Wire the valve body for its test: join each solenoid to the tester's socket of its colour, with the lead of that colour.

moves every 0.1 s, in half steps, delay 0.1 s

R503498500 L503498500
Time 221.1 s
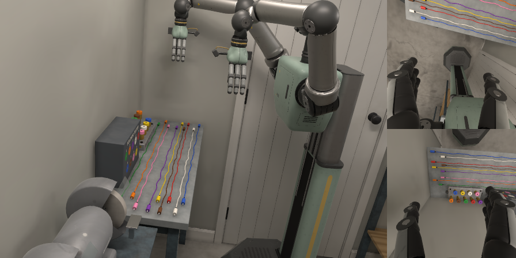C522 R487580688501600499505499400126t500425645i523574647m500574647r477574647e561516670 L544580576499600500494500600126t500576645i523426647m500426647r477426647e595510517

Li500498499r500498499
Li500490495r500490495
Li500486493r500486493
Li500480489r500480489
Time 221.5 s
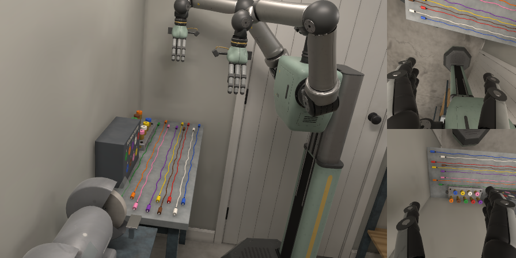C522 R487580688501600499505499400126t500425645i523574647m500574647r477574647e561516670 L544580576500600500494500600126t500576645i523421644m500426647r477421644e595510517

Li500484491r500484491
Li500487491r500487491
Li500491492r500491492
hold
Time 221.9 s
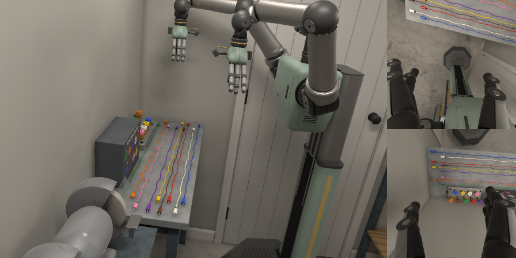C522 R487580688501600499505499400126t500425645i523574647m500574647r477574647e561516670 L544580576500600500494500600126t500576645i523402633m500426647r477402633e595510517

hold
Ri500503499r500503499
Ri500511495r500511495 Li500499500r500499500
R504500501i500517491r500517491
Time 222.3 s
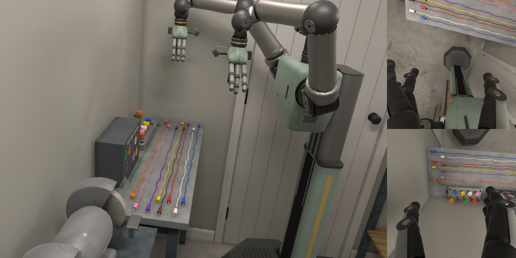C522 R487580688501600499505499400126t500425645i523575646m500574647r477575646e561516670 L544580576500600500494500600126t500576645i523398629m500426647r477398629e595510517

Ri500519489r500519489
Ri500517489r500517489
Ri500512491r500512491
Ri500509493r500509493
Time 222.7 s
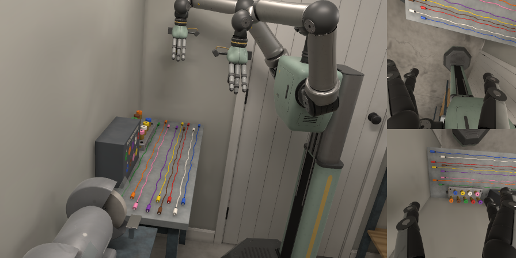C522 R487580688501600499505499400126t500424645i523596635m500574647r477596635e561516670 L544580576500600500494500600126t500576645i523397629m500426647r477397629e595510517

hold
hold
R503496500 L503496500
R503486500e498490503 L503488500e496488502
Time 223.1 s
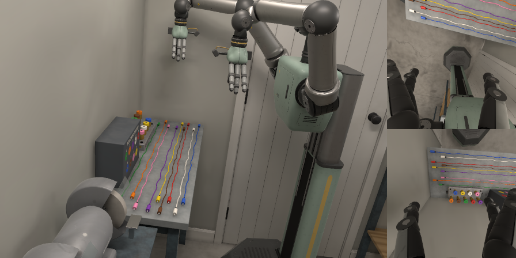C522 R487580688501600499505499400126t500424645i523603629m500574647r477603629e561516670 L544580576500600500494500600126t500576645i523397629m500426647r477397629e595510517

R503474500e496478502 L503476500e496474502
R504462498e494466501 L504464501e496464502
R506454499e497462508 L504454501e498458503
R504446501e499458517 L503444500e499454507
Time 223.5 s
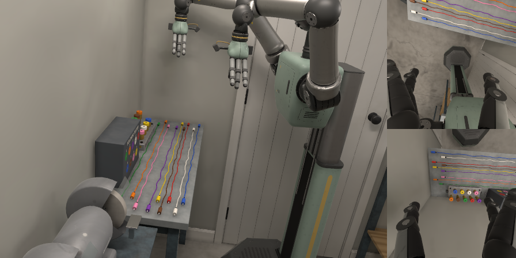C522 R487574688501600499505499400126t500424645i523603629m500574647r477603629e561511670 L544574576500600500494500600126t500576645i523397629m500426647r477397629e595505517

R503450500e497460513 L503450500e498456506
R502454501e495460509 L502454501e498456503
R503458500e496460505 L503456500e496458502
R503458500e496462505 L503458500e496458502
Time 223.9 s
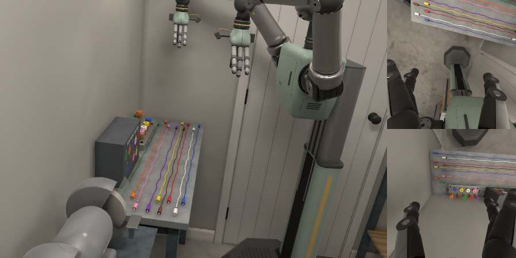C522 R487563688501600499505499400126t500424645i523603629m500574647r477603629e561501672 L544563576499600500494499600126t500576645i523397629m500426647r477397629e595495518

R504456498e495462503 L503458500e496458502
R504456501e495462503 L503456500e496458502
R504458501e495462503 L503458500e496458502
R504458501e496460502 L503458500e496458502
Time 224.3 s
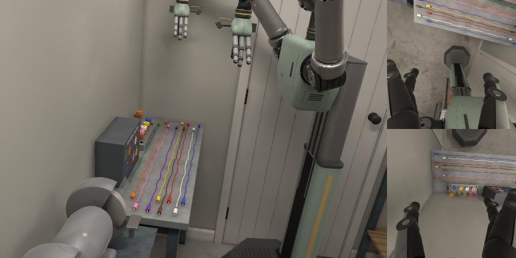C522 R487554688501600499505499400126t500424645i523603629m500574647r477603629e561492672 L544554576500600500494500600126t500576645i523397629m500426647r477397629e595486518

R503458500e498462503 L503458500e496458502
R503456500e496460505 L503456500e496458502
R504458501e495462503 L504458501e496458502
R504456501e496460505 L504456501e496458502
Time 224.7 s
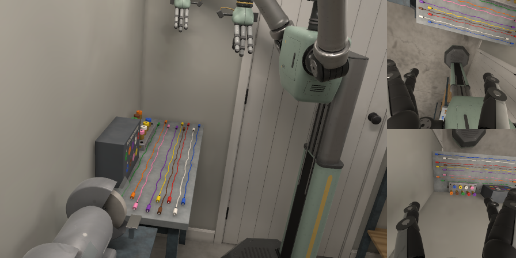C522 R487544688501600499505499400126t500424645i523603629m500574647r477603629e561483672 L544545576500600500494500600126t500576645i523397629m500426647r477397629e595476518

R504460498e496462502 L503460500e494460501
R503468500e493464492 L503468500e491462498
R503482500e492478491 L503480500e493476499
hold
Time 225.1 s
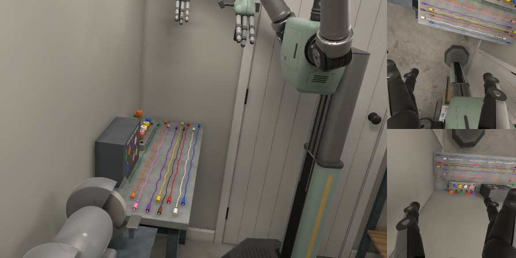C522 R487537688501600499505499400126t500424645i523603629m500574647r477603629e561473671 L544537576500600500494500600126t500576645i523397629m500426647r477397629e595467517

hold
R504498501
hold
hold
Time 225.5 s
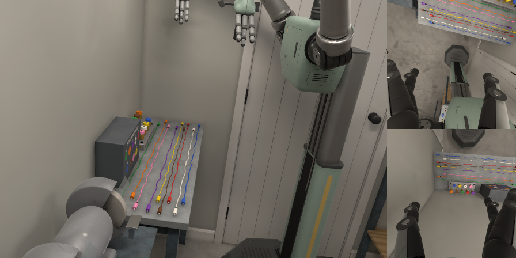C522 R487537688501600499505499400126t500424645i523603629m500574647r477603629e561472670 L544537576500600500494500600126t500576645i523397629m500426647r477397629e594466517

B502501499
B509505492
B521512482
B532518473
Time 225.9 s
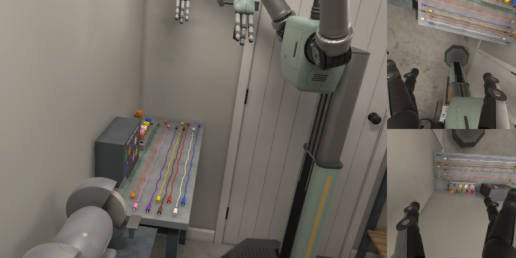C522 R487536689500600499504499400126t500424645i523603629m500574647r477603629e560472670 L542536577499600500496500600126t500576645i523397629m500426647r477397629e592466517

B538522469
B540522468
B535519472
B524514479
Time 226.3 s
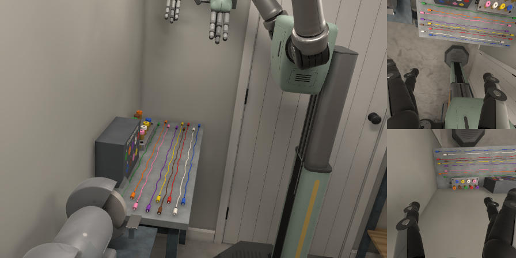C522 R476537692501600499495500400126t500424645i523603629m500574647r477603629e550473668 L520537575500600501505499600126t500576645i523397629m500426647r477397629e569466512

B511507489
hold
hold
hold
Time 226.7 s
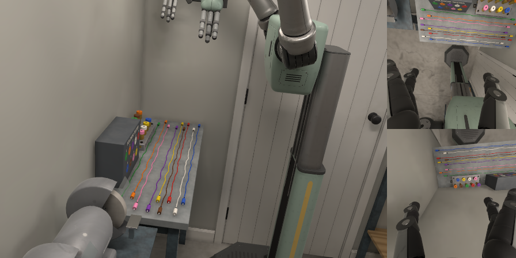C522 R475536694501600499492499400126t500424645i523603629m500574647r477603629e547472665 L517537575499600501508499600126t500576645i523397629m500426647r477397629e559466510

hold
hold
L488504496
hold
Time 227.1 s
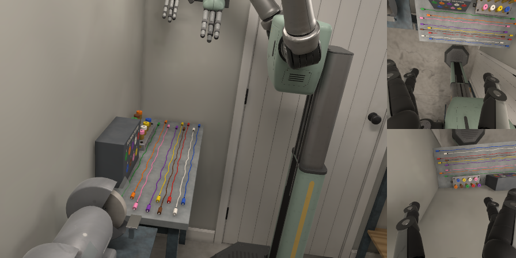C522 R475537695501600499492499400126t500424645i523603629m500574647r477603629e546473667 L516537576500600500508500600126t500576645i523397629m500426647r477397629e559466511

hold
hold
R508518499t500501500m500499500 L495516496503496502500t500499500m500501500
R500544500500496500500t500504500m500496500e485512480 L473540492508490503500t500496500m500505500
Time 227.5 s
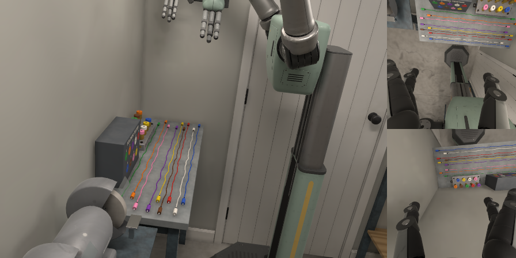C522 R475537694500600499492499400126t500424645i523603629m500574647r477603629e546472666 L517537576499600501507499600126t500576645i523397629m500426647r477397629e559466510

R491562495500492497500t500508500m500492500e485512480 L454558487512486504500t500492500m500508500
R489564494501486496500t500510500m500490500e481516482 L448562485515484507500t500490500m500510500
R495566493499478494500t500511500m500490500 L447564486517480511500t500489500m500510500
R501568493498470496500t500509500m500490500 L451568487520478513500t500491500m500511500
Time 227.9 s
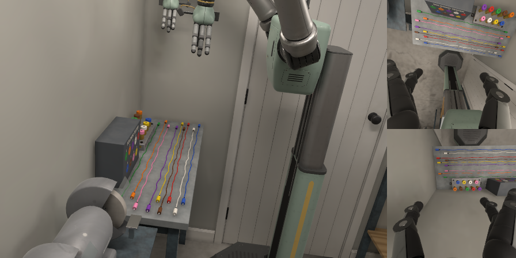C522 R474550694503600499500499400113t500433645i523603629m500564647r477603629e543475661 L506549573495599509497490599113t500567645i523397629m500436647r477397629e553474503

R504570495498462496500t500508499m500489499 L450574489523474516500t500492500m500511500
R501570496498456496500t500506499m500489499e467538490 L446580488524468519500t500494500m500511500
R500570497497452495500t500506500m500489500e470538497 L441584487525460520500t500494500m500511500e484568452
R500572497495446493500t500507500m500490498 L441588484526454518500t500494499m500511497e487568455
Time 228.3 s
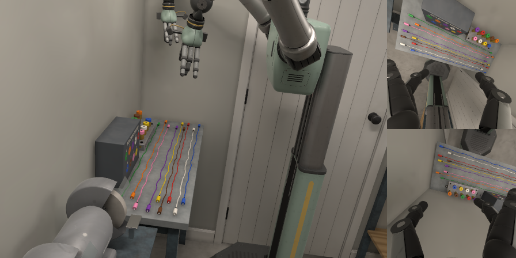C522 R473566692508600499529496404092t500442645i523603629m500551646r477603629e537482657 L493566571480595523478473594092t500558646i523397629m500449647r477397629e548488491

R500572497494442495500t500508500m500489494 L443590478526446518500t500493499m500511492
R500570497494440495500t500508500m500489489 L445592472525440520500t500492499m500511488e483582464
R502568497492436497500t500509499m500489486e474542500 L452590465524436519500t500491499m500510487e483584469
R504568498492434497500t500509496m500490490e476542501 L459590455522430517500t500491496m500510491e482580478
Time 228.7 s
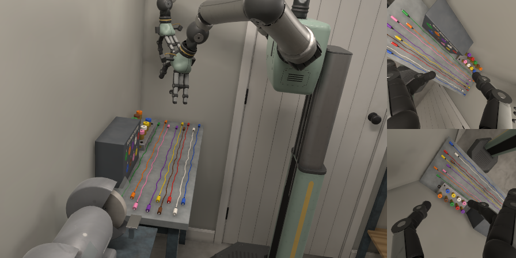C522 R473581692512599498566490426070t500449645i523603629m500537639r477603629e530492655 L480586565457586527448452571069t500551645i523397629m500464638r477397629e545504482

R504566501492432497500t500509493m500490494 L468590447522426517500t500490493m500510495e482580484
R504566501490430497500t500509490m500489498 L471590439522424517500t500491490m500511498e482572491
R504566501490428497500t500509487m500490499e476550504 L476590433524422519500t500490487m500510499e481572495
R503564502488428499500t500510489m500489500e481542505 L482588432525422520500t500490490m500510500e482578501
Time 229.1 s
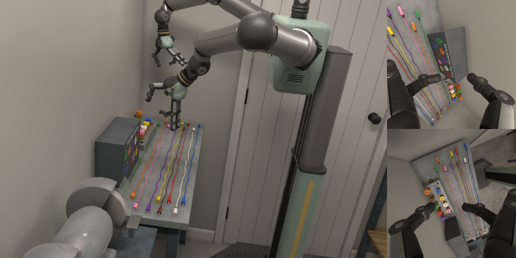C522 R473596691516599498594484469046t500461638i523603629m500525631r477603629e525502654 L472606552436576511428436526045t500539638i523397629m500475631r477398629e542520478

R505564504488428499500t500509493m500495500e481548505 L490588429528422522500t500491494m500505500
R506564505487426500500t500508497m500495500 L495586425532420527500t500493498m500505500
R508562503487424500500t500506500 L501582427535422530500t500494500
R506560505487422500500t500506501e486546505 L507580427535424533500t500494500e490566510
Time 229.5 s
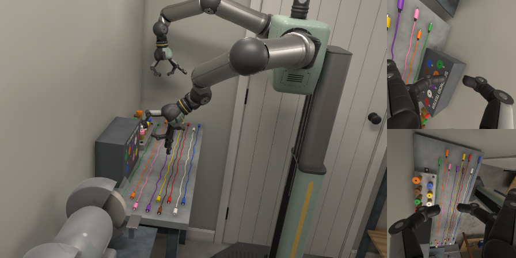C522 R474610692518598498596483524028t500472628i523603629m500517631r477603629e521512653 L469625536424564486442424470028t500528629i523397629m500483631r477398629e540536478

R505560507487424500500t500506501e488542509 L510576426537426534500t500493500e489560514
R505560509489426501500t500506500e485548506 L512572426537428537500e495564516
R507560508488424503500t500505500 L512568426536426538500t500495500e506582512
R507556508488426503500t500505500 L511560427533428539500t500495500
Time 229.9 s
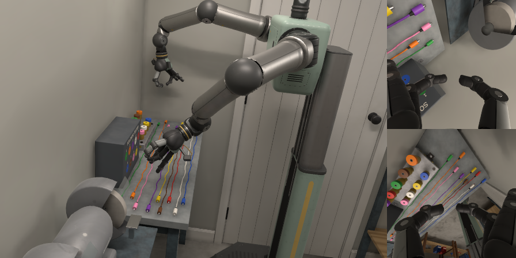C522 R474624693518598499567488573020t500478629i523603629m500516630r477603629e518522653 L471642518425551459491430429020t500522629i523397629m500484631r477398629e538550479

R505552509489428501500t500505500 L507552437530430536500
R505550509490432503500t500502498i500499501m500495498r500499501 L501542447525434533500t500499499m500503499
R505548509491434505500t500501499i500499500m500499500r500499500e499536504 L493532464525438527500m500501500
R507550511491432505500t500501499m500497499e498532506 L484524482527440521500t500500499
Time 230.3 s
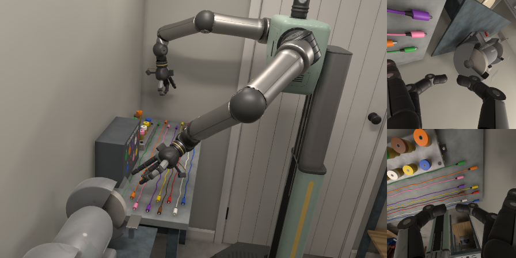C522 R475635695517599500521496598014t500482629i523603629m500514630r477603629e517532653 L472653504441545433546451426015t500519629i523397629m500485630r477398629e545570481

R505550514492432504500t500501501i500501499m500502501r500501499e497538510 L480518500530446513500t500499500m500498500e534596544
R503550515492434504500i500504496r500504496 L479516511532452507500t500498500m500499500e530600549
R505548514492436504500i500504496r500504496 L476514514536458503500
R503542515493436505500i500504497r500504497 L477510513538458500500
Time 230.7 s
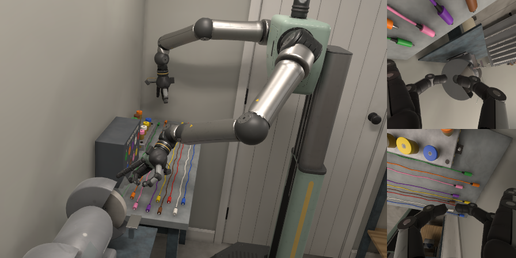C522 R475646697513599501471503596014t500482629i523600631m500514630r477600631e517540653 L468658504466558426577471442016t500518629i523397629m500485630r477398629e552591490

R506544515495438506500i500502498 L485514509541462496500
R502542517498442506500i500503497 L491516505544464496500
R502540517498444506500i500501499r500501499 L494518501545466497500
R502540517498446506500 L497520500547468499500
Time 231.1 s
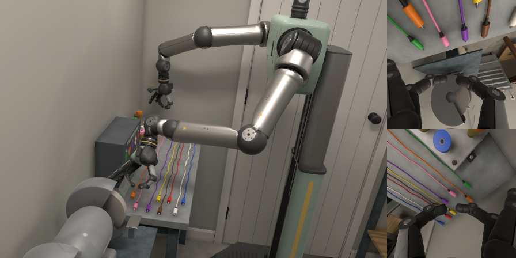C522 R475656701509600503432504573015t500483629i523602629m500515630r477603629e517549653 L466663506488580442590484460015t500517629i523397629m500485630r477398629e557606505

R501538518498450506500 L500522497546472500500
R500536520501454506500 L501522498542474502500
R498534522501458506500 L503520500539476502500
R498534519501462506500 L502518501538478504500
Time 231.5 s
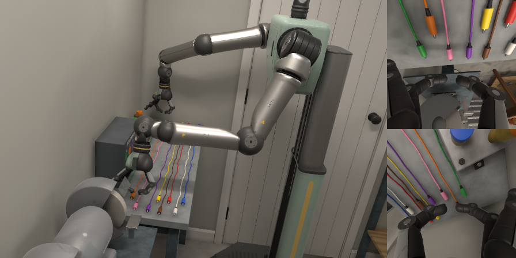C522 R474664705504600504410502543015t500483629i523603629m500515630r477603629e519558655 L467670507498595470597495477015t500517629i523397629m500485630r477398629e559614521

R498534522502468507500 L500516500533480506500
R497536520502476507500 L499514502528482507500
R498526516503486505500 L498506503519488505500
L500502503
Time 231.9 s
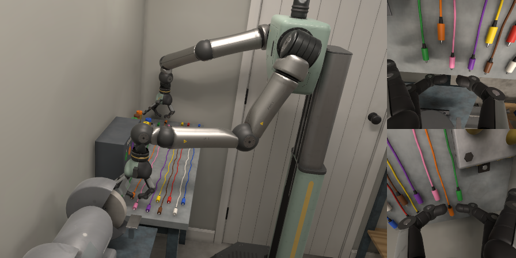C522 R473672709499600506403498523015t500483629i523603629m500515630r477603629e520564658 L466674508497600494600503491015t500517629i523397629m500485630r477398629e557616532

L503498500502498501500
hold
hold
hold
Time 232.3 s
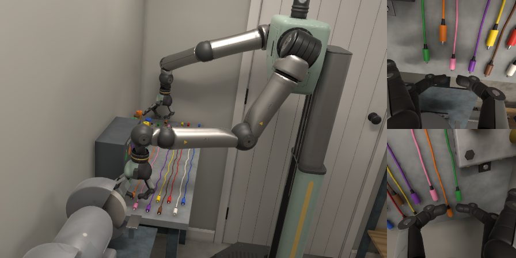C522 R473673710498600507402496522015t500483629i523603629m500515630r477603629e521565658 L466674508496600496600503492015t500517629i523397629m500485630r477398629e556616533

hold
L502496501
hold
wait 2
R504496501e502508504
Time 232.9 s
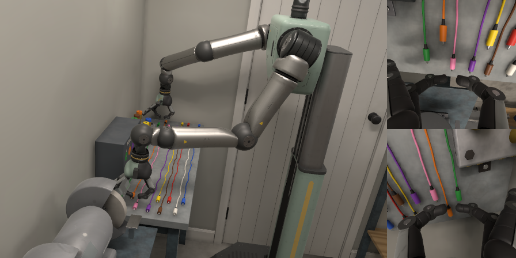C522 R473673710498600507403496522015t500483629i523603629m500515630r477603629e521565658 L466674508496600496600503492015t500517629i523397629m500485630r477398629e556616533

Re509526502
Re513538503
R504500498e515540504
Re517542508
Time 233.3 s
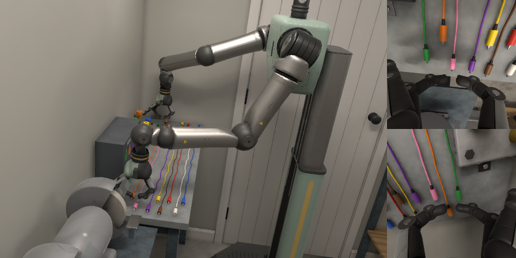C522 R473672710498600507403496522015t500483629i523603629m500515630r477603629e522570657 L466674508496600496600503492015t500517629i523397629m500485630r477398629e556616533

Re518542509
R504500501e517538511
Re517536514
R503500500e519536515
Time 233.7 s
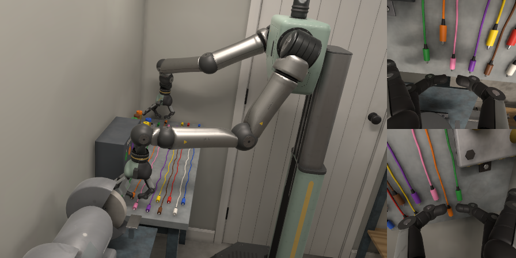C522 R473673710498600507403496522015t500483629i523603629m500515630r477603629e526579657 L466674508496600496600503492015t500517629i523397629m500485630r477398629e556616533

Re518532516
Re518530516
R504498501e518530519
Re520530520
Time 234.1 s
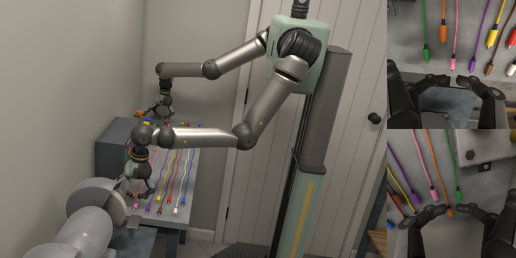C522 R473673710498600507403496522015t500483629i523603629m500515630r477603629e531586659 L466674508496600496600503492015t500517629i523397629m500485630r477398629e556616533

Re518528522
R502498501499500502500e525536527
Re537550534
Re534540532
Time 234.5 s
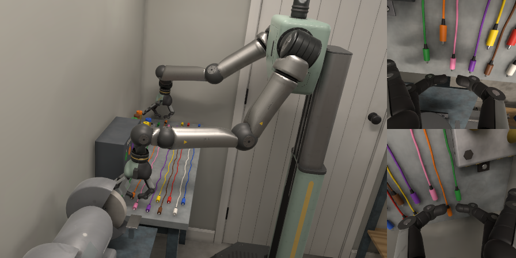C522 R473673710498600507403496522015t500483629i523603629m500515630r477603629e534591662 L466674508496600496600503492015t500517629i523397629m500485630r477398629e556616533

Re526528525
R504498501e526526525
Re529526525
Re529524525
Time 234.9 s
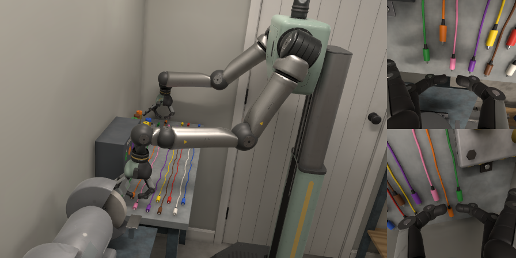C522 R473673710498600507402496522015t500483629i523603629m500515630r477603629e541600667 L466674508496600496600503492015t500517629i523397629m500485630r477398629e556616533

Re530524523
Re530522521
R504498501e525518517
Re511508509
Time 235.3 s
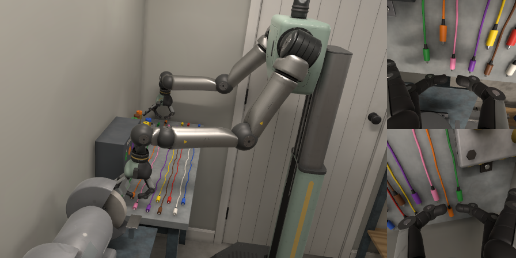C522 R473673710498600507402497522015t500483629i523603629m500515630r477603629e549605672 L466674508496600496600503492015t500517629i523397629m500485630r477398629e556616533

hold
R501498498500500500500
hold
hold
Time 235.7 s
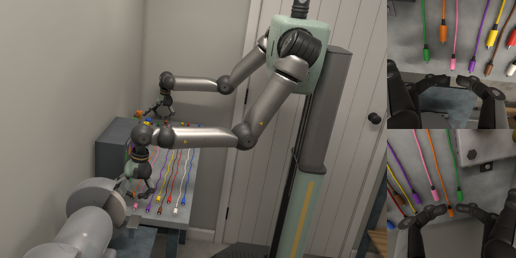C522 R473673709498600507402497522015t500483629i523603629m500515630r477603629e551607674 L466674508496600496600503492015t500517629i523397629m500485630r477398629e556616533

R516512482t500501500 L504522531t500497500m500503500
R531526463t500504498i500498502m500494498r500498502 L506548558499500502500t500497499i500501501m500506498r500501501
R536534454497502500500t500502500i500500499m500499500r500499500 L506554548t500499500i500500499m500501500r500500499
R532532459t500503498i500499500m500496498r500499501 L502542520t500499499m500503499
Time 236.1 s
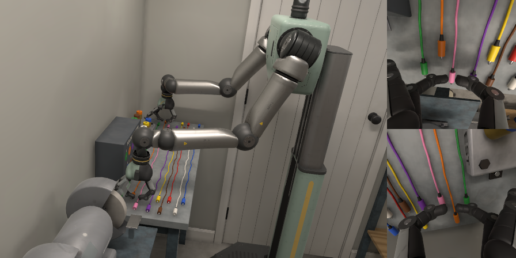C522 R477677704498600506402497522011t500484629i523602630m500513630r477602629e554609671 L467681515496600495600504492010t500515628i523398630m500488630r477398630e558617535

R521536470t500507497i500497502m500491495r500497503 L502528504t500494497i500502502m500509495r500502502
R508538486t500500499i500502498m500499500r500502498 L502514501t500501500i500498498m500500501r500498498
R502526494t500503499i500502498m500495499r500501499 Lt500500501m500497502
R503514500t500498502i500507494m500505504r500503497
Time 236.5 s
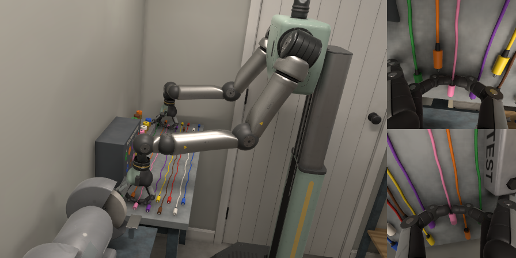C522 R480684699498600505403497523003t500488627i523597634m500508628r477600631e557612665 L467686517496600495600504492004t500513627i523401632m500492628r477401632e558617536

Rt500498502i500506495 L502498501i500496496r500496496
Rm500505503
Rt500497503i500505495m500505502 Lt500500501
Rt500496503m500505502
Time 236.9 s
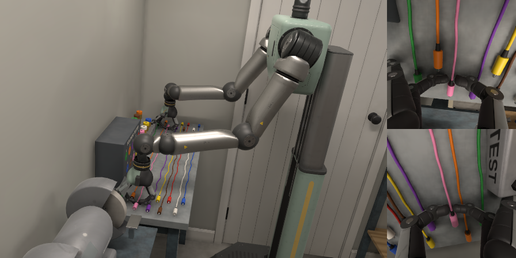C522 R481685699497600505403496523004t500488627i523599632m500510629r477602629e558612664 L467686517496600495600504492009t500514628i523401632m500487631r477401632e557617536

Ri500506494m500505502
Rt500495503i500507493m500505502 L500500500
Rt500495504i500508492
Rm500504503
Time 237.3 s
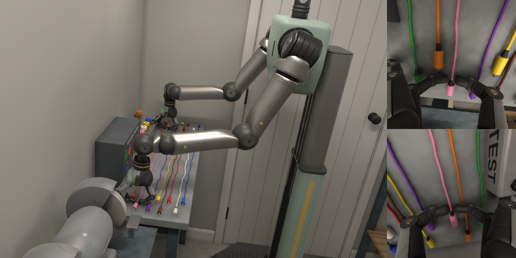C522 R480685699497600505403496523007t500487627i523598633m500513630r477603629e558612664 L467686517496600495600504492009t500514629i523401632m500487631r477401632e557617536

Rt500495504i500509491
Ri500509490
R502504501t500494504i500510489 L500498500t500501501
R499496504i500510489 L500494497
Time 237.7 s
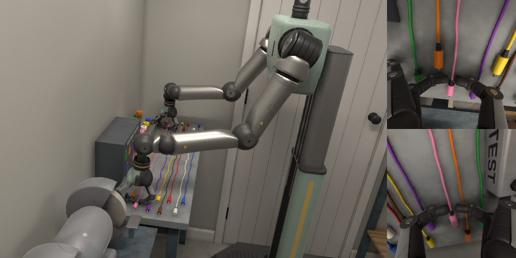C522 R480685699497600505403496523009t500487628i523598633m500513630r477603629e557612664 L467686517496600495600504492009t500514629i523401632m500487631r477401632e557617536

R498492509t500494504i500511488 L499492492
R499496512i500511488 L499498492
R500504510t500498502i500507491m500499499 L501504493
R502506507i500500499m500497498 L502504497
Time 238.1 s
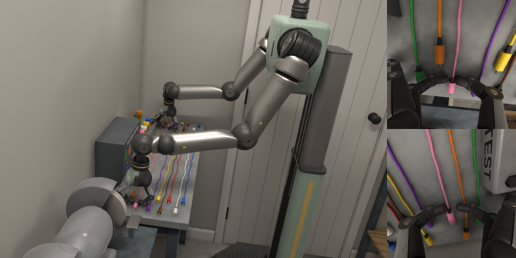C522 R479684700498600505403497523016t500482630i523605627m500516633r477603629e557612666 L466686515496600495600504492009t500515629i523401632m500487631r477401632e557616536

Rt500500501i500498502
hold
Rt500501502i500497502
Rt500501500i500500499m500498500 Lt500499500i500497497m500502500r500497497
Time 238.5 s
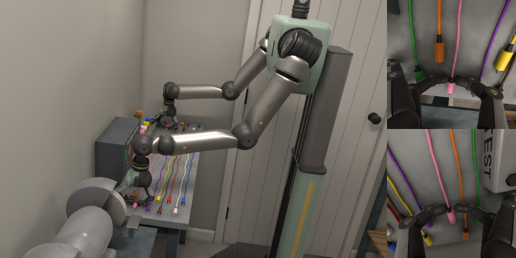C522 R479684701498600505403496523012t500483630i523602630m500513631r477603629e556612666 L466686515496600495600504492009t500514629i523401632m500487631r477401632e557616536

Rt500505499m500495500 Lt500495500m500505500
R505502504t500505499m500495500
Rt500505499m500495500 Lm500505500
R504502501t500504500m500495500 Lt500501500m500502499
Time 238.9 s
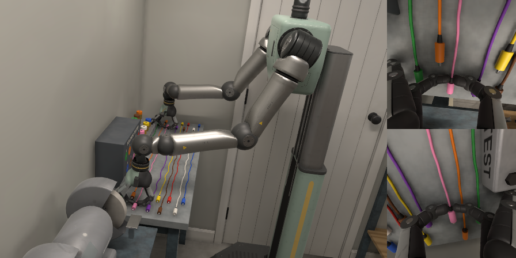C522 R479684701497600505403496522005t500487629i523601631m500509631r477603629e557612665 L466686515496600495600504492003t500511629i523401633m500490631r477401633e557616536

Rt500501499m500497499r500499501 Lt500498499i500498498m500506497r500498498
Rt500503498i500500501m500494497r500496503 Lt500496498i500502501m500509495r500501501
R502498501500500500500t500505496i500496503m500491494r500494505 Lt500495498i500505504m500509495r500505504
Ri500493506m500491494r500494505 Li500505504r500506504
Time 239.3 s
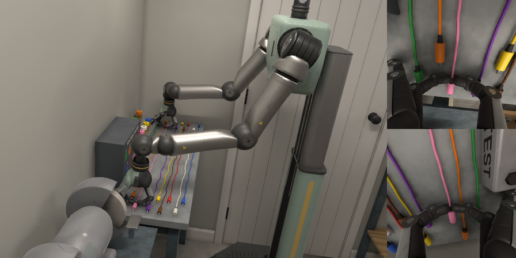C522 R479684701497600506403496522002t500488629i523601630m500508631r477601631e557612665 L466686515496600495600504492002t500511628i523404635m500492631r477403634e557616536

Ri500494505m500491495r500494505 Li500505503r500506504
Rt500505497i500494505r500494505 Li500505503r500506504
R503498500500500500500i500492506r500493505 Lr500507504
Ri500491507r500493504 Li500507504r500507504
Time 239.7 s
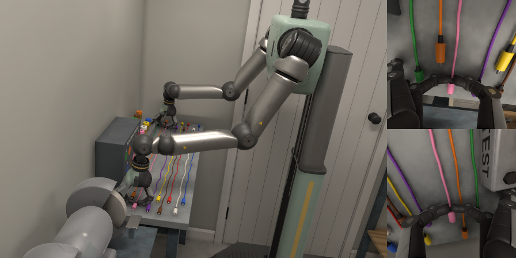C522 R479684701496600506403495522001t500488629i523597634m500507630r477594636e557612665 L466686515495600495600505492001t500511629i523406637m500492631r477409638e557616536

Rr500493504
Rr500493504 Li500507504r500507504
Rr500493504
Li500507504r500507504
Ri500501499m500493496r500496502
Rt500501499m500498498r500504497
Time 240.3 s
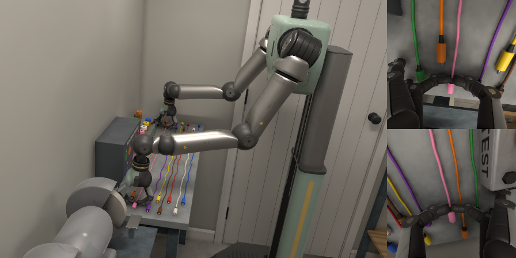C522 R479684701495600506403494522001t500488629i523591639m500507630r477585642e557612665 L466685515494600495600505492001t500511629i523410639m500492631r477414641e557617536

Rt500497500i500507494m500505500r500509495 Li500507504
Rt500495500i500511491m500508500r500515490
Rt500495500i500512490m500508500r500514489
Ri500511490r500508494
Rt500498500i500511490m500502500r500504496
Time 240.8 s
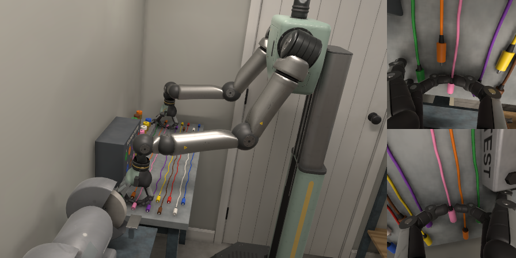C522 R480684701496600505403495522011t500485629i523594636m500513630r477599633e557612665 L466685515494600495600506492001t500511629i523411639m500492631r477414641e557617536

Ri500511490r500504497
Ri500511489r500502498
Ri500512489
R497494500i500512488
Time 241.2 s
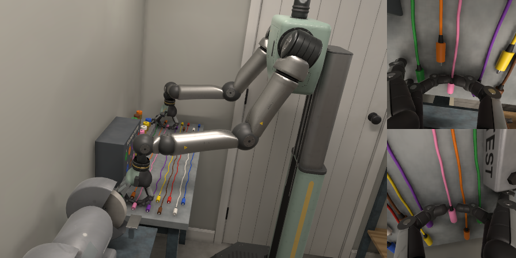C522 R480684701497600505403495522015t500483629i523596635m500516630r477603629e557612665 L466685515494600495600506492001t500511629i523411639m500492631r477414642e557617536

R498488499501500498500i500513487r500502498
R499474504i500511489
R504452521i500502498
R505448527i500499501
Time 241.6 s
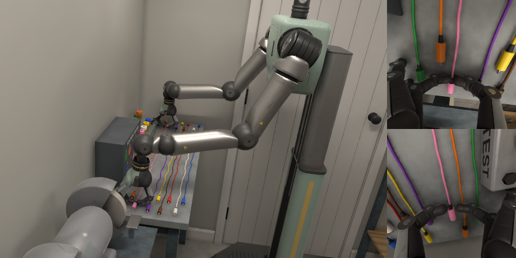C522 R479682701497600506403496522015t500483629i523604627m500516630r477600631e557612667 L466685515494600495600506492001t500511629i523411639m500492631r477415642e557617536

R503470515i500499501
R502490504498500499500
Ri500501499
hold
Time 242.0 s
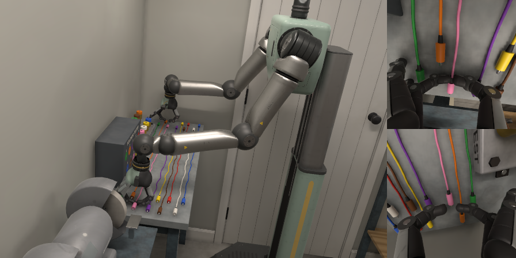C522 R480675705498600506403496522015t500483629i523603629m500516630r477601631e558612673 L466685515494600495600506492001t500511629i523411639m500492631r477415642e557617536

Li500507504
Ri500501499
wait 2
R502522481500506500500t500503500i500501499m500497500r500502498
R500542467502510501500t500502499i500500499m500497499r500501499
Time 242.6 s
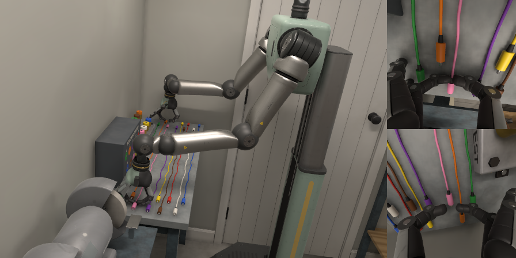C522 R480675705498600505403497522015t500483629i523602630m500516630r477601631e558612673 L466685515494600495600506492001t500511629i523412639m500492631r477415642e557617536

R501542473t500501500i500501499m500499500r500502498
R502528494m500499500
R503520502t500502499i500501499m500497498r500501499
R502512504500500500500t500502500i500503498m500499500r500503497
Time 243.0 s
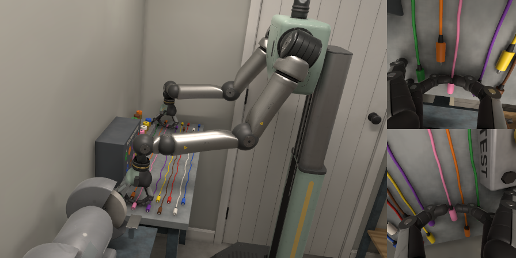C522 R480683701498600506404496526012t500484628i523600631m500513630r477600632e557612666 L466685515494600495599506492001t500511629i523412640m500492631r477415642e558617536

Ri500501499m500498499r500502498
R503504500t500503499i500498502m500496499r500500499
Rt500504498i500494505m500493497r500496503
Rr500494504
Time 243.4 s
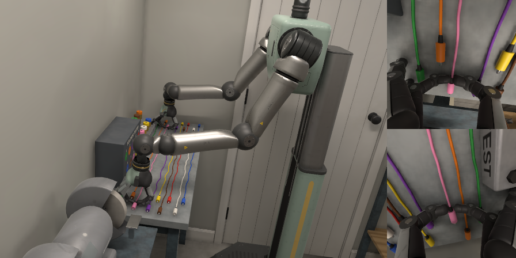C522 R480685701497600506404496527008t500486628i523603629m500511629r477599633e557612665 L466685515494600495600506492001t500511629i523412640m500492631r477415642e557617536

Rt500503499i500493506r500495504
R504502498500500497500m500496499r500497502
Rt500504499i500494505m500495498r500497502
Ri500492506
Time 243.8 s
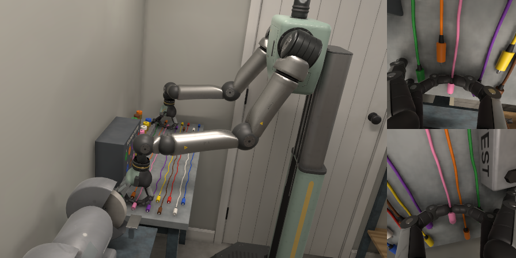C522 R479685701496600506404495527003t500488627i523601631m500508628r477593637e557612665 L466685515494600495600506492001t500511629i523412640m500492631r477415642e557617536

Rm500494498r500495503
Rt500504499r500495503
Rr500494504
Rt500505498m500494497r500494504
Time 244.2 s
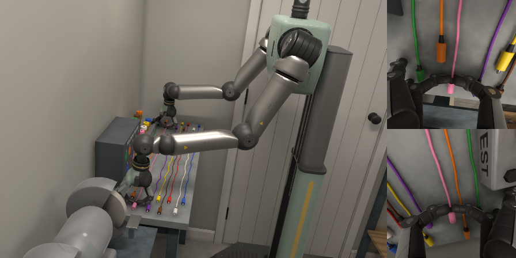C522 R479684701496600507404495527002t500488628i523599633m500508629r477591638e557612665 L466685515494600495600506492001t500511629i523412640m500492631r477415642e557617536

R505502497i500494505m500493497 L504502501
R505492497i500494505r500496503 L505492504
R505478494 L506480505499502494500
R503460490i500493505m500493496r500498501 L512472507500508497500i500507504r500504502
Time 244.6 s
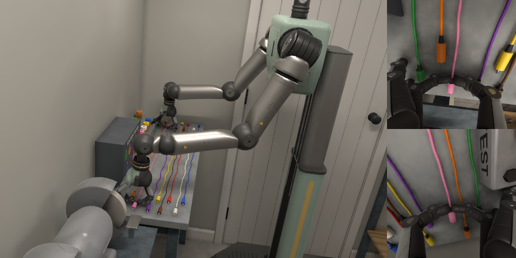C522 R479684701497600506404495527001t500489628i523596635m500508630r477589640e557612665 L466685515494600495600505492001t500511629i523414641m500492631r477417643e558617536

R502442484500500500500t500504499m500495498r500501499 L519470508500514500500i500506503
R506430477501502506500t500503499i500498501m500496498r500503498 L531476512500520500500
R509422466501504508500i500501499m500497499r500502499e534512557 L538482517500526500500
R511416453502506514500t500504498i500501499m500495497e549514564 L539488525500532503500
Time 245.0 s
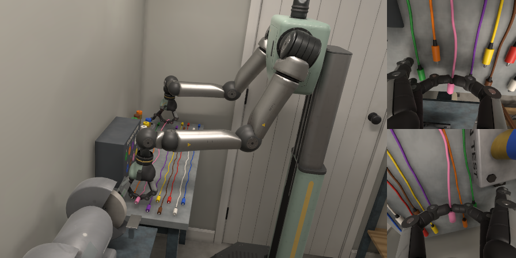C522 R479673697496600507404494527001t500489629i523589640m500508630r477588641e560613672 L470680517495600496598505483001t500511629i523421645m500492631r477420644e562619537

R514412440502508520500i500498501r500501499e547512557 L537490531500536503500
R510410426501512528500i500495503m500494496e543508546 L534494542500540503500
R505412415500518536500t500505497i500494503m500493496r500501500e533504539 L529496548500542503500
R499418408499524543500i500495503m500492496e523500529 L522498556500544503500
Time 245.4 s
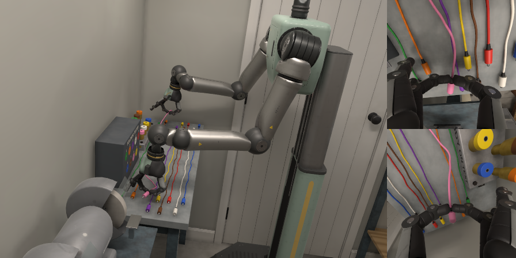C522 R481654685481598510408479533001t500489629i523588640m500508630r477588641e570616686 L477678523492600498590507457001t500511629i523422645m500492631r477420645e571622541

R490426406496528550500i500495502r500502499e511496524 L516496561500546503500
R480436406490532555500i500495502r500499500e504498511 L510496569500546503500
R474450411484536559500i500496502r500497502e495496506 L507496572500544500500
R463462415476538563500t500506497i500496502e509514466 L502494575500546500500
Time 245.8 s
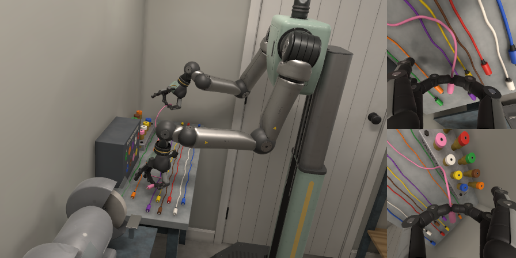C522 R478639665450586514429451550001t500489629i523581643m500507630r477589640e573615693 L481677536489599501571509430001t500511629i523422645m500492631r477420645e576624546

R455476424471538563500t500505497m500493496r500497502e542542411 L498492574502544501500
R455492434467534561500m500494497r500499501e565548398 L493492573502542501500
R454504446463532560500m500493496e560532423 L491490569500542500500
R454516459460526558500m500492496r500501499e542518449 L490490568501540498500
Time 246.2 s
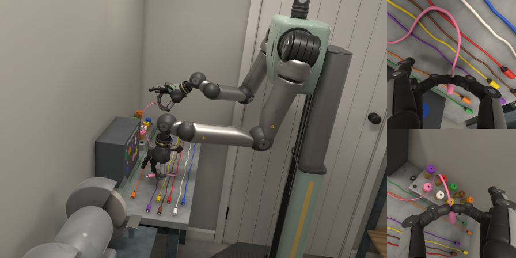C522 R468633649421559518473440576001t500489629i523578645m500508630r477585642e579620680 L480676553490599505544509411001t500511629i523422645m500492631r477420645e575623551

R453524469458520554500r500503498e524512463 L487490569501538498500
R455532480458516551500e512508469 L486490563500536500500
R461538488457512545500r500499500e502504468 L485488554502534501500
R469540491459508539500r500499501e497500468 L485488544502530501500
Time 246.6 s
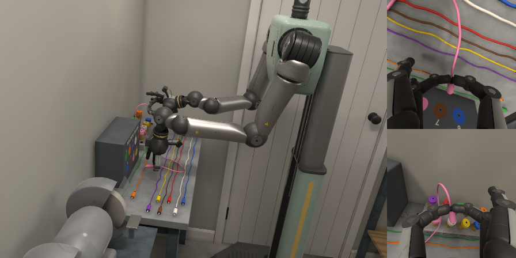C522 R457636641406530519507463593001t500489629i523578645m500508630r477588641e585623671 L477674567492599508516509402001t500511629i523422645m500492631r477420645e569621555

R477540494464506533500e490498467 L483490538502528501500
R484540498469504527500m500493496r500498501 L481492528502524501500
R489536501477502520500t500503499i500501499m500496498r500502499 L481494518502516501500
R496522499486500512500i500505497r500505497 L488496509500508500500
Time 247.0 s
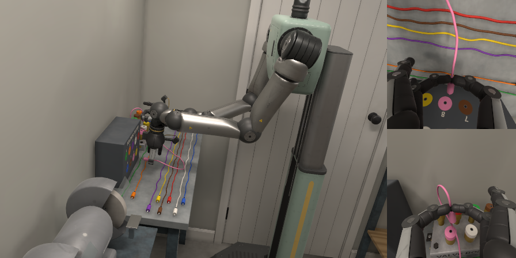C522 R451645640402511519518492598001t500489629i523578645m500508630r477587641e584623664 L473672576494599511495511401001t500511629i523422645m500492631r477420645e564619558

Ri500507496r500508494 L498498503
Ri500508496m500496498r500507495
hold
Ri500504498r500499501
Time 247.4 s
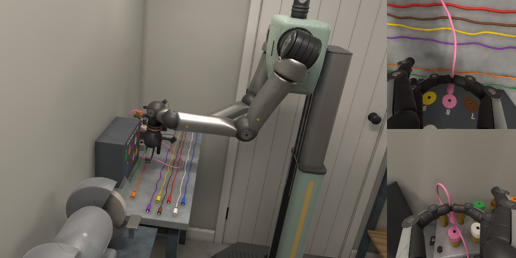C522 R450648639402507518518500598001t500489629i523583642m500508631r477591639e584623662 L471672577494599511491511401001t500511629i523422645m500492631r477420645e561618558

hold
Rr500499501
Rr500502499
Rr500503497
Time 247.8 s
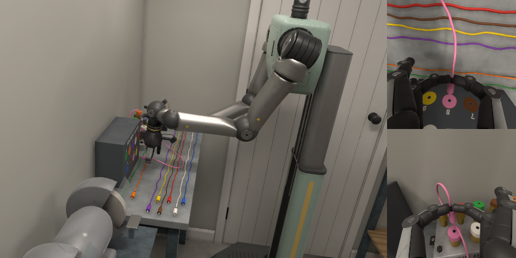C522 R450648640402507518518499598001t500489629i523587640m500508631r477591639e584623662 L471672577494599511491511401001t500511629i523422645m500492631r477420645e561618558

hold
R503500500 L500498500
R507510501 L489498501
R511518499 L479498501
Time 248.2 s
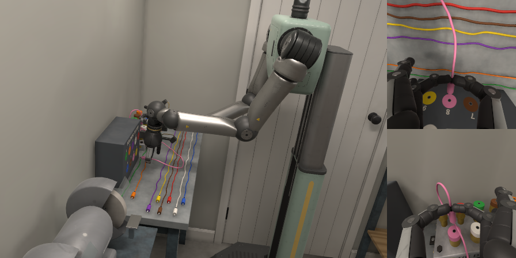C522 R450648640402507518518499598001t500489629i523587640m500508631r477590640e584623662 L470672577494599511491511401001t500511629i523422645m500492631r477420645e561618558

R508518499 L480500500
R503510500 L487500500
R502504501
hold
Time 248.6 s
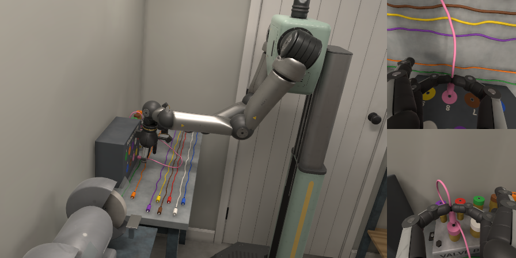C522 R451651639402507518518499598001t500489629i523587640m500508631r477589640e584623661 L466672577494599511491511401001t500511629i523422645m500492631r477420645e557616557

hold
hold
hold
R501500498 L500496500
R501502498 L498496499
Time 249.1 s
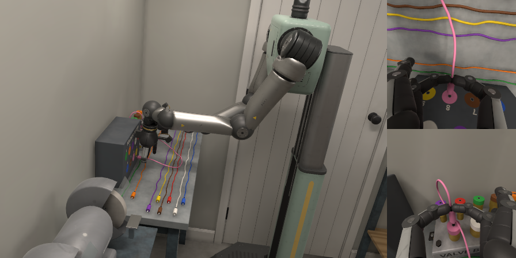C522 R451652639402507518518499598001t500489629i523587640m500508631r477589640e584623661 L466672577494599511491511401001t500511629i523422645m500492631r477420645e557616557

R503504500 L496496499
R502506501 L493500499
R499508502 L492500501
R497508500 L492502501
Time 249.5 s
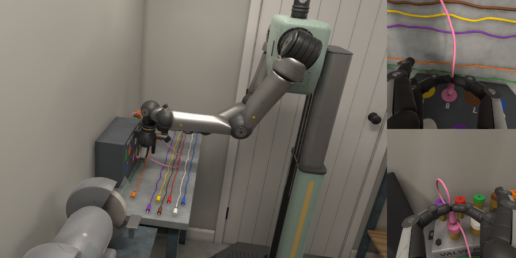C522 R451653639402507518518499598001t500489629i523587640m500508631r477589640e584623660 L465672577494599511491511401001t500511629i523422645m500492631r477420645e556615557

R498508499 L493502502
R500506500 L493500502
hold
R502502501
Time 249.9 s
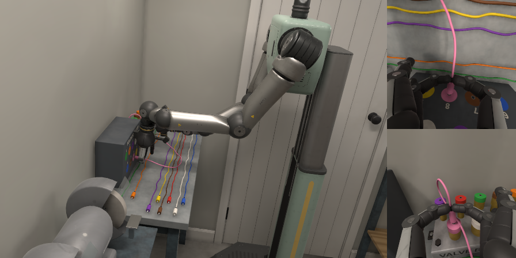C522 R451655639402507518518499598001t500489630i523587640m500508631r477589640e583623659 L464673577494599511491511401001t500511629i523422645m500492630r477420645e554615556

Rt500503498
Rt500504498i500499501m500495497r500504497
R502502501t500505497i500497502m500494496r500503498 L496496502
R503506502i500494503m500493496r500502499 L493496502
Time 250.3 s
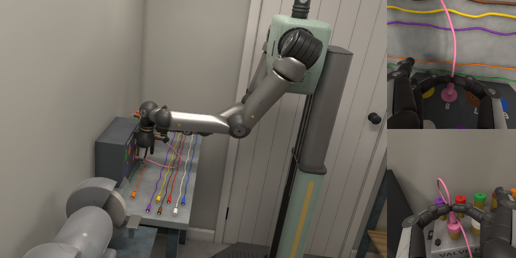C522 R451655639402507518518499598001t500489629i523587640m500508631r477589640e583623659 L464673577494599511491511401001t500511629i523422645m500492630r477420645e554615556

R503510505i500494503m500492496r500501499 L492496504
R505520507t500506496i500494503m500492495 L486494505
R505526507r500499501 L481494505
R503528505i500497502r500496502 L479494507
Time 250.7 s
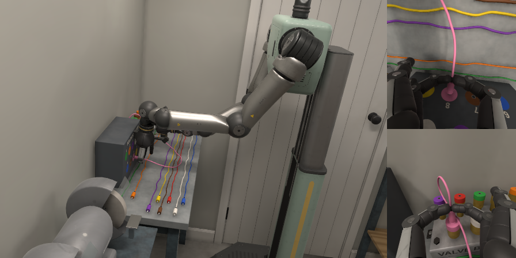C522 R451656640402506518518500598001t500489629i523581644m500508630r477590639e582623659 L463673577495599511491511401001t500511629i523422645m500492630r477420645e553614556

R503528505 L479494507
L478494506
Ri500499500m500492496r500496502
Rr500495503
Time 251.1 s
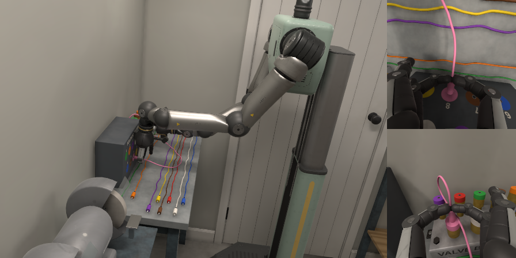C522 R451657640402505518518500598001t500489629i523579645m500508630r477585642e582622658 L463673577495599511491511401001t500511629i523422645m500492630r477420645e551613556

hold
hold
L476492504
L475492506
hold
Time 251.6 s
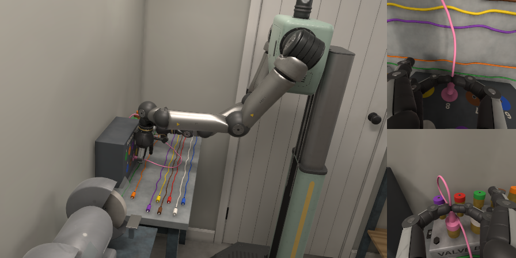C522 R451657640402505518518501598001t500489630i523578645m500508630r477581644e582622658 L463673577495599511491511401001t500511629i523422645m500492630r477420645e551613556

hold
L471492505
L468492505
hold
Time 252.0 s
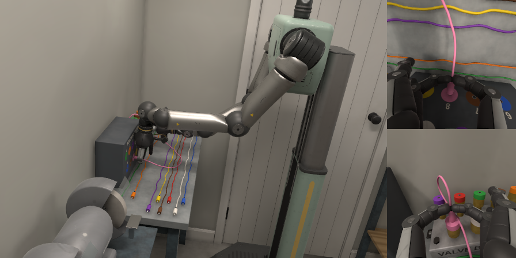C522 R451657640402505518518500598001t500489630i523578645m500508630r477581644e581622658 L462674577495599511491510401001t500511629i523422645m500492630r477420645e551613556

hold
L467490507
L464490507
hold
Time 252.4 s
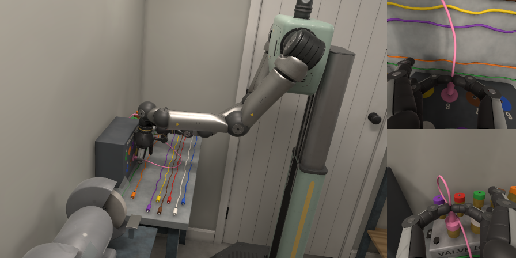C522 R451657640402505518518500598001t500489630i523578645m500508630r477581644e581622658 L462674577495599511491510401001t500511629i523422645m500492630r477420645e551613556

hold
L479492504
L493496502
L494498501
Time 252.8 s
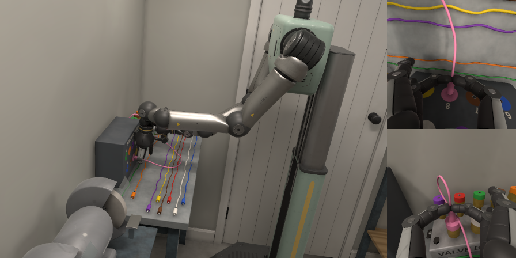C522 R451657640402505518518501598001t500489630i523578645m500508630r477581644e581622658 L462673577494599511491511401001t500511629i523422645m500492630r477420645e551613556

hold
hold
L495496503
L498494503
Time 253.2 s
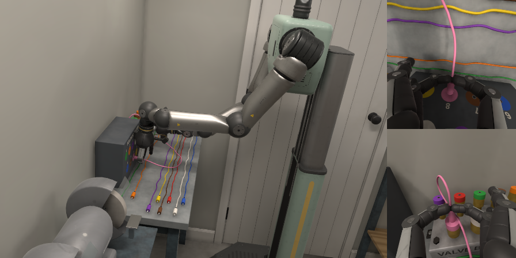C522 R451657640402505518518500598001t500489629i523578645m500508630r477581644e582622658 L463673577494599511491511401001t500511629i523422645m500492630r477420645e552614556

L498494503
hold
L493498505
L489498504
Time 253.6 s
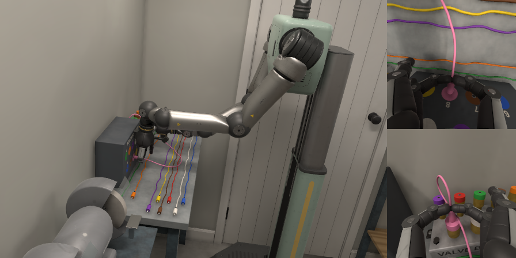C522 R451657640402506518518500598001t500489629i523578645m500508630r477581644e582622658 L463673577494599511491511401001t500511629i523422645m500492630r477420645e552614556

L485496503
L481494505
L477492507
L474492507
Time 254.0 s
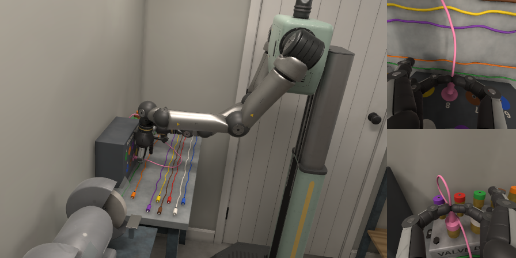C522 R451657640402505518518500598001t500489629i523578645m500508630r477581644e582622658 L463673577495599511491511401001t500511629i523422645m500492630r477420645e551613556

hold
hold
hold
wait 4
R503512502t500505497i500502499m500493497r500503498 L492496501t500496497i500498499m500507496r500499499
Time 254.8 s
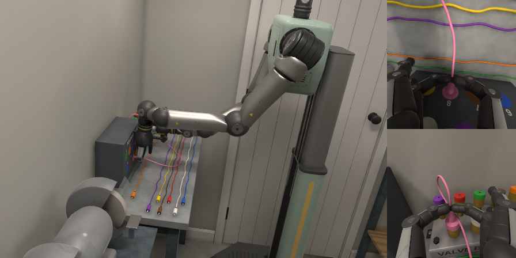C522 R451657640402505518518500598001t500489629i523578645m500508630r477581644e582622658 L462673578495599511491511401001t500511629i523422645m500492630r477420645e550613556

R503498500t500501498i500512494m500499498r500510494 L500496500t500500498i500488494m500501498r500490494
R507494498t500496499i500514492m500505500r500519487e505502509 L504494501t500504500i500481489m500495500r500481488
R514492498t500494500i500518489m500507501 L507488498t500506500i500482488m500493501r500481487
R534486496501500498500t500494500i500515490m500507501r500512491 L513478490500498500500i500487491m500493501r500485489
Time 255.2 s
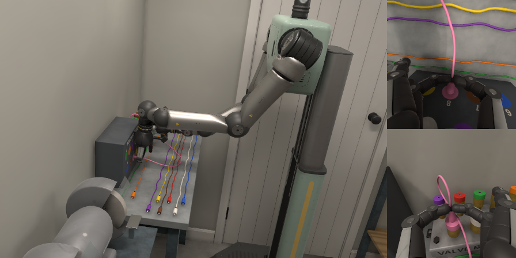C522 R451656640402508518518500598003t500488629i523586641m500509630r477589639e583623660 L462673578494599511491511401004t500512628i523412640m500491630r477412640e552614556

R553480494501502493500i500511491r500507494 L520476480500492500500t500504500i500491493m500495500
R568472497503502487500t500498500m500502500 L523480470498486499500t500502500m500498500
R576470501504500478500i500503497 L523486457498480499500
R580474512509498469500e561504543 L522492449498474499500m500501500
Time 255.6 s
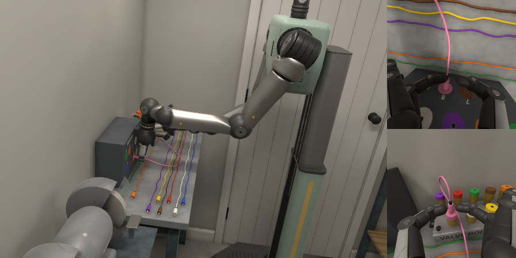C522 R461653639403513519519498598015t500483629i523599632m500515631r477602630e592624663 L465668574494599511497510401015t500517629i523398630m500484630r477398629e556616557

R580476522514496460500e552500544 L523498444500470497500
R578482533520492452500e542498541 L524502440500468497500
R574488542524488447500t500501500e527496537 L527502437498464499500t500499500
R566496552526482444500e509496537 L528502435497462498500
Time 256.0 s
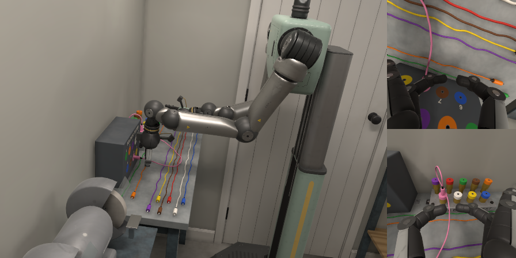C522 R478648643410539519513483598015t500482629i523599632m500515631r477603629e605625672 L469668561493599509519510402015t500518629i523397629m500485630r477397629e562618555

R558504558528476441500e492494539 L527504433498460496500
R548512565530470442500i500504496e478490551 L527506433500458497500
R540520572529466444500 L527506430498456499500
R534526577528460445500 L527506433498456499500
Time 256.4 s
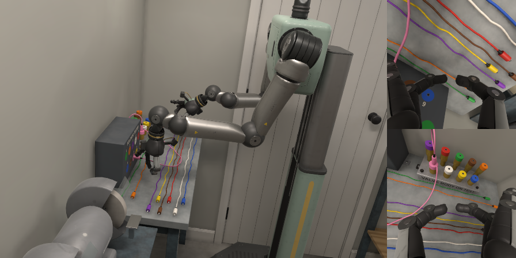C522 R491650655430569516484463591014t500483629i523599632m500515631r477603629e605623682 L475669547493600505547508412014t500517628i523397629m500485630r477397629e567621551

R530528579525456446500 L527506433498456499500
R527532579522454449500 L527506433498456499500
R524536577517452452500 L526508431498456499500
R519540573512450459500 L522508436498458499500
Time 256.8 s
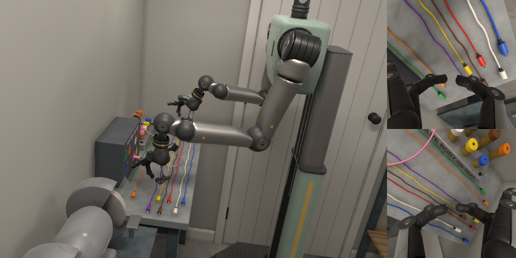C522 R498656672457589513442461571014t500483629i523599632m500515631r477603629e606623683 L481670532493600502574506433014t500517628i523397629m500485630r477397629e572623547

R512538573511450463500 L520508439498460499500
R508538570507452468500 L519508444498462499500
R507536566505454471500 L519508449497466498500
R507536559503456474500 L516510454497470500500
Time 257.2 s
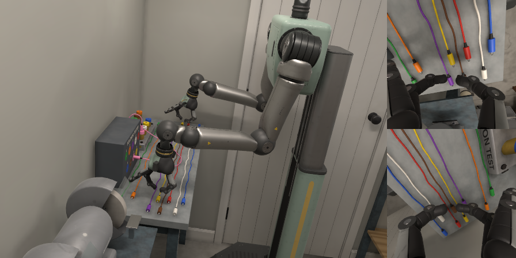C522 R501665687480598509411479541014t500483629i523599632m500515631r477603629e600625671 L485672518494600499591505458014t500517628i523397629m500485630r477397629e575623542

R505534552502460478500 L513512457497472500500
R504534541501470486500 L509518466497478500500
R502534530500478490500 L507520475498486499500
R502522517499488494500 L506514489500492500500
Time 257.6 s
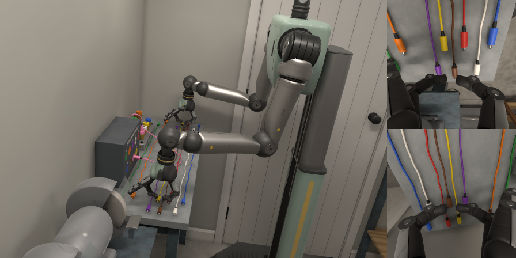C522 R502673699495600506401494514014t500483629i523599632m500515631r477603629e592624671 L488675509495600495597503478014t500517628i523397629m500485630r477397629e576623538

R501506506500496500500
hold
L503498500
hold
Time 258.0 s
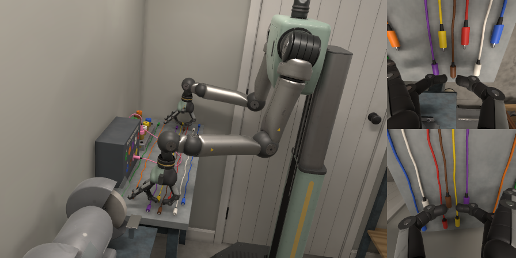C522 R502676701497600506400496508014t500483629i523599632m500515631r477603629e591624671 L488677508496600495598503481014t500517628i523397629m500485630r477397629e577623538

hold
hold
R504518488i500503497 L505516517
R507534478500502500500t500502499i500502498m500497498r500499501 L506534528t500498500i500501501m500503499r500502501
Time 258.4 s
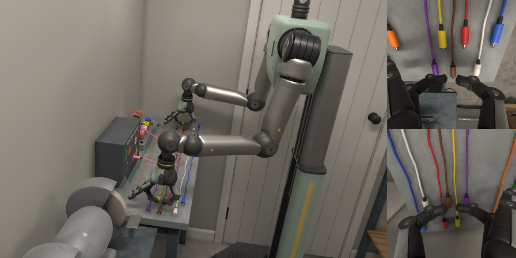C522 R502676700496600506400496508014t500483629i523599632m500515631r477603629e591624671 L488678508496600495598503481014t500517628i523397629m500485630r477397629e577623538

R508536483t500501500i500503497m500499500r500500501 L507538521t500499500i500500499m500501500r500501500
R504528495500500500500m500499500 L505528504i500500499
R503520500t500502499i500503498m500497499r500497502 L502520497t500498499i500501501m500504498r500501501
R502512501t500504498i500499501m500493497r500495505 L500512497t500501500i500498498m500500501r500499499
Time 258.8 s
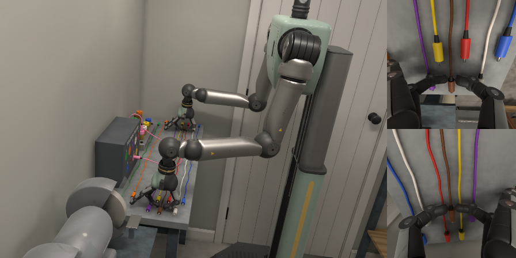C522 R504684698497600506400497509012t500484628i523598633m500514630r477602630e592624670 L489685511496600495598503481012t500516628i523400632m500486630r477399630e579624538

R502510501t500499501i500504496m500500501r500501499 Lt500499499i500498498m500503499r500499500
Rt500501501i500502498m500499500 Lt500497499i500501501m500505498r500502502
Rt500502500i500499500m500497499r500501499 Lt500496499i500505504m500507497r500506505
Rt500504500i500496503m500495498r500494505 Li500506505
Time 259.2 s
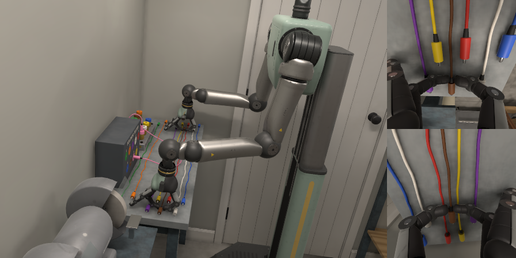C522 R504684698497600506400496509007t500485627i523599633m500510628r477601631e592624670 L489686511496600495598503481006t500514627i523402633m500490629r477399630e578623538

Rt500498502i500504496m500502502r500502498 Lt500497500i500507505m500503499r500506505
Rt500500502i500505496m500499501r500501499 Li500507505m500501500r500506505
Rt500503500i500502498m500496499r500499500 Lt500499501i500506504m500500501r500507505
R502506501i500497502m500495498r500494505 Lt500497499i500506504m500503499r500507504
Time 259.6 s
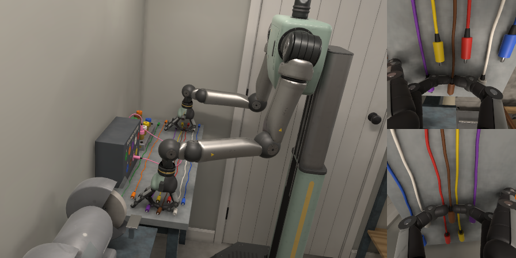C522 R504684698497600506400496509006t500486627i523598633m500509628r477600631e592624670 L489686511495600495598504481003t500512627i523404635m500491629r477406636e578624538

R502502501t500504500i500494505m500495498r500494505 Lt500496499i500507505m500505498r500507504
Ri500494505m500495498r500494505 Lm500506497r500507504
R502502501i500493505r500493505 Lt500496499m500506497r500507504
Rt500504500m500495499r500493504 Li500507504m500507497r500507504
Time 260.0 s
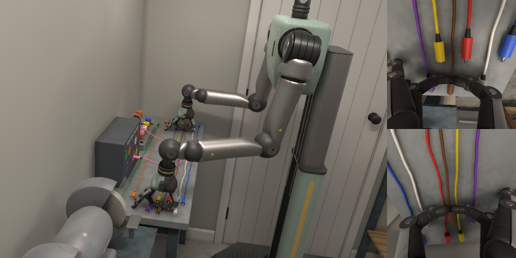C522 R503684698497600506400496509002t500487627i523595636m500507628r477594637e592624670 L489686511494600495598505481002t500511628i523406636m500491629r477411639e578624538

Rm500495498r500494504 Lt500496498i500507504r500507504
Rt500504499i500494504r500494504 Li500507504r500507504
Rt500504499i500493504m500494497r500493504 Lt500495498i500507504r500507504
Rr500495503
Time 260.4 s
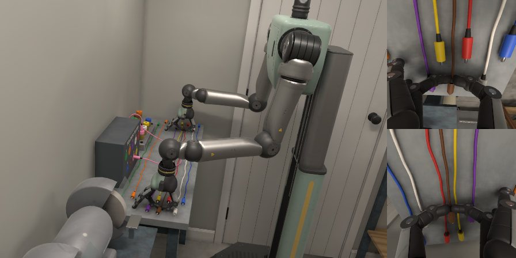C522 R503684698496600506400495509001t500488627i523593637m500507629r477590639e592624669 L489686511494600495598505481001t500511628i523408637m500492630r477413640e579624538

Ri500493504
Rt500504499i500493504m500493497r500495503 Li500507504m500507496r500507504
R504504501
R506498499 L506498502
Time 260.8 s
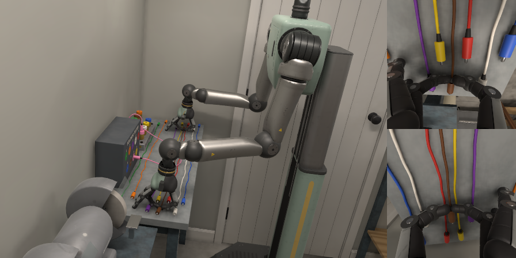C522 R503684698495600506401495509001t500488628i523590638m500507630r477588640e592624669 L488686511494600495598505481001t500511628i523409638m500492630r477414641e579624538

R504486498 L508486503
R503470492500504497500t500505498i500493504m500492496r500496502 L505476507500504497500i500507504r500506503
R500452484500512500500i500493504r500497501 L501466511500512497500t500496498i500507504m500506497r500505502
R497442472499520507500i500494503r500498501 L498462519498520499500t500498499m500504498r500502501
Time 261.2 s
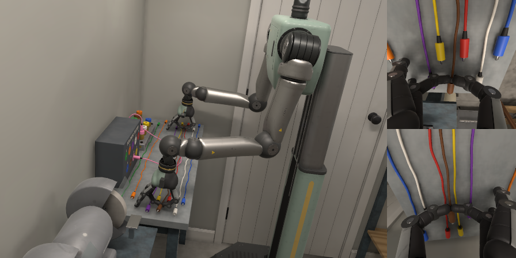C522 R503679696496600506401496511001t500489628i523584642m500507631r477583643e592624670 L489682512495600495598504479001t500511628i523416642m500492630r477420644e579624539

R492438461500528513500i500495502m500492495r500497501 L491462524498526499500i500501500m500503499r500497498
R486436453500536520500r500496502 L488464531500532500500i500497498r500494497
R478434447498542529500 L482462539499536502500i500495497r500493496
R469438445497544536500 L480466548498540503500i500495498r500494497
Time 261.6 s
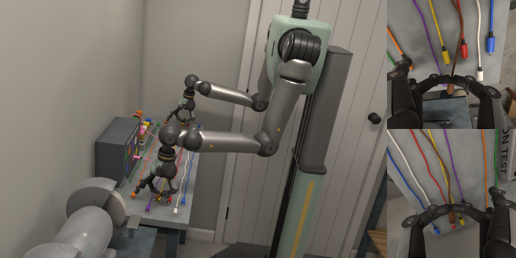C522 R500666688485599508407484533000t500489629i523578645m500507631r477580644e595625672 L487674518494600496591504459002t500511629i523417642m500491631r477418643e578624540

R462440445495546542500 L477468556499542504500
R455444447490548548500 L473468563499542504500i500498499
R447448451485548554500 L473470567499544504500m500505498
R440452460483544558500e505504474 L474476569499544504500m500504498
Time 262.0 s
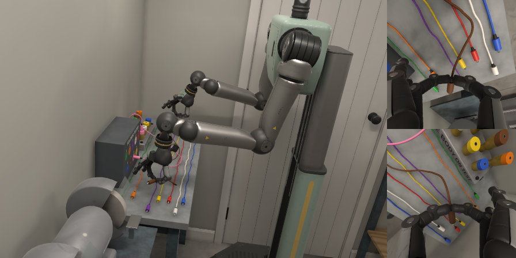C522 R490653676457590513434460563000t500489629i523578645m500507631r477578645e599624677 L480667530490599497573506432002t500511629i523413641m500491631r477413640e575623544

R433456465479540560500e512510420 L473476573499544504500
R427460473475538561500e521508389 L475480574499544504500
R422464482473534563500e519502398 L479484575500544503500
R421470494472528562500e506498428 L482490575500544503500i500499500
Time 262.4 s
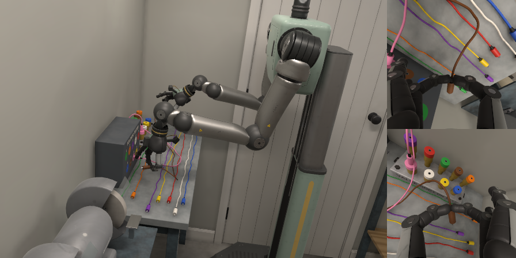C522 R474644669427566517477453585000t500489629i523578645m500507631r477578645e602625665 L474663546487599501547507412002t500511629i523413640m500491631r477413640e570622549

R419476503469522562500e491498457 L484494572499544502500
R420484511469518559500e474498477 L488504564501544498500
R422490518468512554500 L492514552502542497500
R426494520470508548500 L495524539502538497500
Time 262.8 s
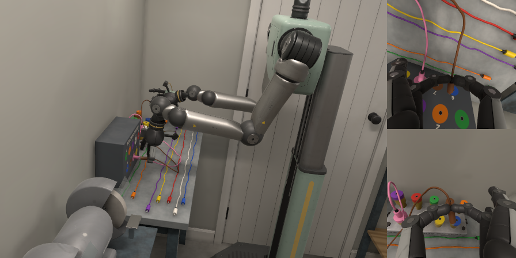C522 R456638670408533519509471595000t500489629i523578645m500507631r477578645e600625654 L471663561488599506515508401002t500511629i523412640m500491631r477413640e566620554

R431502523471506541500 L500536523504534495500
R444514522474504533500 L496538505504526495500r500499500
R460526519479502524500 L489534494502516497500
R477524513486500515500 L491522493501508498500
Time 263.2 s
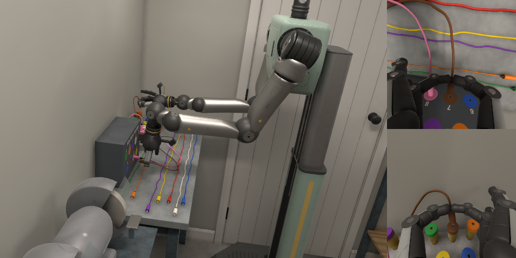C522 R442640675402510519518495598000t500489629i523578645m500507631r477578645e589624654 L470671565493599511493510401002t500511629i523412640m500491631r477412640e562619556

Lr500499499
hold
L503498500
Lr500501500
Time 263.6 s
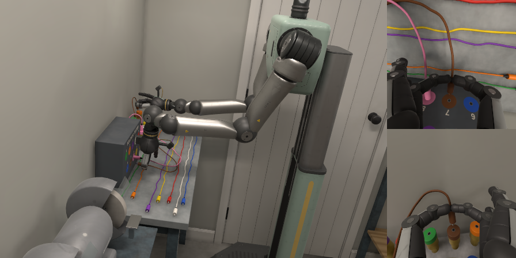C522 R440642676402507518518499598000t500489629i523578645m500507631r477578645e586623655 L469673564494599511491511401002t500511629i523412640m500491631r477411639e560618555

hold
hold
hold
hold
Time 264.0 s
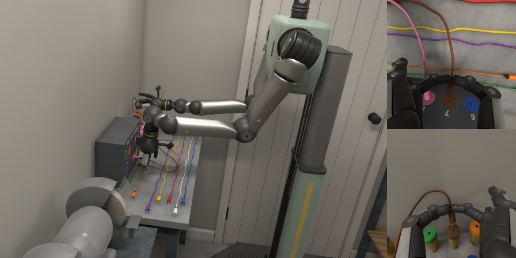C522 R440642676402507518518499598000t500489629i523578645m500507631r477578645e586623655 L468673564494599511491511401002t500511629i523412640m500491631r477412640e560618555

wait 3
L504498501
hold
hold
R502500501 L500498500
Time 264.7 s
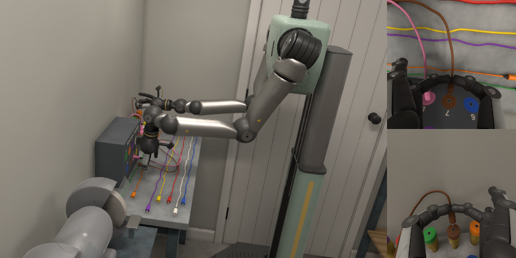C522 R440642676402507518518499598000t500489629i523578645m500507631r477578645e586623655 L469673564494599511491511401002t500511629i523412640m500491631r477412640e560618555

R497514500 L486496502
R496528499 L475492503
R496526499 L476494501
R500516500 L486498502
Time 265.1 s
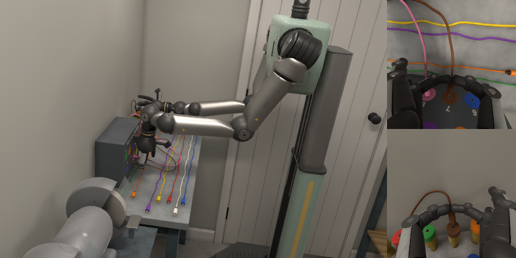C522 R439646676402507518518499598000t500489629i523578645m500507631r477578645e584623655 L465672565494599511491511401002t500511629i523412640m500491631r477412640e557617554

R502508501 L493498499
R503504500 L496498499
R506504499 L497500500
R509506502 L496500502
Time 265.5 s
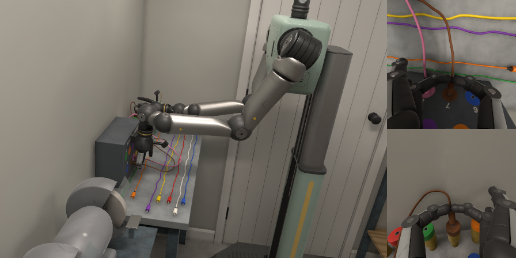C522 R439648676402507518518499598000t500489629i523578645m500507631r477578645e583623656 L463672565494599511491511401002t500511629i523412640m500491631r477412640e555616554

R510508503 L493500502
R512508504 L493500502
R509508502 Lt500497499i500501500m500505497r500501501
Lt500496498i500502501r500504502
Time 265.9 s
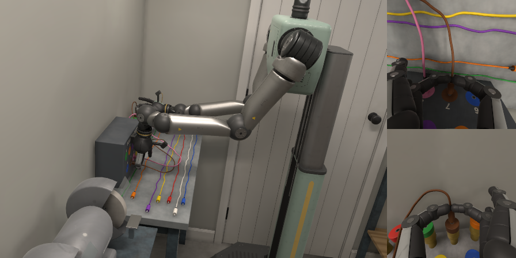C522 R440648676402507518518499598001t500489629i523578645m500507631r477578645e584623656 L462673565494599511491511401002t500511629i523412640m500491631r477412640e554615553

Li500504502m500507496r500506503
Li500506503r500507504
Lt500495497i500506503m500508495
R504508501 L494496501i500506503r500504502
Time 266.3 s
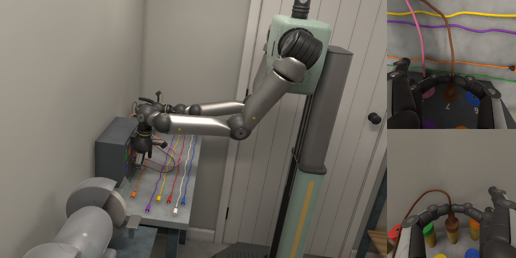C522 R440648676402507518518499598001t500489629i523578645m500507631r477578645e584623656 L462673565494599511491511401001t500511629i523417642m500492631r477418643e553615553

R504512501 L490496503
R506522502 L485494503r500502501
R505532504 L478492506
R505536504 L475490506
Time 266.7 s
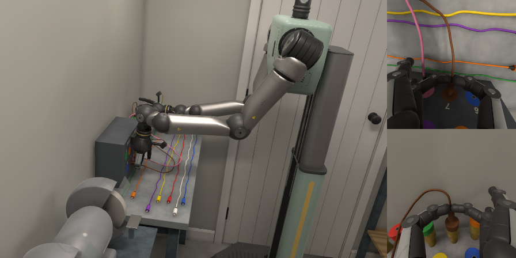C522 R440649676402506518518500598001t500489629i523578645m500507631r477578645e584623656 L462673565494599511491510401001t500510628i523421645m500492630r477421645e552614553

R503532505 L472490506
hold
hold
R503514502t500504498m500494497r500499500 L490496503i500501500
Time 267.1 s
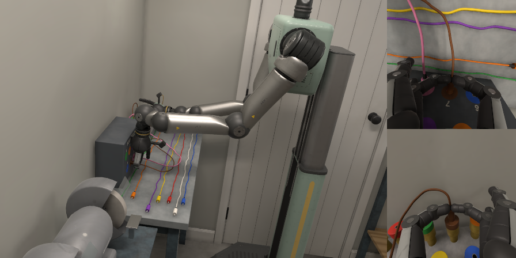C522 R441650676402505518518500598001t500488629i523578645m500507631r477578645e583623656 L461673565494599511491510401001t500510628i523421645m500492630r477422645e550613552

R503500500t500501499m500498499r500499500 L503498500t500498499i500495497m500504497r500494497
R507494501t500499500m500501500r500501500 L506494499t500503500i500485491m500498499r500486492
R516490500r500501500 L508488499t500506501i500483490m500494501r500482489
R534484496502500497500t500499500m500502500 L515476494500498500500t500507501i500485491m500493501r500483489
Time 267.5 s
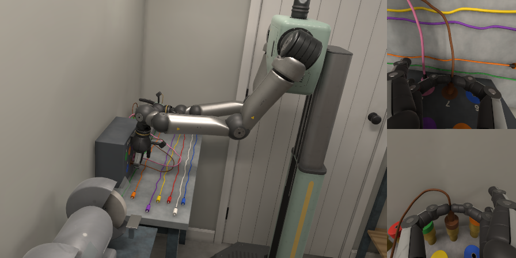C522 R441650676402508518518499598002t500487629i523578645m500507631r477579645e585623655 L461673565494599511491511401003t500511628i523413640m500490630r477414641e552615553

R552478492505500494500t500499500m500502500 L523468490500492500500t500506501i500490493m500494501r500488491
R567474492509500489500t500496500i500510495m500506500r500510495 L530468485500482497500t500503500i500492493m500497500r500492494
R576472494512498481500t500495500i500514492m500507500r500516490e571504500 L533476478500474497500t500501500
R582470496518496471500t500496500i500514492r500517489e573502507 L531484473500468497500i500496497
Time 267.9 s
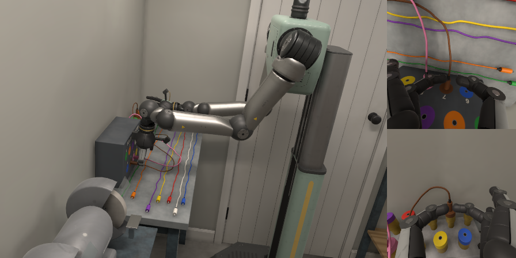C522 R453646675403514519518493598007t500486629i523582643m500511631r477583643e596625653 L465667562494599510500511401015t500517629i523400631m500484631r477398630e556616556

R583470501524494463500t500498500i500513491r500513490 L533492470498462496500
R583474507527490455500i500510493r500510492 L533498468498458496500
R581478513531486451500i500508494 L533502465498456499500
R579484519532480446500i500506496r500504497 L531502463498452499500r500498498
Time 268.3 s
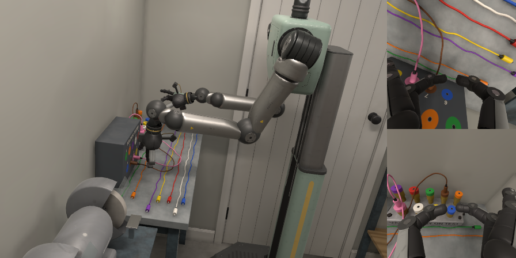C522 R471640675409538518507472596014t500483629i523597633m500515631r477599632e611625655 L472665555493600507529509405015t500517629i523397629m500484630r477399631e563619555

R573490527533476445500i500504497r500502498 L530504462500450497500
R564500535533470442500r500501499 L527506463500450497500
R555508540533464442500 L525508461498450496500
R549516551530460442500 L521508460497448498500
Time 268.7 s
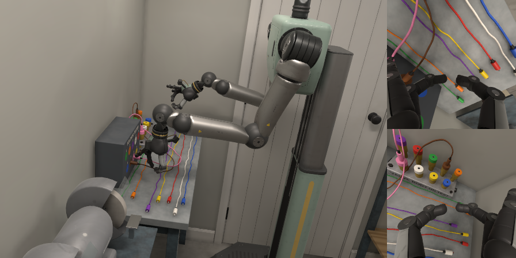C522 R486640681428568515473453584015t500483629i523603629m500515631r477602629e615624666 L478667547493600504563507422015t500517629i523397629m500484630r477399631e570622552

R542526556528456445500 L521508460498448499500
R538538558524452447500 L519510456498448499500
R532546560518452451500 L518512458498450499500
R523552564515452456500 L514510463498452499500
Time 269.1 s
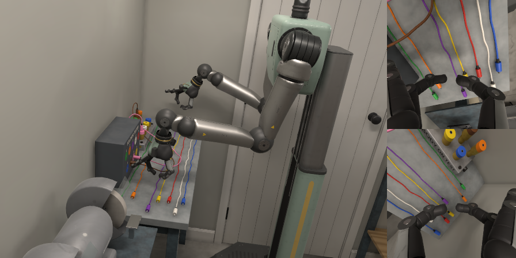C522 R495647693456589511430458558015t500483629i523603629m500515631r477602629e603625659 L482669538494600499588505452015t500517629i523397629m500484630r477399631e574623546

R517558569511452463500 L513510467498454499500
R513564571509456469500 L510512467498456499500
R509564566507462475500 L508514471500458500500
R506562558505468481500 L508514473499462502500
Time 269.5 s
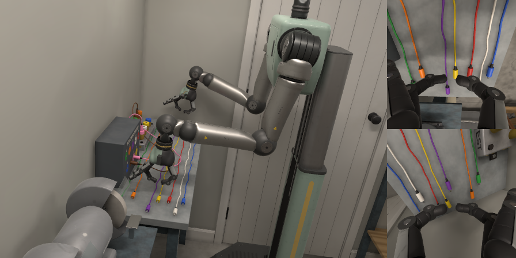C522 R499661708478597507407477527015t500483629i523603629m500515631r477602629e589624661 L484672530496600496599503485015t500517629i523397629m500484630r477399631e576623542

R502560550504472485500 L507518475499468502500
R502556537503482492500 L505522481500474500500
R501548524502490497500 L503522487500482500500
R503528512501494498500 L502514494500490500500
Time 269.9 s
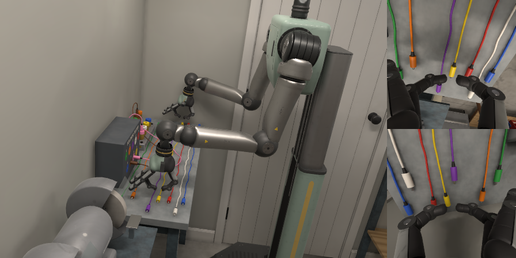C522 R499674718486599506402485510015t500483629i523603629m500515631r477602629e585623670 L485676526497600495600503508015t500517629i523397629m500484630r477399631e577623539

R502506504
hold
R501498498
hold
hold
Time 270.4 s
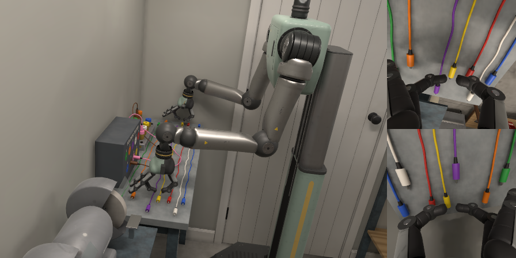C522 R499676719486599506401486508015t500483629i523603629m500515631r477602629e585623672 L485677525497600495599503510015t500517629i523397629m500484630r477399631e577623539

hold
R507516485t500501500m500499500 L506516515500498500500t500497500m500503500r500498498
R511534473t500503499i500499501m500496498r500499501 L507534526t500498499i500501501m500503499r500499499
R509538482t500502500i500500499m500498500r500501500 L508538519499498502500t500499500i500501500m500501500r500498498
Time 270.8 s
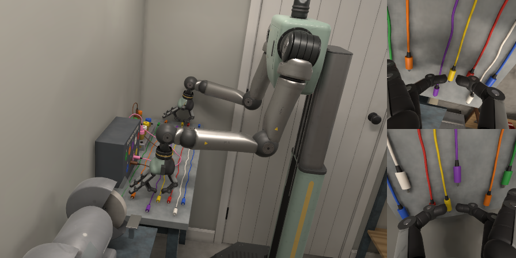C522 R500679717487599506401486508014t500483629i523603629m500515631r477602629e586623672 L486680527497600495599503511013t500516629i523397629m500485630r477399631e577623539

R504528495t500501499m500498499 L502528504m500501500r500498498
R502518501t500503498i500499501m500496498r500498502 L500518497500500500500t500498499i500501501m500504498r500499499
R502514501t500504498i500497503m500493497r500494505 L500512497t500501500i500497498m500500501r500498498
R502512501t500504499i500495504m500493497r500494505 L502510497t500498499i500498498m500503499r500498498
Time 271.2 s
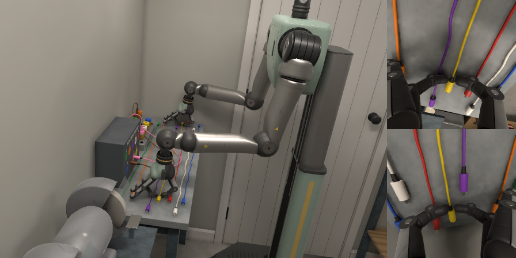C522 R500684715487599506401486508007t500486627i523599632m500511629r477602630e589623673 L486685529497600494599504512009t500515628i523399631m500488629r477400632e578623539

Rt500499503i500503497m500503502r500502498 Lt500500501i500502501m500499501
Rt500498504 Li500502501
Rt500497504i500506495m500506503 Lt500500502i500502502r500497497
Rm500503502 Li500497497
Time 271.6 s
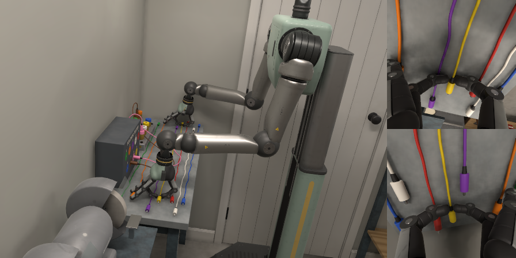C522 R501684715487599507401487508006t500487627i523600631m500511630r477601630e588623674 L486686528496600494599504511009t500514628i523400631m500488630r477401632e577623540

Rt500497503m500501500 Lr500495495
Li500496496r500496496
R503504502t500497504
R502494504 Lt500501502i500497496
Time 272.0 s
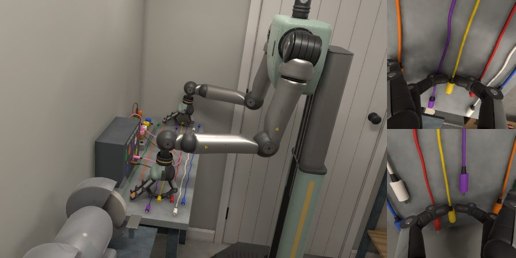C522 R500684715487599507401487508009t500486628i523603629m500513630r477602629e588623674 L486686528497600494599504511008t500514628i523399630m500488630r477401632e577623540

R502494507t500497503 Li500497496
R501502506 Li500497496
R502506501 L503504500t500501502i500496495
Li500496495
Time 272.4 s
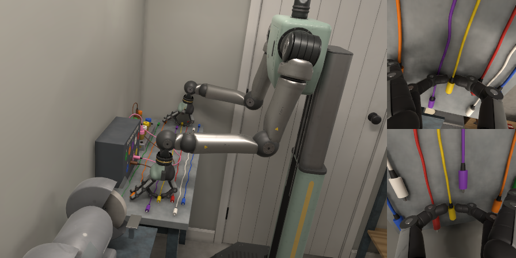C522 R500683716487599506401486508011t500484631i523603629m500513630r477602629e588623674 L486686528497600494599504511009t500514628i523399630m500488630r477401633e577623539

R502504501t500499500 Li500496494
R502504501 Li500496494
Rt500501499 Li500496495
Rt500505499m500496500 Lt500497501i500498498m500503500
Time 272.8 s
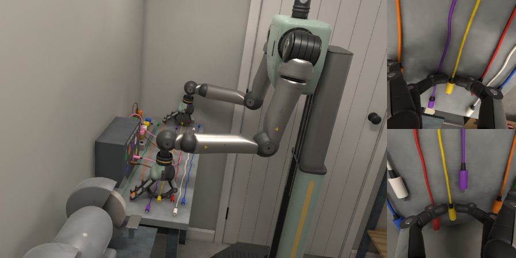C522 R500683716487599506401486508011t500485630i523603629m500513630r477602629e588623674 L486686528497600494599504511008t500514628i523398630m500487630r477401633e577623540

Rt500506499m500495500 L503502500t500496500i500499499m500505500
Rt500502499m500501500 Lm500502500
Rt500502498m500497498r500499501 Lt500499500i500499499m500503499r500497497
Rt500503498i500497502m500494497r500495504 Lt500498499i500501501m500506497r500499499
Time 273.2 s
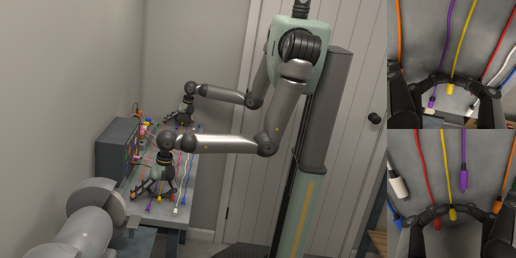C522 R501683716487599506401486508008t500487629i523603629m500513631r477602629e588623674 L486686528497600494599504511004t500511628i523399630m500489631r477401633e578623540

Ri500495504r500494505 Lt500496498i500505504m500508495r500502502
Ri500495504r500494505 Li500508506r500505504
Rt500504498i500494505m500493497r500494505 Lm500507496r500506504
R500498500i500495504 Li500506505r500507505
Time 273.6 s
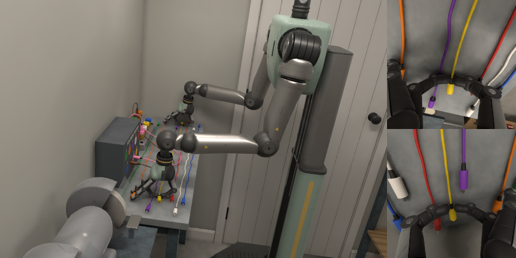C522 R500683716487599506401486508007t500487629i523598633m500512630r477597634e588623674 L486686528496600494599504512002t500511628i523403634m500491630r477403634e578624540

R501492498t500501499i500499501m500496498r500499500 Li500507505r500507505
R502478501t500498500i500505496m500501499r500503497 Lr500507504
R502456514t500496500i500508494m500503500r500508493 Lm500507496r500507504
R501444524t500496500m500504500r500507495 Lt500496498i500507504r500506504
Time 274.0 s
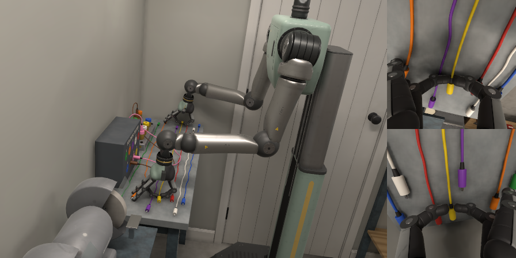C522 R500680717487599506401486508008t500486629i523597634m500512630r477596634e588623673 L486686529496600494599505512002t500511628i523407637m500491630r477410639e578624540

R501464518 Li500507504r500507504
R502488507m500501500r500502498
R503498500i500502498 Li500507504r500505503
Li500507504r500506503
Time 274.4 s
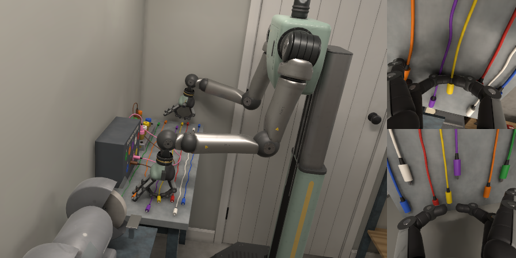C522 R500674720486599506401486508015t500483629i523601631m500515630r477601630e585623672 L486686528495600494599505512002t500510628i523409638m500491630r477412640e578624540

Rr500504496
Rr500504496
Rr500504496 Li500507504r500507504
Rr500504496
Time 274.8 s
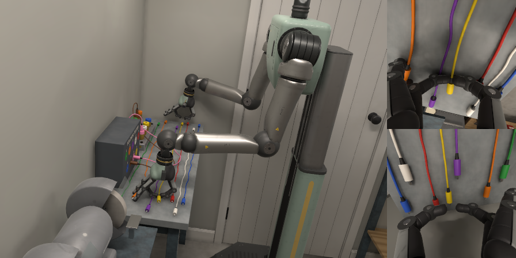C522 R501674720486599506401486508015t500483629i523601631m500515630r477599632e585623672 L486685528495600494599505512002t500510628i523410638m500491630r477413641e578624540

Rr500504496
Rr500504496
hold
R499510489500504500500t500503500i500502498m500497500 Li500507504r500505503
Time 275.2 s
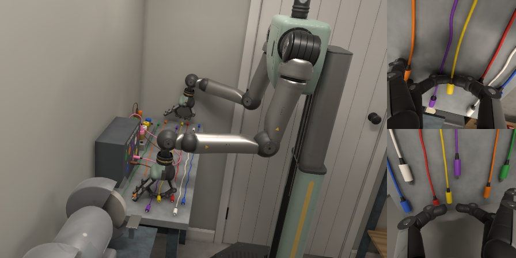C522 R501674720486599506401486508015t500483629i523601631m500515630r477599633e585623672 L486685528495600494599506512002t500510628i523411639m500491630r477414641e578624540

R496534469500510500500t500502500i500501499m500497499r500503497
R497546465500512500500t500501500i500502498m500499500r500504496
R500540480m500499500
R501526496t500502499i500501499m500496498r500503497 Lr500504502
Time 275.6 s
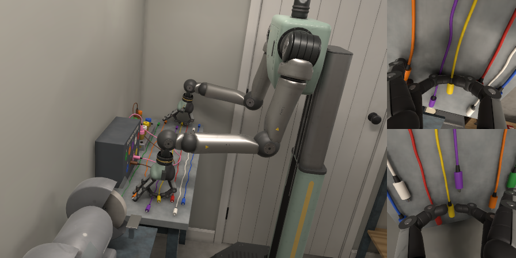C522 R500682715487599507402486514011t500484629i523600632m500513630r477598633e588623673 L486685528495600494599506512002t500510628i523411639m500491630r477414641e578624540

R502516501t500499500i500503497m500500501r500505496
R502510501t500502499i500502498m500497499r500504496
Rt500501501i500504496m500502501r500504496
Rt500501502r500504496
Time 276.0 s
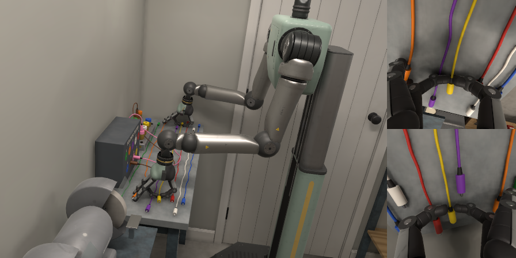C522 R500684715487599507402486514008t500485627i523599632m500511630r477599632e588623674 L486685528495600494599506511002t500510628i523411639m500491630r477414641e578624540

Rr500502498 Lr500505503
Rr500503497
hold
Ri500503497m500499500r500505495
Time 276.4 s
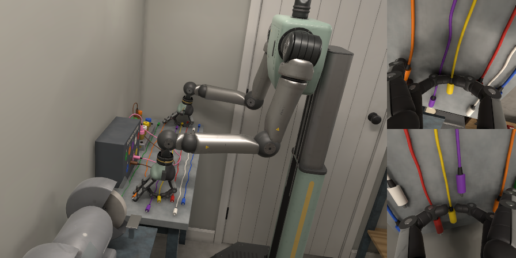C522 R500684715487599507402487514010t500486628i523599632m500513630r477599633e588623674 L486685528495600494599506511002t500510628i523411639m500491630r477414641e578624540

R502504501t500504501m500496500r500504496
R502502501
Rt500504501m500495501
R499502502t500504500m500495500
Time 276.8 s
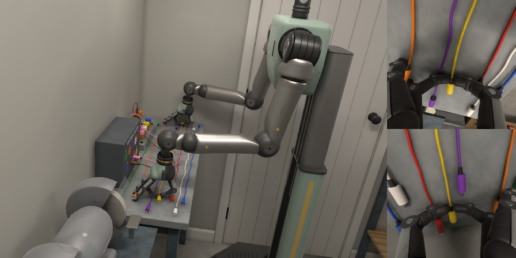C522 R500684715487599507402487514005t500488629i523599633m500510630r477599633e588623674 L486685528495600494599506511002t500510628i523411639m500491630r477414641e578624540

Rt500501500m500498499r500504497
Rt500503499i500502498m500495497r500502498
Rt500505498i500498501m500492495r500498501
Rt500505497i500495504r500494505
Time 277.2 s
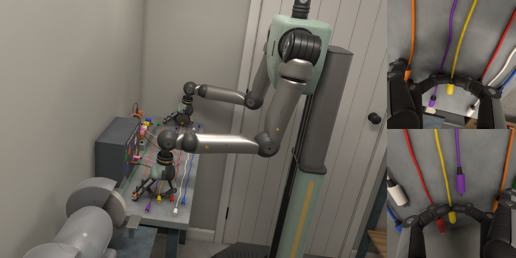C522 R500684715487599507402486514002t500488629i523598633m500508631r477600631e588623674 L486685528495600494599506511002t500510628i523411639m500491630r477414641e578624540

Ri500495504r500494505
Ri500496503r500494505
Ri500496502r500494505
Ri500497502r500494505
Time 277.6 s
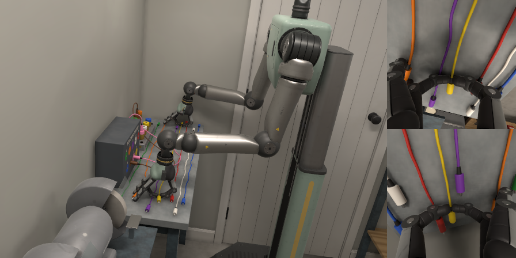C522 R499684715487599507402486514001t500489628i523593638m500508630r477596635e588623674 L486685528495600494599506512002t500510628i523411639m500491630r477414641e578624540

hold
Ri500494504m500492496r500494504
hold
Ri500496503
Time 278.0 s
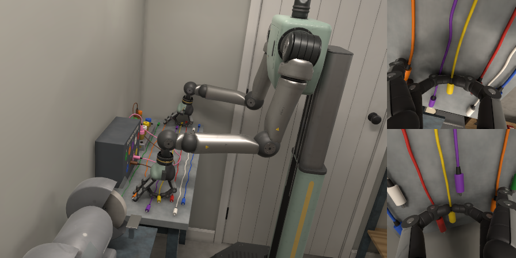C522 R499684715486599507402485514001t500489628i523590639m500508630r477594636e589623674 L486685528495600494599506511002t500510628i523411639m500491630r477414641e578624540

Rt500505498r500493504
hold
Ri500499501r500493504
hold
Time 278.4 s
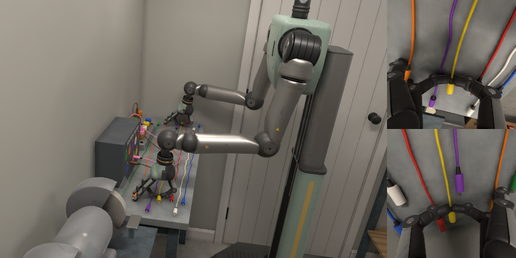C522 R499684715485599507402484514001t500489628i523589640m500508631r477593637e589623674 L486685528495600494599506511002t500510628i523411639m500491630r477414641e578624540

hold
hold
R504502498 L504502501
R504492498m500492495r500493504 L503492502
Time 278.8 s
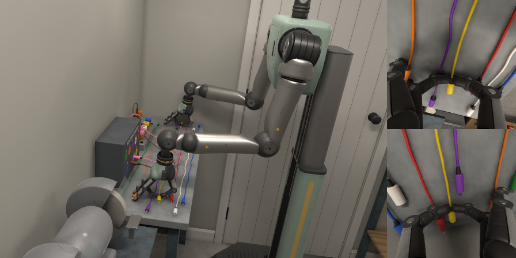C522 R499683715485599508402484514001t500489628i523589640m500508631r477592637e589623674 L486685528495600494599506511002t500510628i523411639m500491630r477414641e578624540

R504480495 L503480505
R498464486500502500500r500493504 L503466510500504497500i500507504r500503501
R494448475499504504500t500504498m500493496r500493504 L500456516500510500500i500506503
R490438464500510510500r500494503 L501450524500518503500i500505503r500501500
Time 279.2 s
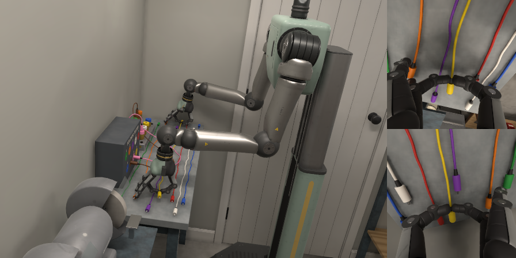C522 R499678713485599507402484515001t500489628i523587641m500508631r477585641e589624672 L486680530496600494599504510002t500510628i523418643m500491630r477419644e578624539

R483432454501516518500r500494503 L501448534501528506500i500504502r500503501
R476432440500522526500 L498452544499536507500
R468432434498528532500 L496458553498542509500
R460434431495534539500 L495464562496548512500
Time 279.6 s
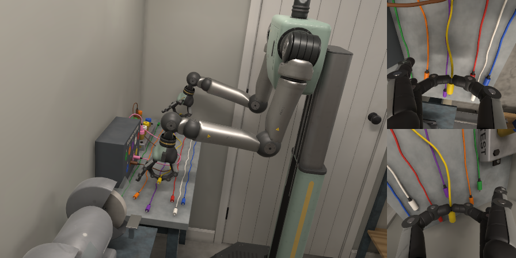C522 R494664702472595510409470528001t500489628i523587641m500508631r477579644e592625666 L485670538490599495599509487002t500510628i523422645m500491630r477421644e580624541

R456434433490538545500 L493470568495554513500
R453440433485538549500t500505498r500499501 L492476572495556513500
R449442435481540554500m500492495 L490480578493556512500
R447450438476540557500 L490486581491556511500
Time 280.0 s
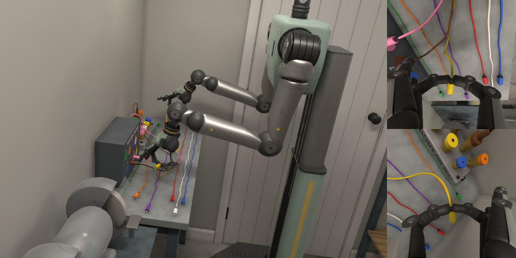C522 R483650687444582514435447554001t500489629i523587641m500508631r477578645e602625670 L482664553479598497584517449002t500510628i523422645m500491630r477421645e582624543

R446456445472536559500 L488490580490558510500
R447464448467534558500 L487494579489558507500
R446468452463532560500 L485498577489558501500
R447476461462526559500e503502434 L486506573490556497500
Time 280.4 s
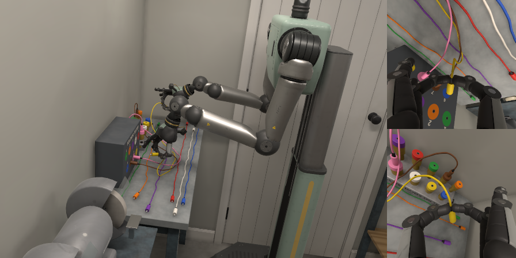C522 R471641676419556517478444580000t500489629i523587641m500508631r477578645e605625670 L479662571473596500554515417002t500510628i523422645m500491630r477421645e579624544

R449486471460522558500e495500448 L486508570491554495500
R454500477459518552500e488500457 L486514563492550491500
R458508479457514548500 L485518552493548487500
R463520486459508542500 L484522536495544486500
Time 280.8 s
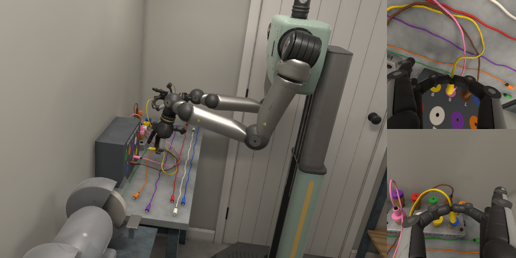C522 R459639669405526519510468594000t500489629i523587641m500508631r477578645e605625658 L476665585479598503518507402002t500510628i523422645m500491630r477421645e571622550

R469532488464506536500 L484526523500538484500
R482542494472504526500 L481528508501526486500
R491544495479502517500 L478522498501518488500
R497530500489500507500 L487512495502510494500
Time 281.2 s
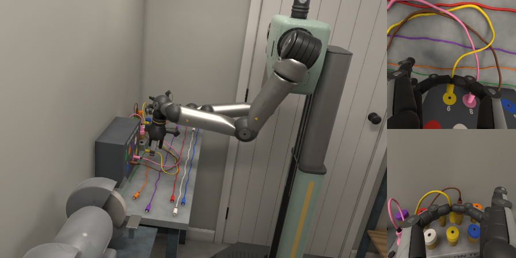C522 R453646668402508519519496598000t500489629i523587641m500508631r477578645e599625653 L472671589492599507493506400002t500510628i523422645m500491630r477421645e562618558

R501508498
L503498500
hold
hold
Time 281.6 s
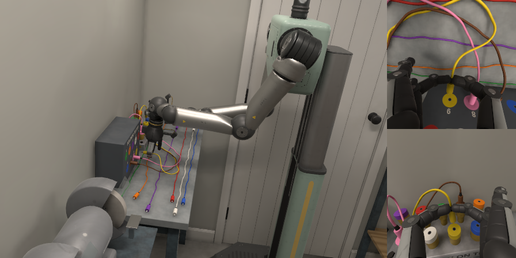C522 R453649667402507519519499598000t500489629i523587641m500508631r477578645e598625653 L471672589493599508490507401002t500510628i523422645m500491630r477421645e559617559

R500498500
hold
hold
hold
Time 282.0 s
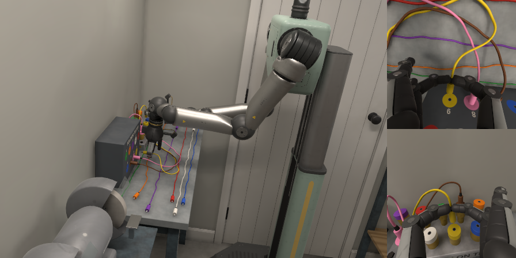C522 R453649667402507519519499598000t500489629i523587641m500508631r477578645e598625653 L470672589493599508491507401002t500510628i523422645m500491630r477421645e558617559

R506512499 L488498499
R506524499 L474498497
R503522500 L474498497
R500514500 L486500499
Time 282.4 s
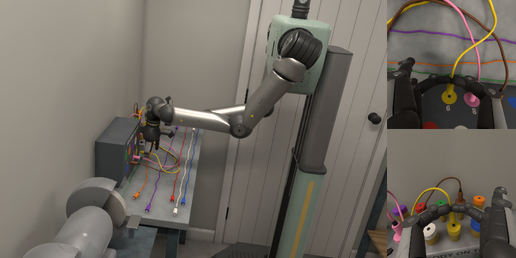C522 R453652667402507519519499598000t500489629i523587641m500508631r477578645e598625653 L467672589493599508491507401002t500510628i523422645m500491630r477421645e556615559

R502508501 L493500499
R502504501 L494498501
R503504502 L496500502
R503506502 L496502502
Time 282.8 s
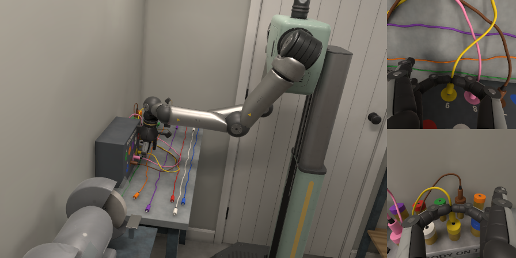C522 R453654668402507519519499598000t500490629i523587641m500508631r477578645e597625653 L465672589493599508491507401002t500510628i523422645m500491630r477421645e553614558

R502508504 L493502502
R501510506 L493502502
L493500502
hold
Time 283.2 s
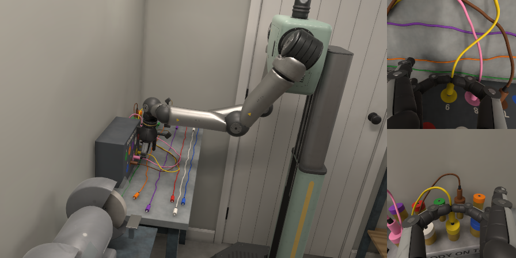C522 R453654668402506518518499598000t500490629i523587641m500508631r477578645e596624653 L464673589493599508491507401002t500510628i523422645m500491630r477421645e552613558

hold
R503504502
R504498501
R504492498
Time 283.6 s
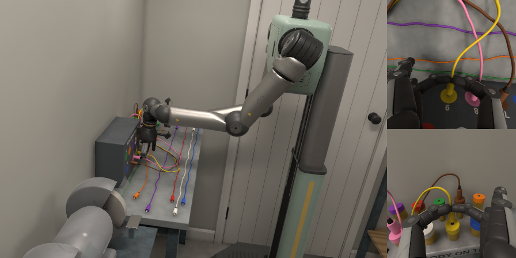C522 R453654668402507518518499598000t500490629i523587641m500508631r477578645e596625653 L464674589493599508491507401002t500510628i523422645m500491630r477421645e552613558

R505484494
hold
R502494497
hold
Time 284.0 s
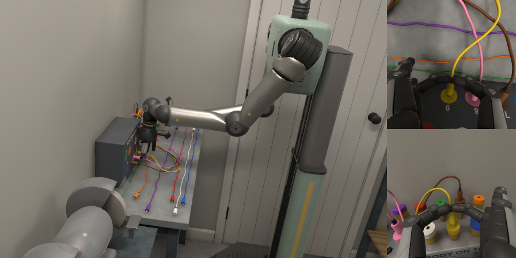C522 R454652667402507519519499598000t500490629i523587641m500508631r477578645e598625653 L464674589493599508491507401002t500510628i523422645m500491630r477421645e552614558

R500498500
L496496502
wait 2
R497500500
R493504502
R493504502
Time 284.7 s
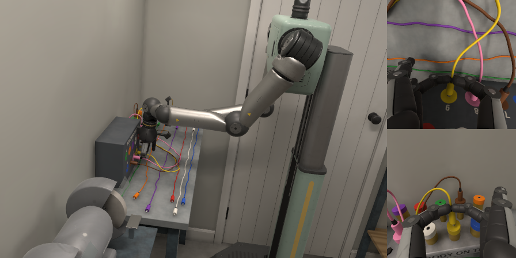C522 R453652667402507519519499598000t500490629i523587641m500508631r477578645e597625653 L464674589493599508491507401002t500510628i523422645m500491630r477421645e552614558

R496504502
R497504500
R500506500
R503504500
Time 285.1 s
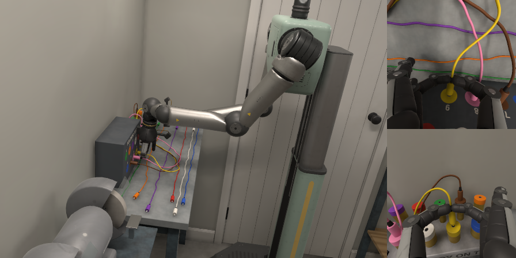C522 R452653668402507519519499598000t500490629i523587641m500508631r477578645e596624653 L464674589493599508491507401002t500510628i523422645m500491630r477421645e552614558

R507504501
hold
hold
hold
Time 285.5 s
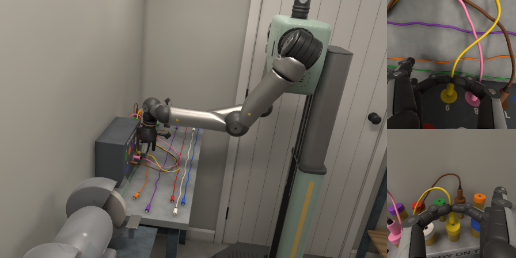C522 R453654668402507519519499598000t500490629i523587641m500508631r477578645e596624653 L464674589493599508491507401002t500510628i523422645m500491630r477421645e552613558

hold
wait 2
R504502501
R507504501
R509506502
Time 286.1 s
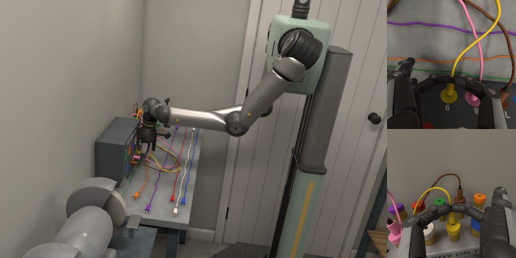C522 R453654668402507519519499598000t500490629i523587641m500508631r477578645e596624653 L464674589493599508491507401002t500510628i523422645m500491630r477421645e552613558

R509506502
R507506501
hold
hold
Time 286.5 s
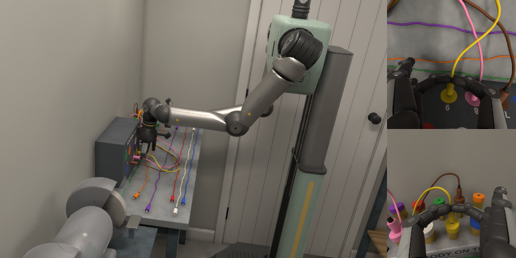C522 R453654668402507519519499598000t500490629i523587641m500508631r477578645e597625653 L464674589493599508491507401002t500510628i523422645m500491630r477421645e552613558

R504508501 L493496502
R504514501 L490494503
R506522502 L482492504
R506532502 L475492506
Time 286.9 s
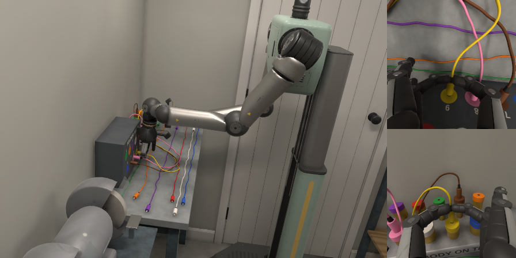C522 R454654668402506519519499598000t500489629i523587641m500508631r477578645e596625653 L464674589494599508491507401002t500510628i523422645m500491630r477421645e551613558

R506534502 L472492506
R505536504 L469490507
R505536504
L472492506
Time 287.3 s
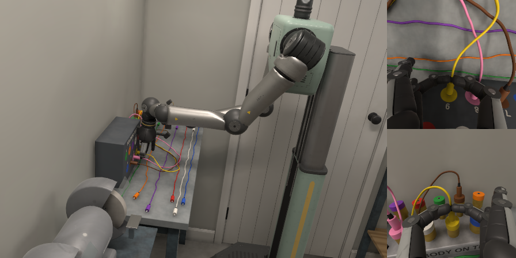C522 R455656668402505518518499598001t500489630i523587641m500508631r477578645e595624653 L463674589494600507490507401002t500510628i523422645m500491630r477421645e549612558

hold
hold
R503514502i500503498m500493496r500502499 L492496501t500497499i500498499m500507497r500499500
R503500500t500500498i500508494m500499498r500512493 L503496500t500501500i500488494m500502499r500489494
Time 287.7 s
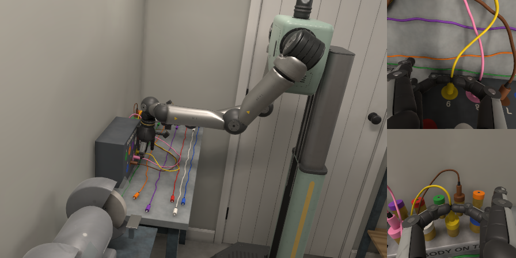C522 R454656668402505518518499598001t500489630i523587641m500508631r477578645e595624653 L462673590493599508490507401002t500510628i523422645m500491630r477421645e549612558

R506494499t500496499i500514489m500505499r500516491 L506494499t500505501i500486492m500496500r500483490
R513492500501500498500t500494500m500508500r500520487 L507488498t500506501i500483489m500494501r500480487
R528486504507500491500t500494500m500508501r500515489 L516478490500494500500t500506501i500487491m500494501r500485489
R539480505513498480500i500507494m500505501r500510492 L523470480500488500500t500505501i500489492m500495501r500491493
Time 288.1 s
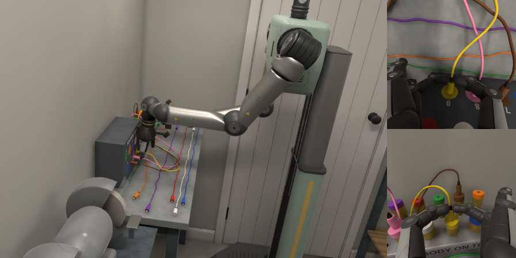C522 R455656668402508519519499598006t500487629i523595635m500511630r477592637e598625653 L462672590493599508491507401008t500513628i523410638m500488630r477406636e551613558

R546478513519496469500t500498500i500507494e542500521 L529472467500480503500t500502500i500492494m500498500
R545480520525494461500i500504496e536500528 L530480455499472504500m500500499
R546484526529492454500i500503497e527500531 L535488446499466504500m500501500
R548488530529488449500 L537492440502462504500
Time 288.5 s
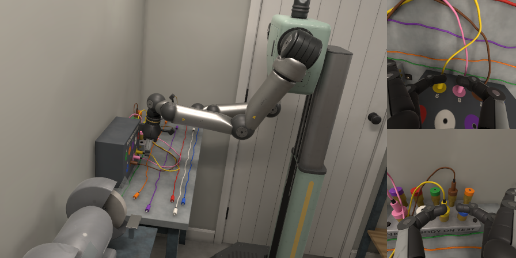C522 R464652671405526518514481597015t500483629i523602630m500515631r477602630e608625656 L468667583490599506505507400015t500517629i523398630m500484631r477397629e559617558

R552490531530482445500 L539496437503458505500
R558494533531478441500 L543500435503454505500
R566500536530472439500 L547502433503452505500
R570506540530466439500 L550504430505450504500
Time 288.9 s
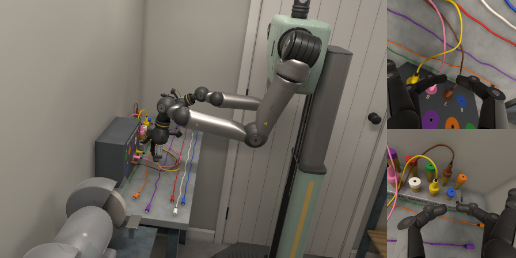C522 R475651677420558518490458590015t500483629i523603629m500516631r477602629e611625666 L476666569485599504536509407015t500517628i523397629m500485631r477397629e572622553

R574512545527460440500 L553506430504450501500
R576516549524458440500 L553508430504450498500
R578524553520456445500 L551510431505450497500
R579530555516454447500 L553510430504450495500
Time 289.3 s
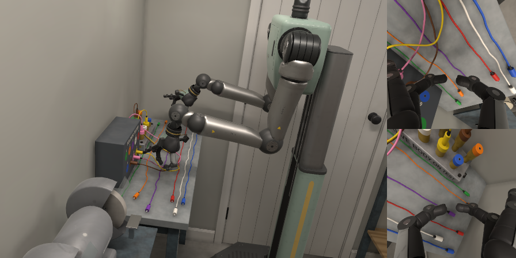C522 R491654687447584514447455572015t500483629i523603629m500516631r477602629e609625671 L487667554483598501567512427015t500517629i523397629m500485631r477397629e585625549

R578536556511452450500 L552512434503452492500
R577538560508452458500 L549514437503454492500
R572542564503456464500 L547516443503456492500
R565542563502460468500 L544516448501460493500
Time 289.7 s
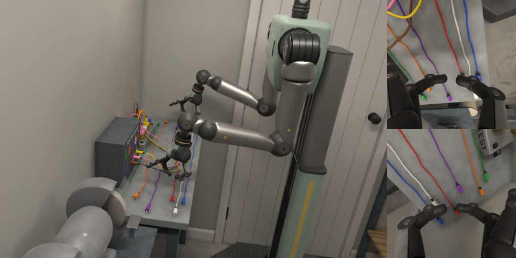C522 R508661700475596509413474542015t500483629i523603629m500516631r477602629e601625657 L498670539487599498589511457015t500517629i523397629m500485631r477397629e594625547

R557542563501464476500 L538516451499464492500
R548542558500470480500 L533518455499470492500
R536540548500476484500 L527522463499476494500
R526536535500482490500 L519522472500482497500
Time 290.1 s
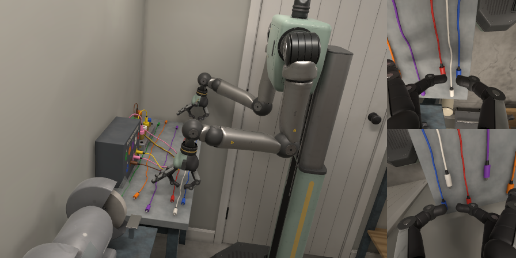C522 R521670713493600506402492517015t500483629i523603629m500516631r477602629e596625659 L506674529494600496598505483015t500517629i523397629m500485631r477397629e598625545

R514522518 L512514484500488497500
hold
hold
R501498498
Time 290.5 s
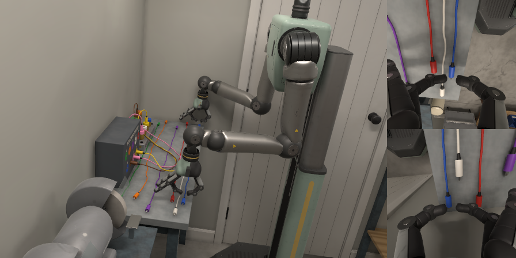C522 R524676718497600505400496509015t500483629i523603629m500516631r477602629e596625662 L509677525497600495600503492015t500517629i523397629m500485631r477397629e599625544

hold
hold
hold
R505518487m500499500 L502518514t500497501m500503500
R509536476501498498500t500502499i500499501m500496498r500499501 L503536525500502503500t500498499i500501501m500503498
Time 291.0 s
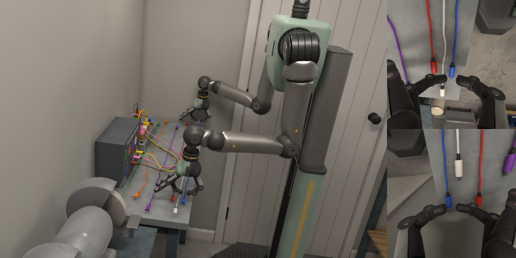C522 R524676718496600505401496509015t500483629i523603629m500516631r477602629e596625662 L509677525496600495600503492015t500517629i523397629m500485631r477397629e599625544

R508538481t500502500i500500501m500498500r500500499 L504538518t500499500i500501500m500501500
R504528495t500501500m500499500r500500499 L502528504m500501500
R502520501t500503499i500497502m500497499r500498502 L501522498500500500500t500498499i500501501m500504499r500501501
R500512500t500502500i500499500m500499500r500501499 L501512498t500501500i500497498m500501500r500500499
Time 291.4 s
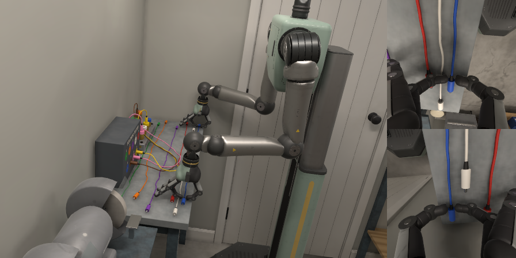C522 R525683715498600506400497508012t500484629i523602630m500513630r477601629e601625665 L509685528496600495600504491011t500516629i523401632m500487630r477397629e601625543

Rt500501499i500501499m500497499r500500501 L500506500t500498499i500497497m500503499r500501501
Rt500503499i500501499m500495498r500497502 Lt500500501i500497497m500498501r500499499
Rt500500501i500499501m500501501r500502498 Lt500499502i500497497r500497497
Ri500499501r500502498 Lr500498498
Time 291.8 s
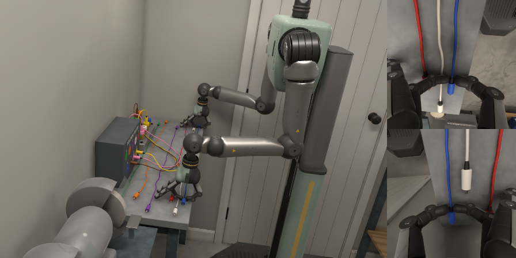C522 R525684715497600506400497508006t500486627i523599632m500510629r477600632e601625665 L509686528496600495600504491008t500514627i523401632m500488630r477399631e601625543

Rt500499502i500500499 Lt500500503r500498498
Rt500499502 Lm500498502
Rt500502501i500505496m500497500 Lt500498502i500497497m500502501r500498498
Rt500504501m500495500 L500502500t500496501m500504501
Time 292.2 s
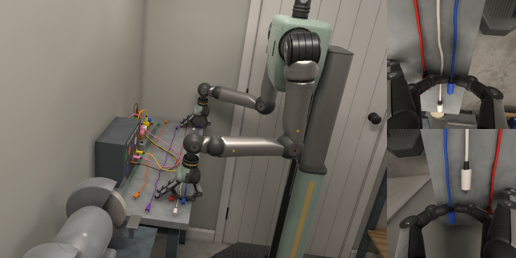C522 R525684715497600506400497508008t500486628i523597634m500512630r477602629e601625665 L509686528496600495600504491008t500514628i523400632m500487630r477399631e601625543

Lm500505500
Rt500499501i500503497m500499500 Lt500501500m500503499
Rt500500499i500501499m500497498r500499501 Lt500499499i500497498m500504498r500498498
Rt500502498i500498502m500494496r500494505 Lt500497498i500500499m500507496r500501500
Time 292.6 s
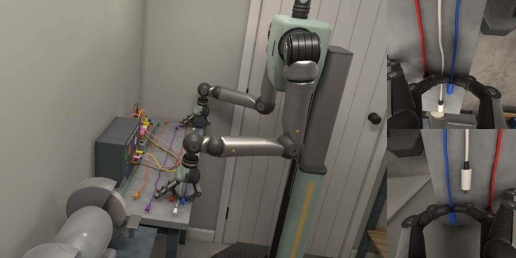C522 R525684715497600506400497508004t500488629i523600631m500509631r477602629e601625665 L509686528496600495599504491004t500512628i523401632m500490631r477400632e601625543

R503502500t500504498i500495504m500493496 Lt500495498i500504503m500509495r500504503
Ri500493505m500493496r500494505 Li500506505r500506505
Ri500492506r500494505 Li500506505r500505504
Rr500493505 Li500506505r500503502
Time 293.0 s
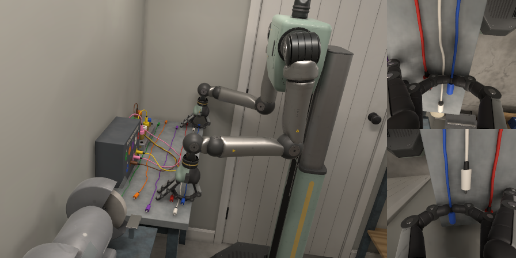C522 R525684715497600506400496508002t500489628i523597634m500508630r477596634e601625665 L509686528495600495599504491002t500510628i523403634m500491630r477407637e601625543

Li500507505r500503502
Ri500493505m500493497r500493505 Lr500503502
Lr500504503
Rt500504498r500493504
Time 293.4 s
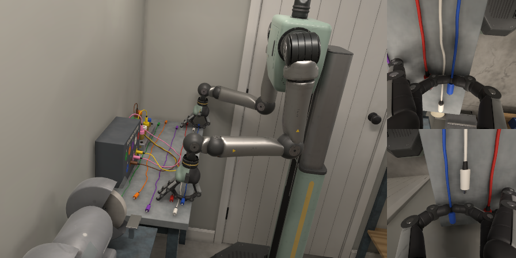C522 R525684715496600506400496508002t500489628i523596635m500508630r477593637e601625665 L509686528495600495599505491001t500511628i523406637m500491630r477409638e601625543

Li500506504
Rt500505498i500493505m500493496r500495503
Rr500493504
hold
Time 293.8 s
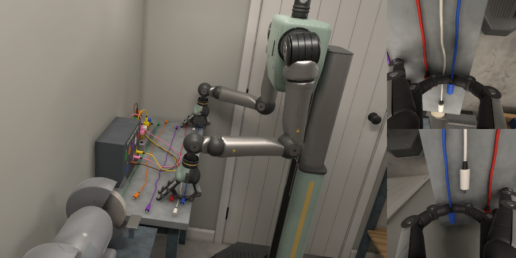C522 R524684715496600506400495508002t500489628i523594636m500508630r477591638e602625665 L509686528494600495599505491001t500511628i523407637m500491630r477410639e601625543

R506500499 L506500499
R505490497 L506488502i500506504r500501501
R503476492500502497500i500494504m500492496r500493504 L505476504500502497500
R497458485500504500500i500495503r500493504 L499468507500506497500i500505503
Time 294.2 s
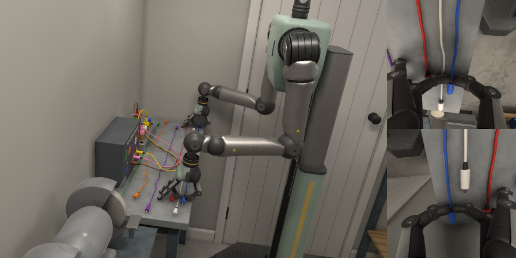C522 R525683715496600506400496509001t500489628i523590639m500508630r477586641e601625664 L509684529495600495599505491002t500511628i523411640m500491630r477411640e601625543

R487444475500508503500i500497502r500493503 L493462509500512497500
R477436461501514508500i500497502 L483460509500520497500
R467432454500520516500 L474460510501528498500i500503501
R457428448500526523500 L466462511501534498500
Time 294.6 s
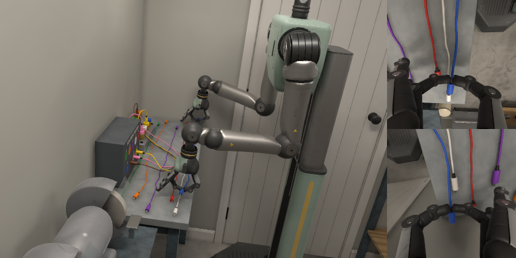C522 R521671708492599507402491517001t500489628i523586642m500508630r477579644e600625659 L506676531496600496598503479002t500511628i523415642m500491630r477412641e599625544

R445428447499532530500i500500499r500499501 L457464512500538500500i500503501
R435430449497538536500 L449466516500542500500i500504502
R430434453494542543500i500500499 L446468521503544500500i500505502
R425442459491544551500i500496502 L443472521503546500500
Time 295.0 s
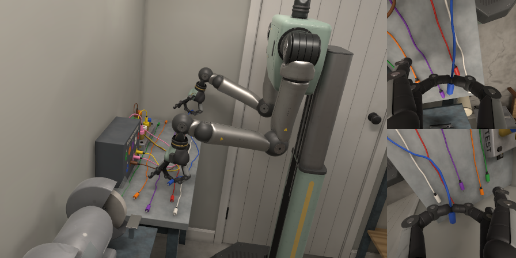C522 R507655697471595510414469541001t500489628i523585642m500508630r477578645e602625655 L496669534496600498587503451002t500511628i523419644m500491630r477412641e588625547

R422452464486546557500i500493503 L441476523503548500500
R419460470480544561500 L442478526504550501500
R419470474476542563500 L444482530506550502500
R418480479471540563500 L447488529505550504500
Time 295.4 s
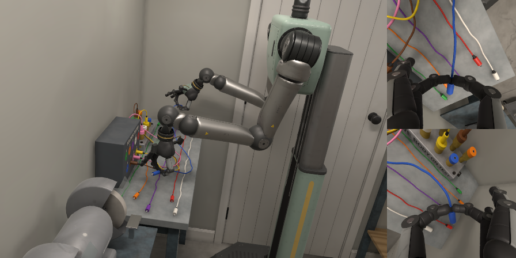C522 R489645689438577515451447569001t500489628i523579644m500508630r477577645e611625667 L483664539496600504564505423002t500511628i523422645m500491630r477412641e574623551

R421488481468534564500 L452494529506550505500
R424494481466530562500 L459500526506548505500
R428502484463526560500 L465506526508546506500
R434510487463520557500 L474512523508544506500
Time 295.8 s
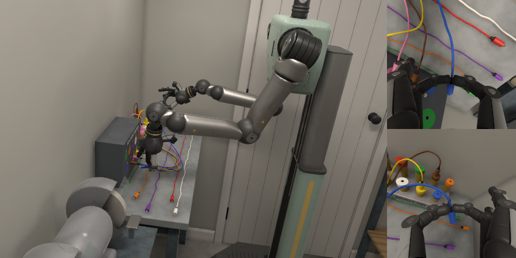C522 R471643685414547518494455589001t500489628i523578645m500508630r477577645e611625661 L473664546495599510531511406002t500511628i523422645m500491630r477412641e563619555

R440514489464516553500 L481518524508542506500
R450520489464510546500 L490524520507538508500
R457522489466508540500 L495526513507532508500
R471524492470506532500 L494526508506524505500
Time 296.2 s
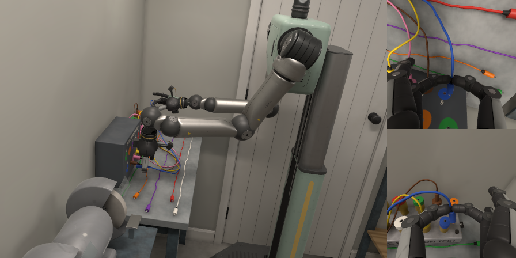C522 R458646682403518519515483597001t500489628i523578645m500508630r477577645e603625652 L469669551495598518501518402002t500511628i523422645m500491630r477412641e558616557

R482520494476502524500 L492520504505516504500
R492512497487500513500 L494510501503508502500
hold
hold
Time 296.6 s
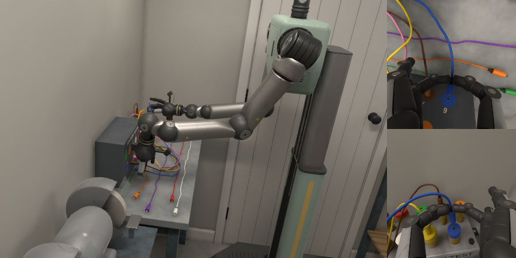C522 R454649681402507519519499598001t500489628i523578645m500508630r477577645e598624651 L467672552495597522491521403002t500511628i523422645m500491630r477412641e556616556

hold
hold
L503498500
hold
hold
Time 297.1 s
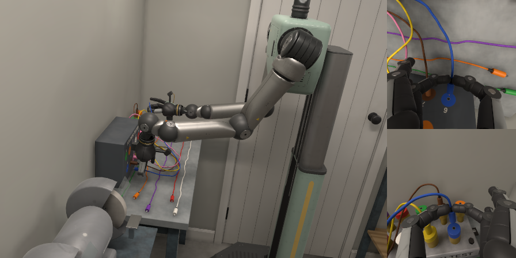C522 R455649681402507519518499598001t500489628i523578645m500508630r477577645e597624651 L467672552495597522491521403002t500511628i523422645m500491630r477412641e556616556

R503510500 L488500503
R504522501 L478500506
R502522501 L479500504
R500514500 L485500503
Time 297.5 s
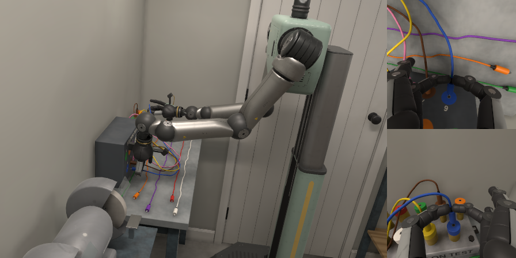C522 R455652681402507519519499598001t500489628i523578645m500508630r477577645e597624651 L464673553495597522491521403002t500511628i523422645m500491630r477412641e554615555

R500508500 L492500501
R502506501 L494500501
R500506503 L493498502
R499508504 L492498504m500507497
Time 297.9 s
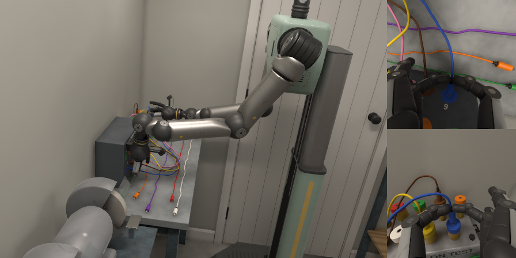C522 R454654682402507519518499598001t500489628i523578645m500508630r477577645e596624652 L462673553495597522491521403002t500511628i523422645m500491630r477412641e552614554

R499508504 L493498502m500507496
Lm500508496
hold
hold
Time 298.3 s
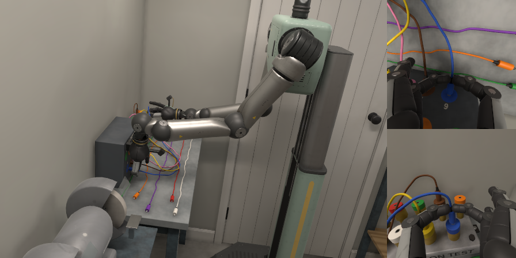C522 R454655682402506518518499598001t500489628i523578645m500508630r477577645e595624652 L461673553495597522491521403002t500511628i523422645m500491630r477412641e551613553

R503508502 L493496502
R503512502 L490496503
R503520505 L482494504
R503530505 L476492504
R505534504 L473492505
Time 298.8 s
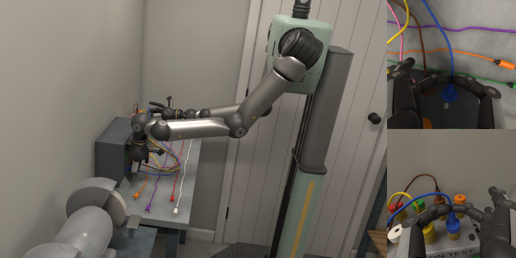C522 R454655682402506518518499598001t500489628i523578645m500508630r477577645e594624653 L461673553495597522491521403002t500511628i523422645m500491630r477412641e550613552

R503530505 L472492506
L479494504
L479494504
hold
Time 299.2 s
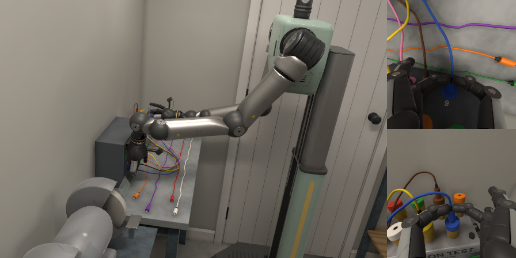C522 R454656682402505518518499598002t500489629i523578645m500508630r477577645e593624653 L460673553495597522491521403002t500511628i523422645m500491630r477412641e548612551

hold
R503514502t500504498i500502499m500493496r500503499 L492496501t500497498i500498499m500507496r500497498
R504498501t500500499i500511494m500499498r500512493 L503496500t500500499i500489494m500502498r500496497
R508494499t500496500i500515491m500505500r500519488 L506494499t500505501i500483490m500496500r500489492
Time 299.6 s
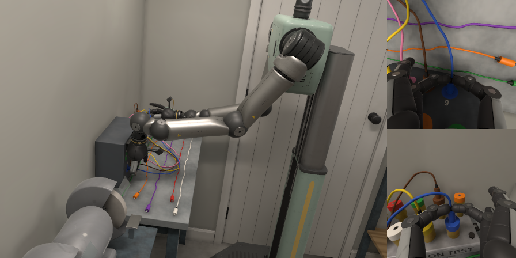C522 R454656682402506518518499598002t500489629i523579644m500508630r477579645e594624653 L460673553494597522491521403002t500511628i523422645m500491630r477411640e549612552

R516492500501500498500t500495500i500521487m500507500r500516490 L508486496t500506501i500480488m500494501
R534486496505500497500t500495501m500507501r500513491 L515474491500496497500t500506501i500484489m500493501r500491493
R552478492510500490500i500510492r500509494 L524468486500488497500i500490492r500496497
R566474491516498482500t500498500m500502500r500506495e567500492 L532470479499480494500t500502500m500498500r500496497
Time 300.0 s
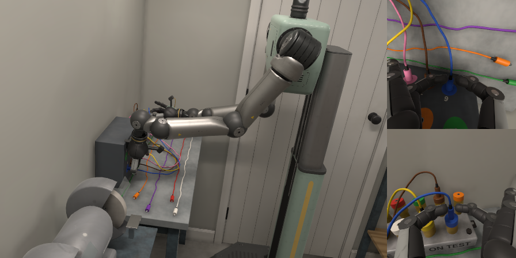C522 R458655682402510519518496598013t500484629i523600631m500515631r477597633e599624651 L461670552495597522493521403013t500516629i523400631m500485631r477403634e550613554

R570472492523496474500e571498497 L535478474499472492500i500497497
R571472494530494468500i500504496r500501499e568494500 L535484472499464492500m500501500r500496496
R568470497534492463500i500504496r500503497 L536492467499460492500
R563472501537486456500i500504496 L534498463497456490500r500496496
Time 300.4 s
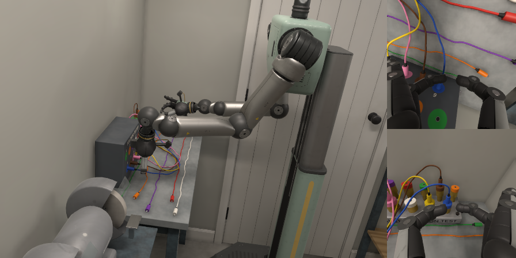C522 R473649680405526519512474596015t500483629i523599632m500516631r477600632e615624650 L468665546495598520517520404015t500517629i523400632m500484631r477401633e555615557

R556474506538482448500i500504496 L534502463497452490500r500496496
R547476511539478444500i500504496 L534504463497448490500r500496496
R538482517539472444500i500504496 L532508462496446489500i500496496
R526490523536466442500 L527512463495446491500
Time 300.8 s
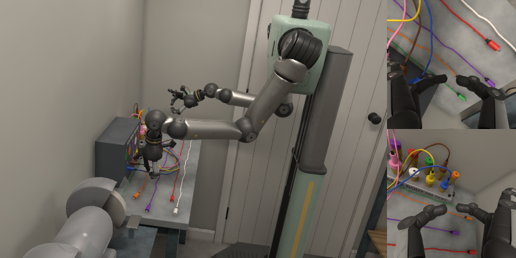C522 R485644681418555518483448584015t500483629i523599633m500516631r477600631e621623654 L476666538496599516552516416015t500518629i523400632m500485631r477402633e561618556

R515496530533462439500 L522514466495444493500r500494494
R503502538530458439500 L517516468495442493500
R494512546524456440500i500504496 L511514470497444495500
R485522552520454442500 L504516472495444496500r500496496
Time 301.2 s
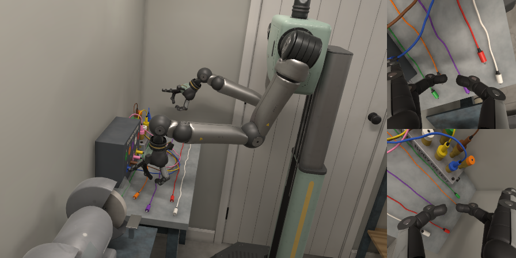C522 R488645688444582514438448559015t500483629i523598633m500516631r477600631e608625668 L480669530497599510583508445015t500518629i523400632m500485631r477401632e567621551

R477530556514454443500 L497516478497444498500
R469542565509454449500 L491514483496446499500
R468550574505458455500i500504496 L482510491494448501500
R469558575500466464500 L474508497496452502500
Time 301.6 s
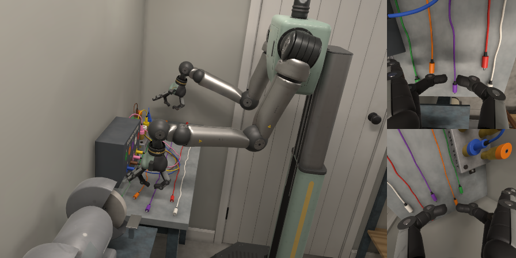C522 R482653701476597509407475527015t500483629i523598633m500516631r477600632e581622669 L478673525496600505598505483015t500518629i523400632m500485631r477402633e568621545

R472560575499474472500 L468506503498456503500r500496496
R478562564499482482500i500507494 L464506507498462503500
R485562554500488487500 L460506512496468505500
R492560537499494494500i500504496 L462508513498478503500
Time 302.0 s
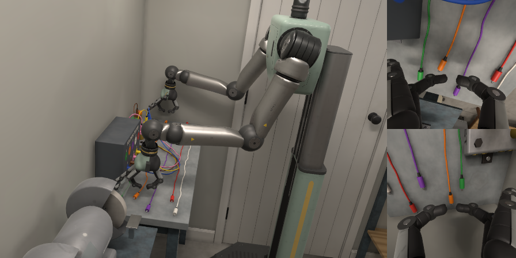C522 R477667716495600506401494510015t500483629i523600632m500516631r477600632e565615680 L470675526493600500599507515015t500518629i523400632m500485631r477402633e564620542

R497550523500498497500 L470512512500486503500r500496496
R501528508 L484508508
R502506501i500504497 L498502503499498502500
R502498497i500504496
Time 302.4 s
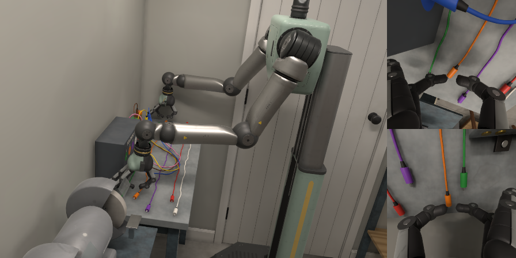C522 R476676721498600505400497508015t500483629i523599633m500516631r477600632e561611685 L464677528492600499597508524015t500518629i523400632m500485631r477402633e559618541

Lr500496496
Ri500501499
hold
hold
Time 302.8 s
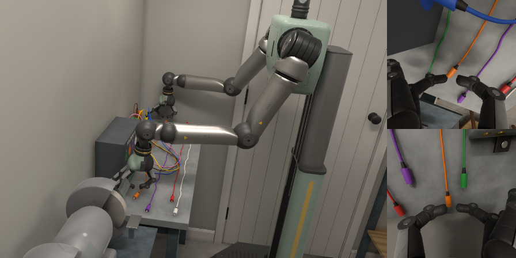C522 R476676721497600506400497508015t500483629i523603629m500516631r477600631e561611685 L465677528492600498597508524015t500518629i523400632m500485631r477402633e559618541

R503498500 Lr500496496
hold
hold
R505516484500498500500t500502500m500498500r500503498 L509518517t500498500i500497497m500502500r500495495
R508534471502496501500t500501500m500498499 L515536530t500499500m500502499
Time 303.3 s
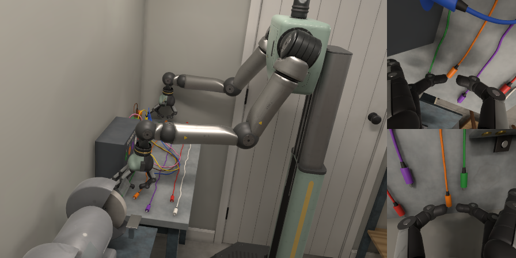C522 R476676720497600506400497508015t500483629i523603629m500516631r477600631e561611685 L465677528492600498597509524015t500517629i523400632m500485631r477403634e559618541

R509538476t500503499i500497503m500495498r500501499 L511538519t500497499i500499499m500505498r500496497
R505528494t500502500i500499500m500498500r500501499 L501528496t500498500i500497497m500501500r500495496
R502518501i500499501m500498499 L497520490t500499499i500497497m500502499
R502510501t500500501i500501499m500501501 L499512494t500500501m500499501
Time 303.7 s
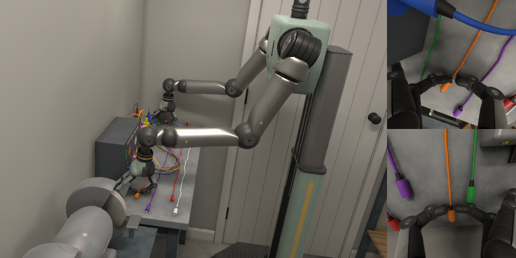C522 R477684717497600506400496507009t500485628i523601631m500512630r477602630e563613684 L466685531492600498597508524009t500515628i523401633m500488630r477399631e560618543

R503504500t500499500m500499500 Lt500499501i500497498
Rt500502499i500501499m500496499r500497502
Rt500500501i500503498m500501501r500501500 Li500496496
R501502498
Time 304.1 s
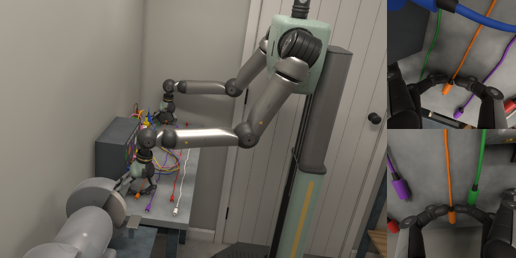C522 R477685717496600506400496507007t500486628i523600631m500511629r477601631e563612685 L466686531492600498597508524009t500514628i523400631m500487631r477399630e560618543

Ri500502498m500503502 Li500498498
Rt500499502 Lt500501502
hold
Rt500499502m500502501
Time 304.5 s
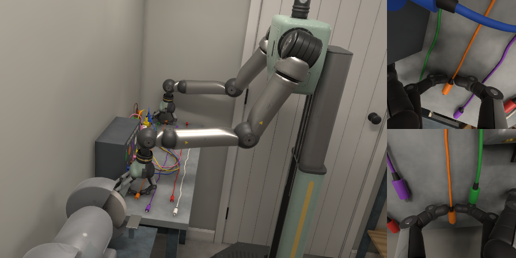C522 R477685717496600506400496507008t500486628i523602629m500512630r477602629e563612685 L466686531492600498597508524009t500514628i523397629m500487631r477399630e560618543

Lt500501502
Rt500499502
Rt500501502m500498501 Lt500499501m500502500
Rt500504501m500495500 Lt500496501m500505500
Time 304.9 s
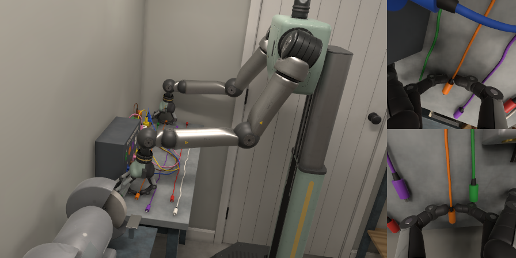C522 R477684717497600506400496507009t500486628i523602629m500513631r477602629e563612685 L466686531492600498597508524009t500514628i523397629m500487631r477399630e560618543

hold
Rt500504501m500495500 Lt500496501m500505500
Rt500500499i500499501m500498499r500500501 Lt500501500m500502499
Rt500501499i500495504m500495497r500496503 Lt500499499i500502502m500505497r500501500
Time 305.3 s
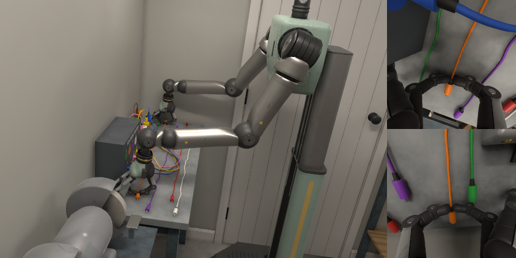C522 R477684717497600506400496507003t500489629i523602629m500510631r477602629e563612685 L466686531492600498597508524003t500511629i523397629m500490631r477399630e560618543

Rt500504497i500494505m500491495r500494505 Lt500497498i500506505m500508495r500503503
Ri500494505r500491507 Lt500496498m500509495r500507505
Ri500494505r500494505 Li500506505r500507505
Ri500494505r500496503 Li500506505r500506505
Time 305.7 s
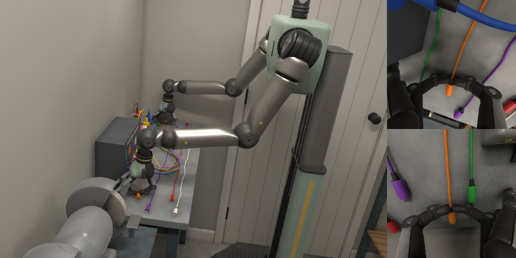C522 R476685717496600506400496507002t500489628i523598633m500508630r477594636e563612685 L466686531492600498597508524001t500511627i523402633m500492630r477404635e560618543

R504502498498500499500i500494505r500496503 Li500506505r500507504
Ri500493505 Li500507505r500507504
Li500507504r500507504
R504498498 L503498500i500505504r500507504
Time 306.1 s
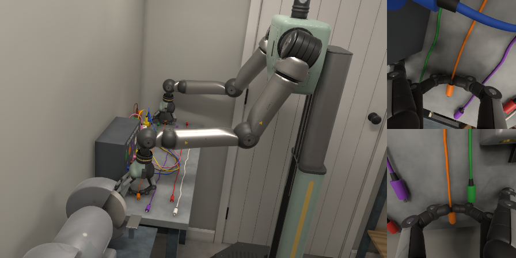C522 R476684717495600506400495507002t500489628i523595636m500508630r477593637e563612684 L466686531492600498597508524001t500511627i523409638m500492630r477412640e560618543

R505488497i500493505r500496503 L502486501i500506503r500507504
R506476492 L504476501500500503500i500506504r500507504
R506462479t500503499i500494504m500494497 L514466495501502506500t500497499i500504502m500506497r500506503
R509450466500502503500t500502500i500499501m500497499r500500499 L527464491501504508500t500498500i500502501m500503498r500503501
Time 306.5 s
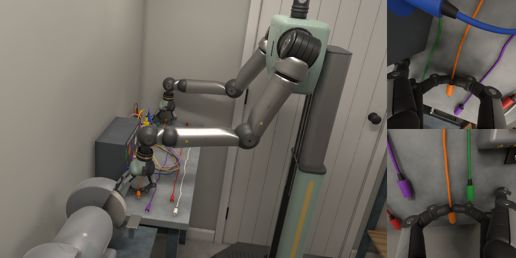C522 R477681716496600506400496507002t500489628i523589640m500508630r477589640e563613684 L466683531490600498597510524001t500511628i523416643m500492630r477419644e561619543

R516438457501506506500i500502498r500503498 L538462484502510514500i500498499r500498499
R520432452501512511500m500496498 L545462485501516518500r500494497
R519424446501518518500t500504498m500495497r500499500 L545462492498526522500i500497498m500504498r500493496
R516420441500524526500i500497502m500494496r500499500 L540466504493536522500i500497498
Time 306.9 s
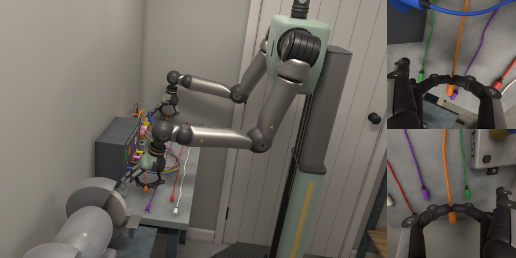C522 R479668706490599507401489513002t500488629i523589639m500509631r477592638e569617677 L474675528479598500597521514002t500511628i523415642m500492631r477417643e573623545

R506418441500530533500i500494504m500493496r500498501 L530472516490544520500
R496418441498534542500t500505498i500493504m500492496r500495503 L521476529487550513500i500499499
R482422445493540548500t500505497i500496502m500492495r500493504 L512478537485552509500m500505497
R470428451489542553500i500497501 L505480542483554505500t500497499i500502501m500506497r500502501
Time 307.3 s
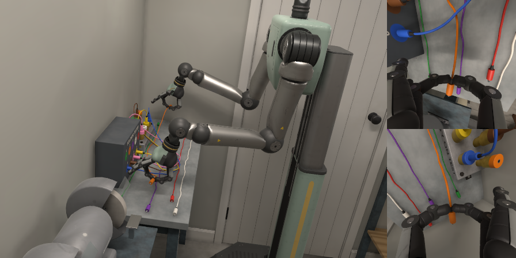C522 R479650694465593511414463535002t500489629i523584643m500508631r477587641e582622669 L479669533467594502592533479002t500511628i523413641m500492631r477414641e585625552

R458434459484544556500i500497501m500492496r500496502 L500482546482558501500t500496498i500504502m500507496r500504503
R452444467478542557500i500496502r500496502 L497484546482558496500i500506503m500508496r500505503
R446452475473540560500i500496502m500492495 L493484545484558495500m500508495r500506503
R443460486470536561500r500497501 L491484541485558493500t500495497i500505502
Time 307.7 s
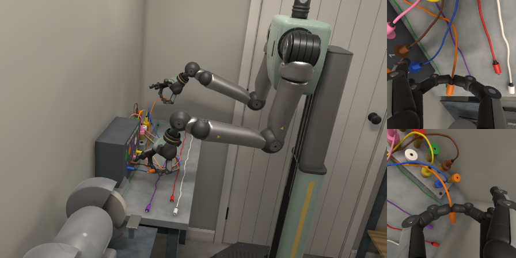C522 R469636685434574516450442565001t500489628i523580644m500508631r477581644e591624674 L479665542468595504574528439001t500511628i523417643m500492631r477417643e585625551

R441468492466532560500r500497501 L489482540486558492500i500504502m500508495r500504502
R440478499463530557500 L489484537487556490500
R444492507462524554500 L487484533489554489500
R447502512461520553500 L485484529490552490500
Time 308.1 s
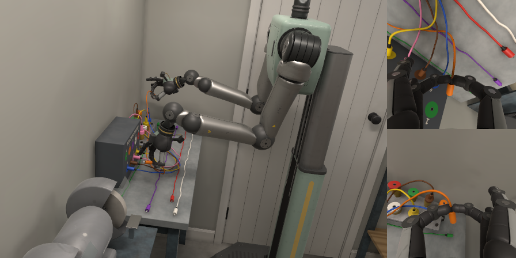C522 R455630684412545519493450586001t500489628i523578645m500508630r477578645e593625662 L476662551477597507542516411001t500511628i523421645m500492630r477422645e577623554

R453514514459516549500 L486482525493548489500
R459524516460510545500 L487482523494544488500
R466534517462508539500 L486482517496540489500
R475542513468506531500i500499500m500492496 L483484512499534492500
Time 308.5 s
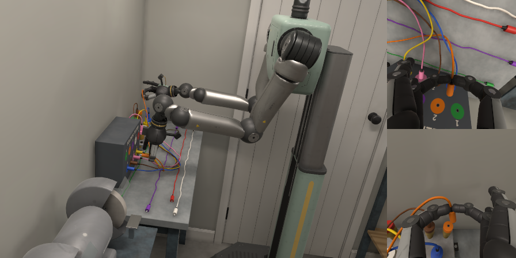C522 R445633688404518519515479597001t500489628i523578645m500508630r477578645e589624655 L473658556488599509509510401001t500511628i523422645m500492630r477422645e566620559

R485546509476502521500t500503499m500495498 L477486507501528493500t500496498m500507496
R495542506483500515500t500502499i500504498m500496498r500503498 L476488504502520494500t500497499m500506497
R500524503i500507497r500506497 L486492502t500498499i500497499m500504498r500497498
Ri500508496r500507496 Li500494497r500494497
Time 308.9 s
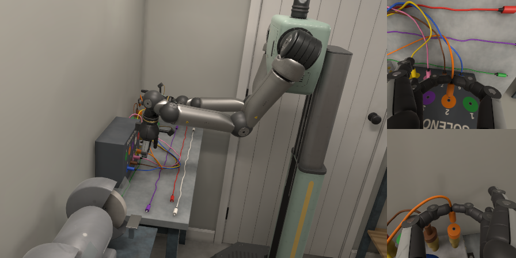C522 R441643690402507519519499598002t500489629i523579644m500509631r477579644e585623655 L468656558495599511490511401001t500511628i523422645m500492631r477422645e557615562

Ri500506497r500507497 Lt500498499i500493496r500492496
Li500494497r500493497
Ri500503498 L503498500
R500500500 Li500497498r500497498
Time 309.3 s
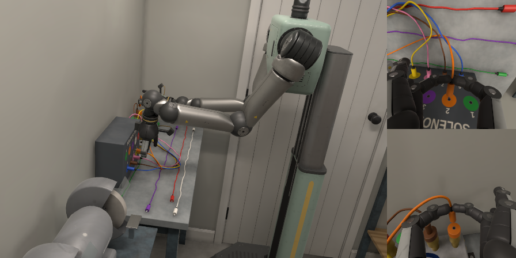C522 R441642689402507519519498598002t500489629i523586641m500509631r477587641e585623655 L468656558494599511491511401001t500511629i523414641m500492631r477414641e556615562

hold
hold
hold
R506506499r500501499 L494506501
R506514499 L486514502
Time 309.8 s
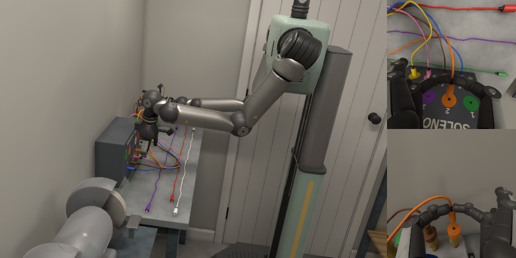C522 R441643690402507519519498598002t500489629i523588640m500509631r477587641e584623655 L468656558494599511491511401001t500511629i523413640m500492631r477412640e556615562

R504516501 L484510500
R503512500 L487502500
R503506500 L492498501
L500498500
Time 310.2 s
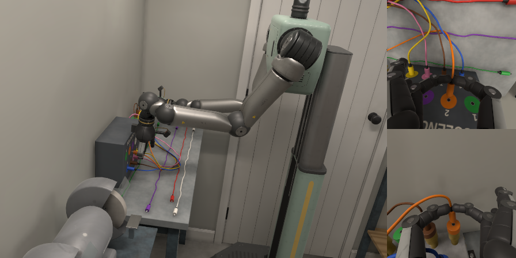C522 R442646689402507519519498598002t500489629i523588640m500509631r477588640e584623655 L464658558495599511491511401001t500511629i523413640m500492631r477412640e553614559

hold
hold
hold
R500504500 L497496500
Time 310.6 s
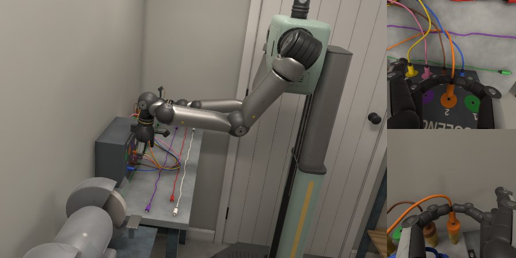C522 R442646690402507519519498598002t500489629i523588640m500509631r477588640e584623655 L464658558494599511491511401001t500511629i523413640m500492631r477412640e553614559

R498508499 L494496501
R500508500 L494496501
R499506502 L494498501
R500504503 L496496502
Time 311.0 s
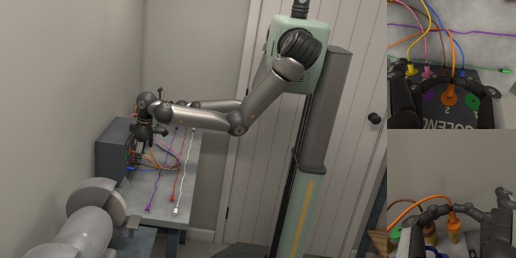C522 R441648689402507519519498598002t500489629i523588640m500509631r477588640e584623656 L463658559495599511491511401001t500511629i523413640m500492631r477412640e552613559

R500506503 L496494502499500502500
R499506504t500503499i500499501m500494497r500498501 L495492503
R498508506t500504498i500497502m500494496r500496502 L493492502t500497498i500501501m500505497r500501501
Ri500494503m500493496r500494503 Li500503502r500504502
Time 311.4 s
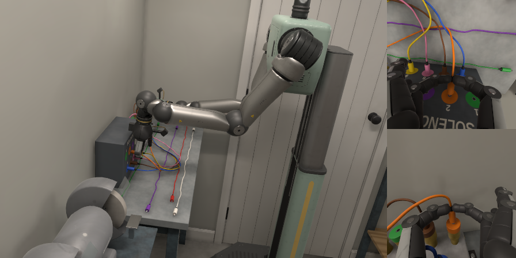C522 R441648690402507519519498598002t500489629i523587640m500508631r477587640e583623656 L462657559494599511491510401001t500511629i523413640m500492631r477412640e551613558

R502506504t500505497i500494503m500492495r500494503 L496494502t500496498i500505503m500507496r500506503
Ri500494503r500495503 Li500507504r500506503
Ri500496502m500492495r500495503 Lt500495497i500506503m500508495r500506503
Ri500496502 Li500505502
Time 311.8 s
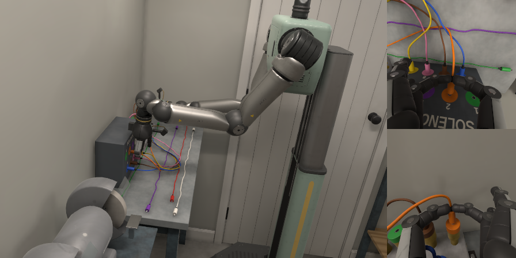C522 R440649690402507519519498598001t500489629i523581643m500508630r477581643e582622657 L462657559494599511491510401001t500511629i523418643m500492631r477418643e551613558

R503508502 L493496502r500504502
R502512504 L489496504i500502501
R503522505 L481494505
R503532505 L474492507
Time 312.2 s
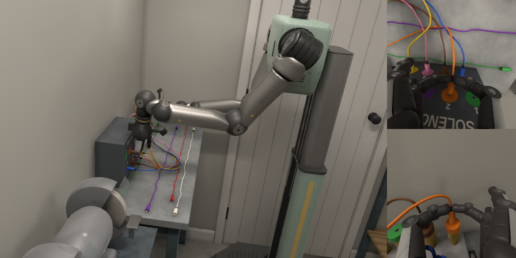C522 R441649690402506519519498598001t500489628i523578645m500508630r477578645e582622657 L461657559495599511491510401001t500511629i523422645m500493631r477422645e550613558

R503534505 L471490508
R503532505 L468488508
hold
hold
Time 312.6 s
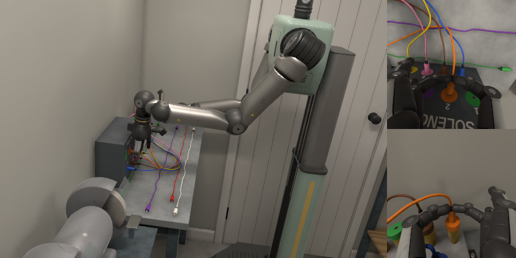C522 R441650690402505519519499598002t500489629i523578645m500508630r477578645e580622658 L461657559495599511491510401001t500511629i523422645m500493631r477422645e549612557

L482488506
L491488505
L484490508
L475490509
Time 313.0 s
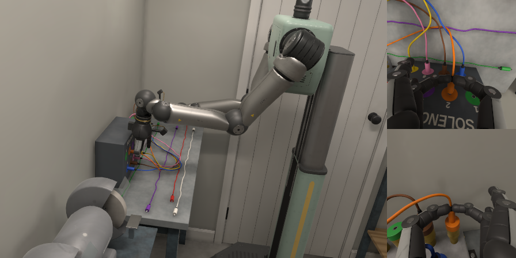C522 R441650690402505519519499598002t500489628i523578645m500508630r477578645e581622658 L461657559494599511491510401001t500511629i523422645m500493631r477422645e550612557

L470488509
L469488511
L469490511
hold
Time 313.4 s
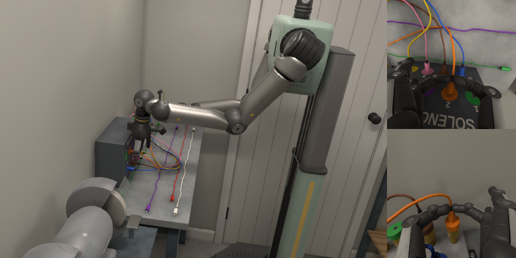C522 R441650690402505519519499598002t500489629i523578645m500508630r477578645e580622658 L461657559496599511491510401001t500511629i523422645m500493631r477422645e548612557

hold
L483488509
L491488508
L485492509
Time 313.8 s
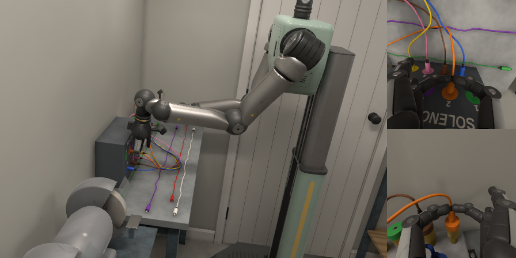C522 R441650690402505519519499598002t500489629i523578645m500508630r477578645e580622658 L461656559494599511491510401001t500511629i523422645m500493631r477422645e549612557

L481496508
L478492508
L475492509
L475494509
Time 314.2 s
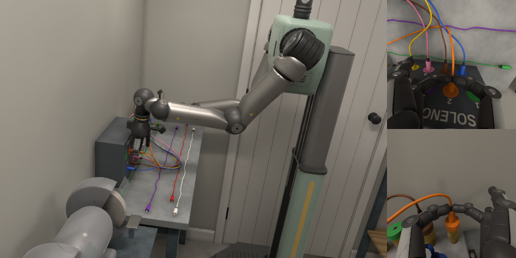C522 R441650690402506519519499598002t500489629i523578645m500508630r477578645e581622658 L460655559495599511491510401001t500511629i523422645m500493631r477422645e548611557

hold
hold
R502514501i500502499m500493496r500502499 L490496503t500497499m500504498
R504498498t500501499i500512494m500499498r500511494 L503496500t500501500m500501500
R510494497t500496500i500519489m500505500r500518489 L506494499m500499500
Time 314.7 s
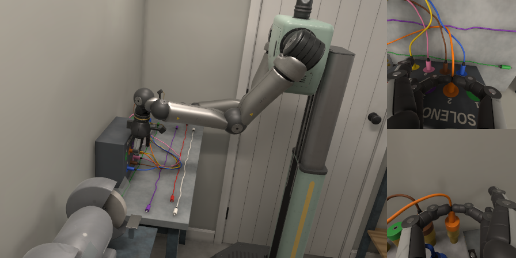C522 R441650690402506519519499598002t500489629i523578645m500508630r477578645e581622657 L460655559494599511491510401001t500511629i523422645m500493631r477422645e548611558

R518490496t500494500i500518488m500507500r500518488 L510488497
R524472496504500501500i500515489m500507501r500513491 L514478488499500502500t500501500m500498500
R527452495507500501500t500495501m500504501r500509493e530504498 L520474478499496502500t500502500i500497499m500497500r500497499
R525434497513500500500t500498500r500506495 L524478466498492503500t500506500i500487493m500493500r500487493
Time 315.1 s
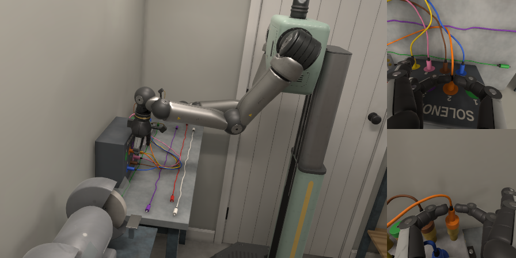C522 R443648690402508519519497598012t500484629i523597633m500514630r477597634e585623655 L461653558494599511491510401003t500512629i523422645m500492631r477422645e550612560

R524428496518498496500 L523486454498488503500t500505500i500486492r500486492
R529442495520498490500 L523494442498484506500t500503500i500483489r500484490
R537462498522498484500 L522498433498482506500i500487491r500487491
R542478508528496474500 L524504427499478507500i500490492r500490492
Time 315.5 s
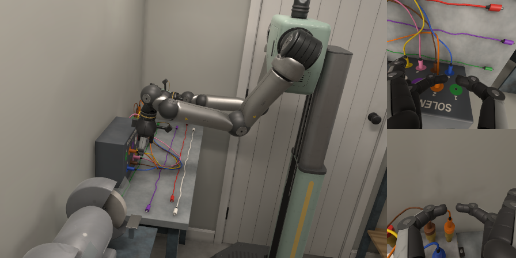C522 R449635689402509519518485597015t500483628i523603629m500516631r477602629e593624655 L466650549490599508500508400013t500517629i523408638m500486631r477408638e554615559

R543484513533494465500 L522506423499474507500i500494495r500494495
R542492521536490457500 L522510420501470506500
R537500524535488452500 L516514421501466506500r500498498
R533510526535482446500 L509520423502462504500
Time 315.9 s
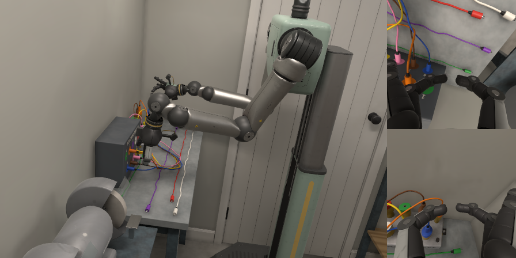C522 R458632691406529519506459591015t500483628i523603629m500516631r477602629e600625660 L470652532484599506518509402014t500517629i523398630m500485631r477398630e559618555

R531518529536478442500 L502524426503456502500
R527526531534474438500 L494528437504454501500
R524536531531470435500 L485530448504452501500
R518546532526464434500 L476534463504450498500
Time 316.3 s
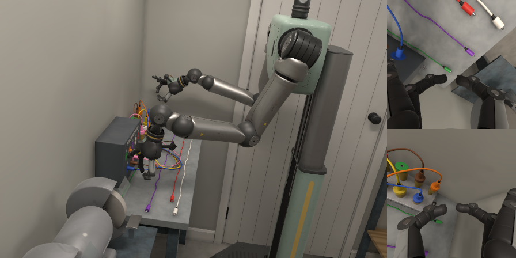C522 R464636697422561517471441576015t500483628i523603629m500516631r477602629e595624674 L470657516481598502548511413014t500517629i523398629m500485631r477398629e562619547

R513554528522460436500 L469534478505450497500
R509562525518458438500 L462534490505452494500
R504566524513458441500 L459532504505456494500
R498568522508458445500 L460530512504460495500
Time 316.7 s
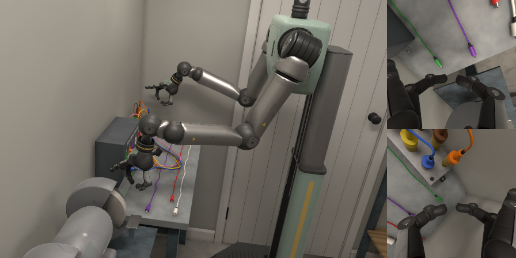C522 R467649704454588513427454550015t500483628i523603629m500516631r477602629e578620676 L464665511485599499577511437014t500517629i523398629m500485631r477398629e558617537

R495570519504458452500 L462530516502464497500
R495572516501462460500 L465528518502468497500
R495570513500468467500 L471528518502472497500
R496564512500476477500 L479528514501476498500
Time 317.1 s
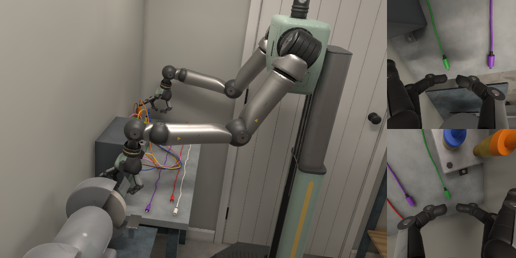C522 R467665708485599508404484522015t500483628i523603629m500516631r477602629e560612682 L455672514489599497592509461014t500517629i523398629m500485631r477398629e550612534

R499554507498484486500 L487524510502482501500
R502530501498492493500 L496514505
R503508500
L503498500500500500500
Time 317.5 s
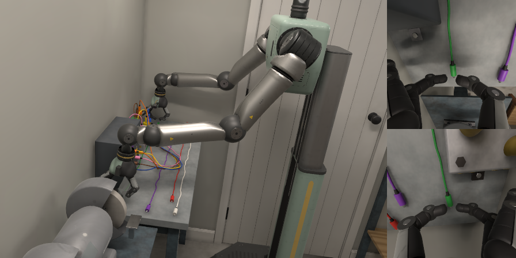C522 R466676710497600506400497509015t500483628i523603629m500516631r477602629e552605687 L451677516491600497596508474014t500517629i523398629m500485631r477398629e546610534

hold
hold
hold
hold
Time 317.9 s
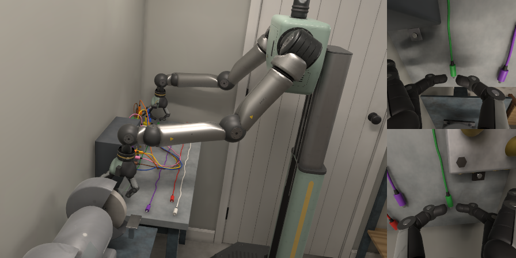C522 R466676709497600506400497509015t500483628i523603629m500516631r477602629e553605687 L451677516491600497596508474014t500517629i523398629m500485631r477398629e545609534

hold
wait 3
R504498498
hold
hold
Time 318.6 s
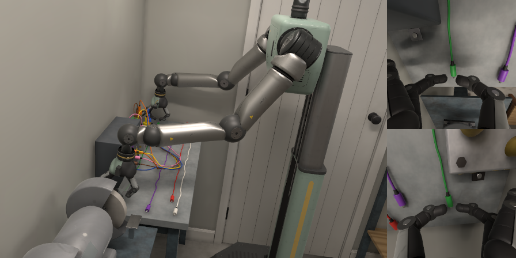C522 R466676709497600506400497509015t500483628i523603629m500516631r477602629e553605687 L451677516491600497596508474014t500517629i523398629m500485631r477398629e545610534

hold
R507516485499488502500t500501500m500499499 L504516521m500501500
R509532472499476502500t500503499i500499501m500496498r500498502 L504534537t500498499i500502501m500504498r500501502
R509536479500482500500t500502501i500499500m500498500r500500501 L503536525t500499500i500500499m500502500r500499500
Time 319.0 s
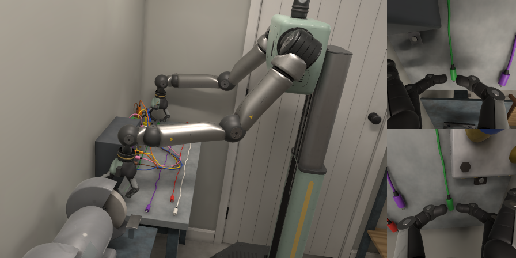C522 R467679707496600505400496503014t500483628i523603629m500515631r477602629e553605687 L451680519491600497596508474014t500517629i523398629m500485631r477398629e545610535

R504526495502494501500t500501500m500499500 L502528504i500499500m500502499
R502518501t500502499i500499501m500497498r500497502 L504518495t500497499i500501501m500504498r500503502
R502510501t500499500i500503497m500500501r500500499 L504512495t500501500i500499500m500501500r500501500
R502502501t500501499i500503497m500497499r500501499 Lt500498499i500501501m500503499r500500499
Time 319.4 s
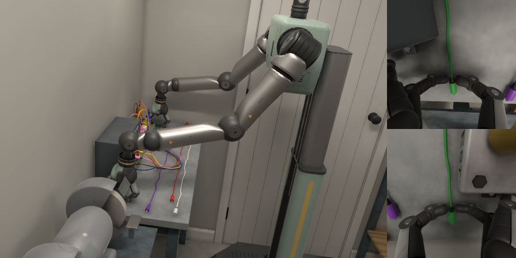C522 R467685706496600505400496498009t500485628i523599633m500512629r477599632e554605688 L451686520491600497596508474009t500515628i523399630m500489629r477400632e545609536

Rt500502499i500499500m500495498r500501499 Lt500500501i500499499m500498501r500496496
Rt500504499i500496503m500493496r500497502 Lt500500502m500498501r500496496
R503500500t500500502i500505495m500502501r500504496
Ri500505495m500504503r500504496
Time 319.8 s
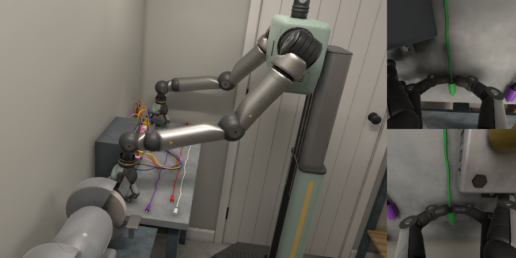C522 R467685706495600505400496498004t500487627i523596634m500508628r477595636e553605688 L452686520491600497596508474008t500514628i523398629m500488630r477402633e545609536

Rt500498502i500506494m500505503r500506495 Lt500500502
Rt500498503i500506494 Lr500496496
Rt500501502i500505495m500498501r500507494 Lt500498501m500502500r500495496
Rt500504501m500495500 Lt500496501m500505501
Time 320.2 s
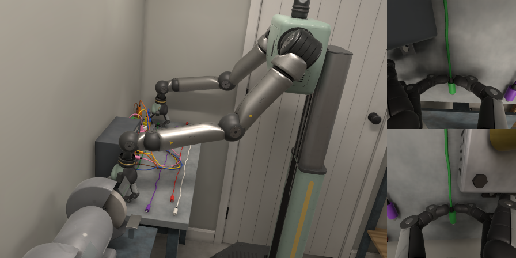C522 R467685706496600505400496498007t500487628i523599633m500512630r477598634e554605688 L452686520491600497596508474009t500514628i523398629m500487630r477402634e545609536

Lm500505500
Rt500499501i500504496m500499500r500502498 Lt500496501m500499500
Rt500501499i500503497m500496498 Lt500501500m500502499
Rt500503498i500501500m500493496r500497503 Lt500499499i500503503m500506497r500501500
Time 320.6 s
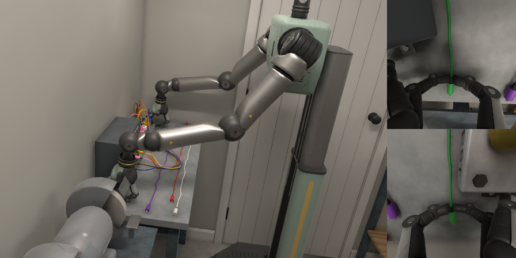C522 R467684706496600505400496498003t500489629i523599633m500510631r477602630e553605688 L452686520491600497596508474003t500510629i523398629m500489631r477399630e545609536

Rt500504497i500497503m500491495r500494505 Lt500497498i500506505m500510495r500504504
Rt500504498i500495504m500492496r500492506 Li500506505r500507506
Ri500494505r500493506 Li500506505r500507505
Ri500494505r500493505 Li500506505r500507505
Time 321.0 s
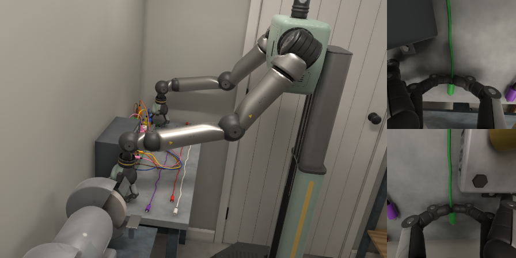C522 R467685706496600505400496498002t500489628i523597634m500509630r477595636e554605688 L451686520491600497596508474001t500511628i523403633m500492630r477404635e545609536

Ri500493505r500493504 Li500507505m500508496
Li500507505r500507504
Rt500504498i500494504r500493504 Lt500496498i500507504r500506504
Rr500493504 Li500507504r500506504
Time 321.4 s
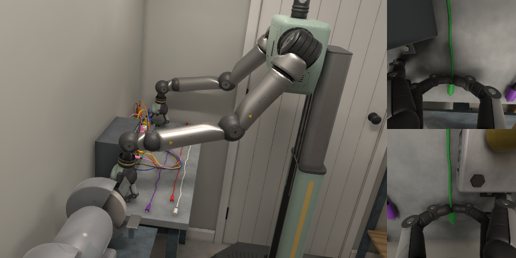C522 R467684706494600505400494498002t500489628i523593637m500509630r477590638e554606688 L451686520491600497596508474001t500511628i523409638m500492630r477412640e545609536

R507500498 L503498500i500507504r500505503
R507492498r500493504 L503488502i500507504r500503501
R508482493500502497500r500493504 L509478505500500500500
R515474487500512500500r500493504 L519474505i500506503r500502501
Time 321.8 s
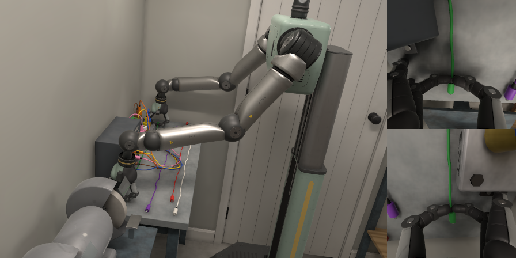C522 R467683706495600505400495498002t500489628i523588640m500509630r477585642e554606688 L451684521490599497596509474001t500511628i523415642m500492630r477417643e545610536

R525470481500524503500t500504499m500494497r500494503 L530476503i500504502r500504502
R530466481498534509500t500503499 L542474502502500501500t500497499i500504502m500506497
R531462483499540514500i500505497m500495497r500499500 L551472500502500504500t500498499i500500499m500503498r500501500
R529456482498546519500t500502499i500506496m500496498r500503498 L556468496501502506500i500496498r500496498
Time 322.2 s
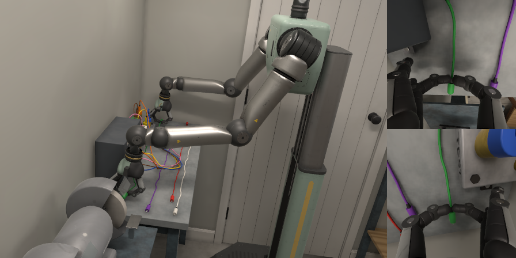C522 R472677702491599506402490518002t500489628i523585643m500509630r477578645e561612683 L458679521489599498596510474001t500511628i523420644m500492631r477420644e552614537

R528452481497550523500t500503499m500495497 L559464493499504507500m500505497r500495497
R524446476495552529500i500503498m500494497r500502499 L559456493500510510500t500497499i500497499m500506497r500497498
R522442469494552533500t500504498m500493496r500499501 L561450494502514514500i500502501m500507496r500501500
R517438462492552539500i500501499m500492496r500498501 L553442506500522516500t500496498i500504502r500504502
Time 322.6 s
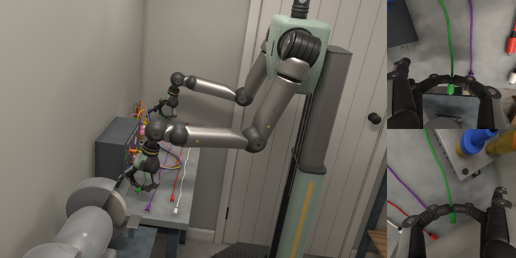C522 R476666698475596509419473553002t500489629i523588641m500509630r477581643e576620675 L470671519482598498594517469001t500511628i523416642m500492631r477416642e567621540

R512436456488552544500t500505497r500497501 L542438518496530515500m500508496r500504502
R502434448486550547500r500498501 L525438533495538509500t500495497i500504502m500508495r500504502
R493432441483546550500 L514442544495542503500
R484434436481540551500 L503450548493542499500r500502501e488496519
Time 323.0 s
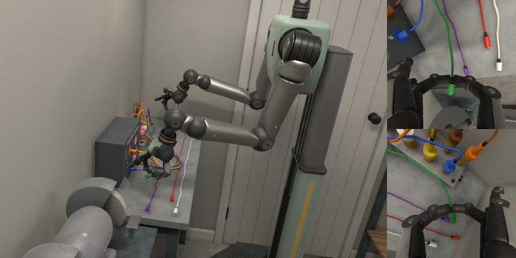C522 R477651687448584516457459580001t500489628i523585643m500508630r477578645e593624677 L478658524473596502581524447001t500511628i523420644m500492630r477421644e576623551

R478438434479536550500 L499460547491542495500t500496498m500507496
R470440431476532553500t500504498m500493496r500499500 L495466545492546491500t500498499m500504498
R462440429476528557500 L493472545493548489500i500496498r500496498
R452442435477522556500e450500483 L491484541495548491500i500495497r500494497
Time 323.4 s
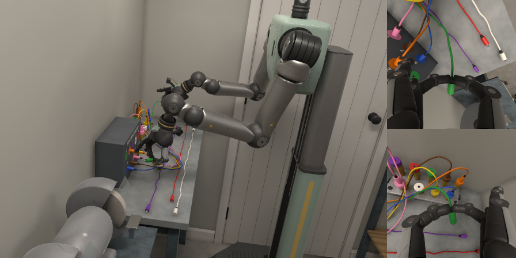C522 R471638673424562520495464593001t500489628i523584643m500508630r477578645e594618697 L477649535478597505560518422001t500511628i523421645m500492631r477422645e572622554

R443446440477520556500t500505498m500492496e458514449 L490492535495548491500i500494497m500504498r500493497
R431456449478516554500t500503499m500494497e464514439 L489498527497546490500i500495497r500494497
R423468462479510552500t500504498e463508443 L486504522497544490500i500496498
R418492481483506548500m500492496e461502456 L484510518498542493500i500497498
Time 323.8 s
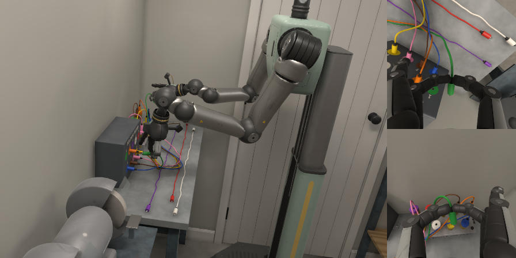C522 R456627661408532523518484597002t500489629i523584643m500509631r477577645e585619689 L475648542487599509530512405001t500511629i523415642m500492631r477414641e565619558

R420520498486502540500t500505497m500492495 L483516515498538496500
R438546507491500528500 L480518512498534499500
R460564512495500516500 L480522510500530500500r500499499
R483568509498500509500 L481522505500524500500i500499500
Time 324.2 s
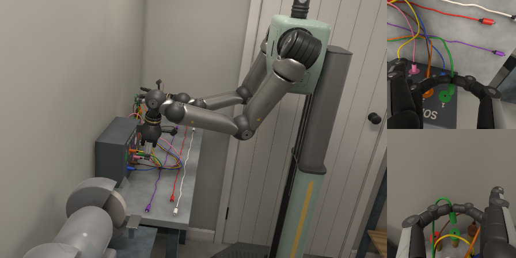C522 R441632660403509523523498597001t500489628i523584643m500508631r477577645e577619681 L470652545493599510503510401001t500511629i523413640m500492631r477413641e559617558

R493558505t500503499m500494497 L482520501500520500500
R500534503t500502499i500506496m500496498r500503499 L487512500
Ri500508495r500507497 L497504500
R503500502i500508494r500508497
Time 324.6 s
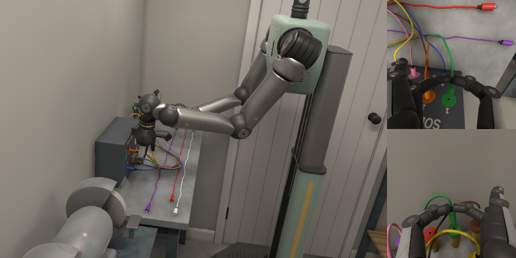C522 R439642661403507523523499597002t500489629i523585642m500509631r477578645e575619676 L466656546494599511491511401001t500511629i523412640m500492631r477412640e555615556

Ri500507495r500506497
Rr500505497
Ri500505496
Rr500504498
hold
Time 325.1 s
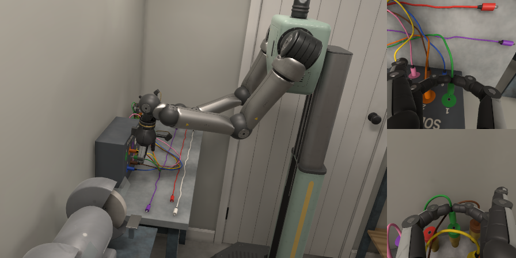C522 R439643661403507523523499597002t500489629i523589640m500509631r477586641e575620676 L467656546494599511492511401001t500511629i523412640m500492631r477412640e555615556

hold
hold
R502498501
R500498503
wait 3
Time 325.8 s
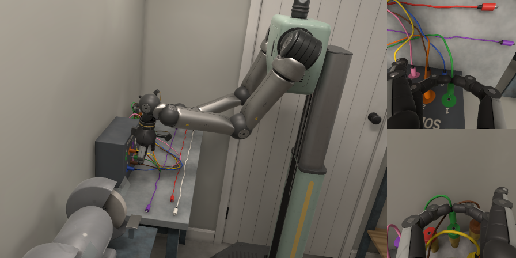C522 R439642662403507523523499597002t500489629i523589640m500509631r477587641e575619676 L467656546494599511492511401001t500511629i523412640m500492631r477412640e555615556

R499512502e490496500 L489498504
R497524500 L478500506
R497524500 L479500504
R498516499m500495497 L486500502
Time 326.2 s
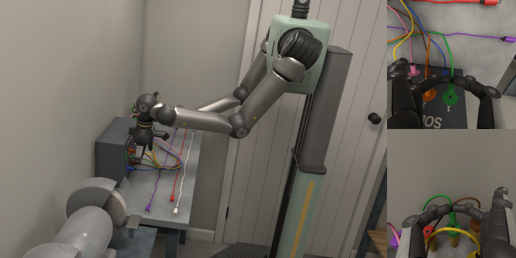C522 R438646662403507523523499597002t500489629i523589640m500509631r477587641e574619676 L463656547494599511492511401001t500511629i523412640m500492631r477412640e553614555

R500508503i500504497m500496498r500499500 L492500501
R502506501 L494498501
R503508502t500503498m500495497 L494496501499502502500
R503508505t500504498i500503498m500494496r500498501 L492494501
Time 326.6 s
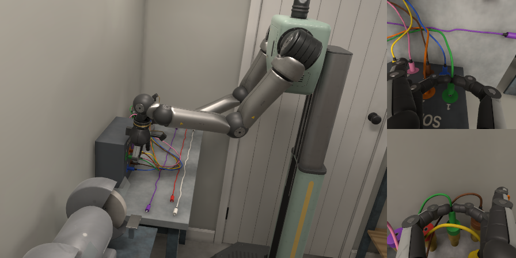C522 R438648662403507523523499597002t500489629i523589640m500509631r477586641e573619674 L461657547494599511491511401001t500511629i523412640m500492631r477412640e551613554

R503508505i500501499m500493496r500496502 L493496502m500505497
Rt500505498m500492496r500494503 Lt500497499i500502501m500506497r500502502
Rt500505497i500499500m500491495r500495503 Lt500496498i500503502m500506496r500505503
Rr500496502 Li500504502m500507496r500506504
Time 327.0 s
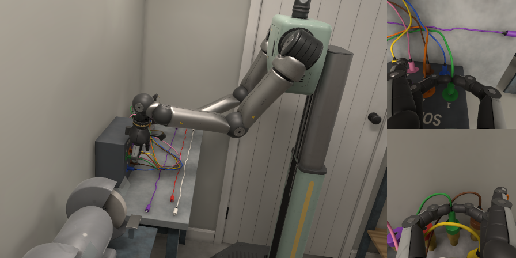C522 R438648662403507523523499597001t500489629i523587641m500509631r477581643e573619674 L461656547494599511491510401001t500511629i523413641m500492631r477413640e550613554

Lt500495497i500504502m500508495
Rr500498501 Li500504502r500504502
R503508502 Li500504502
R503510502 L493496502i500504502
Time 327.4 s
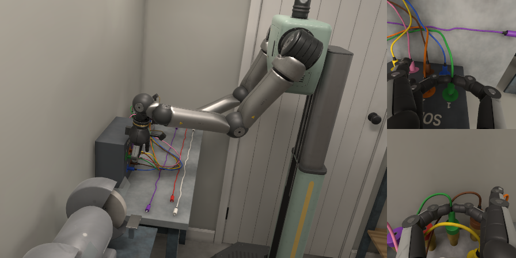C522 R438648662403507523523499597001t500489629i523584643m500508631r477579645e573619674 L461656547494599511491510401001t500511628i523417643m500492631r477419644e550613554

R503516502 L488496503r500502501
R505526504 L479494504
R505532504 L475492506i500502501r500502501
R505536504 L472492506
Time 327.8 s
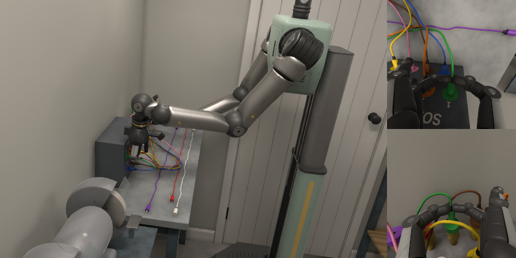C522 R438649662403506523523499597001t500489629i523584643m500508631r477578645e572619673 L460656547494599511491510401001t500511628i523421645m500492630r477421645e549612553

R505536504 L478494506
hold
R502530504
hold
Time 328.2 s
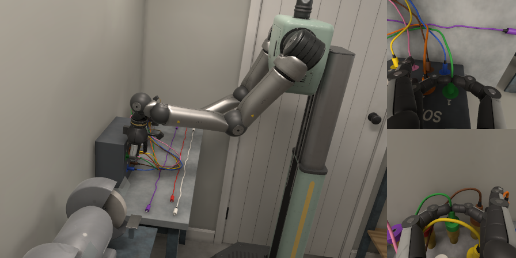C522 R438650662403505523523499597001t500489629i523584643m500508631r477578645e572619672 L459656547495599511491510401001t500511628i523422645m500492630r477422645e547611552

R503530505
R503522505i500508495m500493496r500501499 L483496505t500496498i500499499m500507496r500499499
R503508502t500501499i500507495m500498498r500510494 L496498502t500500499i500490494m500502498r500490494
R504496501t500496500i500512492m500504500r500517490 L503496500t500504500i500482489m500496499r500482489
R510492500t500494500i500514489m500507500r500519488 L506492499t500506500i500482489m500493500r500482489
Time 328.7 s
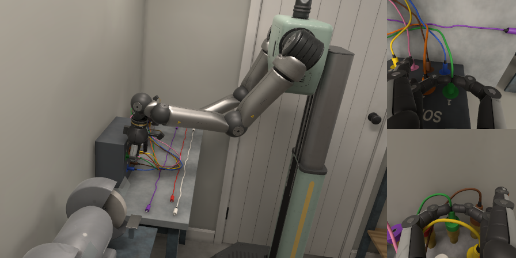C522 R438650662403507523523499597002t500489629i523589640m500509631r477582643e572619673 L459656547494599511491510401002t500511628i523417643m500492630r477417643e548612553

R517480498503500500500t500494500m500507500r500519486 L510482497500498500500t500506501i500487491m500493501r500486491
R522460492510498500500t500495500i500509492r500515488e511500524 L516472492502496501500t500506501i500491493m500495501r500491493
R521438489520498498500t500498500i500505495m500502500r500512490e507496531 L524472489502490501500t500503501i500494495r500494495
R517424491528498494500i500502498r500508492e500494533 L526474483500484503500t500501500
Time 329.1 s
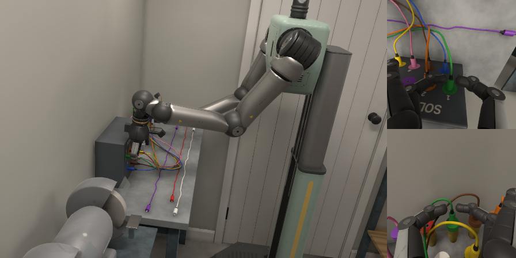C522 R441645661403507522522493597015t500483628i523601630m500515630r477603629e575620676 L461653546493599511493511401014t500517629i523401632m500485631r477400631e550613555

R513418493535498492500e495490532 L527480475500476503500r500497497
R513414493543498491500r500505495e491488534 L528488471502472504500i500499499
R526410490541498489500 L533492465502468504500
R546418483531500486500r500514487 L536494457503464505500r500497497
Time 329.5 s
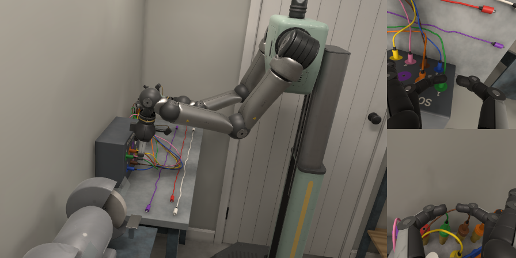C522 R443630661403509521517471594015t500482628i523603628m500515631r477601631e577618685 L465650541489599510511511401015t500517628i523398629m500484631r477400631e555615556

R560478491515502471500r500501499 L534500453503462505500
R553502506508502461500r500496504 L525506456503462502500
R552522521508498451500r500495505e512494527 L518510458503458500500
R554532532509494443500r500495504e508488539 L516514460503456500500
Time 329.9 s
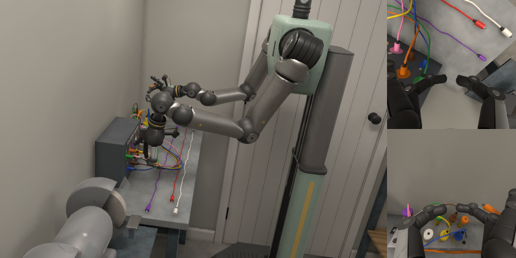C522 R455625660407529522509458590015t500482629i523603629m500515631r477605627e580618690 L472650531484598508539514409015t500517628i523398629m500484631r477400631e561618555

R559538538510490439500r500497503e513488538 L519514459503456500500
R565544543512486436500e527498521 L522514459504456498500
R563546549515480436500e543520475 L519516459502456497500
R556548554514476440500e543538422 L517520462501458496500
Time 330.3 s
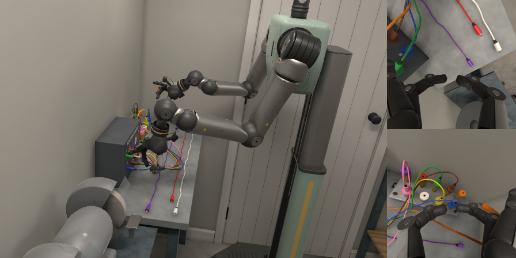C522 R468635669427565519480452586015t500482629i523603629m500515631r477602630e585616697 L476653522483598505567515427015t500517628i523398629m500484631r477400631e566620551

R554554558513474444500e526538396 L510522467502460494500
R553562562512468443500r500500499 L507528468502460494500
R549564567512462443500 L507532472502460494500
R545564569511456447500r500502498 L506534477501462493500
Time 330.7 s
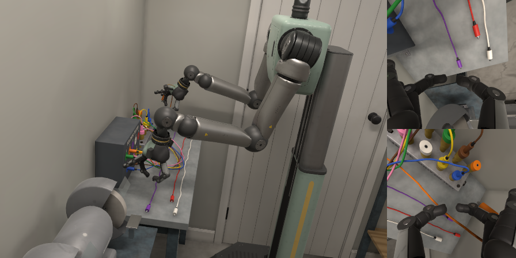C522 R480648681457589514443461573015t500482629i523603629m500515631r477600632e591623678 L478659514487599501587512451015t500517628i523398629m500484631r477400631e568621544

R543562569507452452500r500504496 L504534482499462492500
R536560564504452460500 L503538487498466493500
R530558556502452466500r500505494 L503540490497470495500
R523556549501452473500t500501501r500506494 L502542494498474496500
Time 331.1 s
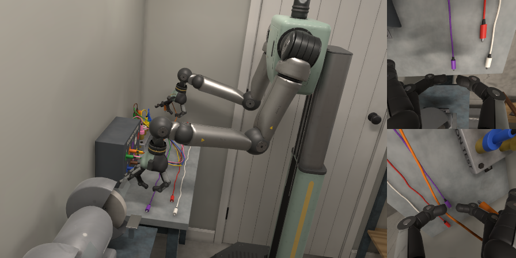C522 R489662695485599508412483545015t500483629i523603629m500515631r477599633e584623670 L478667511493600497597506476015t500517628i523398629m500484631r477400631e568621538

R518554542500456480500r500506493 L501540496498478496500
R513550528500464487500r500506492 L500536500498486499500
R509542517501472493500r500505494 L501530498498492499500
R504524508501484498500r500506493 L503516500500496500500
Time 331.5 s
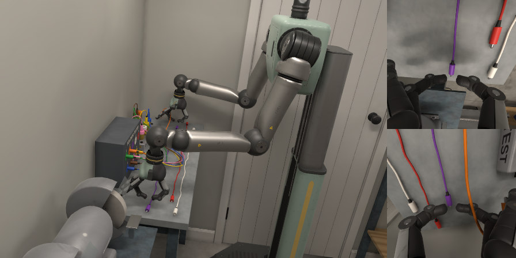C522 R492674703497600505401497516015t500483629i523603629m500515631r477601631e579622672 L478676510496600495599503490015t500517628i523398629m500484631r477400631e568621535

Rr500507492
Rr500508491
Rr500508490
R503498500r500510488
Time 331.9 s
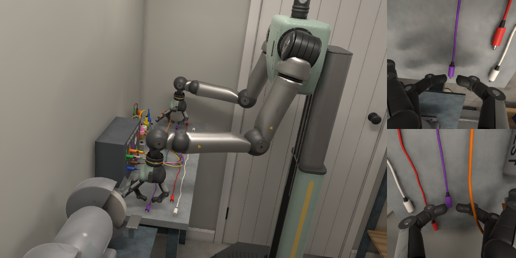C522 R492676703497600505401497512014t500483629i523603629m500515631r477603628e579621673 L478677510496600495600503492015t500517628i523398629m500484631r477400631e568621535

Rr500508489
Rr500508489
Rr500507490
Rr500506491
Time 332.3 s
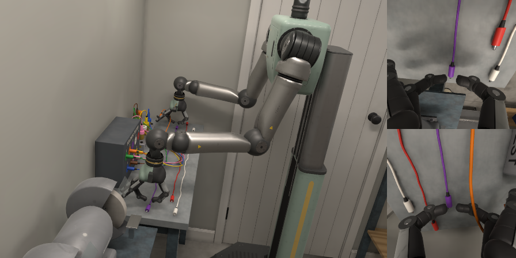C522 R492676703497600506401497512014t500483629i523603629m500515631r477609623e580622673 L478677510496600495600503491015t500517628i523398629m500484631r477400631e568621535

Rr500505493
Rr500504494
Rr500503495
R503508492t500500499r500495505 L501508508500502500500t500497501m500503500r500497498
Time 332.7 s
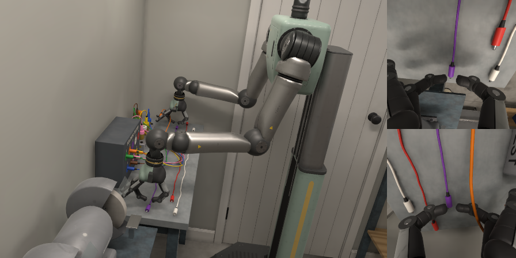C522 R492676703497600506401497512014t500483629i523603629m500515631r477610621e580622673 L478677510496600495600503491015t500517628i523398629m500484631r477400631e568621535

R506524479t500502499i500498502m500497499r500492508 L503526522500508500500t500498500i500501501m500503499r500498498
R507534478t500504498i500494505m500494497r500491509 L503536525500508500500t500499500i500499500m500501500r500498498
R504532488t500505497i500494505m500492496r500491508 L503532512m500501500
R503524500t500505498i500494505m500493497r500492506 L502524501t500498499i500502502m500504498r500501501
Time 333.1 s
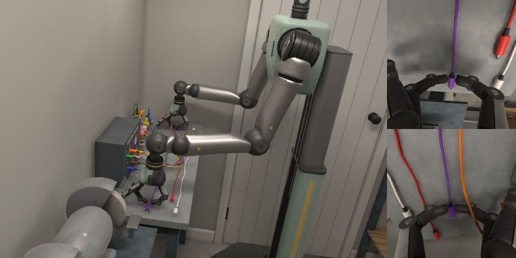C522 R493682700498600506401497512009t500485628i523600631m500512629r477599632e581622673 L478683513496600495599503487012t500516629i523397629m500486630r477398630e569621536

R503516502i500494505r500493505 L501516498t500501500i500501501m500501500r500499500
R502508501t500498502i500505496m500504504r500505496 L501508498t500498499m500503499r500501501
Ri500504496m500505504r500509493 Lt500499501m500499501r500499499
Rt500497503i500507493m500506504r500510492 Li500499499
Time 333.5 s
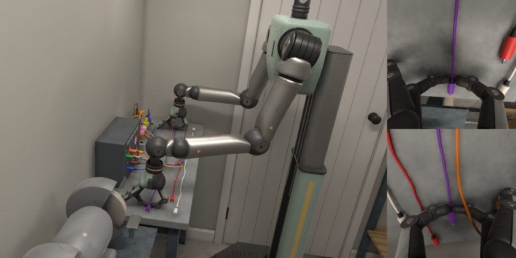C522 R493684700497600506401496512004t500488627i523598633m500510629r477594636e582622673 L479686513496600495599503487008t500515627i523398630m500489630r477398630e568621537

Rt500497503i500504497r500507494
Rm500504502r500507493 Lt500500502
Rt500496503r500505494 Li500499499
Rr500504495
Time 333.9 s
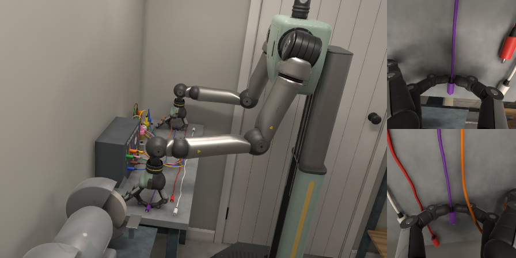C522 R493685700497600506401496512008t500487628i523603628m500513630r477603629e581622673 L479686513496600495599503487008t500514628i523399630m500488630r477399631e568621536

Rt500501502m500499501r500501499 Lt500499501m500502500
Rt500504501m500495500r500500499 Lt500496501m500505500
hold
Rt500504500m500495500r500501499 Lt500501501m500501500
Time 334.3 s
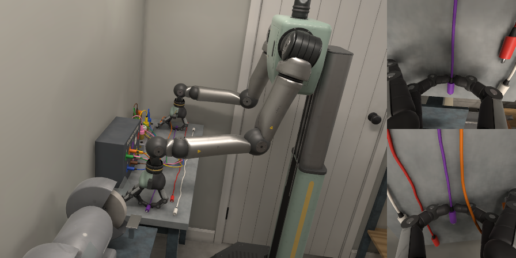C522 R493684700497600506401497512005t500488629i523603629m500511631r477601631e581622673 L479686513496600495599503487005t500512628i523399631m500490631r477399631e568621536

Rt500500499i500499501m500498499r500502498 Lt500500499i500499499m500502498r500499499
Rt500502499i500496504m500494497r500501499 Lt500499498i500502502m500505496r500502501
Rt500504497i500494505m500492495r500497502 Lt500497498i500506505m500507496r500505504
Ri500494505m500492496r500494504 Li500508506r500507506
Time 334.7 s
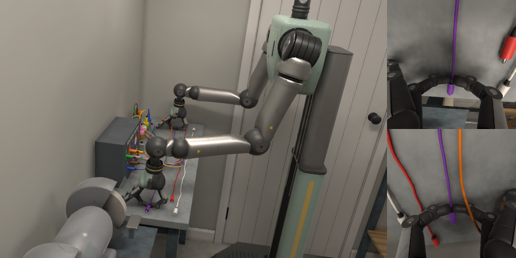C522 R493685700497600506401497512003t500489628i523602630m500510630r477599633e581622673 L478686513496600495599503487003t500512627i523400632m500491629r477402633e568621536

Ri500494505r500494504 Lt500496499i500508506m500506497r500506504
Ri500494505r500495504 Lm500506497r500504503
Ri500494505r500496503 Li500507505r500504503
Ri500493505r500496503 Lm500507497r500506504
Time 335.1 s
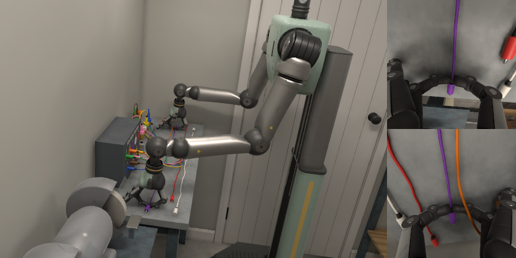C522 R493685700496600506401495512002t500489628i523597635m500509630r477593637e582622673 L478686513495600495599504487002t500511627i523404635m500492629r477407637e568621537

Lr500504502
Rt500504498i500493505
Lt500496498i500507504r500504502
R506500499 L504500501m500507496r500507504
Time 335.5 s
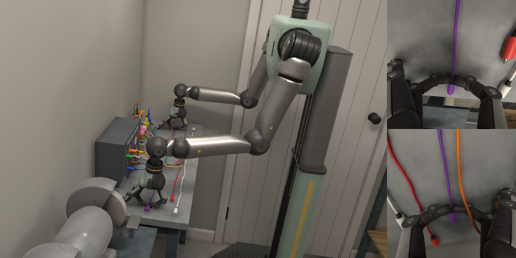C522 R493684700496600506401495512002t500489628i523595636m500509630r477593637e582622673 L478686513495600495599505487002t500511628i523406636m500492630r477409638e569621537

R506492499 L506490502
R505480497500502497500 L506480505i500507504r500507504
R502464494500510497500 L507468508t500496499i500507504m500506497r500507504
R499452492500522500500t500503499i500497502m500495497r500499501 L505458509500502500500t500498500i500507504m500504499
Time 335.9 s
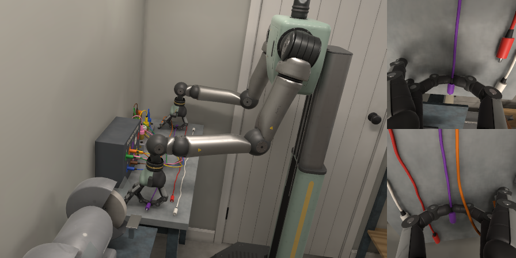C522 R493682699497600506401496513002t500489628i523590639m500509630r477590640e582622673 L478683514496600495599504487002t500511628i523413640m500492630r477416642e569621537

R494444488499532504500t500501500i500499500m500497499r500501499 L506448512502504501500i500504502m500503499r500501500
R491442485498538509500i500501499r500503498 L506442515500504503500i500499500r500497498
R485436480499544512500r500505497 L506434518501506506500i500497498m500504498r500495497
R481432472499548514500t500502499i500499500 L507428523499512507500i500496498r500495497
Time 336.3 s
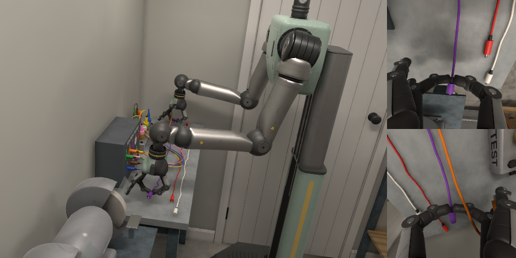C522 R491670696494600506408492538003t500489629i523589640m500509631r477589640e582622671 L479672517494600495599506485002t500512629i523416642m500491631r477418643e571622538

R476430463498552519500t500503499i500499501m500496498 L507426531500518510500
R471430452496554522500i500497502m500495497 L508426539500522513500t500497499
R464430439493554528500t500504498i500496502m500494496r500501499 L507428549500528516500i500501501m500506497r500501501
R459434429492552529500i500497502m500493496r500499500 L503436558496534518500i500502501m500505497r500501501
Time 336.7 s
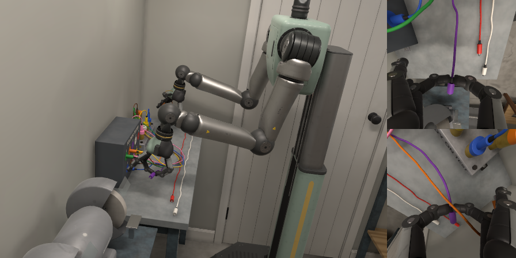C522 R485655687482598508431481570002t500489629i523588640m500509631r477591639e582622671 L480656524484599497595514471002t500512629i523413640m500491631r477414641e574623541

R453436420491550534500t500505498i500497502m500492496 L500446568495538516500m500504498
R449440412490546535500t500504498i500496502m500493497 L498458574493540515500i500501500
R446444404489542537500t500502499i500499501m500496498 L494470579493544512500i500498499r500499499
R443448402488540539500i500501499r500506496 L491480582491546508500r500498499
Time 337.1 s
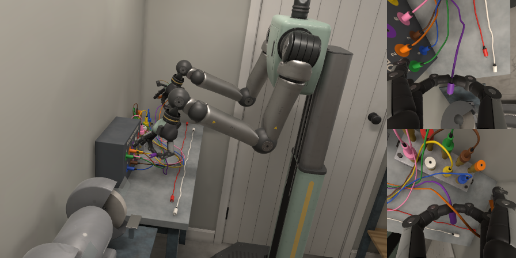C522 R474642669461591512467474590002t500490629i523583643m500509631r477585642e579621677 L479645539472596499580523444002t500511629i523415641m500491631r477415642e578624548

R439452399485536542500i500503498m500496498r500508495 L489490583491548505500
R438458401485532544500i500505497 L488500577489548501500
R435464401485528549500t500503498i500502499m500495497 L488508574490550497500
R436474409485524549500t500504498i500499500m500494497r500503498e415442517 L487514566491548493500
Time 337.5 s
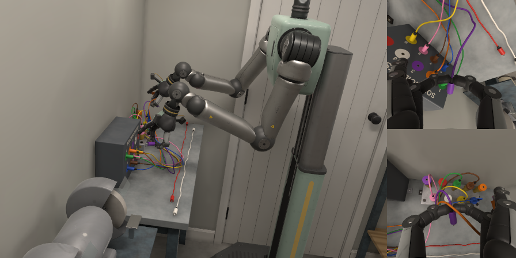C522 R459632648438577517500478597002t500489629i523588641m500509631r477590639e566613687 L476644556470595502554519418002t500511629i523413640m500491631r477413640e577623551

R438486421486518553500i500499501m500493496r500500499e421446497 L486518557490546490500
R438496439488514557500i500498501m500492496r500499501e435460472 L489522547491546488500
R446510458491510557500t500505497i500497502m500492495r500499501e464484459 L490526535494542485500
R455522480496506558500t500504498i500499500m500492496r500495503e487504452 L491526524495540486500
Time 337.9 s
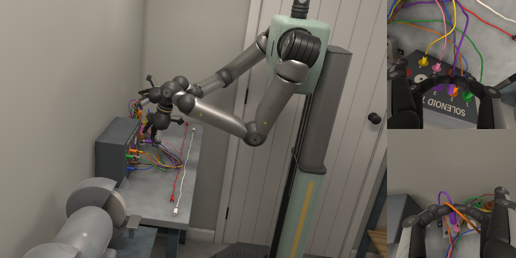C522 R444629633415549521520491598001t500490629i523586642m500509631r477590639e548602687 L473649568480598505523510403002t500511629i523413640m500491631r477413640e570621556

R467536500500502551500t500505497i500499501r500498501e504518452 L492524514497536488500
R480546510503498545500i500499501e511522453 L491522508497532488500
R490550510503498535500i500498501m500492495r500504497e513520451 L487520500497526490500
R497548508505498527500t500504498i500502498m500493496 L484516498499520494500
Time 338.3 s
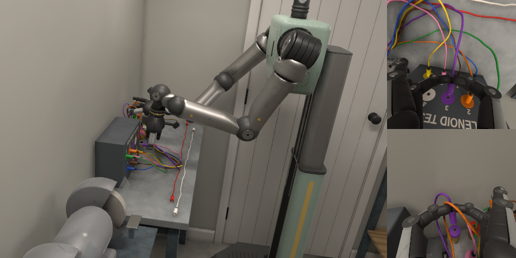C522 R437637633404516522522499597001t500490629i523585642m500509631r477583644e548604677 L471655571491599507498507400002t500511629i523413640m500491631r477413640e563618560

R500530503t500503498m500494497 L490508497500510497500
Rt500502499i500501499m500495498r500506496
R503498500500500500500t500503498i500497501m500495497r500507496
R504498501i500496502m500494497
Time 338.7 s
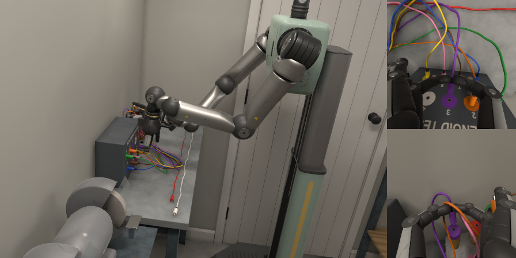C522 R436643634403507522522499598002t500489629i523586641m500509631r477584643e549606670 L469657571494600507491507401002t500511629i523413640m500491631r477413640e559617560

Ri500496502
Ri500496502
hold
hold
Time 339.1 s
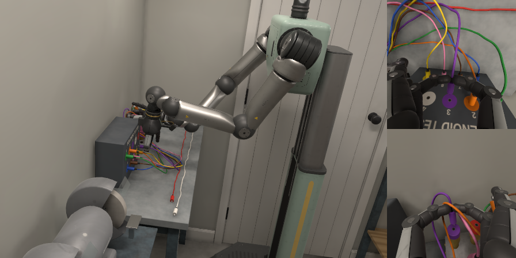C522 R436643634403507522522499598002t500489629i523582643m500509631r477588641e549606670 L469656571494600507491507401002t500511629i523413640m500491631r477413640e559617560

hold
hold
R501510498 L490496500
R498524499 L477494500
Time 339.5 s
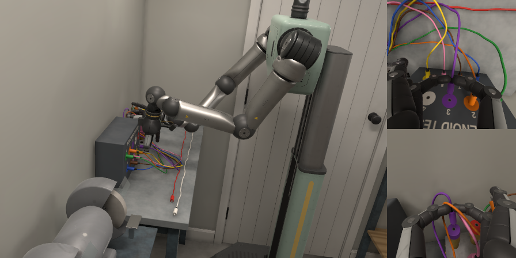C522 R436643634403507522522499598002t500489629i523580644m500509631r477588641e549606670 L468656571494600507491507401002t500511629i523413640m500491631r477413640e559617560

R498524499 L476496499
R500514500 L486500499
R500506500 L492500501
R502506501t500504498i500499501r500501499 L496500502
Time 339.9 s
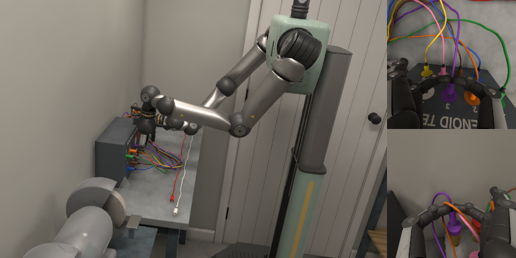C522 R435648633403507522522499598002t500489629i523580644m500509631r477588640e550607666 L464656571494600507491507401002t500511629i523413640m500491631r477413640e555615559

R505506504i500498501m500493496 L495500503
R506508505t500505497m500492495 L492498504
R505508504r500502499 L492498504
Ri500499500 Lt500497498i500501500m500505497r500501500
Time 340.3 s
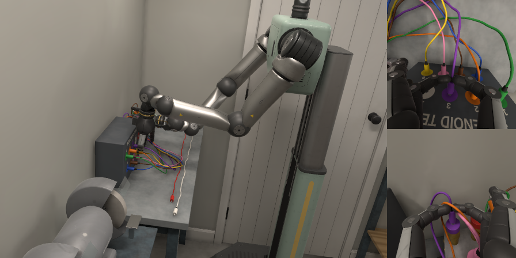C522 R436649634403507522522499598001t500490628i523579645m500509631r477586642e551608666 L463656571494600507491507401002t500511629i523413640m500491631r477413640e553614559

Lt500496498i500503502m500506496r500503501
Li500505503m500507496r500504502
Lt500495498i500506503m500508496r500506503
Lt500495497r500506503
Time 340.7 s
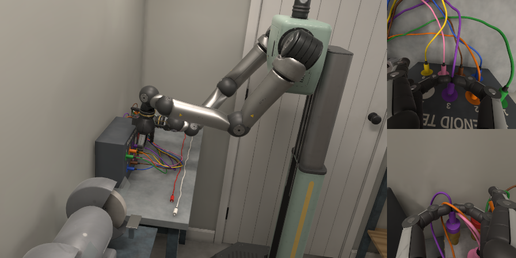C522 R436649634403507522522499598001t500490628i523578645m500509630r477588641e551608665 L463657571494600507491507401002t500511629i523416642m500492631r477416642e553614559

Lm500508495
R503508502 L493496502i500503501r500503502
R503514502 L488496503r500502501
R505524504 L478494506
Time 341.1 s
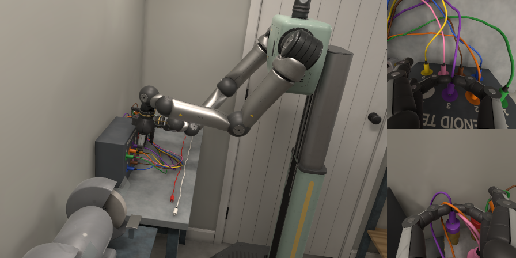C522 R436649634403507522522500598001t500490628i523578645m500509630r477588641e551608665 L462657571494600507491507401001t500511629i523421644m500492630r477421644e553614559

R506530505 L475492506
R506532505 L472490506
R503528505 L478496506
hold
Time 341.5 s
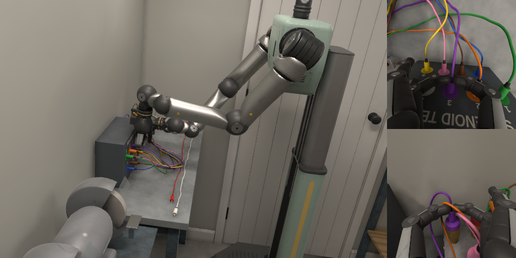C522 R436651634403506522522500598002t500489629i523578645m500509630r477588641e551608662 L461656571494600507491507401002t500511629i523422645m500492630r477422645e550612558

L479494504
hold
hold
R503512502t500505497i500501500m500493496r500505497 L492496501i500499500m500507496r500498499
R504498501t500501499i500510495m500498498r500503498e496498518 L501496498t500499499i500490495m500502498r500489495
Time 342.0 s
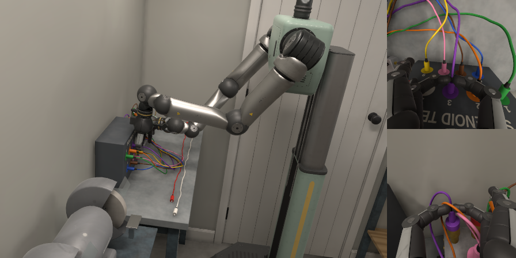C522 R436651634403506522522500598002t500489629i523578645m500509630r477588641e551608662 L461656571494600507491507401002t500511629i523422645m500492630r477422645e550612558

R510494500t500496500i500518490m500504500r500508494 L506492499t500504500i500485491m500496500r500481489
R517488498t500494500m500506500r500513490 L507486501t500506500i500479486m500494500r500478485
R522468494507500501500t500493500i500514490m500507500r500513489 L512470497t500506501i500484489m500493501
R523450493516500500500t500494500i500512490m500506500 L518458496i500489492m500495500
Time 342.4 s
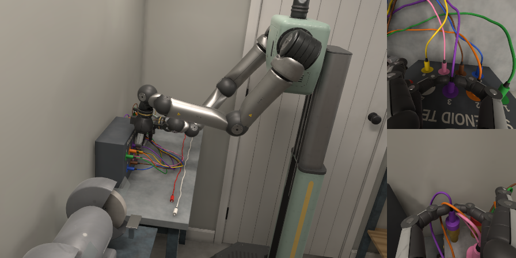C522 R437650634403508522522499598006t500487628i523591639m500511630r477594637e551608666 L461655571493600507491507401007t500514629i523409637m500488630r477406636e552614559

R520440490522498497500t500495501i500512490m500503500r500508493 L522448497t500502500m500498500
R513440493524498496500t500495501i500508493m500501500r500506494e479480530 L522446497
R507460495515498497500i500503498m500499500r500505495 L514464495
Rt500497502i500499501
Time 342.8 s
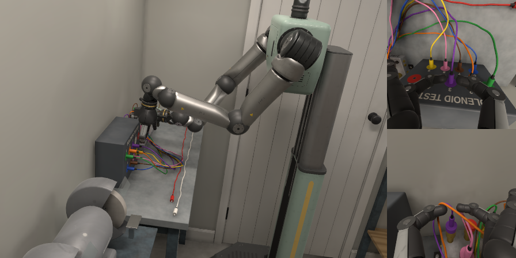C522 R441639632403507522520485597016t500483628i523604627m500516630r477602630e549606673 L465645571493599508491507401015t500517629i523398630m500484631r477398629e553613563

Ri500497502
Rt500500501r500499501
Rt500504499i500499501m500497499r500496504 L504498501
Rt500506497i500498501m500494497r500494505
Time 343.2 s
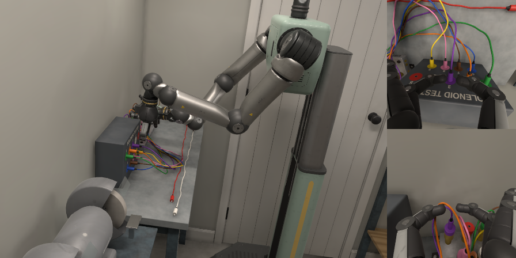C522 R441637632403507521520482596018t500480629i523600631m500515630r477605626e548605674 L465644570494600507491507401015t500517629i523398629m500484631r477398629e553613563

Rt500502500i500503497m500500501r500498502
Ri500504496m500502501
Ri500507494m500504502
Rm500502501
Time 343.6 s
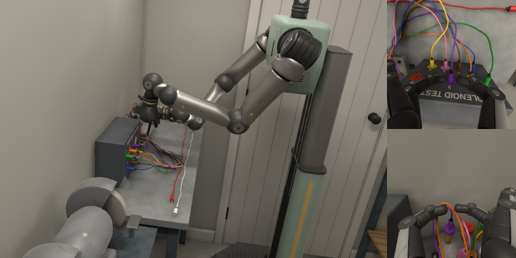C522 R441637632403507521520482596012t500484629i523597634m500514630r477602630e548605674 L465644570494600507491507401015t500517629i523398629m500484631r477398629e554613563

Ri500504496m500501500
Ri500501499
Rt500502500m500498500
Rt500505500m500495500 L506498492502492501500
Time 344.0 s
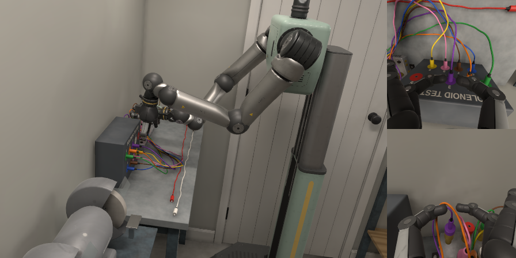C522 R441637632403507521520482596014t500483629i523602629m500515631r477602629e548605674 L465644570494600507491507401015t500517629i523398629m500484631r477398629e553613563

L511498486500482503500
Rt500504500m500495500 L517500478501472506500
R503496500502502497500t500504500m500495500 L521504470501468508500
R508484506509502482500t500504500m500495500 L524510463503464510500
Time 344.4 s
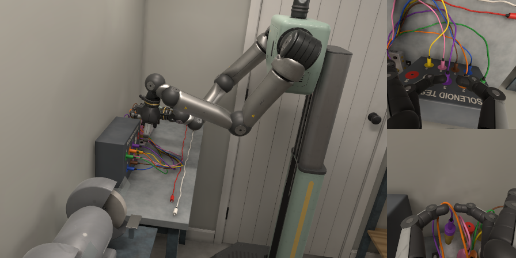C522 R441637632403507521520482596006t500487629i523603629m500511631r477602629e548605674 L467644567491599507503507400015t500517629i523398629m500484631r477398629e557615562

R516472512514500466500t500504500m500495500 L526512457504462511500
R524464521519498454500t500505499m500494499 L530512452506458512500
R532460527521496448500t500505499m500494499e487464571 L531512451507456513500
R544464532520490445500t500506499m500494499e498468574 L530514445507454513500
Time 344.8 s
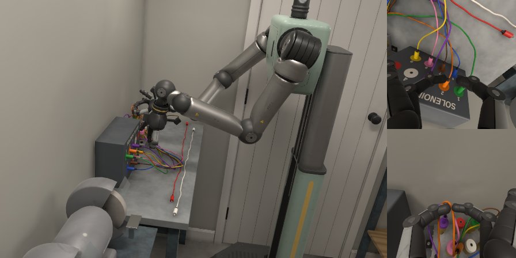C522 R444633634406526523514469594000t500490630i523603629m500508632r477602629e547601683 L472647558481598505531511406015t500517629i523398629m500484631r477398629e567620557

R557470532520486445500t500502498m500496498 L531514441509452512500
R568480530518482448500t500505496i500497503m500492495r500497503 L533514439513452510500
R576488529517480452500t500507495i500494505m500489493r500494505 L534514438512450507500
R581498533515478458500i500494505r500494505 L534514438512448504500
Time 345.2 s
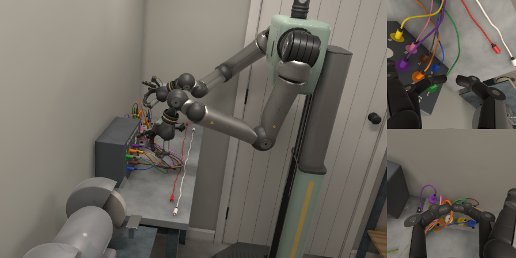C522 R455627640421558521489454588000t500491631i523602630m500506632r477602630e550598697 L478650545471596503561521423015t500517629i523398629m500484631r477398629e579624553

R578506536512478461500i500494505r500494505 L534516438513450500500
R574514542510480467500i500494505r500494505 L534520443512450494500
R569516549508482471500i500494505r500494505 L532522449509450489500
R558518556508484473500i500494504r500494504 L533530458506454482500
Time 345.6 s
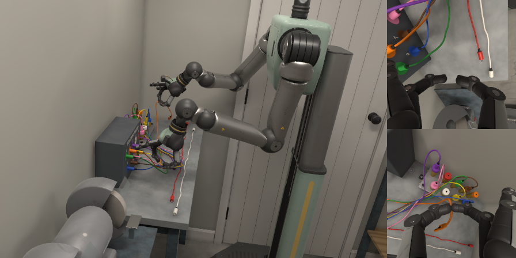C522 R472629648438577516462452579000t500491630i523595635m500506632r477595635e568609698 L485654532471596500585526454015t500517629i523398629m500484631r477398629e586625551

R553518559507486475500i500496503r500496503 L533536468504458478500
R544518560504490475500i500497502r500497502 L529546479502466478500
R538518558503494477500i500496502r500496502 L526556493500474480500
R531516555503496477500i500499501r500499501 L520560500501482483500
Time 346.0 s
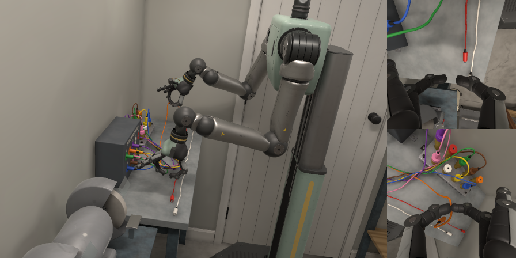C522 R484633661452587513445458572000t500491630i523590639m500506632r477590640e582617693 L492662525485599496598514484015t500517629i523398629m500484631r477398629e587625543

R526514551502498478500i500498501r500498501 L515556504500490487500
R522512543500500480500i500497502r500497502 L509550505
R518510535501500483500i500498501r500498501 L505542504500500497500
R511504519500500490500t500507495i500498501r500498501 L503524502
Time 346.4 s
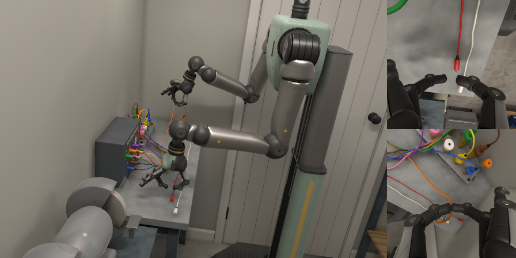C522 R490637672466593513437467571000t500491630i523587641m500506632r477587641e586620689 L496674525496600495600504493015t500517629i523398629m500484631r477398629e587625541

hold
Ri500498501r500499501
Rr500498501
Ri500498501r500499500
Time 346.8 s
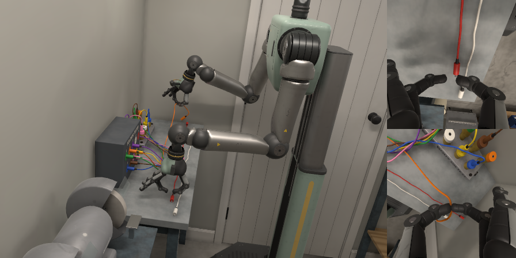C522 R491638674470595513436470571000t500491630i523584643m500506632r477585642e585620688 L496677526496600495600503493015t500517629i523398629m500484631r477398629e587625541

Rr500502499
Rr500500499
Ri500498501r500499500
Rr500499500
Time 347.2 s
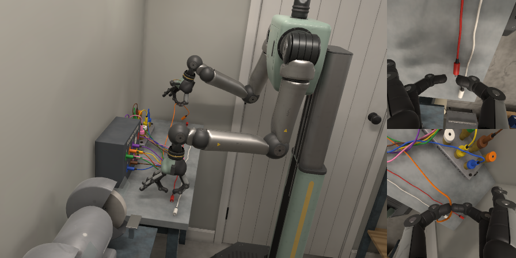C522 R491638674470595513436470571000t500491630i523583643m500506632r477585642e585620689 L496677526496600495600504493015t500517629i523398629m500484631r477398629e587625541

Rr500497501
R503500500r500496502
R504508498500494497500
R505520494501486493500i500499500r500496502
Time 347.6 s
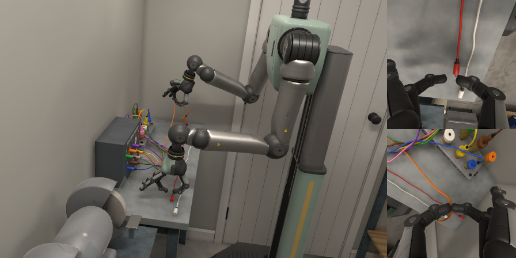C522 R491638674470595513436470571000t500491630i523581644m500506632r477581644e585620689 L496677526496600495600504493015t500517629i523398629m500484631r477398629e587625541

R505530491501476488500
R506536489504468485500i500499500
R505542487504462482500i500498501
R505546487503458480500i500497501
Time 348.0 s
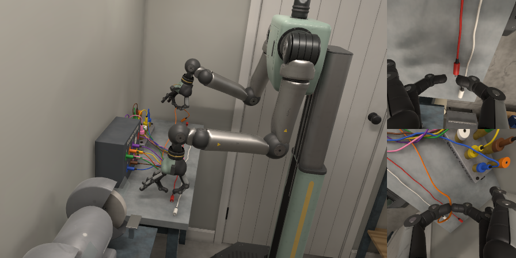C522 R492644672476597510423475558000t500491630i523580644m500506632r477578645e586621683 L496677526496600495600504493015t500517629i523398629m500484631r477398629e587625541

R504548482502456478500
R502550481502460481500
R501550476501466486500
R500550474501472488500
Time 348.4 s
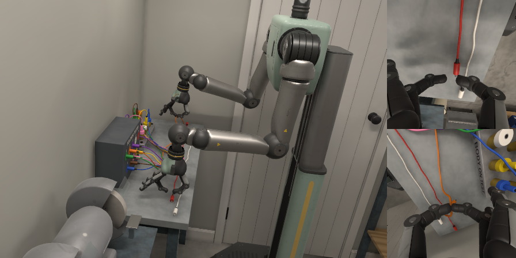C522 R493655669489599506406488531000t500491630i523577645m500506632r477578645e584622675 L496677526496600495600504493015t500517629i523398629m500484631r477398629e587625541

R501548473500478490500
R501548473501484493500
R499544472501490496500
R499540472
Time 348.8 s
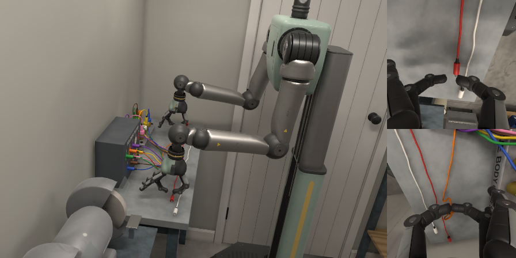C522 R492666663496600505401496514000t500491630i523577645m500506632r477578645e583623670 L496677526496600495600504493015t500517629i523398629m500484631r477398629e587625541

R501534470500498500500
R501528473
R500522474
R500518480
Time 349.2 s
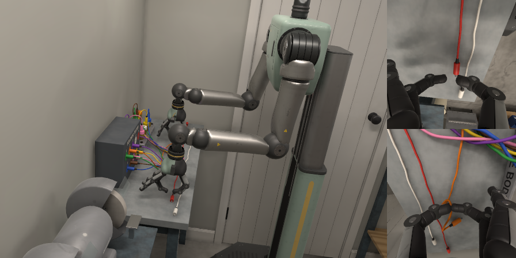C522 R492674657497600506401497512000t500491630i523577645m500506632r477578645e582623667 L496677526496600495600504493015t500517629i523398629m500484631r477398629e587625541

R500508490
hold
R503498500
hold
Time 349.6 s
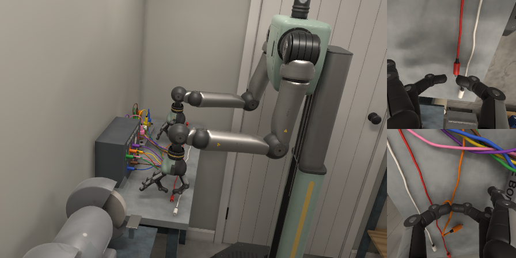C522 R492676654497600506401496512000t500491630i523577645m500506632r477578645e582623666 L496677526496600495600504493015t500517629i523398629m500484631r477398629e587625541

hold
hold
R500498487
R497498472
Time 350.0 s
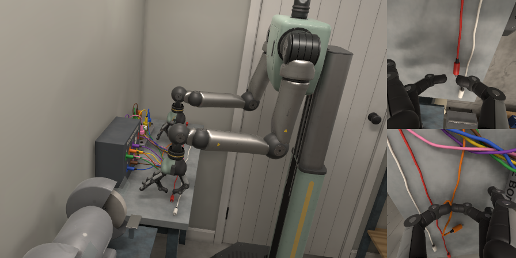C522 R492676654497600506401496512000t500491630i523577645m500506632r477578645e582623666 L496677526496600495600504493015t500517629i523398629m500484631r477398629e587625541

R494496459
R493494454
R491492450
R493494451
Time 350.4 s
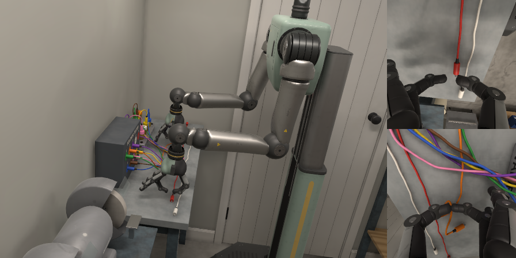C522 R490676644497600506401496512000t500491630i523577645m500506632r477578645e579622664 L496677526496600495600504493015t500517629i523398629m500484631r477398629e587625541

R492492458
R495494468
R498496480
hold
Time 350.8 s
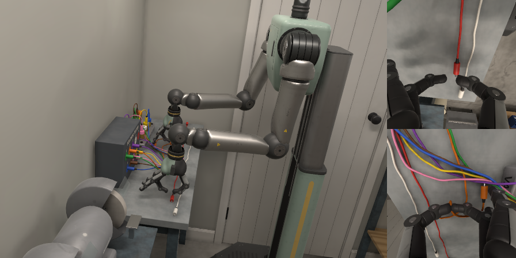C522 R488675636497600506401496512000t500491630i523577645m500506632r477578645e575621661 L496677526496600495600504493015t500517629i523398629m500484631r477398629e587625541

hold
hold
hold
hold
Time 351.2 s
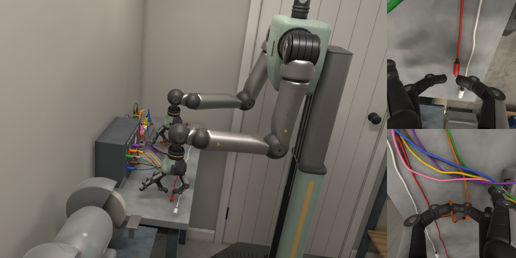C522 R488675636497600505401496512000t500491630i523577645m500506632r477578645e575621660 L496677526496600495600504493015t500517629i523398629m500484631r477398629e587625541

R505490514500510500500
R505482529500522500500
R505478542500532500500
R506478551500538500500
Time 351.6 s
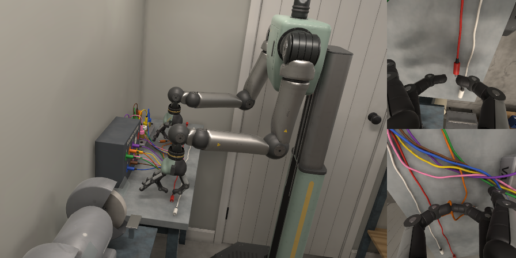C522 R489673639497600506403496523000t500491630i523577645m500506632r477578645e575621662 L496677525496600495600504493015t500517629i523398629m500484631r477398629e587625541

R502480562500544500500
R500488568500548500500
R494498569500550500500
R491510567500548500500
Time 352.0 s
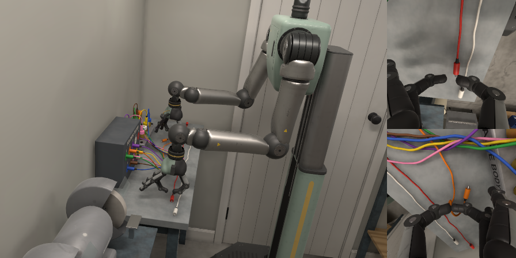C522 R489669651499600506413496550000t500491630i523577645m500506632r477578645e575621667 L496677526496600495600504493015t500517629i523398629m500484631r477398629e587625541

R487518559501544498500
R486524550501540498500
R488524539500534500500
R492520529500528500500
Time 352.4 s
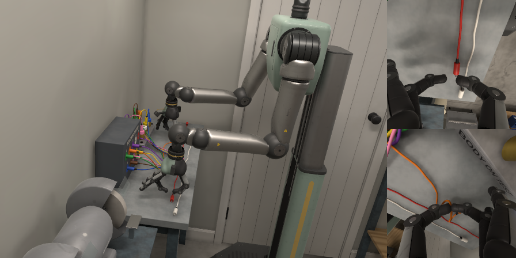C522 R485674665502600506437497578000t500491630i523577645m500506632r477578645e572619669 L496677526496600495600504493015t500517629i523398629m500484631r477398629e587625541

R498510516502516501500
L503498500
hold
hold
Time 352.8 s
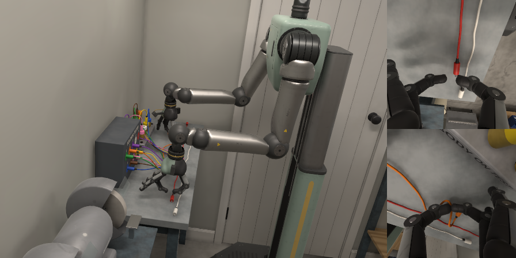C522 R484676668502600506446496584000t500491630i523577645m500506632r477578645e571619668 L496677526496600495600504493015t500517629i523398629m500484631r477398629e587625541

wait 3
Rt500506496i500503499m500491495r500502499
Rt500500497i500512494m500498497r500512493
Rt500494498i500516491m500506498r500514492
Rt500492499i500517489m500509499r500521486
Rt500492500i500515490m500509500r500516489
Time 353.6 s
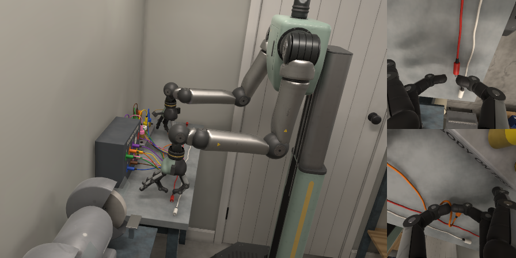C522 R484676668502600506445496584000t500490629i523587641m500507631r477586641e571619668 L496677526496600495600504493015t500517629i523398629m500484631r477398629e587625541

Rt500495500i500511492r500511491
Rt500498500m500502500r500505496
hold
R502500501
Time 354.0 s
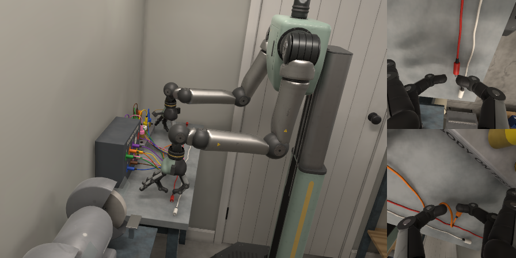C522 R484676668502600506445496584015t500483629i523602630m500516631r477601630e571619668 L496677526496600495600504493015t500517629i523398629m500484631r477398629e587625541

R502504501
R503494500
R508476499
R518466506500498500500
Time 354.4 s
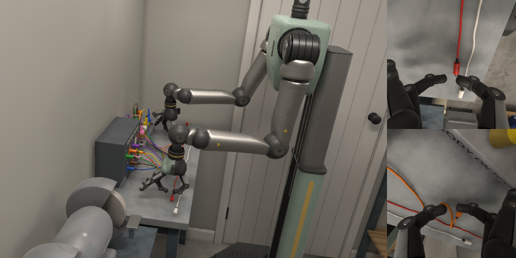C522 R484676668502600506445496584015t500483629i523602629m500516630r477603629e571619668 L496677526496600495600504493015t500517629i523398629m500484631r477398629e587625541

R529470518500494500500
R541482535499488502500
R552496551497480500500
R555506566498472499500
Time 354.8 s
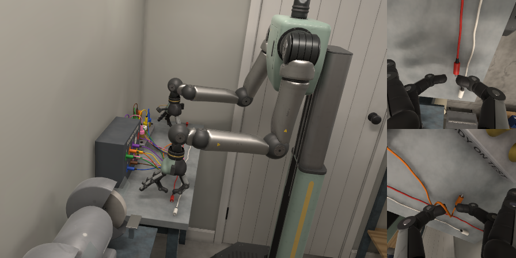C522 R490670671501600506441496581015t500483629i523602629m500516630r477603629e576620674 L496677526496600495600504493015t500517629i523398629m500484631r477398629e587625541

R554508578500462500500
R546506587502454501500
R538504591500450500500
R532502592500448500500
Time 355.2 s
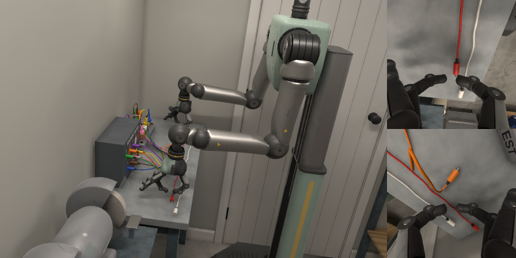C522 R501672688499600506422496562015t500483629i523602629m500516630r477603629e589623676 L496677526496600495600504493015t500517629i523398629m500484631r477398629e587625541

R525500588500448500500
R520500584502450501500
R517502579502456501500
R515510565503464500500
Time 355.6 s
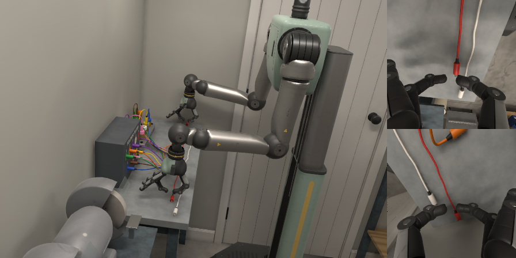C522 R506672707497600505404496528015t500483629i523602629m500516630r477603629e591624673 L496677526496600495600504493015t500517629i523398629m500484631r477398629e587625541

R515520550503474500500
R511520531501486498500
R506510512500494500500
hold
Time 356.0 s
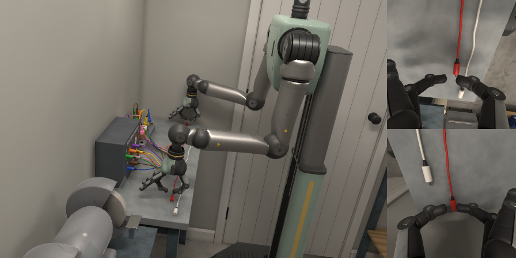C522 R509676719497600505400497508015t500483629i523602629m500516630r477603629e590624673 L496677526496600495600504493015t500517629i523398629m500484631r477398629e587625541

hold
hold
hold
hold
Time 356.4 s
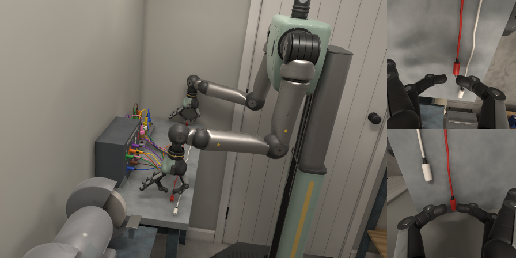C522 R509676719497600505400496507015t500483629i523602629m500516630r477603629e590624673 L496677526496600495600504493015t500517629i523398629m500484631r477398629e587625541

hold
R495518496500496500500t500503500m500497500 L511518521500494500500t500497500m500503500
R492536494501494498500t500503499m500497499 L520536539500492500500i500501501m500503499r500501501
R494538495500494500500t500502500m500499500 L517538531499494502500t500498500i500499500m500501500r500499500
R498528499502498501500m500499500 L505528509499498502500m500501500
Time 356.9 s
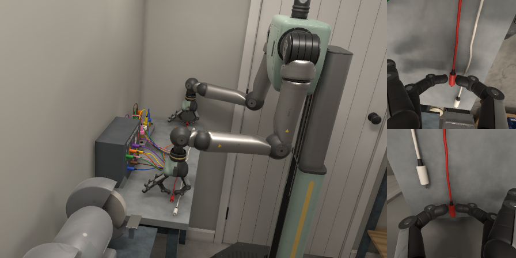C522 R508681718497600505400497504011t500485628i523602629m500513630r477603629e589624673 L498682531497600495600503496011t500515629i523398630m500486630r477398629e590625541

R502520501t500502499i500499501m500497498r500499501 L501520498t500498499i500501501m500504498r500502502
R503512500t500499500i500500499m500500501r500500499 L501512498t500501500i500501500m500501500r500501501
R502504501t500501500i500499500m500497499r500499501 L501504498t500498499i500501500m500503498r500501500
Rt500503499i500497503m500495498r500496503 Lt500500501i500498498m500499501r500499499
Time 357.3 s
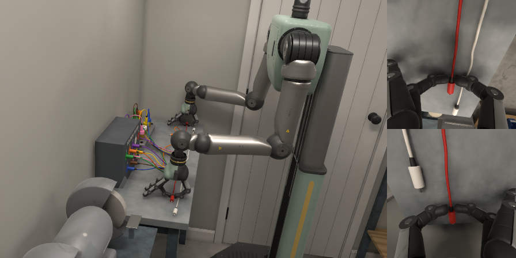C522 R507685718497600506400497504009t500486627i523601631m500512630r477602630e589623673 L498686531496600494600504497008t500514628i523399631m500488630r477399630e590625540

Rt500504499i500495504m500493497r500494505
Ri500493505r500493506 Lt500500502i500496496
R501502498i500492506m500497499r500494505 Li500496496
Rt500502500i500494505r500494505
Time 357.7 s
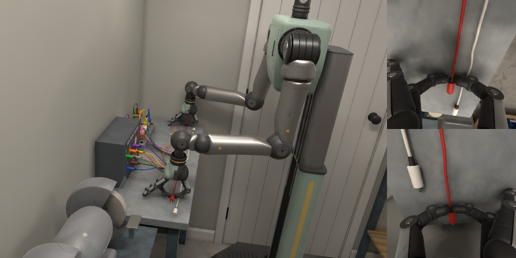C522 R507685719496600506400496504003t500488627i523598633m500508628r477596635e589624673 L498686531496600494600504497009t500514628i523400632m500488630r477398629e590625541

Ri500494505m500497499 Lt500499501i500497497m500501500
Rt500504499i500494505m500495498r500495504 Lt500496501m500504500
Ri500492506
Rm500494497r500495503 Lt500501500m500500501
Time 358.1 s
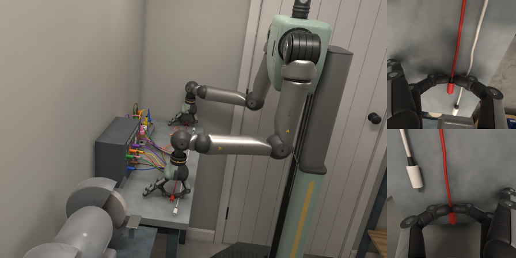C522 R507684719495600506400495504002t500488627i523596635m500509629r477594637e589624673 L498686531496600494600504497006t500513628i523401632m500489631r477398629e590625541

Rt500504499 Lt500499499i500497497m500503498r500501501
Lt500497498i500499500m500506496r500504504
Lt500495498i500503503m500508495r500506505
Rr500498501 Li500506504r500507506
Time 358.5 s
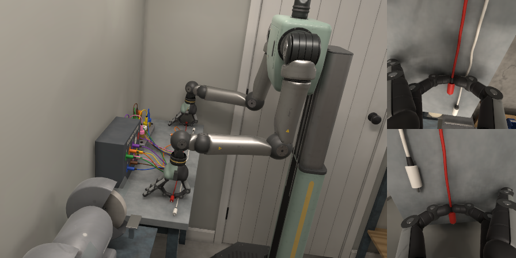C522 R507684719495600506400494504002t500489628i523594636m500509629r477591639e589624672 L498686531496600494600504497003t500513628i523401633m500491629r477399631e590625541

Li500506505m500506497r500508506
Li500506505r500506504
Li500507505
Li500506504r500505503
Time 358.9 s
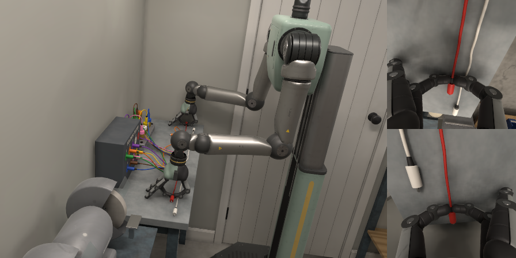C522 R507684719494600506400494504002t500489628i523594637m500509629r477590639e589624672 L498686531496600494600504497002t500512628i523405636m500492629r477408638e590625541

Lr500507504
hold
Lt500496498i500503502r500507504
Le488500496
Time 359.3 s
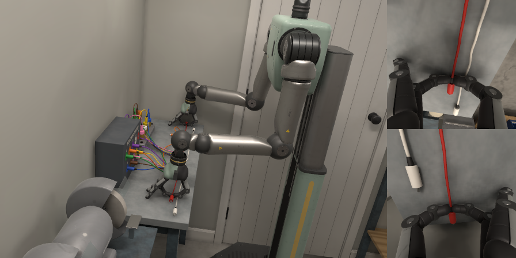C522 R507684719494600506400494504002t500489628i523594637m500509629r477590639e589624672 L498685531494600495600505497002t500512628i523409638m500492629r477412640e591625541

Lr500507504
R507504498 L507504501
R507494498 L507494501
R507482495 L506482502
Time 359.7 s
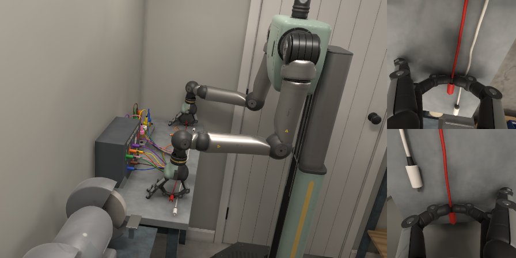C522 R507684718495600506400494504002t500489628i523593637m500509629r477589640e589624672 L498685531494600495600506497002t500511628i523410639m500492629r477414641e590625541

R504464488 L502466501501500498500e485498483
R499446482500502500500m500494498 L494454498502500501500e485496483
R494434475501504506500t500502500m500497499r500505497 L487444490503502505500e487498490
R492428465501508508500t500501500i500502498r500507495 L481438482503502510500t500497499m500504498r500502501e490498497
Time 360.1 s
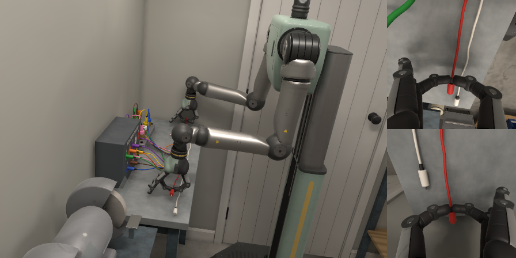C522 R507675716495600506400495505002t500489628i523589640m500509630r477584643e590624673 L497678531494600495600506497002t500511628i523415642m500492629r477419644e589625538

R487422455502512514500i500503497m500497499r500508494 L474428485503504515500t500499500i500495497m500502499r500500499e489500504
R482420445503518522500t500502499i500504497r500507495 L471424492505508519500i500493496r500497498e489500514
R475422435501524528500t500503499m500496498r500506496e523502503 L469422511504514524500t500498500i500493495r500494497e491500524
R467422428500528533500t500503498i500504497m500495497r500504497e521500512 L467422530502520527500i500494496r500494497
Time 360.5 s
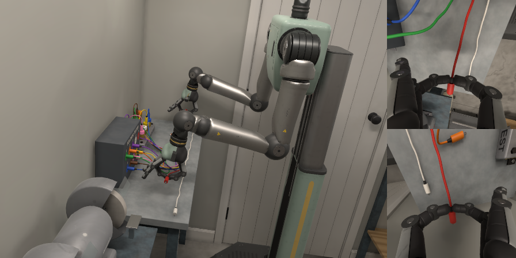C522 R503659705483598509403481516003t500489629i523588640m500509630r477588640e594625671 L490662529481598499598518492003t500512628i523411640m500491630r477418643e587625539

R458428424499532537500t500502499m500497498r500503498 L471432556499526524500
R450434421495536542500i500504497m500496498r500502498 L477446578496532522500
R443440420490536545500t500503499i500504497r500500499 L484464594493536515500i500497498m500503499r500498499
R436446419487538549500t500503498i500503498m500495497 L490478604491540508500
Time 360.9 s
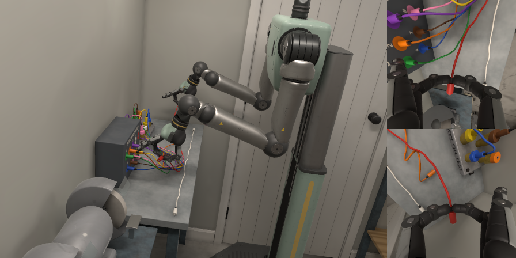C522 R492644688458590514419456539002t500489629i523589640m500509630r477592638e599624677 L484649542465594503590534472003t500512629i523407637m500491630r477414641e587625544

R427456418482538552500t500504498i500502499m500494497r500499500 L493490609488544503500
R425468424479536552500t500503498i500501499 L496498606487546497500m500504498
R421474425474536553500t500504498 L499506601488550493500t500497498i500501501m500505497r500502501
R419480429470534555500t500503498r500504498 L499512596487552490500i500503502m500506497r500503502
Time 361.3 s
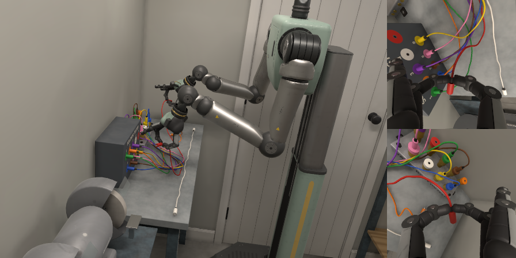C522 R476635672432570519455438564002t500489628i523590640m500509630r477585642e593620691 L482647565467594506575530441003t500512629i523406636m500491630r477412640e584625542

R422490431468528554500t500503499i500498501m500496498r500505497 L499514586489554489500m500505498r500504502
R423498437466526552500i500496502m500495497 L496514576489554489500t500498499m500504498
R425506446462522552500t500504498i500495503m500494497e487508426 L495516568489554489500m500503499r500501500
R427512453461518550500i500495503m500493497e480502438 L490516558490554487500i500501500r500499499
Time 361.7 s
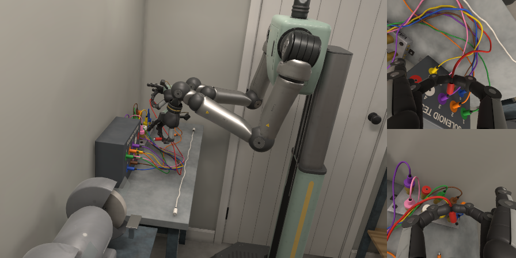C522 R457633658413545522494447585002t500489629i523587641m500509630r477589640e587623675 L481651584478597509547518414002t500511628i523409638m500491630r477416642e576623550

R434518464463514544500t500505497i500495503m500492496r500499500e476498446 L485516544493550489500r500498499
R442524467464512543500e472496448 L483514535495548491500t500497499i500502501m500505498
R453526473465508538500 L480512522496544492500i500505503m500505497r500501501
R462528478466504534500r500496502 L475508516498538496500t500496498i500507504m500506497r500504502
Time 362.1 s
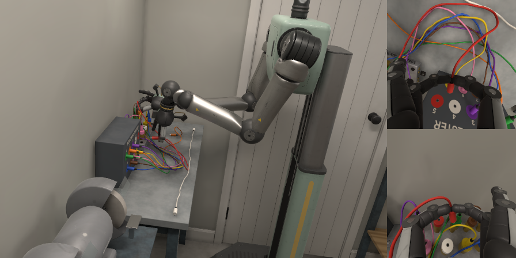C522 R443637650405521523517475595001t500489629i523582644m500508630r477588640e582623663 L478655593490599510512511401002t500511629i523411639m500491630r477414641e568620559

R474528487471504528500t500504498m500494497r500494503 L470504509498530499500m500507496r500505502
R486526492477502520500t500503499m500496498 L468502505500522500500t500496498i500505503r500504502
R495516496486500512500t500502499i500502498m500497498r500497501 L479500504502512501500t500495498i500505502m500507496r500504502
R498504499495500503500i500504498r500502499 Li500504502
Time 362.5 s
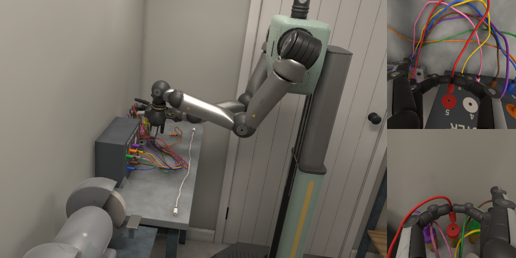C522 R437642648403508522522498598002t500489629i523582644m500509630r477583643e578621656 L471656595494599511492511401001t500511629i523417643m500492630r477419644e560617564

Ri500504497m500496498 Lr500503501
R504498501t500503498m500495497 Li500502501
Rt500504498i500499500m500494497r500499500 L501498498
Ri500496502m500493497r500496502
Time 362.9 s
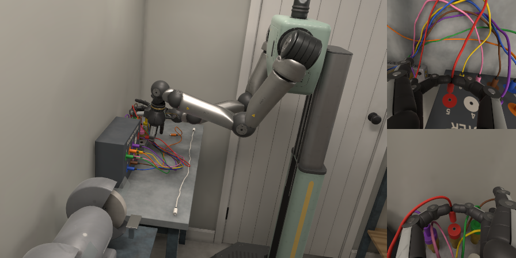C522 R437643648403507522522499598002t500489629i523585641m500509630r477585642e578621655 L471656596493599512491511401001t500510629i523421645m500492630r477422645e560616564

Ri500495503m500492496r500495502
Rt500505497i500495503r500496502
Ri500496502r500497502
Rr500498501
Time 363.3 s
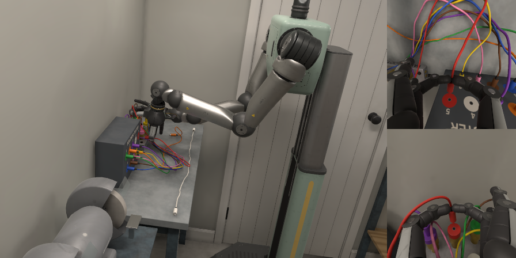C522 R437643648403507522522499598001t500489629i523580644m500508630r477580644e578621655 L471656596493599512491511401001t500510629i523422645m500492630r477422645e560616564

R503500500r500498501 L500498500
R504512498 L488494499498500499500
R507522498 L477490497
R506522499 L478492498
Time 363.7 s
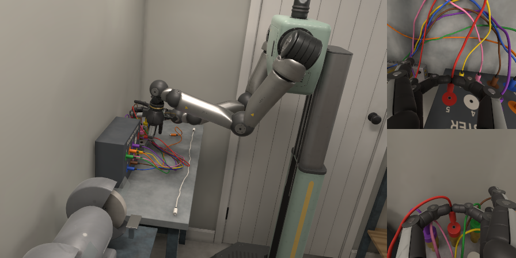C522 R438645648403507522522499598001t500489629i523578645m500508630r477578645e578621655 L469655595494599511491511401001t500510629i523422645m500492630r477422645e559616565

R502514501 L486498502
R502508501 L493500502
R502506501 L494498501
R502506501 L497498500
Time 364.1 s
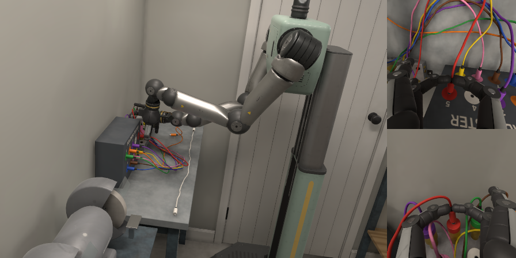C522 R438648648403507522522499598001t500489629i523578645m500508630r477578645e577621654 L465655596494599511491511401001t500510629i523422645m500492630r477422645e555614565

R500506503 L496500502m500508496
R500506503 L495500503t500495497
R499508504 L493500502
L493500502
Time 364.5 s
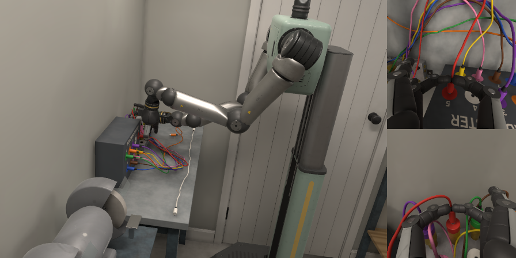C522 R437648648403507522522499598001t500489629i523578645m500508630r477578645e576621654 L465656596494599511491511401001t500510629i523422645m500492630r477422645e554613565

hold
R503508502 L496498502t500497498i500499499m500505497r500498500
Li500495498r500495498
Li500493496r500493497
R503510502 L493498502i500493496r500493496
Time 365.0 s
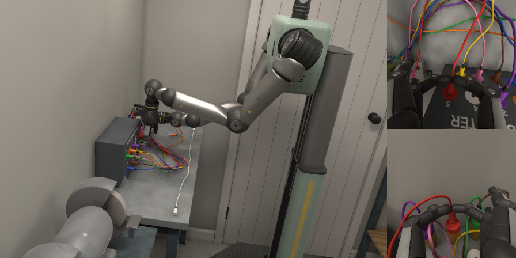C522 R437648648403507522522499598001t500489629i523578645m500508630r477578645e576620654 L465656596494599511491511401001t500510629i523421644m500492631r477420644e554613565

R503514502 L490496503
R503522502 L483494505i500496498r500496498
R505532504498500499500 L475492506
R506536505 L472492506
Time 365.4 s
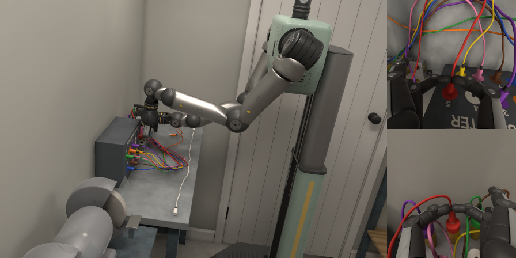C522 R437649648403506522522499598001t500489629i523578645m500508630r477578645e575620654 L464656596495599511492510401001t500511629i523414641m500492630r477413641e552612565

R505538507 L478494506
L476492504t500496498i500502501m500507497r500501500
Lt500495498i500504502m500507496r500502501
Lt500495497i500506503m500508495r500503502
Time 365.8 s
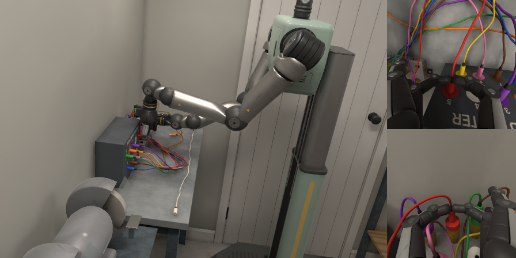C522 R438650648403505522522500598001t500489629i523578645m500508630r477578645e574620653 L463656596495599511492510401001t500511629i523412640m500492630r477412640e550611566

Li500506503r500506503
R503528505 L479494504
R503514502t500502498i500506497m500496497r500506497 L492496501t500498498i500497499m500504497r500498499
R503498500504500495500t500498499i500516491m500502499r500514492 L503496500t500503499i500488493m500498499r500487492
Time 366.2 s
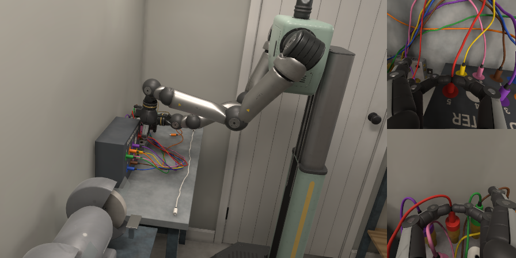C522 R438650648403505522522500598001t500489629i523578645m500508630r477578645e574620653 L463656596495599511492510401001t500511629i523419643m500492630r477418643e551611566

R508490499512500494500t500494500i500519489m500506500r500518489 L507494498t500506500i500481487m500493500r500483489
R518482499521498496500t500494501i500519488m500507501r500518488 L510486497t500506500i500485490m500493500r500484488
R528474499524498496500t500494501i500515488m500507501r500519486 L514470495t500506501i500489492m500493501
R537472501524498496500t500495501i500507494m500503501r500515487 L521460496i500495496m500497501
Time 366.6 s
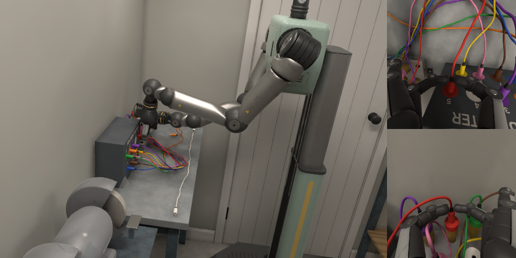C522 R438649648403508522521491597009t500486628i523596635m500513630r477592637e577621655 L463655596494599511492511401009t500514628i523403633m500487630r477403634e553613565

R537468501521498496500m500501500r500513488e525508527 L522450494t500501500i500498498
R536464506517500498500i500504496r500509491e523506529 L522446494
R531448499515500497500i500502498r500504496 L518450494i500498498
R527438495515498497500i500502498r500497503 L514460495e495498493
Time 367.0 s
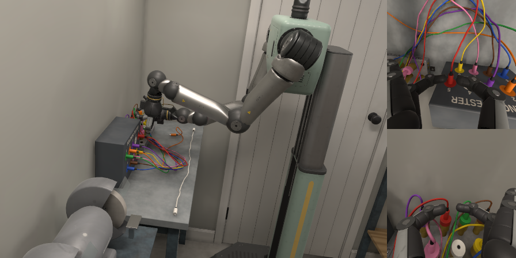C522 R445642648403507522520476595017t500481629i523601630m500516631r477608624e584623660 L467645595493599511491511401015t500517629i523400631m500484631r477398629e554613566

R515458497510498497500t500501500r500495505 L508476496
R505484497t500502500i500503497
Li500497497
Rr500498502
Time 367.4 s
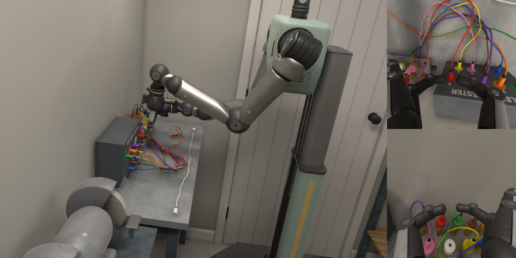C522 R449634648403508522518469593017t500481629i523601631m500516631r477605627e587624663 L469639594494599511491511401015t500517629i523400631m500484631r477398629e554613565

hold
hold
R517486508505500494500 L508500483502490504500
R532478515512500484500 L513504464502478507500
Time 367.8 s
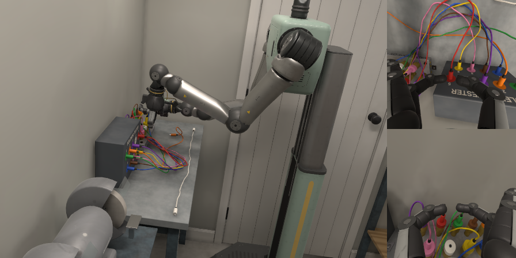C522 R449634648403508522518468593015t500483629i523601631m500516631r477603629e587624663 L469639594493599511492511401015t500517629i523400631m500484631r477398629e554613565

R550486521517498475500 L517510450502470507500
R559500528519496466500 L518514441504464508500
R564512535522494459500 L521518430505460509500
R568518540523492454500e528500542 L525520423506456512500
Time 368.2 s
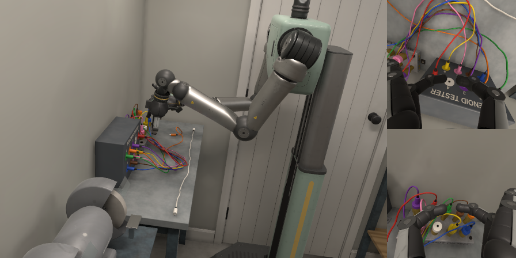C522 R459632653406525522508454588015t500483629i523601631m500516631r477603629e594625669 L472642582485598511515513402015t500517629i523400631m500484631r477398629e561618559

R571526546522488449500e523496549 L528522415509452512500
R573532550522486446500e517494549 L532522411510450510500
R575536554522482446500 L536522406511446506500
R575540554522478443500 L538522400512446504500
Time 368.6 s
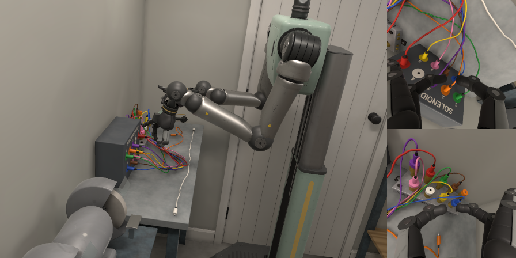C522 R475639663419555520480441578015t500483629i523601631m500516631r477603629e600624679 L478647563474596509548521415015t500517629i523400631m500484631r477398629e575623551

R574542558520474442500 L539522398512446501500
R570544560517470442500 L541524400510446497500
R570548563514468443500 L543526399509446492500
R570548560511466447500 L543530399507450488500
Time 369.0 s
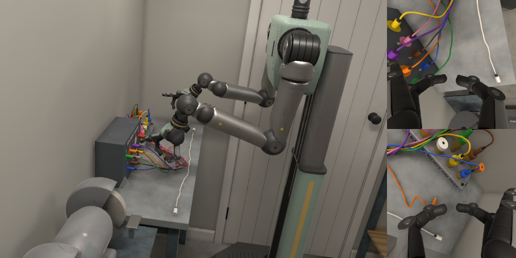C522 R491649676445582516441448561015t500483629i523601631m500516631r477603629e605622686 L486652542471596505578527444015t500517629i523400631m500484631r477398629e587625548

R566550559508464451500 L541534402504454485500
R563552559506462454500 L540538407502456481500
R556550559503462457500 L537544417500460480500
R549550554501464463500 L533548429498466480500
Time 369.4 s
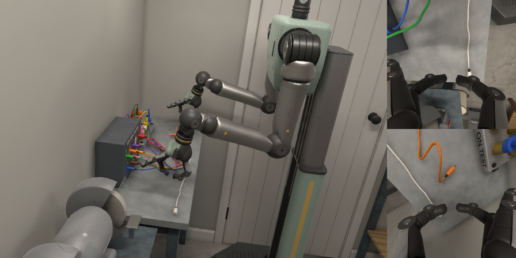C522 R505661689473596510412472538015t500483629i523601631m500516631r477602629e608625669 L495660521482598500595518475015t500517629i523400631m500484631r477398629e590625543

R543548549501466470500 L530552442496474482500
R539546544500468474500 L524556453497480485500
R531544532499474482500 L516554470497488490500
R520542523500482487500 L509548482498494493500
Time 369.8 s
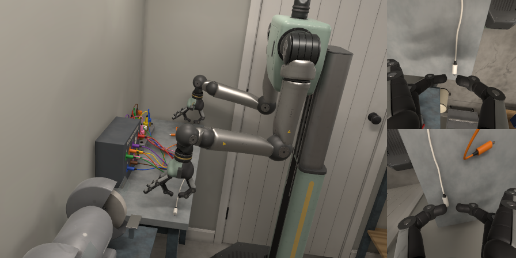C522 R515671699493600506401493515015t500483629i523601631m500516631r477602629e603625667 L501672509495600496600505493015t500517629i523400631m500484631r477398629e589625537

R510526513499490494500 L506528492
R503508505
hold
hold
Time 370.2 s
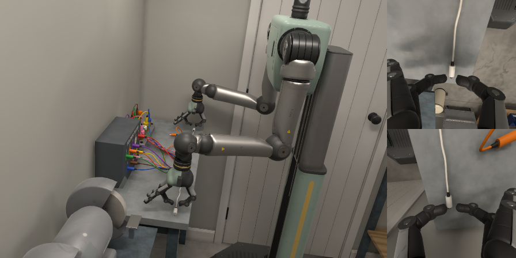C522 R516676701497600505400497508015t500483629i523601631m500516631r477602629e602625666 L502677508497600496600503494015t500517629i523400631m500484631r477398629e589625537

hold
hold
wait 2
R504518488503500500500t500502500i500502498m500498500 L500518516499498502500t500499501i500498498m500502500
R506536477t500501499m500499499 L501536528499496502500t500499500m500502499
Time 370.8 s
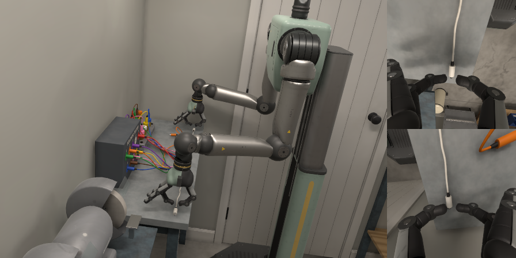C522 R516676701497600505400496508015t500483629i523601631m500516631r477603629e602625667 L502678508497600495600503494015t500517629i523400631m500484631r477398629e589625537

R506538482t500502499i500501499m500496498r500498502 L503536522t500497499i500499499m500505498r500503502
R504528495t500502500i500503498m500498500r500501500 L501528508t500498500i500497497m500502500r500499500
R503520500t500501499i500502498m500498499r500499500 L500520500t500499499i500497497m500503499r500500501
R502512501t500500501i500503497m500500501r500500499 L500512497t500500501m500500501r500498499
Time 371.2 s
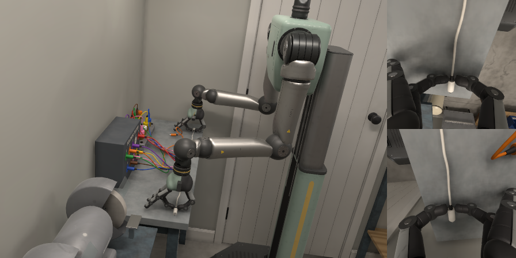C522 R517684698497600506400497508011t500484629i523601631m500513630r477602629e605625667 L502685512496600495600503496010t500515629i523401632m500488630r477398630e589625540

Rt500500499m500499500 L501504498t500499500i500497498
Rt500502500i500498501m500497499r500501499
R500504500t500503499i500494505m500493497r500499501 Lt500500501i500496496
Rt500504499i500494505m500493497r500496503 Lt500500502m500499500
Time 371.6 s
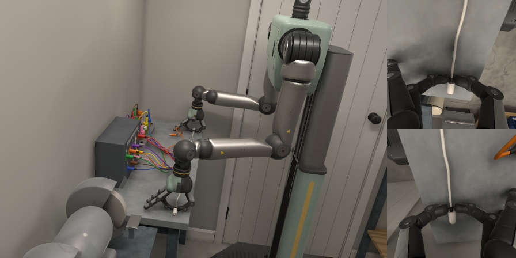C522 R517685698497600506400497508008t500486627i523601630m500511629r477598633e604625667 L502686511496600495600504495008t500514628i523399631m500488630r477398629e589625541

Ri500494505r500494504
Rt500503500i500494505m500497499r500493505 Lt500501502m500500501
Rt500503500i500494505m500496499r500493505 Lt500497501m500504500
Rt500504499i500494505m500495498 Lt500496501m500505500
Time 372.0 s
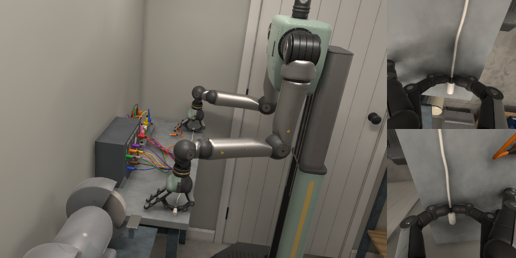C522 R517685698496600506400496508003t500488627i523597633m500508629r477595636e604625667 L502686511496600495600503495009t500514628i523397629m500487631r477398629e589625540

Ri500494505r500493504 Lm500505500
R506502499t500504499i500494505m500494497r500493504 Lt500501500i500501501m500501499
Ri500492505r500493504 L503502500t500500499i500503503m500504497r500502502
Ri500493505r500493504 Lt500498498i500506505m500507495r500506505
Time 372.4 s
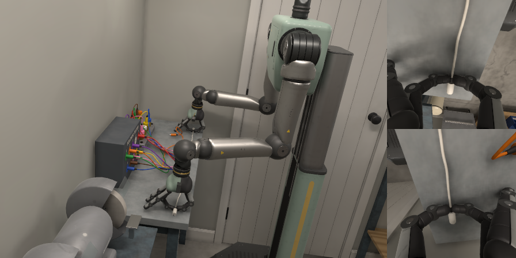C522 R517684698495600506400495508002t500489627i523596635m500508629r477592637e605625666 L502686511496600495600504495004t500512628i523398629m500490631r477398629e589625540

Rt500504499 Li500506505r500508507
Ri500493505r500493504 Lt500497499i500506505m500507497r500507506
Li500506505r500506505
R504504501 Li500506505r500506504
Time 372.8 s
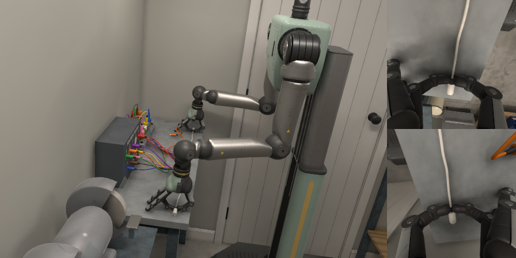C522 R516684698495600506401494508002t500489628i523594636m500508629r477590638e605625666 L502686511496600495600504495002t500512627i523403634m500492629r477405636e589625541

Lt500496499i500507505r500505504
R506496499t500504498m500493497r500493504 L502492501
R505484497 L502482504i500507505r500506504
R502470491498504499500r500493504 L504468508i500507504r500504502
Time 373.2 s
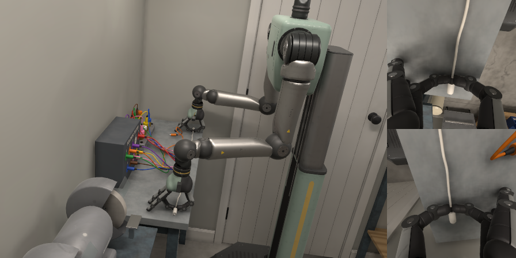C522 R517683698495600506400495508002t500489628i523592638m500508630r477587640e605625666 L502685512496600495600504496002t500511628i523408638m500492630r477409639e589625541

R494454485501510506500t500503499i500496502m500495498r500494503 L505454514t500498499i500506504m500504498
R487446475503516512500t500502500i500499501m500497499 L504440518500504503500t500498500i500502501m500503499
R481442470502522520500i500501499r500501500 L505432527502508504500i500501500r500501500e509496476
R470440464502528527500t500502499i500501499r500504498 L503426535501512506500i500499499e507498478
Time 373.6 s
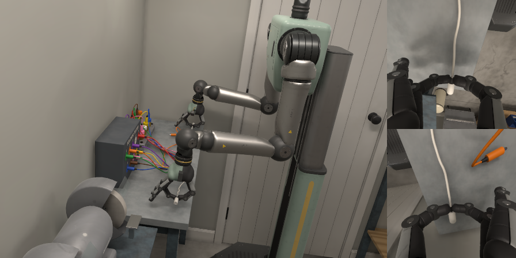C522 R514674694490599508402489517002t500489629i523588641m500509630r477580644e607625667 L502674515495600495600505494002t500512628i523414641m500491630r477413641e591625537

R460436461500532533500i500505497r500506497 L501422544501518508500i500500499m500504498e508498486
R454436459498534539500 L498422557503526512500t500497498i500501500m500505497e510500497
R446436458497536543500 L496422570502532517500t500496498i500503502m500506496r500503501e511500506
R439436457494536546500t500503499m500496498r500502499 L493428581499538517500i500505503r500505503e510502510
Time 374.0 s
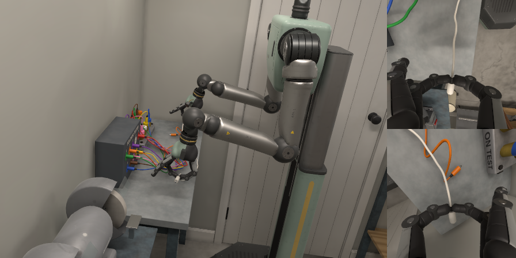C522 R504660685467594513415465540002t500489629i523590640m500509631r477586641e611625671 L501658525486599497597513478002t500511629i523414641m500491631r477414641e594625534

R435434457489536550500t500504498m500495497r500499500 L489436588496544518500t500498499i500503502m500504498r500503502
R432436454484536553500t500503499i500502499m500496498r500499501 L484446594494550518500t500497499m500505498r500501501
R429440454481534556500t500503498m500495497r500498501 L480454596492552517500i500501500m500506497r500501500
R427442453478534557500t500502499m500496498 L476462598490554515500t500496498i500502501m500507496r500502501
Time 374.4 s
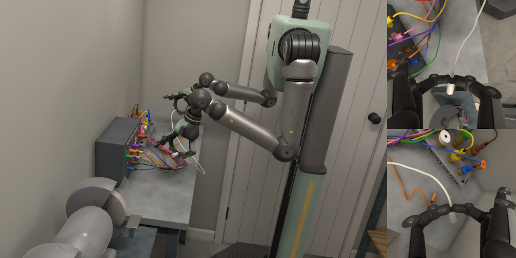C522 R489646675438577518447443563002t500489629i523592638m500509631r477586641e608622686 L498645545473596501581523446002t500511629i523418643m500491631r477418643e595625535

R429448454474532556500r500499500 L472472597489554511500i500503501m500508496r500503501
R429454454470528558500t500503498m500495497e488514437 L468482597487556507500t500495497i500503501m500508495
R429464457467524558500t500504498i500498501m500494497r500498501 L463492593486556502500i500503501r500503501
R432476460466520557500i500497502m500493496r500496502 L461504586487556497500
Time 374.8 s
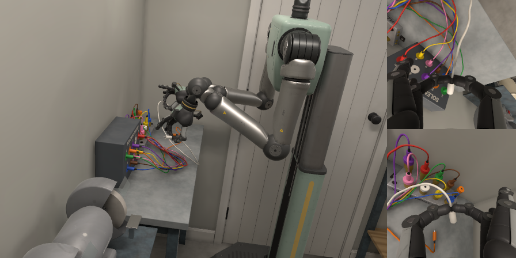C522 R473635666416550521488445583002t500489629i523593637m500509630r477584641e602624679 L490640566467594504551521416001t500511628i523421644m500492630r477421644e587625537

R434488461462516554500t500505497i500496503m500492496r500495503 L458514576486554492500t500496498i500501501m500506496
R442504464462512549500i500495503 L456524559487550487500t500497498m500505497
R448520466460510545500i500496502r500497502 L454534545490548484500t500498499i500497499m500504498r500497499
R461540472463506537500i500499501 L456544527494542482500i500494497r500494498
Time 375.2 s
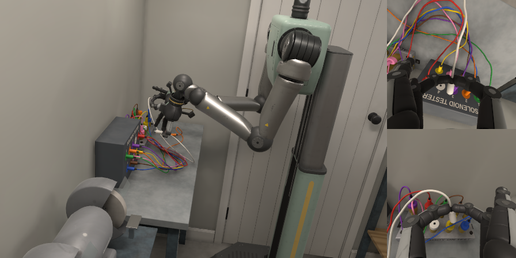C522 R458634658405522522516472595001t500489629i523588641m500508630r477580644e599625668 L481644581477597506515510402002t500511628i523422645m500491630r477422645e574623548

R473554479468504528500i500497501r500498501 L457546509496532482500i500493497r500493497
R485560486474502520500t500504498i500496502m500494497e476498476 L460544499498524486500t500497498i500496498m500506497r500496498
R493556492483502512500t500502499i500499500m500496498r500501499e478498486 L463536492497516490500t500496498i500501500r500501500
R500538497491500505500i500499500r500505497 L476522491499508494500m500507496r500503502
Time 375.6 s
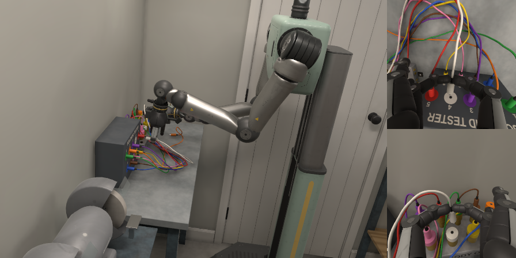C522 R452645654403508522522497598001t500489629i523584643m500508630r477578645e594625660 L472654584491599508493507401002t500511629i523416642m500491631r477416642e563619558

Ri500502499r500507496 L491506495t500497498i500504502m500505497r500504502
Ri500502499r500507497 Lt500498499i500499500m500504498r500501500
R504498501i500503498r500505497 Li500497499r500497498
L503498500i500495497r500495497
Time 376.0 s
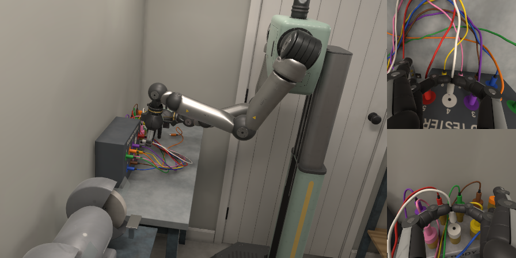C522 R452649653403507522522500598002t500489629i523586642m500508631r477585642e593625659 L470656583493599508491507401002t500511629i523418643m500491631r477419644e560617559

Lr500495497
hold
Ri500501499r500503499 Li500497499r500497499
hold
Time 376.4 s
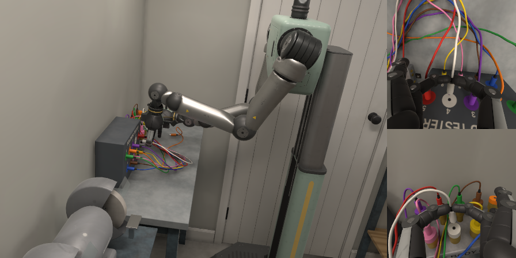C522 R452649653403508522522500598002t500489629i523587640m500508631r477587640e593625659 L469656583493599508491507401002t500511629i523412640m500491631r477412640e560617559

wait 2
R502512501 L490498500i500498499
R500524500 L477498500
R500524500 L476498501i500497498r500500499
R501514498t500503498i500500501r500499500 L486500502i500496497
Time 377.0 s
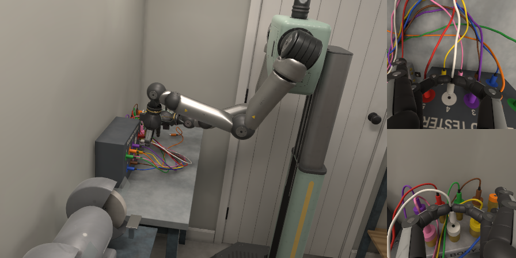C522 R452652654403508522522499598002t500489629i523587640m500508631r477588640e592625659 L467656583493599508491507401002t500511629i523410639m500491631r477412640e557616559

R501508498t500504498i500498502m500494497r500498501 L494498501
R500504500i500495503r500496502 L494498501
R500506503t500505497m500493496r500494503 L493500502
R502510504i500495503m500492495r500494503 L492500504
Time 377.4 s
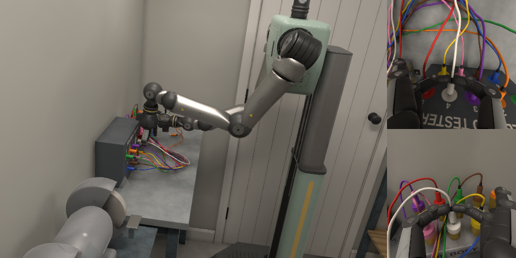C522 R452654654403507522522499598002t500489629i523586641m500508631r477586641e591624658 L464656583493599508491507401002t500511629i523408638m500491631r477412639e555615560

R502510504i500495503r500495502 Lr500500501
Rt500505497i500495502r500497502 L496496502t500497498i500498499m500505497r500502501
Ri500497501r500498501 Lt500496498i500499499m500506496r500504503
Li500501501m500507496r500506504
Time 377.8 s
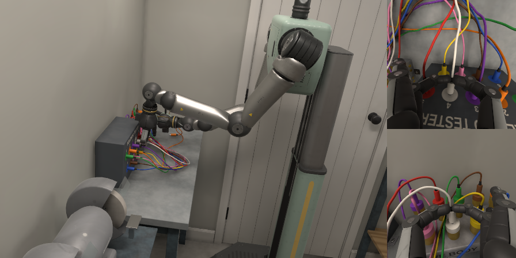C522 R452655654403507522522499598001t500489629i523580644m500508630r477579644e590624658 L464656583493599508491507401002t500511629i523408638m500491631r477412640e554614560

Ri500499500 Lt500495498i500503502m500508496r500506503
R503508502 L494496501i500505503
R503512502 L490496503t500495497i500503502r500503501
R503520502 L483494505i500503502m500508495r500503501
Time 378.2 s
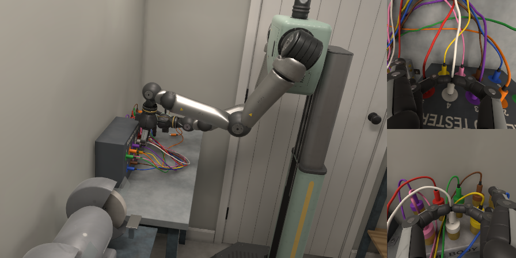C522 R452655654403507522522500598001t500489629i523578645m500508630r477578645e590624658 L464657583493599508491507401002t500511629i523410639m500492631r477419644e554614560

R505530504 L476492504i500504502
R505534504 L475492506i500503502
R503530505 L478496506
Li500502501r500501501
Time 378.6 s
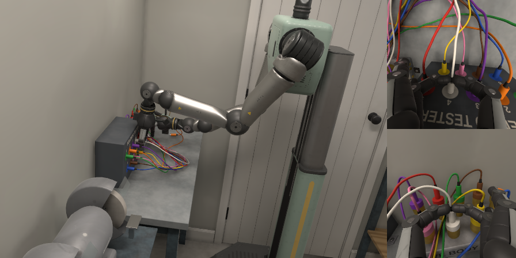C522 R452657654403506522522500598001t500489629i523577645m500508630r477578645e589624657 L462656584494600508491507401002t500511629i523415642m500492630r477421644e551613560

R503530505 Li500501500
hold
Li500501500
R505528504m500492496 L482494504i500502501
R503514502t500503498i500507497m500496497r500506497 L493496502t500497498i500497498m500505497r500494497
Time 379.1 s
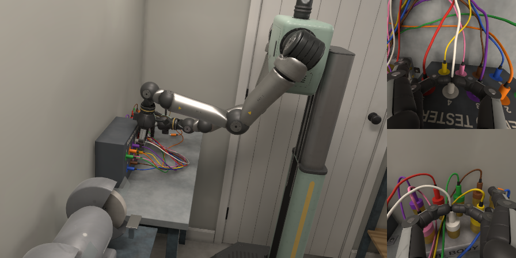C522 R452657654403506522522500598001t500489629i523577645m500508630r477578645e589624657 L462656584494599508491507401002t500511629i523416642m500492630r477422645e551613560

R503500500504500495500t500498499i500514493m500502499r500514492 L503498500t500502499i500487492m500498499r500485491
R508492499511500496500t500494500i500518489m500507500r500521486 L506494499t500505500i500485490m500494500r500481489
R517486501518500496500m500507501r500519487 L508488499t500506500i500487491m500493500r500484489
R527480501520498498500t500494501i500512491r500517487 L512480497501500506500t500506501i500491493m500493501r500488491
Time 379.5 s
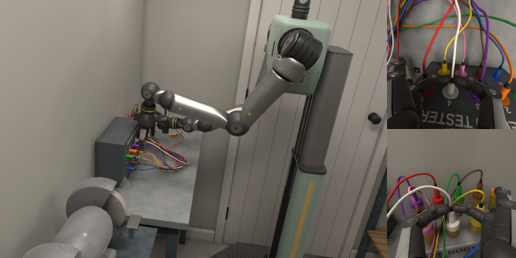C522 R452656654403508522522496598005t500487628i523589639m500510630r477589639e591625658 L462656584493599508491507401005t500513628i523407637m500490630r477410639e553614560

R536474500518498496500t500497500i500509493r500512490 L519478495500500513500t500503501i500494495m500497501r500494495
R543468501515500497500t500499500m500501500r500509492 L521474489502500520500m500499500r500493494
R547462501511500499500e537502524 L524474486504500524500r500496496
R552456505504500501500r500505495 L528474481505500527500t500499500i500499499r500498498
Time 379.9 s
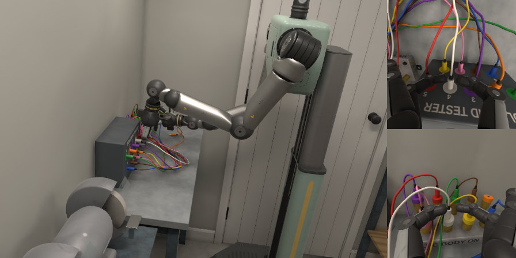C522 R458652654403508522520483596015t500483629i523601630m500516631r477604628e598625661 L464652583485598509491507401016t500518629i523398630m500484631r477400631e559617558

R555452505 L529474479503500528500
R548462504509502495500 L533470478505500529500r500499499
R540476501523502487500r500514487 L539468477505500529500
R535482497533500480500r500518483 L540468478505502529500
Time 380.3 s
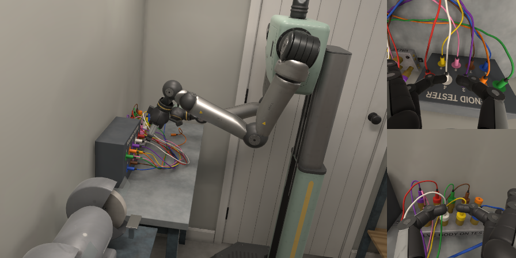C522 R467644654402510519517480597015t500483629i523602629m500516630r477594637e608625668 L469646578465593512489508401015t500517629i523399630m500484630r477398630e573623554

R535484497539500477500r500520481 L539468480503502528500
R537484498545498475500r500523479 L538468481503502525500
R537484498549496473500r500526474 L535470482502500520500
R538484497553492471500r500530471 L530474485502500514500i500498498
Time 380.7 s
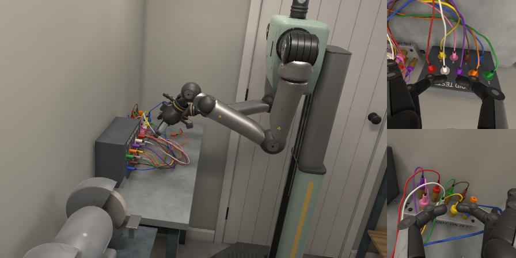C522 R473644654404523516505456590015t500483629i523602629m500516630r477588641e611625673 L476640574447584515486508401015t500517629i523399630m500484630r477397629e590625551

R541482496557490469500r500534467 L526476490501502508500
R542478495562484470500r500537463e489500507 L518484494
R545476492563480471500r500540460e485500506
R543476493563474471500r500543457
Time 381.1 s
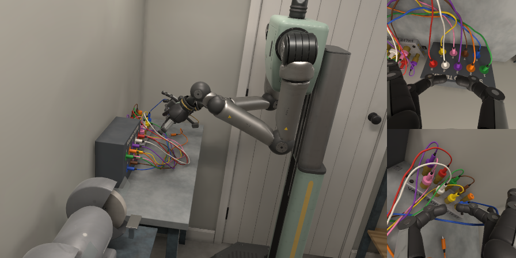C522 R479645655411543513477431569015t500483629i523602629m500516630r477581644e612623680 L480635573442580516485508401015t500517629i523399631m500484630r477397629e597625551

R543474491565468472500r500545453
R543474488564462477500r500545450
R538476487563456478500r500545450
R538478487559450480500
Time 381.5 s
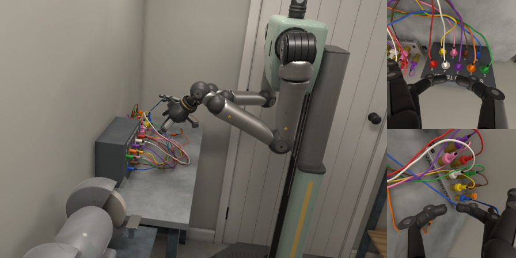C522 R486648657425566511440426531015t500483629i523602629m500516630r477583643e608622686 L480635573442580515485508401015t500517629i523399631m500484630r477397629e597625552

R537480486558442482500r500544449 L509498492
R535482484552434485500r500543449
R532484485550428485500r500540452
R529486482545422487500r500539451
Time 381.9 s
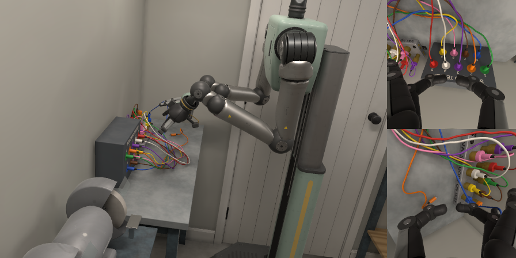C522 R493650661445583509417447483015t500483629i523602629m500516630r477589639e602621689 L480636573442580515485508401015t500517629i523399631m500484630r477397629e597625552

R525486484541416489500r500538452
R530492485536410490500r500537451
R531498483531404489500
R529506479524398489500e520514406
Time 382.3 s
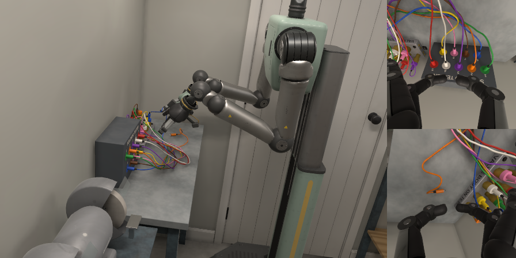C522 R495653667464593507422474443015t500483629i523602629m500516630r477592638e600623681 L480636574442580515485508401015t500517629i523399631m500484630r477397629e597625553

R507492491502500501500e494502488
R510488480498516506500
hold
R508490473r500520467
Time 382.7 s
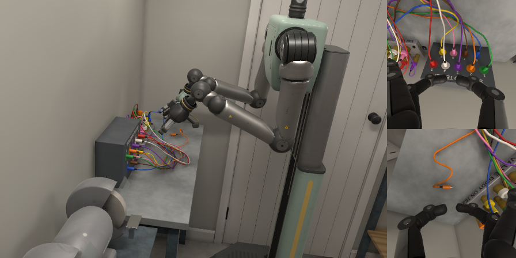C522 R495654672474596511421485441015t500483629i523602629m500516630r477609623e595623681 L480635572442580515485508401015t500517629i523399631m500484630r477397629e598625553

Rr500519469
Rr500518471
Rr500517473
Rr500517474
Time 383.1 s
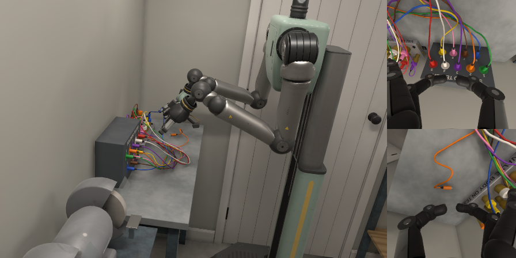C522 R495654672474596510421485440015t500483629i523602629m500516630r477609622e595623679 L480636573442580515485508401015t500517629i523399631m500484630r477397629e597625552

Rr500516476
R504490478r500515477
R497496488r500515478
R490500497r500515479
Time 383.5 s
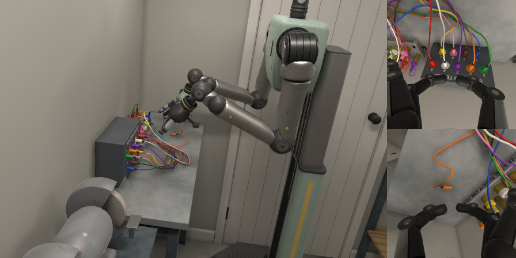C522 R495654672474596510422485439015t500483629i523602629m500516630r477608624e596624679 L480635573442580515485508401015t500517629i523399631m500484630r477397629e597625552

R485504506r500513482
R483506512r500510485
R482506514r500508488
R486506512r500507491
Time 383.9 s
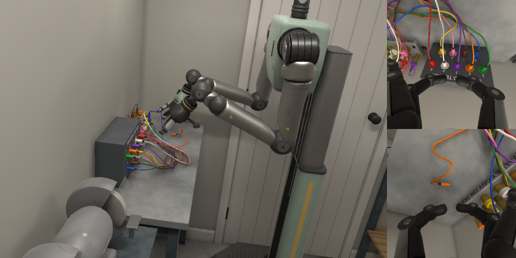C522 R492656675471595509426484435015t500483629i523602629m500516630r477612620e595624674 L481635572442580515485508401015t500517629i523399631m500484630r477397629e597625551

Rr500505493
Rr500504495
Rr500502497
R501498498r500501499
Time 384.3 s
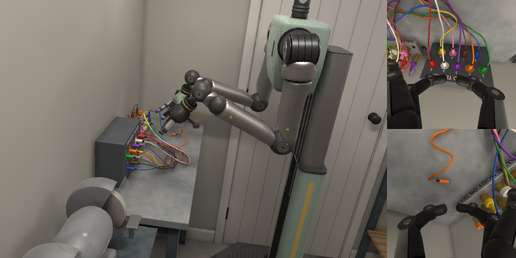C522 R490657677470595508429483432015t500483629i523602629m500516630r477612619e594625671 L480635572442580516485508401015t500517629i523399631m500484630r477397629e596625551

Rr500499501
Rr500498502
Rr500496504
Rr500497503
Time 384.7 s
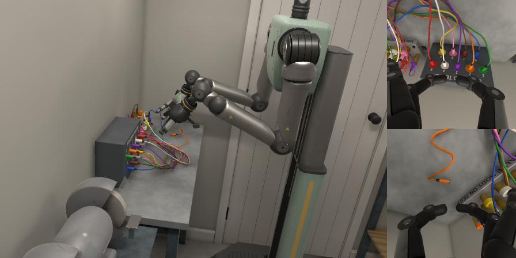C522 R490657677469595508429483431015t500483629i523602629m500516630r477609623e594625671 L480635572442580516485508401015t500517629i523399631m500484630r477397629e596625551

Rr500498502
Rr500498502
R507498495500504500500r500497503
R517498488500514500500
R526498480500522500500r500498502
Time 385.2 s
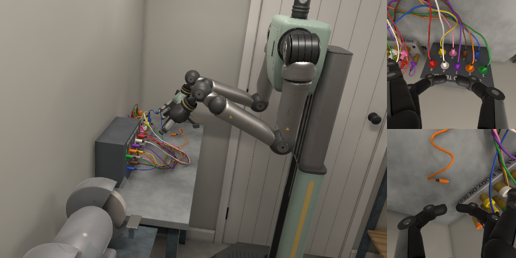C522 R490657677469595508429483432015t500483629i523602629m500516630r477605627e595625672 L480635572442580516485508401015t500517629i523399631m500484630r477397629e596625551

R534498473500528500500
R536500470500532500500
R533502470500536500500
R528506474500540500500
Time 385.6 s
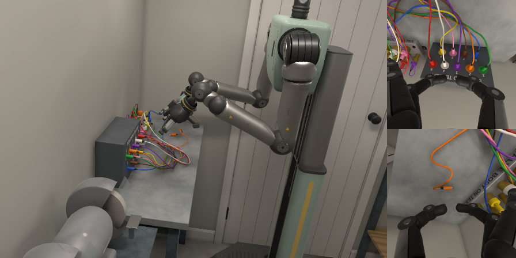C522 R496657672471595515416483448015t500483629i523602629m500516630r477602629e597623684 L480635572442580516485508401015t500517629i523399631m500484630r477397629e596625551

R522506479500542500500
R515508487500544500500
R506508492500544500500 L502498497
R501508493500544500500
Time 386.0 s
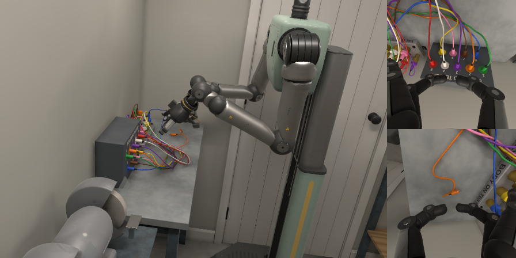C522 R501659668477595523404482477015t500483629i523602629m500516630r477602629e591618696 L480635572442580516485508401015t500517629i523399631m500484630r477397629e596625551

R495508493498542499500
R492506494498538499500e457492494
R491504493500536500500
R491504495500532500500
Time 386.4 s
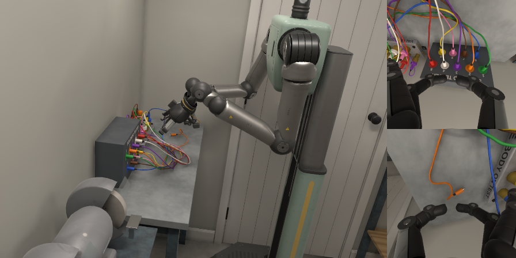C522 R500661667486595529402483507015t500483629i523602629m500516630r477602629e582616696 L480635572442580516485508401015t500517629i523399631m500484630r477397629e596625552

R491504495500526500500
R494500498500516500500
hold
R500498500499502502500
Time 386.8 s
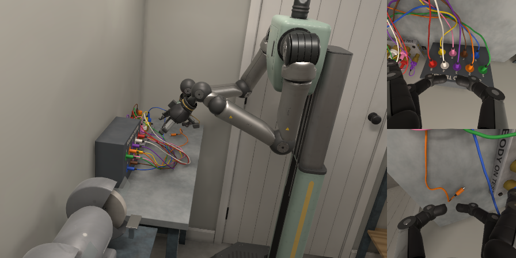C522 R498662666491595531405483526015t500483629i523602629m500516630r477602629e576615694 L480635572442580516485508401015t500517629i523399631m500484630r477397629e596625552

Rr500501499
hold
hold
R504500498t500503500m500497500
R508502496t500505500m500495500
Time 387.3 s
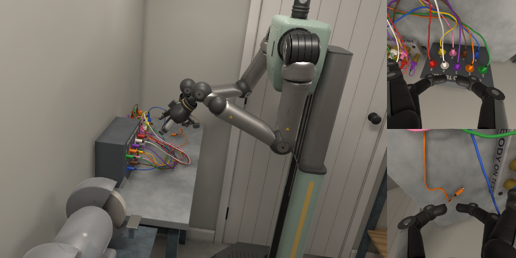C522 R498662666491595531405482527015t500483629i523602629m500516630r477603629e576615694 L480635572442580516485508401015t500517629i523399631m500484630r477397629e596625552

R511504496
R511506496t500504500m500495500
R509506495t500504500m500495500r500500501
R509506495m500495500
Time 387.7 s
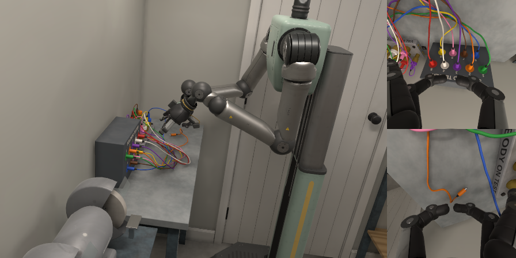C522 R499664665491595531405482527005t500487629i523602629m500510631r477603628e577615694 L481635572442580516485508401015t500517629i523399631m500484630r477397629e596625552

R511506496t500504500m500495500
R512504494t500504500m500495500
R512504494t500504500m500495500
R511506496t500505500m500495500
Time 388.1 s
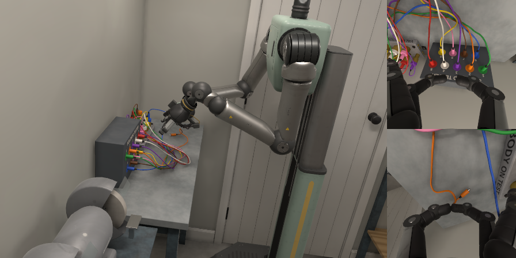C522 R501665664491595531405482527000t500491629i523602629m500506631r477602630e578615695 L480635572442580516485508401015t500517629i523399631m500484630r477397629e596625552

R509506495t500505499m500495499
R509504495t500506499
R509504495t500506498
R509504495t500503497i500500501m500494496r500501499
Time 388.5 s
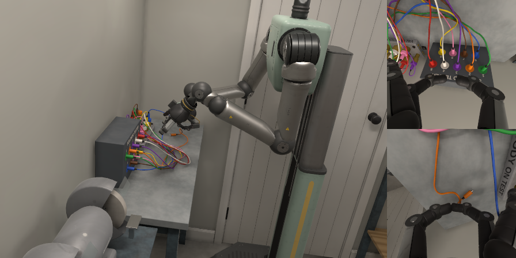C522 R503666663491595531405482527000t500493631i523602629m500506633r477601630e579616695 L480635572442580516485508401015t500517629i523399631m500484630r477397629e596625552

R509506495t500505496i500497503m500490494r500498501
R511506496t500506495i500494505m500487492r500494505
R511506496i500494505r500492506
R511504496i500494505r500494505
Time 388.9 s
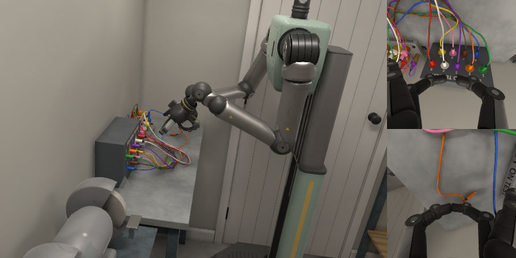C522 R505668662491595531405482527000t500493630i523599632m500505632r477596635e580616695 L480635572442580516485508401015t500517629i523399631m500484630r477397629e596625552

R512504494i500494505r500495503
R509504495i500493505
R505502497i500493505r500498501
R504500498i500495504
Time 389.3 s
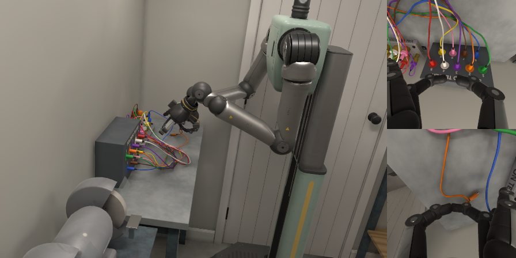C522 R506669662491595531405482527000t500493630i523592638m500505632r477588640e581616695 L480635572442580516485508401015t500517629i523399631m500484630r477397629e596625552

Ri500495503
Ri500498501
Ri500500499
hold
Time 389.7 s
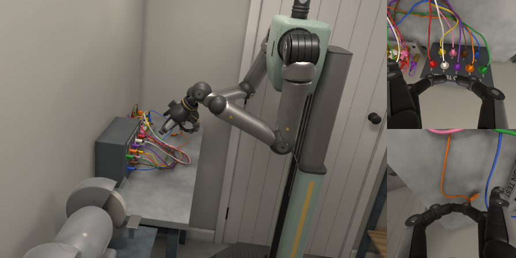C522 R506669661491595531405482527000t500493630i523584643m500505632r477586642e581616695 L480635572442580516485508401015t500517629i523399631m500484630r477397629e596625552

Ri500507495r500505497
R493492499t500504496i500508495m500492494r500507495
R481484498t500497498i500514490m500501497r500506496
R471472498t500491499i500518486m500509498r500509493
R468462498t500491500i500513489m500510499
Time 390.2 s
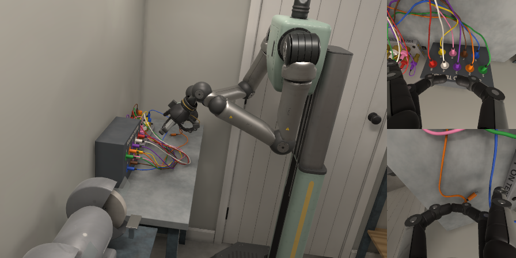C522 R505668661491595531405483527000t500492629i523589640m500505632r477590639e579616694 L481635572442580516485508401015t500517629i523399631m500484630r477397629e596625552

R470456502t500493500i500510492
R478454506r500505496
R488468506
R498486503
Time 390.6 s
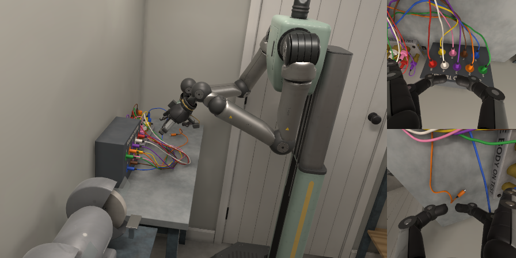C522 R498659662491595531405483527013t500484629i523600632m500514631r477594636e574614694 L480635572442580516485508401015t500517629i523399631m500484630r477397629e596625552

Rr500506495
Rr500507494
Rr500508493
Rr500508492
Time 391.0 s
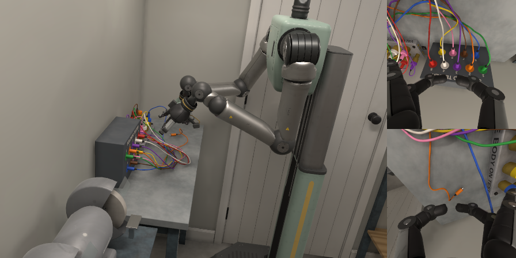C522 R498658662491595531405482527014t500483629i523602630m500515631r477598633e573614694 L481635572442580516485508401015t500517629i523399631m500484630r477397629e596625552

Rr500507493
Rr500505494
Rr500506493
R506490499497490500500r500505494
R511482499497476500500r500505494
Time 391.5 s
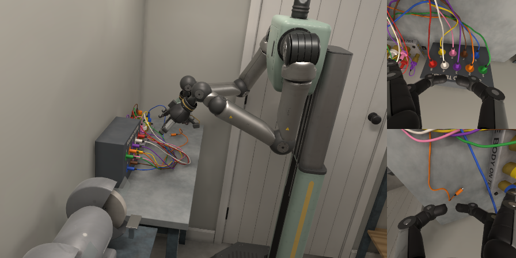C522 R498658662491595531405483526014t500483629i523602630m500515631r477604628e573614694 L480635572442580516485508401015t500517629i523399631m500484630r477397629e596625552

R517484501498466503500
R522492504498458506500r500504494
R524500509501450508500r500503495
R525506510504442511500r500501499
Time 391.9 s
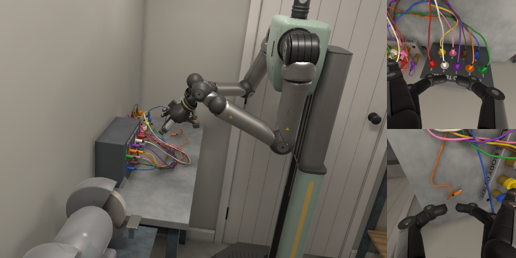C522 R501655663481595525402480499014t500483629i523602630m500515631r477605627e581615697 L480635572442580516485508401015t500517629i523399631m500484630r477397629e596625552

R524510511507438513500r500501500
R522514514512436514500r500501500
R517516514517434511500r500499501
R510516513521430506500
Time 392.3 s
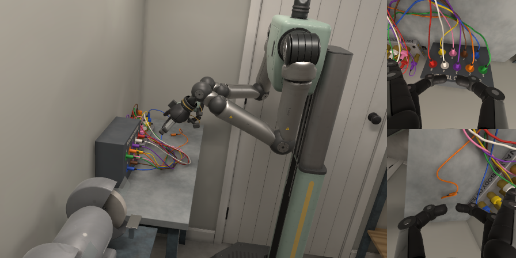C522 R505658665462591517415474453014t500483629i523602630m500515631r477605627e600618699 L481635572442580516485508401015t500517629i523399631m500484630r477397629e596625552

R502516514522428502500
R496516515522428497500
R489516517523428490500
R482516519524430483500
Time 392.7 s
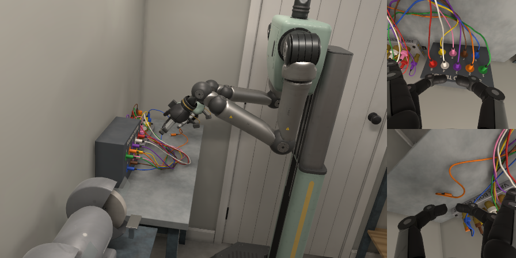C522 R505661668456589509452485413014t500483629i523602630m500515631r477603629e617622684 L481635572442580516485508401015t500517629i523399631m500484630r477397629e596625552

R477514520520434478500
R470512519515436474500
R468512518509440472500
R468508515505444471500
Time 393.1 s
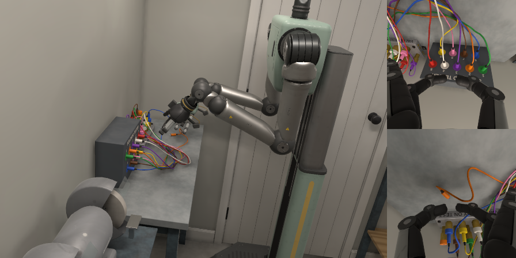C522 R499665673469595502498501400014t500483629i523602630m500515631r477603629e607625662 L480635572442580516485508401015t500517629i523399631m500484630r477397629e596625552

R468508515502450471500
R466510517501456473500
R472514516500464477500
R477518513500472484500
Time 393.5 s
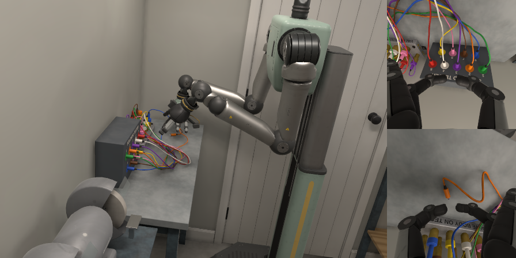C522 R492668676490599495534499406014t500483629i523602630m500515631r477603629e585623655 L480635572442580516485508401015t500517629i523399631m500484630r477397629e596625552

R488512509499484492500
R498502503500494497500
hold
hold
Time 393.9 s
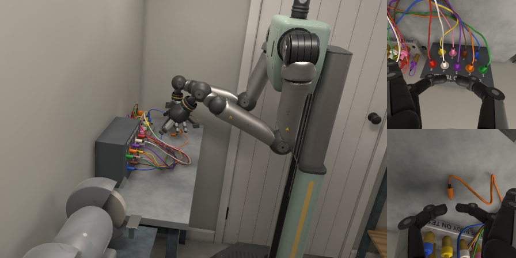C522 R490670678497600494543496410014t500483629i523602630m500515631r477603629e576621658 L480635572442580516485508401015t500517629i523399631m500484630r477397629e596625552

hold
hold
hold
hold
R524540511t500501500m500499500
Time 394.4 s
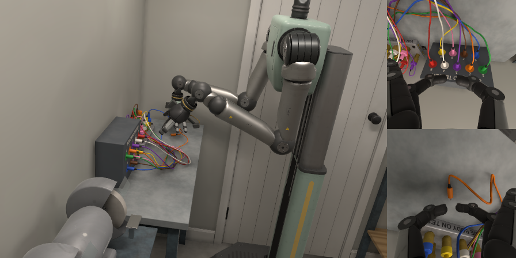C522 R490670678496600494543496410014t500483629i523602630m500515631r477603629e577621658 L480635572442580516485508401015t500517629i523399631m500484630r477397629e596625552

R541576519501502498500m500499499
R535570517t500503499i500499500m500495498r500498502
R511538506t500499500i500501499m500499500r500499500
R501522498t500501499i500500499m500497499r500499501
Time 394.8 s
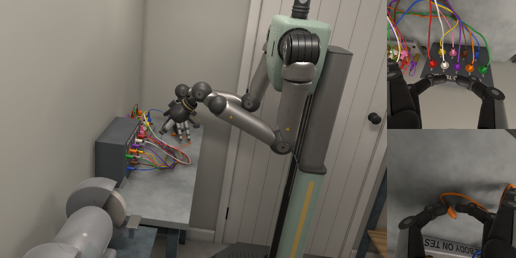C522 R495682681497600495542497410010t500485627i523600631m500513630r477602630e582623661 L481635572442580516485508401015t500517629i523399631m500484630r477397629e596625552

R501518496t500501501i500499500m500496498r500497502
R502514494t500502502i500495504m500494497r500495504
Ri500494505r500493506
Rt500500504i500494504m500496499r500494505
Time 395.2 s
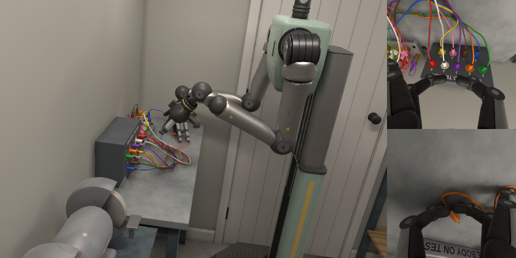C522 R495684681497600495542497409001t500489623i523596635m500509628r477597634e582623663 L481635572442580516485508401015t500517629i523399631m500484630r477397629e596625552

Rt500497505i500504496m500505503r500506495
Rt500495505r500507494
Rt500494506i500506495r500505496
R502496501t500494506i500508493r500504496
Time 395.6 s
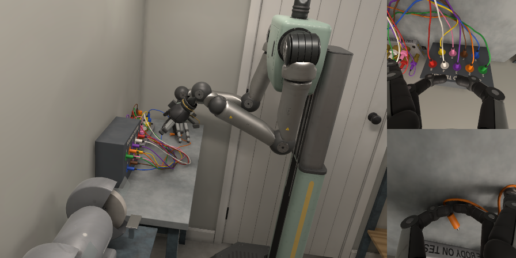C522 R495685680497600494542496410004t500489625i523599632m500511630r477599632e582623663 L480635572442580516485508401015t500517629i523399631m500484630r477397629e596625552

R500490503t500493507i500504497
R496494505t500493506i500500499
R496502505t500494504i500498501r500504496
R499506504i500499501r500504496
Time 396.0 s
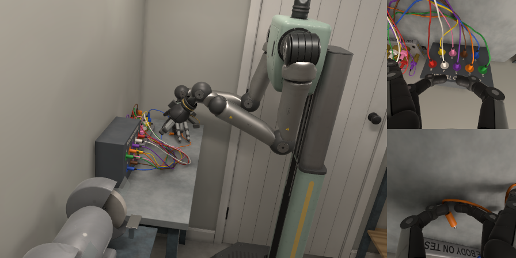C522 R494684681497600495543497410008t500486629i523603628m500512630r477599632e582623663 L480635572442580516485508401015t500517629i523399631m500484630r477397629e596625552

hold
Rt500494504
Ri500499501
Rt500496503r500503497
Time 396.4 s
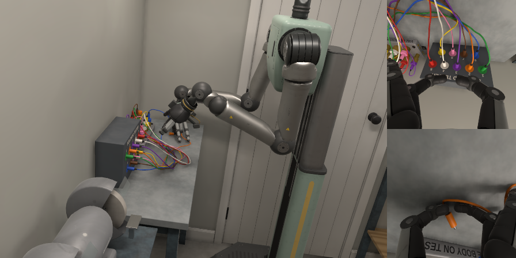C522 R494684681497600495543497410008t500487629i523603628m500512630r477599632e581623663 L481635572442580516485508401015t500517629i523399631m500484630r477397629e596625552

Rt500502501m500496500
R502502501t500504500
Rm500495500
R503500500t500503500m500495500
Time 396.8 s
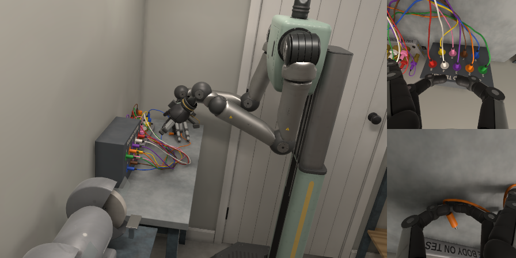C522 R494684682497600495542497409003t500489628i523603629m500509630r477598633e581623663 L480635572442580516485508401015t500517629i523399631m500484630r477397629e596625552

Rt500503501m500495500
Rm500495500
Rt500503501m500495500
Rt500504500m500494499
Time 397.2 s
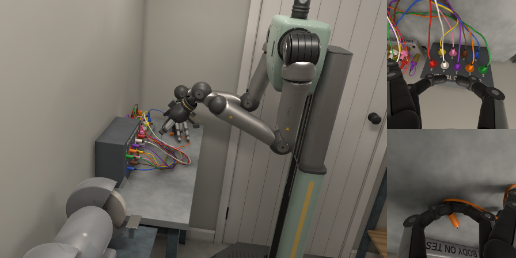C522 R494684682497600495542497409000t500491629i523603629m500506631r477598633e581623663 L480635572442580516485508401015t500517629i523399631m500484630r477397629e596625552

hold
Rt500499500m500502499r500502498
R502494497t500495499m500506498
R502488497t500490499m500509498
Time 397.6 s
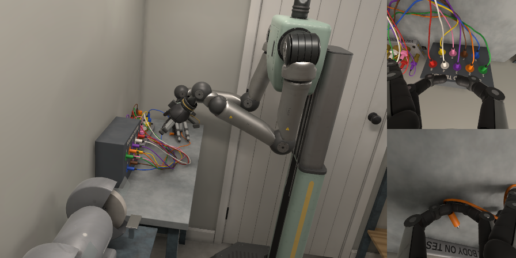C522 R494684682497600495542497409000t500491629i523603629m500506632r477598633e581623663 L481635572442580516485508401015t500517629i523399631m500484630r477397629e596625552

R503486500t500487500m500509499r500502498
R503486500t500492500m500507500
Rt500497500
R501496498
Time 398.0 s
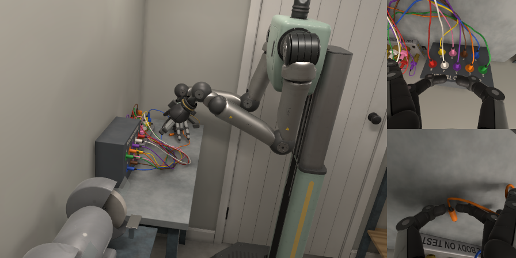C522 R494681682497600495542496409017t500481629i523603629m500515631r477596635e581623662 L480635572442580516485508401015t500517629i523399631m500484630r477397629e596625552

hold
Rr500505496
hold
Rr500504497
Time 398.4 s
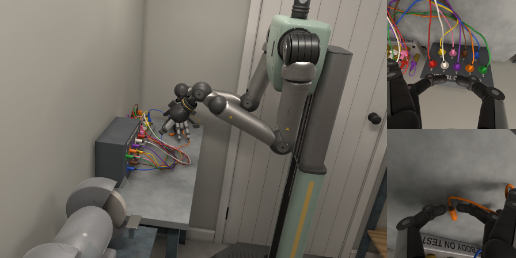C522 R494681682497600495542496410017t500481628i523603629m500516631r477596635e581623662 L480635572442580516485508401015t500517629i523399631m500484630r477397629e596625552

Rr500504496
Rr500504497
hold
hold
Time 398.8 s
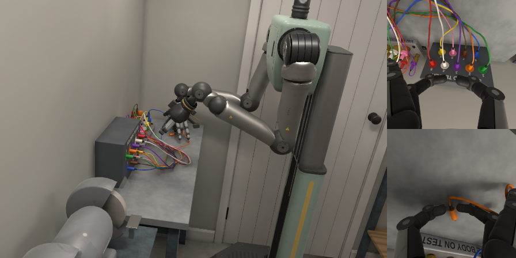C522 R494681682497600495542496410017t500481628i523603629m500516631r477601630e581623662 L480635572442580516485508401015t500517629i523399631m500484630r477397629e596625552

R494508498500480500500
R487516497499462502500
R488516499499472502500
R497514500
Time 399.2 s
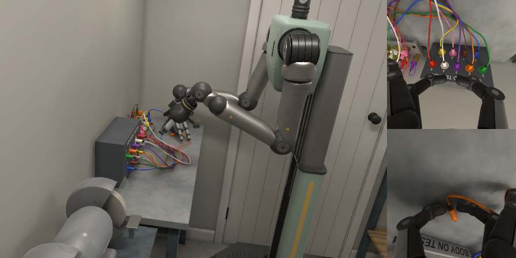C522 R492683681498600494557496418017t500481628i523603629m500516631r477602629e579622663 L481635572442580516485508401015t500517629i523399631m500484630r477397629e596625552

hold
R504502498t500500501
hold
hold
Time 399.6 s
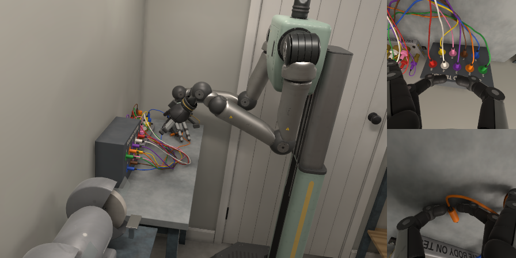C522 R492685681498600494558496419017t500482628i523603629m500516630r477602629e578622664 L481635572442580516485508401015t500517629i523399631m500484630r477397629e596625552

Rt500499502
hold
Rt500499502i500499501
R504502498500500500500
Rt500501501m500498500
Rt500504501m500495500
hold
Rt500504500m500495500
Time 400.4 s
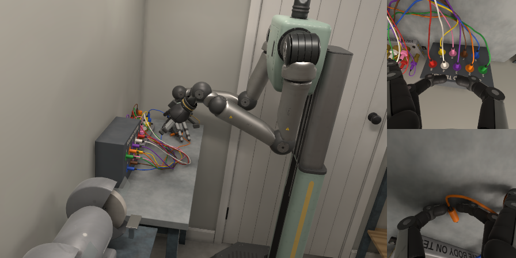C522 R492685681498600494558497419014t500483628i523603629m500515631r477602629e578622664 L480635572442580516485508401015t500517629i523399631m500484630r477397629e596625552

Rt500503500m500495500
Rt500499500m500499499
Rt500501499i500498501m500495497r500498502
Rt500504498i500495504m500492496r500494505
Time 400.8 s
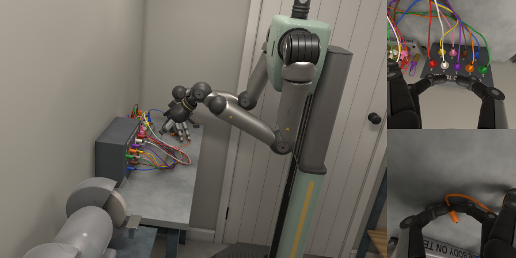C522 R492685681498600494558497419008t500486629i523603629m500511631r477602629e578622664 L481635572442580516485508401015t500517629i523399631m500484630r477397629e596625552

Ri500494505m500491496
Ri500494505r500494505
Rt500504499i500494505r500494505
Ri500494505m500495498r500494505
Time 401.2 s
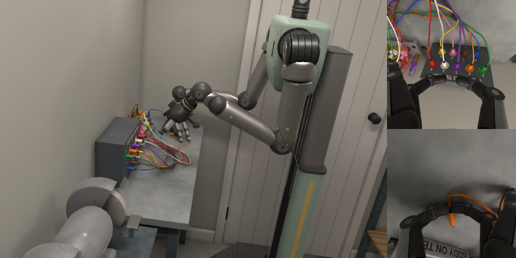C522 R492685681498600494558496419002t500487627i523599632m500506628r477597634e578622664 L480635572442580516485508401015t500517629i523399631m500484630r477397629e596625552

Rt500505499i500494505r500493505
Ri500494505
Rt500505498i500494505m500494497
R502494501i500493505r500495503
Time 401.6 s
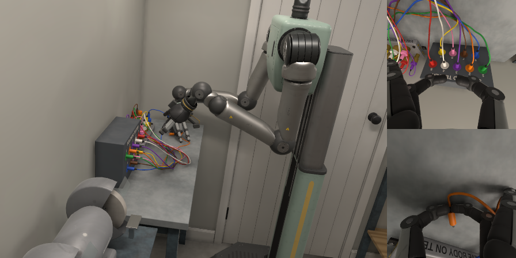C522 R492685681498600493558496419001t500488628i523597634m500506629r477593637e578622664 L481635572442580516485508401015t500517629i523399631m500484630r477397629e596625552

R503482502i500492506r500494504
R510470503502508504500t500503499i500495504m500496498r500496503
R519464502502520504500m500497499r500497501
R525460494501530506500t500502499i500502499r500501499
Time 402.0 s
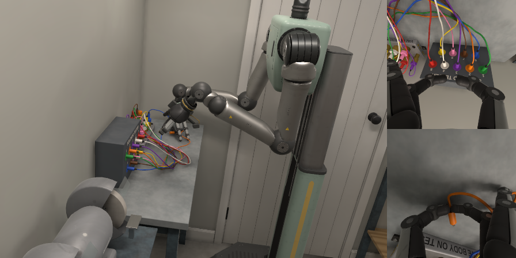C522 R493681682497600494557496418001t500488628i523591639m500507629r477588640e579622662 L480635572442580516485508401015t500517629i523399631m500484630r477397629e596625552

R522458484498534509500r500503498
R521458476499540512500i500504497r500500499
R519456469497546513500r500499500
R515456461495550516500r500499500e559506480
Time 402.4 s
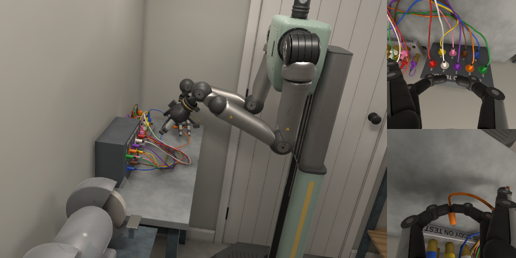C522 R497673679489599495534499406001t500488629i523592638m500507630r477590639e587624655 L481635572442580516485508401015t500517629i523399631m500484630r477397629e596625552

R513456457492552519500e561506490
R512454456490554520500t500503499i500499500m500496498r500500501e562504498
R509454453486558522500i500498501r500498501e561502510
R505454455483560525500i500497502m500495498r500496502
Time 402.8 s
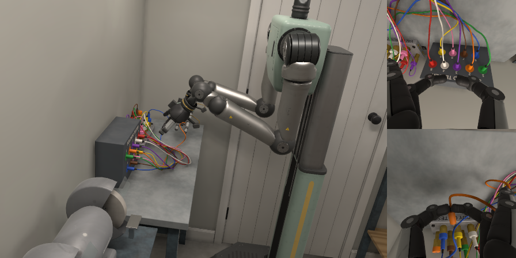C522 R500663670474597497496495400001t500488629i523593637m500507630r477589639e600625653 L481635572442580516485508401015t500517629i523399631m500484630r477397629e596625552

R501454457479562527500i500495503r500499500
R495454461475562529500r500499500
R490456464471562531500t500504498i500498501r500501499
R484458472465562531500r500501499
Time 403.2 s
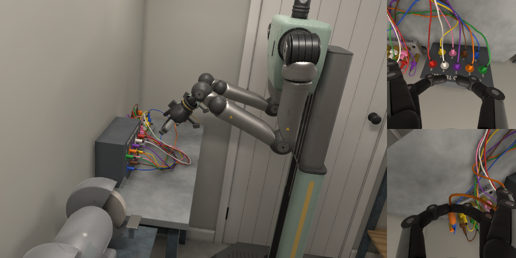C522 R499653660454589499455476414001t500488629i523588640m500506630r477586641e612625663 L481635572442580516485508401015t500517629i523399631m500484630r477397629e596625552

R477458477463560532500r500502499
R472460483458560534500
R467462494454558535500
R462464503449554536500t500504498i500499500m500493496r500498502
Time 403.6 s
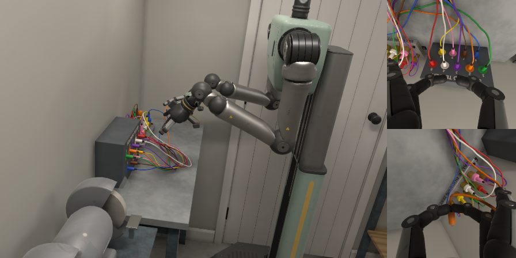C522 R493644655435576502433443452000t500489629i523587641m500507631r477588639e613623680 L480635572442580516485508401015t500517629i523399631m500484630r477397629e596625552

R459466511447550535500t500505498i500497502r500496503e524506404
R454470520446548536500t500505497i500496502m500492495r500494504e512502423
R447472529443544537500i500495502
R443478537442538536500
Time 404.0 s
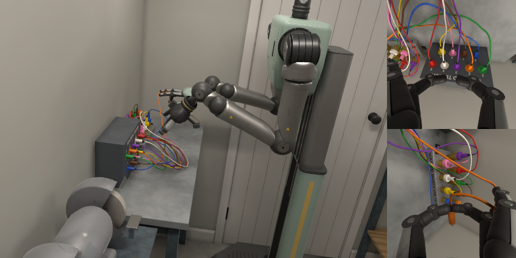C522 R483636658418557504443418505000t500489629i523583643m500507631r477585642e617624663 L481635571442580516485508401015t500517629i523399631m500484630r477397629e596625552

R441480543440534534500t500505497i500498501r500498501
R439484546441530533500
R437486547441526533500
R439492549441522530500i500499501r500498501
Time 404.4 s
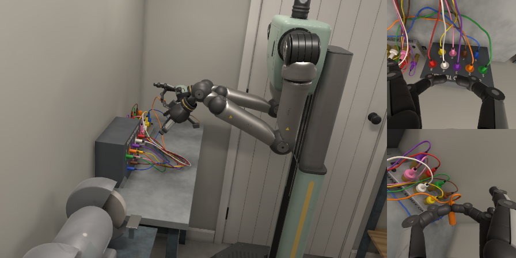C522 R470632667407537506471420553000t500489629i523579644m500507631r477582644e612625655 L480635572442580516485508401015t500517629i523399631m500484630r477397629e596625552

R441496550442518528500
R443500550447514525500
R445504548447512522500
R448508543450510519500
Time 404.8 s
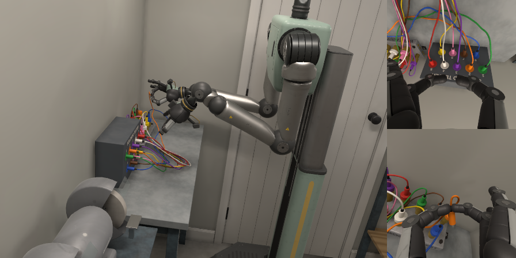C522 R456631677402520507495447584000t500489629i523579645m500507631r477581644e601625653 L480635572442580516485508401015t500517629i523399631m500484630r477397629e596625552

R454514540454508517500
R460522535458506515500i500499500r500499500
R468528528460504512500m500492496
R477536520468504508500t500503499m500495497
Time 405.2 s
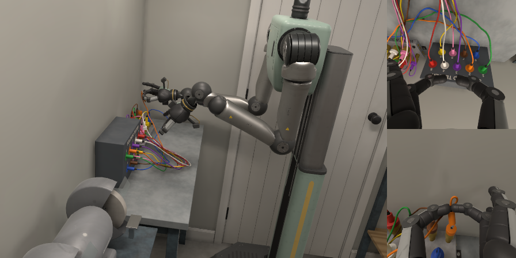C522 R445634686401510508505480598000t500489629i523578645m500507631r477580645e588624654 L480635572442580516485508401015t500517629i523399631m500484630r477397629e596625552

R486542512476504504500t500502499i500505498m500496498r500503498
R493530505486502502500i500507497r500505497
R499512502i500508496r500506497
Ri500506497r500506497
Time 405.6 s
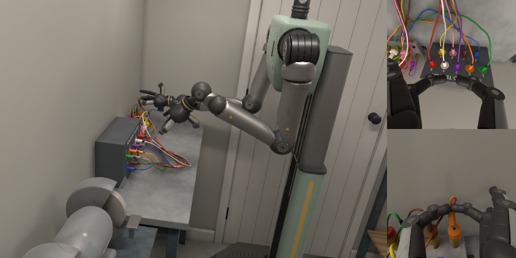C522 R441643689401508508508499600000t500489629i523581644m500507631r477581643e582623656 L480635572442580516485508401015t500517629i523399631m500484630r477397629e596625552

hold
hold
Ri500501499
hold
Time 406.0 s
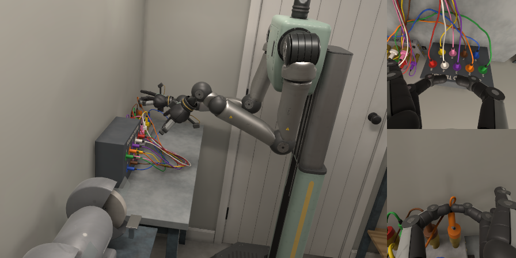C522 R441643689401508508508499600000t500489629i523587641m500507631r477587641e582623656 L481635572442580516485508401015t500517629i523399631m500484630r477397629e596625552

hold
R503496502501500521500
R505496507502500537500
R505498507499500527500
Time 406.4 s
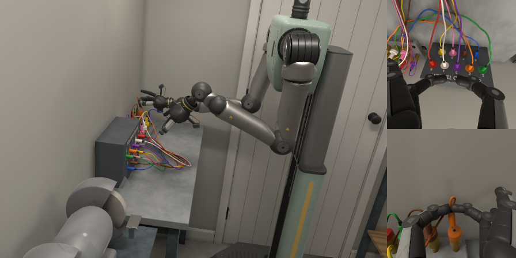C522 R441642690400498508508500600000t500489629i523587640m500507631r477587640e582623657 L481635572442580516485508401015t500517629i523399631m500484630r477397629e596625552

hold
R503496500500500503500
hold
hold
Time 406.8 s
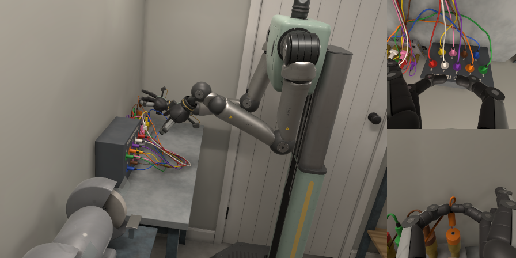C522 R441642690401490508508501600000t500489629i523587640m500507631r477587640e581622659 L480635572442580516485508401015t500517629i523399631m500484630r477397629e596625552

hold
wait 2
R498506499
R496514499
R497516500
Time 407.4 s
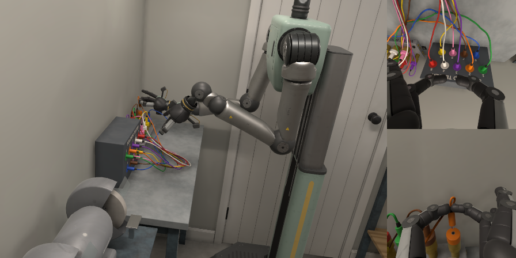C522 R441643690401490508508500600000t500489629i523587640m500507631r477587640e580622659 L481635572442580516485508401015t500517629i523399631m500484630r477397629e596625552

R500512500
R501506498
R501502498
hold
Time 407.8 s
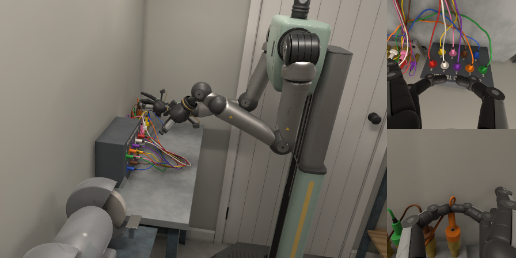C522 R441646690401490508508501600000t500489629i523587640m500507631r477587640e579622660 L480635572442580516485508401015t500517629i523399631m500484630r477397629e596625552

hold
hold
R503500500
R503504500
R500506500
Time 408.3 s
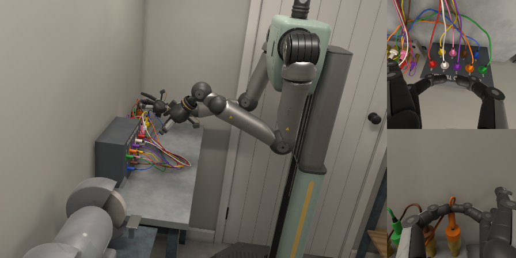C522 R441646690401490508508501600000t500489629i523587640m500507631r477587640e579622660 L480635572442580516485508401015t500517629i523399631m500484630r477397629e596625552

R500504500
R503504500
R506506499
R508506499t500503498i500498501m500495497r500499501
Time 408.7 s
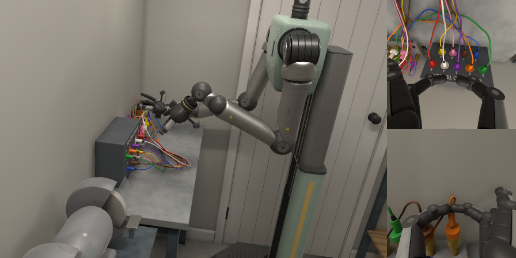C522 R441647690401490508508501600000t500489629i523587640m500507631r477587640e578622661 L481635572442580516485508401015t500517629i523399631m500484630r477397629e596625552

R510508500t500504498i500496502m500494496r500497502
Ri500494503m500493496r500495503
Rt500505497i500494503m500492495
Ri500495503m500491495r500497502
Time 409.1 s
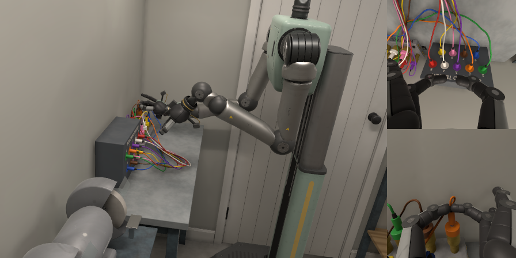C522 R441648690401489508508501600000t500489629i523583642m500507631r477584642e579622661 L481635572442580516485508401015t500517629i523399631m500484630r477397629e596625552

Ri500496502r500497501
R503506500
R504510501t500506497i500498501
R504516501r500497501
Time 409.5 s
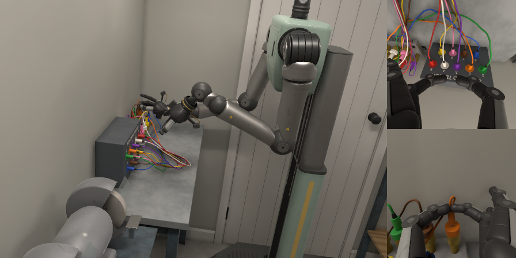C522 R441648690401489508508501600000t500489629i523579645m500506631r477580644e579622661 L481635572442580516485508401015t500517629i523399631m500484630r477397629e596625552

R504524501
R506532502
R507536501
R506532502
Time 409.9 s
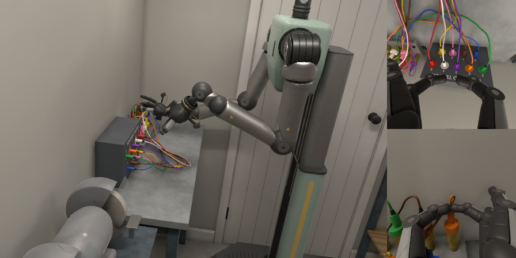C522 R442650691401488508508501600000t500489630i523578645m500506631r477578645e577621663 L481635572442580516485508402015t500517629i523399631m500484630r477397629e596625552

R504532501
hold
hold
R503534502
R504536501
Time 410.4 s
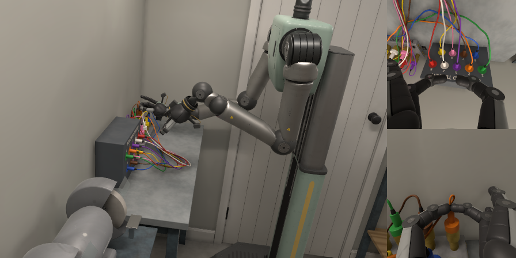C522 R442650691401488508508501600000t500489630i523578645m500506631r477578645e577621663 L481635571442580516485508402015t500517629i523399631m500484630r477397629e596625552

hold
R503536502
hold
hold
R503516502t500505497i500502499m500493495r500502499
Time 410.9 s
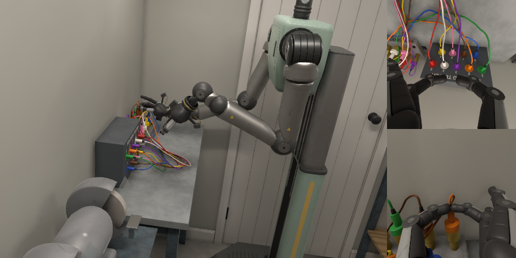C522 R442650690401488508508501600000t500489630i523578645m500506631r477578645e577621663 L481635571441580516485508402015t500517629i523399631m500484630r477397629e596625552

R503498500t500501498i500512494m500499497r500511494
R507494501t500496499i500518489m500506499r500518490
R513488500t500494500i500521486m500509500r500518489
R519470495t500494500i500515489r500513491
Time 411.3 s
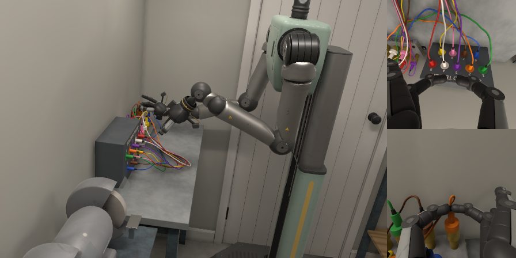C522 R442649691401491508508501600003t500487629i523590638m500509630r477590638e579622661 L480636572442580516485508401015t500517629i523399631m500484630r477397629e596625552

R525450491t500495500i500509493r500509492
R522426492t500498500m500502500r500506495
R517416498
R517436521500502497500
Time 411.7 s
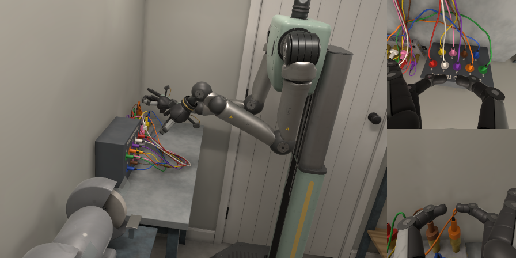C522 R446637689401490508508500600015t500482629i523602630m500515631r477602630e585623656 L481635572442580516485508401015t500517629i523399631m500484630r477397629e596625552

R525466545501502493500t500501500
R555488546501504486500
R583500527500508480500
R600512482499510479500e593500459
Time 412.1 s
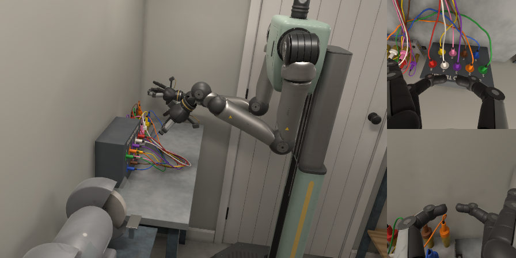C522 R455631697401498511511499599015t500483629i523602630m500515631r477603629e592624655 L480635572442580516485508401015t500517629i523399631m500484630r477397629e596625552

R603518443499508479500e614494468
R597522428499508482500e619488484
R590520431500506484500e609484497
R580518446499506489500e592482499
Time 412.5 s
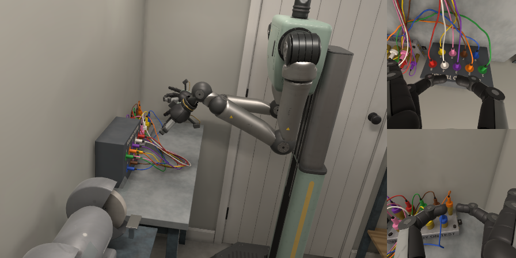C522 R476636686402513517517498599014t500483629i523602629m500515631r477603629e615623649 L481635571442580516485508401015t500517629i523399631m500484630r477397629e596625552

R563512465499504492500e567482502
R536506483e538488504
Re512496504
R501498498500500500500
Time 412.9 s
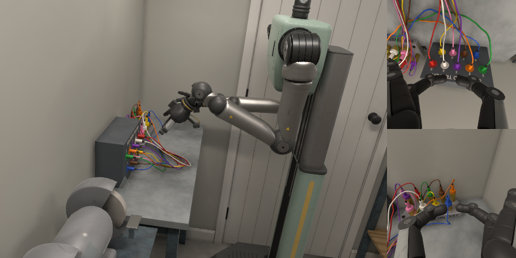C522 R487638679404519519519498598014t500483629i523602629m500515631r477603629e631620649 L481635572442580516485508401015t500517629i523399631m500484630r477397629e596625552

hold
hold
R503500500
hold
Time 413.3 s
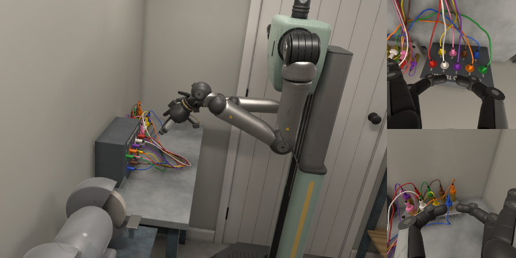C522 R487638679404519519519498598014t500483629i523602629m500515631r477602629e631620649 L480635572442580516485508401015t500517629i523399631m500484630r477397629e596625552

hold
hold
hold
hold
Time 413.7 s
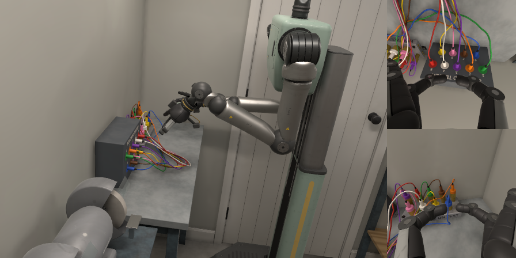C522 R487638679404519519519498598014t500483629i523602629m500515631r477602629e631620649 L480635572442580516485508401015t500517629i523399631m500484630r477397629e596625552

hold
hold
hold
hold
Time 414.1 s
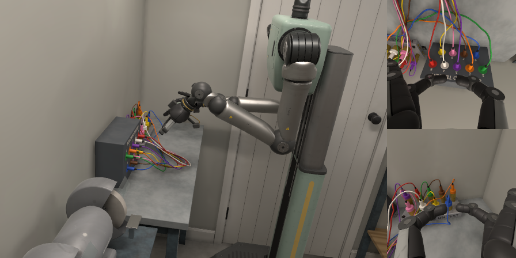C522 R487638679404519519519498598014t500483629i523602629m500515631r477602629e631620649 L480635572442580516485508401015t500517629i523399631m500484630r477397629e596625552

done
